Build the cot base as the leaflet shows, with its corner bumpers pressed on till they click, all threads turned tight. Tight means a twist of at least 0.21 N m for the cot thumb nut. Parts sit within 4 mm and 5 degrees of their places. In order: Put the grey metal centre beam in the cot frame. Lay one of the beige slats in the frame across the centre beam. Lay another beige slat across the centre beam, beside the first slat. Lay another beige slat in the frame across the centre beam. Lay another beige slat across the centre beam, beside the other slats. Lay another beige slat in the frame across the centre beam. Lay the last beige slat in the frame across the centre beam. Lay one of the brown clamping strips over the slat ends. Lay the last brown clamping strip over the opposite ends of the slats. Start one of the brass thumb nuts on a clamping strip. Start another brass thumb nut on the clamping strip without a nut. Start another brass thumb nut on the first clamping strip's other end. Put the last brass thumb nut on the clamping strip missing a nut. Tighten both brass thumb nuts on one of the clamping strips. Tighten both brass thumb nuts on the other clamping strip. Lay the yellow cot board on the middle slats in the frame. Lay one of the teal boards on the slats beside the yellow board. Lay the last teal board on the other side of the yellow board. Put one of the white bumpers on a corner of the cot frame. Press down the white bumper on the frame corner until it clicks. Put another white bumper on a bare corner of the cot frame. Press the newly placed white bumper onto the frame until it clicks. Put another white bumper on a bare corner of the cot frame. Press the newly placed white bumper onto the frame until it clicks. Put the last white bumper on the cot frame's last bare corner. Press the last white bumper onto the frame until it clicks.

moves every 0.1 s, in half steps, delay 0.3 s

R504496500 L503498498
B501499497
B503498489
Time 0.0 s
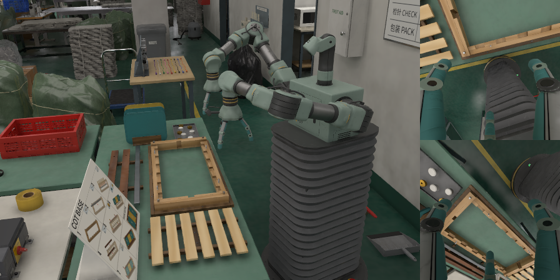C524 R496663720500600500544500410142t500418647i571541647m429541647e550577757 L514661615500600500456500590142t500582647i571459647m429459647e558607561

R502498499 L503498501 B507496478
B511493466
B514491456
B517489446
B520487437
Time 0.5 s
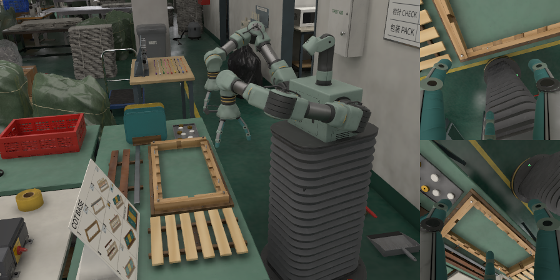C524 R497662725500600500541500409142t500418647i571541647m429541647e552577759 L511661620500600500459500591142t500582647i571459647m429459647e554607563

B522484429
B523483424
B525482420
B526482416
B526481414
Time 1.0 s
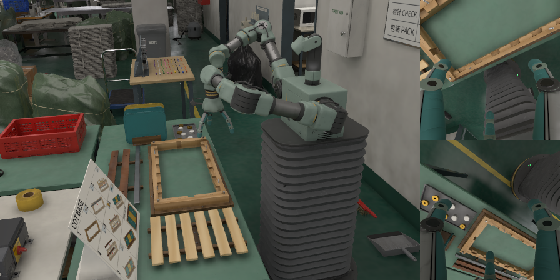C524 R503663751500600500520500402142t500418647i571541647m429541647e563577772 L494661646500600500479500598142t500582647i571459647m429459647e527607579

B525482415
B525482418
B524483421
B523484426
B521486433
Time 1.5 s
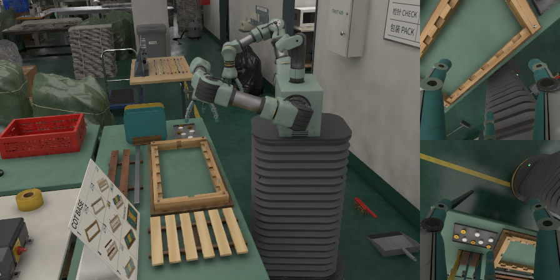C524 R521663785500600500491500400142t500418647i571541647m429541647e585577787 L482661687500600500509500600142t500582647i571459647m429459647e494607613

B519487441
B516489450
B512492459
B509494470
B505497482
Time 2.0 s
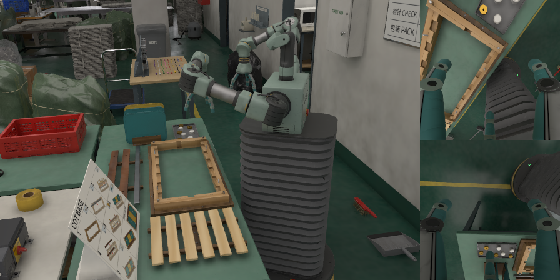C524 R543663808500600500468500405142t500418647i571541647m429541647e606577795 L481661721500600500532500595142t500582647i571459647m429459647e475607648

hold
hold
hold
hold
hold
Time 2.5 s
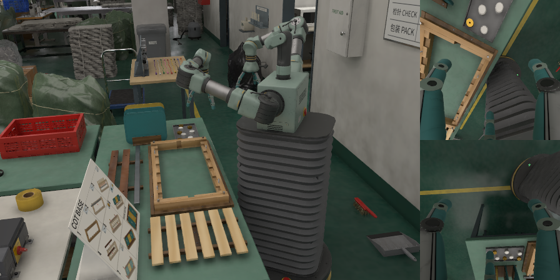C524 R551663813500600500461500408142t500418647i571541647m429541647e615577796 L483661732500600500539500592142t500582647i571459647m429459647e470607663

hold
hold
hold
hold
R501504497e495508503 L501504497e500508504
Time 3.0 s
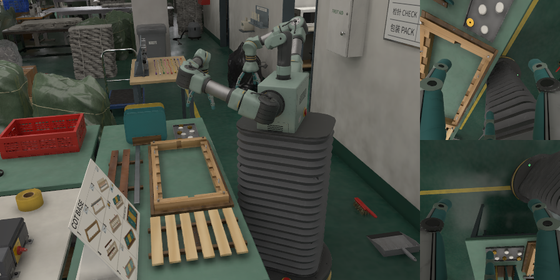C524 R551663813500600500461500408142t500418647i571541647m429541647e614577796 L483661732500600500539500592142t500582647i571459647m429459647e470607663

R501518497e495524503 L501520497e500522504
R502538499e493542504 L502538499e500542504
R502552499e493554504 L503552498e500556504
R501556497e493558504 L502556496e500560504
R502550496e496556500 L502550496e502554503
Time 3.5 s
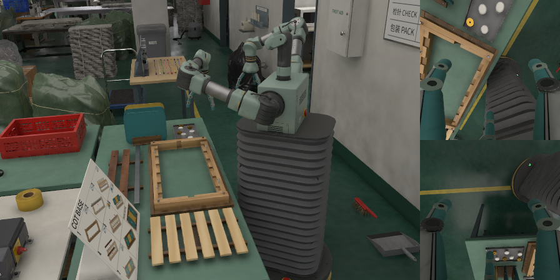C524 R551665813500600500461500408142t500418647i571541647m429541647e614578796 L483663732500600500539500592142t500582647i571459647m429459647e470608663

R502534496e496544500 L501534497e502540503
R502514496
hold
L502498496
hold
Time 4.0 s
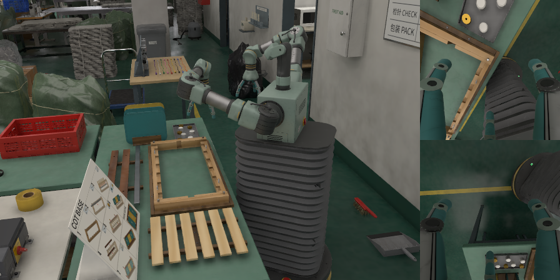C524 R551676813500600500461500408142t500418647i571541647m429541647e614589796 L483674732500600500539500592142t500582647i571459647m429459647e470619663

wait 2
L501498497
R503496498
R507494500
R515492505502500499500
R523488509504500500500e517508501
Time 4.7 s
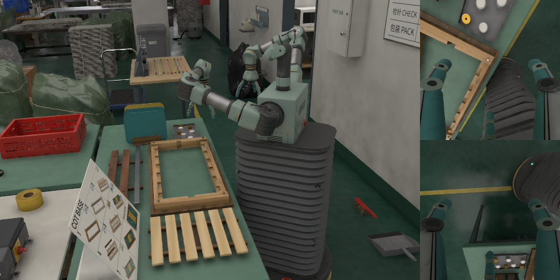C524 R551676813500600500461500408142t500418647i571541647m429541647e614590796 L483674732500600500539500592142t500582647i571459647m429459647e470620663

R533484515506500498500e528510499
R541480517506500498500e537514498
R551478520505500497500e543514494
R558476520505500497500e551518494
R564476523507500496500e555524494
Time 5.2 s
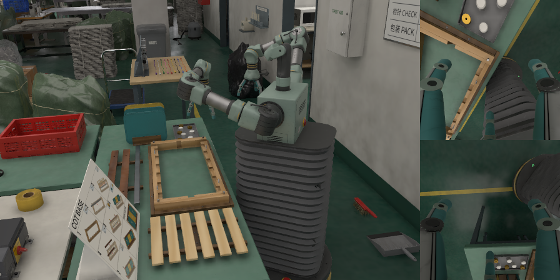C524 R554674815500600501461501408142t500418647i571541647m429541647e618591795 L483674732500600500539500592142t500582647i571459647m429459647e470620663

R571478522507500496500e560530493
R575482521507502496500e562536494
R577484520505502497500e565542494
R578488519505502497500e563548495
R578492515502502496500e562554496
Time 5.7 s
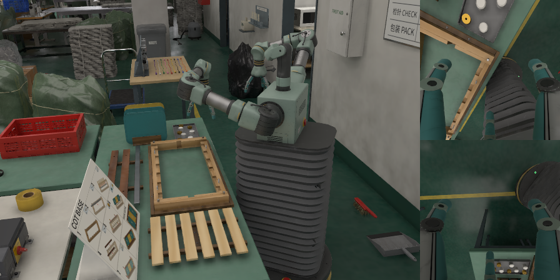C524 R566670820502600505461506408142t500418647i571541647m429541647e629595793 L483674732500600500539500592142t500582647i571459647m429459647e470620663

R576498511502502496500e560562498
R571504507e554566499
R565508506501502497500e549570502
R559512503498502497500e541572505
R552514500496500498500e536576508
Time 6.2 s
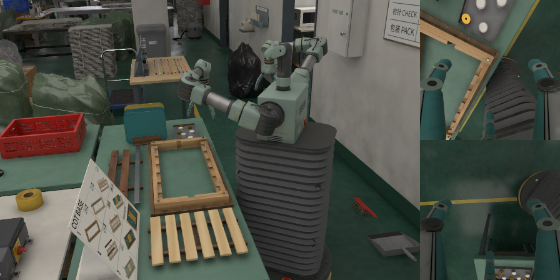C524 R582668824504600508460509409142t500418647i571541647m429541647e644605791 L483674732500600500539500592142t500582647i571459647m429459647e470620663

R544516498e529572508
R534516497496500500500e524574511
R528516496496500500500e515568512
R520516494494500502500e510572515
R513516494e504562514
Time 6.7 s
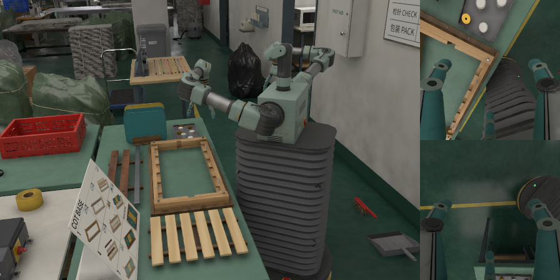C524 R594671826505600506459508409142t500418647i571541647m429541647e654620791 L483674732500600500539500592142t500582647i571459647m429459647e470620663

R507514493495498503500e500558514
R503512493e497550514
R501508494496498505500e494546513
R497506495e492540514
R497504495498498504500e491536513
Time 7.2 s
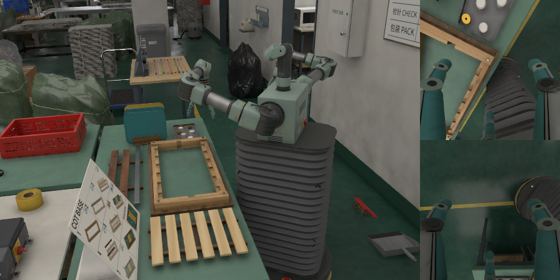C524 R598675825504600503459504409142t500418647i571541647m429541647e657634793 L483674732500600500539500592142t500582647i571459647m429459647e470620662

R494502494e488528515
Re490522511
R497500495498500501500
R500500496
hold
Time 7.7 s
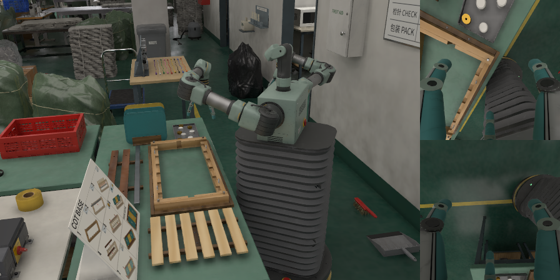C524 R597677824501600501460501408142t500418647i571541647m429541647e656643795 L483674732500600500539500592142t500582647i571459647m429459647e470621662

hold
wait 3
R501494494
hold
hold
hold
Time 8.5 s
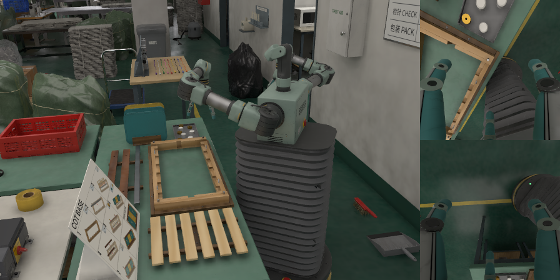C524 R597678824501600500460500408142t500418647i571541647m429541647e656644796 L483674732500600500539500592142t500582647i571459647m429459647e470620663

hold
Rt500507500i494497500m506497500 L494500490500494500500t500493500i494503500m506503500
Rt500512500i490494500m510494500 L485502481500488500500t500488500i489506500m511506500
Rt500511500i490494500m510494500 L472506468500478500500t500489500i490506500m510506500
Rt500509499i491495499m509495499 L462510458500470500500t500491500i491506500m509506500
Rt500506500i491495500m509495500 L451514446500460500500t500494500i491506500m509506500
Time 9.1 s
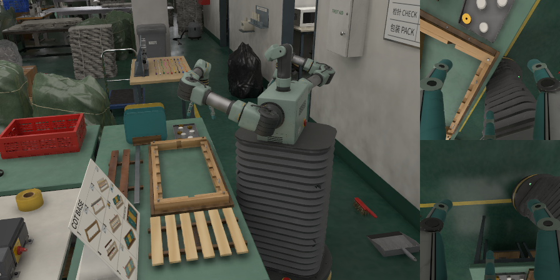C524 R597677824501600500460500408140t500422647i568539647m432539647e656644796 L483674731500600500538500593141t500578647i568461647m432461647e470621662

Rt500505500i490495500m510495500 L442516438500452500500t500495500i490506500m510506500
Rt500505500i490494500m510494500 L433518428500444500500t500495500i490505500m510505500
Rt500507500i490494500m510494500 L426520421500440500500t500493500i490505500m510505500
Rt500508500i490494500m510494500 L422522417500436500500t500492500i490505500m510505500
Rt500508500i490494500m510494500 L419522414500436500500t500492500i490506500m510506500
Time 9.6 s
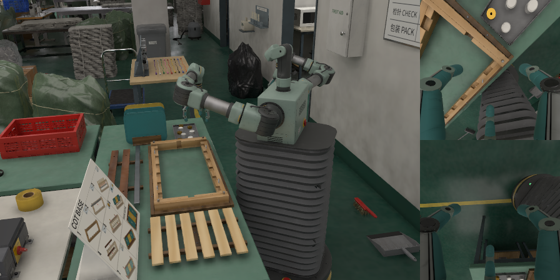C524 R597677824501600500460500408108t500435647i552531647m448531647e656644796 L473677722500600500513500599108t500565647i552470647m448470647e466623653

Rt500508500i490494500m510494500 L419522414501436502500t500492500i490506500m510506500
Rt500508500i490494500m510494500 L420522415500436500500t500492500i490506500m510506500
Rt500509500i490494500m510494500 L420522415498434501500t500491500i489506500m511506500
Rt500510500i489494500m511494500 L420522415498434501500t500491500i490506500m510506500
Rt500512500i490494500m510494500 L419522414498434501500t500489500i495503500m505503500
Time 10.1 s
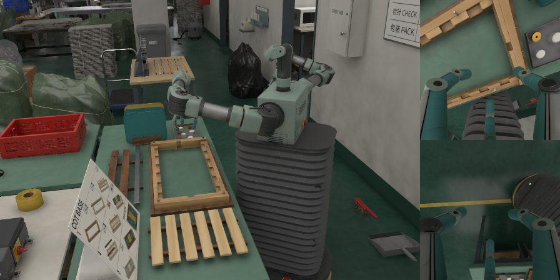C524 R597677824501600500460500408078t500447647i538522647m462522647e656644796 L457682705500600500468500595079t500554647i538478647m462478647e462628636

Rt500512500i495497500m505497500 L419522414501436502500t500488500i497502500m503502500
Rt500512500i496498500m504498500 L419522414500436500500t500488500
Rt500506500 L420522415500436500500t500493498i489507496m511507496
Rt500507498i488493496m512493496 L420522415500434500500t500497500i499501500m501501500
Rt500503500i499499500m501499500 L420524415498434501500t500498500
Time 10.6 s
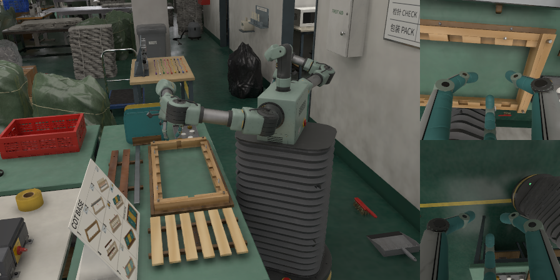C524 R597677824501600500460500408048t500463647i526515647m474515647e656644796 L439687688500600500428500569053t500538647i528484647m472484647e461633622

Rt500508498i492495497m508495497 L420524415499434503500
Rt500516495i485491492m515491492 L419524414499436503500
Rt500501501i504502501m496502501 L420522415501436502500i501499500m499499500
L423526416500438500500
Rt500492503 L435536430500446500500
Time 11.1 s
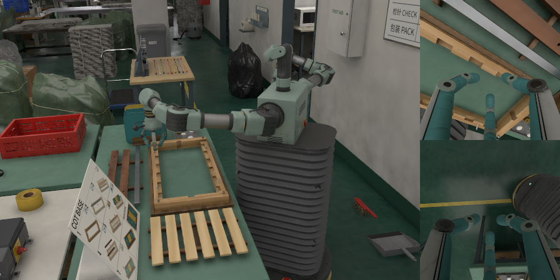C524 R597677824501600500460500408030t500473646i518511645m482511645e656644796 L422692670500600500404500528046t500532647i526485647m474485647e462637612

Ri506504502m494504502 L448546443500458500500
L465556460498470501500
L477556474499480503500
L489548486
L496538493
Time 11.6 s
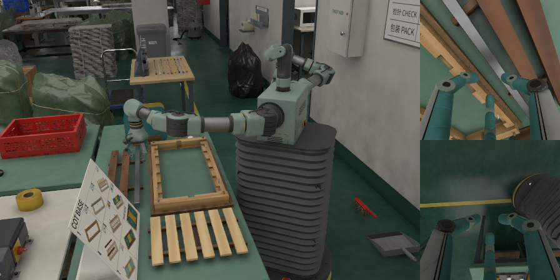C524 R597677824501600500460500408038t500473646i523513646m477513646e656644796 L408700656501600500401501489047t500531647i527484647m473484647e462642610

L500522496
L502510496500500500500
hold
hold
hold
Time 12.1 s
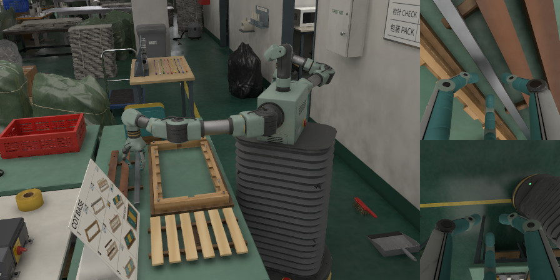C524 R597677824501600500460500408038t500472646i523514647m477514647e656644796 L406709653500600500402500482047t500531647i527484647m473484647e461648610

hold
L502496499
L503494498
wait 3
L501514502
L499528506502500499500
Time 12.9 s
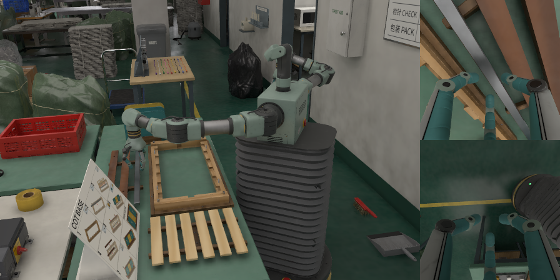C524 R597677824501600500460500408038t500472646i523514647m477514647e656644796 L406709653500600500402500482047t500531647i527484647m473484647e461648609

L499538506
L499534503
L502522499
L502510499
hold
Lt500496500i496502500m504502500
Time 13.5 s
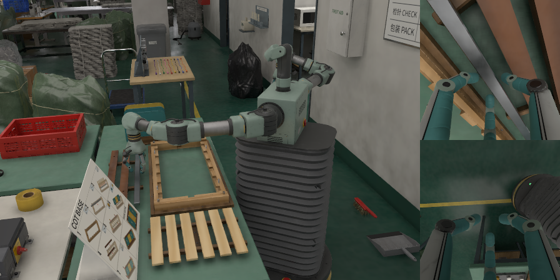C524 R597677824501600500460500408038t500472646i523514647m477514647e656644796 L406714654500600500402500482047t500531647i527484647m473484647e461651611

Lt500488500i489506500m511506500
Lt500488500
Lt500492497i490506496m510506496
Lt500483491i480513487m520513487
Lt500472483i470520476m530520476
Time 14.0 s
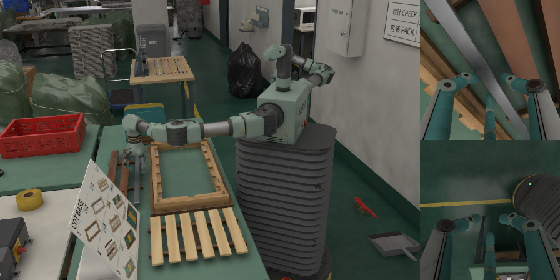C524 R597677824501600500460500408038t500472646i523514647m477514647e656644796 L406715654500600500402500482039t500527647i524486647m476486647e461652611

Lt500470482i473520478m527520478
Lt500468482i477519481m523519481
Li480517483m520517483
hold
Lm520518482
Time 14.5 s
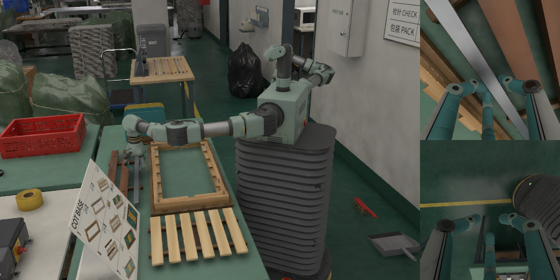C524 R597677824501600500460500408038t500472646i523514647m477514647e656644796 L405716654500600500402500482014t500524646i506491640m494491639e461652611

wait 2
L501480497
L503460498
L513430499e502470489
Re496506505 L531408500499500503500
L564408500499500506500
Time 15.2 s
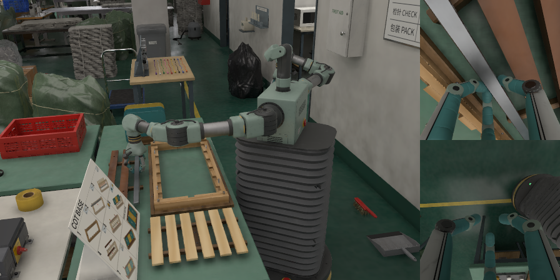C524 R597677824501600500460500408038t500472646i523514647m477514647e656644796 L405715654500600500402500482014t500524646i506491640m495491640e461652611

L594424499498500508500
L621452501498500508500
L633474501498500508500
L640492501498500508500
L641496503498500508500
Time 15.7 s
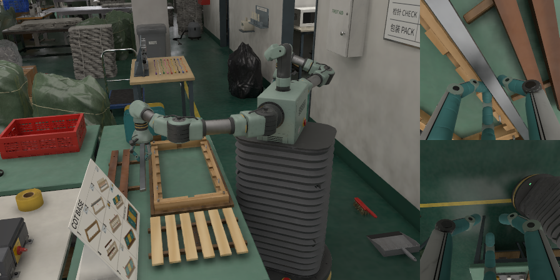C524 R597677824500600500460500408038t500472646i523514647m477514647e656645796 L416699655497600500402497482014t500524646i506491640m495491640e463645603

L641498503498500508500
L640500504498500508500
L627518502500500507500
L607536501500500507500
L569546501
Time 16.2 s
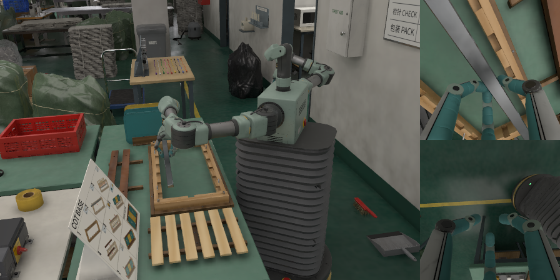C524 R597677824501600500460500408038t500472646i523514647m477514647e655645796 L444697655490599498402489482014t500524646i506491640m495491640e468645589

L538544500
L512530500
hold
hold
hold
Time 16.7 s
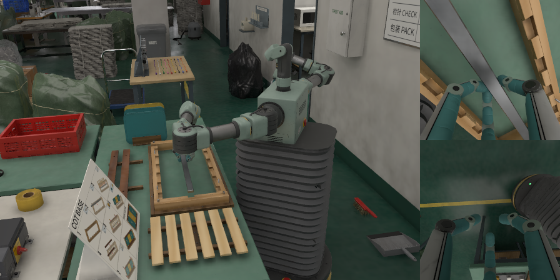C524 R597677824501600500460500408038t500472646i523514647m477514647e655645796 L461705656485599498403485482014t500524646i506491640m495491640e470649587

hold
L502504499499502503500
L502510499499502506500
L504518500
L503518498498500504500
L502516499
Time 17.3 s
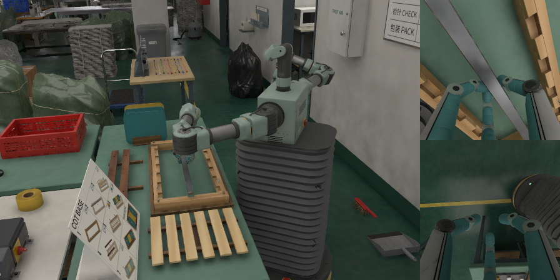C524 R597677824501600500460500408038t500472646i523514647m477514647e655645796 L461706656485599498403485483014t500524646i506491640m495491640e470651587

L502512499
L501508497
hold
L501500497
hold
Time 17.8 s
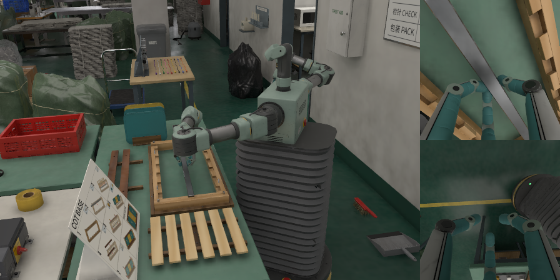C524 R597677824501600500460500408038t500472646i523514647m477514647e655645796 L462710656483598496403483483014t500524646i506491640m495491640e469652588

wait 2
L501504497
L501514497
L501524497
L502528499
L502528499
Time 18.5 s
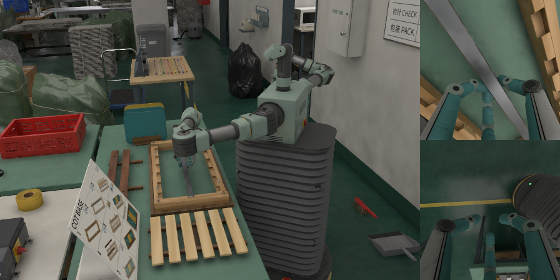C524 R597677824501600500460500408038t500472646i523514647m477514647e655645796 L462711656483598496403483483014t500524646i506491640m495491640e469653588

L502524499
hold
hold
L501498497
hold
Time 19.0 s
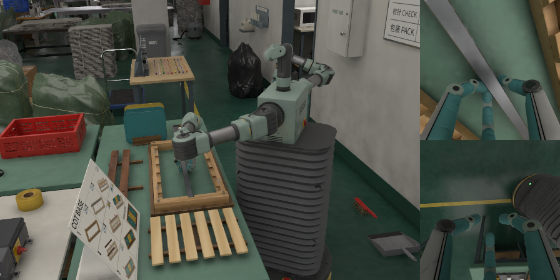C524 R597677824501600500460500408038t500472646i523514647m477514647e655645796 L462717656483598496403483483014t500524646i506491640m495491640e469657588

hold
L501496497503500493500t500471484i482515485m518514485
L499494498505500482500t500484493i495506497m504506497
L498490497506500475500t500501499i513496505m487496505
L496490498506500472500t500507500i519492506m481492506
L498492497504500481500t500508501i523494506m478492506
L499492498504500488500t500507501i518496504m482496504
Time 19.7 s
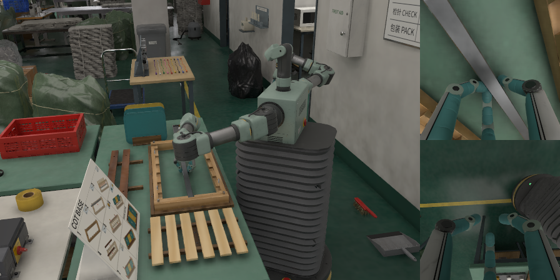C524 R597677824501600500460500408038t500472646i523514647m477514647e655645796 L461718656488599498402488483016t500524646i506490641m494490641e470657587

L502480499t500502500i507500501m493500501
L502460496i500501500m499502500
L501428483
L497404462t500504500i502498499m497498499
L491404418t500507500i505497499m495497499
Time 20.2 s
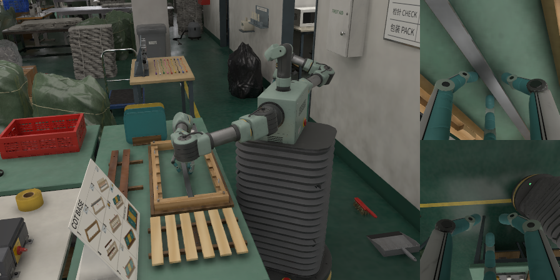C524 R597677824501600500460500408038t500472646i523514647m477514647e655645796 L461715656500600501401500483049t500532647i529484647m471484647e470657586

L486424376m495497500
L483456343
R502496496501500502500 L483480326
L482494322
L479498321
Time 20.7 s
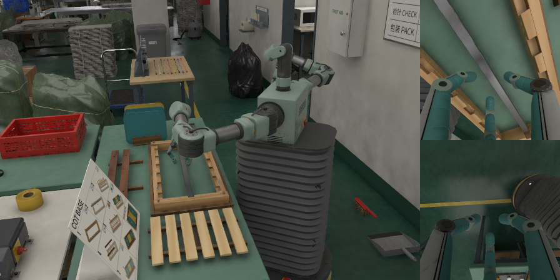C524 R597677824501600500460500408038t500472646i523514647m477514647e655645796 L460699642500600501401500483058t500537646i532482646m468482646e476648577

L480498323
R500498500 L480498323
L482500322
L480500323
L480500323
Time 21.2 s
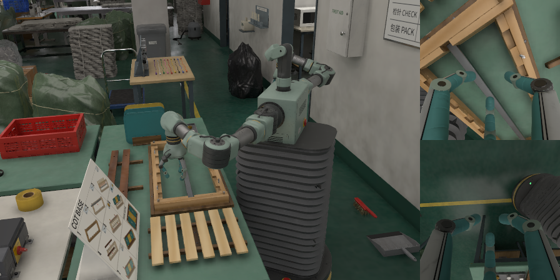C524 R597677824500600500460500408038t500472646i523514647m477514647e656645796 L455698606500600501402500483059t500538646i533481646m467481647e499648554

L480498323
L482498322
L482498322e518500491
L480500323e501500497
L481506328e484502505
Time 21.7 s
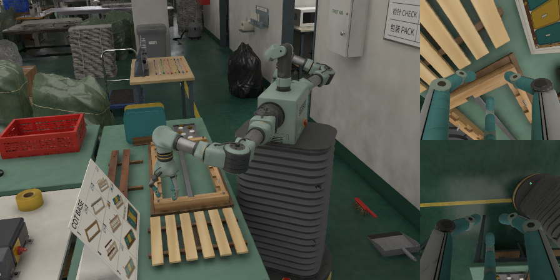C524 R597677824500600500460500408038t500472646i523514647m477514647e655645796 L451698569500600501402500483059t500538646i533481646m467481647e516648545

L484528354
L488554387
L492564434
L495556470
L499534491
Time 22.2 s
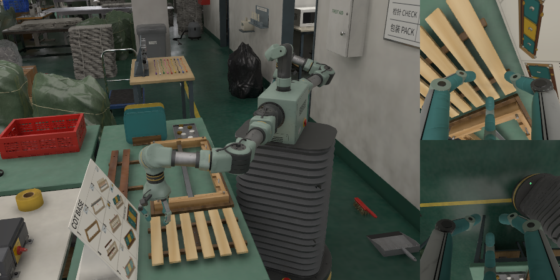C524 R596677824500600500460500408038t500472646i523514647m477514647e655645796 L447700534500600502402500482059t500538646i533481646m467481647e516648545

L502514499498500501500
hold
hold
hold
hold
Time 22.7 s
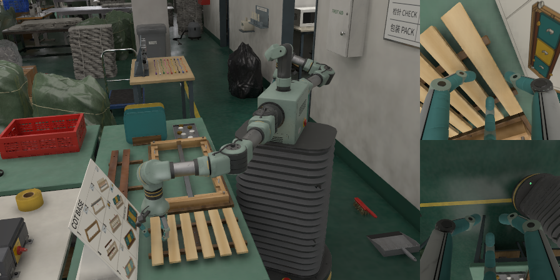C524 R596677824500600500460500408038t500472646i523514647m477514647e655645796 L446710527500600501401500483059t500538646i533481646m467481647e514649546

L501498502
L502498503
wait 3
L499508498
L499520498
L499530498497500499500
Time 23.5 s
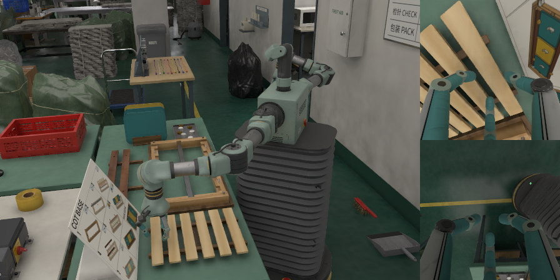C524 R596677824500600500460500408038t500472646i523514647m477514647e655645796 L446710528500600501401500483059t500538646i533481646m467481647e514649546

L500528500
L500518500
hold
L503500501
Lt500496500i497502500m504502500
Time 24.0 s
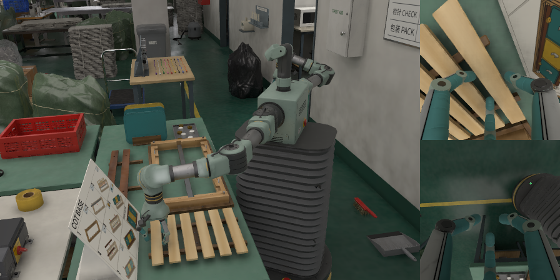C524 R596677824500600500460500408038t500472646i523514647m477514647e655645796 L446715528500600499401500483059t500538646i533481646m467481647e513650546

Lt500488500i490505500m511506500
hold
Lt500496499i495503499m506504498
Lt500484493i483513491m518513490
Lt500473486i471520481m529521480
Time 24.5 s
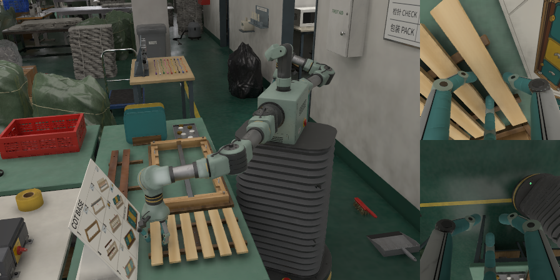C524 R596677824500600500460500408038t500472646i523514647m477514647e655645796 L446715528500600499401500483050t500533647i528483647m472483647e513650546

Lt500468484i469522479m530522479
Lt500464482i477521484m522522484
Li491520493m509520492
Lt500465484i486517490m514518489
Li485517488m515518487
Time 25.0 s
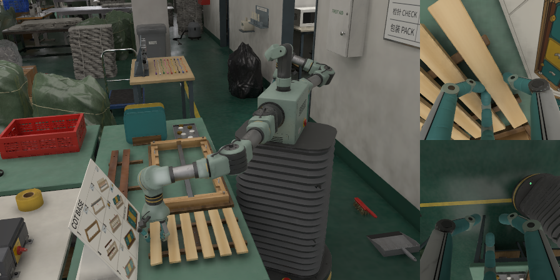C524 R596677824500600500460500408038t500472646i523514647m477514647e655645796 L446716528500600499401500483025t500534646i507487638m494487638e513650546

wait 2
L500480500
L502460503
L501428516501504502500
L503408538501510502500
L504414581501520502500
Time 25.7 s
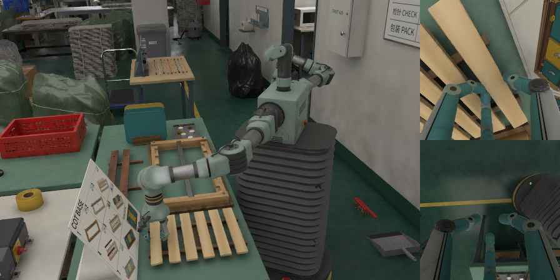C524 R596677824500600500460500408038t500472646i523514647m477514647e655645796 L446715528500600499401500483026t500533646i506487639m494487639e513650546

L505436620501530502500
L507464649502538503500
L507484664502540503500
L507494668502542503500
L508498670502542503500
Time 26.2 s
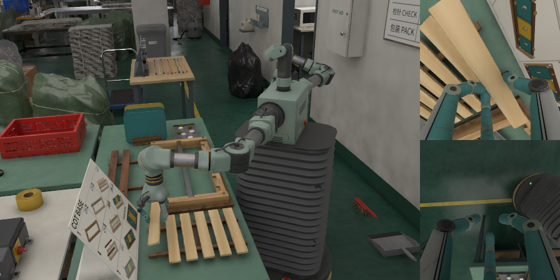C524 R597677823500600500460500408038t500472646i523514647m477514647e655645796 L446700538499600500400499492026t500533646i506487639m494487639e516648545

L507498668503542505500
L507498668503542505500
L507498668503542505500
Re499500498 L507498668502542503500e426498540
L506498667502542503500
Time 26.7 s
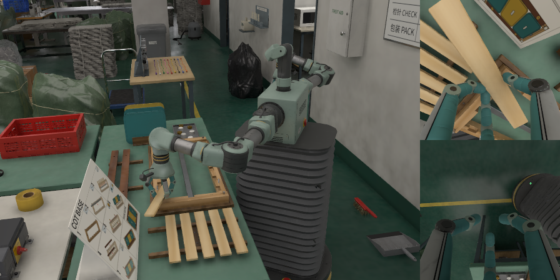C524 R596677824500600500460500408038t500472646i523514647m477514647e655645796 L447698573496600501403496522026t500533646i506487639m494487639e513648546

L506496667502542503500
L506498667502542503500
L506498667503542505500
L506498667503542505500
L506498667503542505500
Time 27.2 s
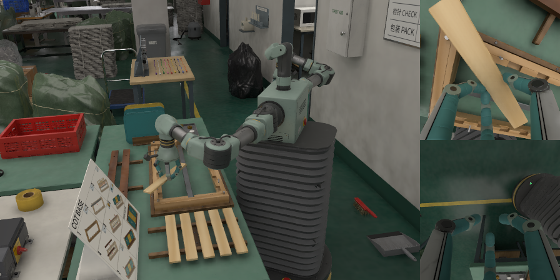C524 R596677824500600500461500408038t500472646i523514647m477514647e655645796 L447699608494600503414493550026t500533646i506487639m494487639e498648555

Re497500499 L506498667502542503500e409476614
L506498667502542503500e414472626
L505496665503542505500e423474632
L507496664503542505500
L508496666503542505500
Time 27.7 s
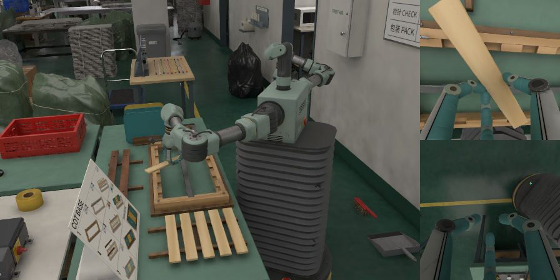C524 R597677824500600500460500408038t500472646i523514647m477514647e656645796 L448699644493600507433490574026t500533646i506487639m494487639e477650575

L506498667503542505500
L506498667503542505500
L504502660502542503500
L505522639502536503500
L505544608502528503500
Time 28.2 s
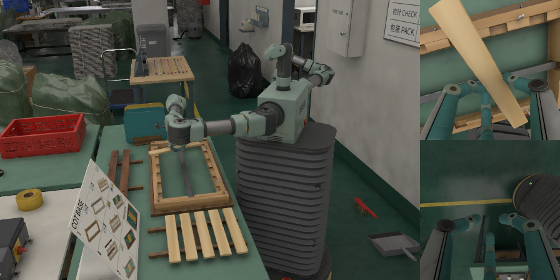C524 R597677824500600500460500408038t500472646i523514647m477514647e656645796 L449699679492599510459488590026t500533646i506487639m494487639e463646604

L504556566502518503500
L502550529
L502532506
hold
hold
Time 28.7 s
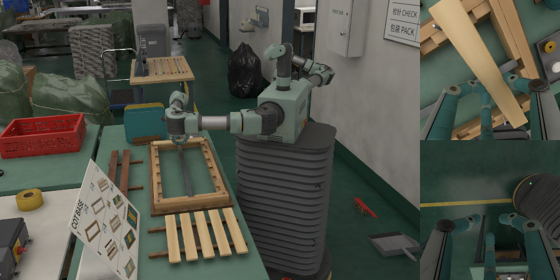C524 R597677824500600500460500408038t500472646i523514647m477514647e656645796 L450705707493599512483487598026t500533646i506487639m494487639e459648629

hold
hold
L501498497
hold
L500498496
L501498494
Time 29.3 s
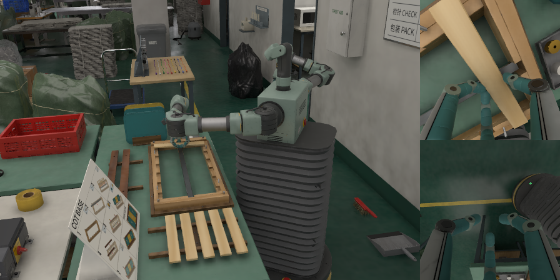C524 R597677824500600500460500408038t500472646i523514647m477514647e656645796 L450709708493599513484486598026t500533646i506487639m494487639e459651630

L501498494
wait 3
L502504499501498502500
L502512499499498503500
L504518500500498500500
L507516500501500497500
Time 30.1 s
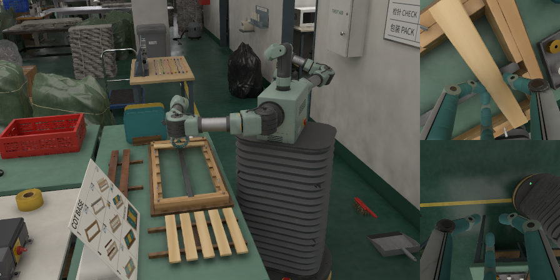C524 R597677824500600500460500408038t500472646i523514647m477514647e656645796 L450709708493599513484486598026t500533646i506487639m494487639e459651630

L506514498501500494500
L503510498502500492500
L501508497
hold
hold
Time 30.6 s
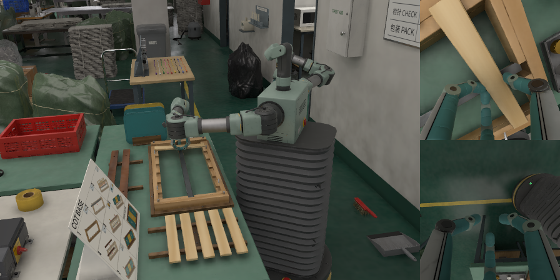C524 R597677824500600500460500408038t500472646i523514647m477514647e656645796 L450713708493599513483486598026t500533646i506487639m494487639e459653630

hold
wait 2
L502496499493500497500t500481494i492509494m509509494
L500494500488500496500t500501500i499500500m501500500
L500490500480500494500t500502500i501499500m499500500
L501492502480500494500t500503500i502499500m498499500
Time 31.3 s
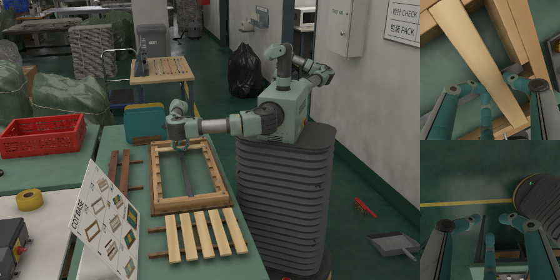C524 R597677824500600500460500408038t500472646i523514647m477514647e656645796 L451714708496599513482486597026t500533646i506487639m494487639e459655630

L500492500483500496500t500503500i503499500m497499500
L502492499491500496500t500506500i514495503m486495503
L501480497t500507500i522494505m479492505
L500460493t500505500i520496506m479496506
L501428476500496500500t500499500i513499504m486499504
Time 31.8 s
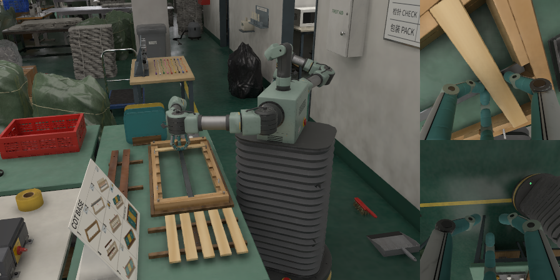C524 R597677824500600500460500408038t500472646i523514647m477514647e656645796 L451713709500600502482498598032t500537647i508485640m492484640e459650637

L504410450500488500500t500495500i506501502m493502502
L506420404500476500500i503501501m497501501
L508448363500466500500m498500500
L509476331500458500500m498500500
L510490318500456500500i501500500
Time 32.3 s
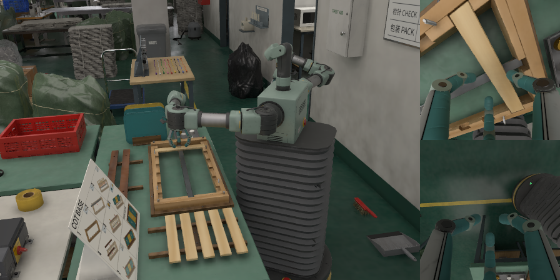C524 R597677824500600500461500408038t500472646i523514647m477514647e656645796 L451704706500600500480500598059t500541647i530481646m470481646e459644635

L510496318500454500500
L510498318499454498500
L512498320499454498500
L512498320499456498500
L512498320497456499500
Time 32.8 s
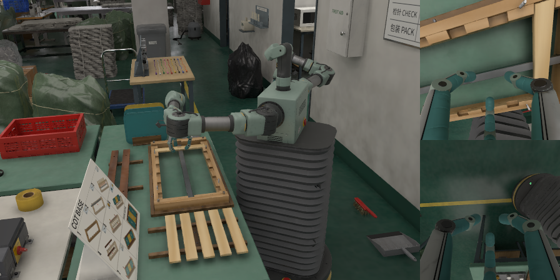C524 R597677824500600500460500408038t500472646i523514647m477514647e656645796 L452697673500600501454499589059t500538647i532481647m467481646e463641603

L510498318497456499500
L510498318500454500500
L510498318500454500500
L512498320500454500500
L512498320497456499500
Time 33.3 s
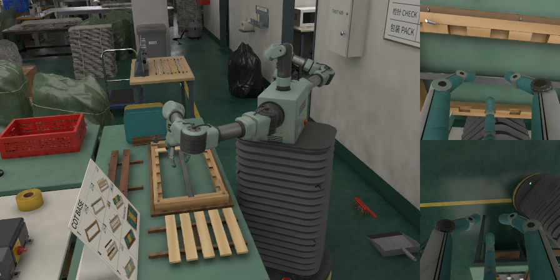C524 R597677824500600500460500408038t500472646i523514647m477514647e656645796 L454697636500600500428500569060t500538647i532481647m467481646e481643571

L512498320497456499500
L512498320497456499500
L512498320500454500500
L512498320500454500500
L512498320498454501500e576510474
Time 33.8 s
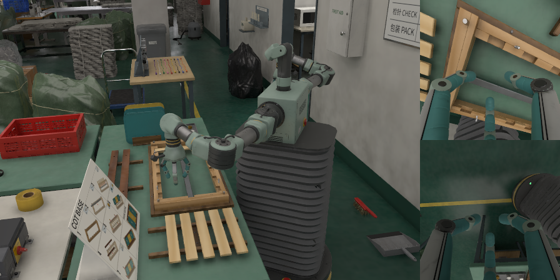C524 R597677824500600500460500408038t500472646i523514647m477514647e655645796 L456697598500600500409500542060t500538647i532481647m467481646e506648550

L512498320497456499500e559510481
L510500321497456499500e546508487
L510504325498456501500e528504492
L509528350498462501500
L509552383498470501500
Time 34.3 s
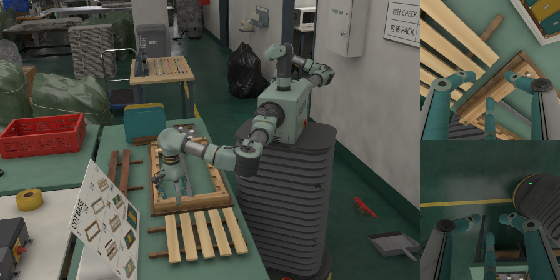C524 R597677824500600500460500408038t500472646i523514647m477514647e655645797 L458697560500600501400500510060t500538647i532481647m467481646e525650542

L506564430497482499500
L502556466
L501536490
hold
hold
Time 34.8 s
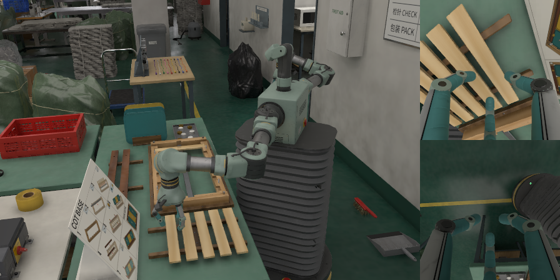C524 R597677824500600500460500408038t500472646i523514647m477514647e655645797 L460704531500600501401501484060t500538647i533481647m467481646e529652541

hold
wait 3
L502496503
hold
hold
hold
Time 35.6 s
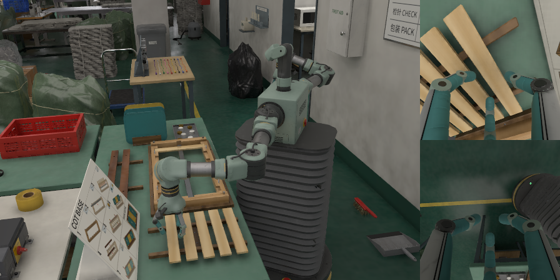C524 R596677824500600500460500408038t500472646i523514647m477514647e655645797 L460709530501600500401500483060t500538647i533481647m467481646e529652541

hold
L502512499501500502500
L501526497
L501536497
L500534500
L500522500
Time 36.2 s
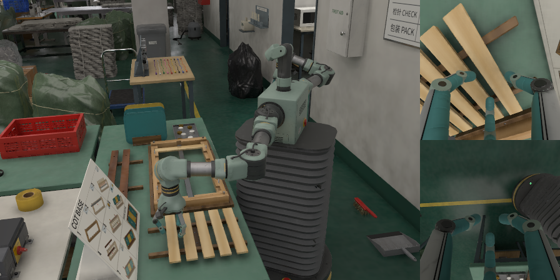C524 R596677824500600500460500408038t500472646i523514647m477514647e655645797 L460709530500600500401500483060t500538647i533481647m467481646e529652541

hold
hold
L503498501t500496500i496502500m503502500
Lt500488500i490506500m510506500
Lt500488500i490506500
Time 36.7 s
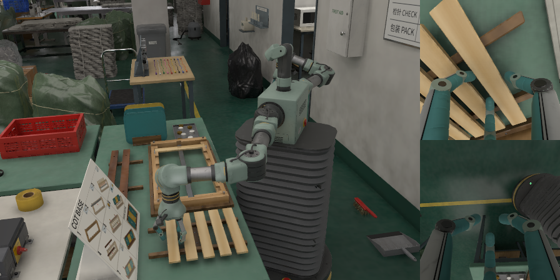C524 R596677824500600500460500408038t500472646i523514647m477514647e655645797 L460715530500600500401500483060t500538647i533481647m467481646e529653541

Lt500498500i499501500m501501500
Lt500489495i487509494m512509494
Lt500476489i474518484m525518485
Lt500468483i466523476m534522477
Lt500467483i475522481m525521482
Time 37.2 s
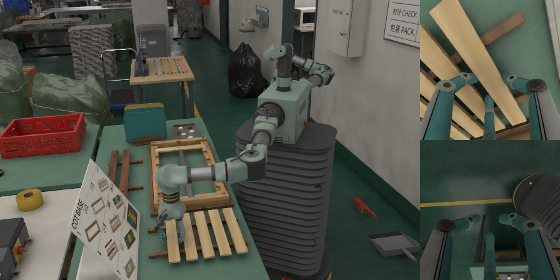C524 R597677824500600500460500408038t500472646i523514647m477514647e655645797 L460715530500600500401500483048t500533648i526483647m473483647e529653541

Lt500462480i486522488m515521489
Lt500464482i495520495m505519495
Li496521495m504520495
Li496523493m504522493
hold
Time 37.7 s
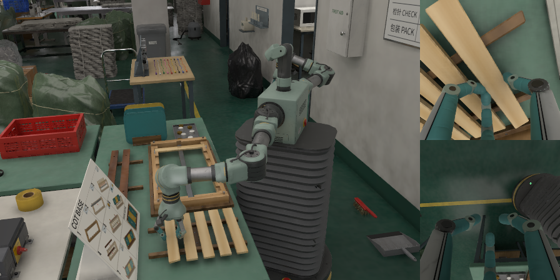C524 R596677824500600500460500408038t500472646i523514647m477514647e655645797 L460716530500600500401500483025t500534647i506487637m493487637e529653541

L501488502t500463481i498525492m503523492
L501472502i499525492m502523493e503502501
L501444509500502500500i500525493m501524493e500498500
L502414525501506502500i501525493m500524494
L501406561501518502500i502525494m498524495
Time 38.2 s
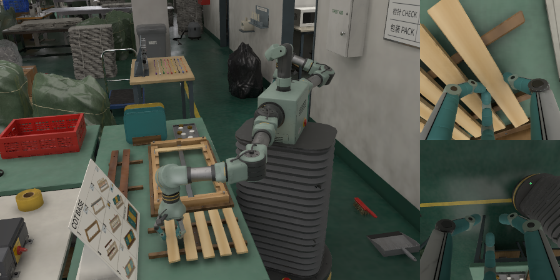C524 R596677824500600500460500408038t500472646i523514647m477514647e655645797 L460715530500600500401500483026t500534647i506488640m492488640e529653541

L498424605500530504500i503525494
L495452642500542504500t500461480i504525494m496524494
L497476663500546504500e484502505
L496490670502548503500t500462483i483516485m516516485e468504509
L496496670503550505500
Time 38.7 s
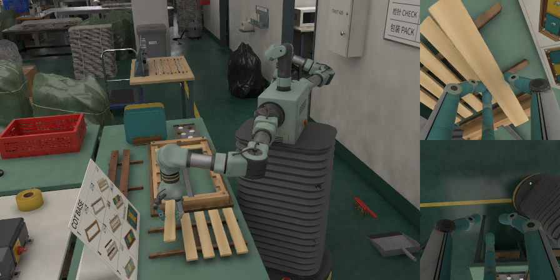C524 R597677824500600500460500408038t500472646i523514647m477514647e655645797 L459700541498600500400498494025t500535647i507489640m492489640e529651541

L496498670503550505500
L496498670503550505500
L496498670503550505500t500464483i486519486
L496496670503550505500
L496496670503550505500
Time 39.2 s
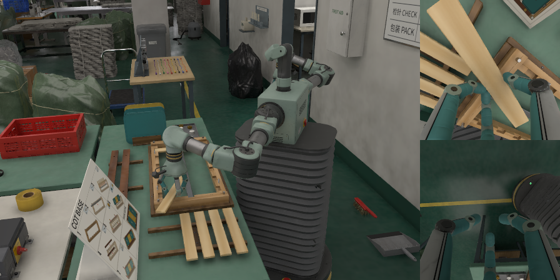C524 R596677824500600500460500408038t500472646i523514647m477514647e655646797 L458698577495600502405495529025t500534647i505487639m494487639e523651542

L496496670503550505500e391478564
L495498671503548505500e386476574
L496498670503548505500e385474587
L495498669503548505500e384474604
L495496669503550505500
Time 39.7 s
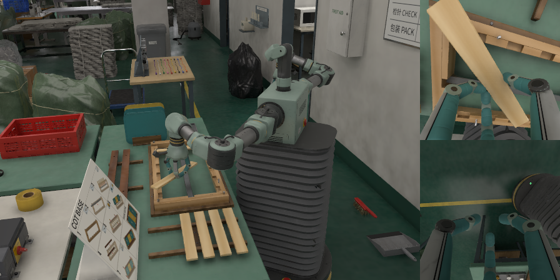C524 R596677824500600500460500408038t500472646i523514647m477514647e655646797 L456698613493600505421491561025t500534647i505487639m494487639e503648551

L495496669503550505500
L495496669503550505500
L496498670503550505500i486520486m514519486
L496496670502550506500
L495508657502546506500
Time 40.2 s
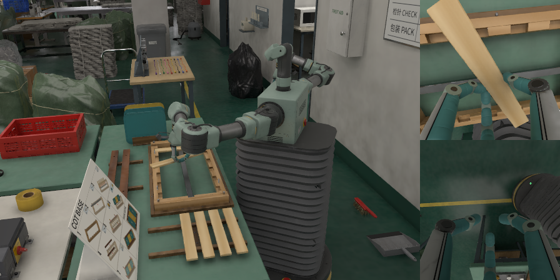C524 R597677824500600500460500408038t500472646i523514647m477514647e655645796 L455698649492599509448488585025t500534647i505487639m494487639e479642573

L496532633503538505500
L497552592503528505500
L500556549
L499542517
L501524502
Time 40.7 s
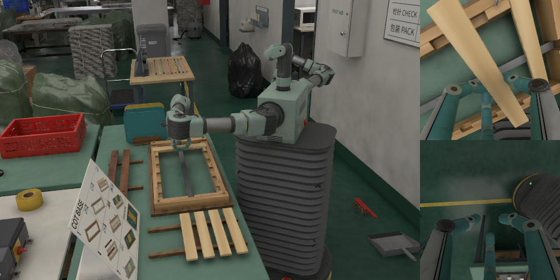C524 R597677824500600500460500408038t500472646i523514647m477514647e655645796 L454701682492599512479487597025t500534647i505487639m494487639e464641602

hold
hold
hold
hold
Li487521486
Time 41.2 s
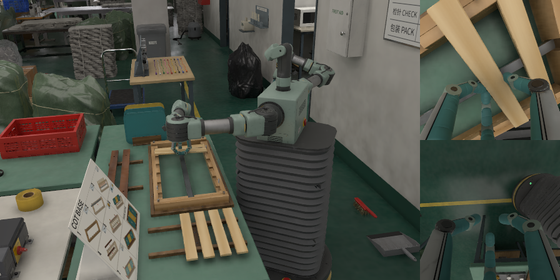C524 R597677824500600500460500408038t500472646i523514647m477514647e656645796 L453708686492599513483485598025t500534647i505487639m494487639e462646608

L501498494
hold
L501498494
hold
hold
L502508496501502497500
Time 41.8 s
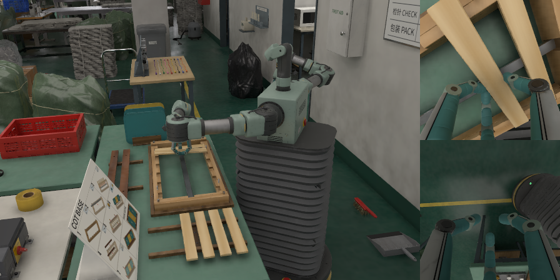C524 R597677824500600500460500408038t500472646i523514647m477514647e656645796 L453709686492599513483485598025t500534647i506487639m494487639e462647608

L502518496
L505522497500502496500
L506520498501502494500
L504514500503502493500m513520487
L503512498502500492500
L501508497501500494500
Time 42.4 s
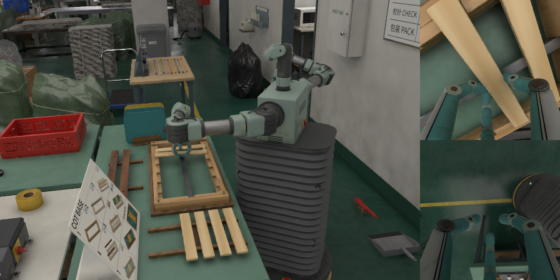C524 R597677824500600500460500408038t500472646i523514647m477514647e656645796 L454712686494599513484486598025t500534647i506487639m494487639e462648607

hold
hold
hold
L502496499494500499500t500471489i488514490m512512491
L500494500486500497500t500490497i496506497m504505497
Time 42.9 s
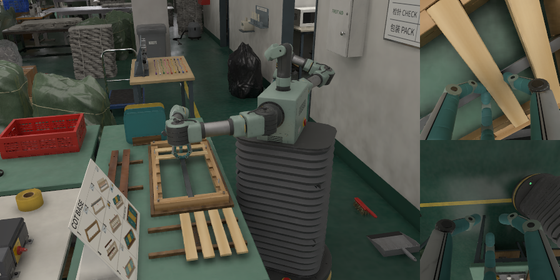C524 R597677824500600500461500408038t500472646i523514647m477514647e656645796 L454714686498599514484486598025t500534647i505487639m493488639e462650607

L501490502479498497500t500501500i501500500m499500500
L501490502476498496500t500502500i502499500m498500500
L501492502482498497500t500503500i503499500m497499500
L500492500t500503499i503499500m497499500
L501482497t500507500i518493505m482493505
L501462494t500506500i524491506m476491506
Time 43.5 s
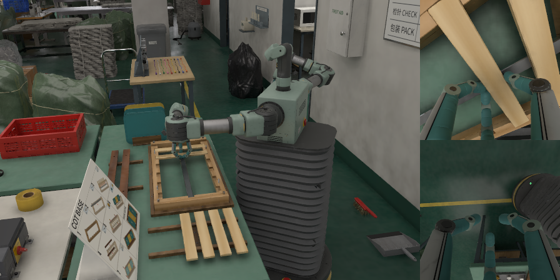C524 R597677824500600500460500408038t500472646i523514647m477514647e656645796 L454713686499600505483495598029t500537647i507486640m492486640e461647613

L504434481500496500500t500501500i521496505m480496505
L507414458500488500500t500496500i512500503m489500503
L512420414500474500500t500495500
L516444372500464500500
L520472341500454500500m499500500
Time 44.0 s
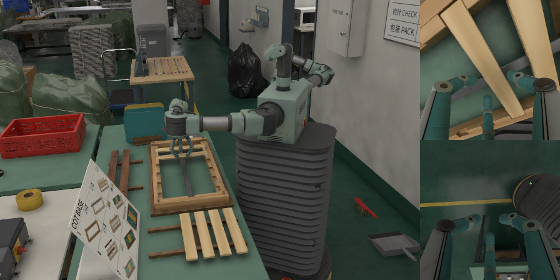C524 R597677824500600500460500408038t500472646i523514647m477514647e656645796 L454708685500600500482500598059t500543647i528479645m472479645e460643615

L521488328500452500500i501500500
L521496328500450500500
L521498328499450498500
L522500330499450498500
L523498327499450498500
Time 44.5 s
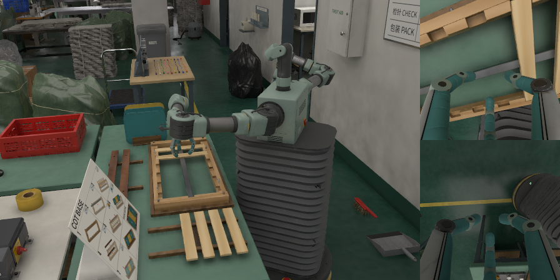C524 R597677824500600500460500408038t500472646i523514647m477514647e656645796 L457697661500600501458499591060t500538647i532481647m468481646e468638591

L523498327499450498500
L523498327499450498500
L522500330497450499500
L522500330498450501500
L522500330498450501500
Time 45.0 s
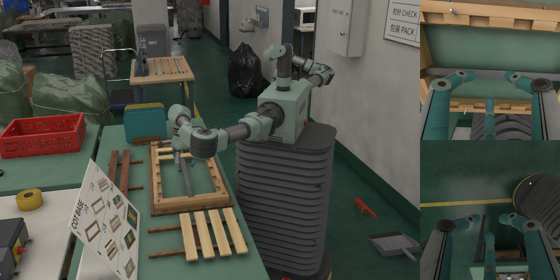C524 R597677824500600500460500408038t500472646i523514647m477514647e655645796 L462697625500600501429500570060t500538647i533481647m467481646e491643561

L521498328498450501500e623542451
L523498327499450498500
L522498330499450498500
L522500330499450498500
L522498330497450499500
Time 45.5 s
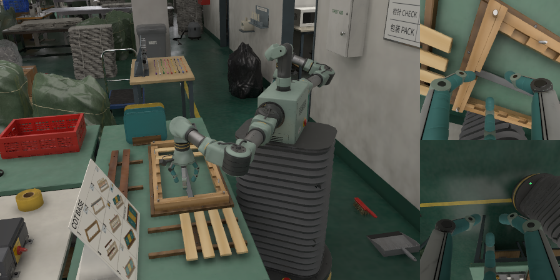C524 R597677824500600500460500408038t500472646i523514647m477514647e655645797 L466697589500600501408500540060t500538647i533481647m467481646e519651544

L521500328498450501500e562502489
L522504332498452501500e548506493
L519530358498460501500
L515554393497470499500
L508564438497482499500
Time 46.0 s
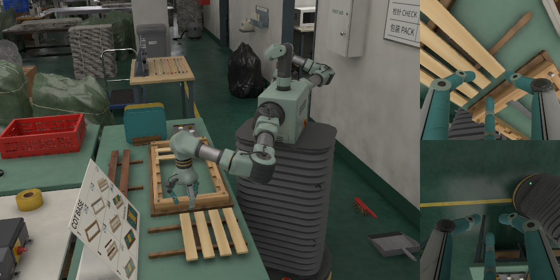C524 R597677824500600500460500408038t500472646i523514647m477514647e655645797 L471697553501600501400501504060t500538647i533481647m467481646e537654539

L503556472
L500534493
hold
hold
hold
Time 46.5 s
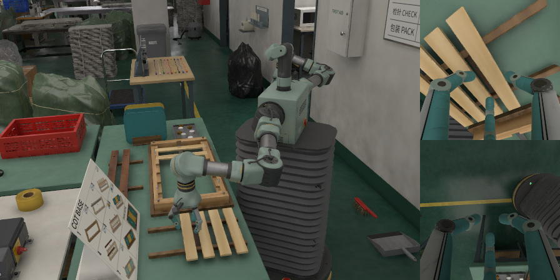C524 R597677823500600500460500408038t500472646i523514647m477514647e655645797 L473707532501600501401501483060t500538647i533481647m467481646e542658539

hold
hold
hold
L501496502
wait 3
L501512502
L501526502498500501500
L503534501
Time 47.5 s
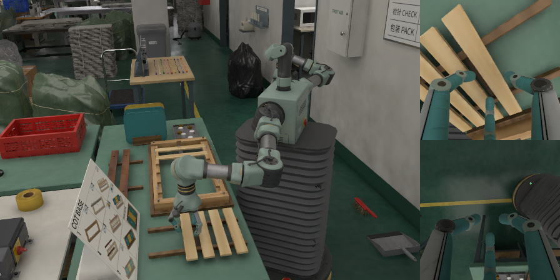C524 R597677824500600500460500408038t500472646i523514647m477514647e655645797 L473709532500600500401500483060t500538647i533481647m467481646e542659539

L503534501e504522502
L502522499
hold
hold
Lt500496500i496502500m503502500
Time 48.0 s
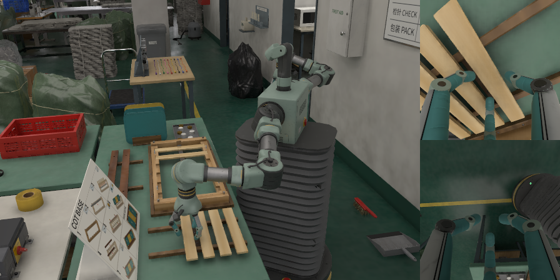C524 R597677824500600500460500408038t500472646i523514647m477514647e655645797 L473714533500600500401500483060t500538647i533481647m467481646e543661539

L503498501t500488500i490506500m510506500
Lt500488500i490506500
Lt500498500i499501500m501501500
Lt500488495i488509494m512509494
Lt500476489i474518485m525518485
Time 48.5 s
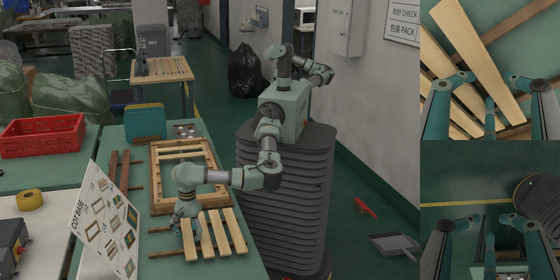C524 R597677824500600500460500408038t500472646i523514647m477514647e655645797 L473716532500600500401500483054t500535647i530482647m470482646e543662539

Lt500468483i466523476m534523477
Lt500468483i474522481m526521482
Lt500465483i479520484m521520484
Li486517490m514517490
Li486518489m514517489
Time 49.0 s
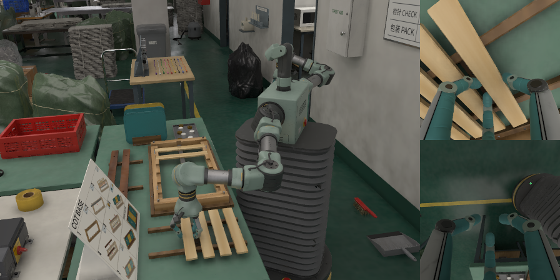C524 R597677824500600500460500408038t500472646i523514647m477514647e655645797 L473716533500600500401500483031t500533647i512485641m488485641e543662539

hold
Li486519487m515518487
L502488499
L502474499
L500448507501502502500
L498420520501506502500
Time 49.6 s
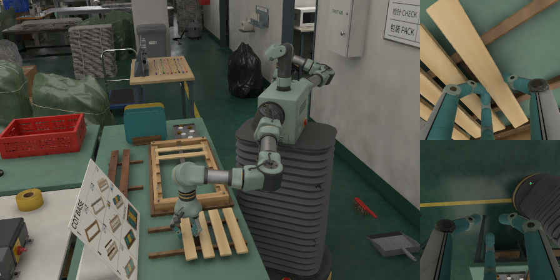C524 R597677824500600500460500408038t500472646i523514647m477514647e655645797 L473716533500600500401500483026t500533647i506487639m494487639e543662539

L495410553501518502500
L491422594499532503500e481480500
L485448630500544504500
L482474651502552506500
L482490658503554505500
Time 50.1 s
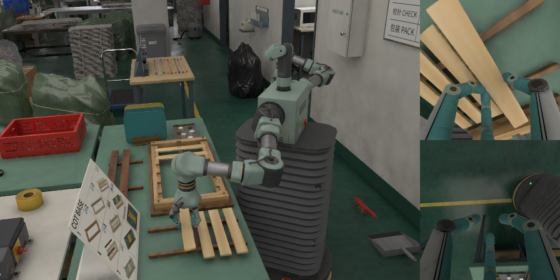C524 R597677823500600500460500408038t500472646i523514647m477514647e655645797 L473705535499600500401499486026t500533647i506487639m494487639e542657539

L484496662503556505500
L484498662503556505500e430496513
L484498662503556505500e419490518
L483498660503556505500e406484527
L483498660503556505500
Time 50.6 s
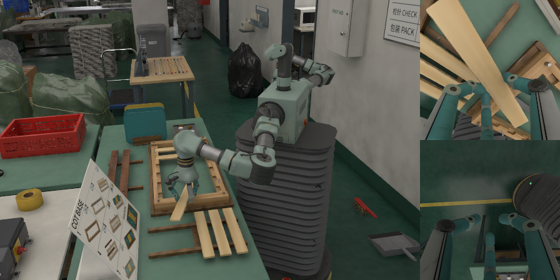C524 R597677824500600500460500408038t500472646i523514647m477514647e655645797 L469699565496600501402496521026t500533647i506487639m494487639e535656540

L483498660503556505500
L484498662504554507500
L484498662504554507500
L482498663504556507500
L481498661503556505500
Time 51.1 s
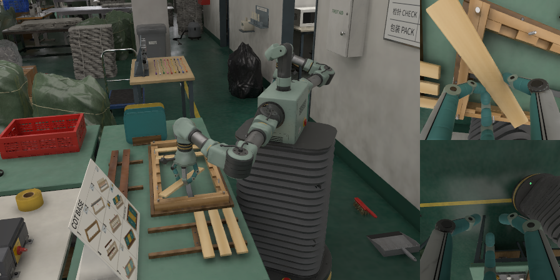C524 R596677824500600500460500408038t500472646i523514647m477514647e655645797 L465699599494600504419492559026t500533647i506487639m494487639e515651545

L481498661503556505500
L481498661503556505500
L481498661504556507500e395466626
L484512647504550507500
L486536620503542505500
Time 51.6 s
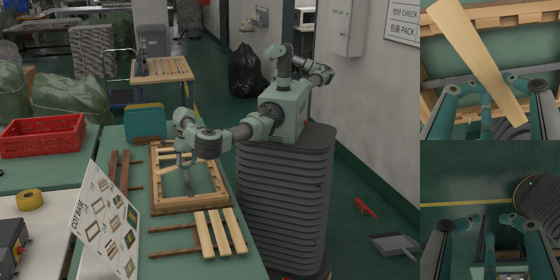C524 R596677824500600500460500408038t500472646i523514647m477514647e655645796 L461699633492599508449489585026t500533647i506487639m494487639e490641562

L492552581502528503500
L496554543
L498540515503506501500
L501522502
L501508497
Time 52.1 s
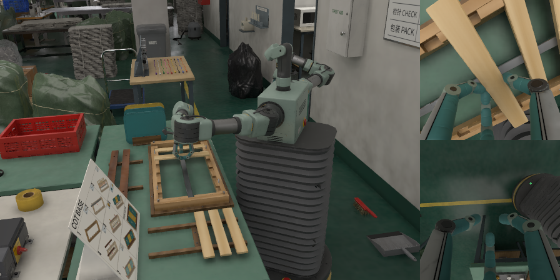C524 R597677824500600500460500408038t500472646i523514647m477514647e655645796 L458703662492599512481487597026t500533647i506487639m494487639e471638585

hold
hold
Li485519486m515519486
hold
hold
L501498494
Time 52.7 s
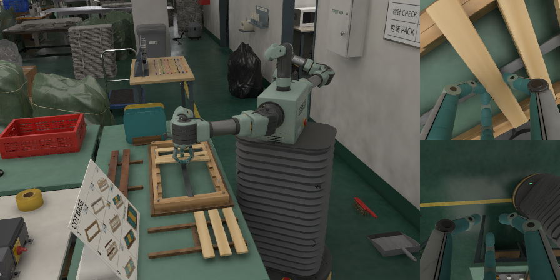C524 R597677824500600500460500408038t500472646i523514647m477514647e656645796 L457709664493599513484486598026t500533647i506487639m494487639e470641587

hold
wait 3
L502506499501500502500
L504516500501502502500
L507520500502502499500
L509518499502502496500
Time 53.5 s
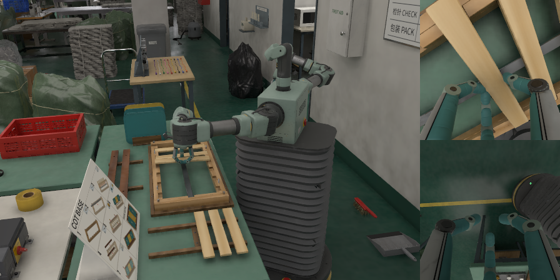C524 R597677824500600500460500408038t500472646i523514647m477514647e655645796 L457709664493599513484486598026t500533647i506487639m494487639e470641587

L506514498503500493500
L503512498502500492500
L501508497
hold
hold
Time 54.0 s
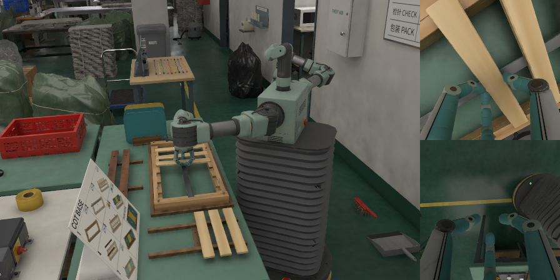C524 R597677824500600500460500408038t500472646i523514647m477514647e655645796 L458713664494599514485485598026t500533647i506487639m494487639e470643586

hold
L500496500493498497500t500481494i491509494m509509494
L500494500486498497500t500499500i499500500m501500500
L501492502478498495500t500501500i501499500m499499500
L501492502478498495500t500503500i502499500m498499500
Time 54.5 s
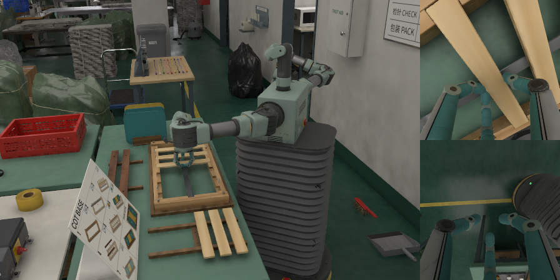C524 R597677824500600500460500408038t500472646i523514647m477514647e655645796 L458714664497599515484485598026t500533647i506487639m494487639e470644586

L501494502482500495500t500503500i503499500m497500500
L500494500489500498500t500507500i514495503m486496503
L501480497t500507500i522494506m480492506
L503462493t500507500i521497506m480496506
L507430477500492500500t500501500m486499504
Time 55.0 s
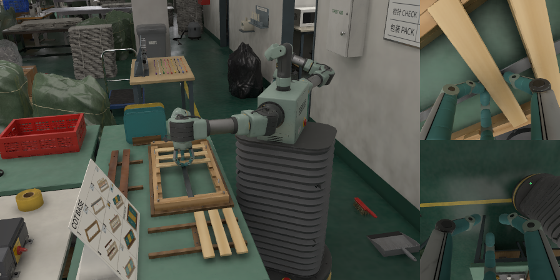C524 R597677824500600500460500408038t500472646i523514647m477514647e655645796 L458713664500600503482497598032t500537647i508484639m492484640e467641594

L512410452500484500500t500496500i507501502
L519420407500468500500t500495500
L530446368500454500500t500496500m498500501
L537476337500444500500i501500500
L541492325500440500500i501500500m499500500
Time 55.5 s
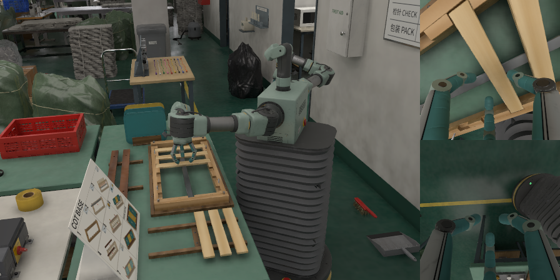C524 R597677824500600500461500408038t500472646i523514647m477514647e656645796 L459704661500600500479500598060t500542647i530481646m469481646e468636592

L541498322500440500500
L541500325499440498500
L541500325499440498500
L541500325499440498500
L541498325497438499500
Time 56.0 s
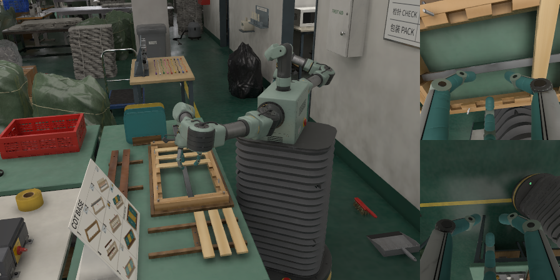C524 R597677824500600500460500408038t500472646i523514647m477514647e655645796 L466697630500600501445499583059t500538647i532481646m468481647e489639563

L540498323497438499500e646576446
L541498325497438499500e640558459
L541500325499440498500e641530468
L540500323499440498500e632502476
L539496322497440499500e620476483
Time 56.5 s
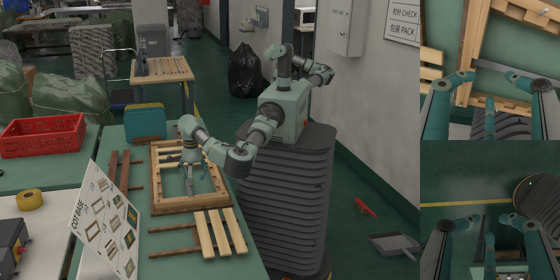C524 R597677824500600500460500408038t500472646i523514647m477514647e655645796 L474697594500600501414499552060t500538647i532481646m468481646e521654543

L539498322497438499500
L537502327496440500500
L534526351497450499500
L526552384497462499500
L516564428497476499500e524532504
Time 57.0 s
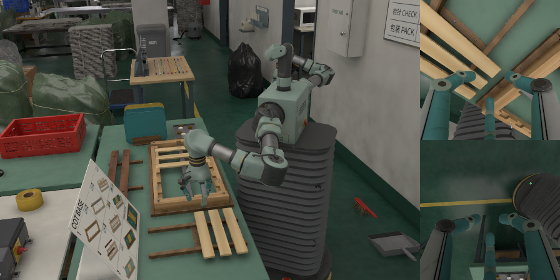C524 R597677824500600500460500408038t500472646i523514647m477514647e655646797 L483698558500600502400500510060t500538647i532481646m468481646e548656538

L506558465
L502536489
L499516498
hold
hold
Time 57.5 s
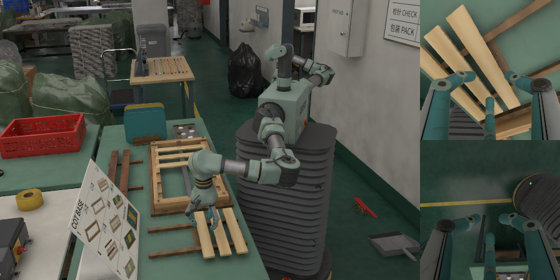C524 R597677824500600500460500408038t500472646i523514647m477514647e655646797 L488707535500600501401501483060t500538647i532481646m468481646e556659539

L500498500
hold
hold
L501498502
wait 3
L499512498
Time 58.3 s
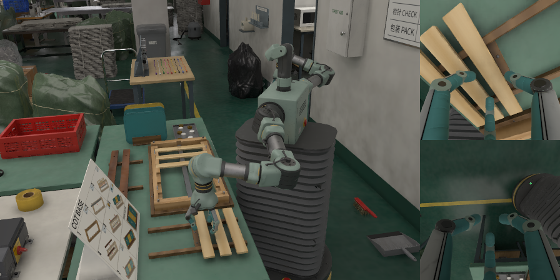C524 R597677824500600500460500408038t500472646i523514647m477514647e655646797 L487709535500600500401500483060t500538647i532481646m468481646e556660539

L498524497
L498534497
L499532498
L500522500501500502500
hold
hold
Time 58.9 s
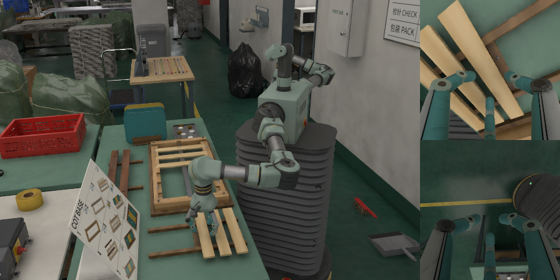C524 R597677824500600500460500408038t500472646i523514647m477514647e655646797 L487712535500600500401500483060t500538647i532481646m468481646e556662539

Lt500495500i497502500m503502500
Lt500487500i490506500m510506500
Li490506500
Lt500495498i494504498m506504498
Lt500483493i482513491m518513491
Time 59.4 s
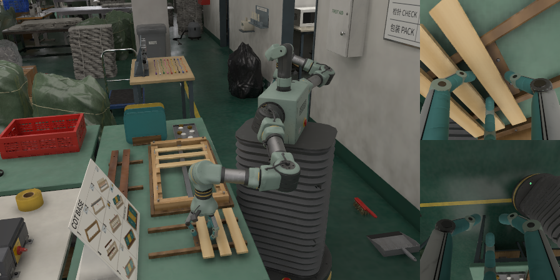C524 R597677824500600500460500408038t500472646i523514647m477514647e655646797 L487715535500600500401500483059t500537647i532481646m468481646e557663539

Lt500472485i470521480m530521480
Lt500467483i470522479m530522479
Lt500463481i477523483m523522483
Lt500464483i483519487m517518487
Li486518489m514517489
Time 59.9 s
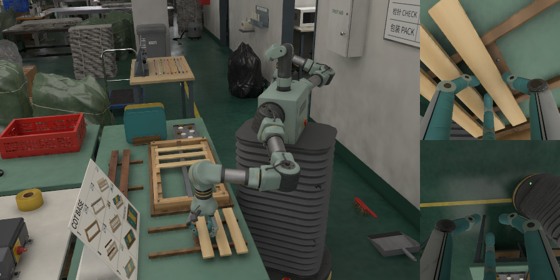C524 R597677824500600500460500408038t500472646i523514647m477514647e655646797 L487715535500600500401500483036t500533647i517485643m483485643e557663539

Lm514518489
hold
hold
L500480500
L499460503i485518487m514518487e496486498
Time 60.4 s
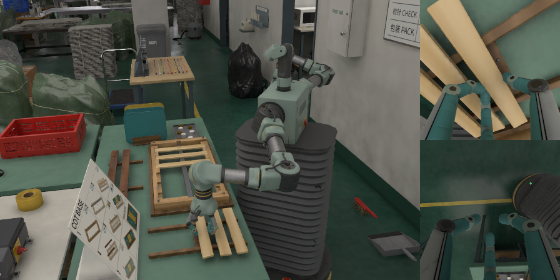C524 R597677824500600500460500408038t500472646i523514647m477514647e655646797 L487715535500600500401500483026t500533647i506487639m494486638e557663539

L496426517500506500500e492468495
L493404538499516503500e485462495
L482412580500534504500
L473440619502550506500
L466472649502562506500
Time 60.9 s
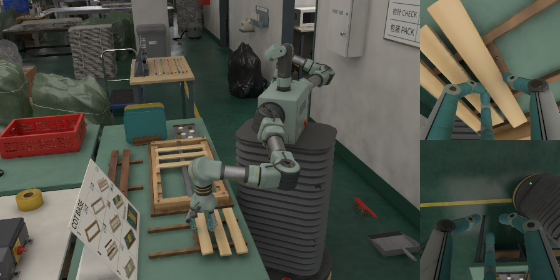C524 R597677824500600500460500408038t500472646i523514647m477514647e655646797 L487710535500600501401500483026t500533647i506486639m494486639e556661539

L463488658502568506500e430504502
L462496661502570506500
L462498661504570507500
L462498661504568507500
L465496662504568507500
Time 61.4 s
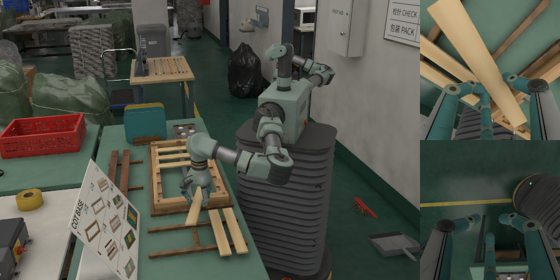C524 R597677824500600500460500408038t500472646i523514647m477514647e655645797 L481699559496600501402496517026t500533647i506486639m494486639e548656538

L464496660503568508500
L462496661503568508500
L462498661504568507500
L462498661504568507500e361454569
L462498661504568507500e363448579
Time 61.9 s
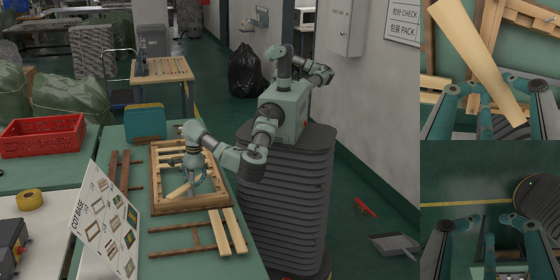C524 R597677824500600500460500408038t500472646i523514647m477514647e655646797 L473698593493600505422492563026t500533647i506486639m494486639e526654541

L465500657505566508500
L467520639504558507500
L473542611504548507500
L483556570502530503500
L491552534502516503500
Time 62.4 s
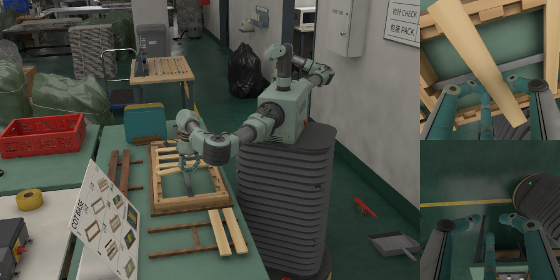C524 R596677824500600500460500408038t500472646i523514647m477514647e655645797 L465699626492599510462488592026t500533647i506486639m494486639e497644556

L496534509
hold
L501504497
hold
hold
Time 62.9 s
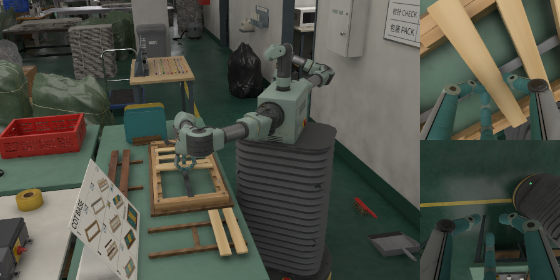C524 R597677824500600500461500408038t500472646i523514647m477514647e655646796 L461708642493599513484486598026t500533647i506486639m494486639e484644567

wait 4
L501496497
hold
hold
hold
L503508498
L504518500502498499500
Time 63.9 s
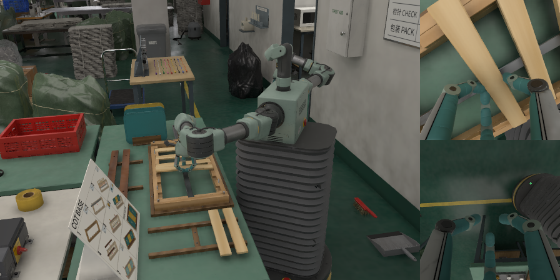C524 R597677824500600500460500408038t500472646i523514647m477514647e655646796 L461709642492599513484486598026t500533647i506486639m494486639e485644566

L507524500501498497500
L507520500501498494500
L504516500502500492500
L503514498502500492500
L502508499503500493500
hold
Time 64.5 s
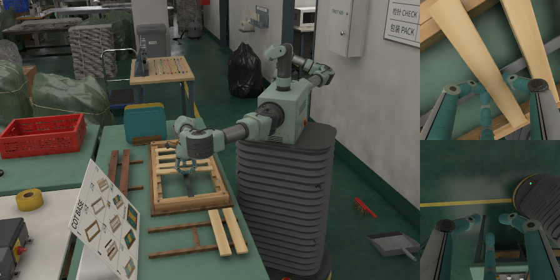C524 R597677824500600500460500408038t500472646i523514647m477514647e655646796 L462712642493599514483485597026t500533647i506486639m494486639e484645566

hold
hold
L502496499492500498500t500472489i488515491m513512491
L501494502485502498500t500490497i496505497m504505497
L501492502477502498500t500501500i501500500m499500500
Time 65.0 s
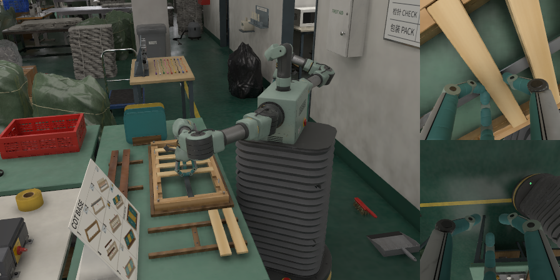C524 R597677824500600500460500408038t500472646i523514647m477514647e655646796 L462714642498599515482485597026t500533647i506486639m494486639e484646566

L501492502476502496500t500502500i502500500m498500500
L501494502482502497500t500503500i502499500m497499500
L500494500t500504500i503499500m496499500
L502482499494500499500t500507500i517494505m482493505
L502464496t500508500i523495506m478496506
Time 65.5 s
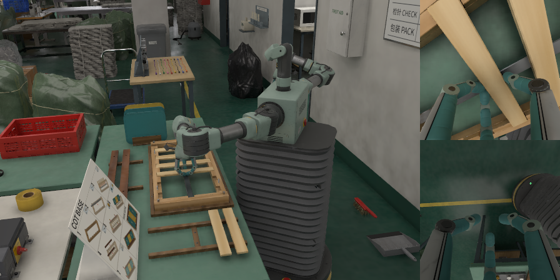C524 R597677824500600500460500408038t500472646i523514647m477514647e655646796 L462713642499600505482495598030t500535647i508485640m493485639e480644572

L506432484500494500500t500503500i519497506m481497506
L514412463500484500500t500497500i511500503m488500503
L530420420500466500500t500495500i505501501
L546444381500450500500
L557474350500438500500
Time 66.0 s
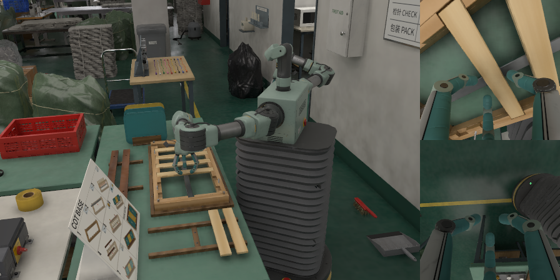C524 R597677824500600500460500408038t500472646i523514647m477514647e655646796 L463708642500600500482501598057t500543647i527480645m473480645e479641574

L559490339500432500500m499500500
L562496336500430500500
L560498337499430498500
L560498337497430499500e662574435
L561500338497430499500
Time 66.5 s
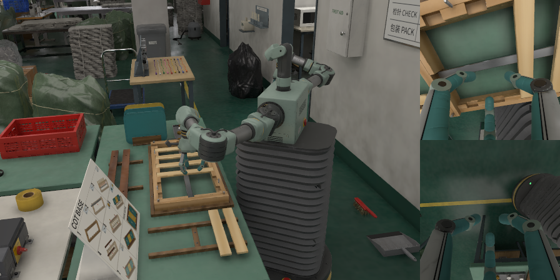C524 R597677824500600500460500408038t500472646i523514647m477514647e655646796 L471697618500600500450500587059t500538647i532481646m468481646e499644554

L563500337497430499500
L562498336497428499500e664508475
L561496334497428499500
L561496334497430499500
L561496334498430501500e624476505
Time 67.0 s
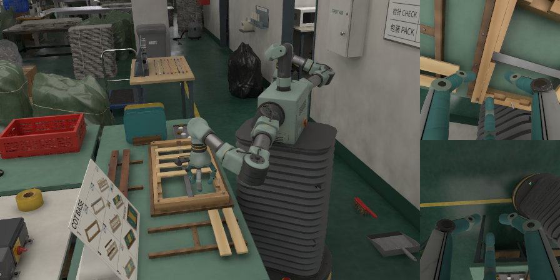C524 R597677824500600500460500408038t500472646i523514647m477514647e655645797 L483697585500600501414500552059t500538647i532481646m468481646e534659540

L559504339498432501500
L549528365497444499500
L537554398497458499500
L522564441497476499500
L509556473
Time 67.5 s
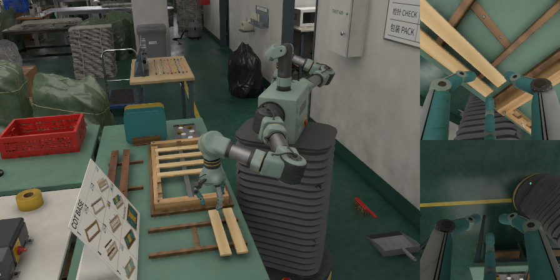C524 R597677824500600500460500408038t500472646i523514647m477514647e655645797 L496697551500600501400500503059t500538647i532481646m468481646e563656539

L502536492
hold
L500504500500500500500
hold
hold
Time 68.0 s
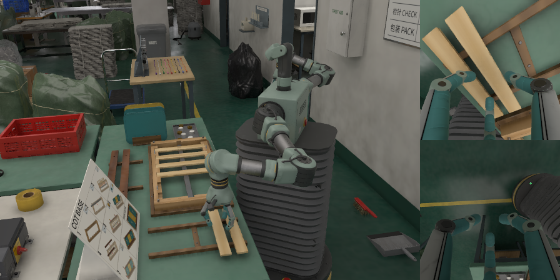C524 R597677824500600500460500408038t500472646i523514647m477514647e655645797 L501708537500600500401500483059t500538647i532481646m468481646e570660541

hold
hold
hold
L499498503e500506500
Le500506500
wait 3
L501512497
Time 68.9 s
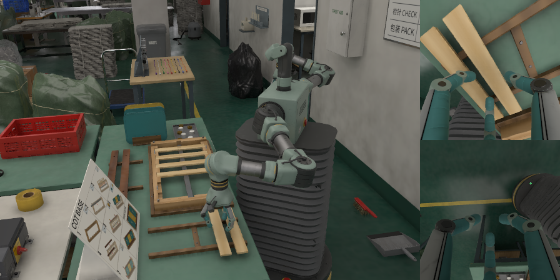C524 R597677824500600500460500408038t500472646i523514647m477514647e655646797 L501709537500600500401500483059t500538647i532481646m468481646e570661541

L501528497500498500500
L501538497
L501536497
L501524497
hold
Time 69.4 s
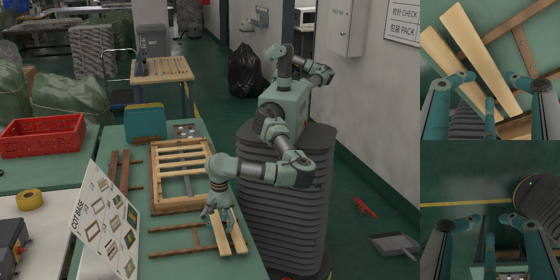C524 R597677824500600500460500408038t500472646i523514647m477514647e655646797 L501711537500600500401500483059t500538647i532481646m468481646e570662541

L500502500
Lt500495500i497502500m503502500
Lt500488500i490506500m509506500
Lt500488500m509506500
Lt500499499i499501500m501501500
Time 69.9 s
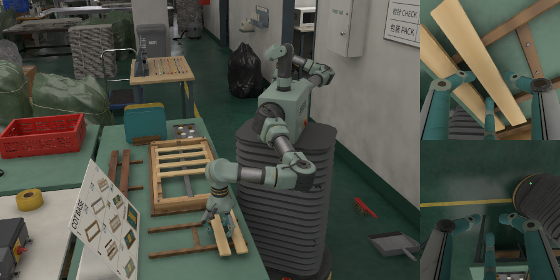C524 R597677824500600500460500408038t500472646i523514647m477514647e655646797 L501715537500600500402500482059t500538647i532481646m468481646e570664541

Lt500488495i488509494m512509495
Lt500476488i475518484m526518485
Lt500467484i466523477m534523477
Lt500467483i474521482m526521482
Lt500465484i479520485m520520485
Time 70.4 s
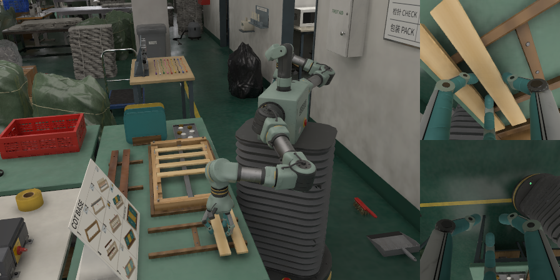C524 R597677824500600500460500408038t500472646i523514647m477514647e655646797 L501715537500600500402500482045t500533647i524484645m476483646e570664541

Lt500465483i486518489m513518489
hold
hold
L500480500e497498499
L499460503500502500500
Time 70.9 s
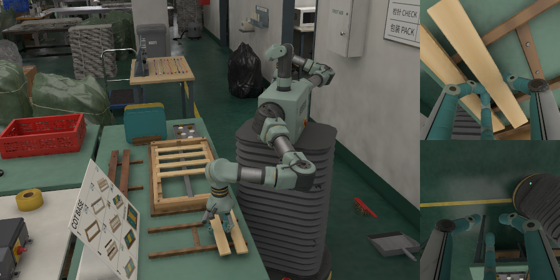C524 R597677824500600500460500408038t500472646i523514647m477514647e655646797 L501716537500600500402500482026t500533646i506486639m494486638e570664541

L494424513501508502500
L489404531501516502500
L474414564502534503500e472460489
L460442594500552504500
L450472615502564506500
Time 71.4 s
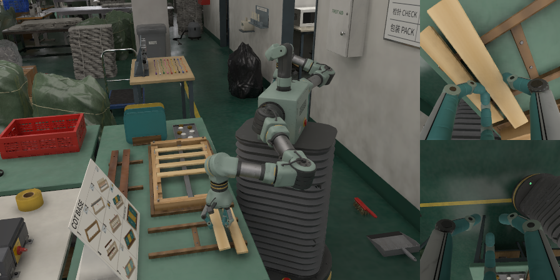C524 R597677823500600500460500408038t500472646i523514647m477514647e655645797 L500708538500600500401500485026t500533646i506486639m494486639e570662541

L447488621502568506500
L448496623504568507500e423508494
L449498622504568507500e415508497
L449498622504568507500e407506499
L449498622503568508500e401498504
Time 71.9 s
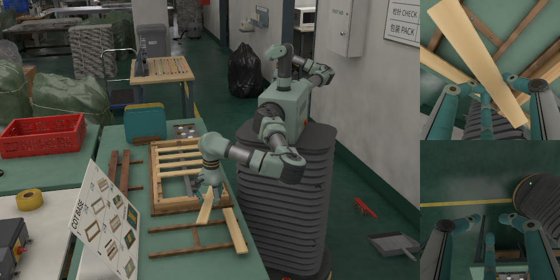C524 R597677824500600500460500408038t500472646i523514647m477514647e655646797 L491699558496600501403496523026t500533646i506486639m494486639e560656539

L448498623503566508500e392490509
L448498623503566508500e385484516
L448498623504568507500
L449498622504568507500
L448496620504568507500
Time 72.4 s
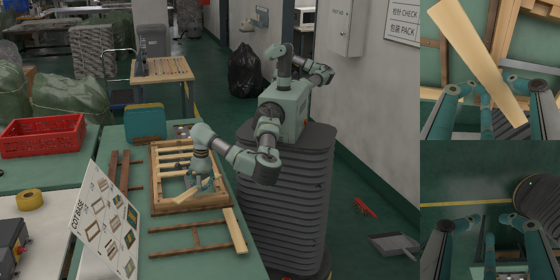C524 R597677824500600500460500408038t500472646i523514647m477514647e655645797 L480699584493600505426491566026t500533646i506486639m494486639e540657539

L449502618503566508500
L455522604503558508500
L465542586504548507500
L479554553502530503500
L490552525
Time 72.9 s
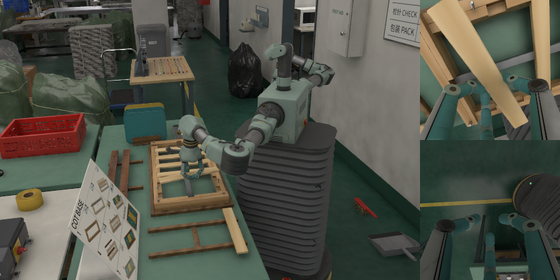C524 R596677824500600500460500408038t500472646i523514647m477514647e655645797 L469699610493599510466488593026t500533646i506486639m494486639e515650545

L499534506501504502500
L502516499
hold
hold
hold
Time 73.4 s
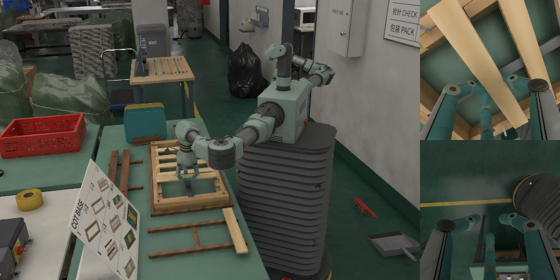C524 R597677824500600500461500408038t500472646i523514647m477514647e655645796 L465709619493599513483486598026t500533646i506486639m494486639e504648551

hold
hold
hold
L502498496
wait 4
L501506502501502502500
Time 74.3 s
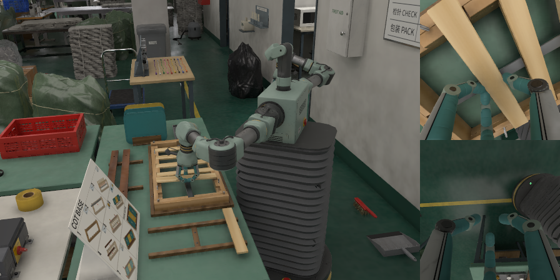C524 R597677824500600500460500408038t500472646i523514647m477514647e655645796 L465709619492599513483486598026t500533646i506486639m494486639e505648551

L502514503
L505518504503502501500
L507518503502502496500
L506514501503502493500
L502512499502500492500
hold
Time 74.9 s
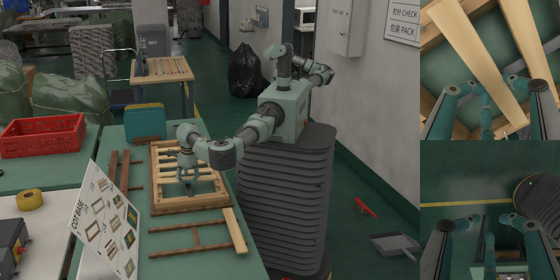C524 R597677824500600500460500408038t500472646i523514647m477514647e655645796 L465711620492599514484485598026t500533646i506486639m494486639e504649551

L502504499
L502500499
hold
hold
L502496499493500497500t500473489i488511491m511514492
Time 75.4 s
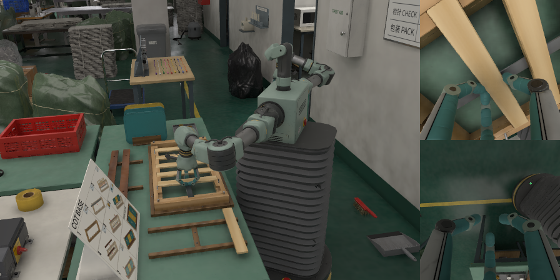C524 R597677824500600500460500408038t500472646i523514647m477514647e655645796 L466714620496599515484485597026t500533646i506486639m494486639e504649551

L501494502485500495500t500490498i496505498m504505498
L501492502480500494500t500501500i501500500m499500500
L501490502477500493500t500502500i502500500m498500500
L501492502482498495500t500503500i503499500m497499500
L500492500489500498500t500503499i504499500m497499500
L502482499t500507500i518494505m483494505
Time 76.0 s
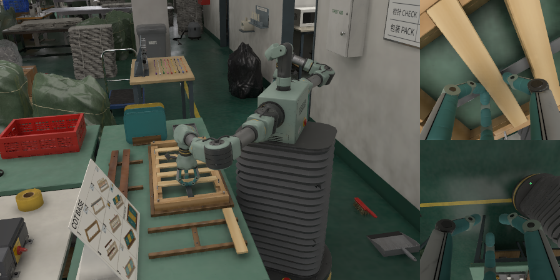C524 R597677824500600500460500408038t500472646i523514647m477514647e655645796 L466713620498600509484491598028t500534647i506485639m493485640e500648553

L502464496498500501500t500505500i522496506m479496506
L509434487500494500500t500501500i519497506m481497506
L515412472500484500500t500497500i511500503m489500503
L535420433500464500500i505500502m495500502
L557444393500442500500i503500501m497500501
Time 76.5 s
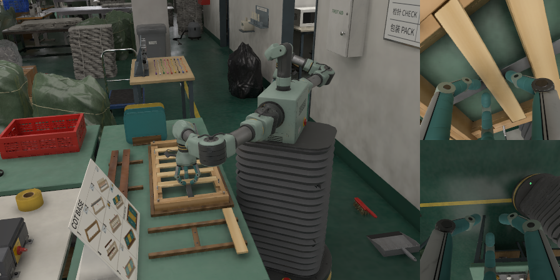C524 R597677824500600500460500408038t500472646i523514647m477514647e655645796 L466711620500600500483500599048t500541647i520481643m480481643e496647556

L575474365499428498500e645552427
L584490352499420498500
L586498351499420498500
L587500353499418498500
L590500353499418498500
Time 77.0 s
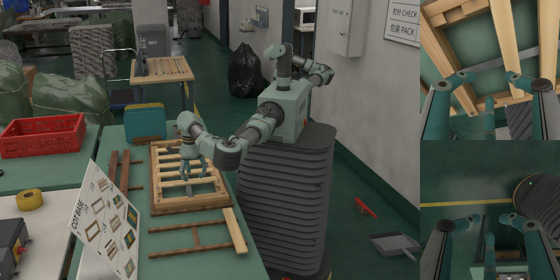C524 R597677824500600500461500408038t500472646i523514647m477514647e655645796 L474697605500600501456499590059t500538647i532481647m468481647e512649547

L590500353497418499500
L591498352497418499500e671490501
L592498354497418499500
L593498356497418499500
L592504361497422499500
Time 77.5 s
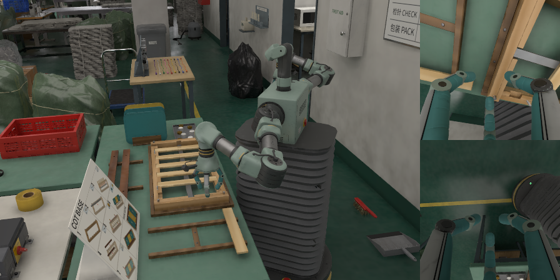C524 R597677824500600500460500408038t500472646i523514647m477514647e655646797 L491697575500600501414499551059t500538647i532481647m468481647e548659539

L577528385497436499500e593516527
L556554417499452498500
L530566455499472498500
L512558478
L503536493
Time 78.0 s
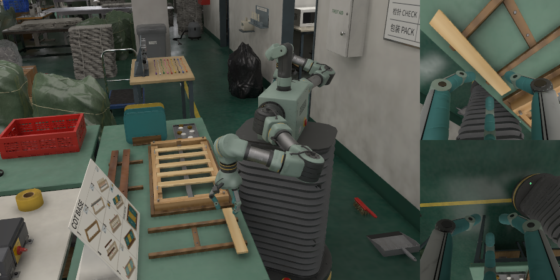C524 R597677824500600500460500408038t500472646i523514647m477514647e655645797 L511698545500600501400500496059t500538647i532481647m468481647e578657543

hold
hold
hold
hold
hold
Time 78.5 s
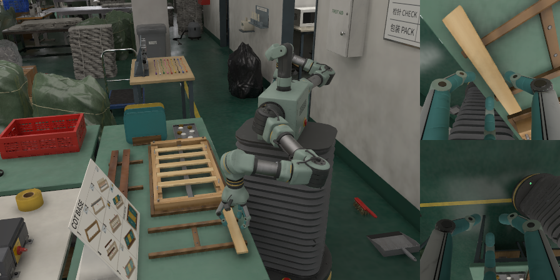C524 R597677824500600500460500408038t500472646i523514647m477514647e655645797 L514709539501600500401501483059t500538647i532481647m468481647e582664545

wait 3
L500514500501500502500
L501528502e508510505
L501538502e510512505
L500534500
L500522500
hold
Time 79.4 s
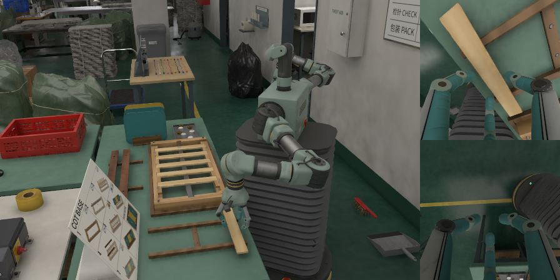C524 R597677824500600500460500408038t500472646i523514647m477514647e655645797 L514711540500600500401500483059t500538647i532481647m468481647e583665545

hold
Lt500496500i497503500m504503500
Lt500488500i490507500m510507500
Lt500488500
Lt500494498i492505497m508505497
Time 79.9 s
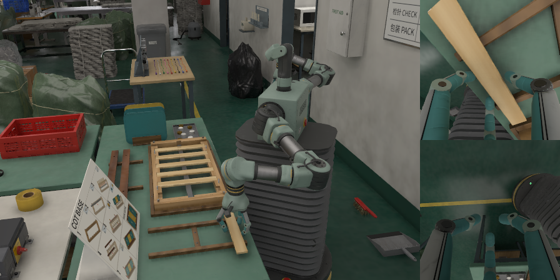C524 R597677824500600500460500408038t500472646i523514647m477514647e655646797 L515716540500600501401500483059t500538647i532481647m468481647e583666546

Lt500482492i480513489m520514489
Lt500471485i469521479m531521478
Lt500467484i471521480m529521479
Lt500463481i480522485m521522484
Lt500465483i485518488m515518488
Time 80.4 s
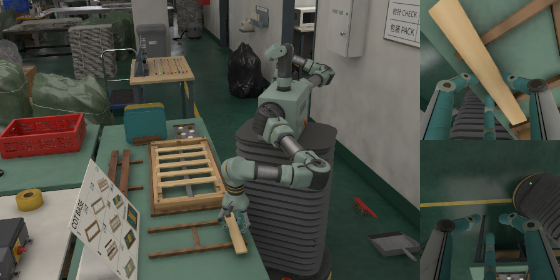C524 R597677824500600500460500408038t500472646i523514647m477514647e655646797 L515715540500600501401500483043t500533647i522484645m478484645e583666546

Lm515518489
hold
hold
hold
L500482500
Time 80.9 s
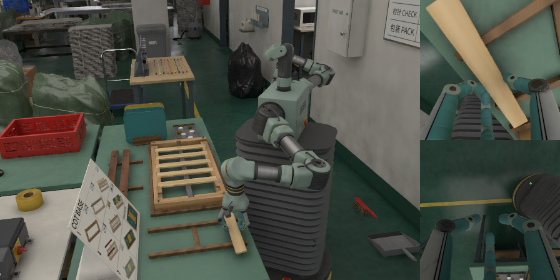C524 R597677824500600500460500408038t500472646i523514647m477514647e655646797 L515716540500600501401500483026t500533647i506487639m494487638e583666546

L498460501
L492426510498506501500
L483404522499516503500e484446486
L467414545500536504500e466458484
L449440565502552506500
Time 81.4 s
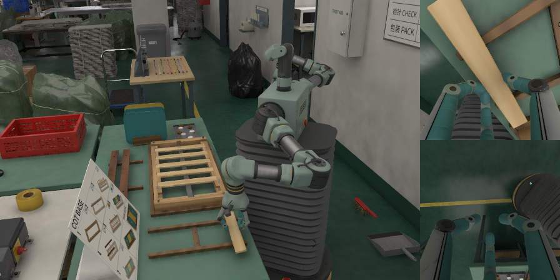C524 R597677824500600500460500408038t500472646i523514647m477514647e655646797 L514713540500600501401500483026t500533646i507486639m495486639e583664545

L437472580502562506500
L433488585502566506500
L431496586502568506500e424502482
L433498585503568508500e419506485
L434498587504568507500e416506487
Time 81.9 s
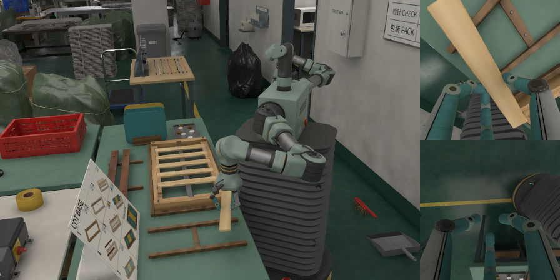C524 R597677824500600500460500408038t500472646i523514647m477514647e655645797 L507699549497600501400497509026t500533646i507486639m495486639e576657542

L433498585504568507500e413502489
L433498585503568508500e404496494
L433498585503568508500e404494497
L434498587503566508500i484519486m514519486e400492502
L433496585503566508500e397488506
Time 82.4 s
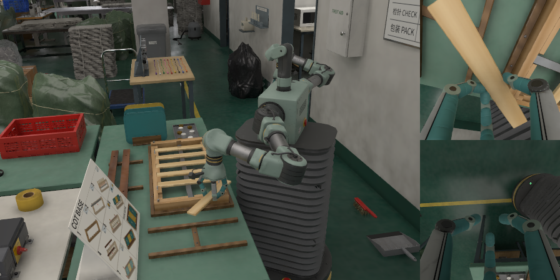C524 R597677824500600500460500408038t500472646i523514647m477514647e655645797 L493698567494600505417492555026t500533646i507486639m495486639e559657539

L433498585503568508500
L435502584503566508500
L443520574503558508500
L453542560503548505500
L471554537502530503500
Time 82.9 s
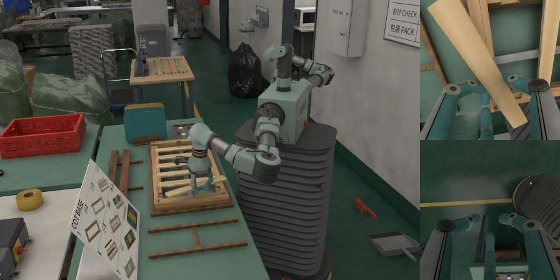C524 R597677824500600500461500408038t500472646i523514647m477514647e655646797 L478699586492599509453488587026t500533647i506487639m495487639e538655539

L487552517501516502500
L498534504
hold
L502502499501500502500
L502498499
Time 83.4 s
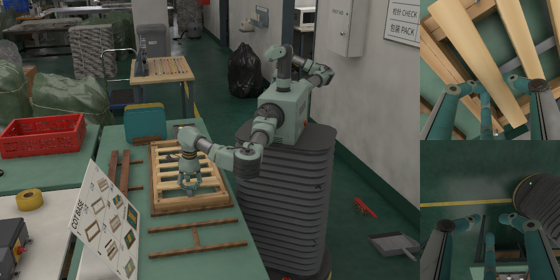C524 R596677824500600500461500408038t500472646i523514647m477514647e655646797 L469706598493599513483486598026t500533647i506487639m495487639e524652542

hold
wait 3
L503496498
hold
hold
L502498499
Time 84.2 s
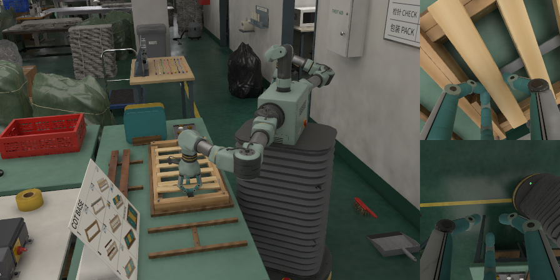C524 R597677824500600500460500408038t500472646i523514647m477514647e655646797 L469709598492599513484485598026t500533647i506487639m495487639e525653542

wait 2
L504508500
L507518500501498502500
L510524501502498499500
L509520499
L504516500503500493500
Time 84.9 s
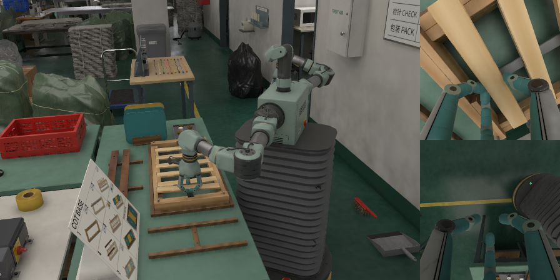C524 R597677824500600500460500408038t500472646i523514647m477514647e655646797 L469709598492599513484485598026t500533647i506487639m495487639e525653542

L502512499502500492500
L500508500
hold
hold
hold
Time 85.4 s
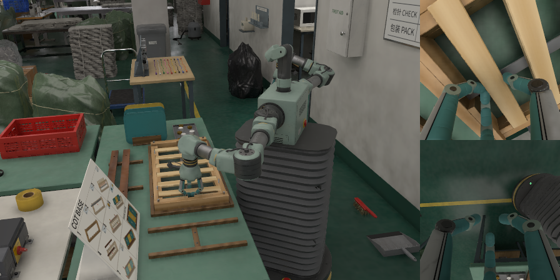C524 R597677824500600500460500408038t500472646i523514647m477514647e655646797 L470714598495599515483485597026t500533647i506487639m495487639e525653542

L503496501493500497500t500473489i488514490m513512490
L501494502485500495500t500490497i496505497m504505497
L500492504480500494500t500501500i501500500m499500500
L499492503477502493500t500502500i501500500m498500500
L501494502481502496500t500503500i502499500m497499500
L503494501t500504500i503499500m497499500
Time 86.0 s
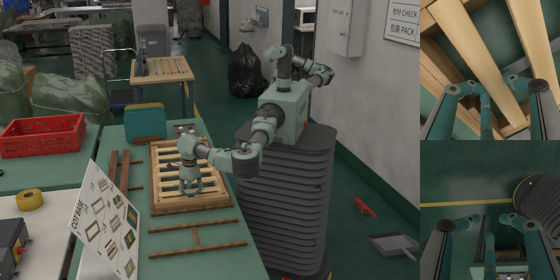C524 R597677824500600500460500408038t500472646i523514647m477514647e655646797 L470714598497599512482488598027t500533647i507486639m495486639e523652542

L503480501t500508500i518494505m482493505
L502460499t500508500i525494506m475495506
L500426500t500504500i520497506m479497506
L502404499t500497500m488500503
L502404499t500495500i504501501
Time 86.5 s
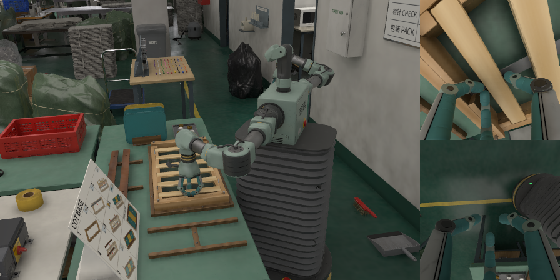C524 R596677824500600500461500408038t500472646i523514647m477514647e655646797 L470712598500600500483500598037t500539647i512483641m489483640e516651545

L502424499m498501501
L502454499
Lt500499500
hold
hold
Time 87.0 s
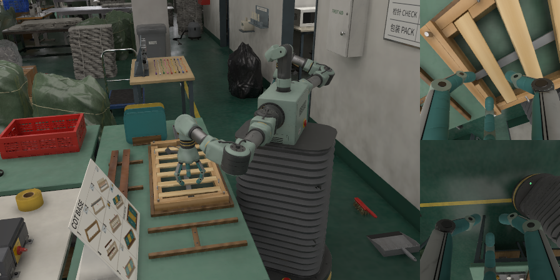C524 R597677824500600500460500408038t500472646i523514647m477514647e655646797 L470696598500600500483500599060t500539647i532481646m468481646e515650545

hold
B499501497
B495505490
B490511478
B485517466
B480523454
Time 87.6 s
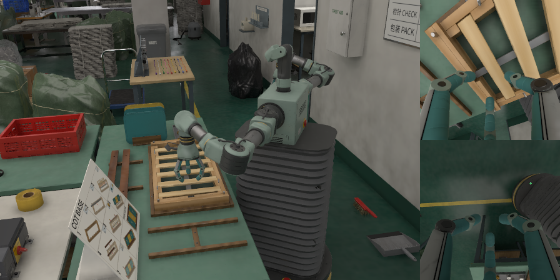C524 R597677824500600500460500408038t500472646i523514647m477514647e655646796 L470693598500600500483500599060t500538647i532481646m467481647e514649545

B475528444
B472533435
B469537428
B467540422
B466542418
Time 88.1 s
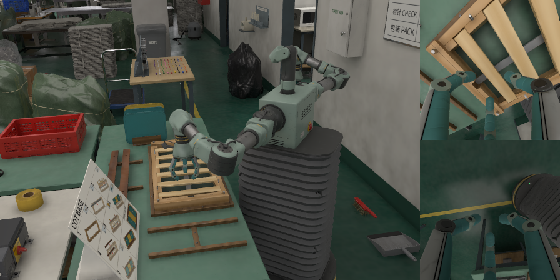C524 R619677809500600500449500414038t500472646i523514647m477514647e674646774 L465693601500600500496500600060t500538647i532481646m467481647e502649543

B465543416
B465543416
B465542417
B467541420
B468538425
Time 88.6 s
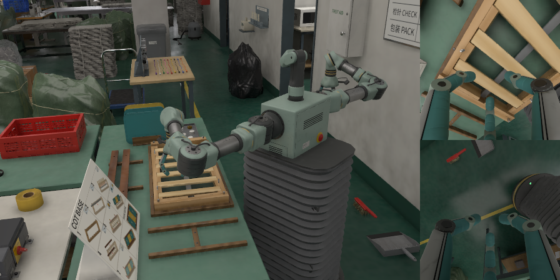C524 R660677768500600500428500431038t500472646i523514647m477514647e703646720 L455693610500600500523500597060t500538647i532481646m467481647e475649544

B471534432
B474530441
B479525450
B483519461
B488513473
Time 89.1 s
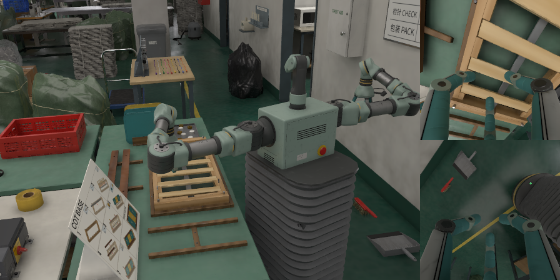C524 R687677718500600500412500453038t500472646i523514647m477514647e716646660 L447694621500600500549500587060t500538647i532481646m467481647e449649553

B493507485
hold
hold
hold
hold
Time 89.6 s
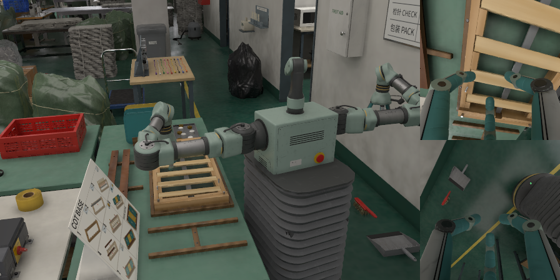C524 R695677692500600501406500465038t500472646i523514647m477514647e716646632 L445694627500600500559500581060t500538647i532481646m467481647e438649559

hold
hold
L493498500500490500500i501500500m499500500
L484500508500480500500
L469500515500460500500
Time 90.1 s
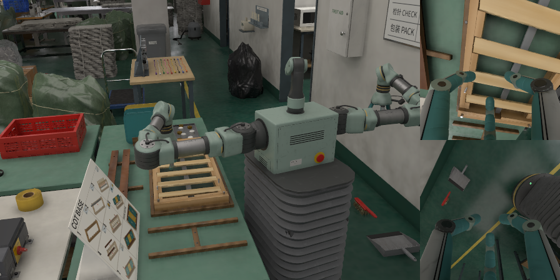C524 R696677693500600500406500465038t500472646i523514647m477514647e717646632 L445694628500600500559500581060t500538647i532481646m467481647e438649559

L455502519500444500500
L442502525500424500500
L433504528500414500500
L428504532500406500500
L425504531501406502500
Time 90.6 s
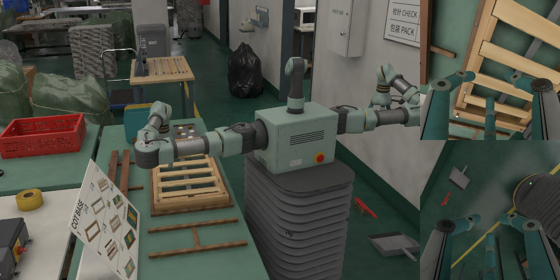C524 R696677693500600500406500465038t500472646i523514647m477514647e717646632 L441694629500600500543500590060t500538647i533481646m467481647e437649561

L425502531501404502500
L425502531501404502500
L426502533500404500500
L426502533500406500500
L428504532498406501500
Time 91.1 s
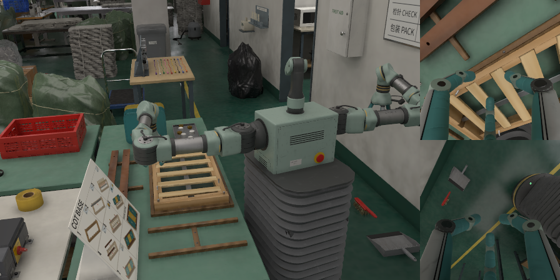C524 R695677693500600500406500465038t500472646i523514647m477514647e717646632 L426695636501600500479500598061t500538647i533481646m467481647e435649568

L428504532499404503500
Re499500503 L426502533499404503500e493494556
L426502533501404502500
L425502531501406502500
L429508530501408502500
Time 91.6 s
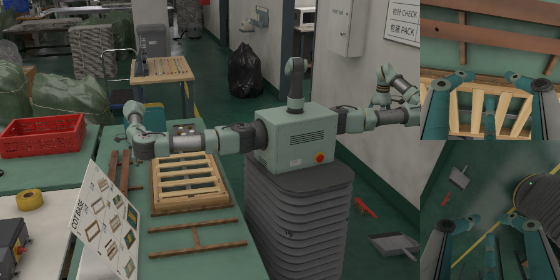C524 R695677693500600500406500465038t500472646i523514647m477514647e717646632 L410696643501600500421501562061t500538647i533481646m467481647e433649578

L439532527500420500500
L453556520500438500500
L471566511500462500500
L488558503
L497534499
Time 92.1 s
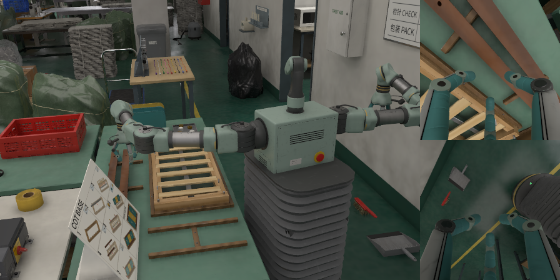C524 R695677693500600500406500465038t500472646i523514647m477514647e717646632 L395698650501600500400501499061t500538647i533481646m467481647e432649591

hold
hold
hold
hold
hold
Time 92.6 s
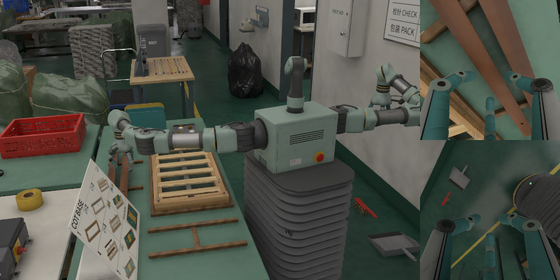C524 R695677693500600500406500465038t500472646i523514647m477514647e717646632 L392709652501600500402501483061t500538647i533481646m467481647e432653594

L502512499499500503500
L502526499
L502536499
L500532500
L500520500
L500508500500500500500
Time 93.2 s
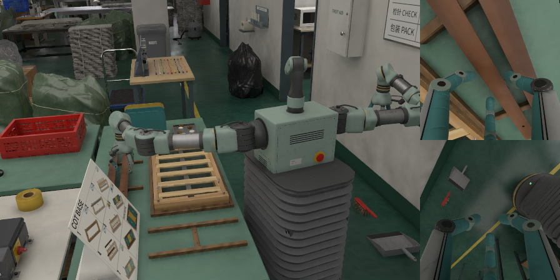C524 R695677693500600500406500465038t500472646i523514647m477514647e717646632 L392712652499600500401499483061t500538647i533481646m467481647e432654594

hold
Lt500496500i497502500m504502500
Lt500488500i490506500m511506500
Lt500488500
Lt500489500i490506500m504502500
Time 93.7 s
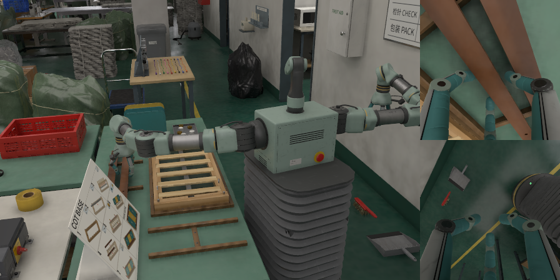C524 R695677693500600500406500465038t500472646i523514647m477514647e717646632 L392715652500600500401500483060t500538647i533481646m467481647e432655594

Lt500494497i494504497m506505497
Lt500482492i481514490m520514489
Lt500472485i469521479m533522478
Lt500468483i471522479m531522478
Lt500464480i478522483m522523483
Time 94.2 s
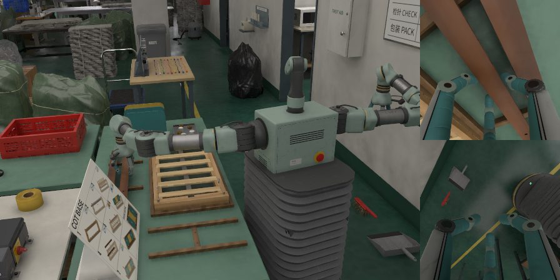C524 R695677693500600500406500465038t500472646i523514647m477514647e717646632 L392715652499600500401499483044t500530647i524484646m475484647e432655594

Lt500465483i484518487m516519487
hold
Lm516518487
hold
hold
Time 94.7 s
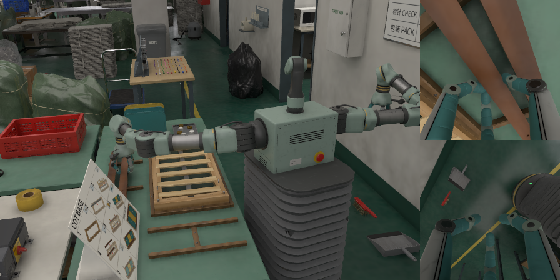C524 R695677693500600500406500465038t500472646i523514647m477514647e717646632 L392715652500600500401500483023t500531647i506487639m494487639e432655594

L502480499
L503460498
L518426498499500503500
L537404498
L573406496498500508500
L607428494498500511500
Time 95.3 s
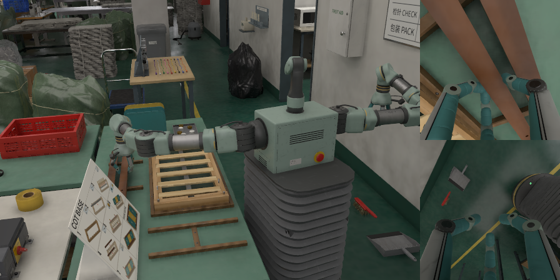C524 R695677693500600500406500465038t500472646i523514647m477514647e717646632 L392713652500600500402500483023t500531647i507487639m495487639e432655594

L633460494497500514500
L642482493497500514500
L638506493497500514500
L623520493498500511500
L587534495500500507500
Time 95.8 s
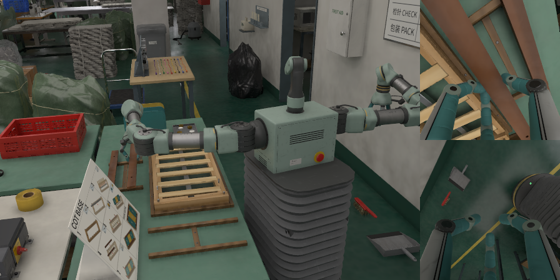C524 R695677693500600500406500465038t500472646i523514647m477514647e717646632 L407698651493600499402493483023t500531647i507487639m495487639e432650586

L547540496
L517532497500500500500
hold
hold
hold
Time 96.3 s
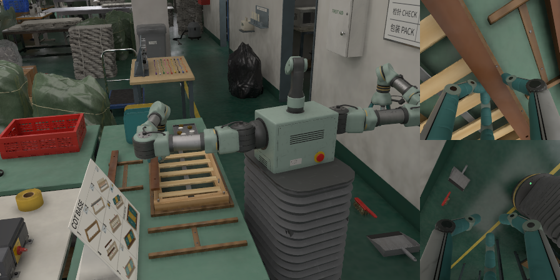C524 R696677693500600500406500465038t500472646i523514647m477514647e717646632 L429702651485599497403485483024t500531647i507487639m495487639e433651582

hold
L500502500498498501500
L498508501499498503500
L498514501
L498516501
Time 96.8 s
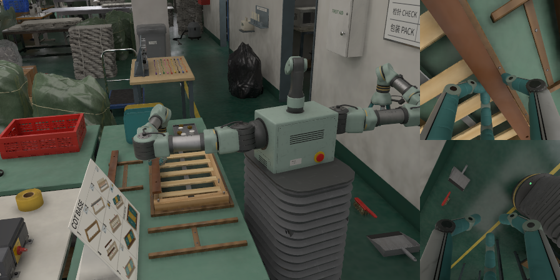C524 R695677693500600500406500465038t500472646i523514647m477514647e717646632 L429704650486599497403485483023t500531647i507487639m495487639e433652582

L500516500500498500500
L500512500
hold
L501502497
Li484519485m515520486
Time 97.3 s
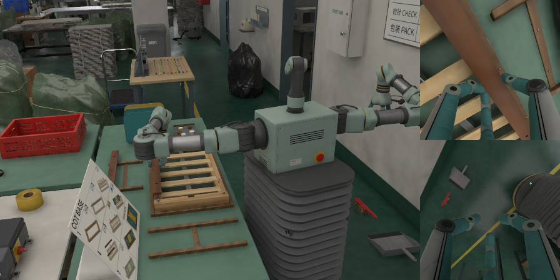C524 R695677693500600500406500465038t500472646i523514647m477514647e717646632 L429708651484599496403484482024t500531647i507487639m495487639e433653583

hold
hold
L501502497
L499508498
L499514498
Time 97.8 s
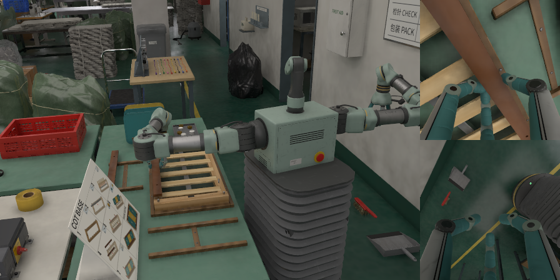C524 R695677693500600500406500465038t500472646i523514647m477514647e717646632 L429709651485599496403484481023t500531647i507487639m495487639e433653583

L499516498
hold
hold
hold
L499496498503502493500t500473488i487514490m513512490
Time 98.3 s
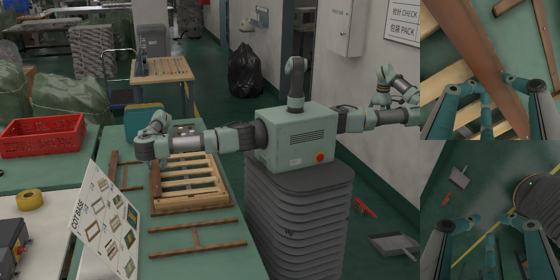C524 R696677693500600500406500465038t500472646i523514647m477514647e717646632 L429711651485599496403484481023t500531647i507487639m495487639e433654583

L498494497503502486500t500490497i495505497m504505497
L496490498505504478500t500501500i501500500m499500500
L496488498506502475500t500502500i502500500m498500500
L496488498504502481500t500503500i503499500m498499500
L498488497t500504500i503499500m497499500
L499480498t500509499i517494504m482493504
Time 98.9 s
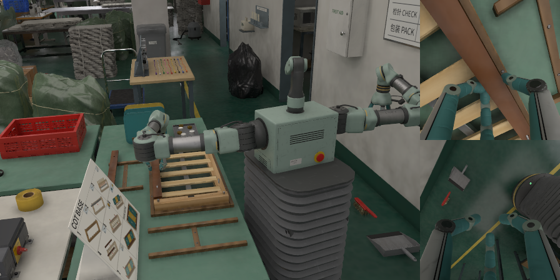C524 R696677693500600500406500465038t500472646i523514647m477514647e717646632 L429711651491600498402491482026t500532647i507486640m494486640e433654582

L496464498t500503500i519497506m480496506
L482440497t500503500i520497505m479497506
L458426498t500499500
L415436497m493500501
L376460495i503500501
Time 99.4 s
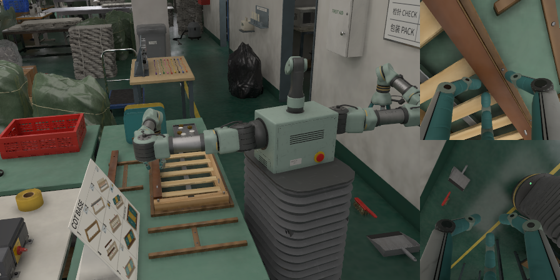C524 R695677693500600500406500465038t500472646i523514647m477514647e717646632 L429708651499600500401499483047t500540647i520481643m481481643e433653581

L348484495m498500500
L339494493
Re498500501 L351500493i501500500e499486569
L366502495e501480580
L383510494e503478588
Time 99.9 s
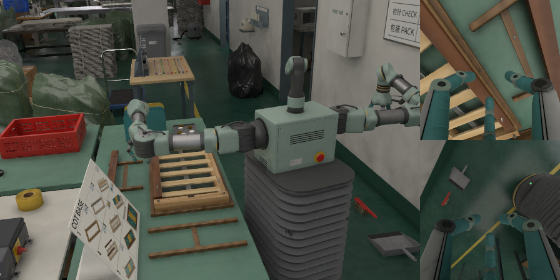C524 R696677693500600500406500465038t500472646i523514647m477514647e717646632 L411698650500600500401500483060t500539647i533481646m468481646e432650585

L401532497e507496590
L424554496
L456562497
L479552497
hold
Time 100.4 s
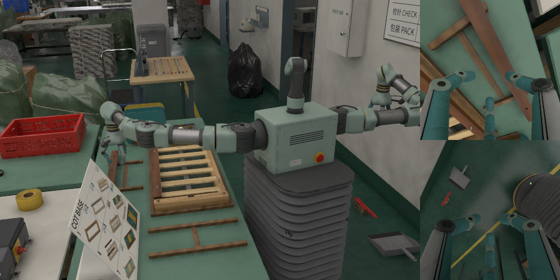C524 R695677693500600500406500465038t500472646i523514647m477514647e717646632 L383699649501600500401501483061t500539647i533481646m467481646e433647601

L499510498
hold
hold
L502498499
hold
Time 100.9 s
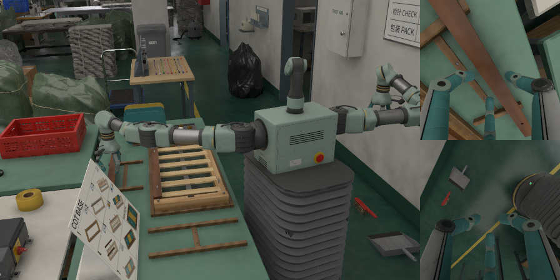C524 R695677693500600500406500465038t500472646i523514647m477514647e717646632 L377709649500600500401500483061t500539647i533481646m467481646e434651608

hold
hold
L503498498
hold
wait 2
L501510497502500499500
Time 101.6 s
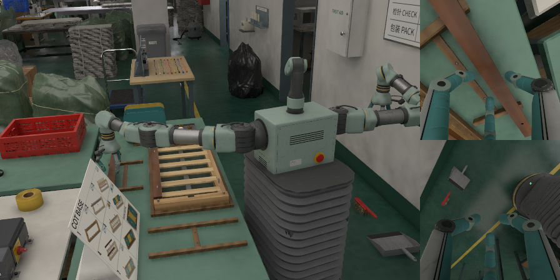C524 R695677693500600500406500465038t500472646i523514647m477514647e717646632 L377709649499600500401499483061t500539647i533481646m467481646e434651608

L502524496
L502534496
L501532497
L501520497
hold
hold
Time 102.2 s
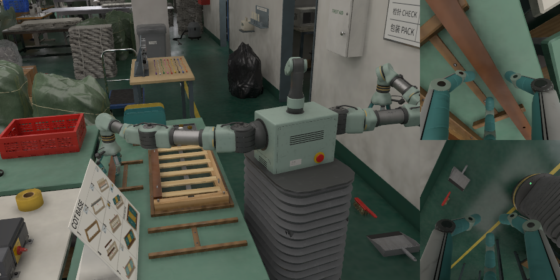C524 R695677693500600500406500465038t500472646i523514647m477514647e717646632 L377712649500600500401500483061t500539647i533481646m467481646e434653607

Lt500496500i497502500m503502500
Lt500488500i490506500m510506500
Lt500488500i490506500
Lt500488500i490506500m510506500
Lt500494498i494504498m505504498
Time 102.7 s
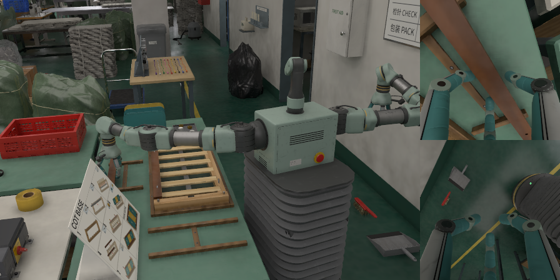C524 R695677693500600500406500465038t500472646i523514647m477514647e717646632 L377715649500600500401500483060t500538647i533481646m468481646e434654607

Lt500482492i481513490m518513490
Lt500471484i470521478m530521478
Lt500468483i470522478m530522478
Lt500466483i474521480m526521480
Li483518487m516518487
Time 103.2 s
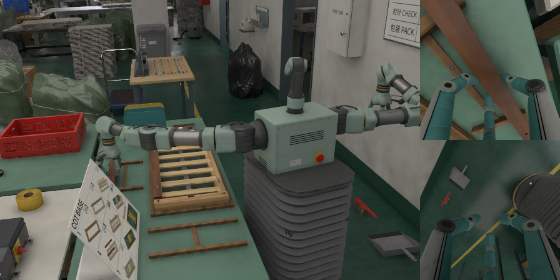C524 R695677693500600500406500465038t500472646i523514647m477514647e717646632 L377715649500600500401500483040t500531647i522484646m478484646e434654607

Lm515518488
Lm516518487
hold
hold
L502480499
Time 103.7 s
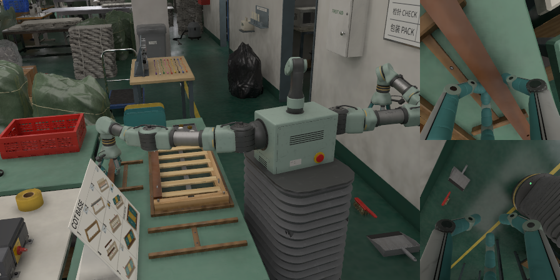C524 R695677693500600500406500465038t500472646i523514647m477514647e717646632 L377715649500600500401500483023t500531647i506487639m494487639e434654607

L503460498
L514428500
L532408501
L558410506
L584428506499500503500
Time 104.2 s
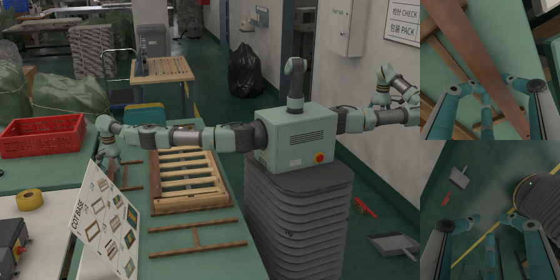C524 R695677693500600500406500465038t500472646i523514647m477514647e717646632 L377712649500600500401500483023t500531647i506487639m494487639e433653607

L607454508
L627474510499500503500
L637488510499500503500
L643496513499500503500
L643498513498500504500
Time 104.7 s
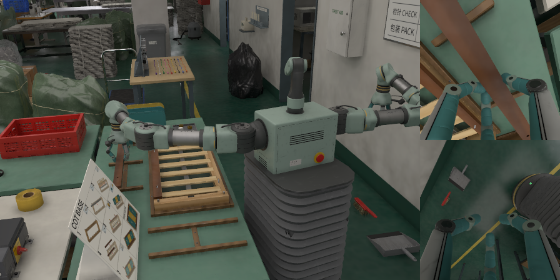C524 R695677693500600500406500465038t500472646i523514647m477514647e717646632 L391698651498600500402498483023t500531647i506487639m494487639e432647595

L643498513499500503500
L645498512499502503500
L643498513499502503500
L643498513499500503500
L643498513499500503500
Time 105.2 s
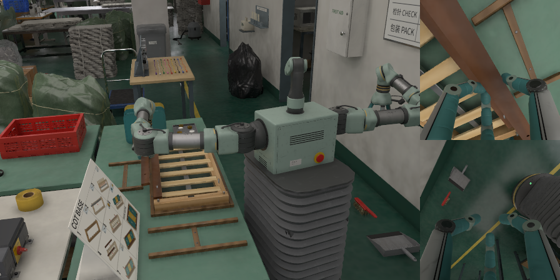C524 R695677693500600500406500465038t500472646i523514647m477514647e717646632 L420697653495600499402494483023t500531647i506487639m494487639e432649585

L643496513499500503500
L643496513499500503500
L643496513499500503500
L641498513499500506500e510500602
L641498513e517500617
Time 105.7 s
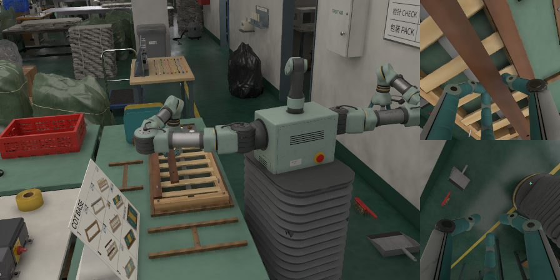C524 R696677693500600500406500465038t500472646i523514647m477514647e717646632 L450697656491600499402491483023t500531647i506487639m494487639e432650590

L641496513500500504500
L635504512499500503500
L622516510499500503500
L591530506
L554538504
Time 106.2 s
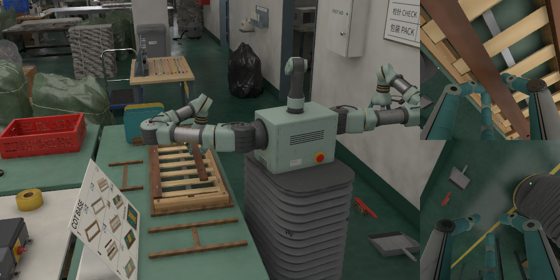C524 R696677693500600500406500465038t500472646i523514647m477514647e717646632 L480697660487599498402487483023t500531647i506487639m494487639e435650612

L522532498
L505520497
hold
hold
hold
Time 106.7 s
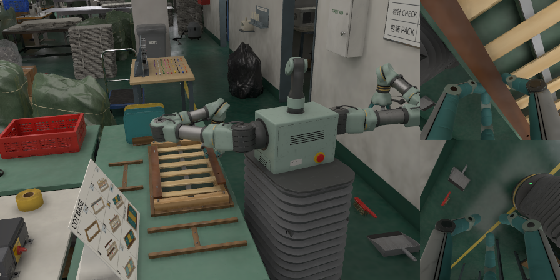C524 R696677693500600500406500465038t500472646i523514647m477514647e717646632 L495703661486599498402486483023t500531647i506487639m494487639e441655631

hold
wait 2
L496498498
hold
L496498498
hold
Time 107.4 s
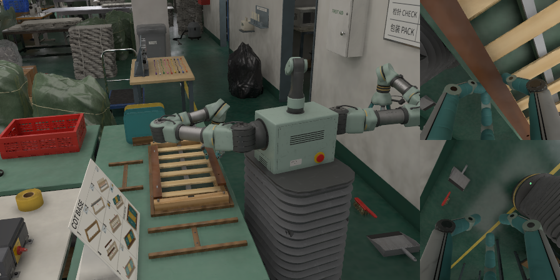C524 R696677693500600500406500465038t500472646i523514647m477514647e717646632 L495704661486599498402486483023t500531647i506487639m494487639e441656631

hold
L499496498
hold
L499498498
L497502499499500503500
L498508501498500504500
L497512502
L498514501498500504500
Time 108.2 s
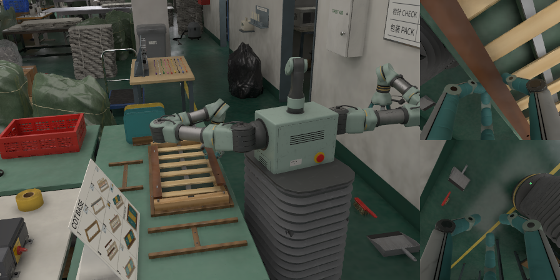C524 R696677693500600500406500465038t500472646i523514647m477514647e717646632 L494704661486599498402486483023t500531647i506487639m494487639e441656630

L497514499
L499514498
L499512498
L499510498
hold
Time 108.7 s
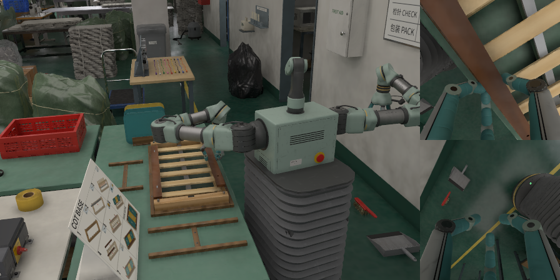C524 R696677693500600500406500465038t500472646i523514647m477514647e717646632 L494707662484599496403483484023t500531647i506487639m494487639e442657632

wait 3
L501498497
L502498496500498500500
hold
L500498496
hold
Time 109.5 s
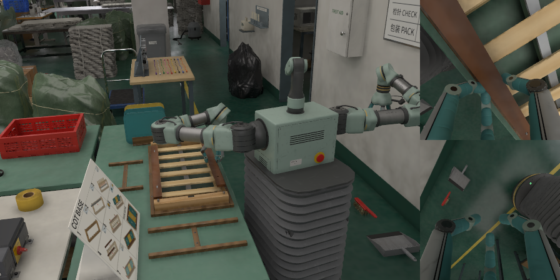C524 R696677693500600500406500465038t500472646i523514647m477514647e717646632 L494709662484599496403483484023t500531647i506487639m494487639e442658632

hold
hold
L501498497
hold
L501500497
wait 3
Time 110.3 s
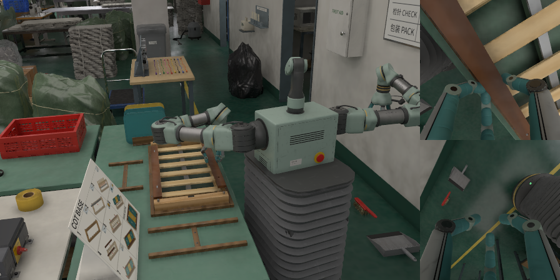C524 R696677693500600500406500465038t500472646i523514647m477514647e717646632 L494709662484599496403483483023t500531647i506487639m494487639e442658632

L501508497
L501516497
L501516497
hold
hold
hold
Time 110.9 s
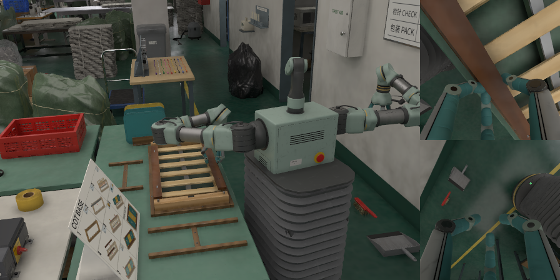C524 R696677693500600500406500465038t500472646i523514647m477514647e717646632 L495711662484599496403483483023t500531647i506487639m494487639e442660632

L499496498505500492500i483517486m517517486
L496494498506500484500t500471487i489513491m511513491
L494490499507500477500t500488496i505504502m495503502
L496488498506500475500t500504500i522494507m478494507
L496490498504500481500t500507500i526492507m474492507
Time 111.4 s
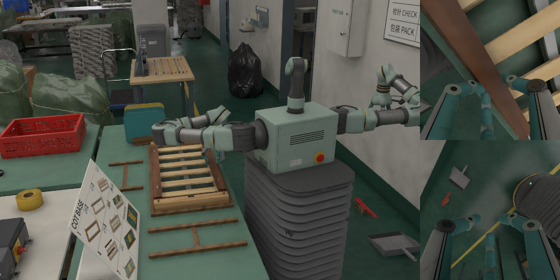C524 R696677693500600500406500465038t500472646i523514647m477514647e717646632 L495712662486599497403485483024t500531647i506487639m494487639e442660631

L499490498504500488500t500508500i528492505m472492505
L499480498i516497502m483497502
L499464498t500502500i505501500m495501500
L493432497i499502500m501502500
L481408496t500496500i496502500m504502500
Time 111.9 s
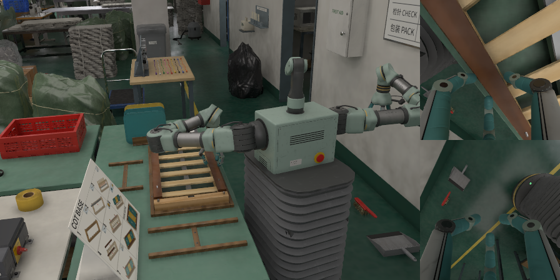C524 R696677693500600500406500465038t500472646i523514647m477514647e717646632 L495710662499600500402499482060t500538647i532479647m468479647e438664622

L446394496t500495500i491505500m510505500
L410396496t500495500i495503500m505502500
L374412495t500495500i495503500m505503500
L356432494t500495500i496502500m504502500
L359450494t500496499i494503498m506504498
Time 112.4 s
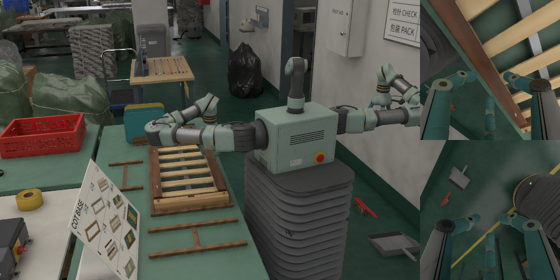C524 R696677693500600500406500465038t500472646i523514647m477514647e717646632 L490695662499600501402500483054t500535647i530483647m470483647e437655621

L374462495t500487496i482510493m518510493
L404472497t500496499i494503498m505503498
L432480498t500490497i488507496m511507496
L463488497t500506503i509495504m491495504
Lt500506502
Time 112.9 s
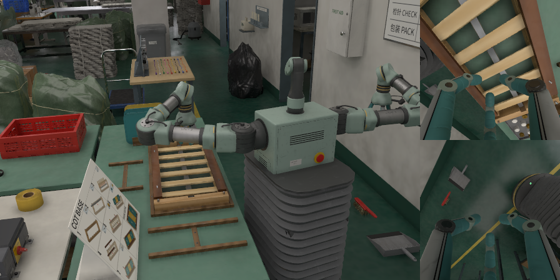C524 R696677693500600500406500465038t500472646i523514647m477514647e717646632 L462682661500600501402501482028t500525645i518489644m482489644e433645602

hold
hold
Li502499500
hold
hold
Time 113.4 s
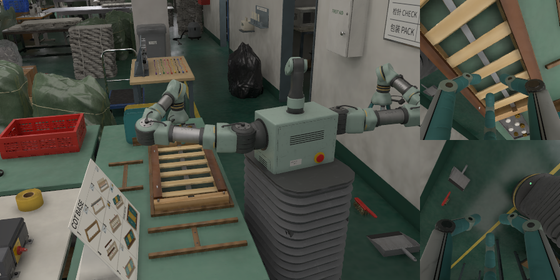C524 R696677693500600500406500465038t500472646i523514647m477514647e717646632 L456680661500600501402500483040t500529646i524486647m476486647e433643598

hold
L502498499
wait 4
B500499504
B501498510
B502496518
B503494525
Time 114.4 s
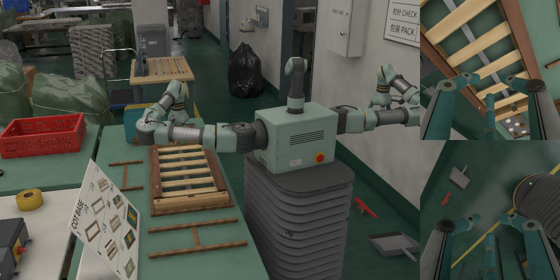C524 R696677693500600500406500465038t500472646i523514647m477514647e717646632 L456680661500600501402500482042t500529646i525485647m475486647e433643598

B503492533
B504491540
B504489547
B505488554
B506486560
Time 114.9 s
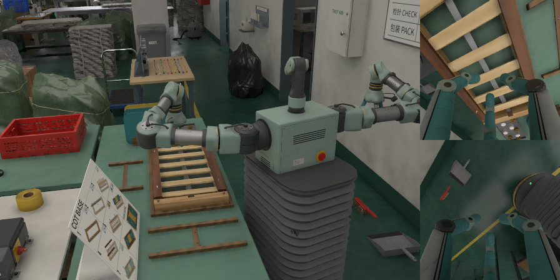C524 R690677704500600500410500457038t500472646i523514647m477514647e716646643 L454680653500600501403500474042t500529646i525485647m475486647e435643590

B507485565
L500498500 B507484570
B508483575
B508482580
B509482583
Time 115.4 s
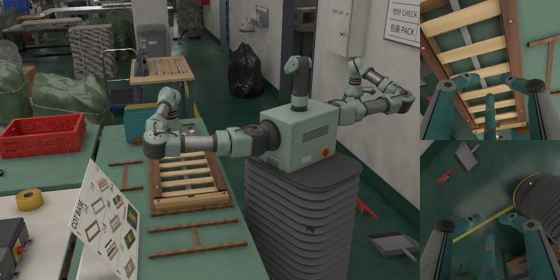C524 R671677730500600500420500440038t500472646i523514647m477514647e710646674 L451680632500600501411500455042t500529646i525485647m475486647e445643568

B509481586
B509481588
B509480590
B510480590
B510479590
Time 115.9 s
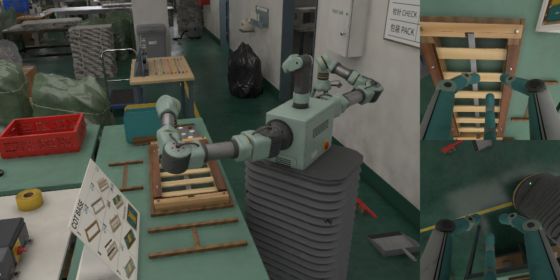C524 R637677759500600500441500420038t500472646i523514647m477514647e691646715 L454680602499600501427500432042t500529646i525485647m475486647e466643540

B510480590
B509480589
B509481588
B509481585
B509482582
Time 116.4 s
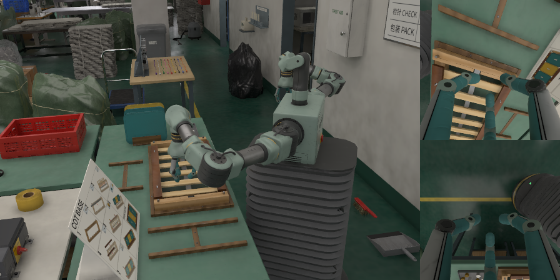C524 R592677779500600500469500405038t500472646i523514647m477514647e657646754 L467680572499600500452500412042t500529646i525485647m475486647e498643516

B508482578
B507484574
B507485569
B507486563
B506487558
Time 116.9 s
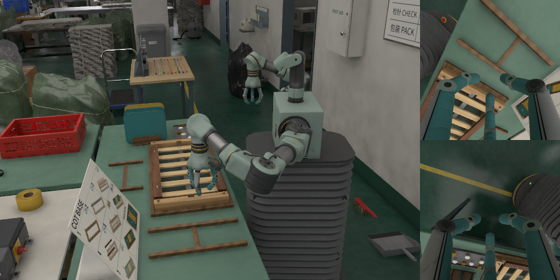C524 R547677783500600500498500400038t500472646i523514647m477514647e616646778 L487680549499600500479500402042t500529646i525485647m475486647e533643504

B505488552
B504490545
B503491538
B503493530
B502494523
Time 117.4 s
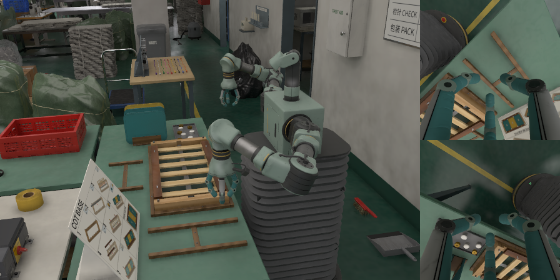C524 R515677778500600500518500402038t500472646i523514647m477514647e581646788 L504680537499600500500500400042t500529646i525485647m475486647e560643502

B502497515
B501498508
hold
hold
hold
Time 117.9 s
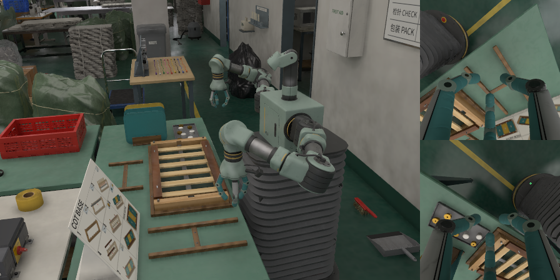C524 R502677774500600500527500404038t500472646i523514647m477514647e565646790 L513680533499600500509500400042t500529646i525485647m475486647e573643504

hold
hold
R486502500500496500500
R467508500500492500500e472490501
R436520500500484500500e448480500
R407530499500476500500e421484498
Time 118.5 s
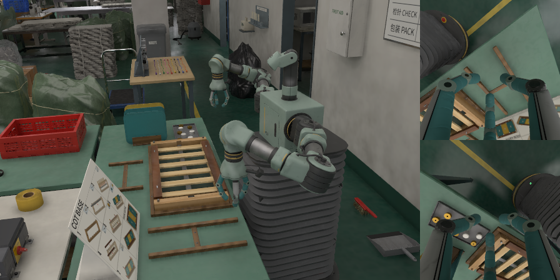C524 R502677774500600500527500404038t500472646i523514647m477514647e564646790 L513680533499600500509500400042t500529646i525485647m475486647e573643504

R377538500500468500500e390498494
R355544499500464500500e367514487
R345548501501462502500e356524478
R342552501501462502500
R345558501501462502500
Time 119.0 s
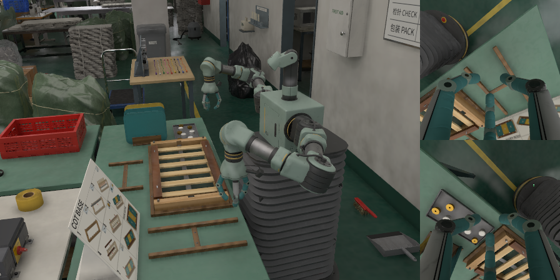C524 R488682774500600500539500408038t500472646i523514647m477514647e553644789 L513680533499600500509500400042t500529646i525485647m475486647e573643504

R354568500501464502500
R384582500501470502500
R422592500501478502500
R461582501
R487562501
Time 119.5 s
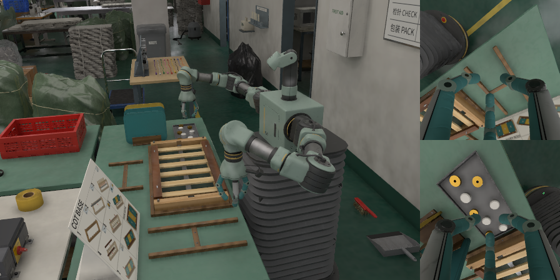C524 R455694774501600499562499422038t500472646i523514647m477514647e523650783 L513680533499600500509500400042t500529646i525485647m475486647e573643504

R498534501
hold
hold
hold
hold
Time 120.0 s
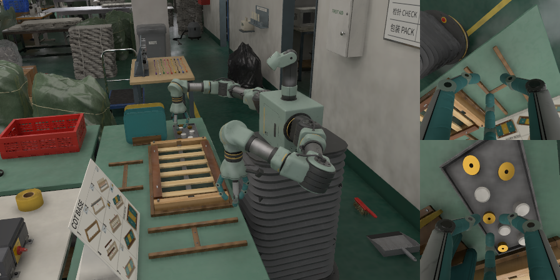C524 R444710774501600500569499428039t500472646i523514647m477514647e514655778 L513680533499600500509500400042t500529646i525485647m475486647e574643504

hold
R502510499501500502500
R501524497
R501536497
R499534498t500504500i497498500m503498500
R500524500i496497500m504497500
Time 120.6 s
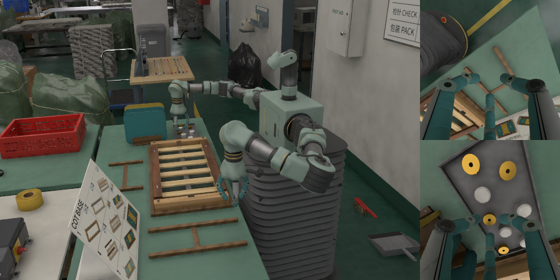C524 R444711774500600500569500428039t500472646i523514647m477514647e515655779 L513680533499600500509500400042t500529646i525485647m475486647e574643504

R502510499t500504500i496497500m504497500
Rt500504500i496497500m504497500
Rt500504500i496498500m504498500
Rt500504500
Rt500502499i496498498m505498498
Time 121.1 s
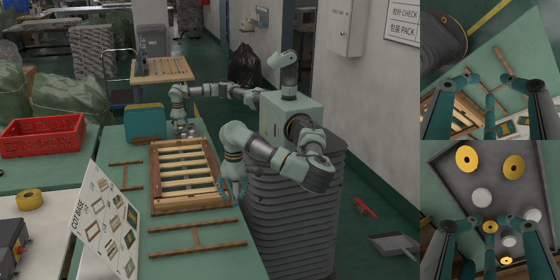C524 R444717774500600500569500428030t500476646i520511647m480511647e514657778 L513680533499600500509500400042t500529646i525485647m475486647e574643504

Rt500506497i490495495m510494495
Rt500511494i484491491m516491491
hold
Rt500511495
hold
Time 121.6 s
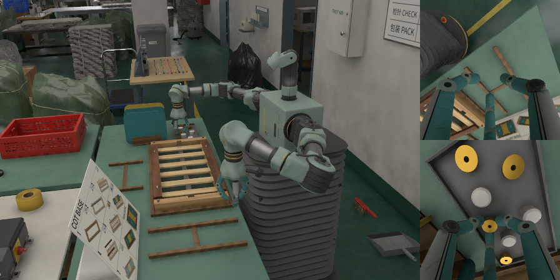C524 R444717774500600500569500428023t500480646i516509646m483509646e515657778 L513680533499600500509500400042t500529646i525485647m475486647e574643504

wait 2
R502480499
R504462500
R514430500
R529408501500494500500
R547394489500472500500
R562396475500444500500
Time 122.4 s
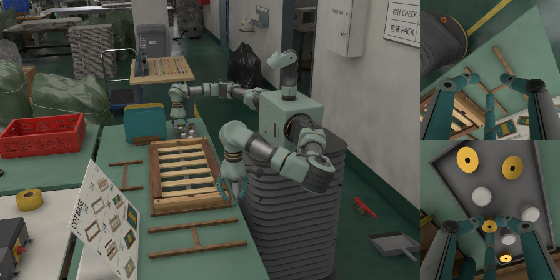C524 R444715774500600500569500428021t500481645i516509646m484509646e515656778 L513680533499600500509500400042t500529646i525485647m475486647e574643504

R560426453500412500500i487491493
R549460438500390500500
R533488425502378499500
R520498419502372499500
R510498415500372500500
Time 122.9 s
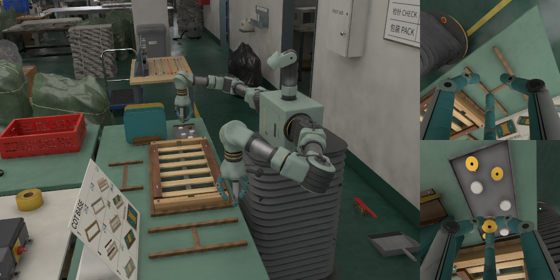C524 R453696771499600500585501448021t500481645i516509646m484509646e521650782 L513680533499600500509500400042t500529646i525485647m475486647e574643504

R501498412499370498500m513491493
R492496408499372498500e451504479
R481498403500370500500e439504470
R469498402500370500500e429502462
R459498398500370500500e421502453
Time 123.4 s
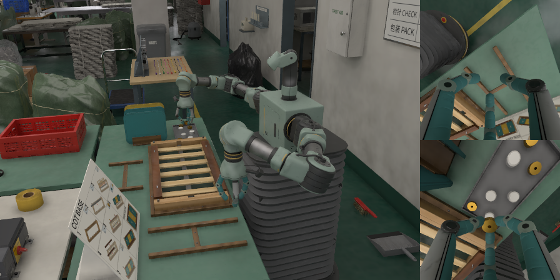C524 R456695753499600500590500544021t500481645i516509646m484509646e518651781 L513680533499600500509500400042t500529646i525485647m475486647e573643504

R450496394500372500500
R442496393500372500500
R432496389500372500500
R423496386500370500500
R412496380500372500500
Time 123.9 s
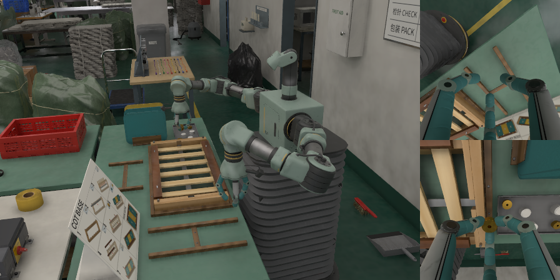C524 R450695734500600500527500596021t500481645i516509646m484509646e506651774 L513680533499600500509500400042t500529646i525485647m475486647e574643504

R405496380500374500500
R409496390499386503500
R417496403499400503500
R438496428499424503500
R456496450500448500500
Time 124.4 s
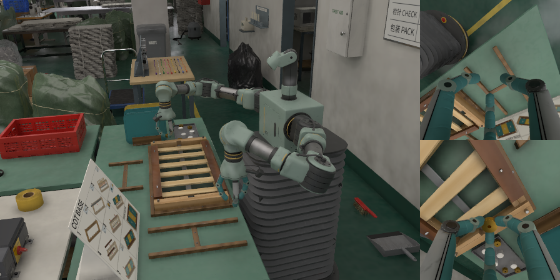C524 R433695710500600500439500580021t500481645i516509646m484509646e486648754 L513680533499600500509500400042t500529646i525485647m475486647e574643504

R477498474500472500500
hold
R499498498499496503500i488490493m513491493
R501496502
hold
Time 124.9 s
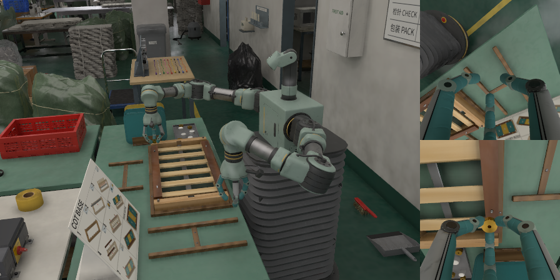C524 R420695694500600500407500538021t500481645i516509646m484509646e476644737 L513680532499600500509500400042t500529646i525485647m475486647e574643504

hold
hold
hold
R502498503
hold
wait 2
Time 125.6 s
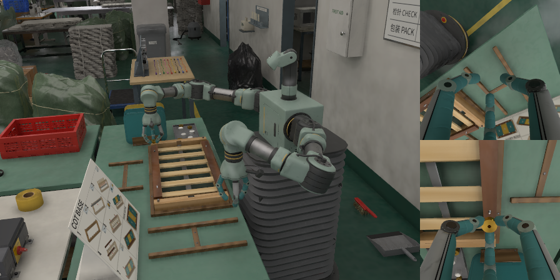C524 R419695694499600500407499536021t500480645i516508646m484509646e476644737 L513680532499600500509500400042t500529646i525485647m475486647e574643504

R503514498
R501530494501500497500
R502546492
R502552492
R501544494
R503532498
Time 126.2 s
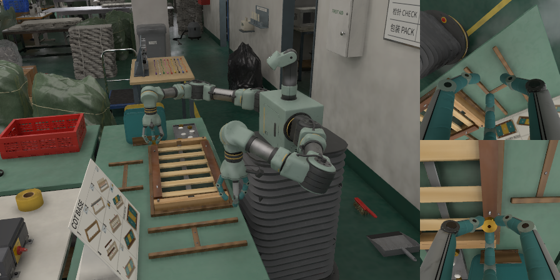C524 R419697694499600500407499536021t500480645i516508646m484509646e476645737 L513680532499600500509500400042t500529646i525485647m475486647e574643504

hold
R503506501
hold
Ri487491493m512490493
hold
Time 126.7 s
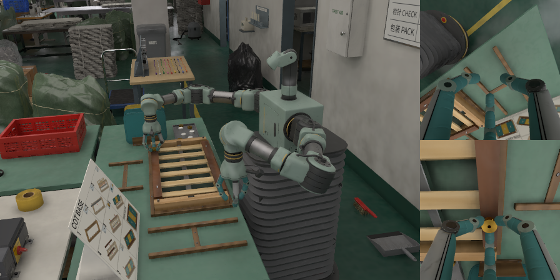C524 R419705693500600500407500536021t500480645i516508646m484509645e475649736 L513680532499600500509500400042t500529646i525485647m475486647e574643504

hold
R504492502
R504478502
R504462502
R501448502
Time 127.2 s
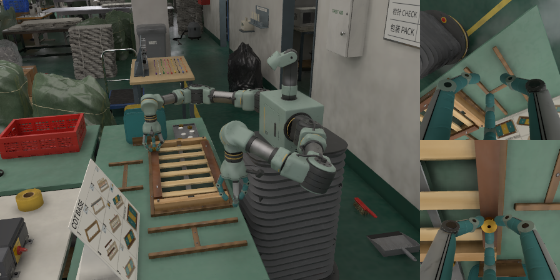C524 R419705693500600500407500536021t500480646i516508645m484508645e475649736 L513680532499600500509500400042t500529646i525485647m475486647e574643504

R501446502
R503454501
R503470501
R503484501
hold
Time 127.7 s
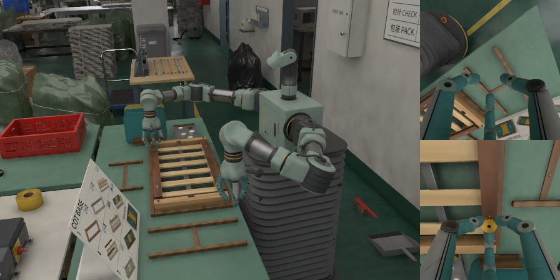C524 R419699693500600500407500536021t500480646i516508645m484508645e475645736 L513680532499600500509500400042t500529646i525485647m475486647e574643504

hold
hold
R502514503e498522497
R502530506498500501500e497528499
R501548509e499536503
R499550510e499536503
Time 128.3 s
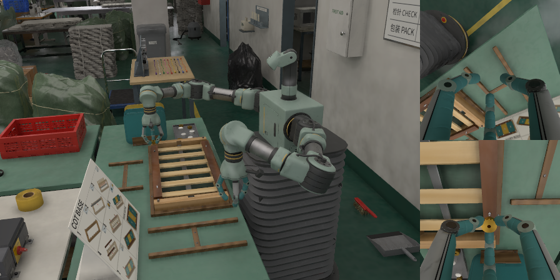C524 R419695693500600500407500536021t500480646i516508645m484508645e475643735 L513680532499600500509500400042t500529646i525485647m475486647e574643504

R502542506t500513494i488491493m512491494e500530500
R502530503
R503516501
hold
hold
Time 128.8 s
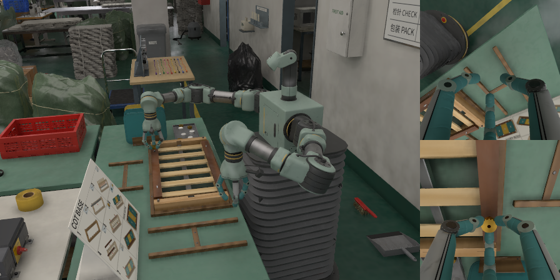C524 R419704694500600500407500536021t500480646i516508645m484508645e475649737 L513680532499600500509500400042t500529646i525485647m475486647e574643504

R503498501
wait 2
R503498501500548500500t500518491i481487488m520487487
R504498502500596500500t500522487i476484483m525484482
R504498502500636500500t500523487i475484482
R504498502500648500500
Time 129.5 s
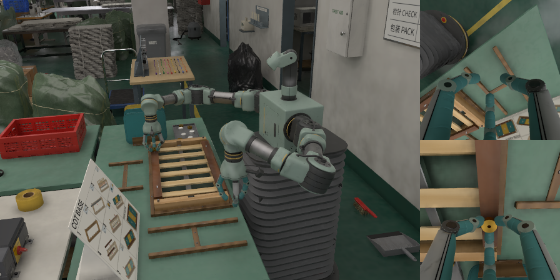C524 R419706694500600500407500536021t500480645i516508645m484508646e475651737 L513680532499600500509500400042t500529646i525485647m475486647e574643504

R503498501500650500500t500524487i474483481m526482481e496528490
R504498500500652500500t500525486i473482480m526481480
R504498500500650500500
R504498500500650500500
R504498500500650500500e497528488
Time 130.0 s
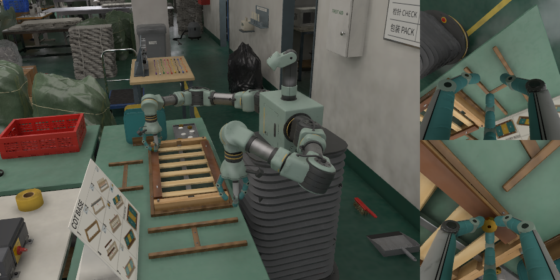C524 R419706694500600500465500594020t500481645i516508645m485509645e476654737 L513680532499600500509500400042t500529646i525485647m475486647e574643504

R504498500500652500500
R503498498500650500500
R503498498500646500500
R503498498500644500500
R502498499500644500500e494508487
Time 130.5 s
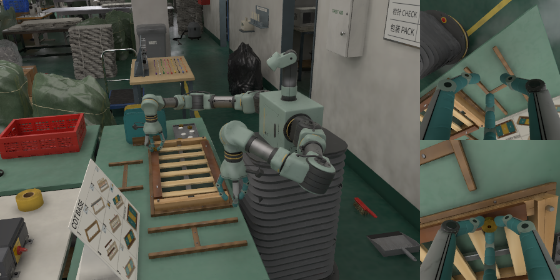C524 R420706694500600500567500575020t500481645i516508645m485508645e476660736 L513680532499600500509500400042t500529646i525485647m475486647e574643504

R502498499499644498500e497502492
R502498499499644498500e496494493
R502498499500644500500
R502498499500644500500e495498492
R500498500500644500500
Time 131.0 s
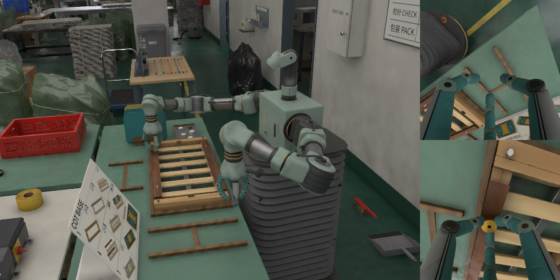C524 R420706694500600500598500479020t500481645i516508645m485508645e475663735 L513680532499600500509500400042t500529646i525485647m475486647e574643504

R500498500499644498500e495494492
R500498500499644498500
R500498500500644500500e496494493
R500498500500644500500
R501498502500644500500e497498495
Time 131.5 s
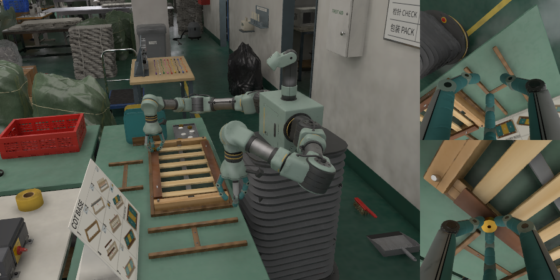C524 R419706694500600500532500405020t500481645i515508645m485508645e475663734 L513680532499600500509500400042t500529646i525485647m475486647e574643504

R501498502500644500500t500515493i483489490m516488490
R501498502500646500500t500503499i497498499m503498499
R501498502500632500500t500499500i501500500m499500500
R501498502498588501500t500498500i502501500m498501500
R501500502500544500500t500497500i503502500m498501500
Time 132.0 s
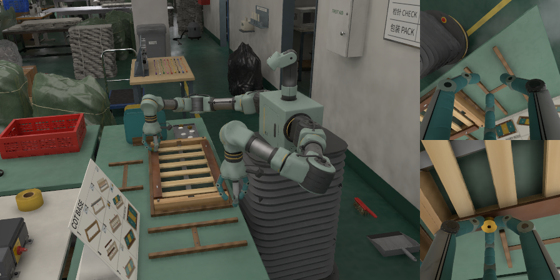C524 R419706694500600500435500424020t500481645i515508645m485508645e475663734 L513680533499600500509500400042t500529646i525485647m475486647e574643504

Rt500497500i503502500m497501500
R503498501500502500500
Ri503502500m497502500
Rt500499500i503502500m497502500
R501496502t500499500i503502500m497502500
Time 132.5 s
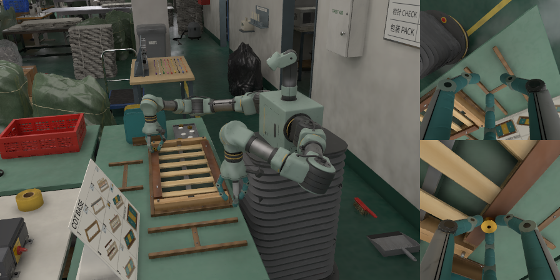C524 R419706694500600500403500474028t500476646i519510646m481510646e475665733 L513680532499600500509500400042t500529646i525485647m475486647e574643504

R501484502t500498501i502502501e496482498
R502466503t500498501i502502501m498502501e497466502
R520446516500488500500e505444527
R543436534500472500500t500499500
R578446564500446500500
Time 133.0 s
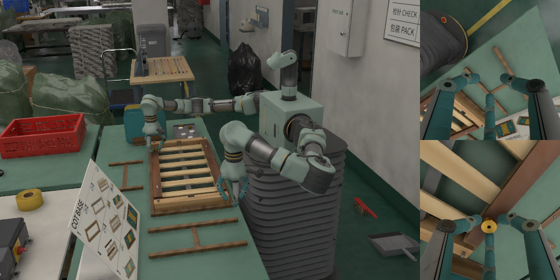C524 R419706694500600500404500474035t500475646i522512646m477512646e475665733 L513680532499600500509500400042t500529646i525485647m475486647e574643504

R608468588500422500500
R623488612500406500500
R624498625499396498500
R617500637499392498500
R605500644499388498500
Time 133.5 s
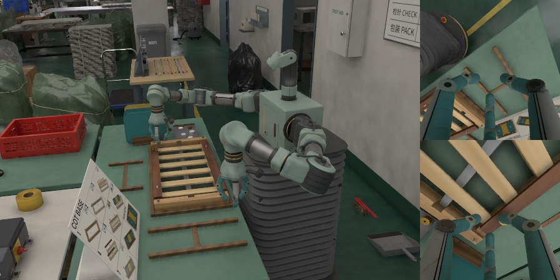C524 R429696702500600500413500451038t500473646i524513647m476514647e481656747 L513680532499600500509500400042t500529646i525485647m475486647e574643504

R589498652500386500500
R574498659500386500500
R558498662502386499500
R543498665502388499500
R525498664502392499500
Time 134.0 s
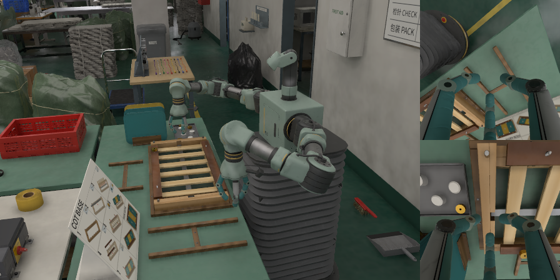C524 R452696730499600499472499404038t500473646i524513647m476514647e506652774 L513680533499600500509500400042t500529646i525485647m475486647e574643504

R510498662500396500500
R499500659501402502500
R489502658501404502500
R485518644501414502500
R485550611503432501500
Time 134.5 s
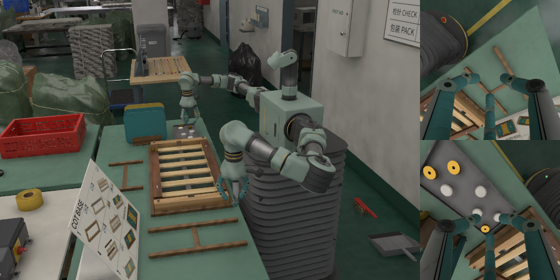C524 R460696764500600499549499413038t500473646i524513647m476514647e527649784 L513680533499600500509500400042t500529646i525485647m475486647e574643504

R488574571503456501500
R494576535503476501500
R499556513
R501530502
hold
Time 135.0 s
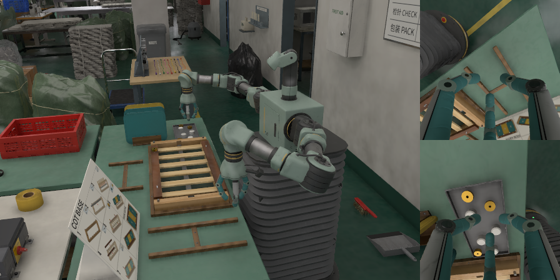C524 R457703792501600499588499452038t500473646i524513647m476514647e527649784 L513680533499600500509500400042t500529646i525485647m475486647e573643504

hold
hold
hold
hold
hold
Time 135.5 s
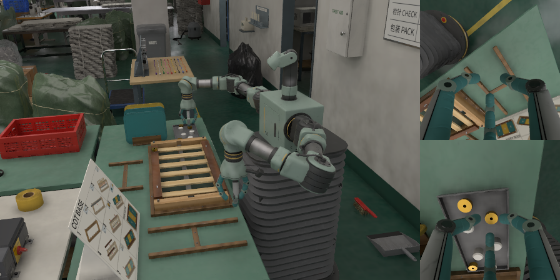C524 R457711794500600500590499456038t500473646i524513647m476514647e526650784 L513680533499600500509500400042t500529646i525485647m475486647e574643504

R501494497
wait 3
R506510501
R509524504501500502500
R510534505
R508534502t500504500i496498500m504497500
R504522500t500505500i495498500m505497500
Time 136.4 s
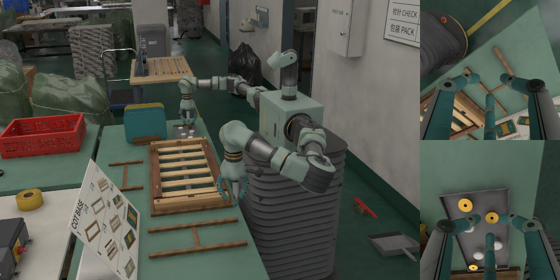C524 R456711793500600500590500456038t500473646i524513647m476514647e526650784 L513680533499600500509500400042t500529646i525485647m475486647e574643504

Ri495497500m505497500
Rt500505500i495497500m505497500
Rt500501500i499499499m502499499
Rt500504498i494497497m507497497
Rt500509496i489494494m512494494
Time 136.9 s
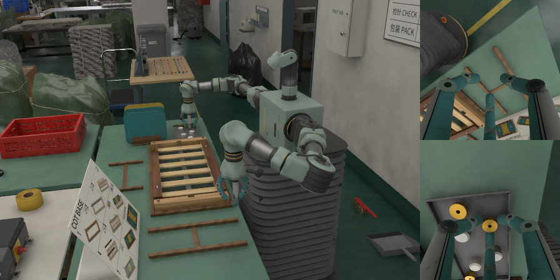C524 R458717794500600500590500456030t500477646i520512647m480511647e527651784 L513680533499600500509500400042t500529646i525485647m475486647e574643504

Ri488493494m512493494
Ri489494495
Rt500508497
Ri489494495m512493494
hold
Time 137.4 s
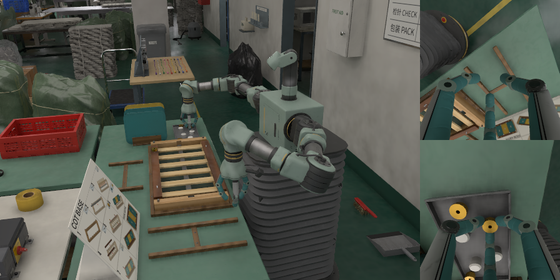C524 R458717794500600500590500456022t500480646i517510645m484509646e527651784 L513680533499600500509500400042t500529646i525485647m475486647e573643504

Rt500509497i488493495
Rt500509496
Ri488493494m513493493
Ri487493493
Rt500510496m514493493
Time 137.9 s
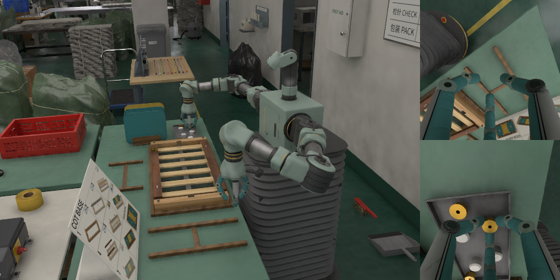C524 R458717794500600500590500456022t500480646i516509646m484509646e527651784 L513680533499600500509500400042t500529646i525485647m475486647e573643504

R502488499i486492493m514492493
R502470499
R503440498500498500500t500511495m515492492
R506406494500494500500
R511390476500472500500i485492492
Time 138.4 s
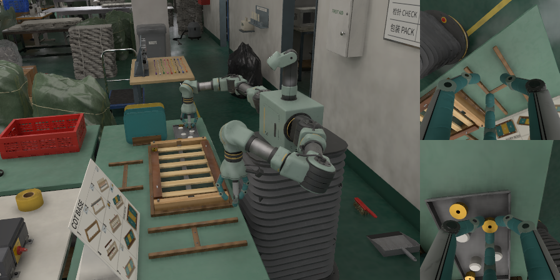C524 R458716794500600500590500456022t500480646i516509646m484509646e527651784 L513680533499600500509500400042t500529646i525485647m475486647e574643504

R517394449500438500500
R525420423500402500500
R530454405500380500500
R534480396500368500500
R536494392500364500500
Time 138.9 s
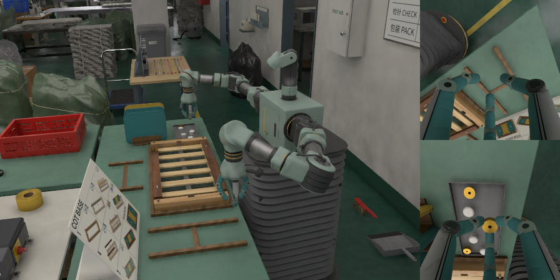C524 R459698789500600500597500475021t500481646i516509646m484509646e529649785 L513680533499600500509500400042t500529646i525485647m475486647e574643504

R535498390500362500500
R536498392499362498500
R534498393499362498500
R534498393499364498500
R534498393500364500500
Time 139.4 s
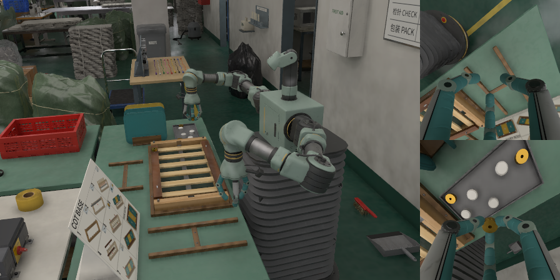C524 R465695768499600500576500565021t500481646i516509646m484509646e533647786 L513680533499600500509500400042t500529646i525485647m475486647e573643504

R534496393500364500500
R534496393500362500500
R534496393499362498500
R534498393499362498500e447512479 Le498500501
R534498393499364498500e439510475 Le498500501
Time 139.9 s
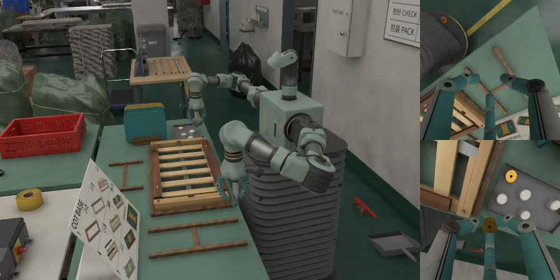C524 R472695746499600501487499599021t500481646i516509646m484509646e530648785 L513680533499600500509500400042t500529646i525485647m475486647e573643504

R534498393500364500500e433506469 Le498500501
R534498393500364500500
R533496399500370500500
R531496407500380500500
R526496425499400498500
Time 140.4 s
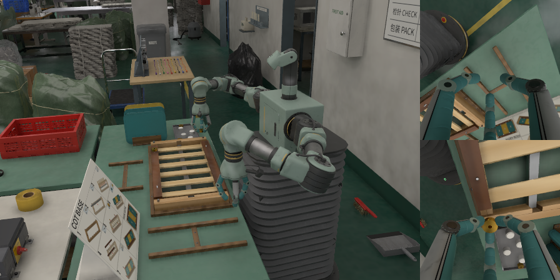C524 R479695723500600500410500543021t500481646i516509646m484509646e519650781 L513680533499600500509500400042t500529646i525485647m475486647e574643504

R520498445499426498500
R514498465499454498500
hold
hold
hold
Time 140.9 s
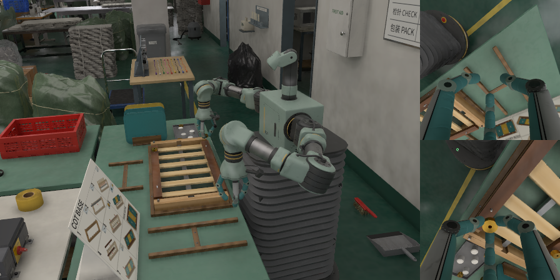C524 R484695706500600500405500470021t500481646i516509646m484509646e505651772 L513680532499600500509500400042t500529646i525485647m475486647e574643504

R501498502498500501500
hold
hold
hold
hold
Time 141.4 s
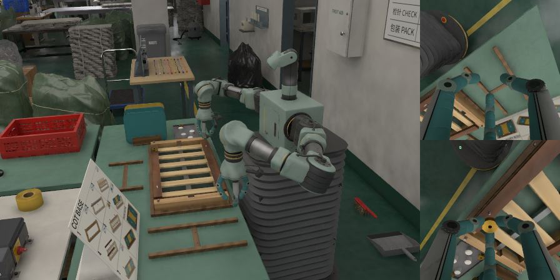C524 R485695705500600500407500464021t500481646i516509646m484509646e503651771 L513680533499600500509500400042t500529646i525485647m475486647e574643504

hold
hold
R501498502
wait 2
R502514503
R502530503502500499500
R502548503
R501552502
R501546502
R501532502
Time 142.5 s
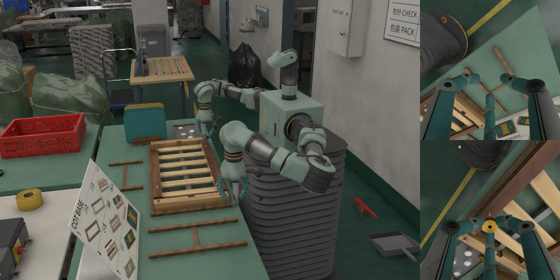C524 R485697705500600500407500464021t500481646i516509646m484509646e504652772 L513680532499600500509500400042t500529646i525485647m475486647e574643504

R501516502
R503506501
Ri484492491
hold
hold
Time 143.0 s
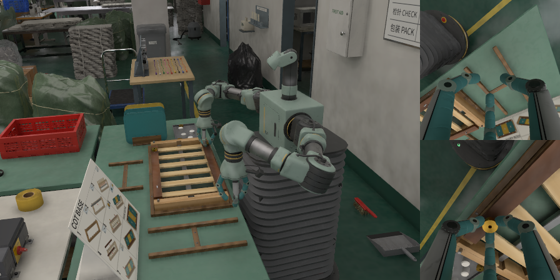C524 R485706706500600500407500464021t500481646i516509646m484509646e505655772 L513680533499600500509500400042t500529646i525485647m475486647e574643504

R501500502500550500500t500516492i477488486m522487486
R501500502500598500500t500519490i474486483m526485483
R501500502500640500500i473486482
R502498503501652502500t500520490m526485482
R504498502501654502500
R504500502501656502500
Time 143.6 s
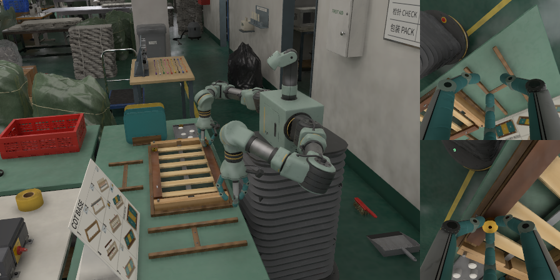C524 R485706705500600500401500484021t500481645i516509645m485509646e505656772 L513680532499600500509500400042t500529646i525485647m475486647e574643504

R503500501498656501500t500519490i472489482m524484483
R503500501498656501500
R503500501500654500500
R503500501500654500500
R503500501500656500500
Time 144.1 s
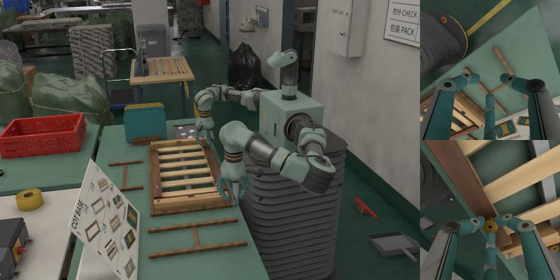C524 R485706705500600500441500581020t500482645i517508645m486510646e504659772 L513680532499600500509500400042t500529646i525485647m475486647e574643504

R503498501500656500500i472490482m524483483
R503498501500656500500
R503500501500654500500
R503500501501654502500
R503500501501654502500
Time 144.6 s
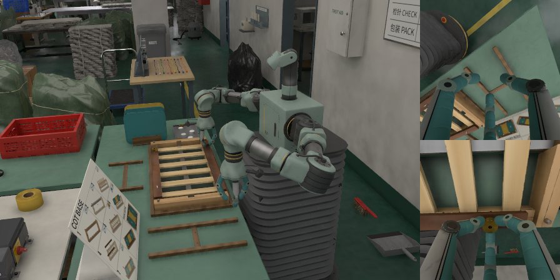C524 R485706705500600500547500588020t500482645i516508645m485509646e504663771 L513680532499600500509500400042t500529646i525485647m475486647e574643504

R503500501500656500500
R503500501500654500500
R503500501500650500500
R503500501500646500500
R501500502500642500500e496516493
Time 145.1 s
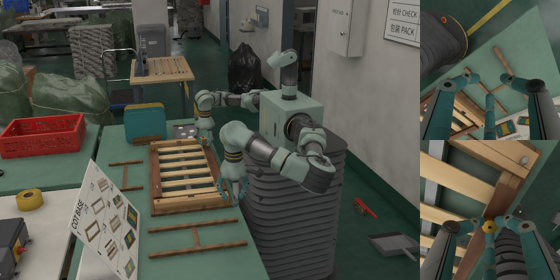C524 R485706705500600500600500497020t500482645i516509645m484509646e504668770 L513680533499600500509500400042t500529646i525485647m475486647e574643504

R501498502500642500500e496506498
R501498502500642500500e496498498
R501500502500642500500e497500495
R501500502500640500500t500511495i484494492m515490492e498502497
R501500502500640500500t500501500i498499500m502499500
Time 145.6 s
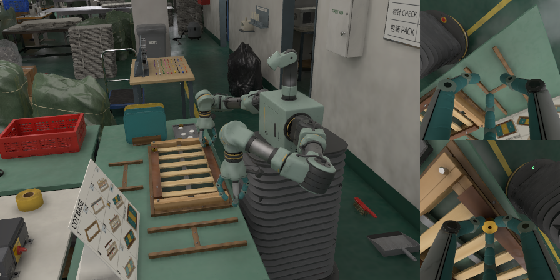C524 R485706706500600500546500411020t500482645i515509645m484509646e504673768 L513680532499600500509500400042t500529646i525485647m475486647e574643504

R501500502500628500500t500499500i501500500m499501500e497514492
R501500502500588500500t500497500i502501500m498501500
Rt500497499i502502499m497501499
Rt500495500i503503500m495502500
Ri504504500m495502500
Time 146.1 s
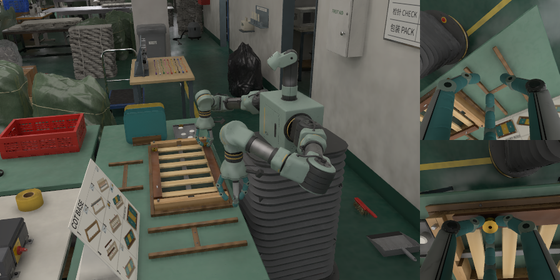C524 R485706705500600500450500413023t500480646i517509646m483510647e503674767 L513680532499600500509500400042t500529646i525485647m475486647e574643504

Rt500496501i504503501
Rm498501500
R503484501t500498501
R501468502t500500501i500500501m501500500e489470502
R492448521500488500500t500503500i496497499m504498499e502440518
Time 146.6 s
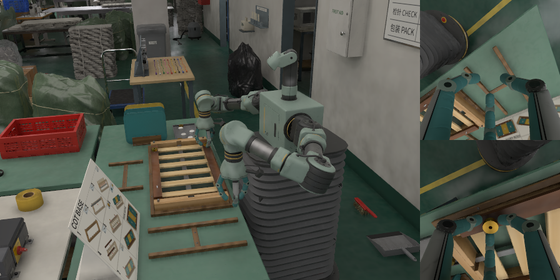C524 R485706706500600501434501425035t500475646i522513646m478513646e503675767 L513680533499600500509500400042t500529646i525485647m475486647e574643504

R482436549500472500500t500501500i500499500m500500501e527412542
R463444592500448500500i499499500m500500501e566402567
R451466628498426501500e598412576
R439486654498412501500
R435496667500406500500
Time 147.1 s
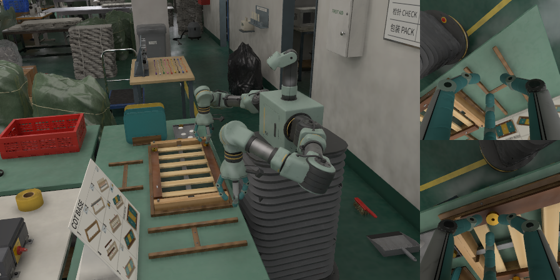C524 R483698710500600501441501419033t500475646i522512646m479512646e507662773 L513680532499600500509500400042t500529646i525485647m475486647e574643504

R433498668500404500500
R435498662501404502500
R437498658501406502500
R439498654503408501500
R440498652503412501500
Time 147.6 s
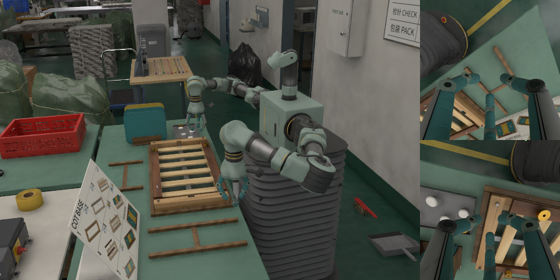C524 R471696738500600500493500400035t500474647i522512647m478513647e523651783 L513680533499600500509500400042t500529646i525485647m475486647e574643504

R441498646503414501500
R442498641501416502500
R444500635501418502500
R445502630503420501500
R451522614503428501500
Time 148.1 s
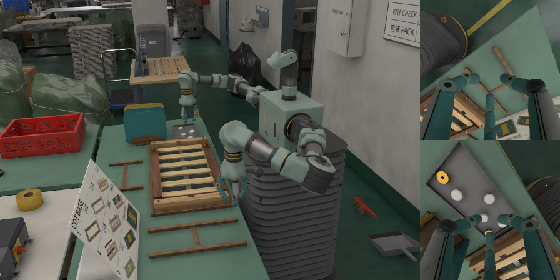C524 R457696771500600500555500417035t500474647i522512647m478513647e526650784 L513680533499600500509500400042t500529646i525485647m475486647e573643504

R461556588502442499500e435506465
R475576558502462499500e455506474
R486574530503480501500
R494550509
R500526500
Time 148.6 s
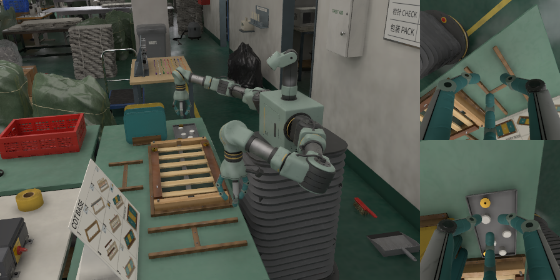C524 R447699798500600499590500457035t500474647i522512647m478513647e513654778 L513680533499600500509500400042t500529646i525485647m475486647e573643504

hold
hold
hold
hold
hold
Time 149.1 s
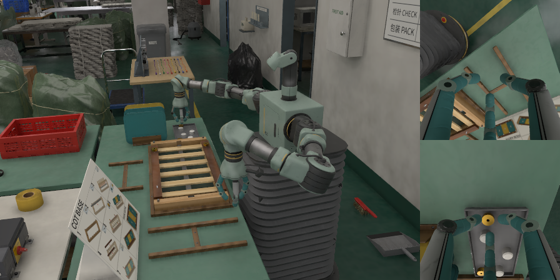C524 R445710802500600500594500465035t500474647i522512647m478513647e511655776 L513680533499600500509500400042t500529646i525485647m475486647e573644504

R502496496
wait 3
R501510494500498500500
R499526491500496500500
R499536491
R500536496t500504500i496498500m505497499
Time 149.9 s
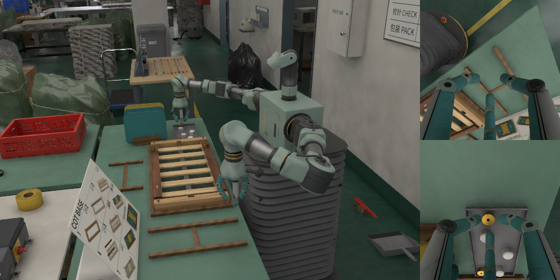C524 R445710801500600500594500465035t500474647i522512647m478513647e511655776 L513680533499600500509500400042t500529646i525485647m475486647e573644504

R499522498t500505500
Rt500505500i495498500m505497500
Rt500501500i499500500m501500500
Rt500504499i495497498m505497498
R502498499t500508497i490494495m510494495
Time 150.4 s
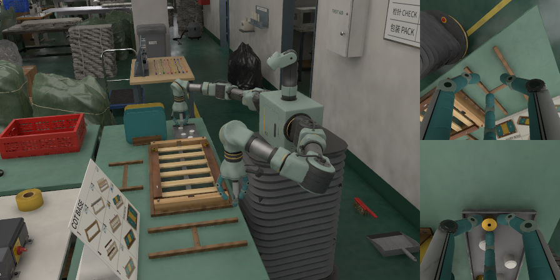C524 R444717800500600500594500467029t500477647i520511647m481511647e510658776 L513680533499600500509500400042t500529646i525485647m475486647e573644504

Rt500509496i489493494m511493494
Ri490494495
hold
Rm509494496
hold
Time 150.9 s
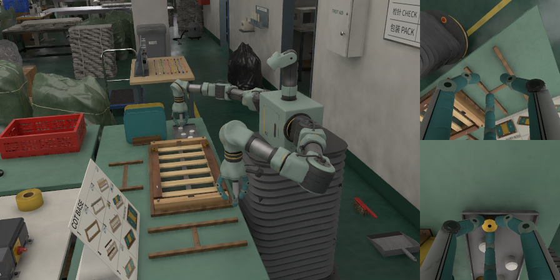C524 R444717800500600500594500467022t500480646i516510646m484510646e510658776 L513680533499600500509500400042t500529646i525485647m475486647e573644504

R502488499
R502472499
R506442498500498500500
R515410498
R529390482500478500500
R544392451500448500500
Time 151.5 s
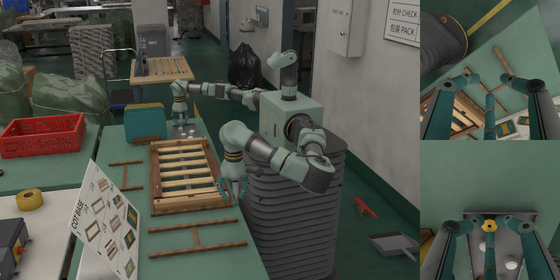C524 R444716800500600500594500467022t500480646i516510646m484509646e510657776 L513680533499600500509500400042t500529646i525485647m475486647e573644504

R553416412500414500500t500509496i490493495m511493494
R554452376500388500500t500510495i488492494m513492493
R546480352499376498500t500511495i487491493m514491492
R537496334499372498500
R527498326499376498500
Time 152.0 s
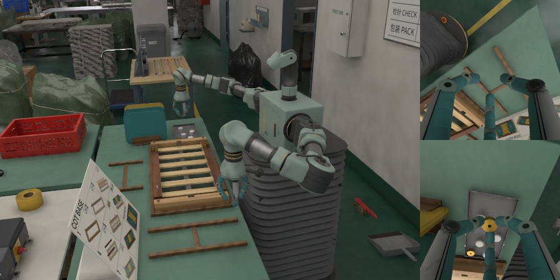C524 R449697794500600501599500490022t500481646i516510646m484509646e518651780 L513680533499600500509500400042t500529646i525485647m475486647e573644504

R518500323497382499500
R510498321497390499500
R503498321497396499500
R498498321499402498500t500509496i489493494m511493494
R495498323499408498500t500511495i488492493m513492493
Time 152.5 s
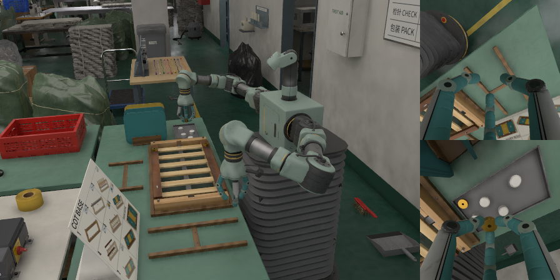C524 R456695761500600501571500570021t500481646i516509645m485509645e522650782 L513680533499600500509500400042t500529646i525485647m475486647e573644504

R490498324499412498500t500509496i489493495m511493494
R487496326497416499500t500507497i492494496m509494496
R484496325497418499500
R483496326498422501500
R480496326500426500500
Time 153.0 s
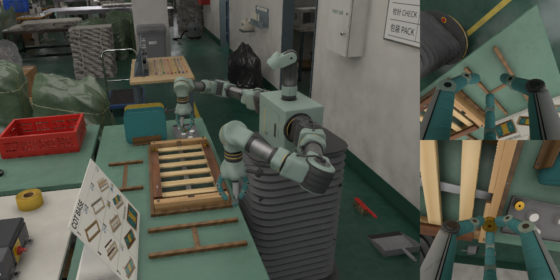C524 R456695725500600501508499600021t500481646i516509645m484509646e504653772 L513680533499600500509500400042t500529646i525485647m475486647e573644504

R476498328500428500500
R475496329500430500500
R473496330498432501500
R472496328498434501500e435488345
R472496328498436501500t500509496i490493495m510493494e448488339
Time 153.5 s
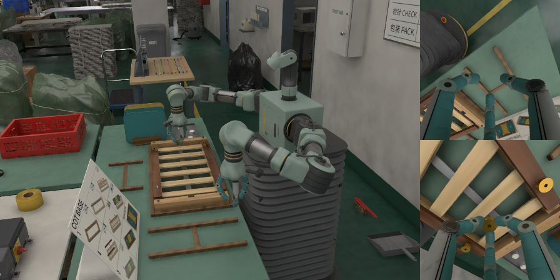C524 R451695688501600501453500588022t500480646i516509646m484509646e482652749 L513680533499600500509500400042t500529646i525485647m475486647e573644504

R470498330498436501500t500511495i488492494m512492493e460488336
R469498331498438501500t500512495i487492493m513491492e473480330
R467498332498440501500e487478326
R465498333498442501500e502478319
R466496342498444501500e516478315
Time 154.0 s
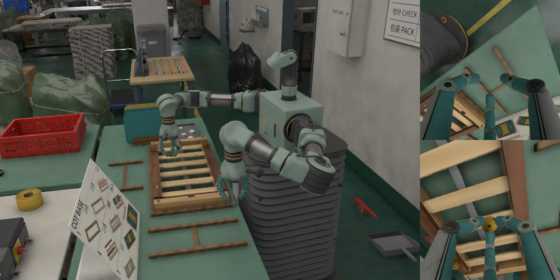C524 R445694652501600501417500556021t500480646i516509646m485509646e469649716 L513680532499600500509500400042t500529646i525485647m475486647e574643504

R469496354498450501500
R475496381498458501500
R482496415498470504500
R490496450498482504500
hold
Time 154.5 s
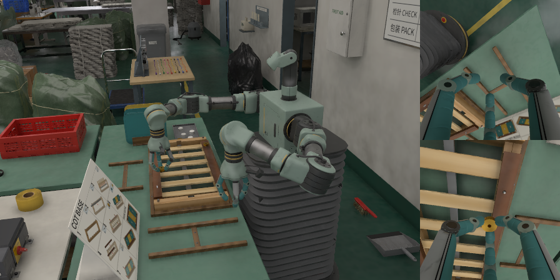C524 R438695617501600501401501517021t500480646i516509646m485509645e469644679 L513680532499600500509500400042t500529646i525485647m475486647e574643504

R500496496t500508497i492494496m508494496
hold
hold
hold
hold
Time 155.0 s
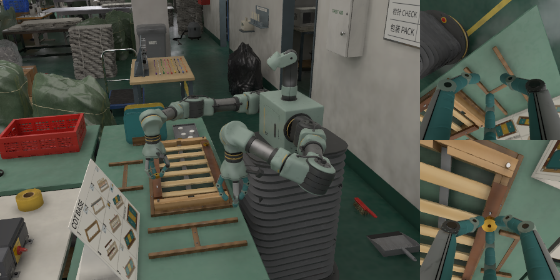C524 R435695605500600500400500503021t500480646i516509646m485509645e474642664 L513680532499600500509500400042t500529646i525485647m475486647e573643504

hold
R503498508
hold
hold
R503498505
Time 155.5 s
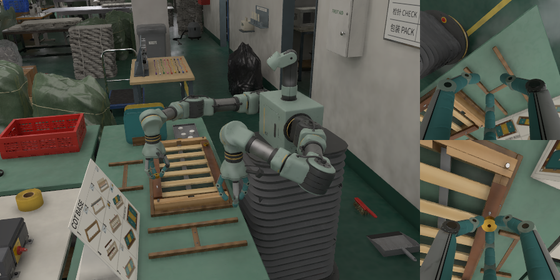C524 R435694605500600500400500503022t500480646i516509646m484509646e474642664 L513680532499600500509500400042t500529646i525485647m475486647e574643504

hold
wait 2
R500514504
R499530506501500497500
R500548507
R500552507
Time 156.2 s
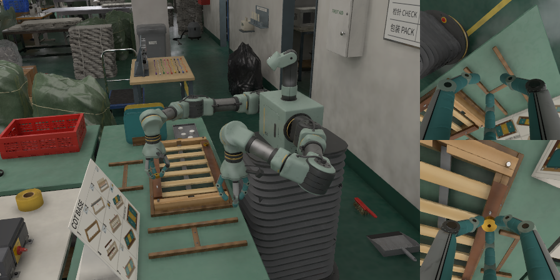C524 R435695605500600500400500503022t500480646i516509646m484509646e474642665 L513680532499600500509500400042t500529646i525485647m475486647e574643504

R502546506
R500532504
R502516503
hold
Rt500510495i490493495m509493495
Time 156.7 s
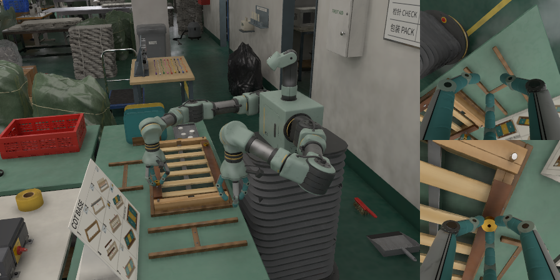C524 R434704606501600500400501503022t500480646i516509646m484509646e473648665 L513680532499600500509500400042t500529646i525485647m475486647e574643504

Rt500512494i489492494m510492494
Rt500513494i487491493m512491493
hold
R503500505500524500500t500518490i480487487m519487487
R503500505500570500500t500522488i475485483m523484484
R506500506500616500500e502520496 Le494502502
R506500506501642502500t500523487i474484481m524483482e502524496
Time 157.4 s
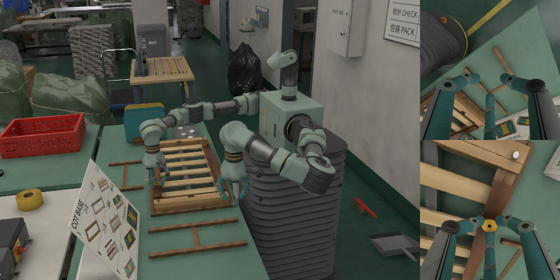C524 R434706606501600500400501503021t500480646i516509646m485509645e473649665 L513680532499600500509500400042t500529646i525485647m475486647e574643504

R506500506501650502500t500524486i474483481e502524496
R505498504501650502500e504520491
R507498503500650500500i473484481m524482482
R507498503500650500500
R507500503500650500500i472483480m525482481
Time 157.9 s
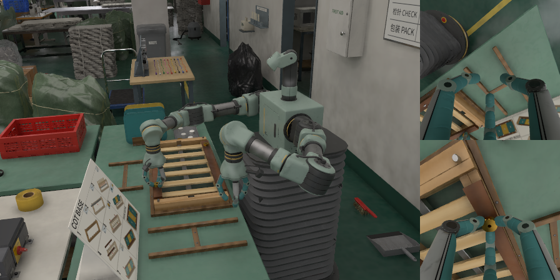C524 R435706606500600500436500577020t500481645i516508645m486509645e473652665 L513680532499600500509500400042t500529646i525485647m475486647e573644504

R506500501500648500500
R506498501502646499500
R506498501502644499500e506504484
R506500501502644499500
R504500500500644500500e505498492
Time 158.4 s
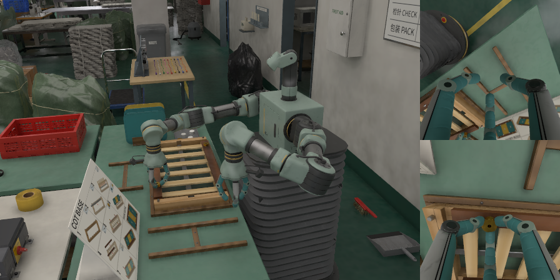C524 R435706606500600500537500593020t500481645i515508645m486509645e473655665 L513680532499600500509500400042t500529646i525485647m475486647e573644504

R504500500500644500500
R503498501500642500500e503494486
R503500501500642500500
R501498502500644500500i474483481m524482482e502492489
R501500502500644500500
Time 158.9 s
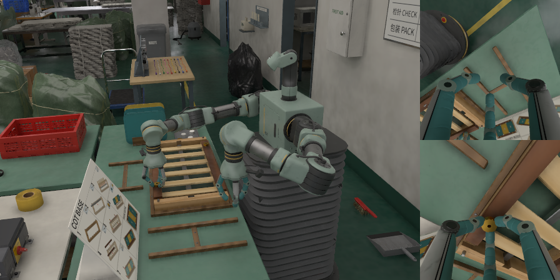C524 R435706605500600500599500516020t500481645i515508645m486509645e474656664 L513680532499600500509500400042t500529646i525485647m475486647e573643504

R501498502500644500500e504494488
R501500502500644500500
R499500503500644500500e504496488
R499500503500644500500t500523487i476484482m523482483
R500498504500642500500t500524486i474483480m525481481
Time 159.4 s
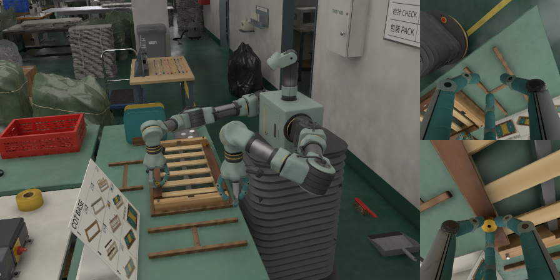C524 R435706605500600500564500423020t500481645i515509645m485508645e474655664 L513680532499600500509500400042t500529646i525485647m475486647e573644504

R500500504500642500500t500523488i476484483m523484484
R500500504500644500500t500511495i488492494m511492494
R502500506500646500500t500499500i500500501m500500501
R502500506500616500500t500498500i501501500m499501500
R502500506500570500500t500497500i502502500m498501500
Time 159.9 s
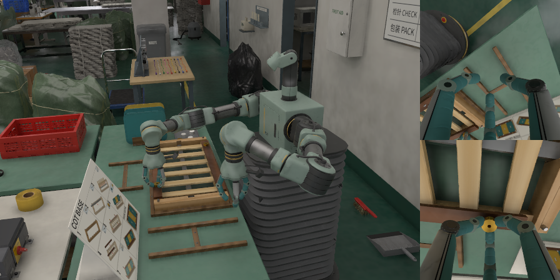C524 R435706605500600500467500405020t500481645i515509645m485509645e474656663 L513680532499600500509500400042t500529646i525485647m475486647e573644504

Rt500497500i503502499m497501499
Rt500497500
Rt500499500m498501500
Rt500499501i503502501m496502501
R504492502t500498501i503502501m496502501
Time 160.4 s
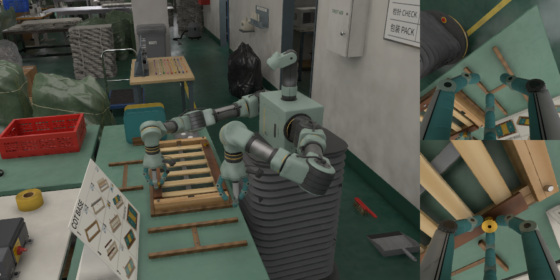C524 R434706605501600500418501442027t500477646i519511645m483511645e475658662 L513680532499600500509500400042t500529646i525485647m475486647e573644504

R502478503i503502501m496502501e501474497
R503458512500498500500t500499500i501500501m499500501
R504440540498490501500
R509438575498478501500
R511454618500464500500
R514476652500454500500
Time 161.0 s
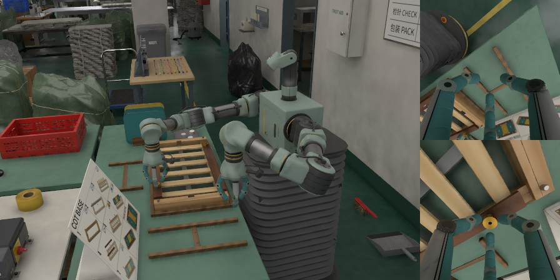C524 R434703606501600500419501442035t500474646i522513647m478513646e474655663 L513680532499600500509500400042t500529646i525485647m475486647e574644504

R515492670501450497500m499500500
R519498675501448497500
R519498675501446497500
R519498675499446498500
R517498676500446500500
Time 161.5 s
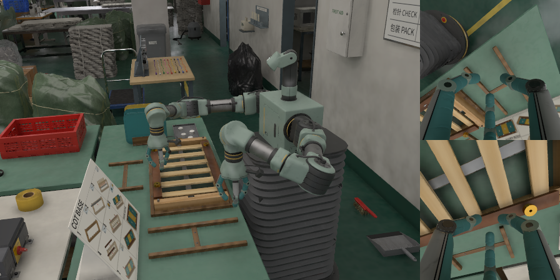C524 R436696632500600500438500422035t500474646i522512647m478512647e467652691 L513680532499600500509500400042t500529646i525485647m475486647e573644504

R517498676500448500500
R515498677502446499500
R516498675501448497500
R516498675502446499500
R517498674500448500500
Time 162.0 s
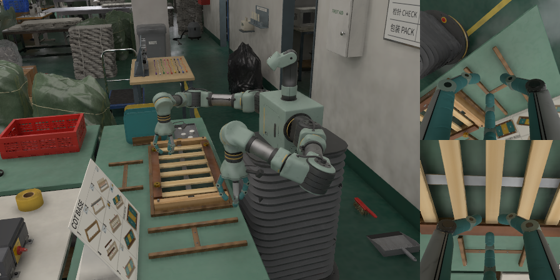C524 R440696669500600500472500404035t500474646i522512647m478512647e471652726 L513680532499600500509500400042t500529646i525485647m475486647e574644504

R516498675500446500500
R516498675500446500500
R516498675502446499500
R517500674500446500500
R516504672500446500500
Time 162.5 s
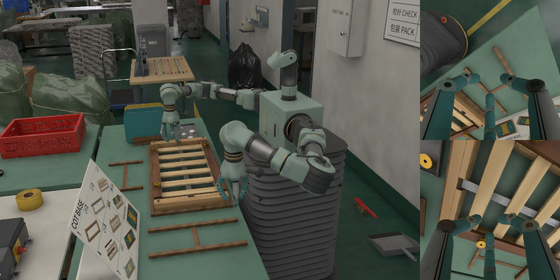C524 R442696705500600500510500401035t500474646i522512647m478512647e487649755 L513680533499600500509500400042t500529646i525485647m475486647e574644504

R516520660500450500500
R513548629502460499500
R511570588503472501500
R506574546
R503556519501494502500
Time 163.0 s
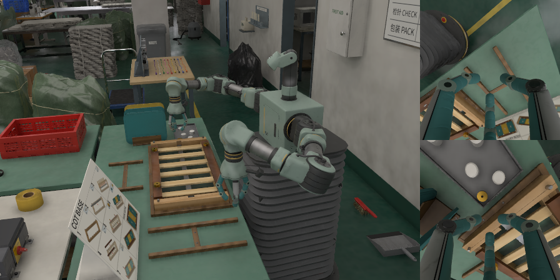C524 R445698741501600499546499411035t500474646i522512647m478512647e506647773 L513680533499600500509500400042t500529646i525485647m475486647e574644504

R502530503
hold
R503500498
hold
hold
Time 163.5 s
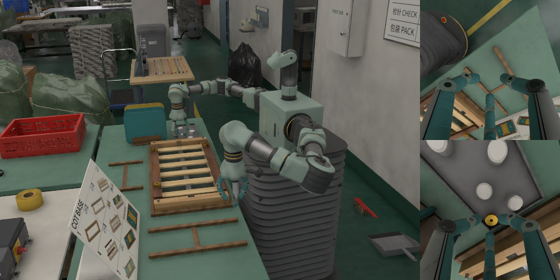C524 R446710749501600500554500416035t500474646i522512647m478512647e511651777 L513680533499600500509500400042t500529646i525485647m475486647e573644504

hold
hold
hold
R501496497
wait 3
R503512498500506500500
R505524497500512500500
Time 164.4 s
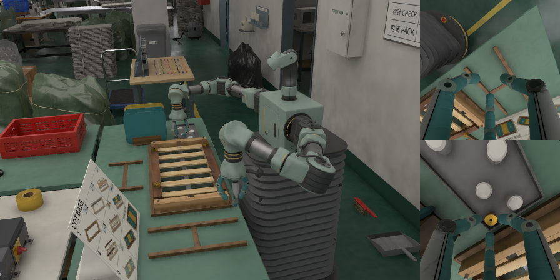C524 R446710749500600500554500416035t500474646i522512647m478512647e511651777 L513680533499600500509500400042t500529646i525485647m475486647e573644504

R509532499
R509526504
R508520509
R507516507t500503500i496498500m504498500
Rt500504500i495498500m501500500
R504504502t500504500i495498500
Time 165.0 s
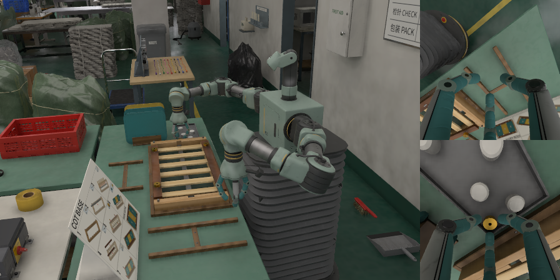C524 R447715749501600500549500413035t500474646i522512647m478512647e511652777 L513680533499600500509500400042t500529646i525485647m475486647e573644504

Rt500504501i496498500m499501500
Rt500501500i498499499m502499499
Rt500505498i493496496m509495497
Rt500509496i487492493m515492494
Rt500512494i484491491m518490491
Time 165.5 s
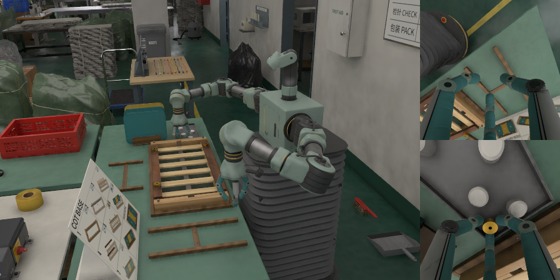C524 R447717750500600500549500413028t500479646i517510647m479512647e512653777 L513680533499600500509500400042t500529646i525485647m475486647e573644504

Rm516491492
Rt500511495
Ri485494492
Rm515490492
hold
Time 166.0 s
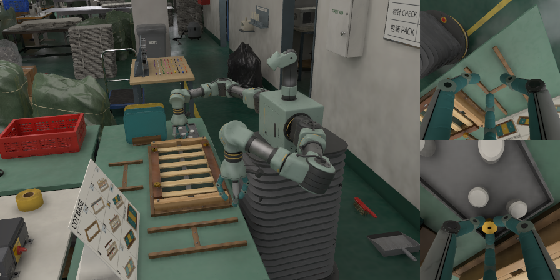C524 R447717750501600500549500413021t500482645i515507645m482510646e512653777 L513680533499600500509500400042t500529646i525485647m475486647e573644504

hold
R502480499
R502460499
R502424496501498502500i484495493
R507398489500488500500
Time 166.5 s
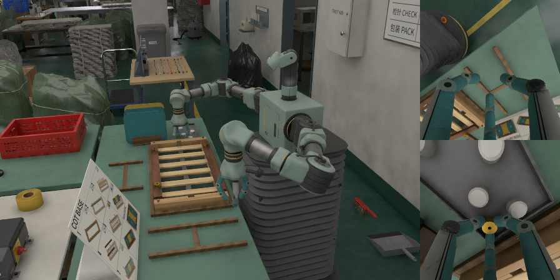C524 R447717750501600500549500413021t500482645i515507645m482510646e512653777 L513680533499600500509500400042t500529646i525485647m475486647e573644504

R515390464500460500500
R526402436500428500500
R538434410500396500500
R544466394500378500500
R547488387500370500500
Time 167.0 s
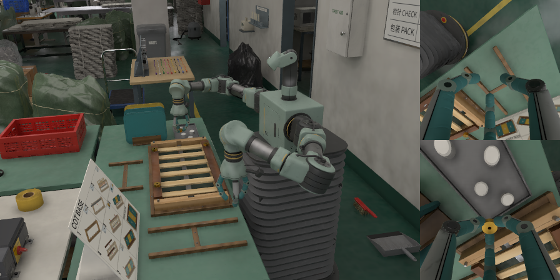C524 R448701747500600500559500420021t500482645i514508646m482510646e512650777 L513680533499600500509500400042t500529646i525485647m475486647e573644504

R548496385500368500500
R549498386499368498500e461484472
R549498386499366498500
R549496386499366498500
R548496385498366501500
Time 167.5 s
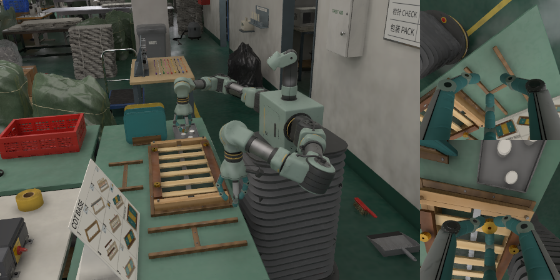C524 R457695725500600501600500494021t500482645i514508646m482510646e508647774 L513680533499600500509500400042t500529646i525485647m475486647e573644504

R548496385497368499500
R547498387499368498500
R547498387499368498500
R547498387500368500500
R549498386498368501500
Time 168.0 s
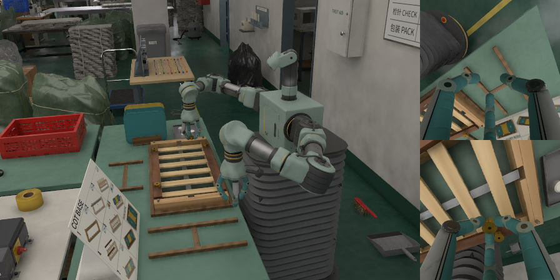C524 R467695701500600500561500579021t500482645i514508646m482510646e497643766 L513680533499600500509500400042t500529646i525485647m475486647e573644504

R549496386498368501500
R547496387499366498500
R547496387499366498500
R547498387499368498500
R547498387497368499500
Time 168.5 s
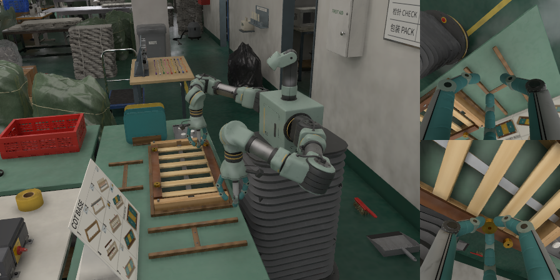C524 R476695677500600500470500595021t500482645i514508646m482510646e483639749 L513680532499600500509500400042t500529646i525485647m475486647e573644504

R547498387498368501500
R547498387498368501500
R547498387500368500500t500509496i484495492m516490491
R547498387499366498500
R547496387499366498500
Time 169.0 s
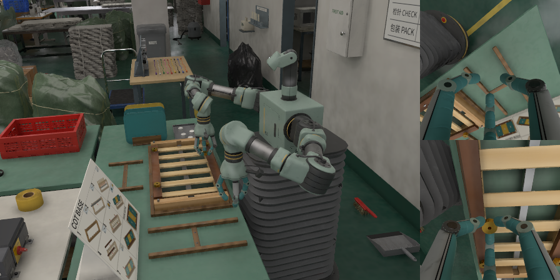C524 R486695653500600500404500529021t500482645i514508646m482510646e472634724 L513680532499600500509500400042t500529646i525485647m475486647e574644504

R546496390499368498500
R543496399498380501500
R539498412498394501500
R529498434498418501500
R522498456500442500500
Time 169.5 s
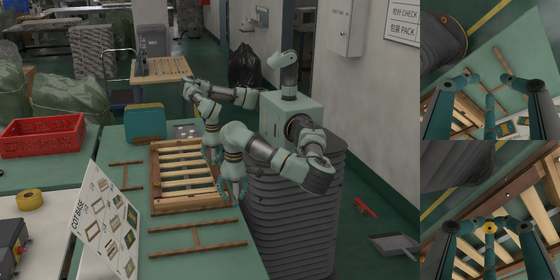C524 R496695629500600501421501438021t500481645i514508646m482510646e470627696 L513680532499600500509500400042t500529646i525485647m475486647e574644504

R511496476499468498500
hold
hold
R502498503498500501500
hold
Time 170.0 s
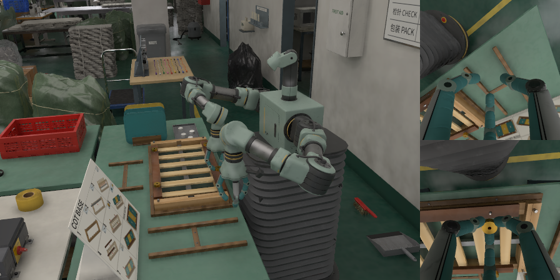C524 R500695617500600501460501408021t500481645i514508646m482510646e473624680 L513680532499600500509500400042t500529646i525485647m475486647e573643504

hold
hold
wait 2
R502498506
hold
hold
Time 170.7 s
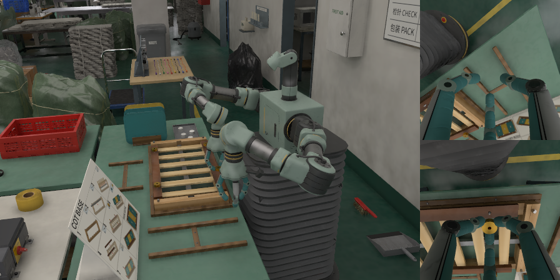C524 R501695617500600500460500408021t500481645i514508646m482510646e473624680 L513680532499600500509500400042t500529646i525485647m475486647e573643504

hold
hold
R501514502
R501532502
R503548501
R503554501
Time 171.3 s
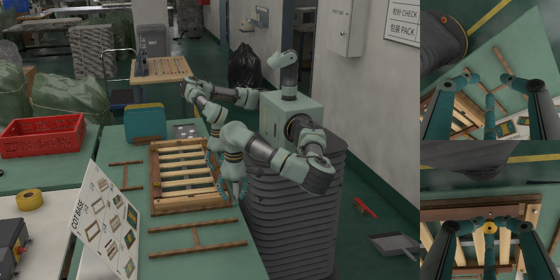C524 R501695617500600500460500408021t500481645i514508646m482510646e472624681 L513680532499600500509500400042t500529646i525485647m475486647e573643504

R502546499
R501534502
R501516502500500500500
hold
hold
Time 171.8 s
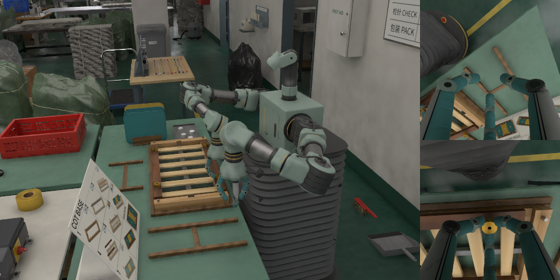C524 R501705617500600500460500408021t500481645i514508646m482510646e471630679 L513680532499600500509500400042t500529646i525485647m475486647e573643504

hold
R501500502500548500500t500512495i481493489m520489489
R501500502500596500500t500518491i473489482m528485482e494530502
R498500501500634500500t500519490i472489481m528484481
R498500501500646500500
R498500501500650500500t500518491i473489482
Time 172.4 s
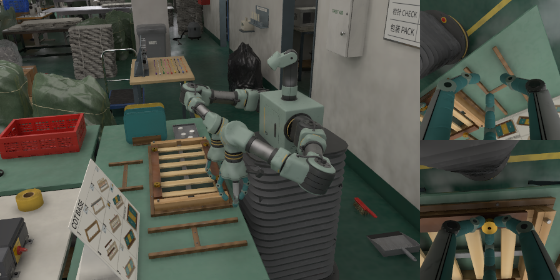C524 R501706617500600500457500410021t500481645i514507645m482510646e471632679 L513680532499600500509500400042t500529646i525485647m475486647e573643504

R499500503500652500500e494548502
R499500503500652500500
R499500503500652500500
R500500504500652500500
R500500504500652500500
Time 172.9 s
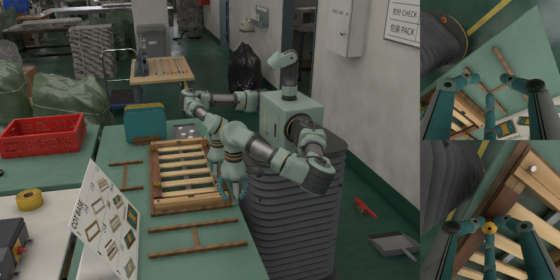C524 R500706616500600500401500488020t500482645i514507645m482510645e470639679 L513680532499600500509500400042t500529646i525485647m475486647e573644504

R500500504500652500500e498552501 Le496500500
R500500504500652500500i473490483
R502500506500650500500
R502500506500650500500
R503500505500650500500e503556498
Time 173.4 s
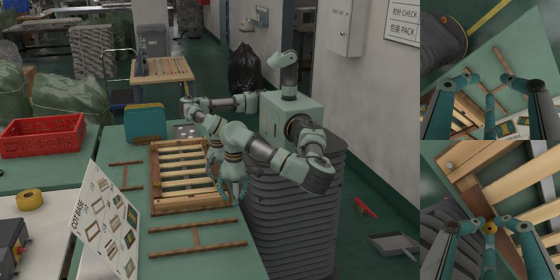C524 R500706616500600500443500582020t500483645i514507645m483510645e469648679 L513680532499600500509500400042t500529646i525485647m475486647e573644504

R503500505500652500500
R505500504501652502500t500517491i473491483m526483482
R505500504500652500500e510552489
R504500502500648500500
R504500502500646500500
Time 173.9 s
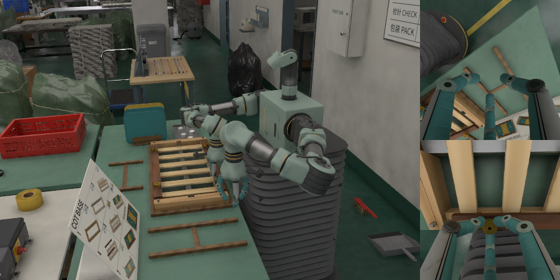C524 R500706617500600500545500589020t500483645i514507645m483510645e469659679 L513680532499600500509500400042t500529646i525485647m475486647e573644504

R504500502500644500500e506524494
R506500501500644500500e505510492
R504500500500644500500e501500497
R504500500502644499500t500516492i476489485m525484484e501500497
R503500501500644500500t500507497i488496494m512493494e501498497
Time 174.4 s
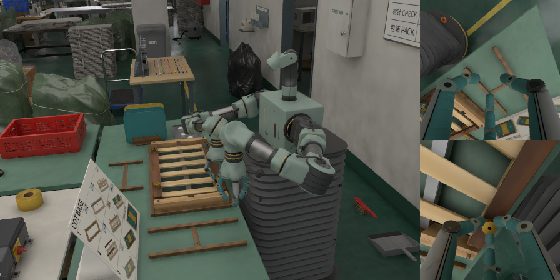C524 R500706617500600500600500504020t500482645i514507645m483510645e471668678 L513680532499600500509500400042t500529646i525485647m475486647e573644504

R503500501500644500500t500499500i500501500m500500501
R503500501500616500500t500498500i501502500m498501500
R503502501500572500500t500498500i502502500m497501500
R501500502t500497500i502502500m496501500
Rt500495500i506505500m495502500
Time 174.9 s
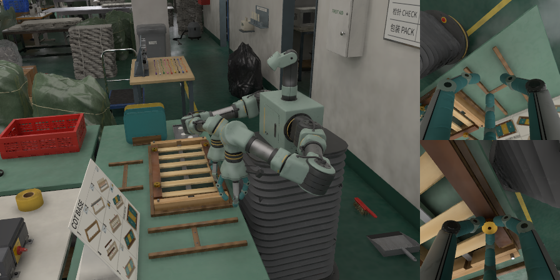C524 R500706617500600500555500417021t500481645i516507645m483511646e471668677 L513680532499600500509500400042t500529646i525485647m475486647e573644504

Rt500495501i507506501m497502501
Rt500496501i505504501
R502494503 L499498506500498500500i499501500m501501500
R502480503e493476504 L490500514500494500500t500495499i494504498m507504498
R499464506500496500500t500499500m499500500e490452504 L475502528500486500500t500499500i499500500m501500500
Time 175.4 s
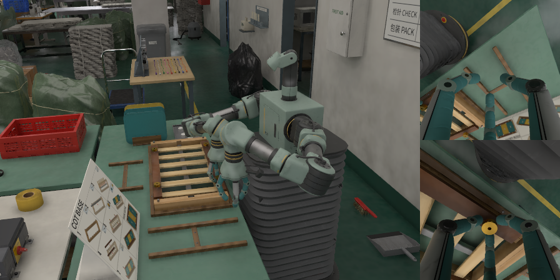C524 R500707617500600500527500404034t500476646i521511646m477513646e472670676 L513680532499600500509500400042t500529646i525485647m475486647e573644504

R486448516500478500500t500499500e484426520 L453508549500476500500t500494498i493504497m507504497
R470444531500454500500e479420546 L431514570500464500500t500501501i502499501m498498501
R448458552499422498500 L408518591500452500500
R431476570499396498500 L392520606500444500500
R419492582499378498500 L385522613500440500500t500501500
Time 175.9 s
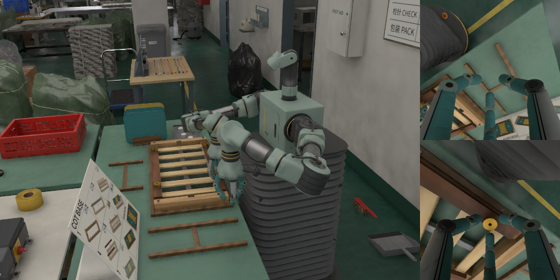C524 R500702617500600500530500405038t500473646i523513646m476513647e470664677 L509681536499600500516500401035t500527646i522487646m479488646e568644505

R416496584500370500500e494464580 L381524615500438500500m499500500e359512577
R416496584500370500500e502452608 L383524614500436500500e368512586
R418498583500368500500 L383524614501436502500
R416496584498370501500 L385522613499436503500
R417498586498368501500 L384524616499438503500e387508614
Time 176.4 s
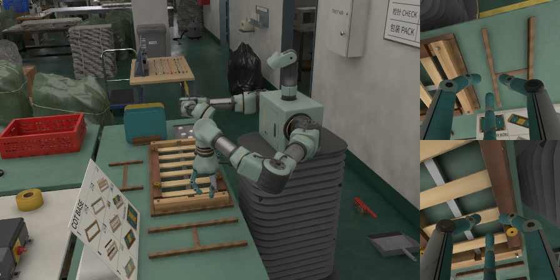C524 R486697631500600500585500447038t500473647i523513646m476513647e467651697 L487686556500600500552500414038t500527647i523487647m477486647e540648516

R416496584500370500500 L384524616498438501500
R416496584500370500500 L383524614501438502500
R418498580500370500500 L385524610501438502500
R420498579500372500500 L389524606501440502500
R420498576500374500500 L400520596499446503500
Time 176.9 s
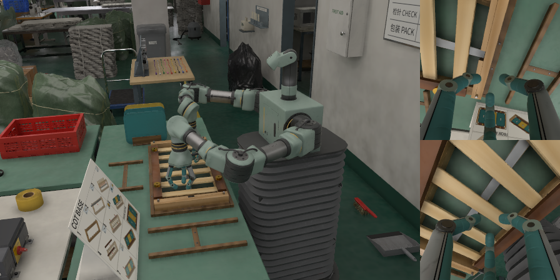C524 R468697648500600500593500538038t500473647i523513646m476513647e470641718 L462691580501600499584499446038t500528647i523487647m477486647e516650538

R419496577499374503500 L415518582499454503500
R422496578498374501500 L441522556499468503500
R422496578498374501500 L469526529501482502500
R422496575501376502500 L489524509
R423498573501378502500
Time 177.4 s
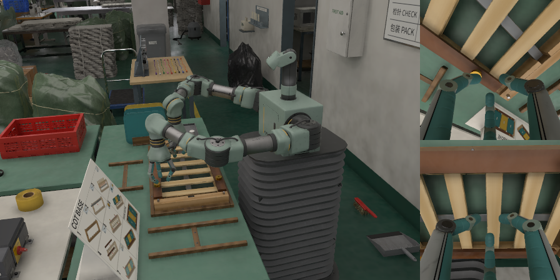C524 R450697665501600500527500596038t500473647i523513646m476513647e474634730 L439697602501600500599499485038t500528647i523487647m477486647e500651568

R424496571501380502500
R426498573500380500500
R427496572500384500500
R433496566500392500500
R446502553501412502500
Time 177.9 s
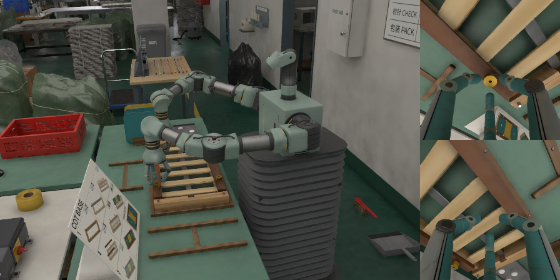C524 R433697680501600500442500582038t500473647i523513646m476513647e477631736 L435701606500600500600500493038t500528647i523487647m477486647e498653576

R466516533501442502500
R486522516501470502500
R498518504
hold
hold
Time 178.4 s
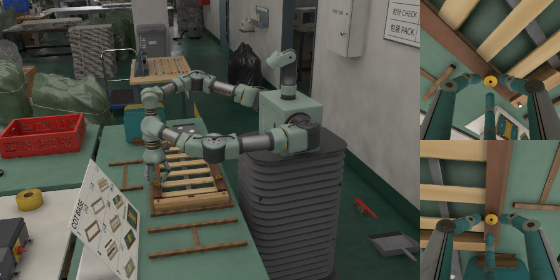C524 R420698694501600500403501525038t500473647i523513646m476513647e477631735 L435701606500600500600500492038t500528647i523487647m477486647e498653576

hold
R503496498
hold
R503496498
R504494495 L505496497
R506494494
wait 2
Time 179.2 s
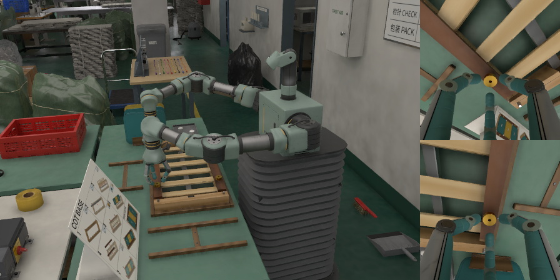C524 R419701694500600500402500520038t500473647i523513646m476513647e476632735 L435701606500600500600500492038t500528647i523487647m477486647e498653576

hold
R502498499 L504500500
R502500499500494500500 L504508500500498500500
R502502499500488500500 L503518498500496500500
R503506498500480500500 L503524498
R504510500500476500500 L503526498
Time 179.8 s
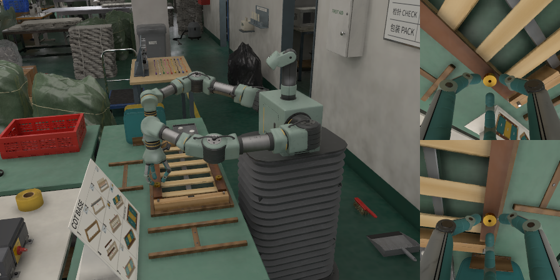C524 R419701694500600500402500520038t500473647i523513646m476513647e476632735 L435701606500600500600500492038t500528647i523487647m477486647e498653576

R504520500500480500500 L504518500
R503528501500488500500
R503522501
R502510499
R503500498
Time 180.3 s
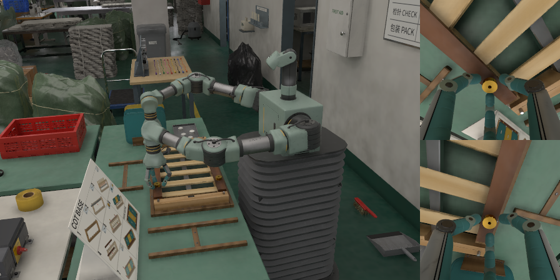C524 R419703694500600500400500507038t500473647i523513646m476513647e476633735 L435706606501600500600499494038t500528647i523487647m477486647e498656576

hold
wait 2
Rt500505500i496498500m507496500 Lt500492500i496502500m504503500
Rm509495500 Lt500490500
Rt500505500i496498500m505498500 Lt500495500i496502500m504503500
Rt500505500i496498500m505498500 Lt500496500i496503500m505502500
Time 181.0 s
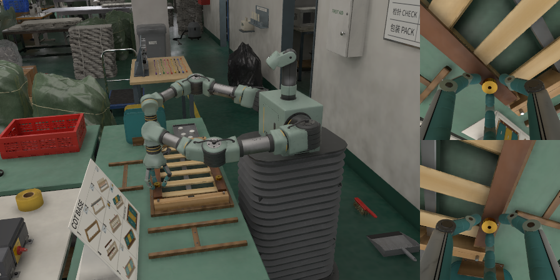C524 R419706694500600500400500506038t500473647i523513646m476513647e476635735 L435706606500600500600500494038t500527647i523487647m477486647e498656576

Rt500505500i496498500m501500499 Li496503500m505502500
Ri496498500 Lt500499500i498501500m502501500
Rt500505497i494497497m508495496 Lt500492496i490505495m510506495
Rt500514493i483490490m520488489 Lt500486493i483510490m518511489
Rt500516491i481489488m523487487 Lt500485492i481511489m519511488
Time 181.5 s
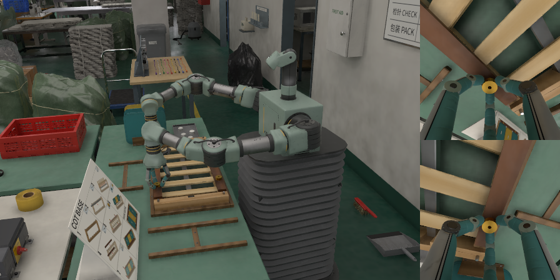C524 R419706694501600500400501506025t500480647i518510647m482510647e476635735 L435706606500600500600500494025t500519647i518490647m482489647e498656576

Rt500516492 Lt500486493i483510490m518511489
R503496498500526500500t500517492i481490489m522487487 L503496498500526500500t500485492i481510489m519511488
R502496499501572502500t500517491i480490488m523487485 L503496498501572502500t500484492i480510488m520512487
R502496499501618502500m523486485 L503496498501618502500m521512487
R502496499501644502500 L503496498501644502500i480511488m522512487
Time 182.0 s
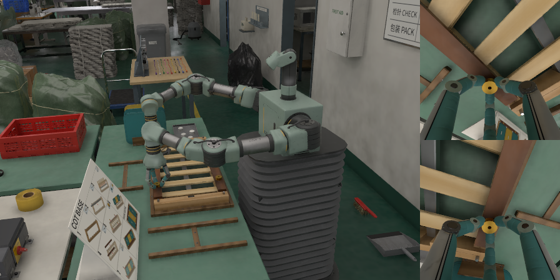C524 R419706694501600500400501506021t500481646i515508645m484509646e476635735 L435706606500600500600500494021t500517646i517491646m483490646e499656576

R503496498500652500500 L503496498500652500500t500482490i479512486m524513485
R503496498498654501500t500520490i476490485m525483483 L503496498500654500500
R503496498500654500500t500522488i473488482m528481479 L502496499500654500500t500480489i476514484m527514482
R503496498501654502500t500524486i470486479m531479476 L502494499500654500500t500477487i473515481m530516479
R503496498501654502500i470486479 L503494501500656500500t500476485i471516479m531517477
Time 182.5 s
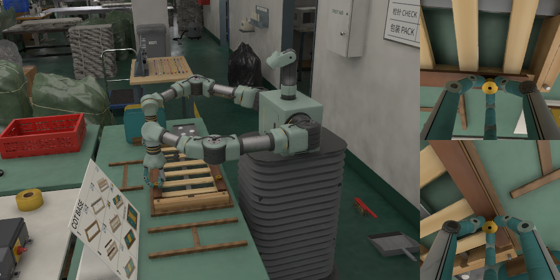C524 R419706694501600500439500580020t500482645i516508645m484510646e476637735 L435706605500600500560500420020t500517646i516491645m483491646e499653574

R503494498501654502500m530479476 L503494501501656502500
R503494498500654500500t500522487i471487480m530479477 L503494501503656501500t500476486
R503494498500654500500 L506494501502654499500
R503494498500654500500 L506494501500654500500
R503496498501654502500i470487479m530479476 L506494501500654500500
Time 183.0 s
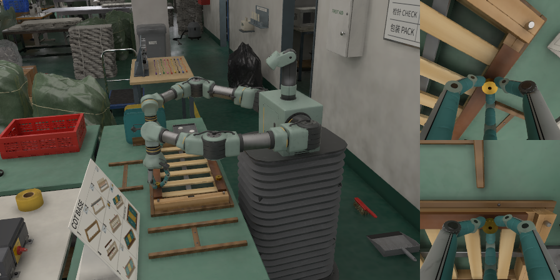C524 R419706694500600500544499590020t500483645i516508645m485510646e476639736 L435707605500600500455500411020t500517645i516492645m483491646e499649574

R505494497501654502500 L506496501500656500500
R505494497501652502500 L506496501500656500500
R504494495501652502500 L507496503500656500500
R502496496501654502500t500523487i469488479m530478476 L507494500502654499500
R502496496501654502500 L507496500502654499500e499502510
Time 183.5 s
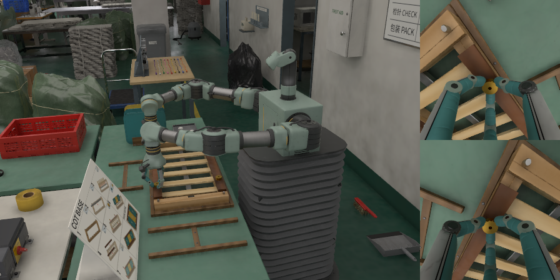C524 R419706694501600500600499500020t500483645i516508645m485510646e476642736 L434707605500600500400500501020t500517645i516492645m483491646e499645574

R502496496500654500500 L507496500502654499500
R502494496500654500500 L507496500500654500500
R502494496501654502500 L507496500500654500500
R502496496501654502500 L506496498500656500500
R501496497501652502500 L508496497500656500500
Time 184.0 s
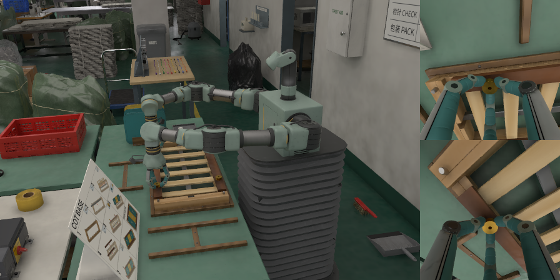C524 R419707694501600500545500411020t500483645i516508645m484510646e476646737 L434707606500600500456500590020t500517645i516492645m483491646e499644574

R501496497501654502500i469489479 L508496497500656500500
R501496497501654502500i470489480m529479477 L507496496500654500500
R501496497501632502500t500512494i484494491m516488490 L505496497500630500500t500487494i484508492m517510491
R501496497500590500500t500501500i500499500m501500500 L505496497500590500500t500501500i499500500m500501500
R502496499500548500500t500499500i501500500m499501500 L505496497500548500500t500502500i501499500m499499500
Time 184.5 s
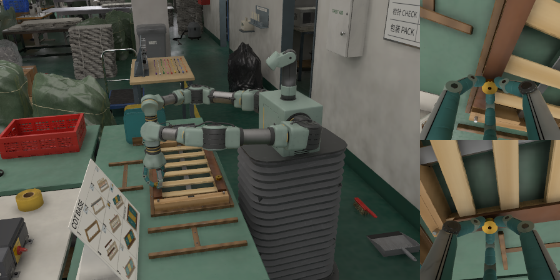C524 R419707694500600500441500419020t500482645i515508645m484509646e476650737 L435707606500600500562500579020t500517645i516492645m483491646e499641575

R502496499t500498500i502502500m498501500 Lt500502500i502499500m498498500
R502496499500478500500t500497500i502503500m497501500 L505498497500480500500t500503499i503499499m498498499
R502496499500426500500t500493500i506505500m493503500 L503498498500426500500t500507500i506497500m494496500
R502496499500380500500t500491500i507505501m493504500 L503498498500380500500t500509500i507496500
R503496501500354500500t500494500m495503500 L504498500500354500500t500507501i505497501
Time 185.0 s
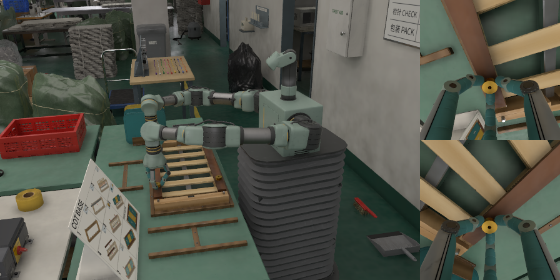C524 R419706694500600500408501460025t500479646i518509646m482511646e475652736 L435706606500600500593500537026t500520646i518489646m481490646e499640575

R504498500500346500500 L504496500500346500500e497518507
R504496500500344500500 L504496500500344500500
R503498498500344500500 L505498497500344500500
R503496498500344500500 L505498497500344500500m500499500
R503496498500344500500 L506498498500344500500
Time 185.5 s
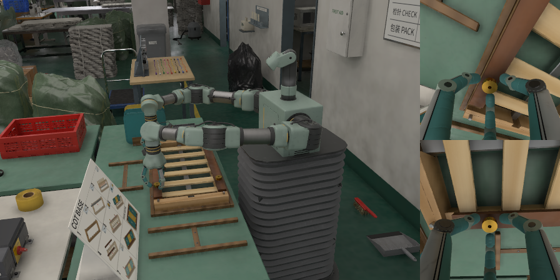C524 R419706694500600500472500404041t500471646i525514646m475514646e475649737 L435706606500600500531500595041t500529646i525486646m475486646e499641575

R503496498500346500500 L504498500500344500500
R502496499500344500500 L504496500498344501500i500499500
R502496499500344500500 L503496498498344501500
R502496499500344500500 L504496500500344500500
R503496498500344500500 L504498500500346500500e496522509
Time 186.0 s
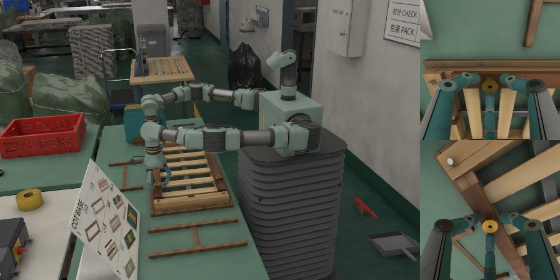C524 R419706694500600500574500433041t500471646i525514646m475514646e476645737 L435706605500600500428500569041t500529646i525486646m475485646e499643574

R504496500500344500500 L504498500500346500500
R504498500500344500500 L504498500500344500500
R503496501500344500500 L503498498500344500500
R503496498500344500500 L503498498500344500500
R502496499500344500500 L504498500500344500500
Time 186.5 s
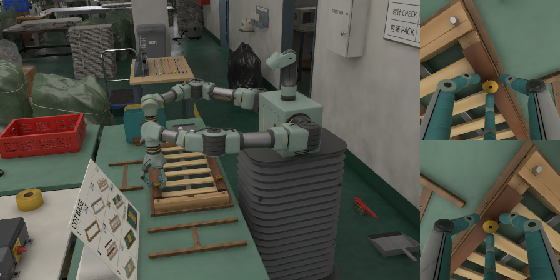C524 R419706694500600500592500538041t500471646i525514646m475514646e476642736 L435706606500600500406500465042t500529646i525485646m475485646e499646574

R503496498500346500500 L504498500500344500500
R504498500500346500500 L504496500498344501500
R504496500500344500500e498496494 L504498500500344500500e498524511
R502496499500344500500 L504498500500344500500
R502496499500344500500 L504498500500344500500
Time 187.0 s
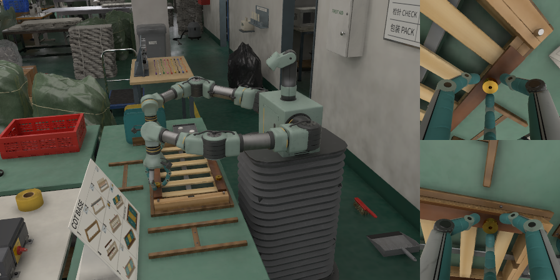C524 R419706694500600500495500600041t500471646i525514646m475514646e476638736 L435706605500600500502500400042t500529646i525485646m475485646e499649574

R502498499500344500500i499500500m501499500 L503496498500344500500i499501500m500501500
R503496498500344500500t500507498i490495497m509494497 L503498498500344500500t500493498i491506497m509506497
R504496500500370500500t500503500i497499500m502499500 L503498498500372500500t500498500i498502500m502501500
R503496498500418500500t500506498i492495497m508495497 L503498498500420500500t500494498i492505497m508504497
Rt500515494i482489491m518490491 Lt500485494i482510491m518510491
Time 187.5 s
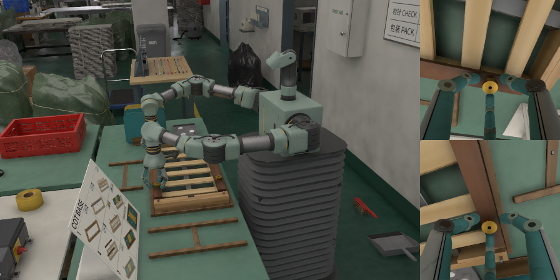C524 R419706694500600500413500548041t500471646i524514646m476514646e476637735 L435706606500600500586500449041t500529646i524486646m475486646e499653575

Rt500501500i498498500m502499500 Lt500499500i497501500m502501500
Rt500506498i492495496m510495496 Lt500494498i490506495m510506495
Rt500495503i508505504m495504503 Lt500507504i506496503m494497503
Rt500499501i501501501m501500500 Lt500502502i499500501m501500501
R506496498t500506498i491495496m510495495 L506496498t500491497i486508494m514508494
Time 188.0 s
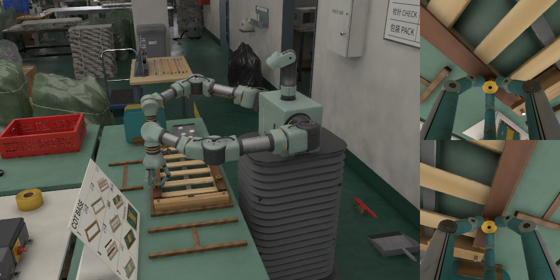C524 R419706694500600500400500503024t500478645i516509644m482509645e476636735 L435706605500600500600500493024t500521644i517491644m483490644e498654575

R504496500500508500500t500517493i478487488m522488488 L506496498500508500500t500477488i472516482m528516482
R504496500500550500500t500522488i473484481m528484481 L506496498500548500500t500476486i470517478m530518478
R504494500500598500500t500514493i480489488m521488488 L507494500500596500500t500479488
R506494498500636500500t500514493 L506494498501634502500
R506494498501650502500 L506494498501652502500i473518479m529516479
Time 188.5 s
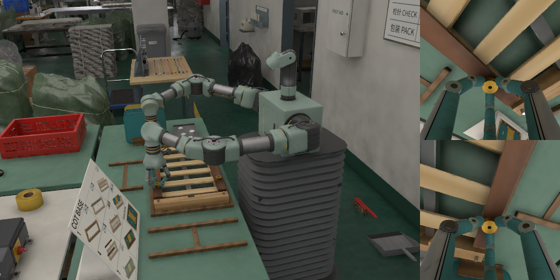C524 R419707694500600500400500506021t500480645i515508644m483509645e476636735 L435707605500600500600500490020t500518644i515491645m484490645e498654575

R506494498501654502500t500515493i478489487m522488487e497508495 L506494498500656500500i474519480e497488507
R505494497500654500500t500518491i475487484m524486484 L506494498500656500500
R505494497500654500500t500520489i472486480m527484481 L505494497500654500500
R503494498500654500500t500521488i471485478m528483479 L505494497500654500500
R503494498500654500500 L505494497500656500500
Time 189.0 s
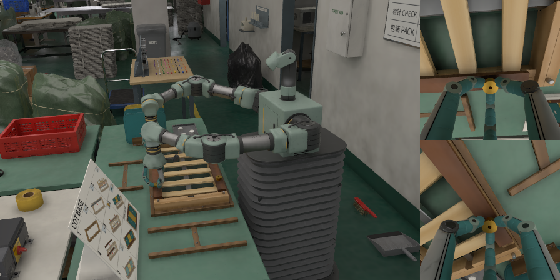C524 R419707694500600500447500585021t500481644i516508645m484509645e476637736 L435707606500600500550500413020t500518644i514490644m483491645e499651574

R503494498500654500500 L504494500500656500500
R503494498500654500500 L504496500500656500500
R503494498501656502500 L504494500500654500500
R503494498501656502500 L504496500501654502500
R503494498501656502500 L504496500500654500500
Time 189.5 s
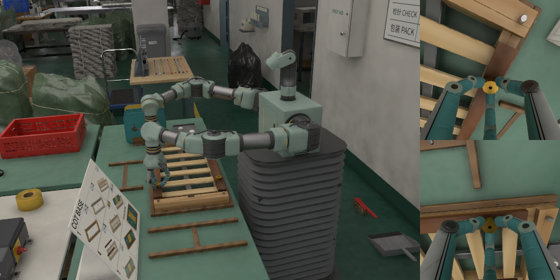C524 R419707694501600500552500585020t500481644i515509644m484509644e476639736 L435707605500600500444500417020t500518644i514490645m484491645e499648574

R503494498500654500500 L504496500500656500500i474519479m530515479
R503494498500654500500 L504496500500656500500
R503494498500654500500t500520489i471485479m528485480 L504496500502656499500
R503494498500654500500 L504494500502654499500
R503494498500654500500 L504496500500654500500
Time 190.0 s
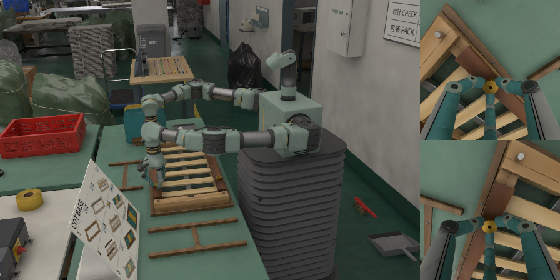C524 R419707694500600500600500490020t500481644i515508644m484509644e476642737 L435707605500600499401500513020t500518644i515491645m484491645e499645574

R503494498500654500500 L506496501500654500500e499502510
R503496498501654502500 L507496500501656502500
R503496498501656502500 L507496500502654499500
R503496498500656500500 L507496500502654499500
R504494500500656500500 L506496501500654500500
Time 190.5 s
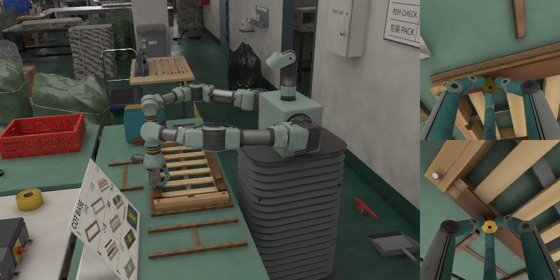C524 R419707694500600500536500407020t500481644i515508644m484509644e476646737 L435707605500600499468501595020t500518644i515491645m485490645e499642575

R504494500500654500500 L506496501500656500500
R504494500500646500500t500516492i477488485m523489486 L507496500500648500500t500484492i479515485m522513486
R504496500500612500500t500505498i491496496m508496496 L507496500500612500500t500495498i492506496m508505496
R503494498500570500500t500499500i501500500m499500500 L507496500500570500500t500501500i501500500m499500500
Rt500498500i502501500m498501500 Lt500502500i502499500m499499500
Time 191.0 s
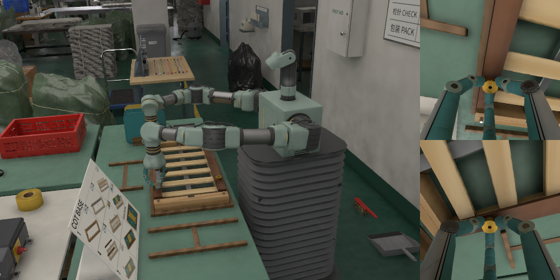C524 R419707694500600500432500427020t500481644i515508644m484509645e476650737 L435707605500600500571500570020t500518644i515491645m485490645e499641575

R503496498500502500500t500497500i502501500m498501500 L506496498500504500500t500503500i503499500m498499500
R504498500500452500500t500496500i503502500m497501500 L506498498502454499500t500504500i503499500m498498500
R504498500500402500500t500494501i506504501m494503501 L504498500500402500500t500506501i507497500m494497500
R504496500500364500500i506504501m494503501 L503498498500364500500t500505502i506497501m493497501
R502496499500350500500 L503498498500350500500t500504502m494498501
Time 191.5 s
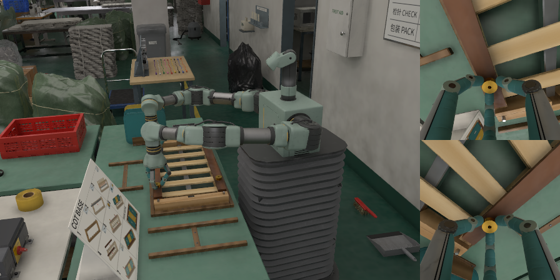C524 R419706694500600500409500458027t500478645i518509645m481511645e476652737 L435706606500600500593500538027t500521644i518489645m482488646e499640575

R502496499500346500500t500498501i503502501 L503498498500346500500t500503501
R502498499500344500500 L505498497500344500500m499500500e498520504
R503496498500344500500 L505498497500344500500
R503496498500344500500 L503498498500346500500t500501500
R503496498500344500500 L504498500500346500500
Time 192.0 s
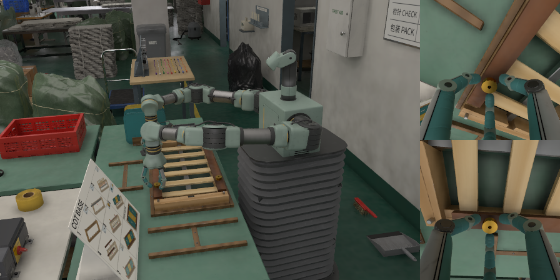C524 R419707694501600500482500402040t500472646i524514646m475514646e476648737 L435707606500600500522500597040t500528646i524486646m475485646e499641575

R503496498500344500500m500501500 L504498500498346501500
R502496499498344501500 L504496500498344501500
R504496500498344501500 L503496498498344501500
R503496501498344501500 L503496498501344502500
R504496500500344500500 L504498500501346502500
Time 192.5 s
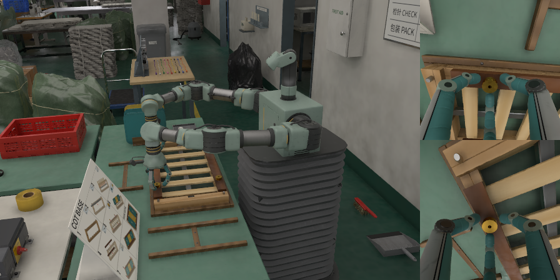C524 R419707694501600500581500442041t500471647i525514646m475514646e476644737 L435707606500600500422500563041t500529646i524486646m475485646e499643575

R502496499500344500500 L506498498500346500500e497524507
R503496498500344500500 L504498500500346500500
R503498498500344500500 L504498500500344500500
R503496498500346500500 L504498500500344500500
R503496498500346500500 L504498500500344500500
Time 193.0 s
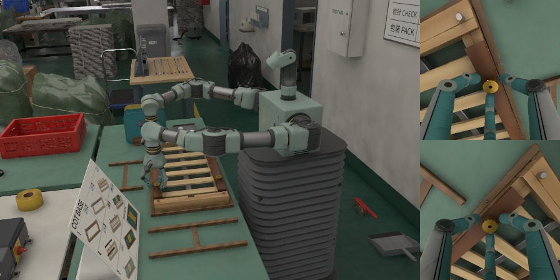C524 R419706694500600500588500548041t500471647i525514646m475515646e476641736 L435707605500600500409500458041t500529646i524486646m475485646e499646574

R502496499500344500500 L503496498500346500500
R503496501500344500500 L503496498500346500500
R503496501498344501500 L504498500500346500500
R504496500498344501500 L504498500500346500500
R504498500500344500500t500504500i497499500m503498500 L504498500500346500500t500496500i497501500m503502500
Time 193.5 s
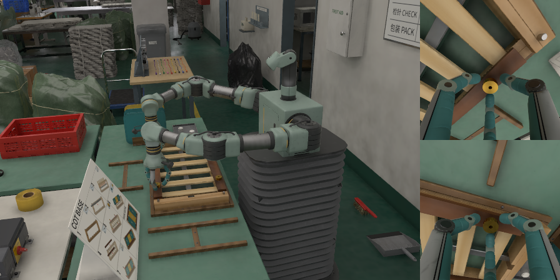C524 R419707694501600500495500600041t500471647i525514646m475515646e476638736 L435706605500600500498500400041t500529646i524486646m475485646e499649574

R502496499500344500500t500504499i495498499m504497499 L504496500500344500500t500496499i496503499m504503499
R502496499500352500500t500512496i484491494m515491494 L503498498500352500500t500488496i485509494m515509494e500524512
R502496499500394500500t500503499i497498499m503498499 L503498498500394500500t500498499i497502499m503502499
R503498498500442500500t500510497i488493495m512493495 L503498498500442500500t500490497i488507495m512507495
Rt500495503i506503503m495504503 Lt500505503i505496503m496498503
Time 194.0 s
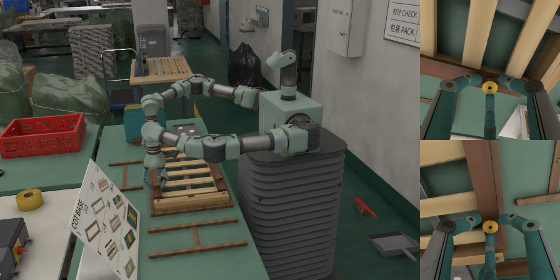C524 R419707694500600500408500539034t500475646i522513646m478513646e476636735 L435707606500600500589500454035t500526646i522488646m478487646e499652574

Ri507503503m495504503 Li506495503m495498503
Rt500493502i508503503m494505503 Lt500506502i507495503m494497503
Rt500497500i504502501m497502501 Lt500502501i503497501m497499501
Rt500506500i495497500m504497500 Lt500495500i496503500m505503500
Rt500506500
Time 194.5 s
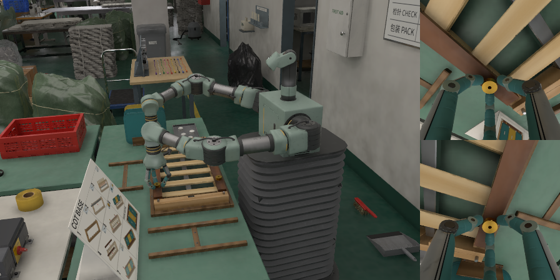C524 R419707694500600500400500504032t500476647i521512647m479512646e476635735 L435707606500600500599500489032t500524647i521488646m479488647e499655575

R504494500m505497500 Lt500494499i495503499
Rm503499499 Lt500499499i498501499m502501499
Rt500508497i491495496m510495496 Lt500493497i491505496m510506495
R503496498t500514494i483490491m517490491 Lt500487494i484509491m518510490
R503496498500526500500t500511495i486492492m514492492 L504496500500528500500t500486494i483510491m518510490
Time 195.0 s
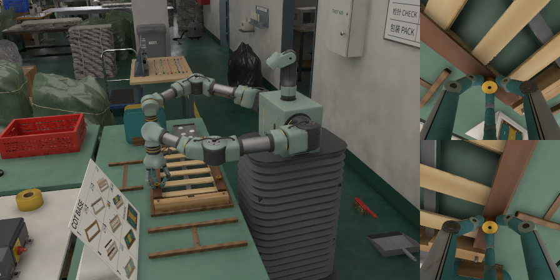C524 R419707694500600500400500504026t500480647i518510647m481511647e476635735 L435707605500600500599500489025t500520647i518490647m482490647e499655575

R503496498500574500500t500511495i485491492m515491492 L504496500500574500500t500484493i481511489m521512488
R503496498500618500500t500512494i484491491m516490491 L504494500501620502500t500482491i478513486m524513485
R503494498500644500500i483490490m516489490 L504496500501644502500t500483491m524512485
R503494498500652500500m516489491 L504494500501652502500t500484492i480513488m524510486
R504494500501654502500t500513494m517488490 L504494500500654500500t500483491i479514486m525511485
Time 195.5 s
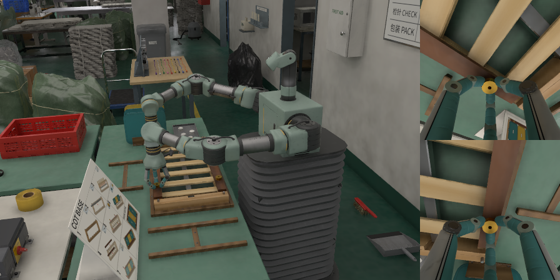C524 R419707694500600500403500526021t500482646i516509646m483511646e476635735 L435707605501600500594499467021t500518646i516490645m483492646e499654575

R504494500501654502500t500515493i480488488m520487488 L504494500500654500500t500481490i477515484m527512483
R504494500501654502500t500517491i478487486m522486486 L506494501500656500500t500479488i475517482m529513480
R504494500500656500500t500518490i477487485m522485485 L506494501500656500500t500478488i474517481m530513480
R503494498500656500500 L506494501500656500500
R503494498500654500500t500517491m521485486 L506494501500654500500t500479488e499496510
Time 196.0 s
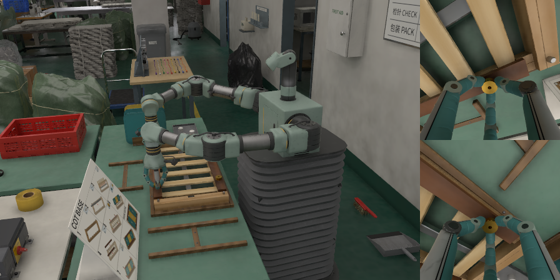C524 R419707694500600500478500597021t500482646i516509646m484510646e476637736 L435707605500600500514500401020t500518646i516490645m483492646e499650574

R506494498500654500500t500518490m522485485 L507494500500654500500
R506494498500654500500i476486484m522484484 L507494500502654499500
R506494498501654502500 L506494498502654499500i474516482m529512481
R505494497500654500500t500519490 L506494498500654500500
R503494498500654500500i475486483m523484484 L506494498500654500500
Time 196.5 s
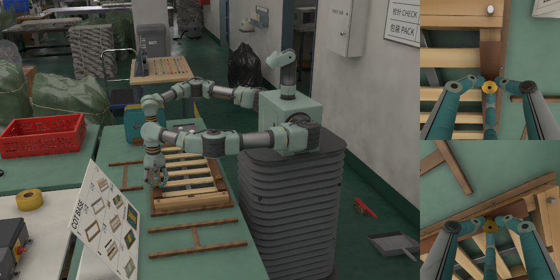C524 R419707694500600500578500563020t500483646i516509646m484511646e476639736 L435707605500600499417500444020t500518646i516491645m484492646e499647574

R503494498500654500500t500521488i474486482m524484483 L506494498500656500500
R503494498500654500500 L506494498500656500500
R503494498500654500500 L506494498500656500500
R503494498500654500500i474485482m524483483 L506494498500654500500
R503492498500654500500t500521488m525483482 L505494497500654500500
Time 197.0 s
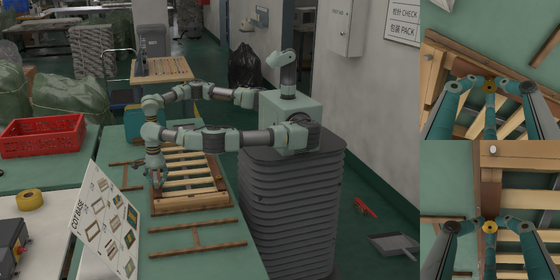C524 R419707694500600500591500459020t500482646i516509646m484510646e476642737 L435707606500600500413500549020t500517645i516491646m484492646e499644574

R503492498500654500500i473485481 L505494497502654499500
R503492498500654500500 L505494497502654499500i474517481m529512481
R503492498500654500500 L505494497500654500500e498504511
R503492498500656500500 L505494497501654502500
R503494498500656500500 L503494498501656502500
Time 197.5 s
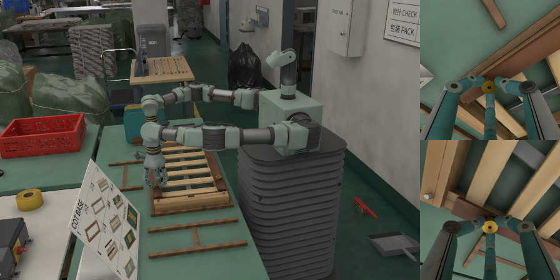C524 R419707694500600500504500400020t500482646i516509646m484510646e476646737 L435707606500600500506500600020t500517645i516491646m484492646e499641575

R503492498500632500500t500511495i486492493m513490493 L503494498500632500500t500489495i485509492m516506492
R503492498500590500500t500501500i500500501m501500500 L503494498500592500500t500499500i499500500m500501500
R503492498500548500500t500499500i501501500m499501500 L504494500500548500500t500501500i501499500m499499500
Rt500498499i502501499m498501499 Lt500502500i502499500m498499500
R503496498501478502500t500497499i503502499m497501499 L504496500500480500500t500503499i503499499m498498499
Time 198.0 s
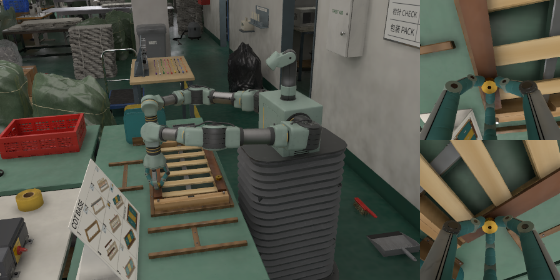C524 R419707694500600500415500448021t500482646i516509646m484510646e476651737 L435707605500600500590500544021t500518646i516491646m484491646e499641574

R504498500501426502500t500492500i507504500m494503500 L504498500500426500500t500508500i507497500m494495500
R504498500500380500500t500492500m493503500 L504498500500380500500t500508500m493495500
R503498501500354500500t500494501m495502501 L504498500500354500500t500506501i505497501m495496500
R502496499500346500500i503501500 L503498498500346500500
R503498498500344500500 L505498497500344500500
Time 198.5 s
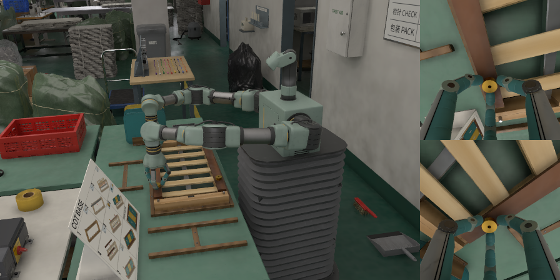C524 R420706694500600500426500432036t500474646i522513646m478514646e476650737 L435706606500600500580500560036t500526646i523487646m477487647e499640575

R503496498500344500500 L505498497500344500500t500501500
R504496500500344500500 L504496500500344500500
R503496501500344500500 L504498500500344500500
R503496501500344500500 L504498500498344501500e497520507
R503496498500346500500 L504498500498344501500
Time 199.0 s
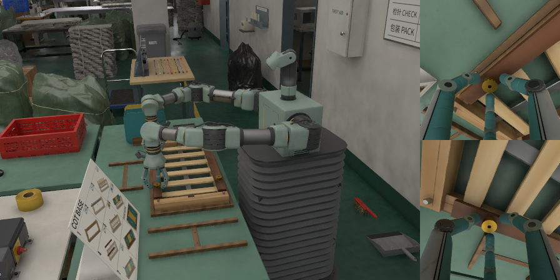C524 R419707694500600500517500401042t500471647i525514646m475514647e476647737 L435707605500600500493500600041t500529646i525486647m475486646e499641575

R503496498500346500500 L503498498500344500500
R503496498500344500500 L503496498500344500500
R503496498500344500500 L503496498500344500500
R503498498500344500500 L504498500500344500500
R502496499498344501500 L504498500500344500500
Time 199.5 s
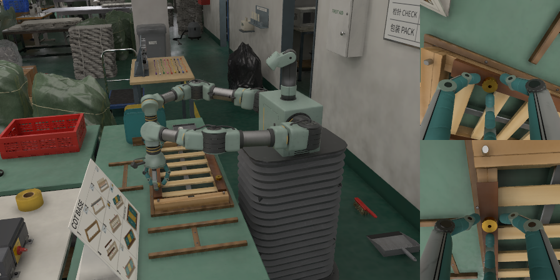C524 R419706694501600500596499472042t500471647i525514646m475514647e476643737 L435707606500600500407500537041t500529646i525486647m475486646e499644574

R503498498498344501500 L504498500498344501500
R503496501498344501500 L503496498498344501500
R504496500500344500500 L504498500500344500500e498522508
R503496501500344500500 L504498500500344500500
R503496498500344500500 L506498498500344500500
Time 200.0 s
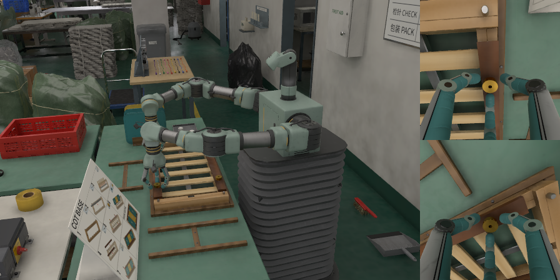C524 R419707694500600500567500575042t500471647i525514646m475514647e476640736 L435707605500600500427500432041t500529646i525486647m475486646e499646574

R502496499500344500500 L503496498500344500500
R503496498500344500500 L504498500500346500500
R504496500500344500500 L504498500500344500500
R503496498500344500500t500503499i497499499m504498499 L504498500500344500500t500499500i499501500m501500500e497526514
R502496499500344500500t500511496i486492495m515492494 L503496498498344501500t500492498i490506497m509505497
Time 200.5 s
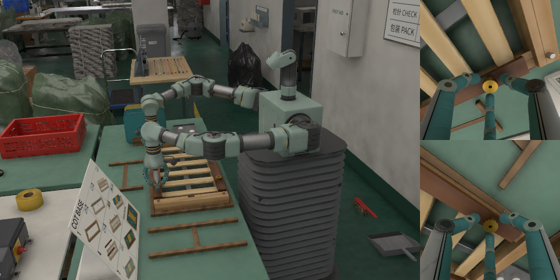C524 R419706694500600500461500592042t500471647i525514646m475514647e476637736 L435706605500600500530500404041t500529646i525486647m475486646e499650574

R502498499500372500500t500503499i496498499m504498498 L503498498500372500500t500497500i497502500m502501500
R502498499500420500500t500511496i486492494m514492493 L503498498500420500500t500494498i492505497m508505497
Rt500517492i479488487m521488487 L503498498500464500500t500485494i482510490m518511491
R504496500500490500500 Lt500498499i497502499m503502499
Rt500508497i487492494m514493494 L506496498t500504503i505496503m495497503
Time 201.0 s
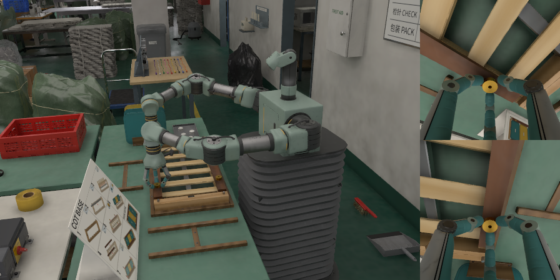C524 R419706694500600500401500512027t500478644i518511644m482510644e476635735 L435706606500600500598500478031t500525646i519489646m480488645e498654575

Rt500501500i496498499m506498499 Lt500507503i507495503m493496503
Rt500499501i498499500m503499500 Li506495502m494496503
Rt500498501i499500500m502500500 Lt500501501i502498501m498499501
Rt500499500i498498498m504499498 Lt500495500i496502500m503502500
Rt500509496i487492492m514493492 Li491506500m507504500
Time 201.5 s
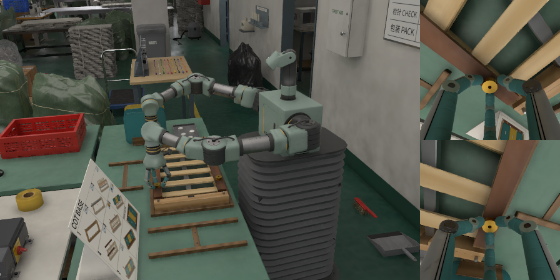C524 R419706694500600500400500503023t500480644i516510644m483509644e476635735 L435707605501600500599499487033t500525647i521488647m479488646e499654575

R503498498t500518490i476486484m524486484 Lt500494500i495503500m505503500
Rt500520489i474485482m526485482 Lt500494500i495503500m505503500
L503496498t500497500i498501499m502501499
Lt500492496i487508494m512507494
Ri475487483 Lt500484491i477513486m523513486
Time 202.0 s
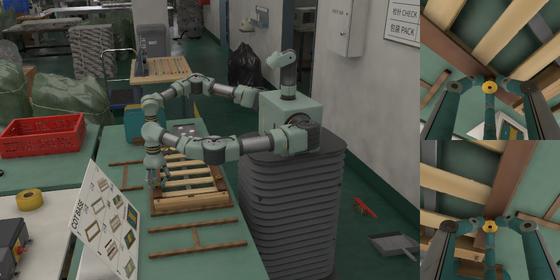C524 R419707694500600500400500503021t500482643i516509643m484509643e476635735 L435707606501600500599499487025t500520647i518490647m482490647e499654575

Lt500479487i471516480m528516481
R504496500500508500500 L503496498501508502500t500478487i471516479m528516480
R504496500500546500500 L503496498501546502500i470516478m529516479
R504496500500590500500 L503496498501592502500t500477486i469516477m531517477
R503496498500626500500 L503494498500628500500t500476485i468517475m532518475
R503496498500640500500 L503494498500644500500m532518476
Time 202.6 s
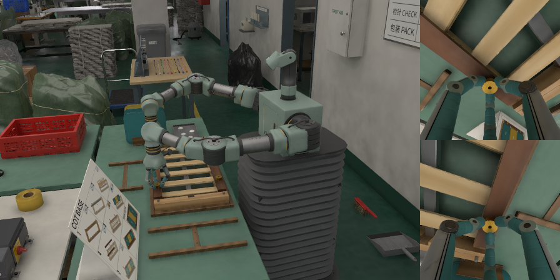C524 R419707694500600500400500504020t500482643i516509643m484509643e476635735 L435707606501600500599499486020t500517646i515492646m483491646e499655575

R503496498500644500500 L503494498500648500500
R504496500501644502500t500517491i474488483m525485482 L502494499501648502500
R504496500501646502500 L502494499501646502500
R504496500500646500500 L503494501501646502500
R503496498500646500500 L503494501500648500500
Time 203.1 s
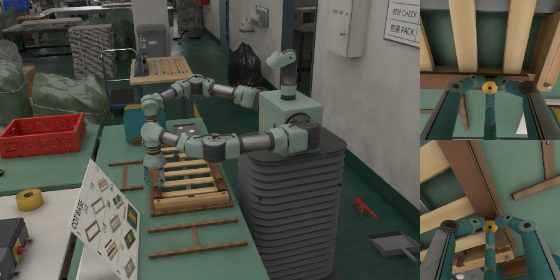C524 R419707694501600500434500575020t500482643i516509643m485510643e476636735 L435707605501600500558500419019t500517645i515492646m484491646e499651574

R503496498500644500500 L503494501500648500500
R505496497500644500500 L504494502500648500500
R506494498500644500500 L504494502501646502500t500476486i467516476
R505496497500644500500i473489483 L504494502501646502500e498494511
R505494497500644500500 L506494501501646502500
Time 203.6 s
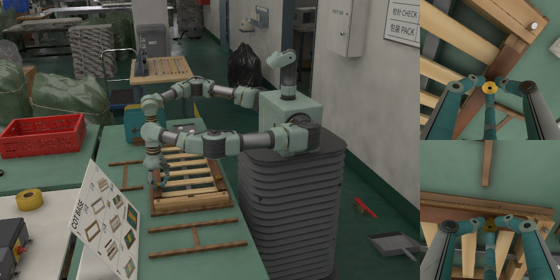C524 R419707694500600500531500595020t500482643i516509643m484509643e476638736 L435707605501600500458500409019t500517645i515492646m484491646e499648574

R505494497500646500500 L506494501500648500500
R505494497500646500500 L506494501500648500500
R505494497500646500500 L507494503500648500500
R505494497503644501500 L507494503500646500500
R503494498502644499500 L508494502500646500500
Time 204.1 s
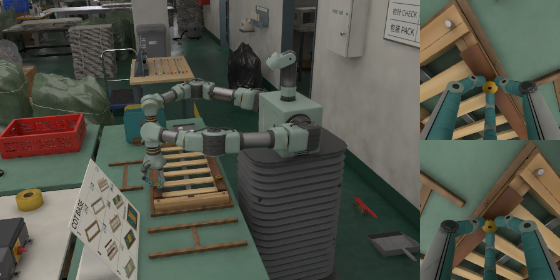C524 R419707694500600500598500521020t500482643i516509643m484509643e476642737 L435707605500600500400500491019t500517645i515492646m483491646e499645574

R503494498500636500500i472490482 L508494502500640500500
R504494500500600500500 L508494502502600499500i470518477m535515476
Rt500518490i471491481m519480483 L510494501502556499500i473521477m537512475
Li474525476m537509476
Ri471492482m517478484 Li475527476m537507476
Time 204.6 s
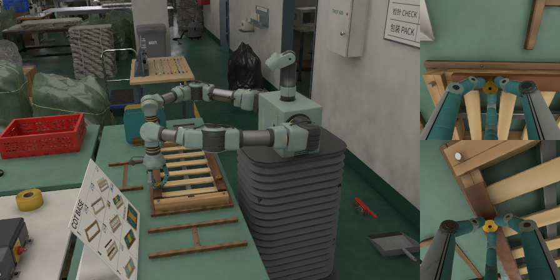C524 R419707694501600500569500427020t500482643i517508644m489512643e476644737 L434707605500600499443500582020t500517645i511488646m480495646e499643575

R504494500
Li475529476m537505476
R504494500501516502500i471492482m517477484 L505494497500514500500
R504494500501544502500 L505494497500540500500t499477486i476530475m538504476
R504494500500554500500 L505494497500552500500t499477486i476531475m539503476
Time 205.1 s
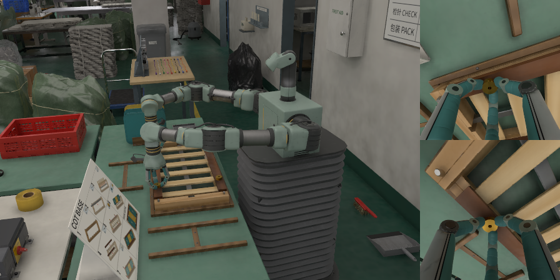C524 R419707694501600500550500413020t500482643i517508644m489513643e476645737 L435707606500600500465500593019t500516645i511486646m482498645e499642575

R504494500500542500500i470493482m516475484 L505494497498540501500
Lt499477486i478534474m539499476
Rm514472483
L505494497501502502500t499477486i479536474m539497477
R503496501 Lt499477486i479537473m539497477
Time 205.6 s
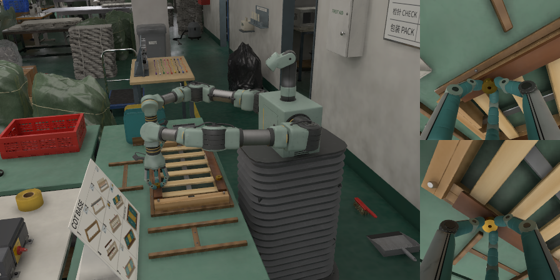C524 R419707694501600500530500404020t500481644i517508644m490514643e476646737 L435707606501600500485500599019t500516645i510484646m482500645e499642575

Lt499477486m539496477
Rt501520489i473493483m515473482 Lt498477486i478538473
R503496501498508501500 Lt498477486i479538472m539495477
R503496501498530501500 Lt498477486i479539472m539494477
R503496501500552500500 Lt498477486
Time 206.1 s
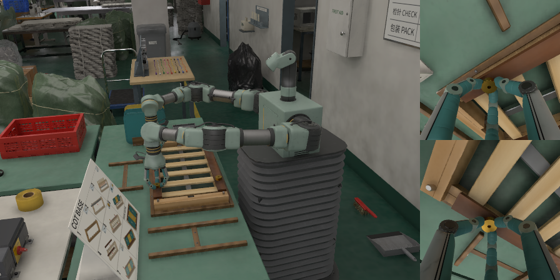C524 R419707694500600501527500404020t500480644i514509643m488512643e476646737 L435707606500600500488500599019t500517645i512485646m483498645e499642575

R503496501500550500500t501521489i473494483m515471482 Lt498476486
Lt498476486
R501494502501514502500t501521488i475496485m514469481 Lt498476486
Lt498476486
Rt501521488i476498486m514468480 Lt498476486
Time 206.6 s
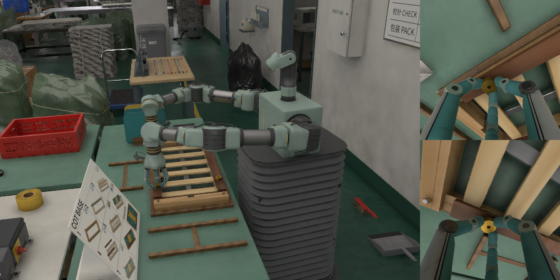C524 R420707693501600500505500400019t500480644i513507643m488513643e476647737 L435707606500600500487500599019t500517645i512486646m483498645e499642575

Lt498476486
Rt500511495i489497494m510483491 L505494497500518500500t498476486
Rt500500501i501500500m501500500 L504494495500544500500t498476486
R499494503t500498500i501501500m499501500 L504494495500554500500t498476486
R501492502t500497500i501502500m497500500 L504494495500542500500t498476486
Lt498476486
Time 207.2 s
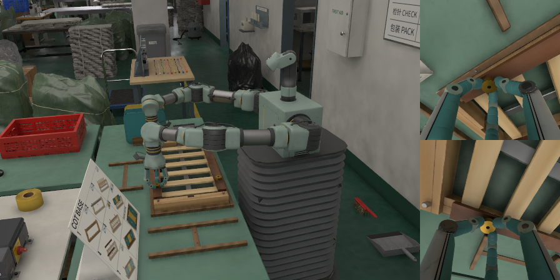C524 R420707693500600500502500400019t500480644i513507642m487513644e476647737 L435707606500600500489500599019t500517645i512486646m483498645e499642575

Rt500499500 Lt498477486
Rt500502500 Lt498476486
R502496499 Lt498476486
Rm501497500 Lt498476486
Lt498476486
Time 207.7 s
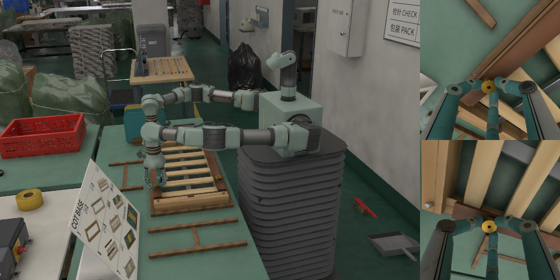C524 R420706694500600500501500400026t500477644i516509643m485516644e476647737 L435707606500600500511500599019t500517645i511484646m483499645e499641575

R502494499i498499499 Lt498482490i478532476m533501481
R502480499m502498499 Lt499494497i493512495m512499496
R504462500500496500500m502498499 Lt500501500i501500500m499500500
R514446500500476500500i497499499 L505492497t500502500i502498500m498499500
R527444502500450500500t500497501i504502501m496500501 L506488498t500503500i503498500m498497500
R541458505500416500500t500496502i506504503m493501502 L506476498t500503500i504498500m498497500
R552476507500390500500t500495502i508505503m492501502 L507462500500498500500t500508500i509500500m494492500
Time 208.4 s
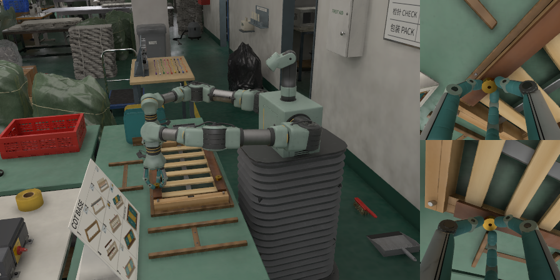C524 R419704694500600500502500400023t500479644i515508643m485514644e476646737 L435707605500600500512500599021t500518646i511484646m482500645e499641575

R558490509500372500500i506504503 L518450503500478500500i509502501m495490501
R560496509499366498500t500497500m496500501 L534446505500452500500t500504501i508503501m497491501e507478477
R560496509499368498500t500498500 L555460508500420500500i504503500m500494501e512492455
R559496508500372500500 L569478508500396500500i502502500
R558498509500374500500 L577494510502382499500m500498500
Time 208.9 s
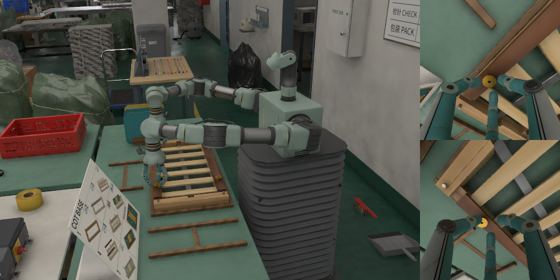C524 R428697695500600500565500424035t500474646i522513646m478514646e480639745 L436701606500600500507500600037t500527646i520483646m476491646e500637573

R556498507500374500500 L581498512502376499500i501501500m500499500
R558496509500372500500 L582496514500372500500t500501500
R559496510500368500500 L585496515500368500500
R560496509500366500500 L584496513500364500500e511536462
R560496509500364500500 L586498512502364499500e511542465
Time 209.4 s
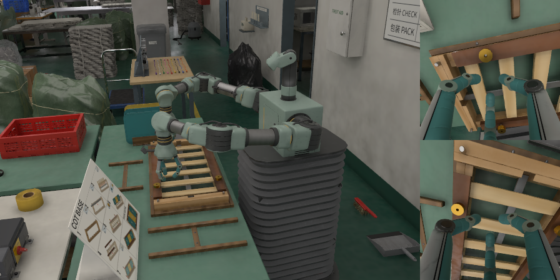C524 R438697697500600500600500497038t500473646i523513647m477514646e485637751 L448697608500600500444500583038t500527647i523486647m476487646e503637562

R559496508502364499500 L586500512502364499500
R560498509502364499500 L586498512502364499500
R560498509502364499500 L585498515500364500500
R560498509499366498500 L585498515499364498500
R560496509499366498500e526486522 L585498515499364498500
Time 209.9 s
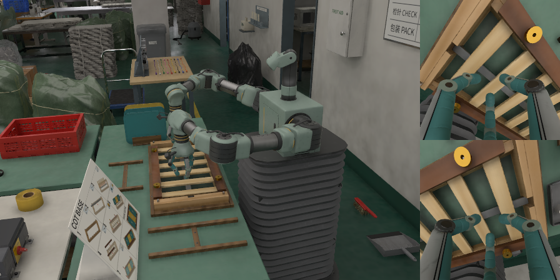C524 R450697699500600500560500580038t500473646i523513647m477514646e491635758 L465697611500600500400500501039t500528647i524486647m476487647e506643553

R560496509499366498500 L584498513502364499500
R560496509500364500500 L586498512500366500500e500560504
R560496509500364500500 L586498512500366500500
R560496509500364500500 L580498514500374500500e498544511
R560498509500364500500 L571498512502384499500e500518504
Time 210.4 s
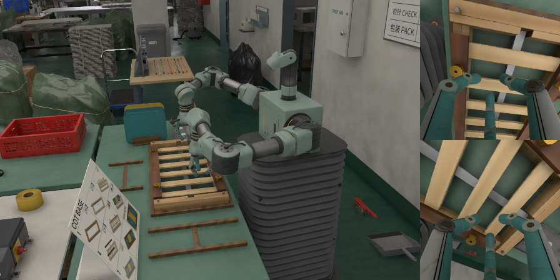C524 R463697702500600500467500594038t500473646i523513647m477514646e496633763 L483697614500600500443500418039t500528647i524486647m476487647e508652550

R560498509500364500500 L553508509502414499500e502510499
R560498509502366499500 L535520504501446497500e503514498
R556498507502374499500 L517524501
R551496506502386499500
R538506504500414500500 L502504499500498500500
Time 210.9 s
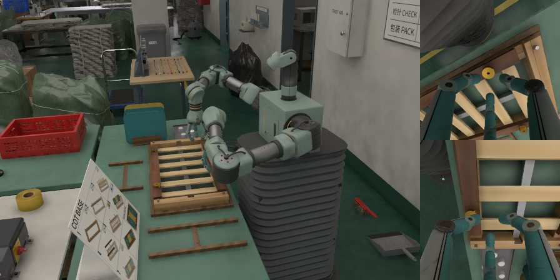C524 R475697704500600500403500525038t500473646i523513647m477514646e503632768 L498697617499600500526500403039t500528647i524486647m476487647e508660551

R525518503500446500500
R513522501499474498500 L502498499
hold
R502504499500498500500
hold
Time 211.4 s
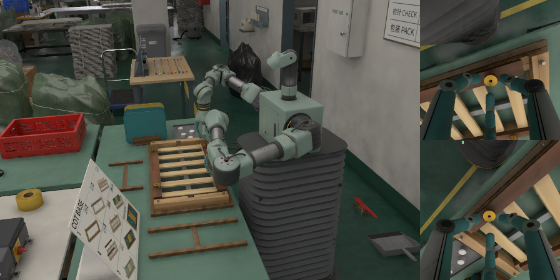C524 R484698705500600500412500452038t500473646i523513647m477514646e507633772 L500700617500600500536500407039t500528647i524486647m476487647e508662551

hold
R503508498 L503498498500496500500
R502520496500498500500 L503500498500488500500
R502530496 L502504499500478500500
R503530498 L501506497501470502500
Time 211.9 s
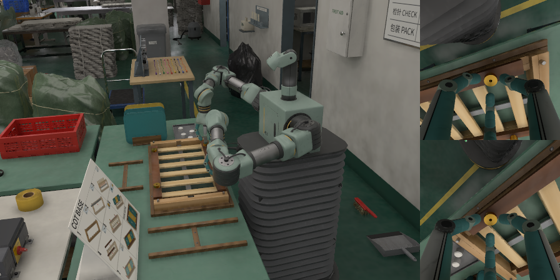C524 R484700705500600500414500449038t500473646i523513647m477514646e506634772 L500701617500600500536500407039t500528647i524486647m476487647e508662551

R502520499 L501510497501466502500
L502512496500468500500
L503520498500478500500
L503526498
L502522499
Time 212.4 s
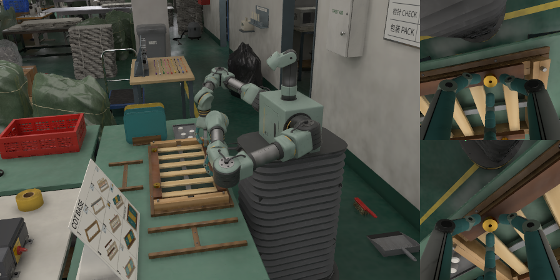C524 R484705705500600500415500448038t500473646i523513647m477514646e505636771 L500702617500600500550500413039t500528647i524486647m476487647e508664551

hold
hold
hold
hold
hold
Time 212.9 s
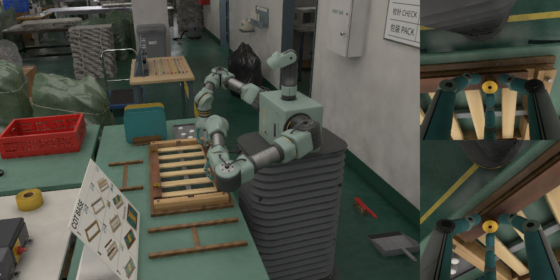C524 R484706705500600500415500448038t500473646i523513647m477514646e505636771 L500706617500600500558500419039t500528647i524486647m476487647e509669551

R502498499
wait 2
R502498499t500507500i496498500m506496500 Lt500491500i496502500m507504500
Rt500510500m508495500 Lt500490500m509505500
Rt500506500i496498500m505497500 Lt500494500i496502500m504502500
Rt500504500i496497500m504498500 Lt500496500i496503500m505502500
Rt500499500i496497500m499500500 Lt500500499i496503500m501500500
Rt500503499i495497498m505497498 Li496503500
Rt500510495i488493493m514492493 Lt500489495i489506494m512507493
Rt500513494i486492491m517491491 Lt500480491i480511487m522513486
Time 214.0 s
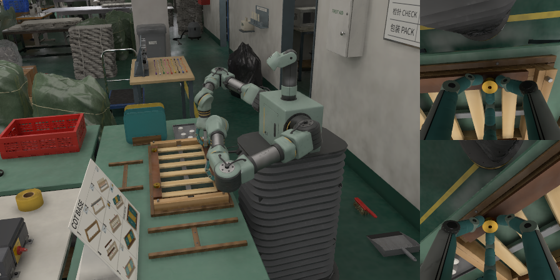C524 R484706705500600500415500448026t500480646i519511647m482511647e505636771 L500706617500600500558500418027t500520647i520489647m482490647e509669551

Rt500515493i483491490m519489489 Lt500481492
Rt500517492i480489488m521488487 Lt500483492i482510489
R502496499500526500500t500518491i479488487m522487486 L502496499500526500500t500482490i480511487m523514485
R502496499500574500500 L502496499500574500500t500483492i481510489m521513487
R502496499500618500500m522488486e497506499 L502496499500618500500i482510489
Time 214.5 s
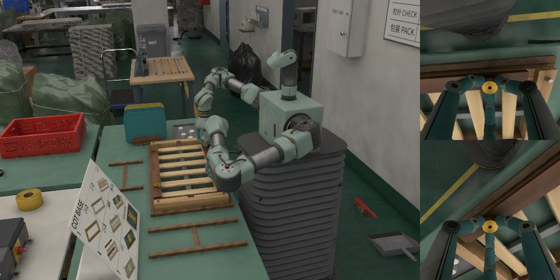C524 R484706705500600500415500448021t500482646i516509645m484509646e505636771 L500706617500600500558500418020t500518646i516491645m484491646e509669551

R503496498501644502500 L502496499501642502500t500482491i479511487m523514485
R502496499501650502500 L502496499500650500500t500483492i481510489m521513487
R502496499500654500500t500520489i476487484m524486484 L503496501502652499500t500485493i484508491m519512489
R502496499500654500500t500522487i473485481m527484480 L503496501500654500500t500483492i481510489m521513487e499454491
R502496499500654500500t500525485i470483478m530483477e498510501 L503496501502652499500t500481490i479511487m523514485
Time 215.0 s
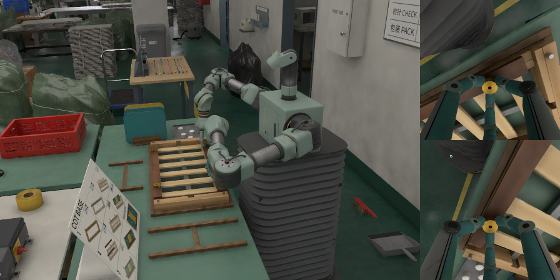C524 R484706705500600500400500499020t500482646i517509645m484509645e505637772 L500706616500600499509499400020t500518646i516491645m484491646e509663549

R502496499501654502500m530483478 L503496501500652500500t500479489i477512485m525515483
R502496499501654502500t500524486 L503496501500652500500
R500496500501654502500 L504498500500654500500t500480489
R500496500501652502500e496506498 L504496500500654500500
R500496500500652500500 L504496500499654498500i478511486m524515484
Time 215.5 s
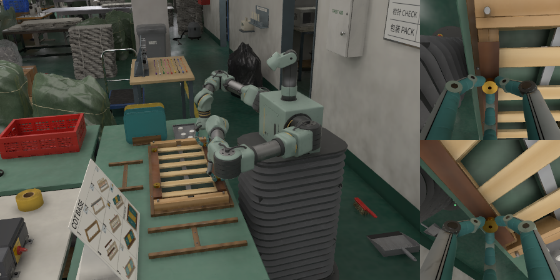C524 R484706705501600500454500589020t500482645i516509645m485509645e505640772 L500706616500600500415500447020t500518646i516491645m484491646e509653547

R500496500501652502500 L504496500499652498500
R501496502500654500500 L504496500499652498500
R501496502501654502500 L506496498500652500500
R503496501500654500500e498506497 L505496497500652500500i477512485m525516483
R503496501500654500500 L505496497500652500500
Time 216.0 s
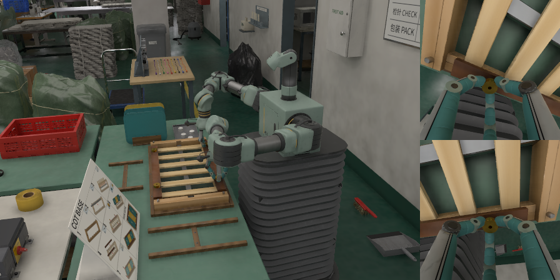C524 R484706705500600500558500582020t500482645i516509645m484508645e505642772 L500707617500600500415500552020t500518646i516491645m484491646e509642548

R503496501500654500500 L505496497500652500500t500480489
R503496501502654499500i472483479m531485478 L505496497500654500500
R503496501502654499500 L505496497500654500500
R503496501502654499500 L503496498500654500500
R504496500500654500500e498508501 L503496498498652501500
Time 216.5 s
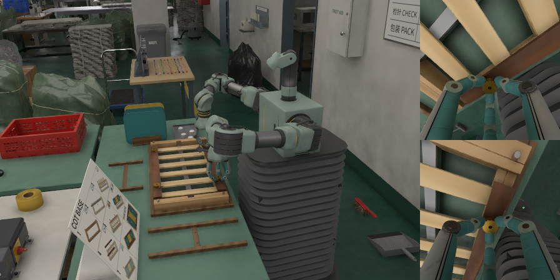C524 R484706705500600499599500485020t500483645i516509645m484508645e505644772 L500707617500600500507500600020t500518646i516491645m484491646e510634549

R504496500500654500500 L502496496498652501500e501476509
R504496500500652500500 L502496496500652500500
R504496500502652499500e496508498 L502498496500652500500
R504496500502630499500t500513494i483491491m516491491 L501496497500630500500t500490496i488506494m514509493
R504496500502590499500t500499500i499500500m500499500 L502496499500590500500t500501500i499500500m500501500
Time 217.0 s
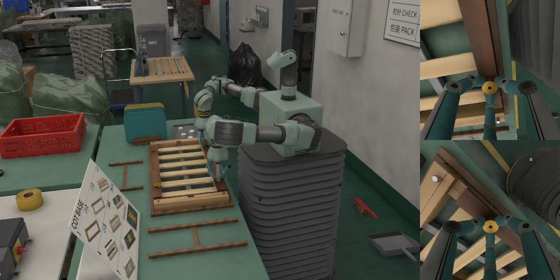C524 R484706705500600500531500405020t500483645i517509645m485509645e505647772 L500707617500600500592500539020t500518646i516491645m484491646e511626551

R503496498500548500500t500498500i501501500m499501500 L502496499500548500500t500502500i501499500m499499500
Rt500497500i502501500m498501500 L502498499t500502500i502499500m498499500
R503498498500480500500t500497500i503501500m498501500 L502498499500480500500t500503499i503499499m498498499
R503498498500426500500t500493500i506504500m493503500 L502498499500428500500t500508500i507496500m494496500
R503498498500380500500t500493500m492504500 L502498499500380500500t500508500i507496500m494496500
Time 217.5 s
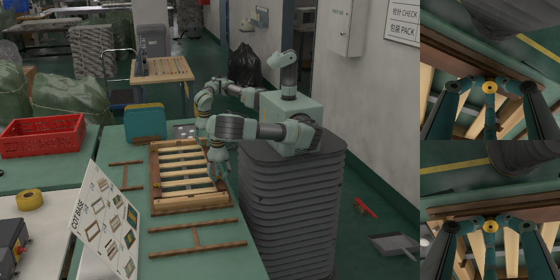C524 R484706705500600500451500413024t500481646i518510646m484511646e505648772 L500706617500600500591500459024t500520647i517490646m482490647e511623552

R502496499500354500500t500494500e498484497 L503498498500354500500i505497501
R502496499500346500500t500497501i502502501 L503498498500346500500
R502496499500344500500m499500501 L503498498498344501500
R503498498500344500500 L503498498498344501500
R502498499500344500500 L503498501498344501500
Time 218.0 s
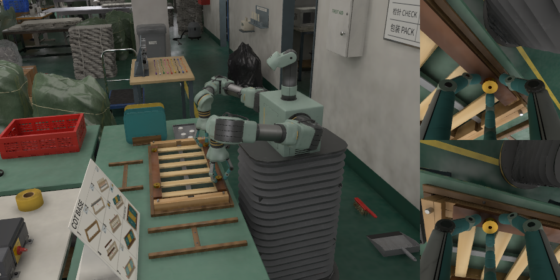C524 R484706705500600500501500400039t500473646i524513646m476514646e505647772 L500707617501600500600499509040t500528646i524486646m476486646e511626551

R502496499500344500500 L503498501501344502500
R502496499500344500500e499486498 L502498499501344502500
R502496499500344500500 L503498498501344502500
R503498498500344500500 L503498498500344500500
R504498500500344500500 L503498498500344500500
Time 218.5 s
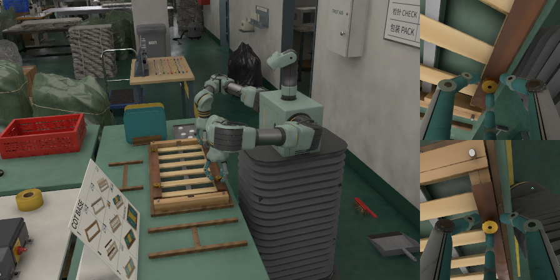C524 R484706705500600500590500457042t500471647i525514647m475514647e505645772 L500706617500600500535500594041t500529646i525486646m475486646e510632549

R504498500500344500500 L502498499500344500500
R502496499500344500500e498486497 L502498499500344500500
R502496499500346500500 L502498499500344500500
R502496499500346500500 L502498499500344500500
R502498499500344500500 L502498499500346500500e497552502
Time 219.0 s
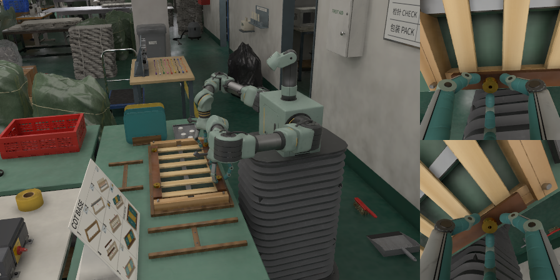C524 R484706705500600500578500563042t500471647i525514647m475514647e505643772 L500706617500600500431500572041t500529646i525486646m475486646e510640547

R502498499500344500500 L503498501500346500500
R502496499500344500500 L504498500500346500500
R503496498499344498500e499486498 L504498500500344500500
R503496498500344500500 L503498498500344500500
R503498498500344500500 L502498499500344500500
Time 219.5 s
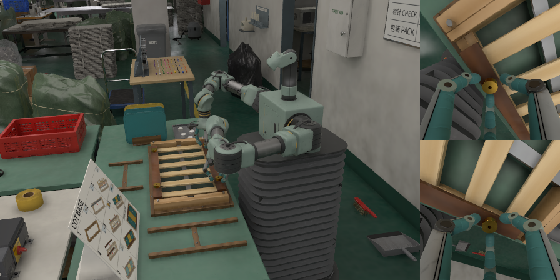C524 R484706705500600500477500597042t500471647i525514647m475514647e505640772 L500706617500600500405500469041t500529646i525486646m475486646e509650547

R502498499500344500500 L502498499500344500500
R502498499500344500500t500503500i496498499m504498499e498486497 L502498499500344500500i499500500m501500500
R502496499500344500500t500511496i485492494m515491494 L502498499500344500500t500493498i490505497m509505497
R503496501500372500500t500503499i496498498m505497498 L502498499500372500500t500497500i497501500m502501500
R503496498500418500500t500512496i486492494m515492494 L503498501500420500500t500494498i492505497m508505497
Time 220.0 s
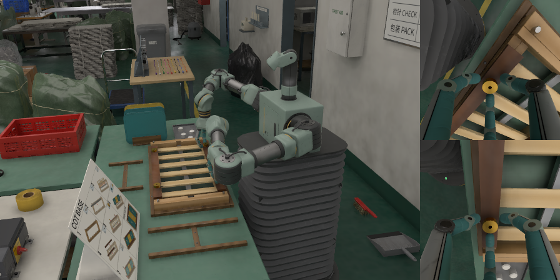C524 R484706705500600500402500522042t500471647i525514647m475514647e505638772 L500706617500600500486500401041t500529646i525486646m475486646e509661548

Rt500497502i505502502m496503502 Lt500485494i482511491m518510491
Ri506502503m495504503 L503498498500490500500t500498499i497502499m503502499
Rt500494502i508503503m493505503 L503498498t500493498i489506495m510506496
Rt500497501i504501502m496503502 Lt500506504i506496503m494496504
R502498499t500503500i497498500m504498500 Lt500502502i499500501m500500501
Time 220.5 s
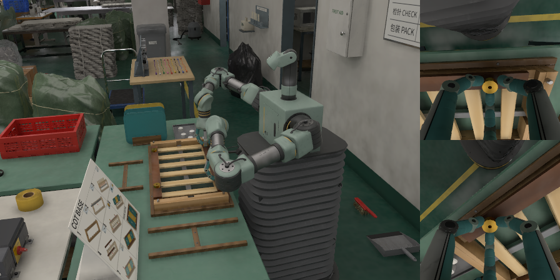C524 R484706705500600500416500445023t500480644i516511644m483509644e505636771 L500707617500600500561500421024t500521644i517490644m483490644e509668550

Lt500492496i486508493m514508493
R502496499t500505500i495497499m506496499 L502498496t500477488i472517481m528517481
Rt500504501i495498500m505497500 Lt500476486i469518477m530518477
Rt500501500i499500499m502499499 Lt500479489m529517479
Rt500507496i489494495m511494494
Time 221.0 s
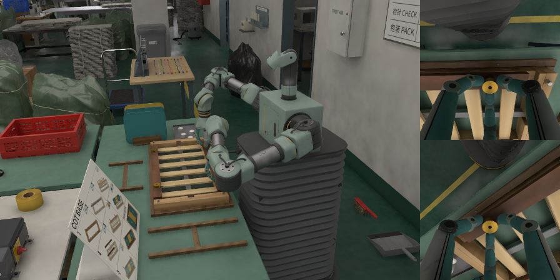C524 R484706705500600500417500445030t500478646i521512647m480512647e505636771 L500707617500600500562500422024t500521645i517490645m483490645e510668550

Rt500517491i478487487m522487486 Li472518479
Rt500523487i471483480m529483479
R503496498500508500500t500523486i471482478m530482477 L505496497500508500500
R504496500500550500500t500524486i471482478 L505496497500550500500e499490498
R504496500500598500500 L505496497500598500500
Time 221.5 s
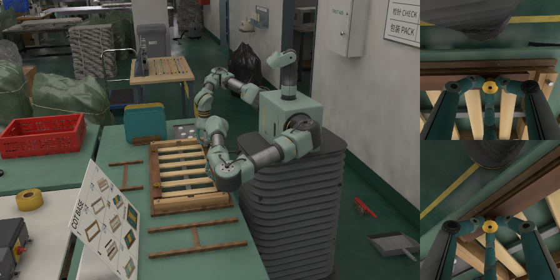C524 R484706705500600500417500445021t500482645i516510646m485509646e505636771 L500707617500600500562500422020t500518644i515490645m485490644e510668550

R503496498501634502500m529481477e497504499 L505496497500636500500
R503496498500648500500 L505496497500652500500
R503494498500652500500 L503496498500656500500
R503496498500654500500 L502496496500656500500
R503496498502656499500 L502496496500656500500
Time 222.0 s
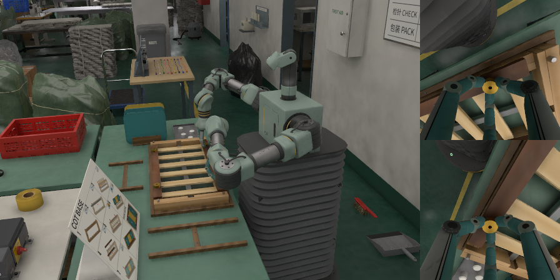C524 R484707705500600500400500495020t500482645i516509645m486510645e505637772 L500707617500600500514500401020t500518644i515490645m485490645e509665549

R503496498500656500500 L502496496500656500500
R503496498500654500500e498506497 L503496498500656500500
R503496498501654502500 L503496498500656500500
R502496499500654500500m528480477 L503496498500656500500
R502496499500654500500 L503496498502654499500
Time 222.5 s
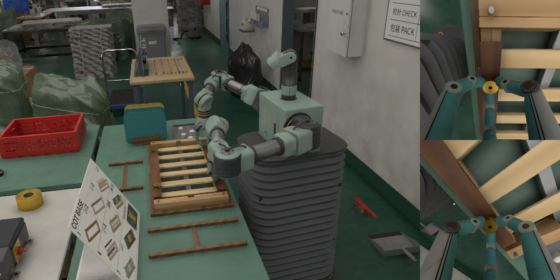C524 R484707705500600500451500587020t500482645i516509645m486510645e505640772 L500707617500600500417500444020t500518644i514490645m485491645e509653547

R502496499500654500500 L502496499502654499500
R502496499500654500500 L502496499502654499500
R502496499500654500500e497508499 L502496499500656500500
R502496499500654500500 L503496498500656500500e502466503
R502496499502654499500 L504496500500656500500
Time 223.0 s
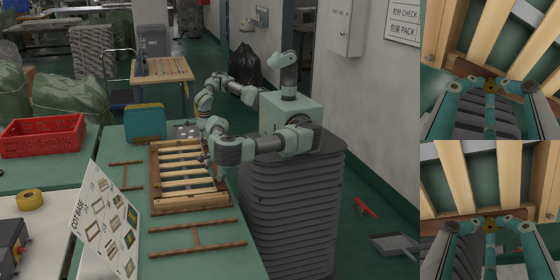C524 R484707705500600500556500583020t500482645i516509645m485509645e505642772 L500707616500600500413500550020t500519644i515491645m485491645e510643547

R502496499502656499500 L504498500500654500500
R502496499502656499500e494504494 L504496500500654500500
R503496501501656502500 L504496500500654500500
R503496501501654502500 L504496500500654500500
R503496501501654502500 L504496500500654500500
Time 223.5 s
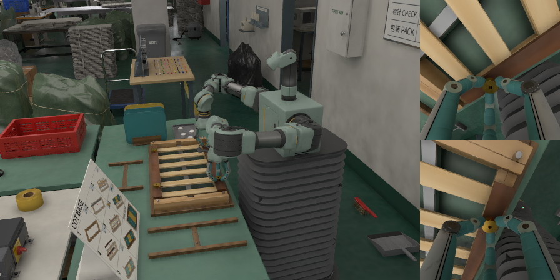C524 R484707705501600500599499487020t500482645i516509645m485509645e505644772 L500707616500600500506500600020t500519644i515491645m485491645e510635548

R503496501500654500500 L504496500500656500500
R503496501500654500500i472481478m528479477 L506496498500656500500
R503496501500654500500 L506496498500656500500
R504496500500648500500t500518491i478485485m522484485e498504497 L506496498499648498500t500484491i478515485m522513485
R504496500500612500500t500506497i492495496m508494496 L505496497499612498500t500494498i492506496m508505496
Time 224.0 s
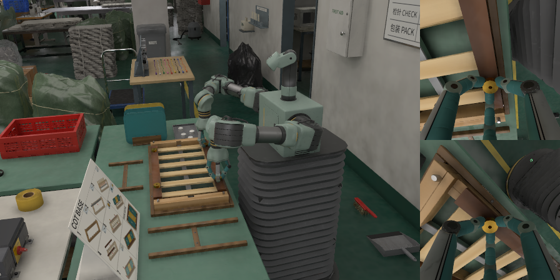C524 R484707705500600500532500405020t500482645i516510645m485510645e505646772 L500707617500600500592500538020t500519644i515491645m485491645e511628550

R504496500500570500500t500499500i500501500m499500500 L505496497500568500500t500501500i501500500m499500500
Rt500498500i501501500m498501500 L505498497500530500500t500503500i501499500m499499500
R504496500500504500500t500497500i502502500m498501500 L505498497500502500500t500504500i502499500m498499500
R503496498500454500500t500496500i503502500m497501500 L503498498500454500500t500504500i503499499m498499499
R502498499500402500500t500493500i507504500m492503500 L502498499500402500500t500505501i507498500m493497500
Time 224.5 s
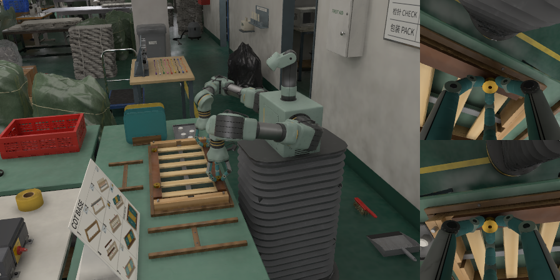C524 R484707705500600500452500412023t500480645i517510646m484511646e505648772 L500707617500600500590500457023t500520645i517489646m483490645e512623552

R502498499500364500500t500494501m492503500 L502498499500364500500t500505502i508497501m492497501
R502498499500348500500t500495501i505502501m494502500 L502498499500348500500i505498501
R502496499500346500500 L502498499500346500500t500503501m497499501
R502496499500344500500e497484495 L502498499500344500500
R502496499500344500500 L502498499500344500500
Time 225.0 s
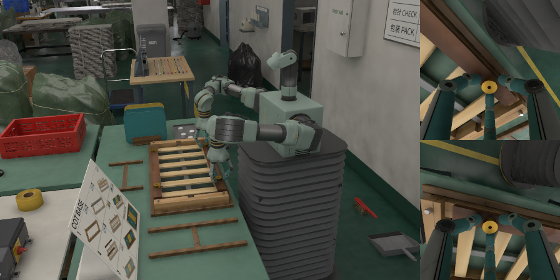C524 R484707705500600500501500400039t500473646i524514646m476514646e505647772 L500707616500600500600500507038t500526646i524486646m477486646e511625551

R502498499500344500500 L502498499500344500500t500501500
R503498498500344500500 L503498498498344501500
R503496498498344501500 L503498498498344501500
R503496498500344500500e497486499 L504498500498344501500
R502496499500344500500 L502498499501344502500
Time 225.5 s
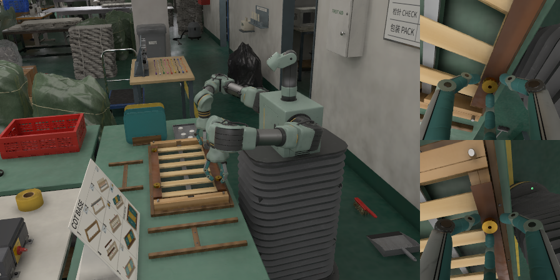C524 R484707705501600500590499457042t500471646i525514647m475514646e505645772 L500707616501600500537500593041t500529646i525486646m475486646e511631549

R502496499501344502500 L503498501501346502500e496548493
R502498499498344501500 L502498499500346500500
R502498499498344501500 L502498499500346500500
R503498501500344500500e500490500 L502498499500344500500
R502498499500344500500 L502498499500344500500
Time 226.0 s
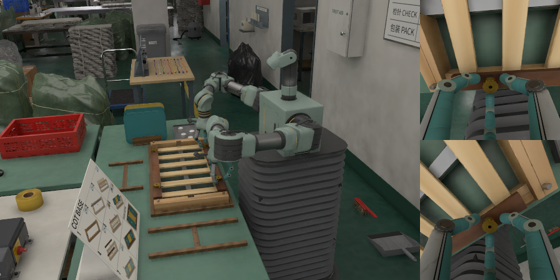C524 R484707705500600500578499563042t500471646i525514647m475514646e505643772 L500707616500600500432500574042t500529646i525486646m475486646e510639547

R503496498500344500500 L504498500500344500500
R503496498500344500500e499486498 L503498498500344500500
R503496498500344500500 L503498498500344500500
R502498499500344500500 L502498499500344500500
R502498499500344500500 L503498501500344500500
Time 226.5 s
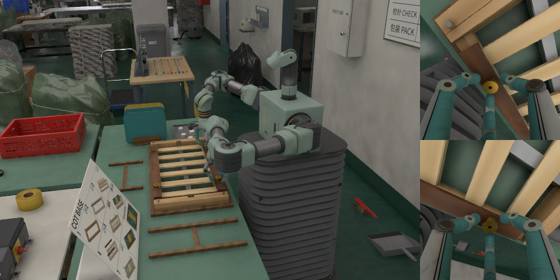C524 R484707705500600500477500597042t500471646i525514647m475514646e505641772 L500707616500600500404500471042t500529646i525486646m475486646e510649547

R502498499500344500500e498484497 L503498501500346500500
R502496499500344500500t500504500i496498500m503499500 L503498501500346500500t500496500i497502500m503502500
R502496499500344500500t500504499i495497498m504498499 L502498499500346500500t500496499i496502499m504502499e501558513
R503496498500354500500t500512496i484491493m515492494 L503498498500352500500t500488496i485509494m515509494
R503498498500394500500t500503499i496498499m503498499 L503498498500394500500t500497499i497502499m503502499
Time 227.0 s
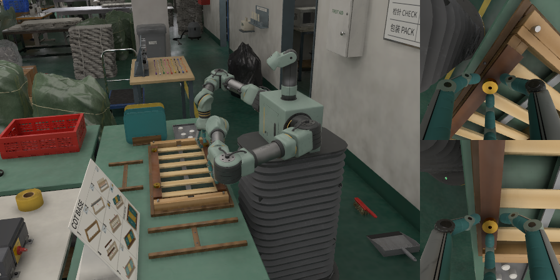C524 R484707705500600500402500521042t500472646i525514647m475514646e505638772 L500707617500600500484500401042t500529646i525486646m475486646e509659548

Rt500510497i488493495m512493495 L503498498500442500500t500490497i488507495m513507495
Rt500495502i505502503m495503503 Lt500505503i505497503m496498503
R503496501500496500500t500494503i506503503 Li505496503m495498503
Rt500493503i508503503m494505504 Lt500507503i506495504
Rt500497501i504502501m497502502 L502498499t500503501i503498502
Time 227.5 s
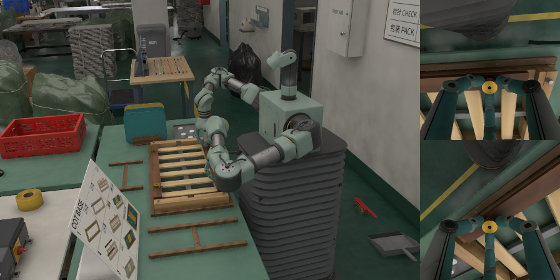C524 R484707705500600500416500445023t500480644i516510644m483509644e505636771 L500707616500600500560500420023t500519644i517491644m483489644e510668550

R502498499t500500499i501500500m499501500 Li501500500m499500500
Rt500501499i499500499m501499499 Lt500499499i499501499m501500499
hold
L500498500
hold
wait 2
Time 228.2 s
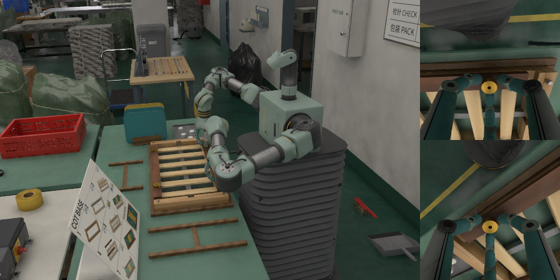C524 R484707705500600500417500444035t500474646i522513646m478513647e505636771 L500707616500600500561500420034t500525646i522488647m479487646e510668550

Rt500504500i497498500m504498500 Lt500497500i496502500m503502500
Lt500496500m504502500
R503496498t500504500i496498500m504498500 L504496500t500496500i496502500m504502500
Rt500504500i496498500m504497500 Lt500496500i496502500m504502500
Rt500504500i496498500 Lt500498500i496502499m503502499
Rt500503499i496498499m505497498 L503498501t500489495i485509492m514509492
Rt500509496i488493494m513493493 Lt500483491i477513485m523513485
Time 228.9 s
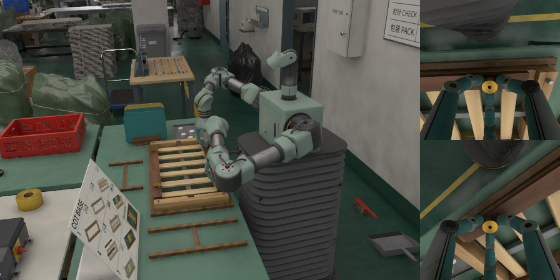C524 R484707705500600500417500445028t500478646i519511646m482511647e505636771 L500707616500600500560500420026t500521646i518489647m482489646e510668550

Rt500515492i482489488m520489487 Lm522513486
R502496499500508500500t500516492i481489488m521488487 L502496499500508500500t500483491i478513485m523512486
R502496499500550500500 L502496499500550500500i479513486m522511487
R502494499500596500500t500516492i480489488m522487486 L502496499500596500500
R502494499501634502500e497506499 L502496499500634500500
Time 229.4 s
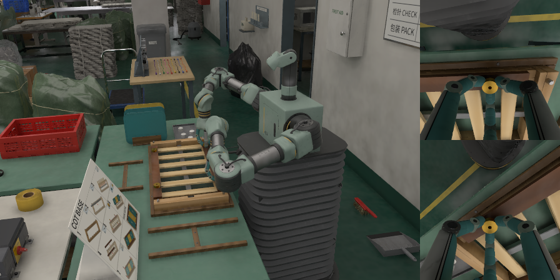C524 R484707705500600500417500445021t500481646i516509645m484509646e505636771 L500707617500600500560500420021t500518645i515491646m483491645e510668550

R502494499501648502500t500517491i479490487 L503496498500648500500
R503494498501654502500t500518490i477490486m523485484 L503496498500654500500
R504494500500654500500t500521488i474489483m526484481 L503496498501654502500t500481489i476515483m525512484
R504494500500656500500t500523487i471487480m529482478e499508503 L503496501500654500500t500479488i473517480m528513481
R503494501500654500500t500523486i470486478m530481476 L504496500500654500500t500476486i471518477m531515478
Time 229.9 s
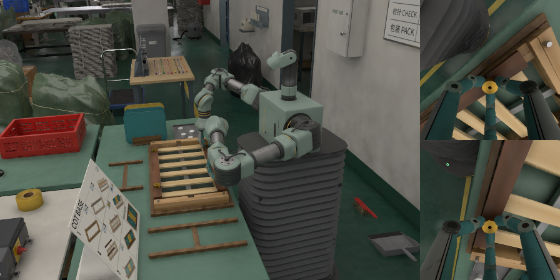C524 R484707705500600500401500516020t500482646i516508645m484510646e505637771 L500707617500600500489500401020t500518645i515491646m483492645e509662549

R503494501500654500500 L504496500500654500500t500477486
R503494501500654500500 L503496498502654499500
R504494500501654502500 L503494498502654499500e503456498
R504494500501656502500 L503494498500654500500
R504494500501654502500e497508499 L503494498501654502500
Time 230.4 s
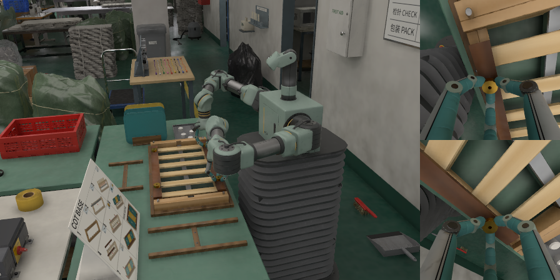C524 R484707705500600500470500596020t500482645i516508645m485510646e505640772 L500707617500600500406500465020t500518645i515491645m484492645e509650548

R504494500500654500500i470487479m529480477 L503494498501654502500
R503494498500654500500 L503494498500654500500i471519477m531514478
R503494498500654500500 L503494498500654500500
R503494498500654500500e497506499 L502494499500654500500
R503494498500654500500 L502494499500654500500
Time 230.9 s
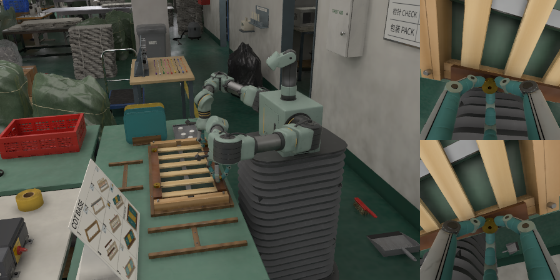C524 R484707705500600500572500569020t500482645i516508645m484509646e505643772 L500707617500600500427500569020t500518645i515491645m484492645e510641548

R503494498500654500500 L502494499500654500500
R503494498500656500500 L502494499500654500500
R503494498500654500500i469488479 L502494499502654499500
R503494498500654500500e497504495 L502494499502654499500
R503492498500654500500 L502494499502654499500
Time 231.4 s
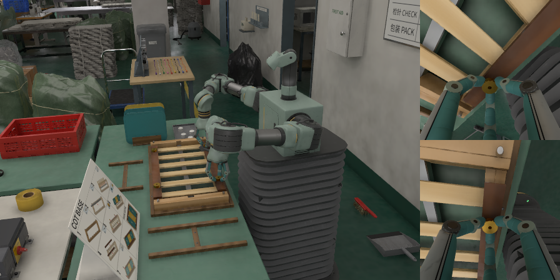C524 R484707705500600500594500466020t500482645i516508645m484509646e505645772 L500707617500600499529501596020t500518645i516491646m484491645e510632549

R502492496502654499500 L502494499501654502500t500477487m531513479
R502494496502654499500 L503494501500654500500
R501494497500648500500t500518491i477490486m524485484 L503496501500648500500t500482490i477515484m524511485
R502494499501612502500t500506497i491496496m509494496 L503496501500612500500t500494497i491505496m509504496
R502494499501570502500t500499500i501500500m500501500 L503494501500570500500t500501500i501500500m499500500
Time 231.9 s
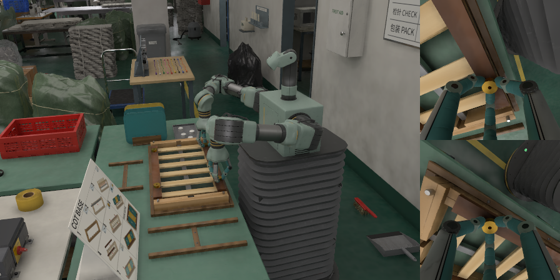C524 R484707705500600500511500401020t500482645i515509645m484509646e505646772 L500707617500600500599500517020t500518645i516491646m484491645e511625551

R502494499500532500500t500498500i501501500m498501500 Lt500502500i502499500m498499500
R502494499500504500500t500497500i502502500m497501500 L503496498500504500500t500503500i503499500m498498500
R502496499500454500500t500497499i502503499m497501499 L503496498500452500500t500503500i503498500m498498500
R502496499500402500500t500493500i506505500m493504500e498486497 L503498498500402500500t500507500i507496500m495496500
R503498498500364500500t500494501i506504501 L502498499500364500500t500506501
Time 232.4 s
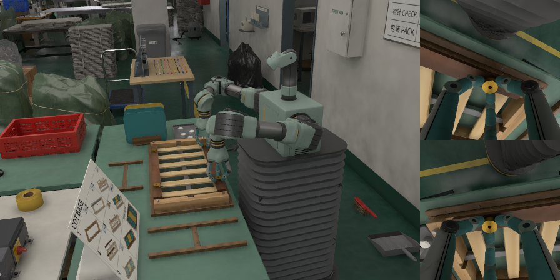C524 R484707705500600500450500413025t500479646i518509646m482511646e504648772 L500707617500600500590500455025t500521645i517490646m481491646e511621553

R502496499500348500500t500495501 L502500499500350500500t500505501
R503498498500344500500 L502498499501346502500m498498501
R502496499500344500500 L503498498500344500500i501499501
R503498498500344500500i501500500 L503498498500344500500t500501500e496540486
R503496501500344500500 L503498498500344500500m499500500
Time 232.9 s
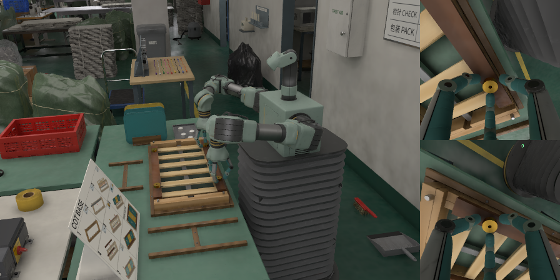C524 R484706705500600500523500403040t500472646i524514646m475514646e505646772 L500707617500600500596500529039t500528646i524486646m476487646e511624552

R502498499500344500500 L502498499501344502500
R502498499500344500500e498484497 L502498499501344502500
R502498499500344500500 L503498501500344500500
R503496498500344500500 L502498499500344500500
R503496498500344500500 L502498499500344500500
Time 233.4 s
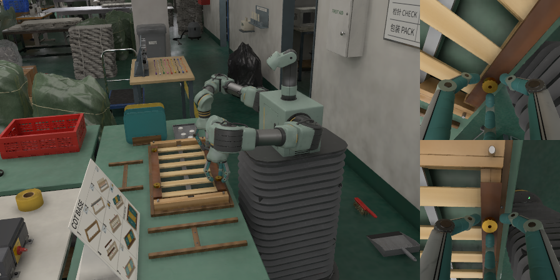C524 R484706705501600500598500479041t500472646i525514647m475514646e505645772 L500707617500600500515500599042t500529646i525485647m475486647e510632549

R503496498500344500500 L503498498500344500500
R502496499500344500500 L503498498500344500500
R503496501500344500500e501486502 L504498500500344500500
R503498501500344500500 L503498501500344500500
R502498499500344500500 L503498501500344500500e495552503
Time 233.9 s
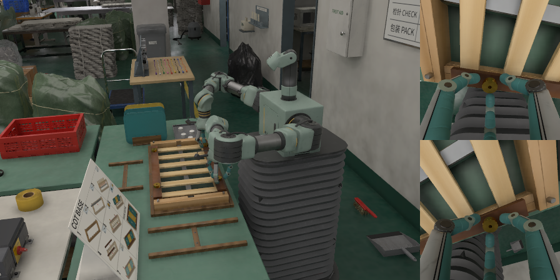C524 R484706705500600500561499579041t500472646i525514647m475514646e504642772 L500707617500600500418500557042t500529646i525485647m475486647e510640547

R503498498500344500500 L502498499500344500500
R503498498499344498500e500486500 L502498499500344500500
R502496499499344498500 L502498499500346500500
R502496499500346500500 L502498499500346500500
R502496499500346500500 L503498498500346500500
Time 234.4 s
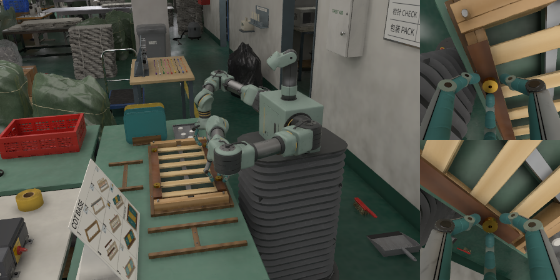C524 R484707705500600501455500589041t500472646i525514647m475514646e505640772 L500707617500600500413500450042t500529646i525485647m475486647e509650547

R502496499500344500500t500503500i497498500m503498500 L503498498500344500500t500496500i497502500m504502500
R502498499500344500500i495497499m505498499e499486498 L503498498500344500500t500497499i495504498m505503498
R502498499500352500500t500511496i484491493m515491493 L502498499500352500500t500488496i484510493m516509493
R503498498500394500500t500502500i496498499m503498499 L502498499500394500500t500497499i495503498m505502498
R503496498500442500500t500510496i487493494m512493494 L503498501500442500500t500490496i487507494m513507494
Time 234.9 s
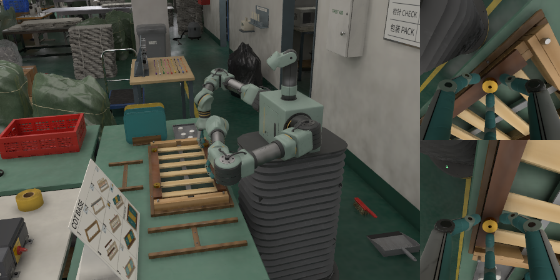C524 R484706705500600500400500499039t500473646i524514647m476514646e505638771 L500707617500600500507500400039t500527646i524486647m476487647e509660548

Rt500510497i488492494m513494495 Lt500504503i505496503m495497503
Rt500503499i496497498m505498499 Lt500505503i505495503m493497504
Rt500499500i499499500m502500500 Lt500506503i507494503m492496504
Rt500498501i501500501m500501501 Lt500503501i503497502m496498502
Rt500497501i502500501m499502501 Lt500500499i501500500m500500499
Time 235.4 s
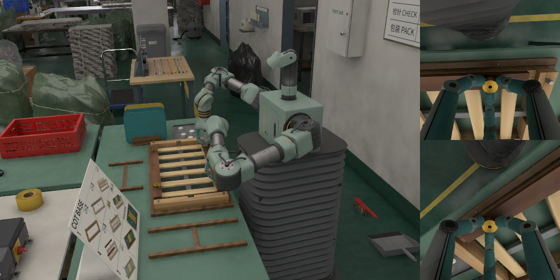C524 R484707705500600500417500444022t500480644i515510644m483508644e505636771 L500707617500600500561500421026t500522645i518491645m483489645e509667550

Rt500499501i500499500m501501500 Lt500494499i496503499m506503499
Rt500504498i495496497m506498497 L503498498i494504499
Rt500510496i488493494m512494494 Lt500495500
Rt500514494i483490490m518490490 Lt500496500i496502500m504503500
Rt500509496i487492493m514493493 Lt500501500i496502500m504503500
Rt500511495i484491491m517491491 Lt500499500i499500500m501501500
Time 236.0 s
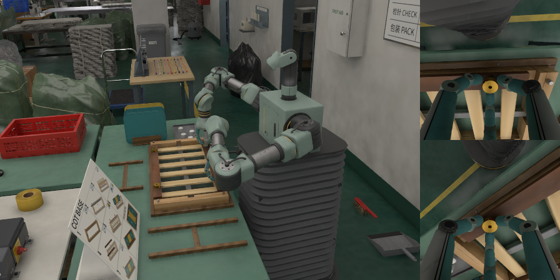C524 R484706705500600500417500444025t500478645i517510645m482510645e505636771 L500707617500600500561500421029t500522646i520489646m481489647e509667550

Rt500512494i482490489m518491489 Lt500490496i487507494m513508493
Lt500479490i476514484m525514483
R503498498500508500500m518491490 L503498498500508500500t500473484i468518475m533519474
R503496498500546500500 L502498499500548500500
R502496499500592500500 L502496499500596500500i469516477m531519476e498474494
R502496499500626500500t500515493i479489487m521489488 L502496499500632500500t500476486
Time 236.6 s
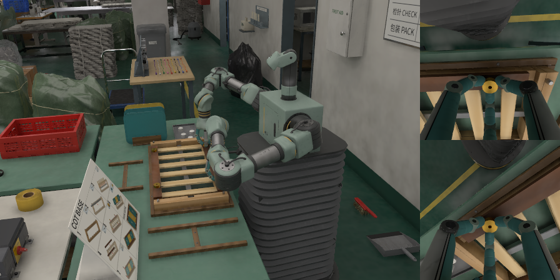C524 R484707705500600500417500444021t500481644i516509644m483509644e505636771 L500707617500600500561500421021t500519646i516491646m484491646e509667550

R502496499501642502500t500517491i476487484m524488484e497506499 L502496499500646500500
R503496498501644502500 L502496499500650500500
R503496498501646502500 L502496499500652500500
R503496498500646500500t500519489i473486481m526487482 L502496499500652500500
R502496499500646500500 L502496499500652500500
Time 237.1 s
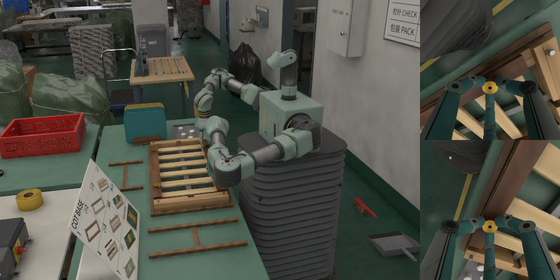C524 R484707705500600500400500501021t500481644i516509644m484509644e505638771 L500707617500600500502500400020t500518645i515492645m484491646e509662549

R502496499500646500500e498508501 L503496501500650500500
R503496501500646500500t500518490i474485481 L503496501500650500500
R503496501501646502500 L503496501500650500500
R503496501501646502500 L503496501500652500500
R503496498501646502500 L504496500500652500500i469515478m532518476
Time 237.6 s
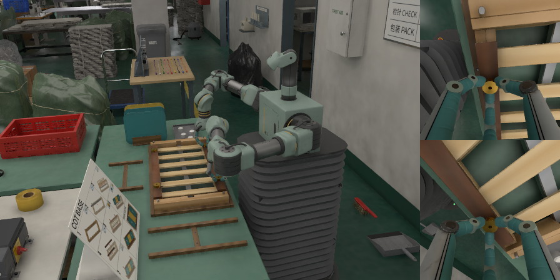C524 R484707705501600500451500587020t500482644i515509644m484508644e505640772 L500707616500600500412500452020t500518645i515492645m484491646e509650547

R503496498500646500500e496504498 L504496500500652500500
R502496499500646500500 L504496500500652500500
R503496501500646500500 L504496500500652500500
R504496500500646500500 L506496498500650500500
R504496500500646500500 L506496498500650500500
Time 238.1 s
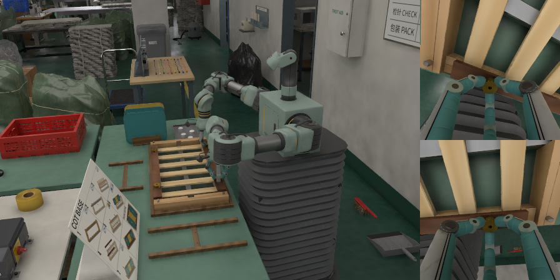C524 R484707705500600500551500586020t500482644i516509644m484509644e505642772 L500707617500600500417500555020t500518645i515492645m484490646e510641548

R504496500500646500500i472487481 L505496497500650500500
R503494498501638502500i471491481m523483482 L505496497500644500500
R503494498501598502500t500513494i476499488m516483488 L505496497500604500500i471520477m534513476
R503494498500554500500t500512494i476502489m513482489 Li474524477m535508476
Rt500514493i473501486m515479487 L502494496500520500500i478527478m537504477
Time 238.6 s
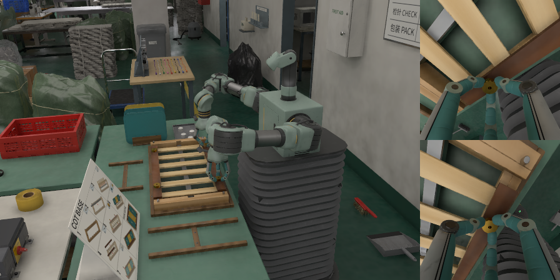C524 R484707705500600500600500498020t500482643i517503643m487513643e505644772 L500707617500600500510500599020t500517645i513488645m483494646e510632549

Rt500517491i470500483m518476484
Rt500518490i468500481m519475482 L502494496i479529478m538502477
Rm519474481 Li479530478m538501477
R501494497502516499500t501518490i467501481e494490494 L502494496498514501500t499477486i479531477
R501494497502542499500t501518490m519473481 L502494496498540501500t499477486i480531477m539500476
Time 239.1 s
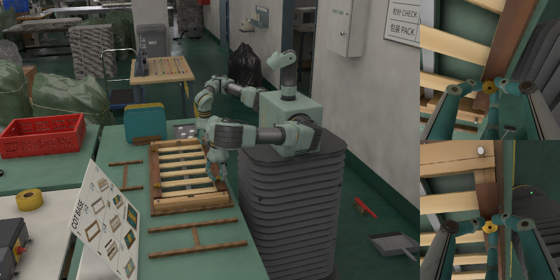C524 R484707705500600500590500456020t500482643i517502643m488514643e505646772 L500707617500600500554500584019t500517645i509484645m482499645e511629550

R501494497501552502500i467502482m519473481 L502496496500552500500
R501494497501540502500t501518490i467502481m519472480 L502494499500540500500t499477486i479532476m539500476
hold
R501494497500508500500t501518490i466504481m518470479 Lt499477487i479533476m539499477
Lt499477487i479534476m539498477
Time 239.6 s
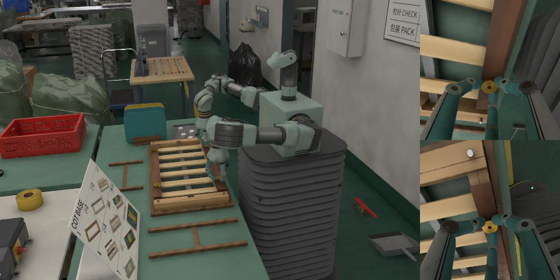C524 R484707705501600500582500442019t500482643i517503643m487513643e505645772 L500707617500600500566500575019t500517645i512486645m483497645e511628550

Rt501518490i466505481m518470479 Lt499477486m539497476
R501494497500506500500t501518490i466505481m517470480 L502496499500508500500t499477486i479534475
R501494497500530500500t501518490i466506481 L502496499500530500500t498477486i479535475m539497476
R501494497500552500500t501518490i466506481m517469480 L500496500500554500500t498477487
R501496497500550500500t501517491i466506481m517469480 L500496500500550500500t498477487
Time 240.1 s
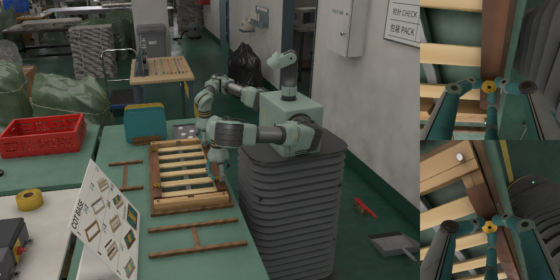C524 R484707705500600500577500436019t500482643i516503643m487513644e505645772 L500707617500600500572500570019t500517645i513486646m484496645e511628550

R501494497501532502500t501517490 Lt498477487m538497477
Rt501518490m516468479 L500496500501514502500t498477486i478536474
Rt501518490 Lt498477486i479536474
R501496497500504500500t502518490m516467479 Lt498477486i479537474
Rt502518491 Lt498477486
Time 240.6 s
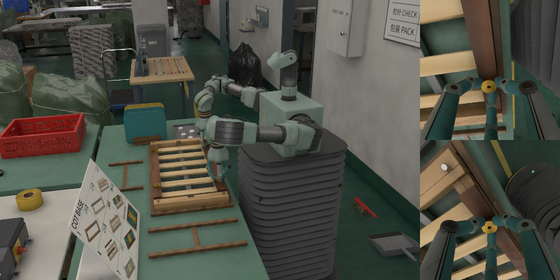C524 R485707705501600500560500420019t500482643i516504643m486512644e505646772 L500707616500600499586500551019t500517645i514487646m484495645e511627551

Rt502518491 Lt498477486
R499496498500508500500t502518490i466507482 Lt498477486
R499496498500532500500t502518490 Lt498477486
R499496498500554500500t502518490 Lt498477486
R499496498500552500500t502518490 Lt498477486
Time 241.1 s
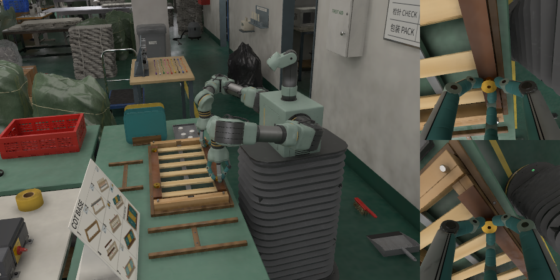C524 R485707705500600500559500419020t500482644i516504643m484511644e505646772 L500707616500600500586500550019t500517645i514487646m484495645e511627550

Rt502518490 Lt498477486
Rt502518490 Lt498477486
Rt502518490 Lt498477486i479537473
R499496498501506502500t502518490 Lt498477486
Rt502519490 Lt498477486
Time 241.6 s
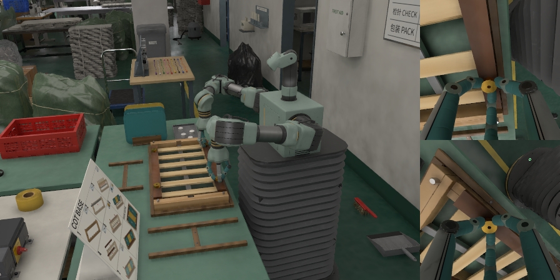C524 R485707705501600500539500408020t500482644i516504643m484511644e505647772 L500707616500600500586500550019t500517645i514487646m484495645e511627550

Rt502519490 Lt498477486
Rt501521489i479492486 Lt498477486
Rt501525486i501480498m518487487 L500494500500504500500t498476486
Rt500521489i506483503m520506494 Lt498476486
Rt500522488i504487502m521505493 Lt498476486
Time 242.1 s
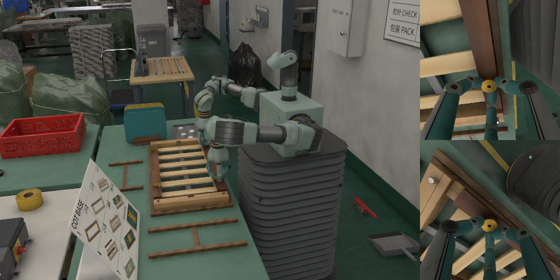C524 R484707705499600500537500407018t500482644i489514631m485497640e504646772 L500707616500600500586500550019t500517645i515488646m485496645e511627551

Rt500524486i496492497m522501491 Lt498480489i476530476m534501480
Rt500518491i500494500m517503494 Lt499491496i489514493m515499494
Rt500504497i514502507m503510502 Lt500501500i501500500m500499500
Rt500489502i527510511m489519508 Lt500502500i502500500m499498500
R508498495t500487502i529511511m484521509 Lt500503500i504499500m499497500
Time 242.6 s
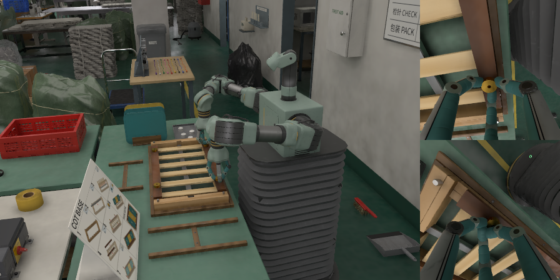C524 R484707706500600500535500406007t500486645i492503634m492490637e505646772 L500707616500600500587500550019t500517645i515488646m484496645e511627550

Rt500489500i529513511m484521508 Lt500503500i504499500m499497500
Rt500495500i528513510m487516505 Lt500505500i505499500m496494500
Ri528513510m497507501 L503498501t500505500i504500500m496493500
Ri530514509m501502500 Lt500503500i503501500m497494500
Ri531515509 Lt500501501
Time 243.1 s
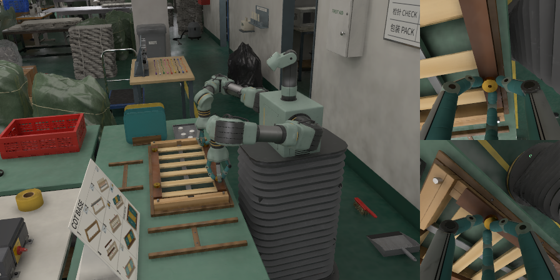C524 R484705705499600500535500407021t500475647i507505639m480507646e505646772 L500707616500600500587500549027t500521646i518486646m481494646e511626550

Rt500499500i533516509m501500500 Lt500502501i502500501m499498501
R510508501i533516508
R510506501i533517508 L502494499i502500500
R504488500i506503502 L502480499i501500500
R502464499i492498497m501499499 L503462498
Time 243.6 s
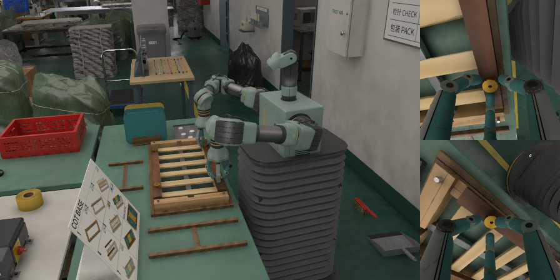C524 R483705705499600500535500407033t500474646i517510642m477514647e505646772 L500707616500600500587500549036t500526646i522487646m477487646e511626551

R501430497500492500500t500510496i477489493m512492494 L504432491500494500500
R498400497500482500500t500499500i506505497m499500500 L505406482500484500500
R487394494500450500500i505503500 L510408449500450500500
R476410489500412500500i501501501e483450480 L516432409500412500500
R467430485500382500500i490494500e481452477 L521460376500382500500
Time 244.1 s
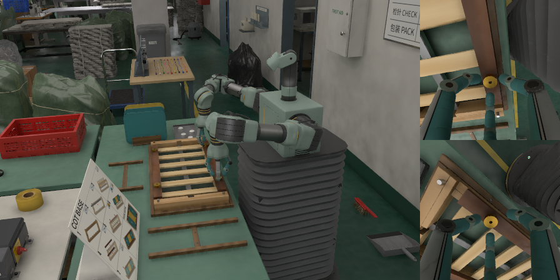C524 R484702705500600500536500407044t500474646i534519647m479512646e505645772 L500702616500600500587500549038t500527647i523486647m476487647e513623550

R463440483500368500500 L521474361500370500500
R462446484500364500500t500501500i492495500m501500500 L523480360500366500500
R463446486500362500500t500513496i486492495m515491493 L524480362500366500500
R462446489500362500500t500500501i499499500m499500500 L524480362500364500500
R462446489501362502500t500497501i498499501m497502501 L524480362500366500500
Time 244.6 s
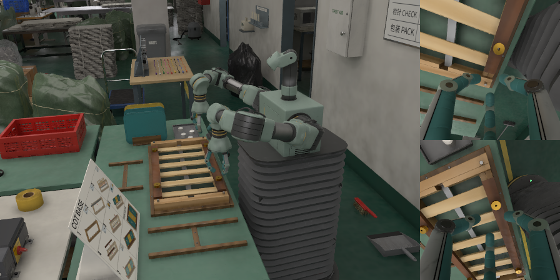C524 R479684703500600500583500444044t500472646i530517647m476514647e502635769 L502688598500600500544500590038t500528647i523486647m476487647e528617534

R466450488501372502500t500493502m492505503 L524480362499364498500
R469454489500384500500 L524480362497366499500
R475464490500408500500 L523478360497366499500
R482474495500432500500 L524480362497366499500
R491484496498460501500 L521480373500374500500
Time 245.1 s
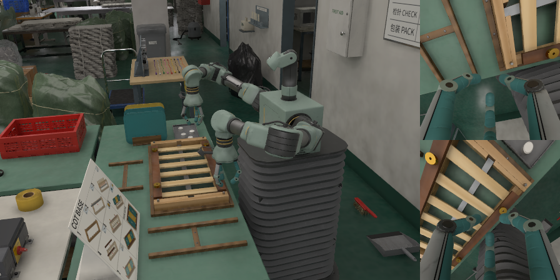C524 R471673701500600500593500537038t500473647i525514647m477513646e499627764 L507685569500600501450499587038t500528647i523486647m476487647e552622515

L520482386500388500500
L514486410498412501500
L512488436497436499500
L506492465497464499500
L504494483
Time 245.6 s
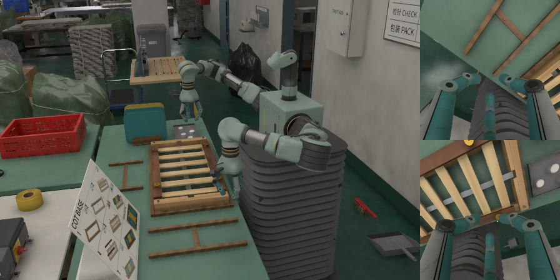C524 R467668699500600500566500575039t500472647i524514647m476514646e498623761 L511681542500600501401500511038t500528647i523486647m476487647e573628507

hold
hold
L501498502500500500500
hold
hold
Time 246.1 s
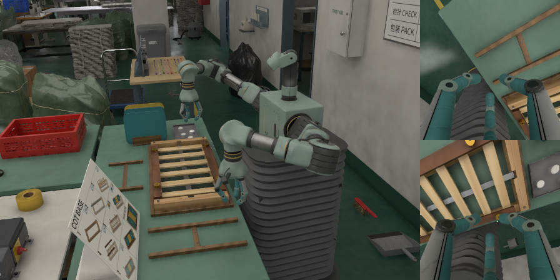C524 R467668699500600500566500576039t500472647i524514647m476514646e498623761 L512680533500600500402500482038t500528647i523486647m476487647e577630506

hold
R502498503 L502498503
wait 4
B499497503
B496490509
B492481517
R503498508500500500500 B489472525
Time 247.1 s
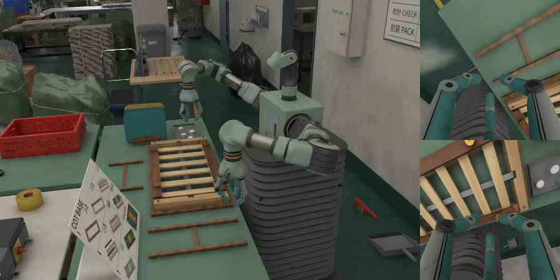C524 R467668700500600500566500576039t500472647i524514647m476514646e498623761 L512680533500600500402500482038t500528647i523486647m476487647e577630506

B486464532
B483456539
B481449545
B479443551
R501500502 B478438556
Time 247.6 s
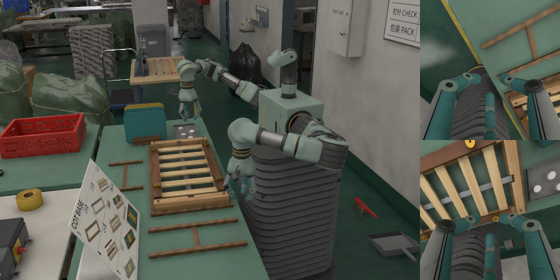C524 R465668703500600500560500580039t500472647i524514647m476514646e492623767 L521680539500600500403500475038t500528647i523486647m476487647e587630517

B476434559
B476432561
B475430562
B475429563
B475430563
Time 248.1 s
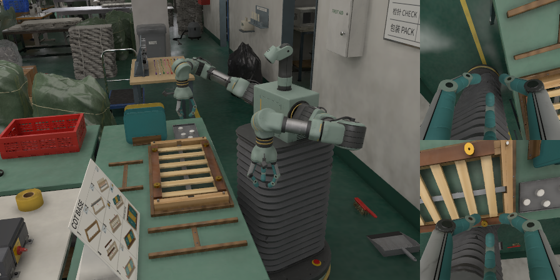C524 R458668711500600500545500589039t500472647i524514647m476514646e473623779 L543680561500600500409500458038t500528647i523486647m476487647e612630551

B476432561
B477435558
B478439554
B479445550
B481451544
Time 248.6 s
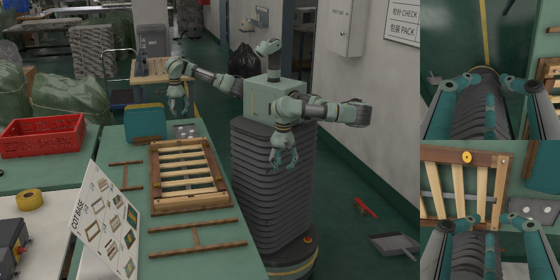C524 R448668720500600500524500597039t500472647i524514647m476514646e448623789 L564680592500600500420500440038t500528647i523486647m476487647e633630597

B484458538
B487466531
B490474524
B493483515
B497492507
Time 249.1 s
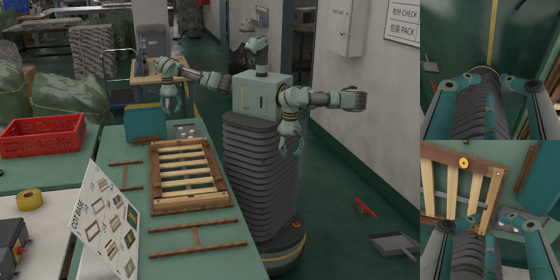C524 R438668726501600500508500600039t500472647i524514647m476514646e427623793 L574679619500600500432500427038t500528647i523486647m476487647e642630635

hold
hold
hold
hold
hold
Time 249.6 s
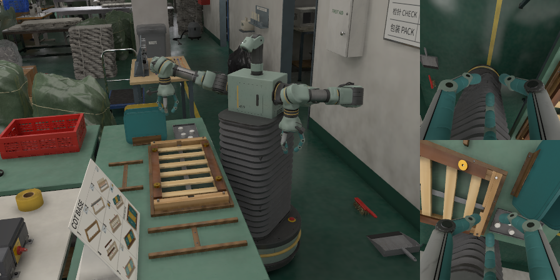C524 R436668727501600500503500600039t500472647i524514647m476514646e421623793 L576680627500600500435500424038t500528647i523486647m476487647e644630646

hold
hold
hold
R490492506496496500500
R474484514490490499500
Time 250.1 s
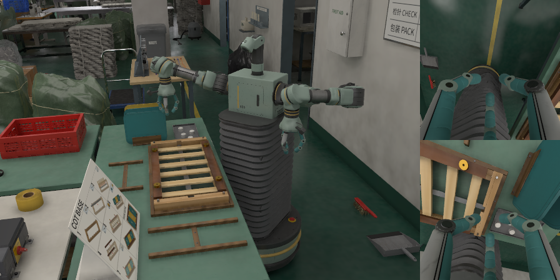C524 R436668727500600500503500600039t500472647i524514647m476514646e421623794 L577680627500600500435500424038t500528647i523486647m476487647e644630646

R445470533480482498500
R423462554470474498500
R406458588461474499500
R402464619456476497500
R408474643456484497500
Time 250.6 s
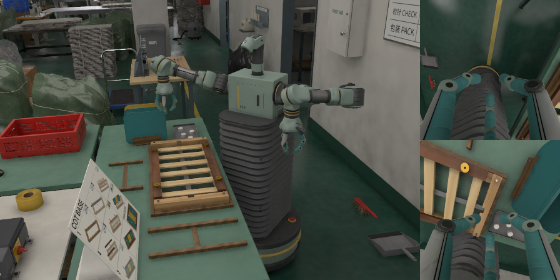C524 R432666728501600496498504600039t500472647i524514647m476514646e421624798 L577680626500600500435500424038t500528647i523486647m476487647e644630646

R419484656459492495500
R429490661461496494500
R435496662461498494500
R437504658454500494500e553600573
R442514648448500493500e555594560
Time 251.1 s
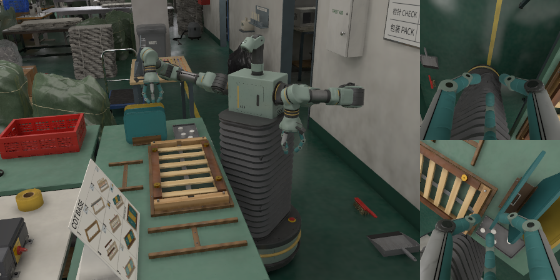C524 R413660751506594467485534593039t500472647i524514647m476514646e428642827 L577680627500600500435500424038t500528647i523486647m476487647e644630646

R451526621440500491500
R462536590437500490500
R471546563436500488500
R478550547436500488500
R481552541436500488500
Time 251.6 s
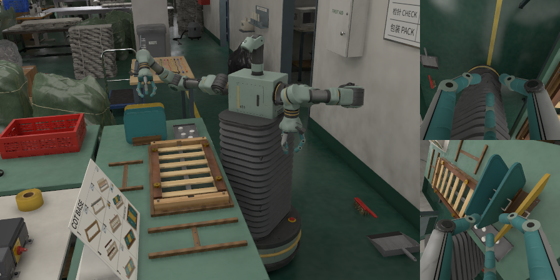C524 R400661781511576436487565575039t500472647i524514647m476514646e439663843 L577680627500600500435500424038t500528647i523486647m476487647e644630646

R481560538434500490500
R484586531437500490500e533572496
R488614522440502491500e533572493
R495632508450502492500e528562492
R499628498462502493500
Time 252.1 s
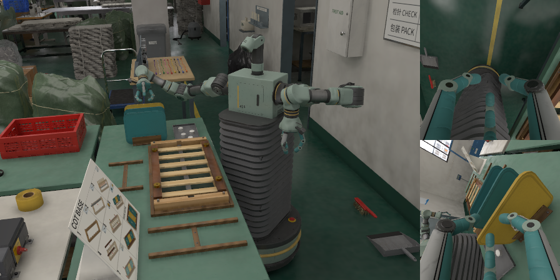C524 R394671792516538409494593537039t500472647i524514647m476514646e447680845 L577680627500600500435500424038t500528647i523486647m476487647e644630646

R503602493476500496500
R504572495486500500500
R503538498493500500500
hold
R503500501
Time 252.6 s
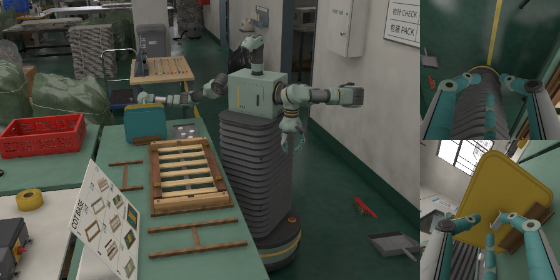C524 R392694793517503402500600503039t500472647i524514647m476514646e452693843 L576680627500600500435500424038t500528647i523486647m476487647e644630646

hold
hold
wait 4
R504498483
R504498469
R507498458
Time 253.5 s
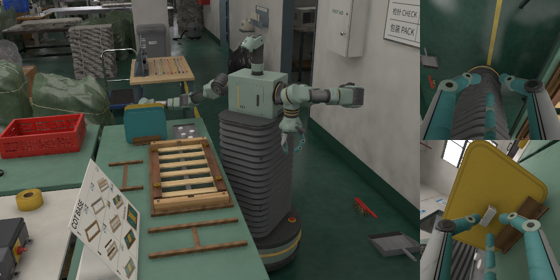C524 R393700793517500401500600500039t500472647i524514647m476514646e452694842 L577680627500600500435500424038t500528647i523486647m476487647e644630646

R507496462
R507498474
hold
hold
Rt500504500i496498500m503498500
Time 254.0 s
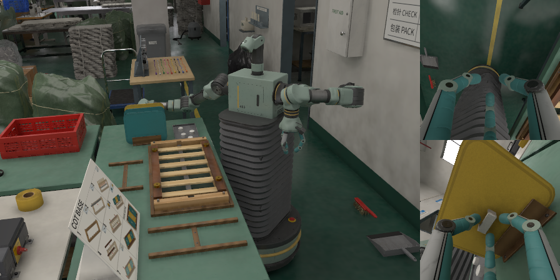C524 R393700787517500402500600500039t500472647i524514647m476514646e453698840 L577680627500600500435500424038t500528647i523486647m476487647e644630646

Rt500504499i494497498m505497499
Rt500514494i481489491m517490492
R503496501t500524488i470483481m529483482 L503498501
Rt500524488i472484481m528484481
Rt500514494i486491491m514491492
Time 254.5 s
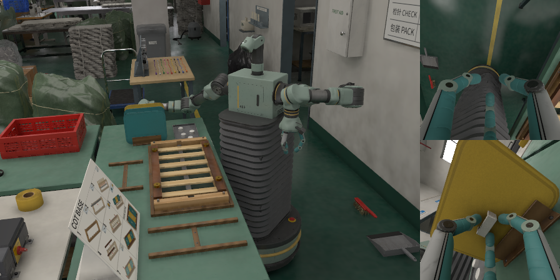C524 R394700786517500401500600500034t500475647i521512647m478513646e454699839 L577680627500600500435500424038t500528647i523486647m476487647e644630646

Rt500506499i496495498m504496499
Rt500505499i497495498m502496499
Rt500514494i487489490m513490490
Rt500520489i479485482m520486483
R503496501t500522487i478484480m522485481
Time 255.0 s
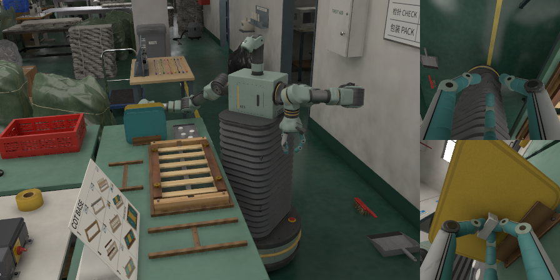C524 R394699785517500401500600500006t500485642i506507641m493507641e454699839 L577680627500600500435500424038t500528647i523486647m476487647e644630646

R503496501t500524486i477483479m523484480
R501494502
R502492499
R502492499
R502492499
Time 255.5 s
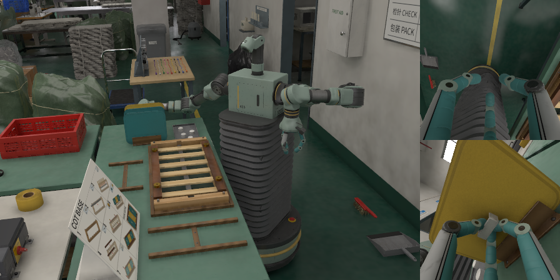C524 R394699785517500401500600500004t500487642i505506641m494507641e454699839 L577680626500600500435500424038t500528647i523486647m476487647e644630646

hold
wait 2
R503492501494500499500
R503484501490500499500
R503450501488500500500e500494504
R501410502e499468524
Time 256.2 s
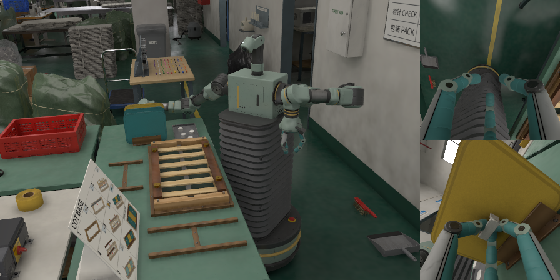C524 R394699785517500401500600500003t500489642i505507641m494507641e454699839 L577680627500600500435500424038t500528647i523486647m476487647e644630646

R503374501500500500500e495452534
R503360498507500500500e492434540
R506366494518500503500e486424537
R506384491532500506500e481416533
R508420490542500507500
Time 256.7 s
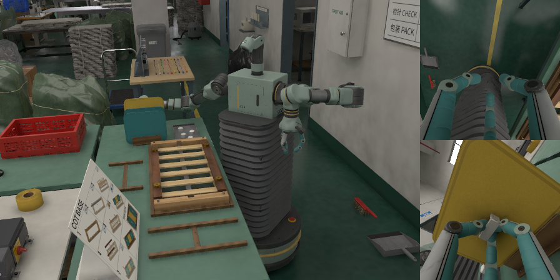C524 R394687785517494402501600494002t500490641i505507641m494507641e454696842 L576680627500600500435500424038t500528647i523486647m476487647e644630646

R510450489548500508500
R510474489549500509500
R510482489549500509500
R509484487549500509500
R509484487549500509500
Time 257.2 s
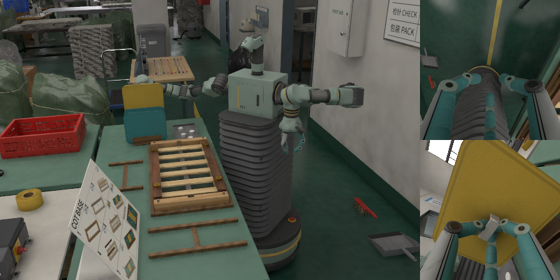C524 R394667783517517403497599517002t500490641i505507641m494507641e450680849 L577680627500600500435500424038t500528647i523486647m476487647e644630646

R509484487549500509500
R509484487549500509500
R509484487549500507500
R509484485549500507500
R510486482550500508500
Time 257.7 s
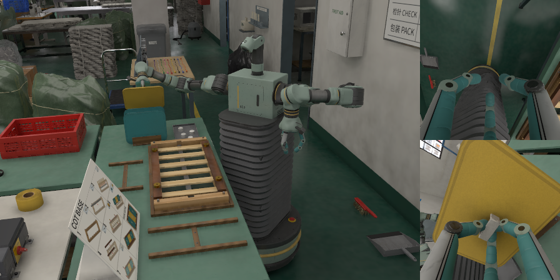C524 R396665781514551415491586550002t500490641i505507641m494507641e447667850 L577680627500600500435500424038t500528647i523486647m476487647e644630646

R513486475549500509500
R521488454549500509500
R531488429548500508500
R540492399545500507500
R549494379540500508500
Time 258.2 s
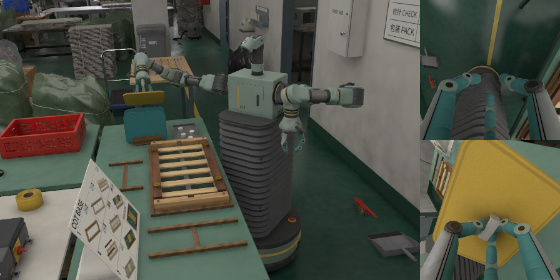C524 R397663778510579439487562577002t500490641i505507641m494507641e440656845 L577680627500600500435500424038t500528647i523486647m476487647e644630646

R553496367535500506500
R555496363530500507500e443446387
R554496361529500505500e448438377
R555498363529500505500
R556502365527500505500
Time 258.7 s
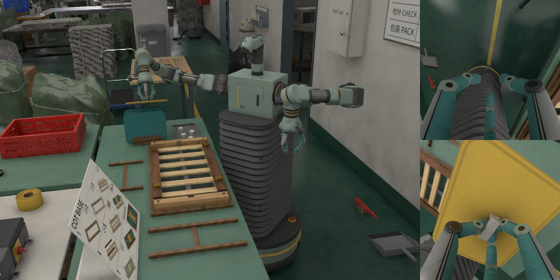C524 R405663758506594467484534593002t500490641i505507641m495507641e429646830 L577680627500600500435500424038t500528647i523486647m476487647e644630646

R559508365524500504500
R561518369518500503500
R565528374514500503500
R569540381
R571546384
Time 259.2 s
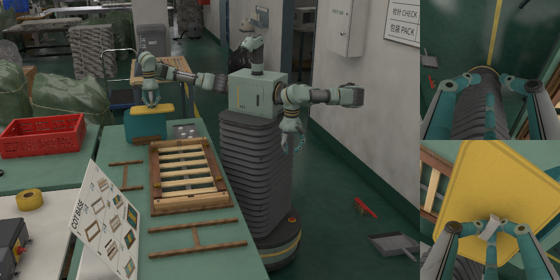C524 R416664730502599487483513598002t500490641i505507641m495507641e420634802 L577680627500600500435500424038t500528647i523486647m476487647e644630646

R571552389500500500500
R571554389
R571554389
R573554390
R573554390
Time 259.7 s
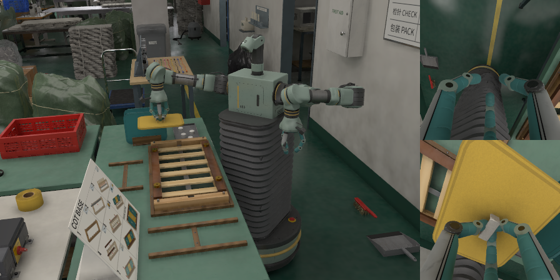C524 R430672704501600494483506598002t500490641i505507641m495507641e418634775 L577680626500600500435500424038t500528647i523486647m476487647e644630646

R573556390
R570556390
R571556391
R565558397
R559558406e558544404
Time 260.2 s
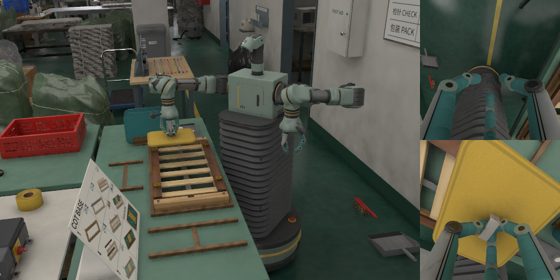C524 R445684681501600494483506598002t500490641i505507641m495507641e423640750 L577680626500600500435500424038t500528647i523486647m476487647e644630646

R544550427
R529538449
R514522474
R505508490
hold
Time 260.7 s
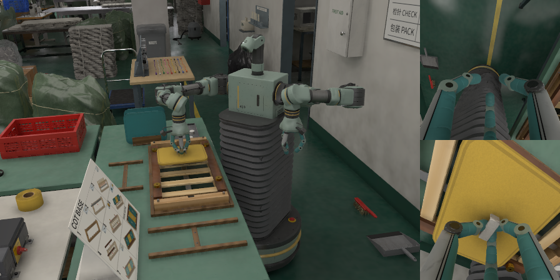C524 R458697659501600494483506598002t500490641i505507641m495507641e434647729 L577680626500600500435500424038t500528647i523486647m476487647e644629646

hold
hold
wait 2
R499496506
R497496507
hold
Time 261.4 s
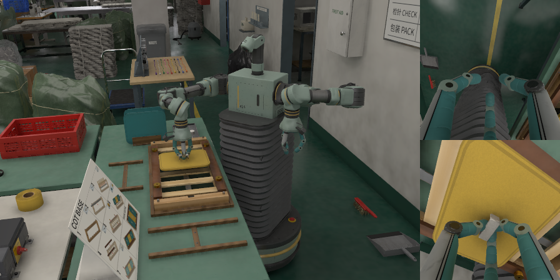C524 R460700655501600494483506598002t500490641i505507641m495507641e437649726 L577680626500600500435500424038t500528647i523486647m476487647e644629646

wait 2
R502508503502500496500
R502520503504500495500
R502530503505500492500
R499532503
R498526504
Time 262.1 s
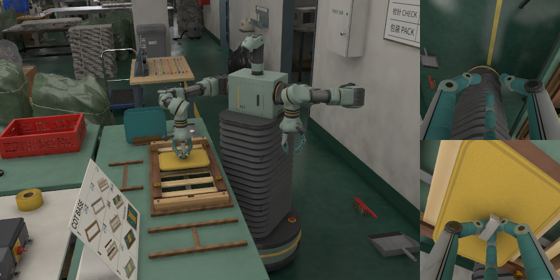C524 R459700656501600494483506598002t500490641i505507641m495507641e437649726 L577680626500600500435500424038t500528647i523486647m476487647e644629646

R495520503500502500500
R497514502500502504500
R499512503500500507500
R502512503
R502510503499500506500
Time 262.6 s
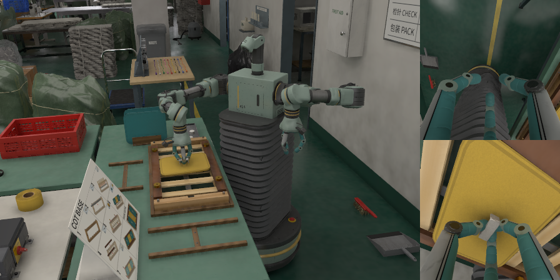C524 R459707656505600496484505599002t500490641i505507641m495507641e437654726 L577680626500600500435500424038t500528647i523486647m476487647e644629646

R502508503
hold
hold
hold
R499496503
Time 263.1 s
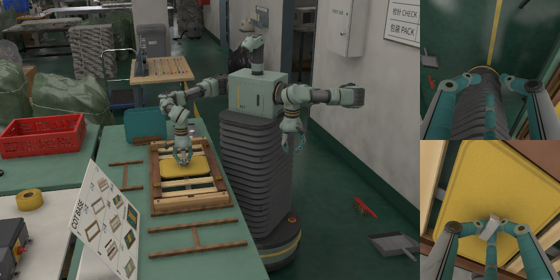C524 R459710656501600496484504599002t500490641i505507641m495507641e437655725 L577680626500600500435500424038t500528647i523486647m476487647e644629646

R500494504t500517490i479484482m520485483
R499492506t500512494i485488488m514488489
R500490507t500509496i488489491m511490492
R500490507t500505498i493493495m506493495
R500490507t500495503i506500502m495499502
R499490506t500485504i518507505m483506505
R499488506t500484504i520508505m481507505
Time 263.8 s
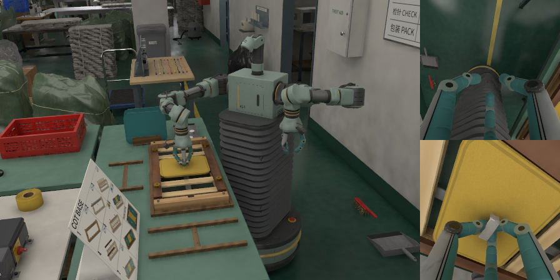C524 R459709656500600496484504599003t500489642i505507641m494507641e437655726 L577680626500600500435500424038t500528647i523486647m476487647e644629646

R499474506t500485503i521509505m480508505
R499458506t500493501i509504502m491504502
R499428503t500499500i502501500m498501500
R501410502502500499500
R501410497504500500500t500502500
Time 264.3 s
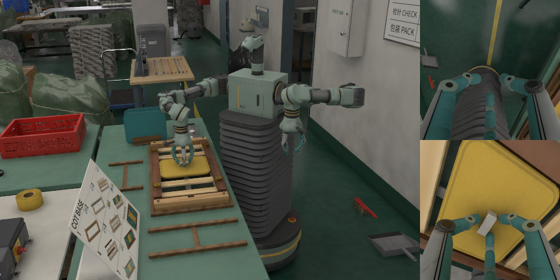C524 R459706657500600496484504599042t500471647i525514647m475514647e437653726 L577680626500600500435500424038t500528647i523486647m476487647e644629646

R502430496507500500500i499499500m501500500
R502458496507500500500t500501500
R502480499
Ri499500500
hold
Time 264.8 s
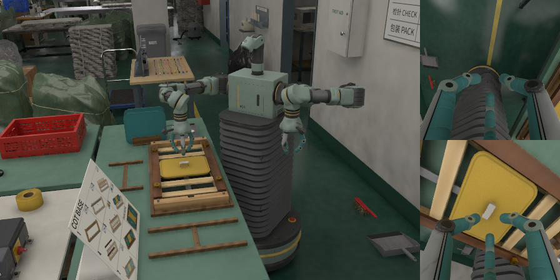C524 R459691656500600499484502599041t500472647i525514647m475514646e438642725 L577680626500600500435500424038t500528647i523486647m476487647e644629646

hold
hold
B503503500
B511513499
B521526498
B529536498
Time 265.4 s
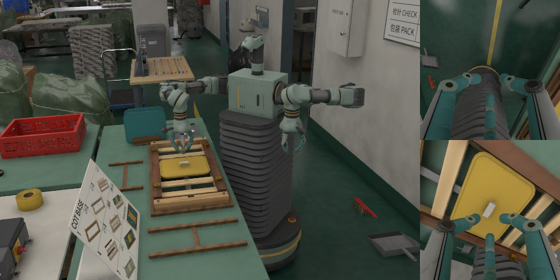C524 R460690656501600500484500599040t500472647i524514647m475514647e440640723 L577680626500600500435500424038t500528647i523486647m476487647e644629646

B532538498
B528533499
B518521499
hold
hold
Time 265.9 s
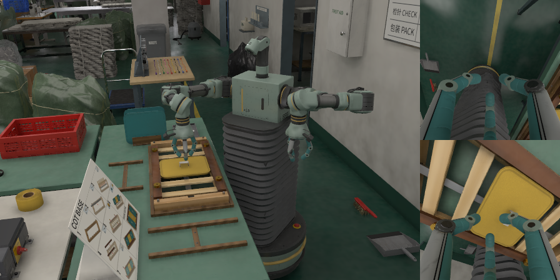C524 R464690637500600501484500599040t500472647i524514647m475514647e444640708 L581681607500600501435501424038t500528647i523486647m476487647e648629630

hold
hold
hold
hold
hold
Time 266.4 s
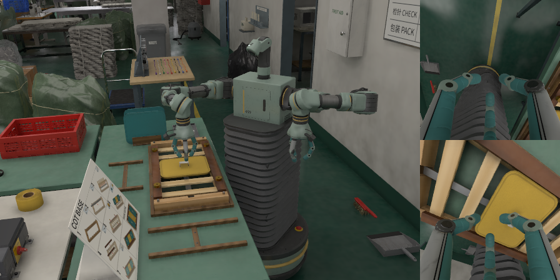C524 R464689636501600499485501599040t500472647i524514647m475514647e445640703 L581679606500600499435499424038t500528647i523486647m476487647e649629623

hold
hold
R499496506
hold
hold
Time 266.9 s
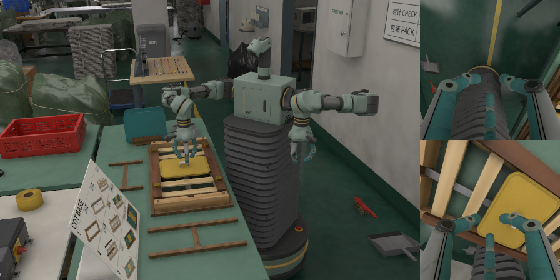C524 R465690634501600500485500599040t500472647i524514647m475514647e445640702 L582680604500600500435500424038t500528647i523486647m476487647e649629623

R493494519
R484486538497500499500
R468476572
R455468602494500499500
R442460629494500499500
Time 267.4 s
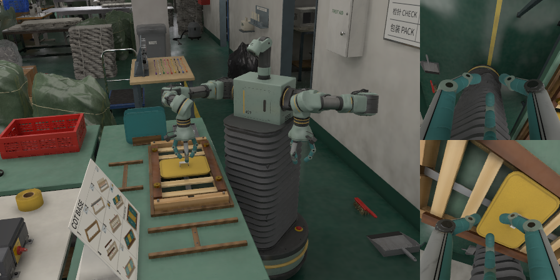C524 R464689635500600500485500599040t500472647i524514647m475514647e445640702 L582680604500600500435500424038t500528647i523486647m476487647e649629623

R437456647492500498500
R431452657492498498500
R432450661492498498500
R430452663494498499500
R431452660494500499500
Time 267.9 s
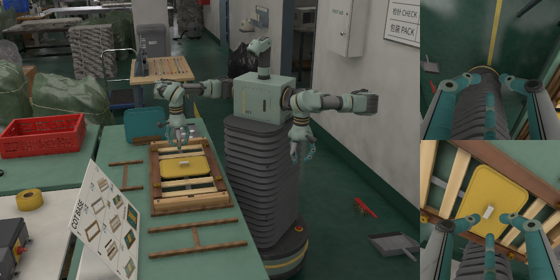C524 R454682658501600495485505599040t500472647i524514647m475514647e432637723 L582680604500600500435500424038t500528647i523486647m476487647e649629623

R431452660494500499500
R431450660492500498500
R431450660
R431452660492500498500
R431454660490498499500
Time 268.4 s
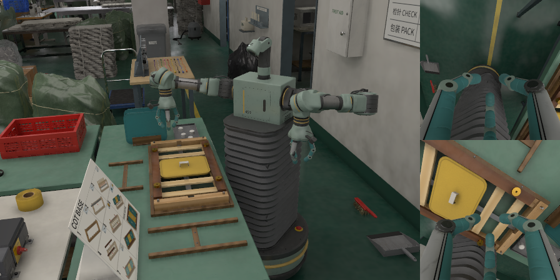C524 R439673691502599490484511598040t500472647i524514647m475514647e424635759 L582680604500600500435500424038t500528647i523486647m476487647e649629623

R429458661485500498500
R425464661479500497500
R425472661471500495500
R421480663461498494500
R420486662452498492500
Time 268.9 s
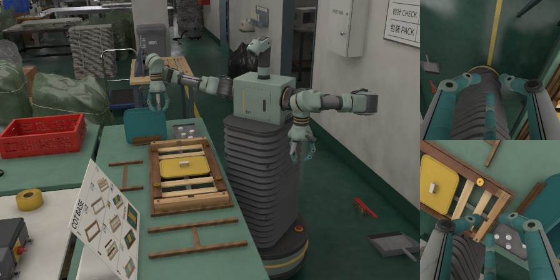C524 R424663724503598481484519597040t500472647i524514647m475514647e429638794 L582680604500600500435500424038t500528647i523486647m476487647e649629623

R423496655445500492500
R431508641440500491500
R442522615435500491500e553564554
R455534590433500491500
R467544564433500491500
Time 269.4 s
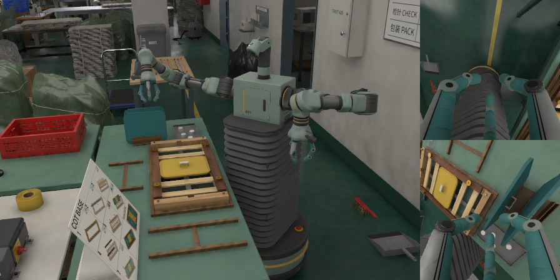C524 R407660756509587451486550585040t500472647i524514647m475514647e442652819 L582680604500600500435500424038t500528647i523486647m476487647e649629623

R474550549434500490500
R479552542434500490500
R481558541433502488500
R484584534433502488500e513574487
R487614525437502490500e507582474
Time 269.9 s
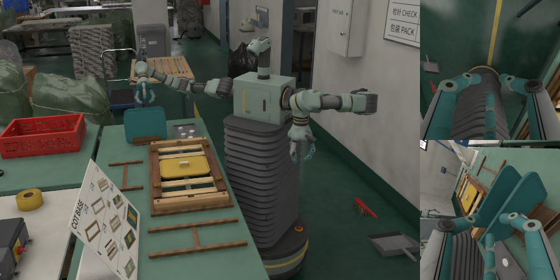C524 R399667772515553416491585552040t500472647i524514647m475514647e452665828 L582680604500600500435500424038t500528647i523486647m476487647e649629623

R494632509448500493500e498580463
R499632498461500494500
R503608493475500497500 L503498501
R505576492485500498500
R504540495
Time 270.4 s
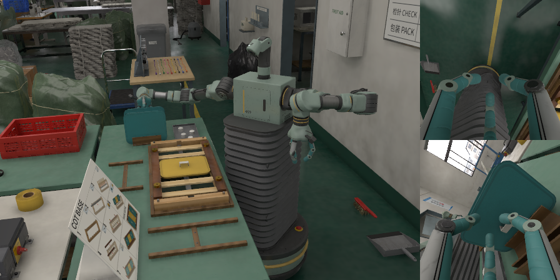C524 R395687777517510402499600510040t500472647i524514647m475514647e455680825 L582680604500600500435500424038t500528647i523486647m476487647e649629623

R503516498497500499500
hold
R503498501
hold
hold
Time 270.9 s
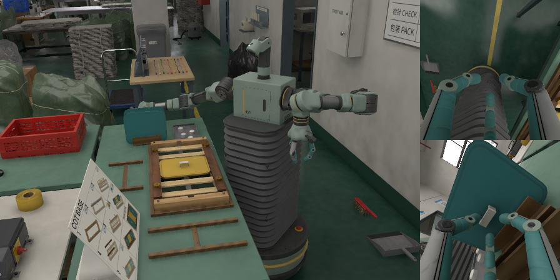C524 R396700776517500401500600500040t500472647i524514647m475514647e453687819 L582680604500600500435500424038t500528647i523486647m476487647e649629623

hold
hold
R504496500
hold
hold
R504496500
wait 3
R502496485
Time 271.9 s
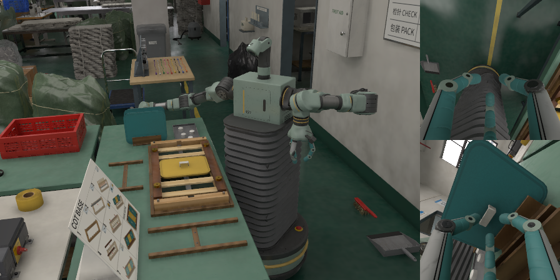C524 R396700776517500401500600500040t500472647i524514647m475514647e454687820 L582680604500600500435500424038t500528647i523486647m476487647e649629623

R501496471
R504496462
R505496464
R506498475
R504496488
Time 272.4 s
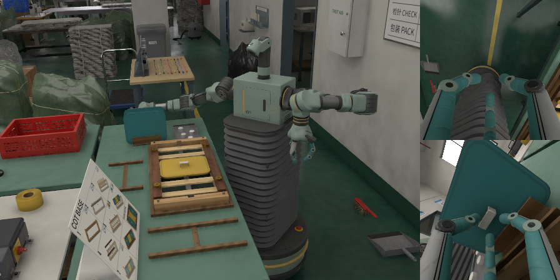C524 R396700773517500401500600500040t500472647i524514647m475514647e454689819 L582680604500600500435500424038t500528647i523486647m476487647e649629623

hold
Rt500505500i496498500m504498500
R503498501
Rt500501500i499499500m501499500
Rt500508497i490494496m510494496
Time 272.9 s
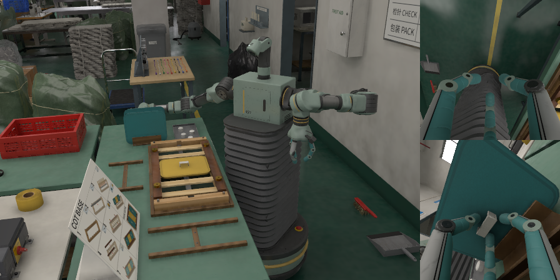C524 R396700769517500401500600500040t500472647i524514647m475514647e456692819 L582680604500600500435500424038t500528647i523486647m476487647e649629623

Rt500504500i497498500m503498500
Rt500504500i497498500m503498500
Rt500499501
Rt500509496i489493494m511494494
Rt500518490i478487486m522487486
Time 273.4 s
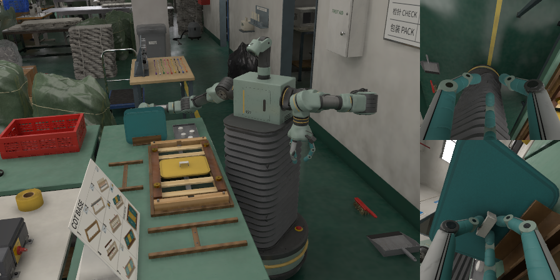C524 R396700769517500401500600500024t500480646i517510645m483510645e456692819 L582680604500600500435500424038t500528647i523486647m476487647e649629623

Rt500520488i476486483m524486483
Rt500518490m518489487
R503498501t500521487i479485482m521486482
R501496502t500521487i479485481m521485481
R503494501t500523486i478484480m522484480
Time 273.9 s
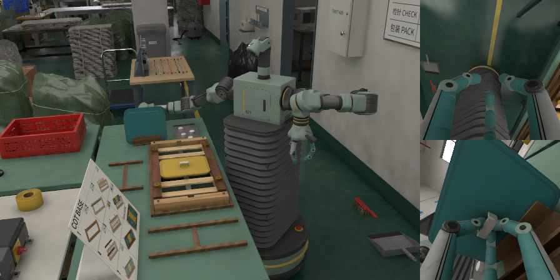C524 R396700768517499401500600499006t500485643i507507641m493507641e456692819 L582680604500600500435500424038t500528647i523486647m476487647e649629623

R503492501t500522488m522484481
R503492501
R501492502
Ri478484480
hold
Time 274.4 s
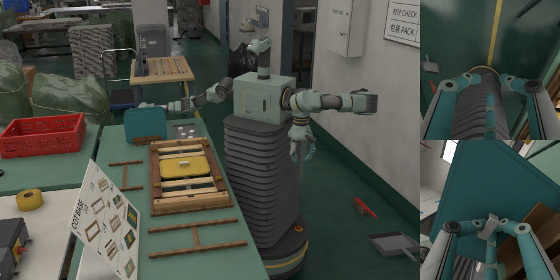C524 R397699768517499401500600499004t500488642i506507641m495507641e456692819 L582680604500600500435500424038t500528647i523486647m476487647e649629623

hold
R501492502496500500500
R503482501490500499500
R503448501488500500500
R503408501493500500500e503494505
R503374501500500500500e500472519
R504360500507500500500e497454528
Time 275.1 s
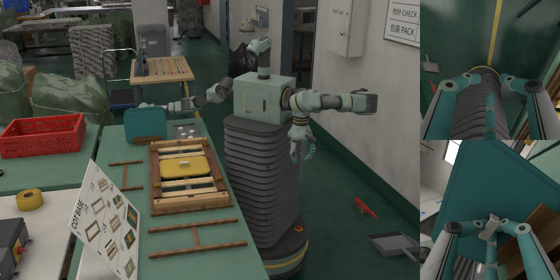C524 R397698767517496402501600496003t500490641i506507641m495507641e456693818 L582680604500600500435500424038t500528647i523486647m476487647e649629623

R505366497519500504500e491436531
R507384493532500506500
R508418490541500509500
R510450489546500509500
R510474489548500508500
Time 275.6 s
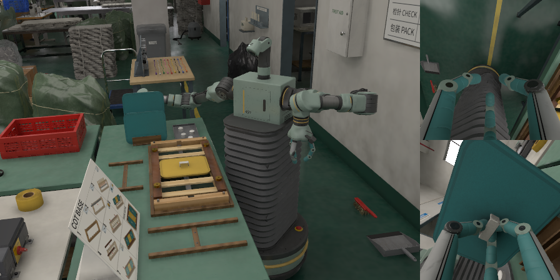C524 R397673767517501401500600501002t500490641i506507641m495507641e456687823 L582680604500600500435500424038t500528647i523486647m476487647e649629623

R509482487548500508500
R509484487550500508500
R509484487549500509500
R509484487550500508500
R509484487549500509500e476450489
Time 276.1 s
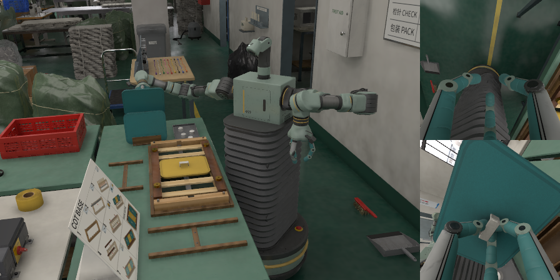C524 R398666765516534407494594534002t500490641i506507641m495507641e454673827 L582680604500600500435500424038t500528647i523486647m476487647e649629623

R509484487550500508500e472452482
R510484486549500509500
R511486484548500508500
R514486477548500508500
R520488461550500508500
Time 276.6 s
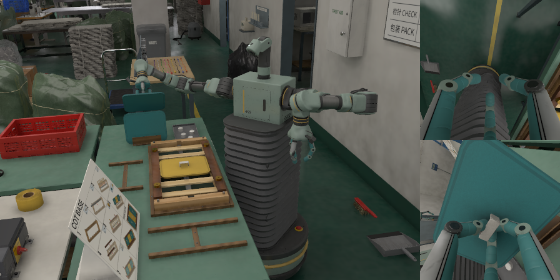C524 R399664763512566426489575565002t500490641i506507641m495507641e450662826 L582680604500600500435500424038t500528647i523486647m476487647e649629623

R531488440550500508500
R541492412549500509500
R554494390548500508500
R561498376545500507500
R567502370542500507500
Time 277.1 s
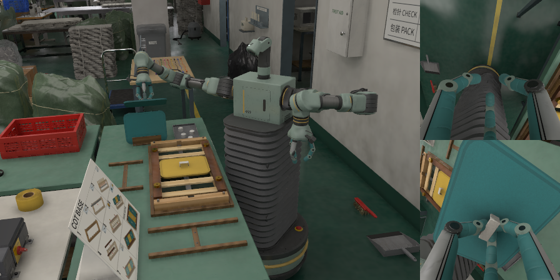C524 R403663756508588454485547587002t500490641i506507641m495507641e443652820 L582679604500600500435500424038t500528647i523486647m476487647e649629623

R573514373538500507500e448448391
R579528381532500506500
R585546399524500504500
R590564414515500502500
R594582431
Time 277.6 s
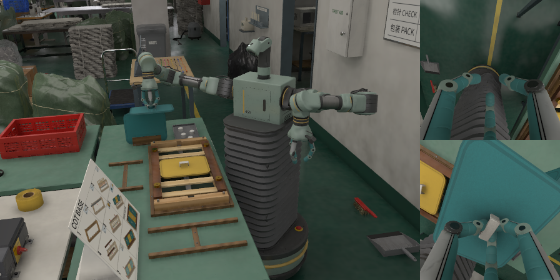C524 R415665730503599484483516597002t500490641i506507641m495507641e432642801 L582680604500600500435500424038t500528647i523486647m476487647e649629623

R594590443503500501500
R594596450
R592596451
R587592447
R578582444
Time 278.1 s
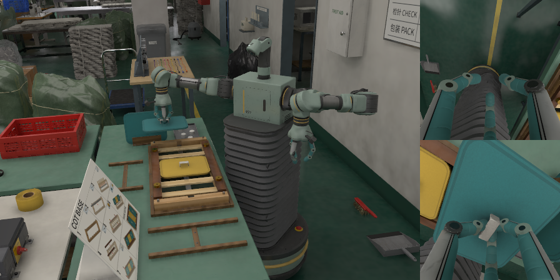C524 R434680714500600494483506598002t500490641i506507641m495507641e426641786 L582680604500600500435500424038t500528647i523486647m476487647e649629623

R561564450
R544544461
R524522478
hold
hold
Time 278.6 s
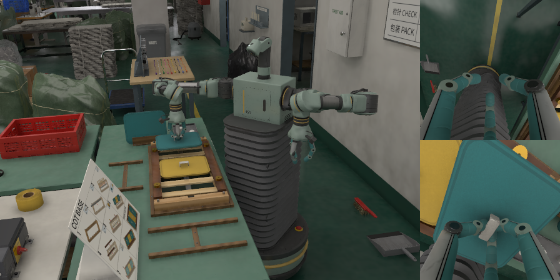C524 R450698703501600494483506598002t500490641i506507641m495507641e423648772 L582680604500600500435500424038t500528647i523486647m476487647e649629623

hold
hold
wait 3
R499498503
hold
hold
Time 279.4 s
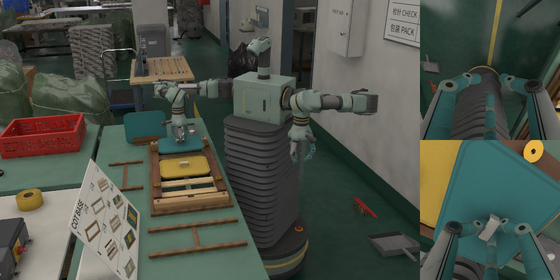C524 R452701701501600494483506598002t500490641i506507641m495507641e423650768 L582680604500600500435500424038t500528647i523486647m476487647e649629623

R499504503506502498500
R499514503510504496500
R499524503511504495500
R499530503510502496500
R497526499503500498500
R495518496500500500500
R496514498493500504500
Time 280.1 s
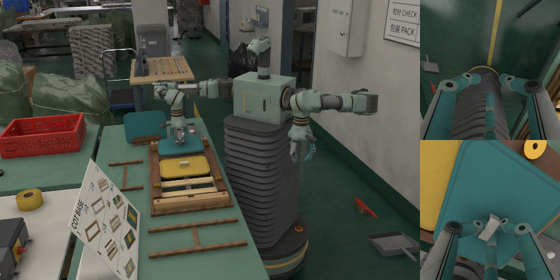C524 R452703701503600499485502599002t500490641i506507641m495507641e423651767 L582680604500600500435500424038t500528647i523486647m476487647e649629623

R500514500490500506500
R501514502490500506500
R502514503
hold
hold
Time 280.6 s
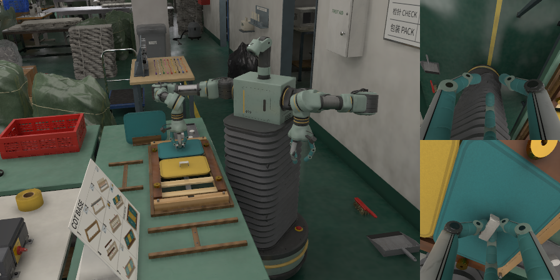C524 R451708701501600497485503599002t500490641i506507641m495507641e423653767 L582680604500600500435500424038t500528647i523486647m476487647e649629623

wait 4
R501496502t500516491i480485483m519485483
R502492503t500512494i485488488m514488488
R500492504t500510495i487489490m512490490
R500490504t500505498i493493495m506493495
R500490507t500495503i505500502m494500502
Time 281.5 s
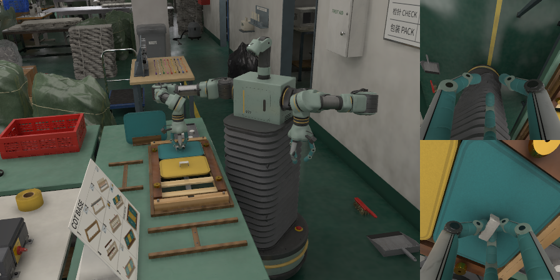C524 R451710701500600495485505599002t500490641i506507641m495507641e423654768 L582680604500600500435500424038t500528647i523486647m476487647e649629623

R500490507t500484505i517507505m482507505
R502488506t500483505i519508506m480508506
R500476504t500484503i520508505m479508505
R499458503t500494501i509504502m491504502
R494428509t500499500i502501500m498501500
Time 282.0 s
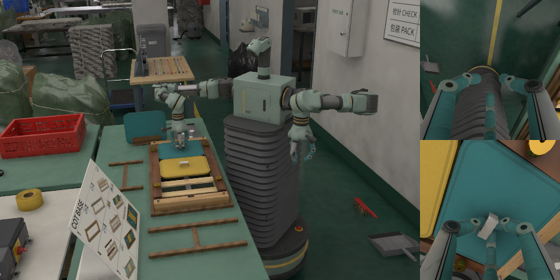C524 R451708702500600495485505599027t500476646i517511645m483511645e423654769 L582680604500600500435500424038t500528647i523486647m476487647e649629623

R485400517497500499500t500502500m502499500
R464380540494500499500
R440376562492500498500
R419380585492500498500
R409388595489498498500
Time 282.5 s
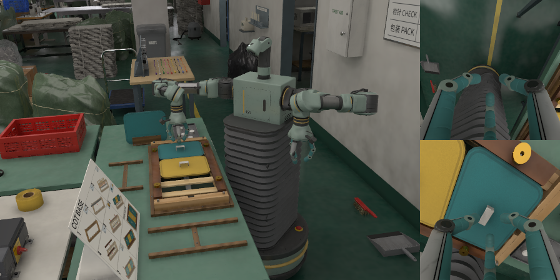C524 R450696703500600494485506599042t500471647i525515647m475514647e423649770 L582680604500600500435500424038t500528647i523486647m476487647e649629623

R403396601486498497500
R400404604482498497500
R396414608473498495500
R396426613462498493500
R401450612450498492500
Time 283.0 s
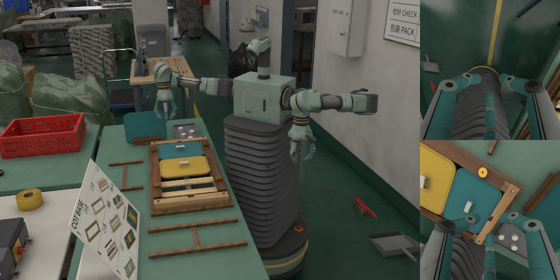C524 R432672720502599486484514598041t500471647i525514647m476514647e428642791 L582680604500600500435500424038t500528647i523486647m476487647e649629623

R411472606441498492500
R425496595438500492500
R440510581435500491500e565552580
R454524565435502491500e563558569
R466536555434502490500e557562556
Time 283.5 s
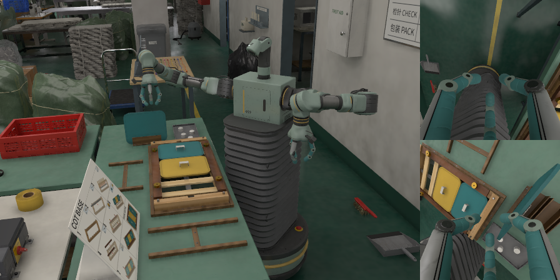C524 R412660742509589456485545588041t500471647i525514647m476514647e438647813 L582680604500600500435500424038t500528647i523486647m476487647e649629623

R473544548434502490500e556566547
R478548544434500490500e547566534
R481552541434500490500e540568522
R483560537434500490500e530570510
R485588528437500490500e525578498
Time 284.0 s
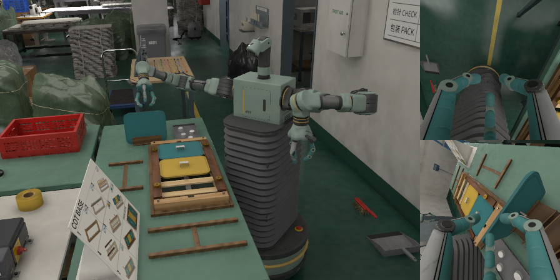C524 R402666754514558420491581558041t500471647i525515647m476514647e451659828 L582679604500600500435500424038t500528647i523486647m476487647e649629623

R488614519440502491500e516588485
R494630506451502493500e507586474
R501628497462500493500e502578466
R505602492476500496500
R506574494486500497500
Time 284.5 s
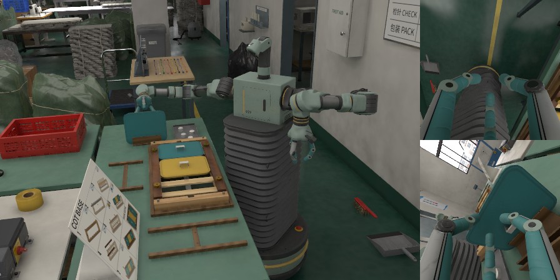C524 R399682760517515403498599515041t500471647i525515647m476514647e458674830 L582680604500600500435500424038t500528647i523486647m476487647e649629623

R504538495493500500500
hold
R503504501
hold
hold
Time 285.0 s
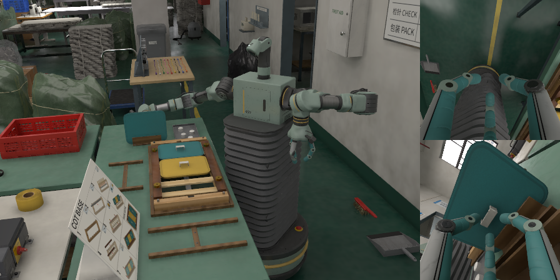C524 R399699759517499401500600499041t500471647i525515647m476514647e458687824 L582680604500600500435500424038t500528647i523486647m476487647e649629623

hold
R503504486
R505506471496498498500
R505506459
R508506460t500505500i496498500m504498500
R506502472i496497500
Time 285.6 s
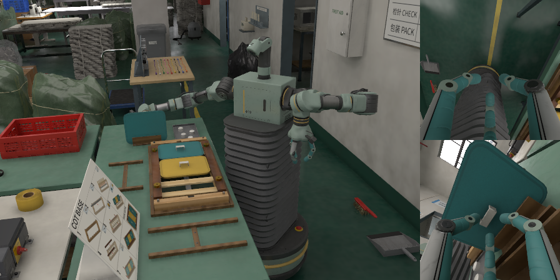C524 R399700758517501401500600501041t500471647i525515647m476514647e458686824 L582680604500600500435500424038t500528647i523486647m476487647e649629623

R506502487i496497500m504498500
Rt500504498i496497498m505497498
Rt500501500i498499500m501499500
Rt500501500
hold
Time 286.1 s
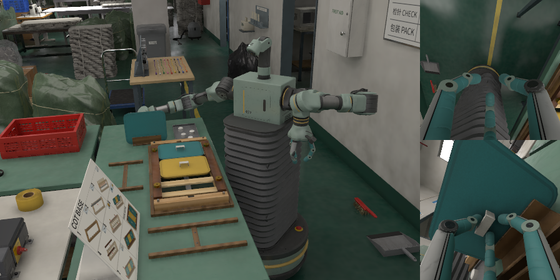C524 R399701751518500402500600500033t500476647i522512647m479512647e457689822 L582680604500600500435500424038t500528647i523486647m476487647e649629623

Ri497499500m503498500
Rt500507497i492496496m508495496
Rt500519491i478488487m523487487
Rt500529484i469482477m532482476
Rt500526485
Rt500523487i481487485m520487484
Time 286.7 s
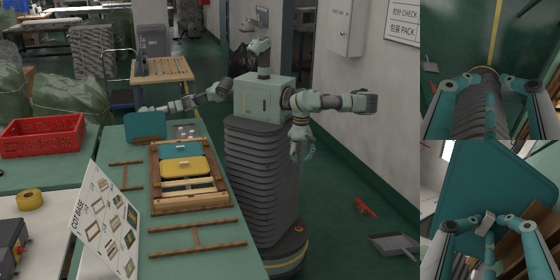C524 R399701751518499402501600499026t500477647i517510646m483510646e457689822 L582680604500600500435500424038t500528647i523486647m476487647e649629623

Rt500523487i481486484m520486483
R502502503t500524486i479485482m522485481
R501500502t500525486i478485481m522485480
R503496501
R502494499i478485480
Rm522484479
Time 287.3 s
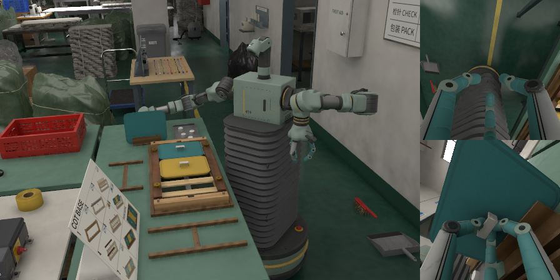C524 R400700751518498402501600498005t500485643i506506641m495506641e457689822 L582680604500600500435500424038t500528647i523486647m476487647e649629623

hold
R501496502
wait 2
R501494502497500499500
R502486499492500498500
R502454499490502499500
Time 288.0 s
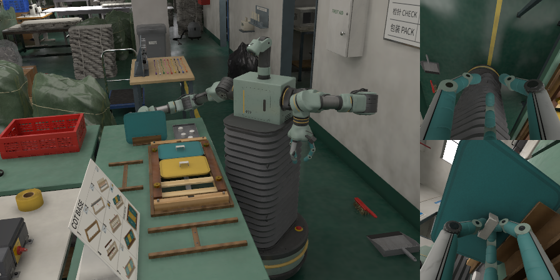C524 R400699750517499402501600499004t500487643i505507641m495506641e458689822 L582680604500600500435500424038t500528647i523486647m476487647e649629623

R503418501
R504394500506500501500
R508394495518500503500e497446528
R511422488532500506500e495442527
R515454486540500508500t500520487
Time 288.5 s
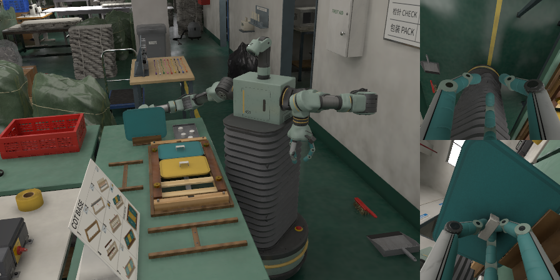C524 R399691750517494402501600494003t500489642i505507641m495506641e458689823 L581680604500600500435500424038t500528647i523486647m476487647e649629623

R515478483546500509500
R515486483548500508500
R514488481548500508500i479484481
R514488481548500508500
R516488480548498508500
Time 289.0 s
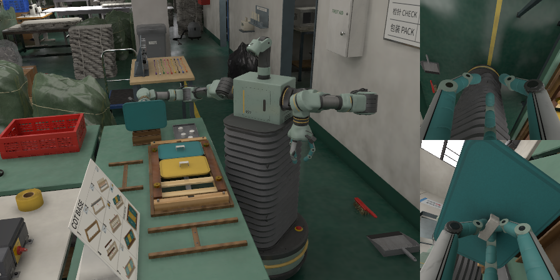C524 R402680748517519403497598519002t500489642i505507640m495506641e458678828 L582680604500600500435500424038t500528647i523486647m476487647e649629623

R517488478549498509500
R522490467549498509500
R529492453548500508500e466460476
R539496428546500509500e455460462
R549500405543500508500e442454446
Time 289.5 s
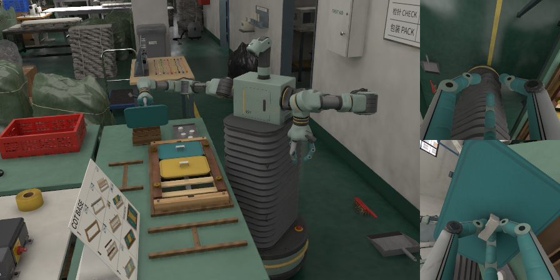C524 R404679744515552416491585552002t500489642i505507640m495506641e454666829 L582680604500600500435500424038t500528647i523486647m476487647e649629623

R558504385538500507500e437450434
R561508376532500506500
R564508372525500506500
R562508373522500505500
R562510373519500504500
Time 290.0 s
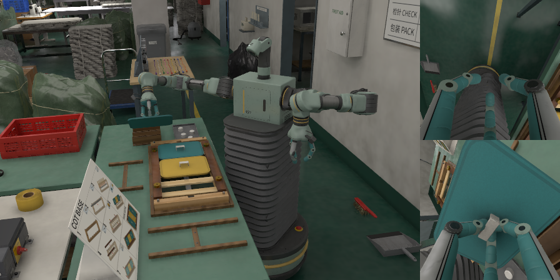C524 R413681726512577437487564576002t500489642i505507640m495506641e445656821 L582680604500600500435500424038t500528647i523486647m476487647e649629623

R562510373518500503500
R564510372518500503500
R564510372520500502500
R564510372519500504500e464442338
R564510372519500504500
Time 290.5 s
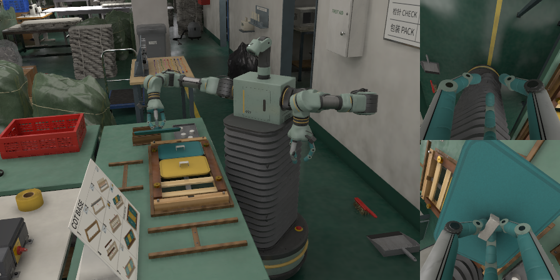C524 R425684700509586450485550585002t500489642i505507640m495506641e431645801 L582680604500600500435500424038t500528647i523486647m476487647e649629623

R562510373519500504500
R562510373519500504500
R561512372519500504500
R561512372519500504500
R561510372519500504500
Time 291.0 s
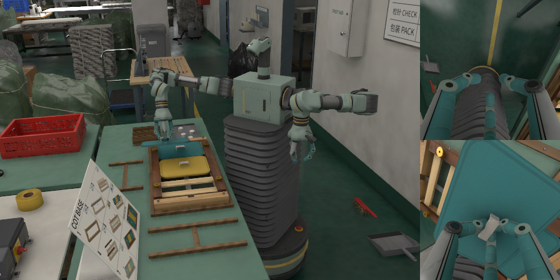C524 R438687673507593464484537592002t500489642i505507640m495506641e424633768 L582680604500600500435500424038t500528647i523486647m476487647e649629623

R562512373519500504500
R562510373519500504500
R562512373518500503500
R562512373518502503500
R558514375518500503500
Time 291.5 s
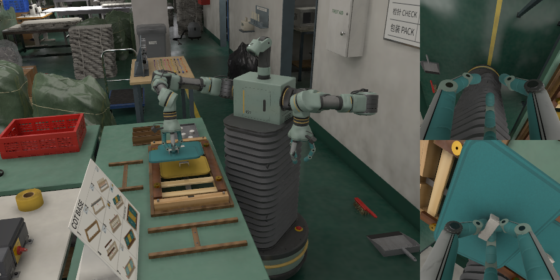C524 R451690646504598478483522596002t500489642i505507640m495506641e431627731 L582680604500600500435500424038t500528647i523486647m476487647e649629623

R557524384514500503500
R551534397509500504500
R541536422
R526530448501500502500
R513518475
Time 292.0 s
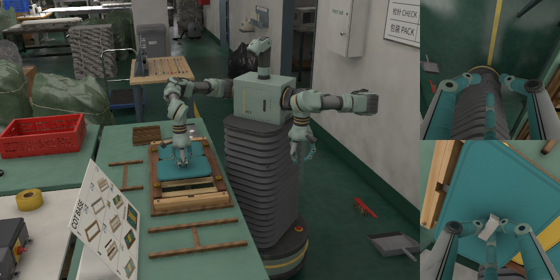C524 R463694620503600492483508598002t500489642i505507640m495506641e452629698 L582680604500600500435500424038t500528647i523486647m476487647e649629623

hold
hold
hold
hold
hold
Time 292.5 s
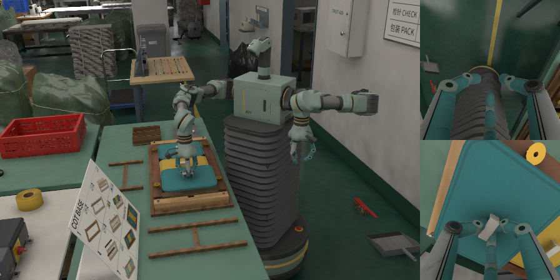C524 R468700611502600494483507598002t500489642i505507640m495506641e465635686 L582680604500600500435500424038t500528647i523486647m476487647e649629623

hold
hold
R499496506
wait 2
R500506504495500496500
R500514504491500494500
R500526504490500492500
R499530506491500494500
R497528507
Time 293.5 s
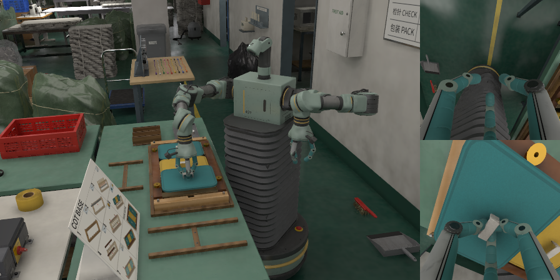C524 R468700611502600492483508598002t500489642i505507640m495506641e465635686 L582680604500600500435500424038t500528647i523486647m476487647e649629623

R494520509
R497514507503500505500
R499514506507500507500
R502514503508500509500
R504514502
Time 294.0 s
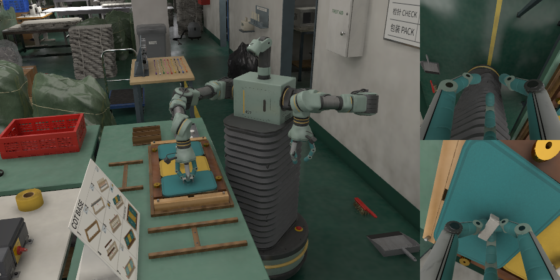C524 R467706611506599488483513598002t500489642i505507640m495506641e460639689 L582680604500600500435500424038t500528647i523486647m476487647e649629623

R502508503
hold
hold
hold
hold
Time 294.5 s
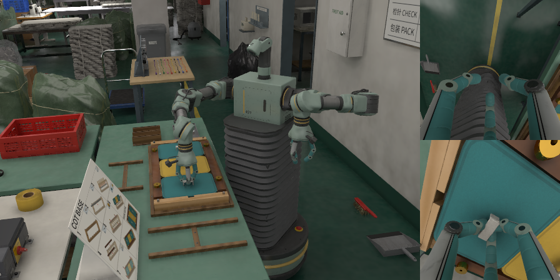C524 R467710611502600492483508598002t500489642i505507640m495506641e463641686 L582680604500600500435500424038t500528647i523486647m476487647e649629623

R500494504m521484480
Rt500517489i482486484m519486483
R500490507t500512494i488489491m513489490
Rt500509496i491491494m510491493
R499490510t500505498i496494497m505494496
R499490510t500496502i506500502m494500502
R498488508t500485504i517507505m482507505
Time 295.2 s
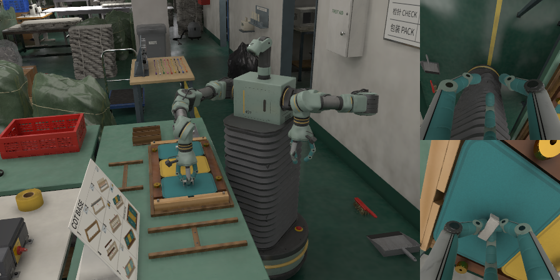C524 R467709611502600492483508598003t500488642i505507641m495506641e462640686 L582680604500600500435500424038t500528647i523486647m476487647e649629623

R498486508t500485503i519508505m480508505
R499476506t500486502i519508504m480509504
R500460507t500494500i508503501m492504501
R500432514t500499500i502501500m499501500
R500410531t500502500
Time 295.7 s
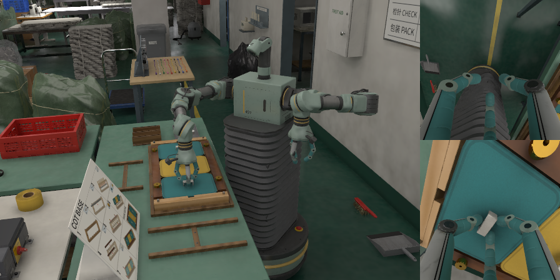C524 R467707612502600492483508598033t500474646i520513646m479512646e461639687 L582680604500600500435500424038t500528647i523486647m476487647e649629623

R498412565501500502500
R499428603503500501500i499499500
R497454637506500501500
R495470657
R495480669507500500500
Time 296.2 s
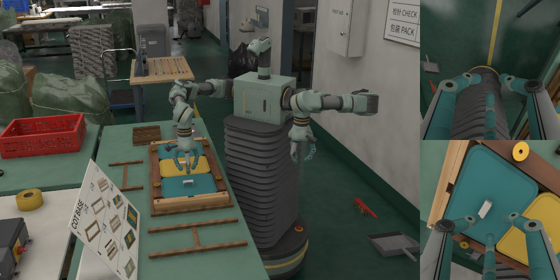C524 R467693618501600492483508598041t500472647i525515646m475514647e458630692 L582680604500600500435500424038t500528647i523486647m476487647e649629623

R496484673
R498484672507502500500
R498484672507500500500
R497486660507500500500
R497488644507500500500e467488609
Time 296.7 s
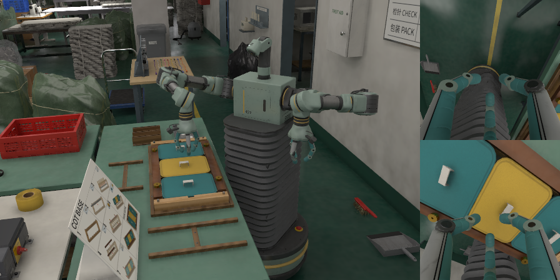C524 R466687650500600495483505598040t500472647i524514646m476514647e441620716 L582680604500600500435500424038t500528647i523486647m476487647e649629623

R497492615e477492588
R499492584
R499494550
hold
hold
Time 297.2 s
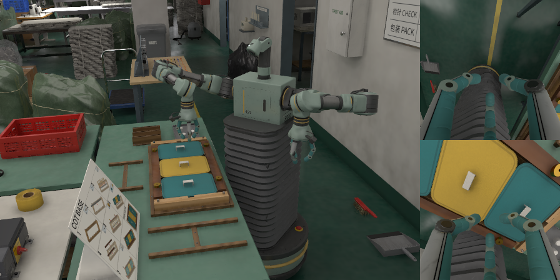C524 R465685680499600498483502599040t500472647i524514646m476514647e431617740 L582680604500600500435500424038t500528647i523486647m476487647e649629623

R502498503502500499500
R501498502
hold
B501501499
B504506496
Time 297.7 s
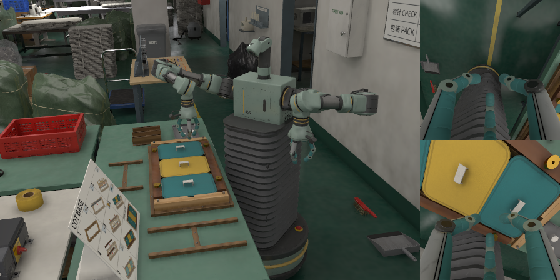C524 R465685685500600499483501599040t500472647i524514646m476514647e430617746 L582680604500600500435500424038t500528647i523486647m476487647e649629623

B509514490
B515524483
B522533476
B528541470
B532547465
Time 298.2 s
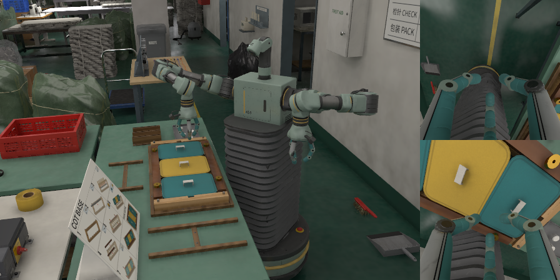C524 R465685683500600499485501599040t500472647i524514646m476514647e431617744 L580679601500600500433500425038t500528647i523486647m476487647e649629619

B536552461
B539556458
B541558456
R501498502 B541559456
B541559456
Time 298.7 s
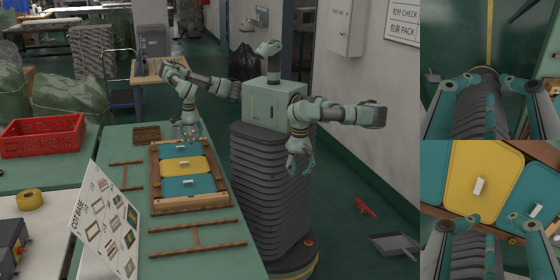C524 R469685668500600499496501600040t500472647i524514646m476514647e441617735 L574680573500600500425500434038t500528647i523486647m476487647e644629587

B540558457
B537554459
B534549464
B529543468
B524536473
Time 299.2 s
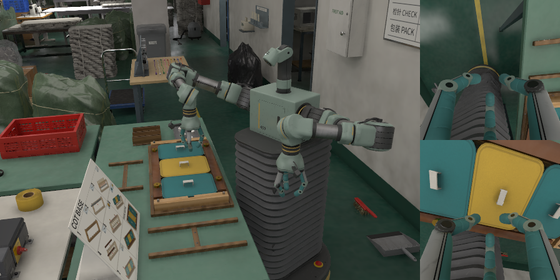C524 R470685649500600500512500599040t500472647i524514646m476514647e453617720 L559680539500600500416500446038t500528647i523486647m476487647e630629542

B519528479
B513519486
B506510493
hold
hold
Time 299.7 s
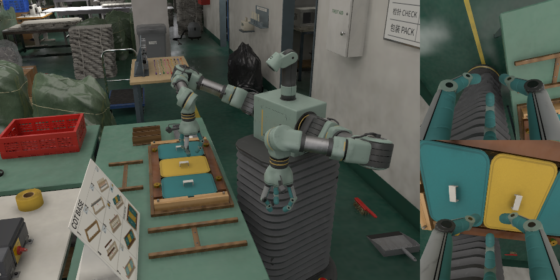C524 R469685637500600500521500598040t500472647i524514646m476514647e460617709 L547680519500600500411500454038t500528647i523486647m476487647e617629513

hold
hold
hold
hold
hold
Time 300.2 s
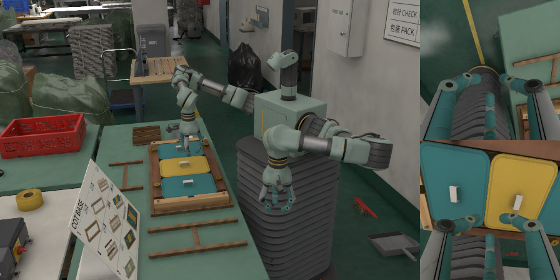C524 R470684638500600499522501597040t500472647i524514646m476514647e461617707 L546679518500600500411500455038t500528647i523486647m476487647e616629509

hold
hold
hold
hold
R501500516500502500500
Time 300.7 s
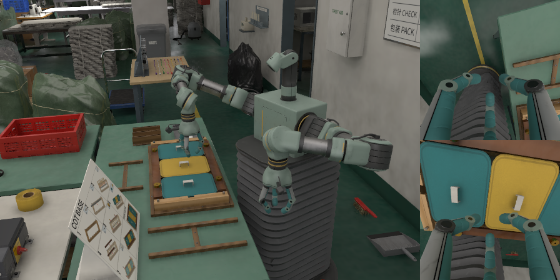C524 R469685637500600500522500598040t500472647i524514646m476514647e460617707 L546680518500600500411500455038t500528647i523486647m476487647e616629509

R499502536500506500500
R497504570500510500500
R495508600500516500500
R492510630500520500500
R491512650500524500500
R489514663500526500500
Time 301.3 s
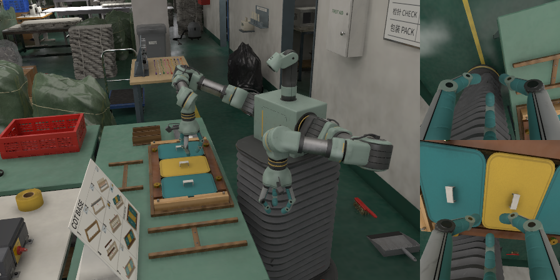C524 R469685641500600500525500597040t500472647i524514646m476514647e461618711 L546680517500600500411500455038t500528647i523486647m476487647e616629509

R490514667500526500500
R490514667500526500500
R490514667502526499500
R490516667503526501500
R490516667503526501500
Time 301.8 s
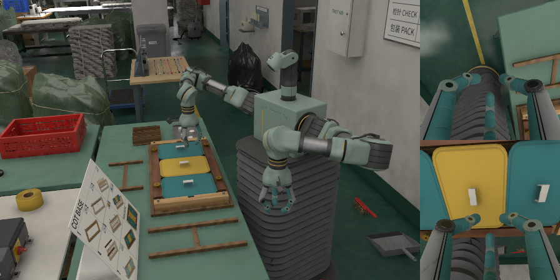C524 R467688672500600499540501591040t500472647i524514646m476514647e473629742 L546680518500600500411500455038t500528647i523486647m476487647e616629509

R491516665503526501500
R491514665502528499500
R492514663503528498500e610552554
R491514665503526498500e609512549
R491520665504526500500e606482544
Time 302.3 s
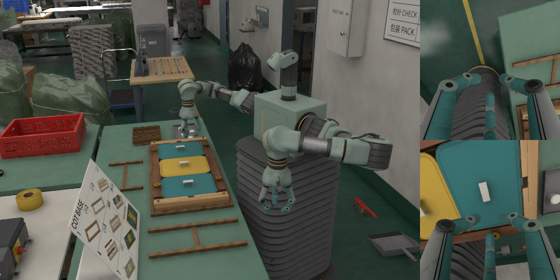C524 R464692706499600498557502582040t500472647i524514646m476514647e495654766 L546680518500600500411500455038t500528647i523486647m476487647e616629509

R489530658503524501500e599472537
R491550629504520502500
R494570591503514501500
R497574552503508501500
R498562523
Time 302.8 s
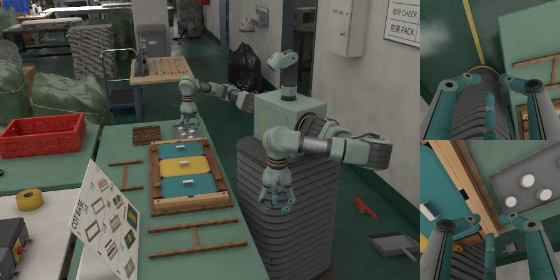C524 R462696740501600499572500570040t500472647i524514646m476514647e518660776 L546680518500600500411500455038t500528647i523486647m476487647e615630509

R500536507
R503516501
hold
hold
hold
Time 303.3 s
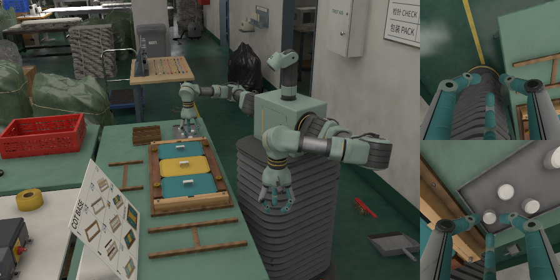C524 R461710752501600500576500565040t500472647i524514646m476514647e525662778 L546680518500600500411500455038t500528647i523486647m476487647e615629509

hold
hold
R502496499
R502496496
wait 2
R502498499
hold
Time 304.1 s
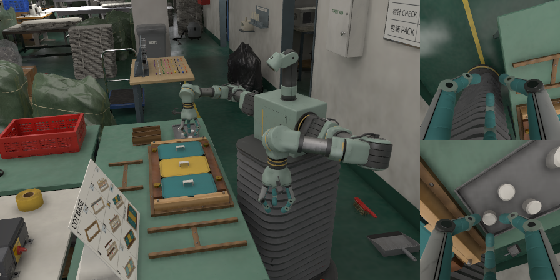C524 R461710752500600500576500565040t500472647i524514646m476514647e525662778 L546680518500600500411500455038t500528647i523486647m476487647e615629509

hold
R501512502
R501524502501500502500
R501536502e503522498
R503534501t500504500i497498500m503498500
R503524501t500505500i496498500m504498500
Rt500505500i496498500m504498500
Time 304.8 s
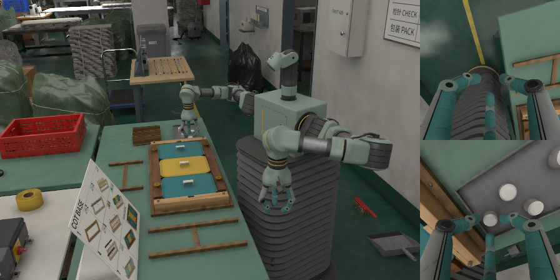C524 R461712751500600500576500565040t500472647i524514646m476514647e525662778 L546680518500600500411500455038t500528647i523486647m476487647e615629509

Rt500505500i496498500m504497500
Rt500505500i496498500m504497500
Rt500501500i498499500m502499500
Rt500503498i496498498m504498498
Rt500506497i492495496m508495496
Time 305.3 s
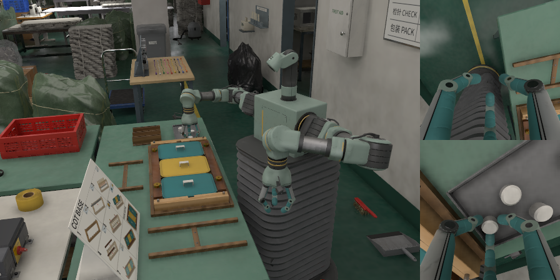C524 R461717752500600500576500565030t500477647i520512646m480512647e526665778 L546680518500600500411500455038t500528647i523486647m476487647e615629509

Rt500509496i489494495m511494495
Rt500508497
hold
hold
R500482500
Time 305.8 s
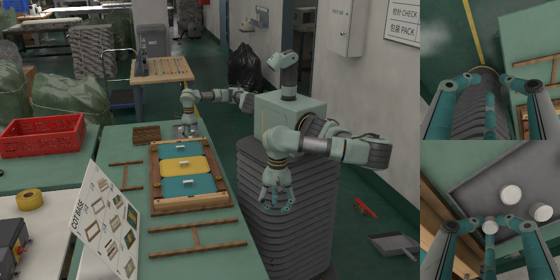C524 R461717752500600500576500565025t500480646i518510646m482510646e526665778 L546680518500600500411500455038t500528647i523486647m476487647e615629509

R500462500
R494430494
R484406486e465464496
R454394468500498500500
R421400450500496500500
R391428429500492500500
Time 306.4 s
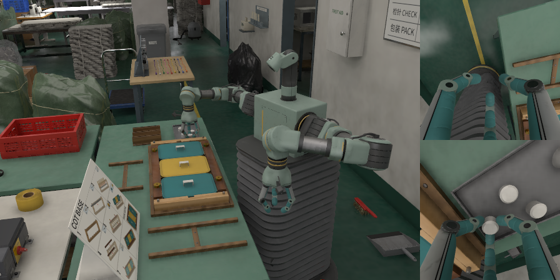C524 R461712752500600500576500565025t500480646i518510646m482511646e525663778 L546680518500600500411500455038t500528647i523486647m476487647e615629509

R372458418500492500500
R363482411500492500500
R363492411500492500500
R377496417
R392496426499494503500
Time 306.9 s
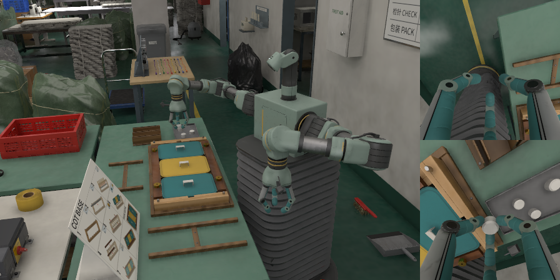C524 R444695741500600500574500568025t500480646i518510646m482511646e505653772 L546680518500600500411500455038t500528647i523486647m476487647e615629509

R418496445
R443496463499496503500
R471496480
hold
R499496498
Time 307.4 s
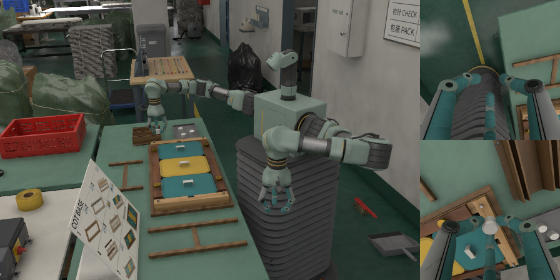C524 R419695724500600500571500571025t500480646i518510646m482511646e481646756 L546680518500600500411500455038t500528647i523486647m476487647e616629509

hold
hold
R503510501
R500524500503500501500m509494495
R500538500
R500546500
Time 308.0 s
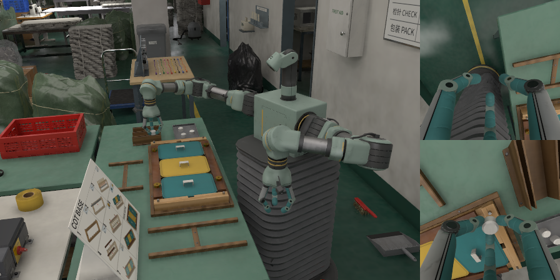C524 R415694722500600500570500572025t500480646i518510646m482511646e478646752 L546680518500600500411500455038t500528647i523486647m476487647e616629509

R502542499
R503536501
R503524501
R503516501
hold
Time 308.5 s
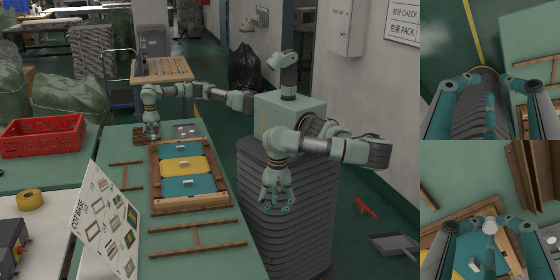C524 R414702722500600501570499572025t500480646i518510646m482510646e478648752 L546680518500600500411500455038t500528647i523486647m476487647e616629509

R502504499i491494495m509495496
hold
hold
hold
Rt500505498i494495497m507496497
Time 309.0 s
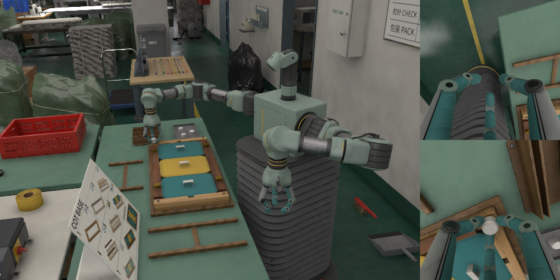C524 R414706722500600501570500572025t500480646i518510646m482510645e478649753 L546680518500600500411500455038t500528647i523486647m476487647e616629509

Rt500502499i498498499m502499499
Rt500499500i501500500m499500500
Rt500498500i502501500m498501500
Rt500498500
R503496501
R503494501
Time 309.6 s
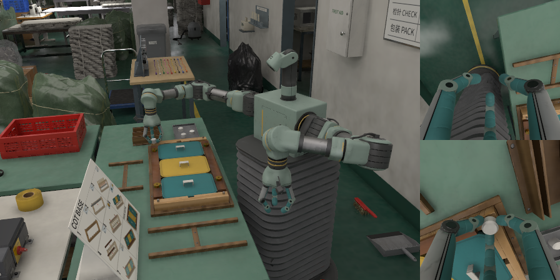C524 R414706722500600501570500572027t500479646i519511646m481511646e478649753 L546680518500600500411500455038t500528647i523486647m476487647e616629509

R503478501
R504464502497500499500
R503462501t500499500
Ri500501500
R503488501i501501501m499501501
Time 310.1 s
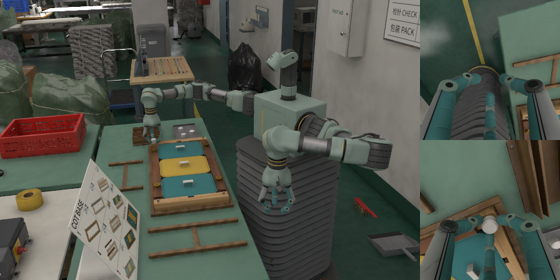C524 R414705722500600501570500572030t500477646i520511646m480511646e478649753 L546680518500600500411500455038t500528647i523486647m476487647e616629509

Rt500499500
hold
Rt500503500i497498500m503499500
Rt500504500i496498500m504498500
Ri496498500m504498500
Rt500504500i496498500m504498500
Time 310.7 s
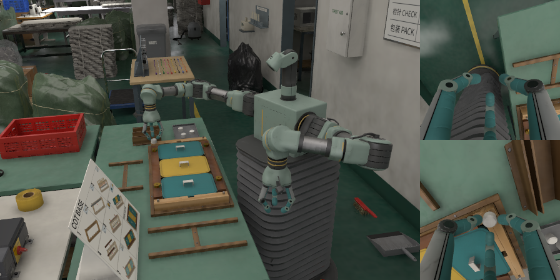C524 R414701722500600500570500572033t500476646i521512647m479512646e478648753 L546680518500600500411500455038t500528647i523486647m476487647e616629509

Rt500504500i496497500m504498500
Rt500504500i496498500m504498500
Rt500502499i496497498m504497498
Rt500512494i485491491m515491491
R502498499t500503499i495497498m505497498
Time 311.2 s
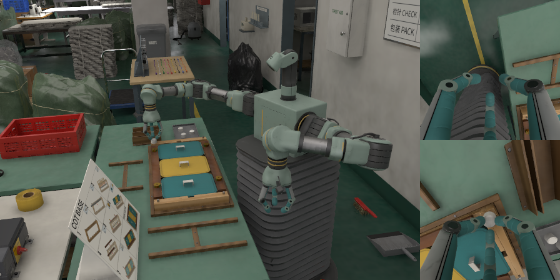C524 R414701722500600500570500572020t500482646i515509647m484509647e478648753 L546680518500600500411500455038t500528647i523486647m476487647e616629509

R502510499t500509496i488493493m512493493
R502522499t500512493i484491489m516491489
R503530501t500497502i502502502m498502502
R503530501t500493505i508506505m492505505
R504530502t500491506
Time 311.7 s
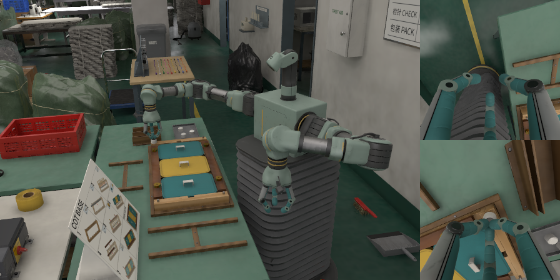C524 R414702722500600500570500572000t500490643i506503642m494503642e478648753 L546680518500600500411500455038t500528647i523486647m476487647e616629509

Rt500490506i509506505m491505505
Rt500488507i510506506m491505506
R503528505t500486507i511507506m489506506
R505520504t500484508i512507507m488507507
R505510504t500478508i517510507m483510507
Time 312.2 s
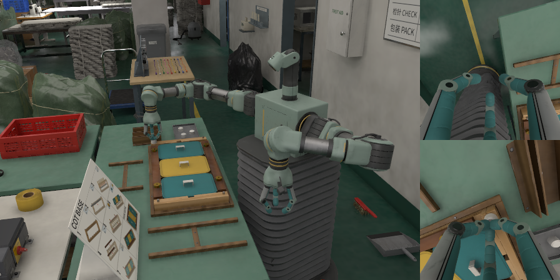C524 R414703721498600499570502571000t500492642i507504642m493504642e478648753 L547680517500600500411500455038t500528647i523486647m476487647e615629509

R505500504t500469507i525515506m475514506
R503496505t500467505i527516505m473515505
R503494505t500495498i526515504m473514504
Rt500508497i506503500m497502500
Rt500512497i493496498m508496498
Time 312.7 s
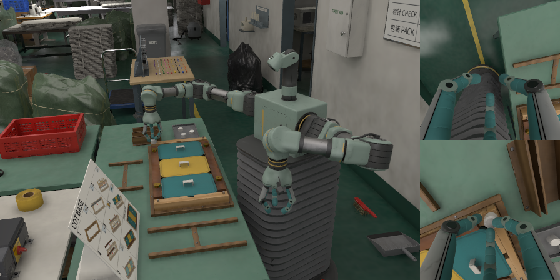C524 R414703721499600500570501572031t500469650i516509646m482511647e478648752 L546680517500600500411500455038t500528647i523486647m476487647e615629509

R503496501t500507499i489493498m511494498
R502504499
R502512499t500501500m504498499
R502516499i498499500
R503516501
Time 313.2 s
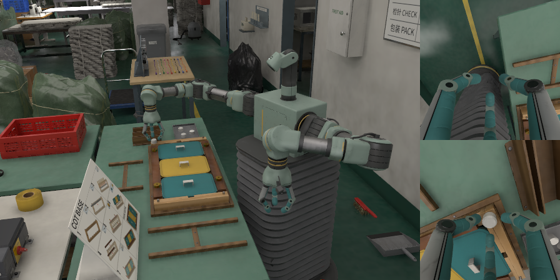C524 R414702722500600500570500572041t500473647i526515647m475515647e478648753 L546679518500600500411500455038t500528647i523486647m476487647e616629509

hold
hold
hold
hold
Rt500505500i495497500m504497500
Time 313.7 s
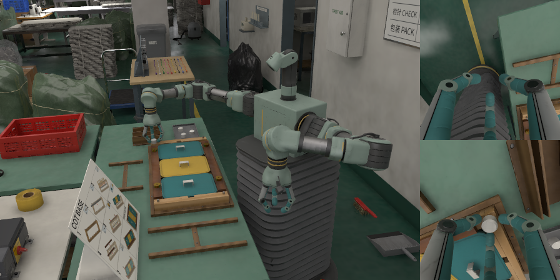C524 R414706722500600500570500572036t500474647i523513647m477513646e478649753 L546680518500600500411500455038t500528647i523486647m476487647e616629509

hold
Rt500505500i495497500
Rt500502499i497498499m503499499
Rt500503498i496498498m504498498
hold
Rt500504499i496498498m504497498
R503492501m504497499
R503490501
R502488499
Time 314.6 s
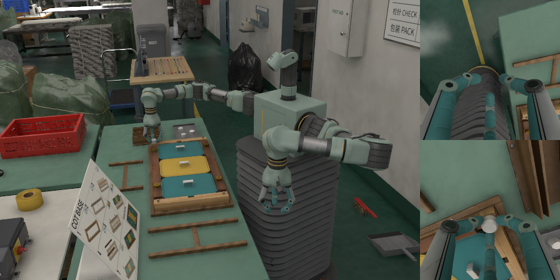C524 R414706722500600500570500572027t500479646i518510646m481511646e478649753 L546680518500600500411500455038t500528647i523486647m476487647e616629509

R502488499
R502488499t500505498i495497498m506497497
hold
Rm507496497
Rm506496497
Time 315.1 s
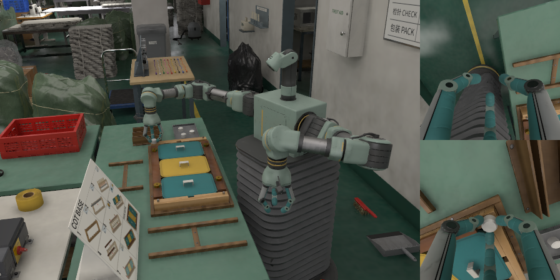C524 R414705722500600500570500572027t500479647i518510646m481511647e478649753 L546680518500600500411500455038t500528647i523486647m476487647e616629509

hold
Rt500503499i497498499m504497498
Rt500501500i499499500m501499500
Rt500499500i501501500m499501500
Rt500497500i502501500m498501500
Rt500496500i503502500m497502500
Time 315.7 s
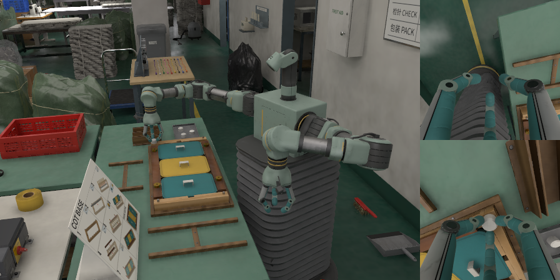C524 R414704722500600500570500572025t500480646i517510646m482511646e478649753 L546680518500600500411500455038t500528647i523486647m476487647e616629509

Rt500495500i504502500m496502500
Rt500496500i505503500
hold
hold
Rt500499500
R503494501
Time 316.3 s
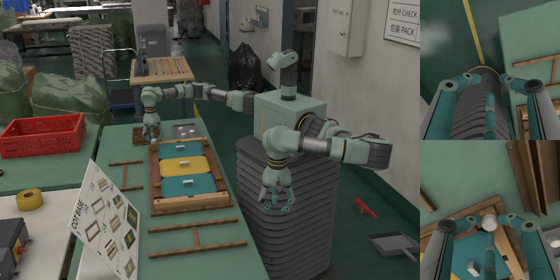C524 R414704722500600500570500572036t500474646i522513646m477513647e478649753 L546680518500600500411500455038t500528647i523486647m476487647e616629509

R503482501e498488497 Le497502499
R506464506t500499500i501500500m499501500
R522450524500502500500
R544446548500504500500
R573460582500508500500
R596476607500510500500
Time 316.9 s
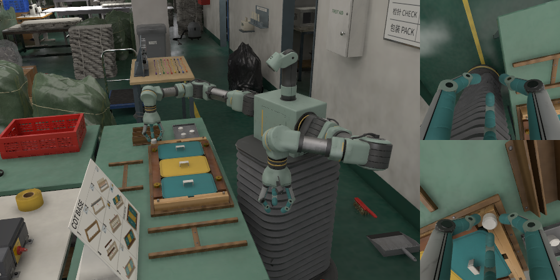C524 R414702722500600500570500572039t500472646i524514646m477514647e478647753 L546680518500600500411500455038t500528647i523486647m476487647e616629509

R609490623500512500500
R613498627500512500500
R611506626502512499500e618534563
R608516621502512499500e617530554
R588542598502510499500e597534538
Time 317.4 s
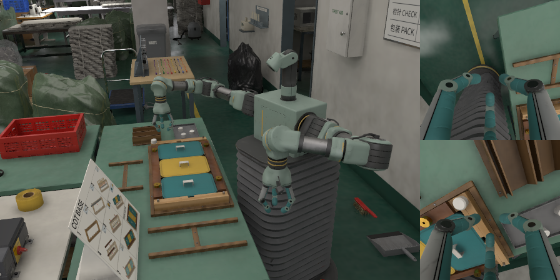C524 R429695738499600500573501568040t500472646i525514647m476514647e493650765 L546680518500600500411500455038t500528647i523486647m476487647e616630509

R563566569e574536524
R535572537
R515560516500502500500
R505536504
hold
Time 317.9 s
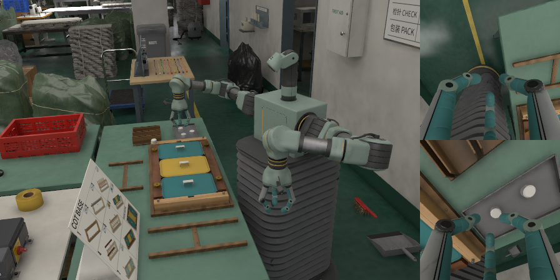C524 R449701762499600500578500562040t500472646i525514647m476514647e516657776 L546679518500600500411500455038t500528647i523486647m476487647e615630509

R502502499500500500500
hold
hold
hold
R503512501
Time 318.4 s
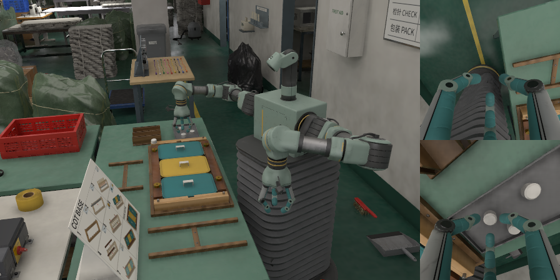C524 R450710764500600500579500561040t500472646i525514647m476514647e519660777 L546680518500600500411500455038t500528647i523486647m476487647e615629509

R504526500
R504538500
R503536501t500504500i496498500m503498500
R503524501t500505500m504497500
Ri496498500m504497500
Rt500505500i496498500m504497500
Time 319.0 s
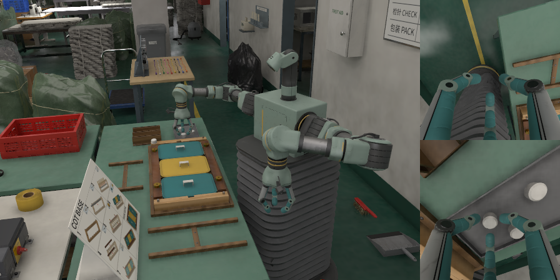C524 R450714764500600500579500561040t500472646i525514647m476514647e519661777 L546680518500600500411500455038t500528647i523486647m476487647e615629509

R503498501t500505500i496498500m504498500
Rt500501500i499499500m501499500
Rt500503499i495497498m506497498
Rt500506497i491495495m510495495
Rt500508496i489494494m511494494
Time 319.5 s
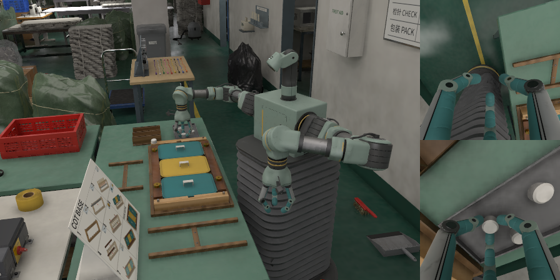C524 R450717764500600500579500561028t500479647i519511647m481511647e520662777 L546680518500600500411500455038t500528647i523486647m476487647e615629509

Ri490495495m510494495
hold
hold
R502480499e494500499
R503460498e496492500
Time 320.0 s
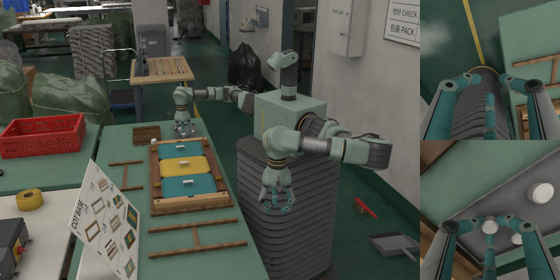C524 R450717764500600500579500561025t500480646i518510646m482510646e520662777 L546680518500600500411500455038t500528647i523486647m476487647e615629509

R507428493499498498500e497478502
R520404483499494498500e499470503
R543392456500488500500e514462508
R572398426500480500500e528456511
R596430401500472500500e541472512
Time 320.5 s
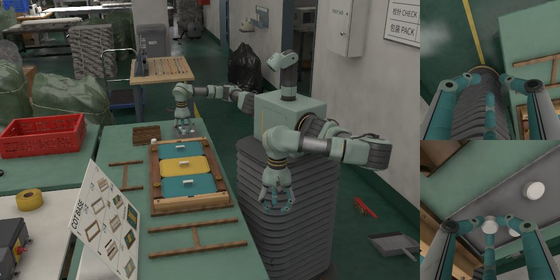C524 R451710763500600500579500562025t500480646i518510646m482510646e520661777 L546680518500600500411500455038t500528647i523486647m476487647e615630509

R609460388499468498500e536492508
R608484389499468498500e529510505
R596496401499472498500e518514503
R575498424499478498500e508516502
R554500447499484498500e499510498
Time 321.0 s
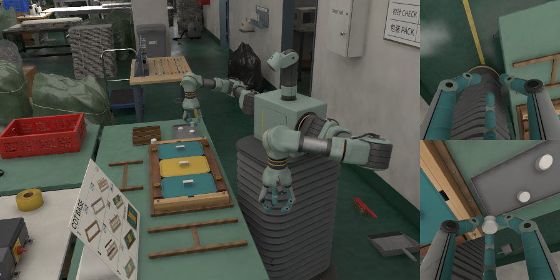C524 R467694746500600500567500574025t500480646i518510646m482510646e525655779 L546680518500600500411500455038t500528647i523486647m476487647e615629509

R531500471
R515498486
hold
hold
hold
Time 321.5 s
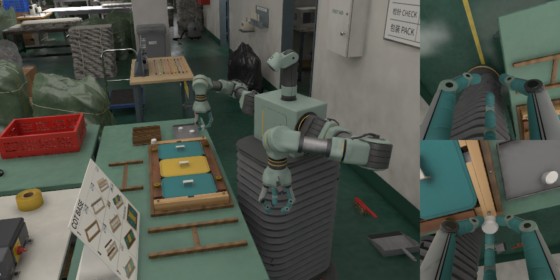C524 R480694733500600501557499582025t500480646i518510646m482510646e528657779 L546680518500600500411500455038t500528647i523486647m476487647e615629509

R500510500
R498524501497500499500
R498538501
R498544501499500498500
R498540501499500498500
R501532502
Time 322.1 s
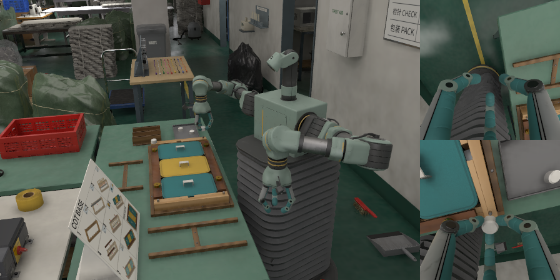C524 R480696733501600500557500582025t500480646i518510646m482510646e528658779 L546680518500600500411500455038t500528647i523486647m476487647e615629509

R501524502
R503518501
hold
hold
hold
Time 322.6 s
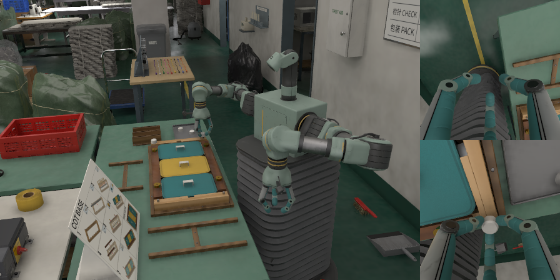C524 R479704733502600499557500582025t500480646i518510646m482510646e530661779 L546680518500600500411500455038t500528647i523486647m476487647e615629509

R503490501
R503476501e493496500
R503460501e491490501
R503450501e488486500
R503448501e485478498
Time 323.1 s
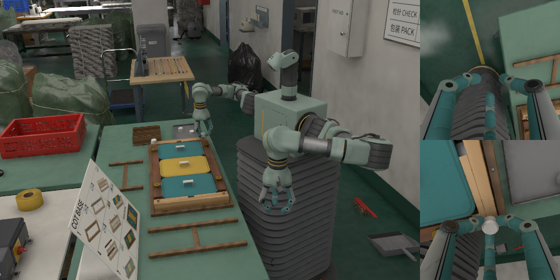C524 R479704733502600499557500582025t500480645i518510645m482510645e530661779 L546680518500600500411500455038t500528647i523486647m476487647e615629509

R503452501e485480498
hold
R503482501
hold
hold
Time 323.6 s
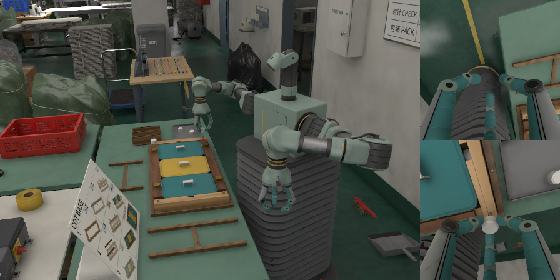C524 R479696733502600499557500582025t500480645i518510645m482510646e528658779 L546679518500600500411500455038t500528647i523486647m476487647e615629509

hold
R503512501
R503526501
R504542500502500499500
R504550500
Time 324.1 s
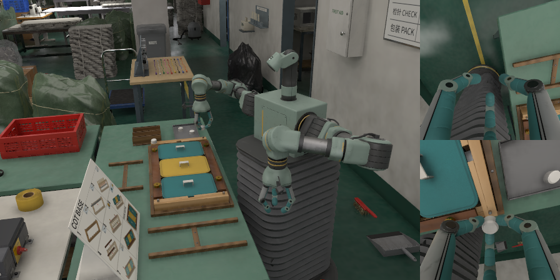C524 R479694733502600499557500582025t500480645i518510645m482510646e527657779 L546680518500600500411500455038t500528647i523486647m476487647e615629509

R504546500
R504540500
R503528501e507520500
R503520501
R501510502
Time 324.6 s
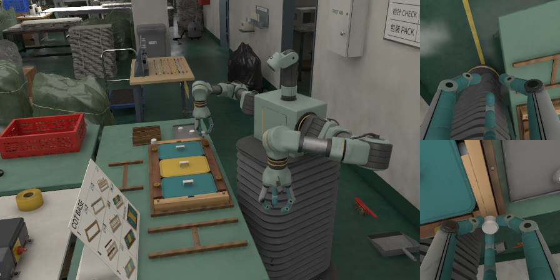C524 R480703733502600500557499582025t500480645i518510645m482510646e529660779 L546680518500600500411500455038t500528647i523486647m476487647e615629509

hold
hold
hold
Rt500503499i495498499m505497498
Rt500501500i499500500m501500500
Rt500498500i501501500m499501500
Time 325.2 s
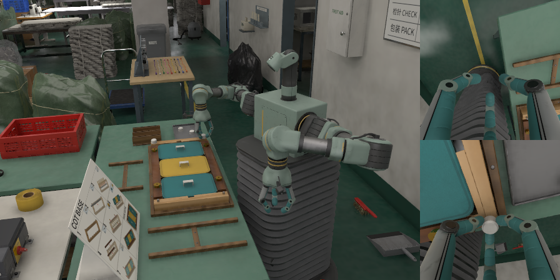C524 R480706733502600500557499582025t500480645i518510645m482510646e530662779 L546680518500600500411500455038t500528647i523486647m476487647e615629509

R503500501i501501500m499501500
hold
hold
R500488500501500502500
R500470500500500504500
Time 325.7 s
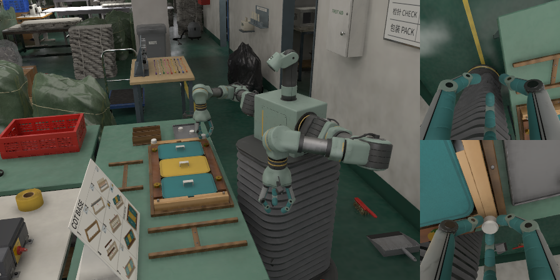C524 R480706733502600500557499582029t500478646i520511646m480511646e530662779 L546680518500600500411500455038t500528647i523486647m476487647e615629509

R500462500
R501468502
hold
hold
hold
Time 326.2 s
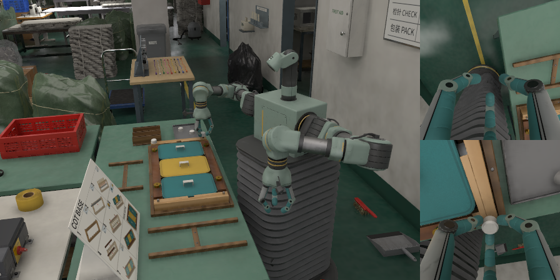C524 R480703733500600500557500582029t500477646i520511646m480511646e530661779 L546680518500600500411500455038t500528647i523486647m476487647e615629509

Rt500502501i498499501m503499500
Ri497498501m504498500
Rt500503501
Rt500505498i493496497m506496497
Rt500517491i478488486m521488487
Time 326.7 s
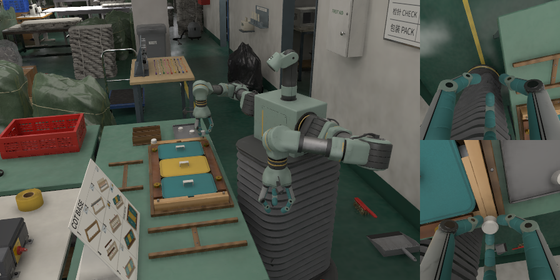C524 R480701733500600500557500582028t500478646i520511647m481511646e530660779 L546680518500600500411500455038t500528647i523486647m476487647e615629509

Rt500527484i467481474m532481475
R502500499t500529482i465480471m535480472
R502510499t500527483i466481473
R502522499t500527483i467482474
R503530501
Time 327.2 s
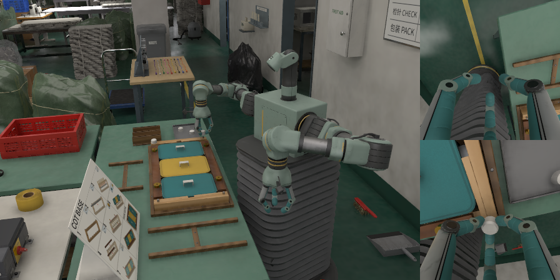C524 R480701733500600500557500582023t500481645i517509645m483510645e530660779 L546680518500600500411500455038t500528647i523486647m476487647e615629509

R503530501t500526484
R503520501
hold
hold
hold
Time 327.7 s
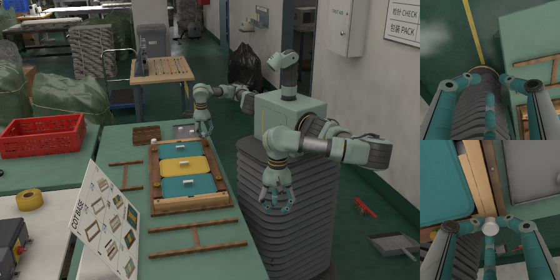C524 R480706733501600500557500582022t500482644i516510645m483509645e530661779 L546680518500600500411500455038t500528647i523486647m476487647e615629509

R501488502
R501478502t500520490i474485483m527485482e492498498
R501470502t500507497i490494496m510494496
R501470502501500502500t500499500i501500500m499500500
R501478502t500498500i501501500m499501500
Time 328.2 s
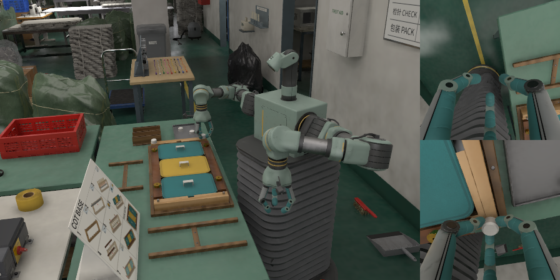C524 R480707733500600500557500582022t500482644i516510645m483509645e531662779 L546680518500600500411500455038t500528647i523486647m476487647e615629509

Ri501501499m499501499
hold
R503500501t500500499
R503506501
R503514501
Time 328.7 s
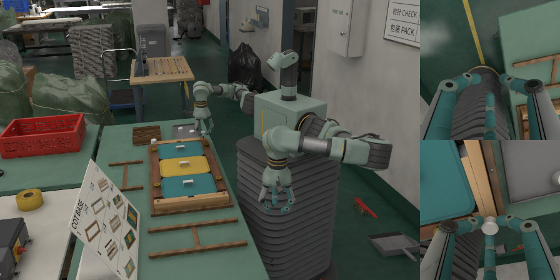C524 R480702733500600500557500582028t500479645i519511645m480511646e530661779 L546680518500600500411500455038t500528647i523486647m476487647e615629509

R503516501
R502516499m501499500
R502510499i500501500
hold
R501500502
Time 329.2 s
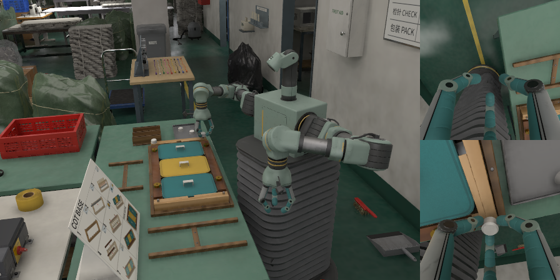C524 R480705733500600500557500582028t500478644i519511645m480511645e530661779 L546680518500600500411500455038t500528647i523486647m476487647e615629509

hold
Ri500499500
hold
Rt500498502i501500502m499501501
Rt500500502i499499502m498501501
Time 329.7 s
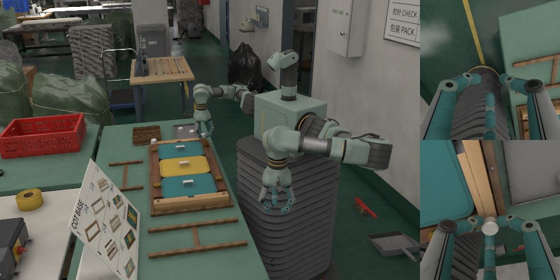C524 R480706733500600500557500582028t500478644i519512645m480511646e531662779 L546680518500600500411500455038t500528647i523486647m476487647e615629509

Rt500501502i498499501
Rt500499500i499500500m501500500
Rt500503499i495497498m506497498
Rm507496498
Rt500504499
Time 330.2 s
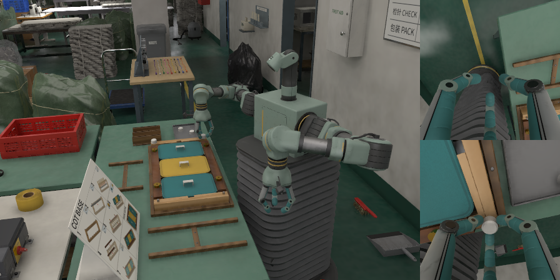C524 R480706733500600500557500582029t500478647i519511647m479512646e531662779 L546680518500600500411500455038t500528647i523486647m476487647e615629509

R503496501i496498498
R503492501
R503490501
R502488499
hold
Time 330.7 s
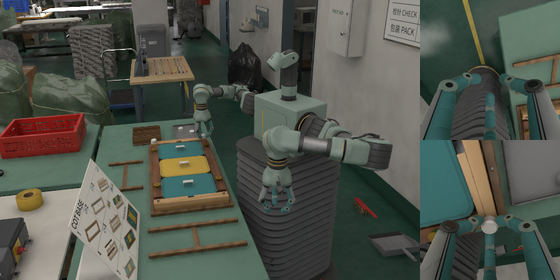C524 R480706733500600500557500582026t500479646i518510646m481511646e531662779 L546680518500600500411500455038t500528647i523486647m476487647e615629509

hold
R501496502i495498498
hold
Rm505497498
hold
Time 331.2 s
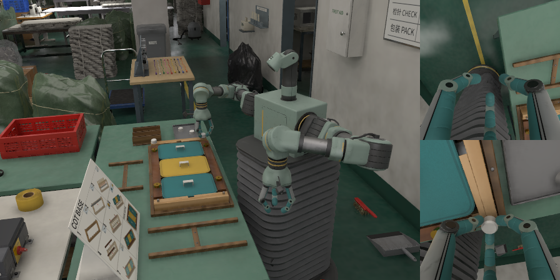C524 R480705733500600500557500582026t500479646i518510646m481511646e530661779 L546680518500600500411500455038t500528647i523486647m476487647e615629509

R503494501t500506498i493496497m508496497
R503482501t500508497i490495496m511494495
R503470501
R502458499e488488500
R502456499e485488498
R502456499e486490500
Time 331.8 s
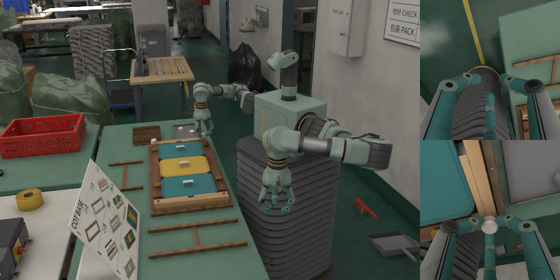C524 R480704733500600500557500582025t500479646i517510646m481511646e530661779 L546680518500600500411500455038t500528647i523486647m476487647e615629509

R503464501
R503476501499500498500
hold
hold
hold
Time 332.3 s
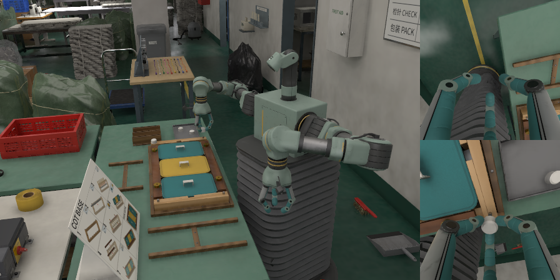C524 R480696733500600500557500582025t500479646i517510646m482510646e528658779 L546680518500600500411500455038t500528647i523486647m476487647e615630509

R501510502
R501522502497500499500
R499536503
R499542503497500499500
R500540504
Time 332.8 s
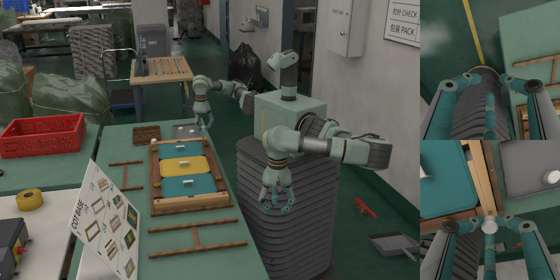C524 R480695733501600500557500582025t500479646i517510646m482510646e528658779 L546680518500600500411500455038t500528647i523486647m476487647e615630509

R501532502
R501522502
R502516499
hold
hold
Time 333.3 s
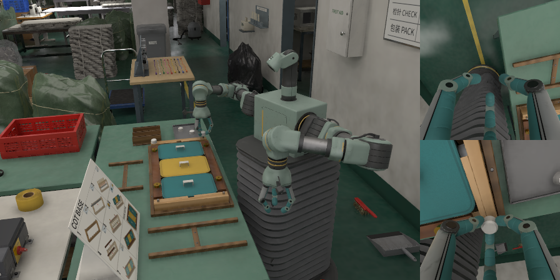C524 R479703734501600498557501582025t500479646i517510646m482510646e530661779 L546680518500600500411500455038t500528647i523486647m476487647e615630509

R501500502
hold
hold
hold
hold
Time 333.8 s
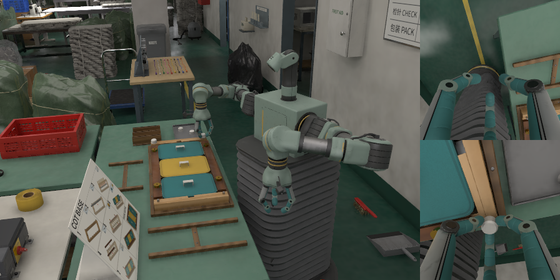C524 R480705733501600498557501582025t500479646i517510646m481510646e531661779 L546680518500600500411500455038t500528647i523486647m476487647e615630509

hold
R499498503
hold
hold
R501498502
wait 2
Rt500504498i496498498m506497497
Rt500501500i499500500m501500500
Rt500498500i501501500m499501500
Rt500497500i502501500m498501500
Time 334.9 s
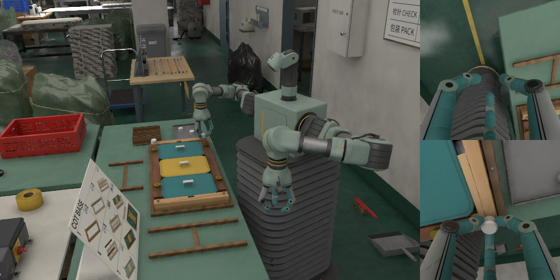C524 R479705733501600498557501582025t500479646i517510646m481510646e531661779 L546680518500600500411500455038t500528647i523486647m476487647e615630509

hold
Rt500499500
R503490501i502501500
R503474501501500502500e492496498
R503466498504500502500i502501500e487492499
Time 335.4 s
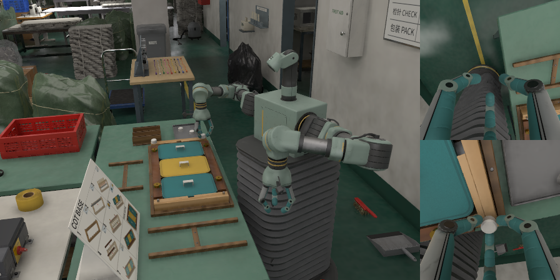C524 R479705734501600498557501582030t500476646i519511646m479511646e531661779 L546680518500600500411500455038t500528647i523486647m476487647e615630509

R502470499t500499500m500501500
hold
hold
R503496501
hold
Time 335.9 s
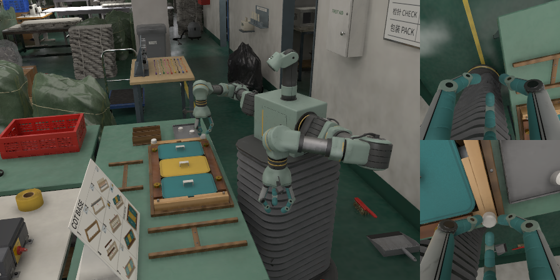C524 R479701733500600500557500582032t500476646i521512646m479512646e530660779 L546680518500600500411500455038t500528647i523486647m476487647e615629509

Rt500508500i497498500m504498500
Rt500509500
Rt500504500
Rt500504500i497498500m504498500
Ri497498500m504498500
Ri497498500m504498500
Ri496498500m503498500
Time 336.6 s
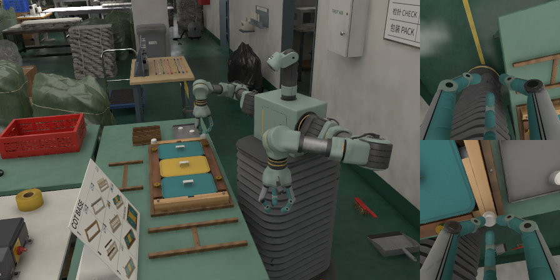C524 R479700734500600500557500582024t500483646i518511646m482511646e530660779 L546680518500600500411500455038t500528647i523486647m476487647e615629509

Rt500505498i493496497m507496497
R503506501t500500501i498499500m501499500
R503518501t500499501
R503530501
R500534500t500499500
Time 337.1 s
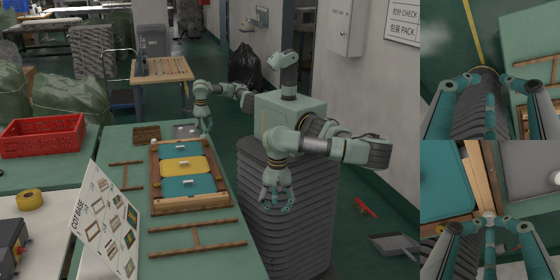C524 R479700734500600500557500582014t500485646i514508646m487508646e530660779 L546680518500600500411500455038t500528647i523486647m476487647e615629509

R500534500m497501502
hold
Rm494502504
R499528506t500505498i492495496m500498501
R499522506m501497501
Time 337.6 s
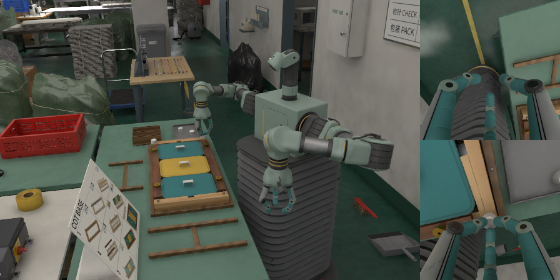C524 R480703733500600500557500582012t500486646i514508646m490507643e530661779 L547680517500600500411500455038t500528647i523486647m476487647e615629509

R499508506t500505498i491494496m502497501
R500498504t500503499i493495497m500498502
R500488504t500497501i500498499m494502504e496500500
R502484503t500490501i507502500m488506504
Rt500487502i510505501m487508504
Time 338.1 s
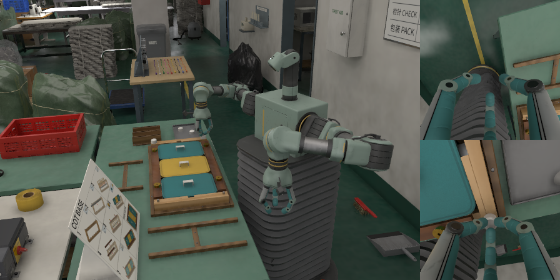C524 R479703733500600500557500582010t500487645i513509646m492506641e530661779 L546680517500600500411500455038t500528647i523486647m476487647e615629509

Rt500490501
hold
R503502501i502501500
R501510502
R501516502m499500500
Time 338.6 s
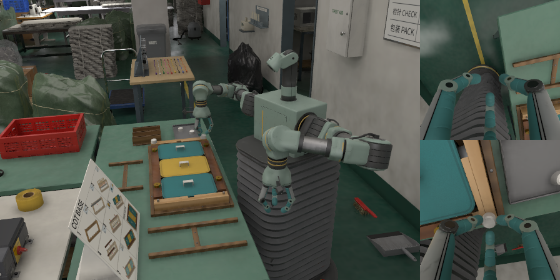C524 R479702733500600500557500582032t500476647i520512647m480512646e530661779 L546679518500600500411500455038t500528647i523486647m476487647e615630509

R501518502
R503514501
hold
hold
hold
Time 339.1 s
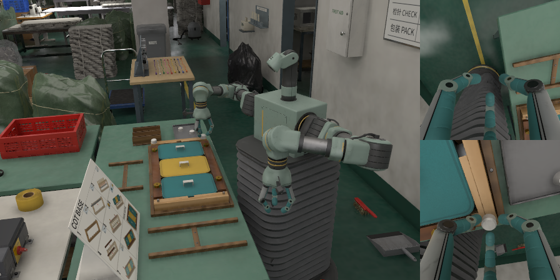C524 R479704734500600500557500582035t500474647i522513647m478513647e530661779 L546680518500600500411500455038t500528647i523486647m476487647e615630509

hold
Rt500505500i496497500m504497500
hold
Rt500505500i496497500m504497500
Rt500502499i497499499m503498499
Rt500503498i497499498m504498498
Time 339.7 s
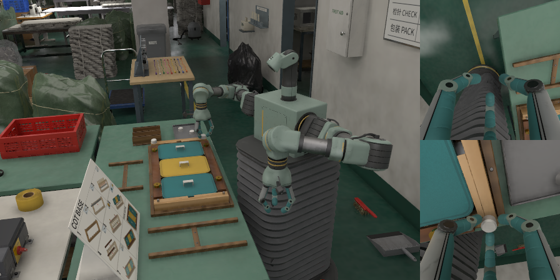C524 R479705734500600500557500582032t500476647i521512647m479512647e531662779 L546680518500600500411500455038t500528647i523486647m476487647e615630509

Rt500505498i496498498m506497497
R501496502
R501494502m505497498
R501490502
R501488502
Rm506496498
R503492501t500505498
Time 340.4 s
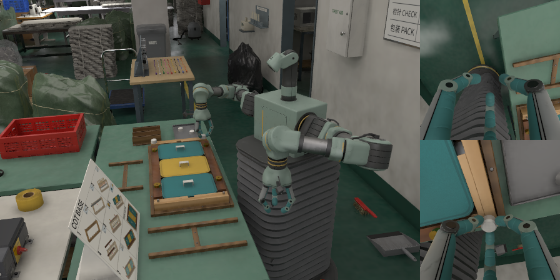C524 R479705733500600500557500582026t500478647i517510646m481511647e531662779 L546680518500600500411500455038t500528647i523486647m476487647e615630509

Rt500503499m504497499
Rm502498499
R500498500
hold
hold
Rt500501500m501499500
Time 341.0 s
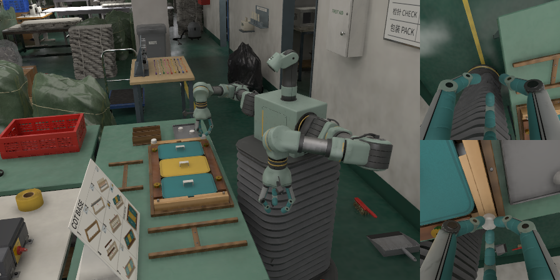C524 R480704733500600500557500582020t500481646i515508645m484509646e531661779 L546680518500600500411500455038t500528647i523486647m476487647e615630509

R501498502t500499500i501500500m499500500
Rt500497500i502501500m498501500
Rt500496500i504502500m497502500
Rt500495500i505503500m496502500
Rt500495500i506504501m495503500
Rt500496500i505503501
Rt500497501i504503502
Rm498501501
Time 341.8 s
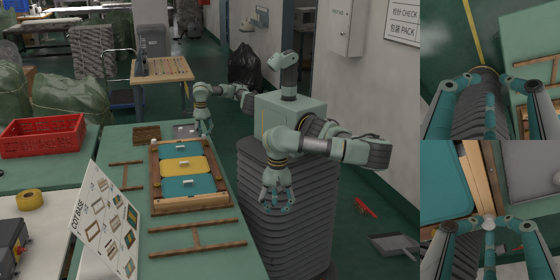C524 R479704734500600500557500582027t500477646i518510645m481511646e530661779 L546680518500600500411500455038t500528647i523486647m476487647e615630509

R503494501i502501501
R503480501
R500464507500502500500t500499500i502501500m499501500
R486454535500514500500e498484501
R471456570500530500500
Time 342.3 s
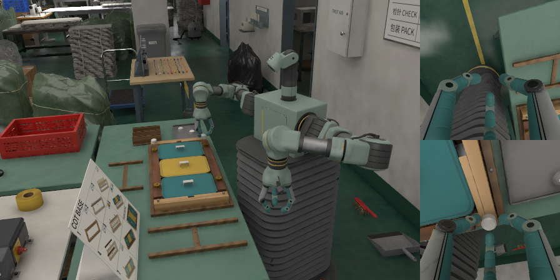C524 R479703734500600500557500582038t500473647i523514647m476514647e530661779 L546680518500600500411500455038t500528647i523486647m476487647e615630509

R455470612500546500500
R444484640500558500500
R436498657500564500500
R436510657501566502500
R448540630501554502500
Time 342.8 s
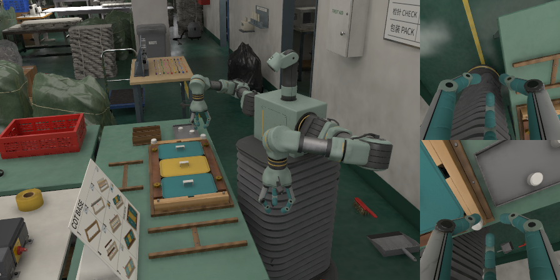C524 R474696746500600500570500571041t500472647i525514647m475514647e532657780 L546680518500600500411500455038t500528647i523486647m476487647e615630509

R463568595501540502500
R479578553503522501500e495538496
R491564523e495536496
R497538507
hold
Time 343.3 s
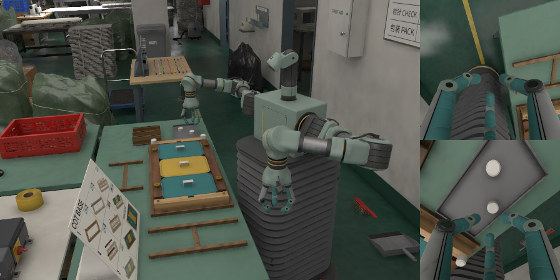C524 R463703773500600499592500539041t500472647i525514647m475514647e532655780 L546680518500600500411500455038t500528647i523486647m476487647e615630509

hold
hold
hold
hold
hold
R503496498
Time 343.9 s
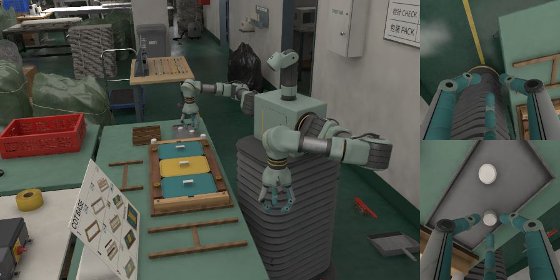C524 R462710775500600500593500537041t500472647i525514647m475514647e531660779 L546680518500600500411500455038t500528647i523486647m476487647e615629509

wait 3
R503512501
R504526500498500501500
R504538500
R503536501t500505500i496498500m504498500
R503524501m504497500
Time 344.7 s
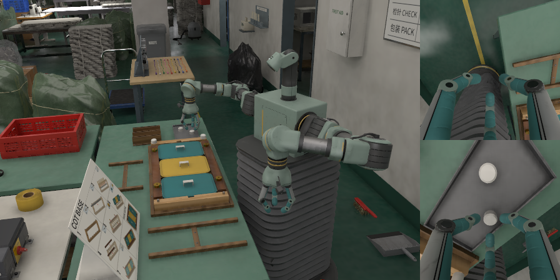C524 R462711774500600500593500537041t500472647i525514647m475514647e531660779 L546680518500600500411500455038t500528647i523486647m476487647e615629509

Rt500506500i496497500m504497500
Rt500506500i496497500m505497500
R502498499i496497500m505498500
Rt500501500i499500500m501500500
Rt500504498i495497498m505497498
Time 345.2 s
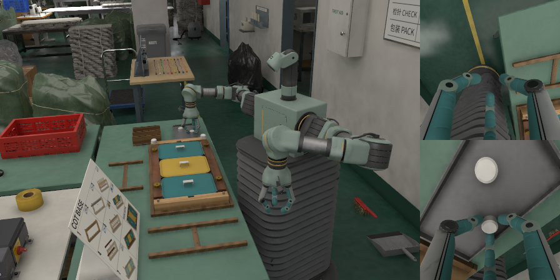C524 R462717774500600499593500537031t500477647i521512647m479512647e532663779 L546680518500600500411500455038t500528647i523486647m476487647e615629509

Rt500507496i491495495m509494495
Rt500509496i489494494m511493494
Ri489494495
Ri490495496
hold
hold
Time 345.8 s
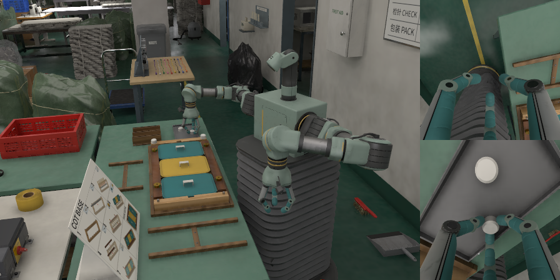C524 R462717774500600499593501537025t500481646i519510646m482510646e532663779 L546680518500600500411500455038t500528647i523486647m476487647e615629509

R503480501i490494496
R502458499
R500420488500498500500e492468503
R498396471500496500500e482458502
R493390429500488500500e468458499
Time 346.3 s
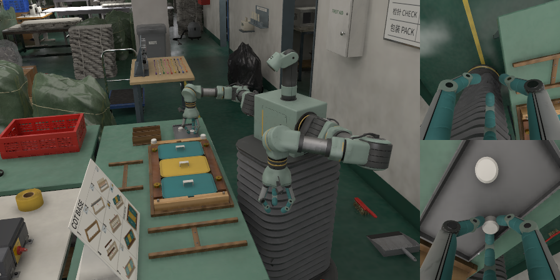C524 R462717774500600499593501537025t500481646i519511646m482510646e532663779 L546680518500600500411500455038t500528647i523486647m476487647e615629509

R488404387500480500500e449460494
R483436350500472500500e430478487
R483466331500470500500e417490481
R483486324500468500500e402496472
R482494322500468500500e388492462
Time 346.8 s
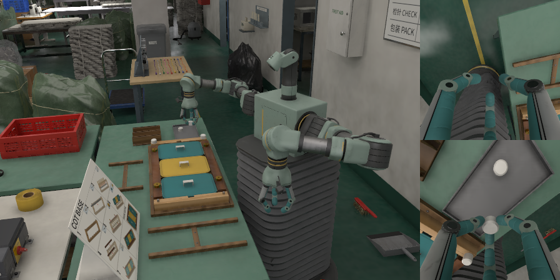C524 R461698765499600499591501542025t500481646i519510646m482510646e528655779 L546679518500600500411500455038t500528647i523486647m476487647e615629509

R482496322499468498500e380486453
R479496321499468498500
R482496322497468499500
R481496320498468501500
R482496322498468501500
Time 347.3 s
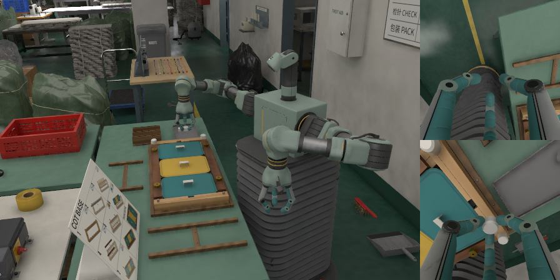C524 R457694729500600500579500561025t500481646i519510646m482510646e508653773 L546680518500600500411500455038t500528647i523486647m476487647e615630509

R481496320498468501500
R482498322498468501500
R479498321498468501500e387468356
R480496323498468501500
R479496321498468501500
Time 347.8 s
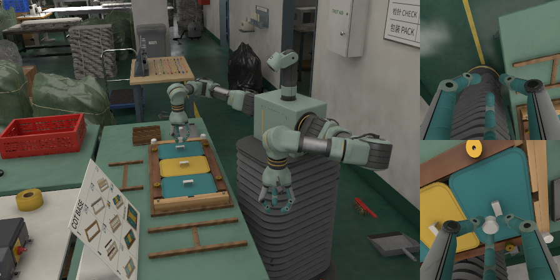C524 R452694691500600500563500578025t500481646i519510646m482510646e480646755 L546680518500600500411500455038t500528647i523486647m476487647e615629509

R482496322498468501500
R482496322498468501500
R482496322500468500500
R480496323498468501500
R480496323498468501500
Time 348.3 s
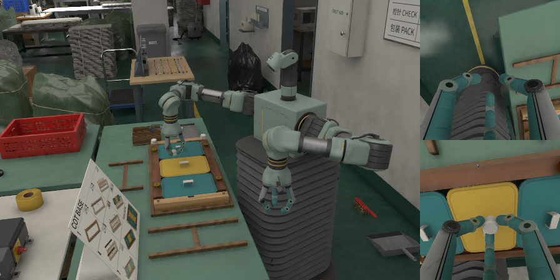C524 R447694654500600500543500590025t500481646i519510646m482510646e459640723 L546680518500600500411500455038t500528647i523486647m476487647e616629509

R480496323498468501500
R480496323498468501500t500507497i490494495m510495495
R480498326498468501500
R481498339498472501500
R483498357498474501500
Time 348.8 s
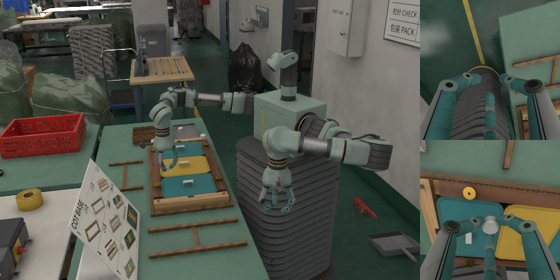C524 R443694616500600500521500598025t500481646i519510646m482510646e453637686 L546680518500600500411500455038t500528647i523486647m476487647e616630509

R486496393498480501500
R489496426498486501500
R494496464
hold
R500498500499498503500
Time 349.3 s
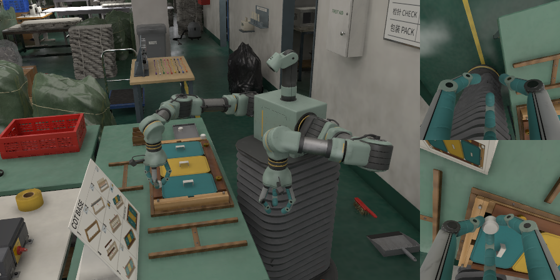C524 R440694582501600500501500600025t500481646i519510646m482510646e463636650 L546680517500600500411500455038t500528647i523486647m476487647e616629509

hold
hold
R502496503498500501500
hold
hold
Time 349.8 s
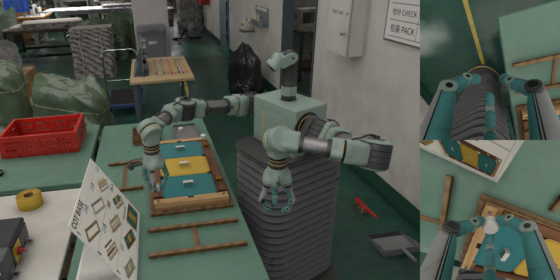C524 R439694577500600500497500600025t500481646i519510646m482510646e466636643 L546680518500600500411500455038t500528647i523486647m476487647e616629509

hold
R502512503
R505526504499500498500
R508544505
R508550505
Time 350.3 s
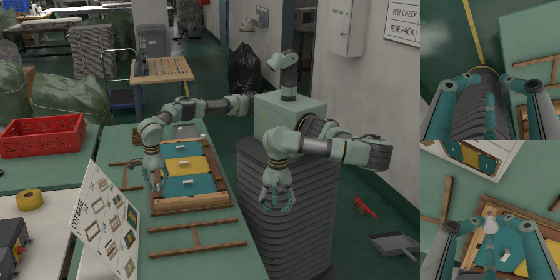C524 R439693577499600499497501600025t500481646i519510646m482510646e466636644 L546680517500600500411500455038t500528647i523486647m476487647e616629509

R506548506499500498500
R505540504
R502528503
R502520503
R502512503
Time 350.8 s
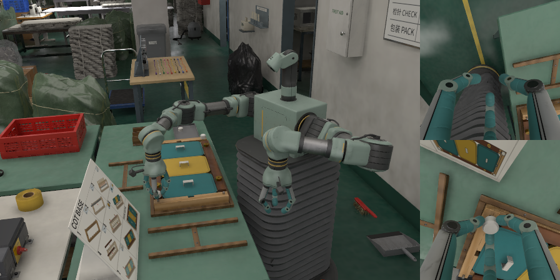C524 R439702577500600499497501600025t500481646i519510646m482510646e465641644 L546680517500600500411500455038t500528647i523486647m476487647e616629509

hold
hold
hold
hold
hold
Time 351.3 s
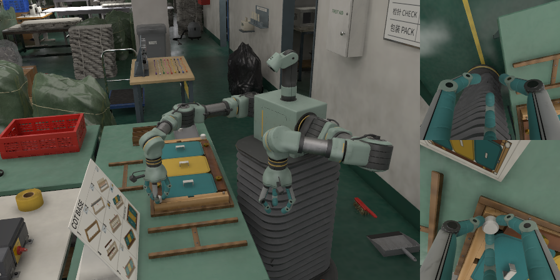C524 R440706577501600499497501600025t500481646i518510646m482510646e464644645 L546680517500600500411500455038t500528647i523486647m476487647e616629509

R502498506
R500500507
hold
R502500506
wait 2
Rt500507498i492496497m508497498
Rt500503499i497498499m503499499
Rt500499500i501500500m499500500
Rt500498500i502501500m498501500
Rt500498500
Ri501501500
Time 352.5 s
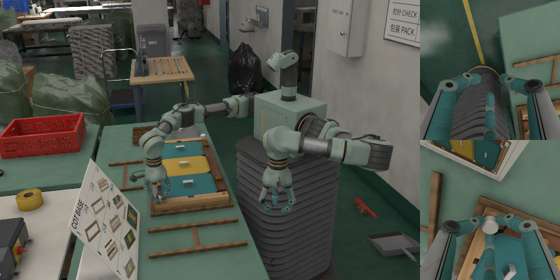C524 R440706578501600499497501600026t500479647i519510646m481510646e464644645 L546680517500600500411500455038t500528647i523486647m476487647e616629509

R500494504
R500480504501500502500
R500464504t500500499
R500462504
R500472504
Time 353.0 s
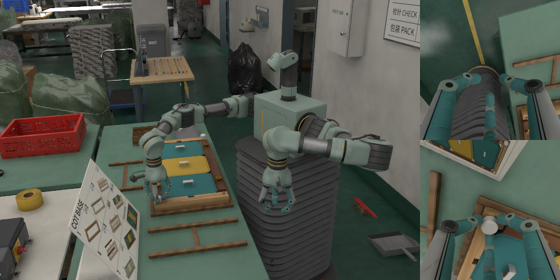C524 R440707578501600499497501600030t500477647i521510646m480510646e464645645 L546680517500600500411500455038t500528647i523486647m476487647e616629509

Rt500499500i500501500m500501500
Rm499501500
Rt500499501
Rt500502501i498500501m502499501
Rt500504501i497499501m504499501
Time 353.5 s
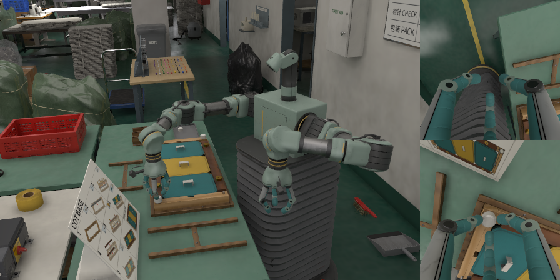C524 R439702578500600500497500600031t500476646i521511646m480511646e464641645 L546680517500600500411500455038t500528647i523486647m476487647e616629509

Rt500505500i496498500
Rt500506500i495497500m505498500
Rt500505500i495497500m505497500
Rt500504498i495497498m505497497
Rt500512494i485491492m516491491
Rt500501500i499500500m501499500
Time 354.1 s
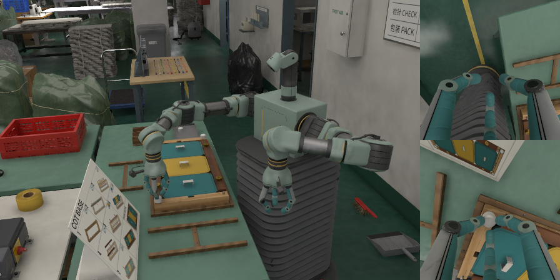C524 R439702578500600500497500600022t500482647i517509647m484510647e464641645 L546680517500600500411500455038t500528647i523486647m476487647e616629509

R502498503t500498502i502501502
R502510503
R502522503
R502532503
R500540504
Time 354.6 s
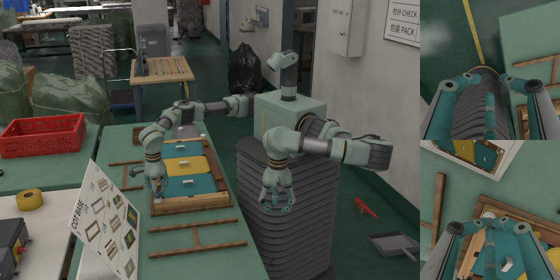C524 R439702578500600500497500600011t500486646i512507646m489506646e464641645 L546680517500600500411500455038t500528647i523486647m476487647e616629509

R500540504
R500538507503500498500t500497502
hold
R500536507t500496503
R500526507t500498502i497497498m504496498
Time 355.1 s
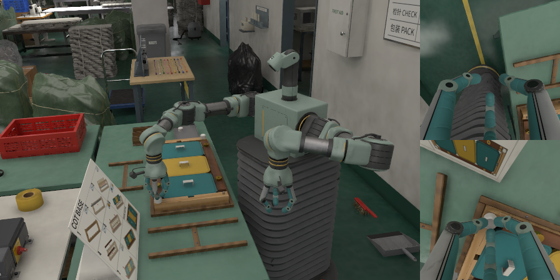C524 R439703578499600498497502600015t500487644i514509647m486510647e464643645 L547679518500600500411500455038t500528647i523486647m476487647e616629509

R500514507t500500501i494495497m507494497
R500504507t500497501i497497498m504496497
R500496507t500492502i503501499m497500499
R502494506t500488502i508504500m492504500
R502492506t500488502i510505500m491505500
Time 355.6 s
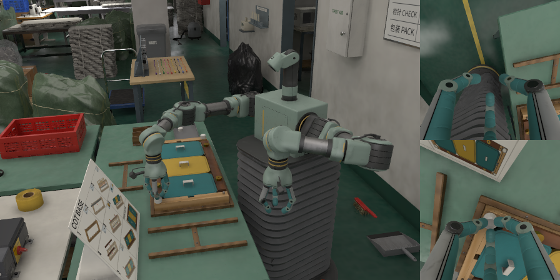C524 R439703578500600498497502600015t500487645i513509647m486509647e464643645 L546680518500600500411500455038t500528647i523486647m476487647e615629509

Rt500492501i507504501
R505496504t500497500m497502500
R502504503
R502514503
R499518503
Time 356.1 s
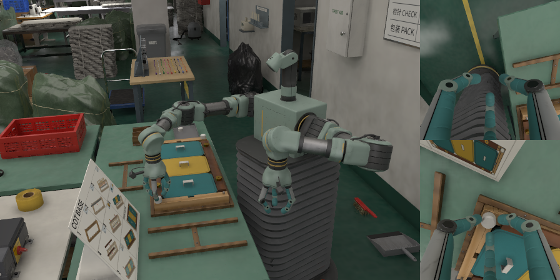C524 R439703578501600500497500600035t500474647i522512646m478513646e464642645 L546680517500600500411500455038t500528647i523486647m476487647e616629509

R502518503
hold
R502504503
hold
hold
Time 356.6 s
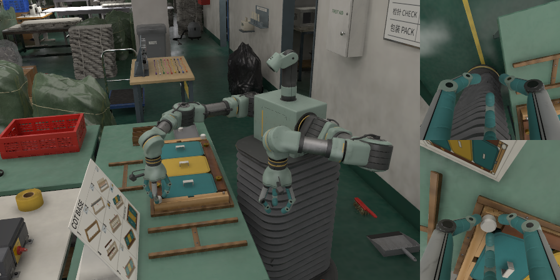C524 R439706578501600500497500600036t500474646i522513647m477513646e464643645 L546680517500600500411500455038t500528647i523486647m476487647e616629509

hold
Rt500503500i497498500m503498500
Rt500505500i496497500m504498500
Rm504498500
Rt500501500i499500500m501500500
Rt500503498i496498498m504498498
hold
Rt500504499
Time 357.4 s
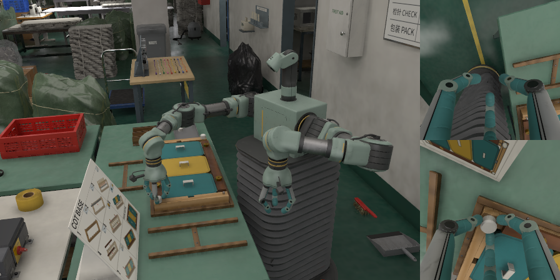C524 R439706578500600500497500600029t500477647i519511647m480511647e464644645 L546680517500600500411500455038t500528647i523486647m476487647e616629509

R502494503m503498499
R502490503
R502488503
R502488503
R502488503
Ri497498499m504497498
Rt500504498
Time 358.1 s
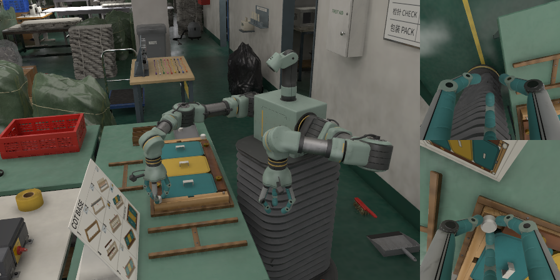C524 R439706578501600500497500600027t500477647i517510646m481511646e464644645 L546680517500600500411500455038t500528647i523486647m476487647e616629509

Rt500505498i496498499m505497498
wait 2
Rt500502499i498499499m502498499
Rt500501500i500500499m500499500
Rt500498500i501501500m499501500
Rt500497500i503501500m498502500
Rt500496500i504502500m497502500
Ri505502500m497502500
Ri504502500m497501500
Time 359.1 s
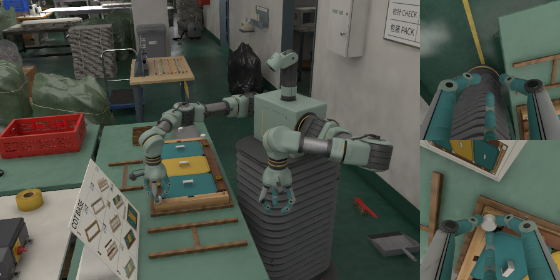C524 R439705578500600500497500600028t500477647i518510646m481511646e464643644 L546680517500600500411500455038t500528647i523486647m476487647e616629509

Ri503502501m498501500
R502490506
R502474506
R502456522500504500500
R503446553500510500500e477474550
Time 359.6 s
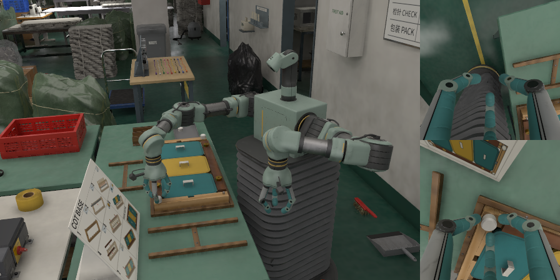C524 R439705578500600500497500600037t500473647i523513646m477513646e464643644 L546680517500600500411500455038t500528647i523486647m476487647e616629509

R503450595500518500500e458478602
R504468637500526500500
R505484665500532500500
R506494678500534500500
R507496680500534500500
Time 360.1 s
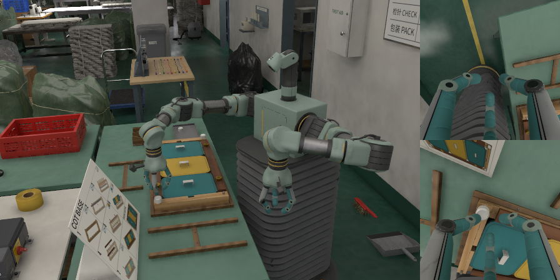C524 R440697584500600500502500600038t500473647i524514647m477514646e461638652 L546680517500600500411500455038t500528647i523486647m476487647e616629509

R507498680500534500500
R508500682501534497500
R507500683501534497500
R506500681501534497500
R506498681502534499500
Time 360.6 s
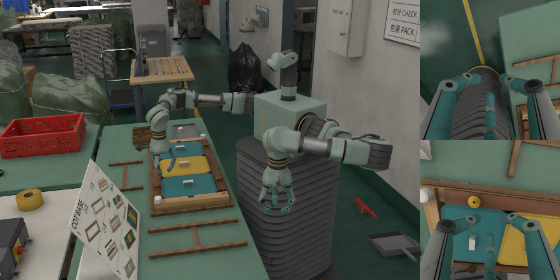C524 R440695620499600499525501597038t500473647i524514647m477514646e453638690 L546680518500600500411500455038t500528647i523486647m476487647e616630509

R507498680502536499500
R507498680502536499500
R509498679502534499500
R506498678500534500500
R506498678500534500500
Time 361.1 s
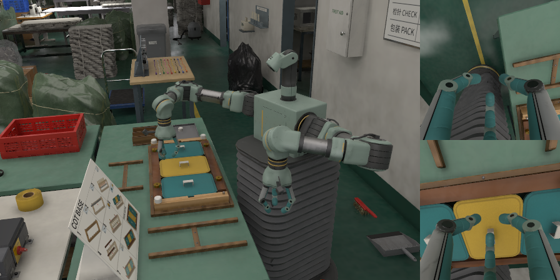C524 R441696658500600499548501587038t500473647i524514647m477514646e461640726 L546680518500600500411500455038t500528647i523486647m476487647e616630509

R506498678502534499500
R508498677502534499500
R508498677502534499500
R508498677501534502500
R506498678503534501500
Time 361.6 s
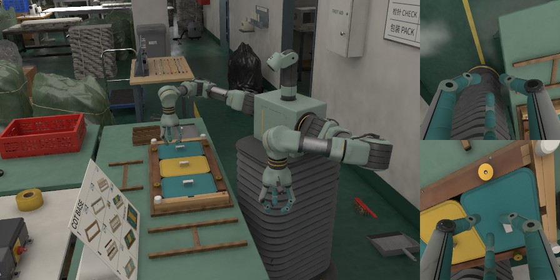C524 R442696695500600499569501572038t500473647i524514647m477514646e480646754 L546680518500600500411500455038t500528647i523486647m476487647e616630509

R506498678503534501500
R506498678502536499500e573518537
R508498677502536499500e567514531
R508498677500534500500e553506523
R508500677503534501500
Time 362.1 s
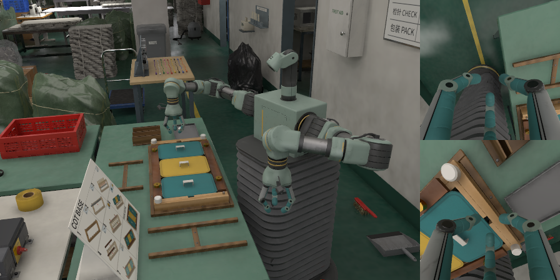C524 R443696732500600499585500553038t500473647i524514647m477514646e501652770 L546680518500600500411500455038t500528647i523486647m476487647e615630509

R506504678503534501500
R507522661503532501500
R505552627501524502500
R504572585501516502500
R503572546
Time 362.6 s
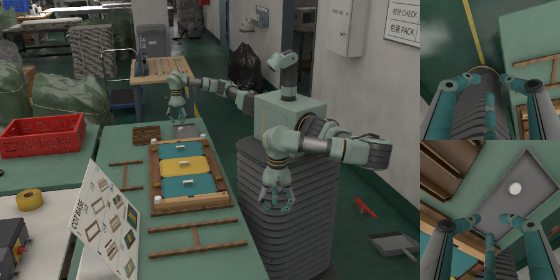C524 R444696770500600499595500530038t500473647i524514647m477514646e512653775 L546680518500600500411500455038t500528647i523486647m476487647e615630509

R502552518503504501500
R502526503
R502508499
hold
hold
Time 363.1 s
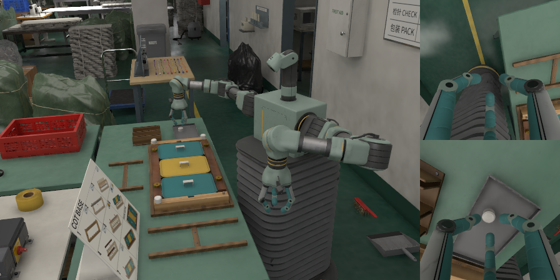C524 R445709788500600499598500519038t500473647i524514647m477514646e514655775 L546679518500600500411500455038t500528647i523486647m476487647e615630509

hold
hold
R502496496
R501494494
hold
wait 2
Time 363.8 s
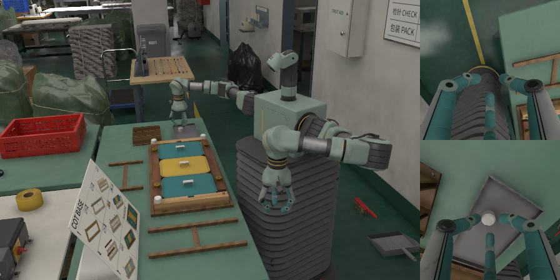C524 R445710788500600500598500518038t500473647i524514647m477514646e514655775 L546680518500600500411500455038t500528647i523486647m476487647e615630509

R502498499
R502512499
R501526497
R502536499
R502534499t500505500i496498500m503498500e496518498
R503522501i495497500
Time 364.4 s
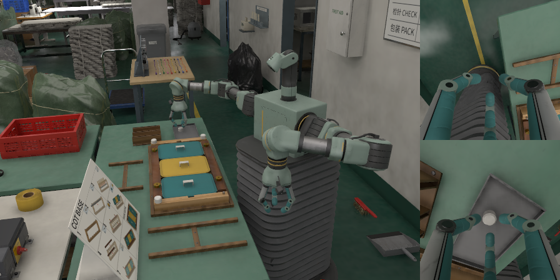C524 R444711787500600500598500518038t500473647i524514647m477514646e514655775 L546680518500600500411500455038t500528647i523486647m476487647e615630509

R502510499t500506500m504498501
Rt500505500i495497500m504498501
Rm504498500
Rt500503499i496498498m503498498
Rt500506497i492495496m507495496
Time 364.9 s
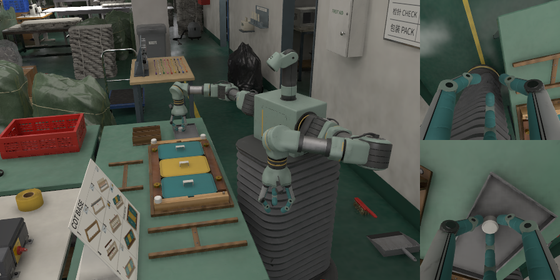C524 R444717787500600500598500518029t500478647i519511647m480512647e514658775 L546679518500600500411500455038t500528647i523486647m476487647e615629509

Rt500507496i491495495m508495495
Rm509495496
Ri491495496
hold
hold
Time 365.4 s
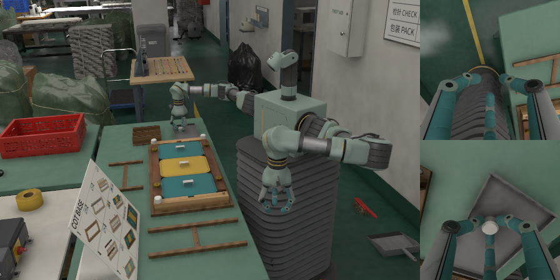C524 R444717787500600500598500518025t500480646i518510646m481511646e514658775 L546680518500600500411500455038t500528647i523486647m476487647e615629509

R502478499
R502458499
R502422489500496500500
R506398472500490500500
R508390431500476500500e504470502
R513400390500462500500m509495496e504476502
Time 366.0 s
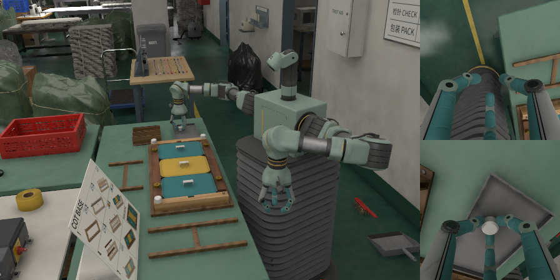C524 R444715787500600500598500518025t500480646i518510646m481511646e514657775 L546680518500600500411500455038t500528647i523486647m476487647e615629509

R517432354500450500500t500508497i490494495m510495495e500488500
R521464335500444500500e491498496
R526488327499440498500
R528496324499440498500
R533498323497438499500
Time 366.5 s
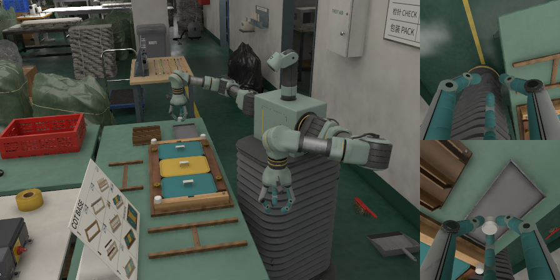C524 R446695772500600500593500536025t500480646i518510646m481511646e515652776 L546679518500600500411500455038t500528647i523486647m476487647e615629509

R534498322497438499500
R537500323497438499500
R538500324499438498500
R541498325499438498500
R544498326497438499500
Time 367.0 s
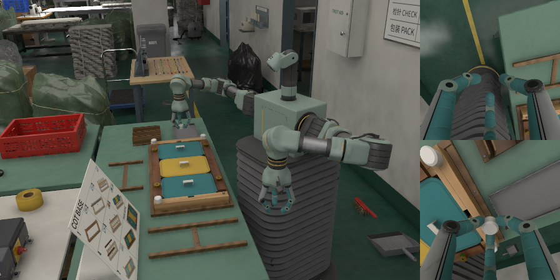C524 R451694736499600500569500572025t500480646i518510646m482511646e508651774 L546680518500600500411500455038t500528647i523486647m476487647e615630509

R548498325497438499500
R552498328497438499500e382474400 Le497500499
R553498329499438498500e379470383
R556496330500438500500e380464363
R558496330500438500500e386470345
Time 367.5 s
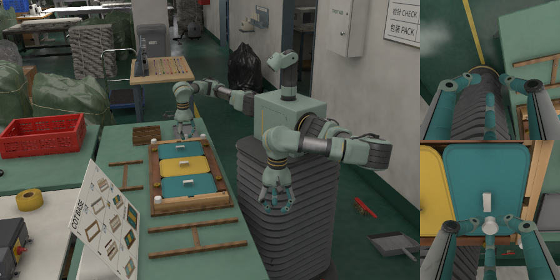C524 R459694699500600500531500595025t500480646i518510646m482511646e488648762 L546680518500600500411500455038t500528647i523486647m476487647e615630509

R561496331497438499500e398478328
R563498334497438499500
R566498335497438499500
R570498337497440499500
R573496338499440498500
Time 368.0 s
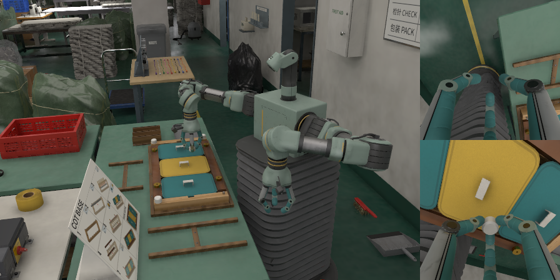C524 R470694664500600501486499599025t500480646i518510646m482511646e464642733 L546680518500600500411500455038t500528647i523486647m476487647e615630509

R574496340500440500500
R576496340500438500500m509494496
R580498343498438501500
R581498347497440499500
R576498358497444499500
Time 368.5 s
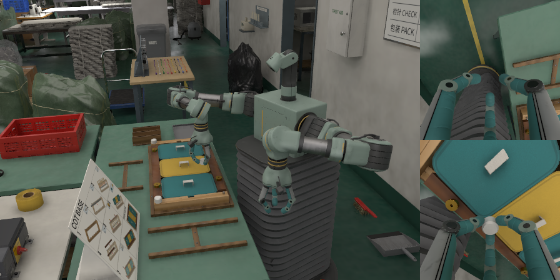C524 R485694629500600501445500583025t500480646i518510646m482511646e453639691 L546680518500600500411500455038t500528647i523486647m476487647e616630509

R567498375497450499500
R552498406497462499500
R538498436497474499500
R519496467498486501500
R509496487
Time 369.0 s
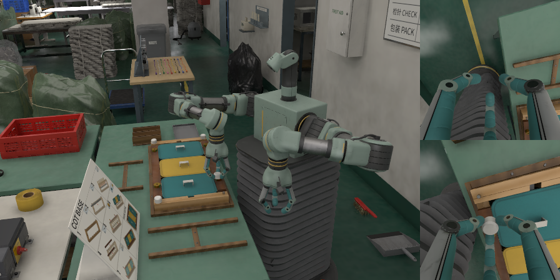C524 R500694597500600501415500553025t500480646i517510646m481511646e460635655 L546680517500600500411500455038t500528647i523486647m476487647e616630509

hold
hold
hold
hold
R500498504
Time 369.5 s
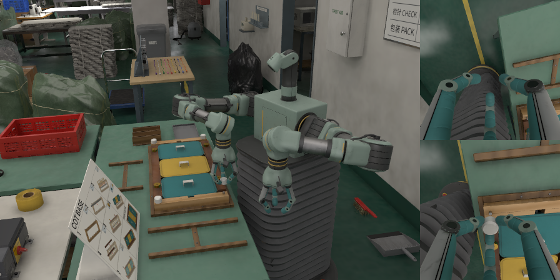C524 R505694588499600500410500543025t500480646i517510646m481511646e465634646 L546680518500600500411500455038t500528647i523486647m476487647e615630509

R500500507
hold
hold
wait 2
R501510502e498520497
R501524502501500497500e498528494
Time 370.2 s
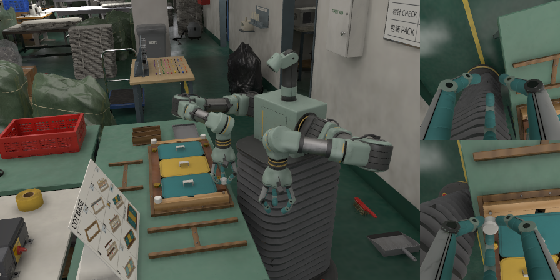C524 R505694589500600500410500543025t500480646i517510646m481511646e465634646 L546680517500600500411500455038t500528647i523486647m476487647e616630509

R501542502502500496500e495540496
R498548501e498536494
R498546501e500534493
R501538502e500528496
R501526502e501522494
R502520503e499518498
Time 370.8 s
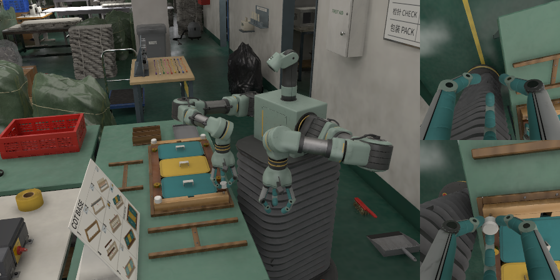C524 R505700589501600501410501543025t500480646i517510646m481511646e464639646 L546680517500600500411500455038t500528647i523486647m476487647e616629509

Re501510497
Rt500505498i493497497m506497498
hold
hold
Ri493496497
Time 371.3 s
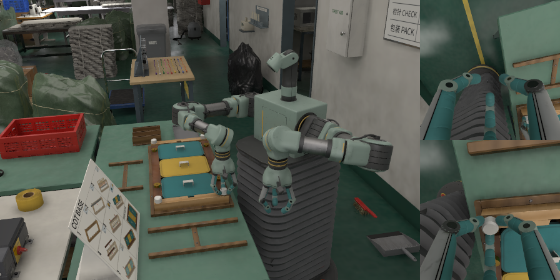C524 R505706589501600501410501543025t500480646i517510646m481511646e464643645 L546680517500600500411500455038t500528647i523486647m476487647e616630509

hold
Rt500502499i497498499m504498499
Rt500500501i499500500m501500500
Rt500498500i501501500m499501500
Rt500497500i502501500m498501500
hold
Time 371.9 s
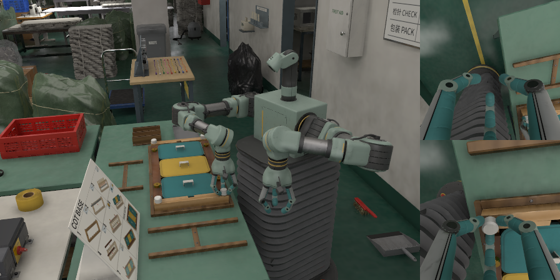C524 R505707589501600501410501543026t500480646i517511646m481511646e464643645 L546680517500600500411500455038t500528647i523486647m476487647e616630509

hold
Rt500499500
Rt500499500i501500500
R499488503t500499500i502500500
R499470503498500501500t500499500
R499460503
R500468504
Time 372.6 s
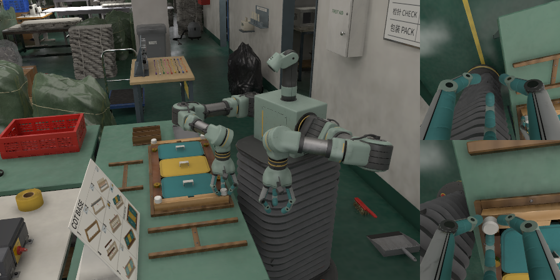C524 R505707589501600501410501543032t500476646i520512646m479512647e464643645 L546680517500600500411500455038t500528647i523486647m476487647e616630509

R500482504498500501500
hold
hold
hold
Rt500504500i496498500m505497500
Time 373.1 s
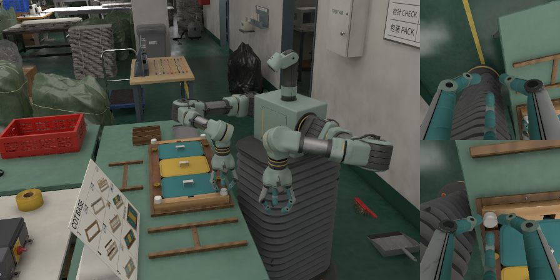C524 R505702589501600500410500543033t500475646i521512646m479512647e464640646 L546680517500600500411500455038t500528647i523486647m476487647e616630509

hold
Rt500504500i496498500
Rt500504500i496498500m505497500
Rt500504500i496498500
Rt500504500i496498500
Rt500507497i491495496m510494495
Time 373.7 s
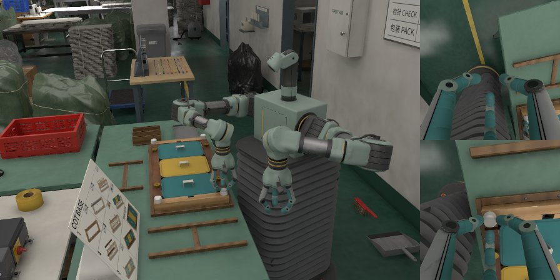C524 R505701589500600500410500543025t500479646i518510646m483510647e464640646 L546680517500600500411500455038t500528647i523486647m476487647e616630509

Rt500502500i498499500m501500500
R501504502t500506498i492495496m509495496
R501518502t500498502i503502502m496502502
R501530502
R501536502
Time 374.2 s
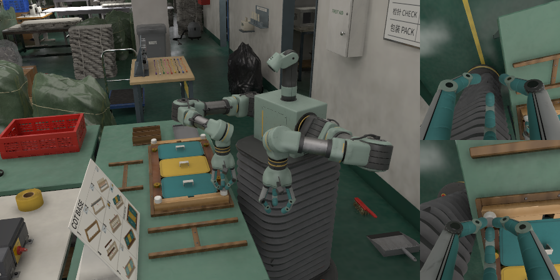C524 R505701589500600500410500543009t500486645i511506645m491505645e464640646 L546680517500600500411500455038t500528647i523486647m476487647e616630509

R500538504i505503503m494503503
Ri506503504m493504504
Rt500498501i507504505m492504505
Rt500499500i507504504
R500528504t500504499i501500502m499501502
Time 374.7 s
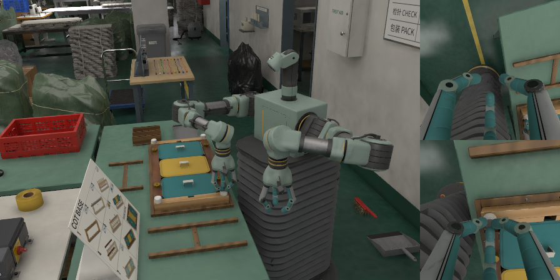C524 R505703589500600499410500543007t500486646i509505643m491505643e464641646 L546679518500600500411500455038t500528647i523486647m476487647e615630509

R500516504t500505498i500499501m501500501
R502506503t500503499i501500502m499501502
R500496504t500497500i506503503m494503503
R500492504t500490501i512506504m489507504
R500492504t500488501i514507504m487507504
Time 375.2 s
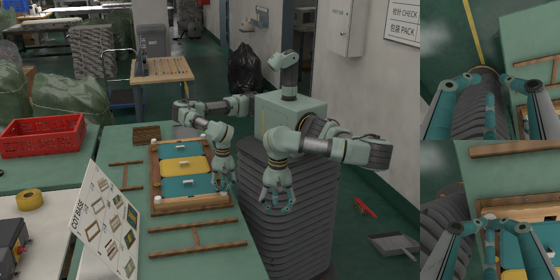C524 R505703588500600499410500543007t500486646i509506643m491505643e464641646 L546680518500600500411500455038t500528647i523486647m476487647e615630509

Rt500490501i513507503m487508503
Ri506504501
R502500503i502501500m497502500
R502510503
R501516502m501499500
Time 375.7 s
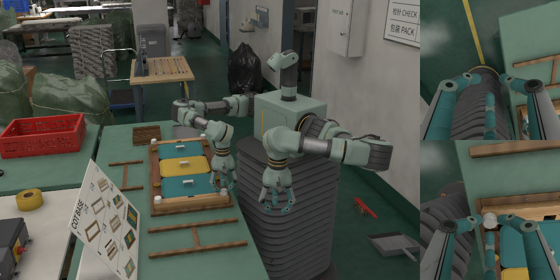C524 R505702589500600500410500543034t500475647i522512647m478513647e464640646 L546680517500600500411500455038t500528647i523486647m476487647e616630509

R501518502
R501514502
hold
hold
hold
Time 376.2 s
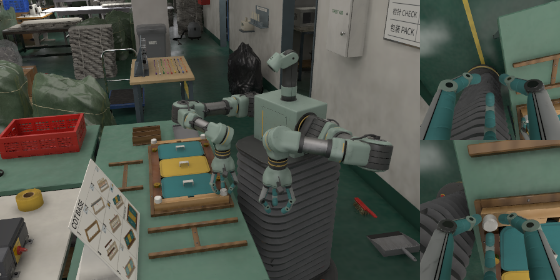C524 R505705589500600500410500543037t500474647i523513647m477513647e464642646 L546680517500600500411500455038t500528647i523486647m476487647e616630509

hold
Rt500506500i495498500m505497500
hold
Ri495497500
Rt500503499i497498499m504498499
R499496503t500503498i497498498m504497498
R499494503
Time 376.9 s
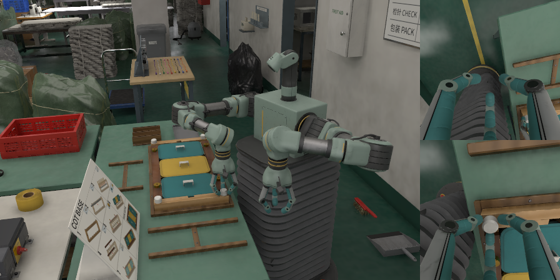C524 R505706589500600500410500543030t500478647i520512647m480512647e464642646 L546680517500600500411500455038t500528647i523486647m476487647e616630509

R499490503
R501488502m504498498
R501488502i497499499
Ri497498499m505498498
Rt500503499i496498499
hold
Rm506497497
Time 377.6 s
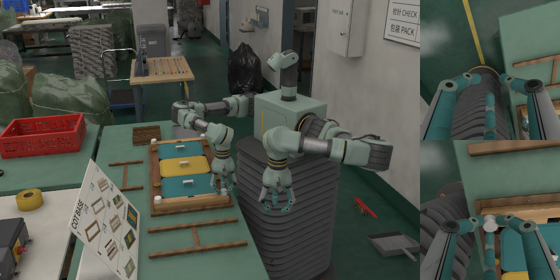C524 R505705589500600500410500543027t500479646i518511646m481511647e464642646 L546680517500600500411500455038t500528647i523486647m476487647e616630509

hold
Ri498499499m504498498
Rt500501500i499500500m501499500
Rt500499500i501500500m499501500
Rt500498500i502501500m498501500
Rt500496500i503502500m497502500
Rt500495500i504502500m496502500
Ri504502500
Rt500497500i503502500
R500494504e498508501
R500480504
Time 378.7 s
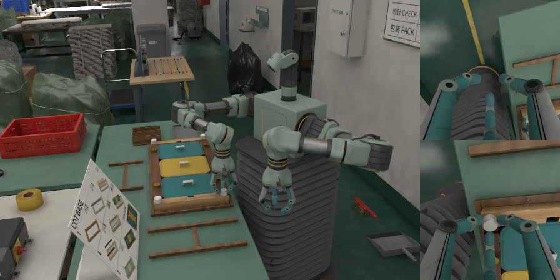C524 R505704589500600500410500543033t500476646i520512646m478513647e464641646 L546680517500600500411500455038t500528647i523486647m476487647e616630509

R502458506t500496500i504502500m497502500
R500422514t500489500i510505500m491505500
R498394530i509505500
R490386556
R487396577m497502500
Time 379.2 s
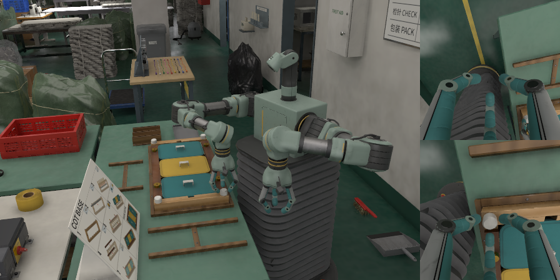C524 R505702589500600500410500543039t500472646i524514646m476514647e464641646 L546680517500600500411500455038t500528647i523486647m476487647e616629509

R487420577
R491444560
R496468535
hold
hold
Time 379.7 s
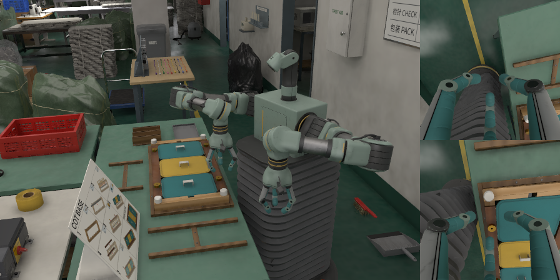C524 R503682599500600499410500543059t500462646i532519646m467519647e462627657 L546680518500600500411500455038t500528647i523486647m476487647e616629509

hold
hold
hold
hold
hold
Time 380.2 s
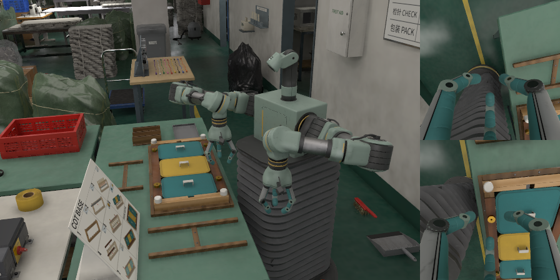C524 R502678603500600500410500543060t500462646i533519646m467519647e461624660 L546680517500600500411500455038t500528647i523486647m476487647e616630509

hold
hold
hold
hold
R500498504
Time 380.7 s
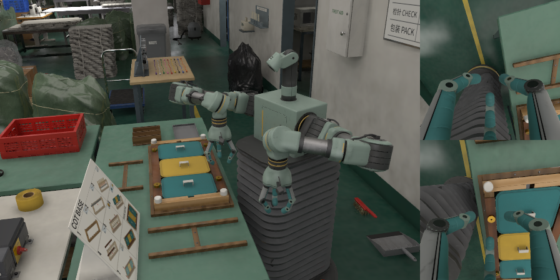C524 R502678603500600500410500543060t500462646i533519646m467519647e461624660 L546680517500600500411500455038t500528647i523486647m476487647e616629509

hold
hold
hold
hold
hold
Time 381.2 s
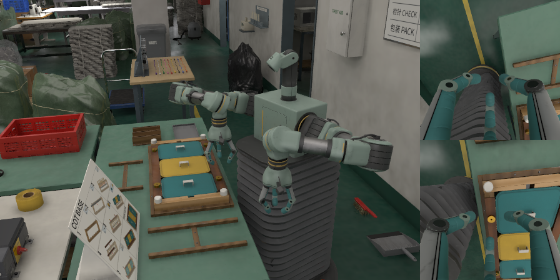C524 R502678603500600500410500543060t500462646i533519646m467519647e461624660 L546680517500600500411500455038t500528647i523486647m476487647e616629509

done
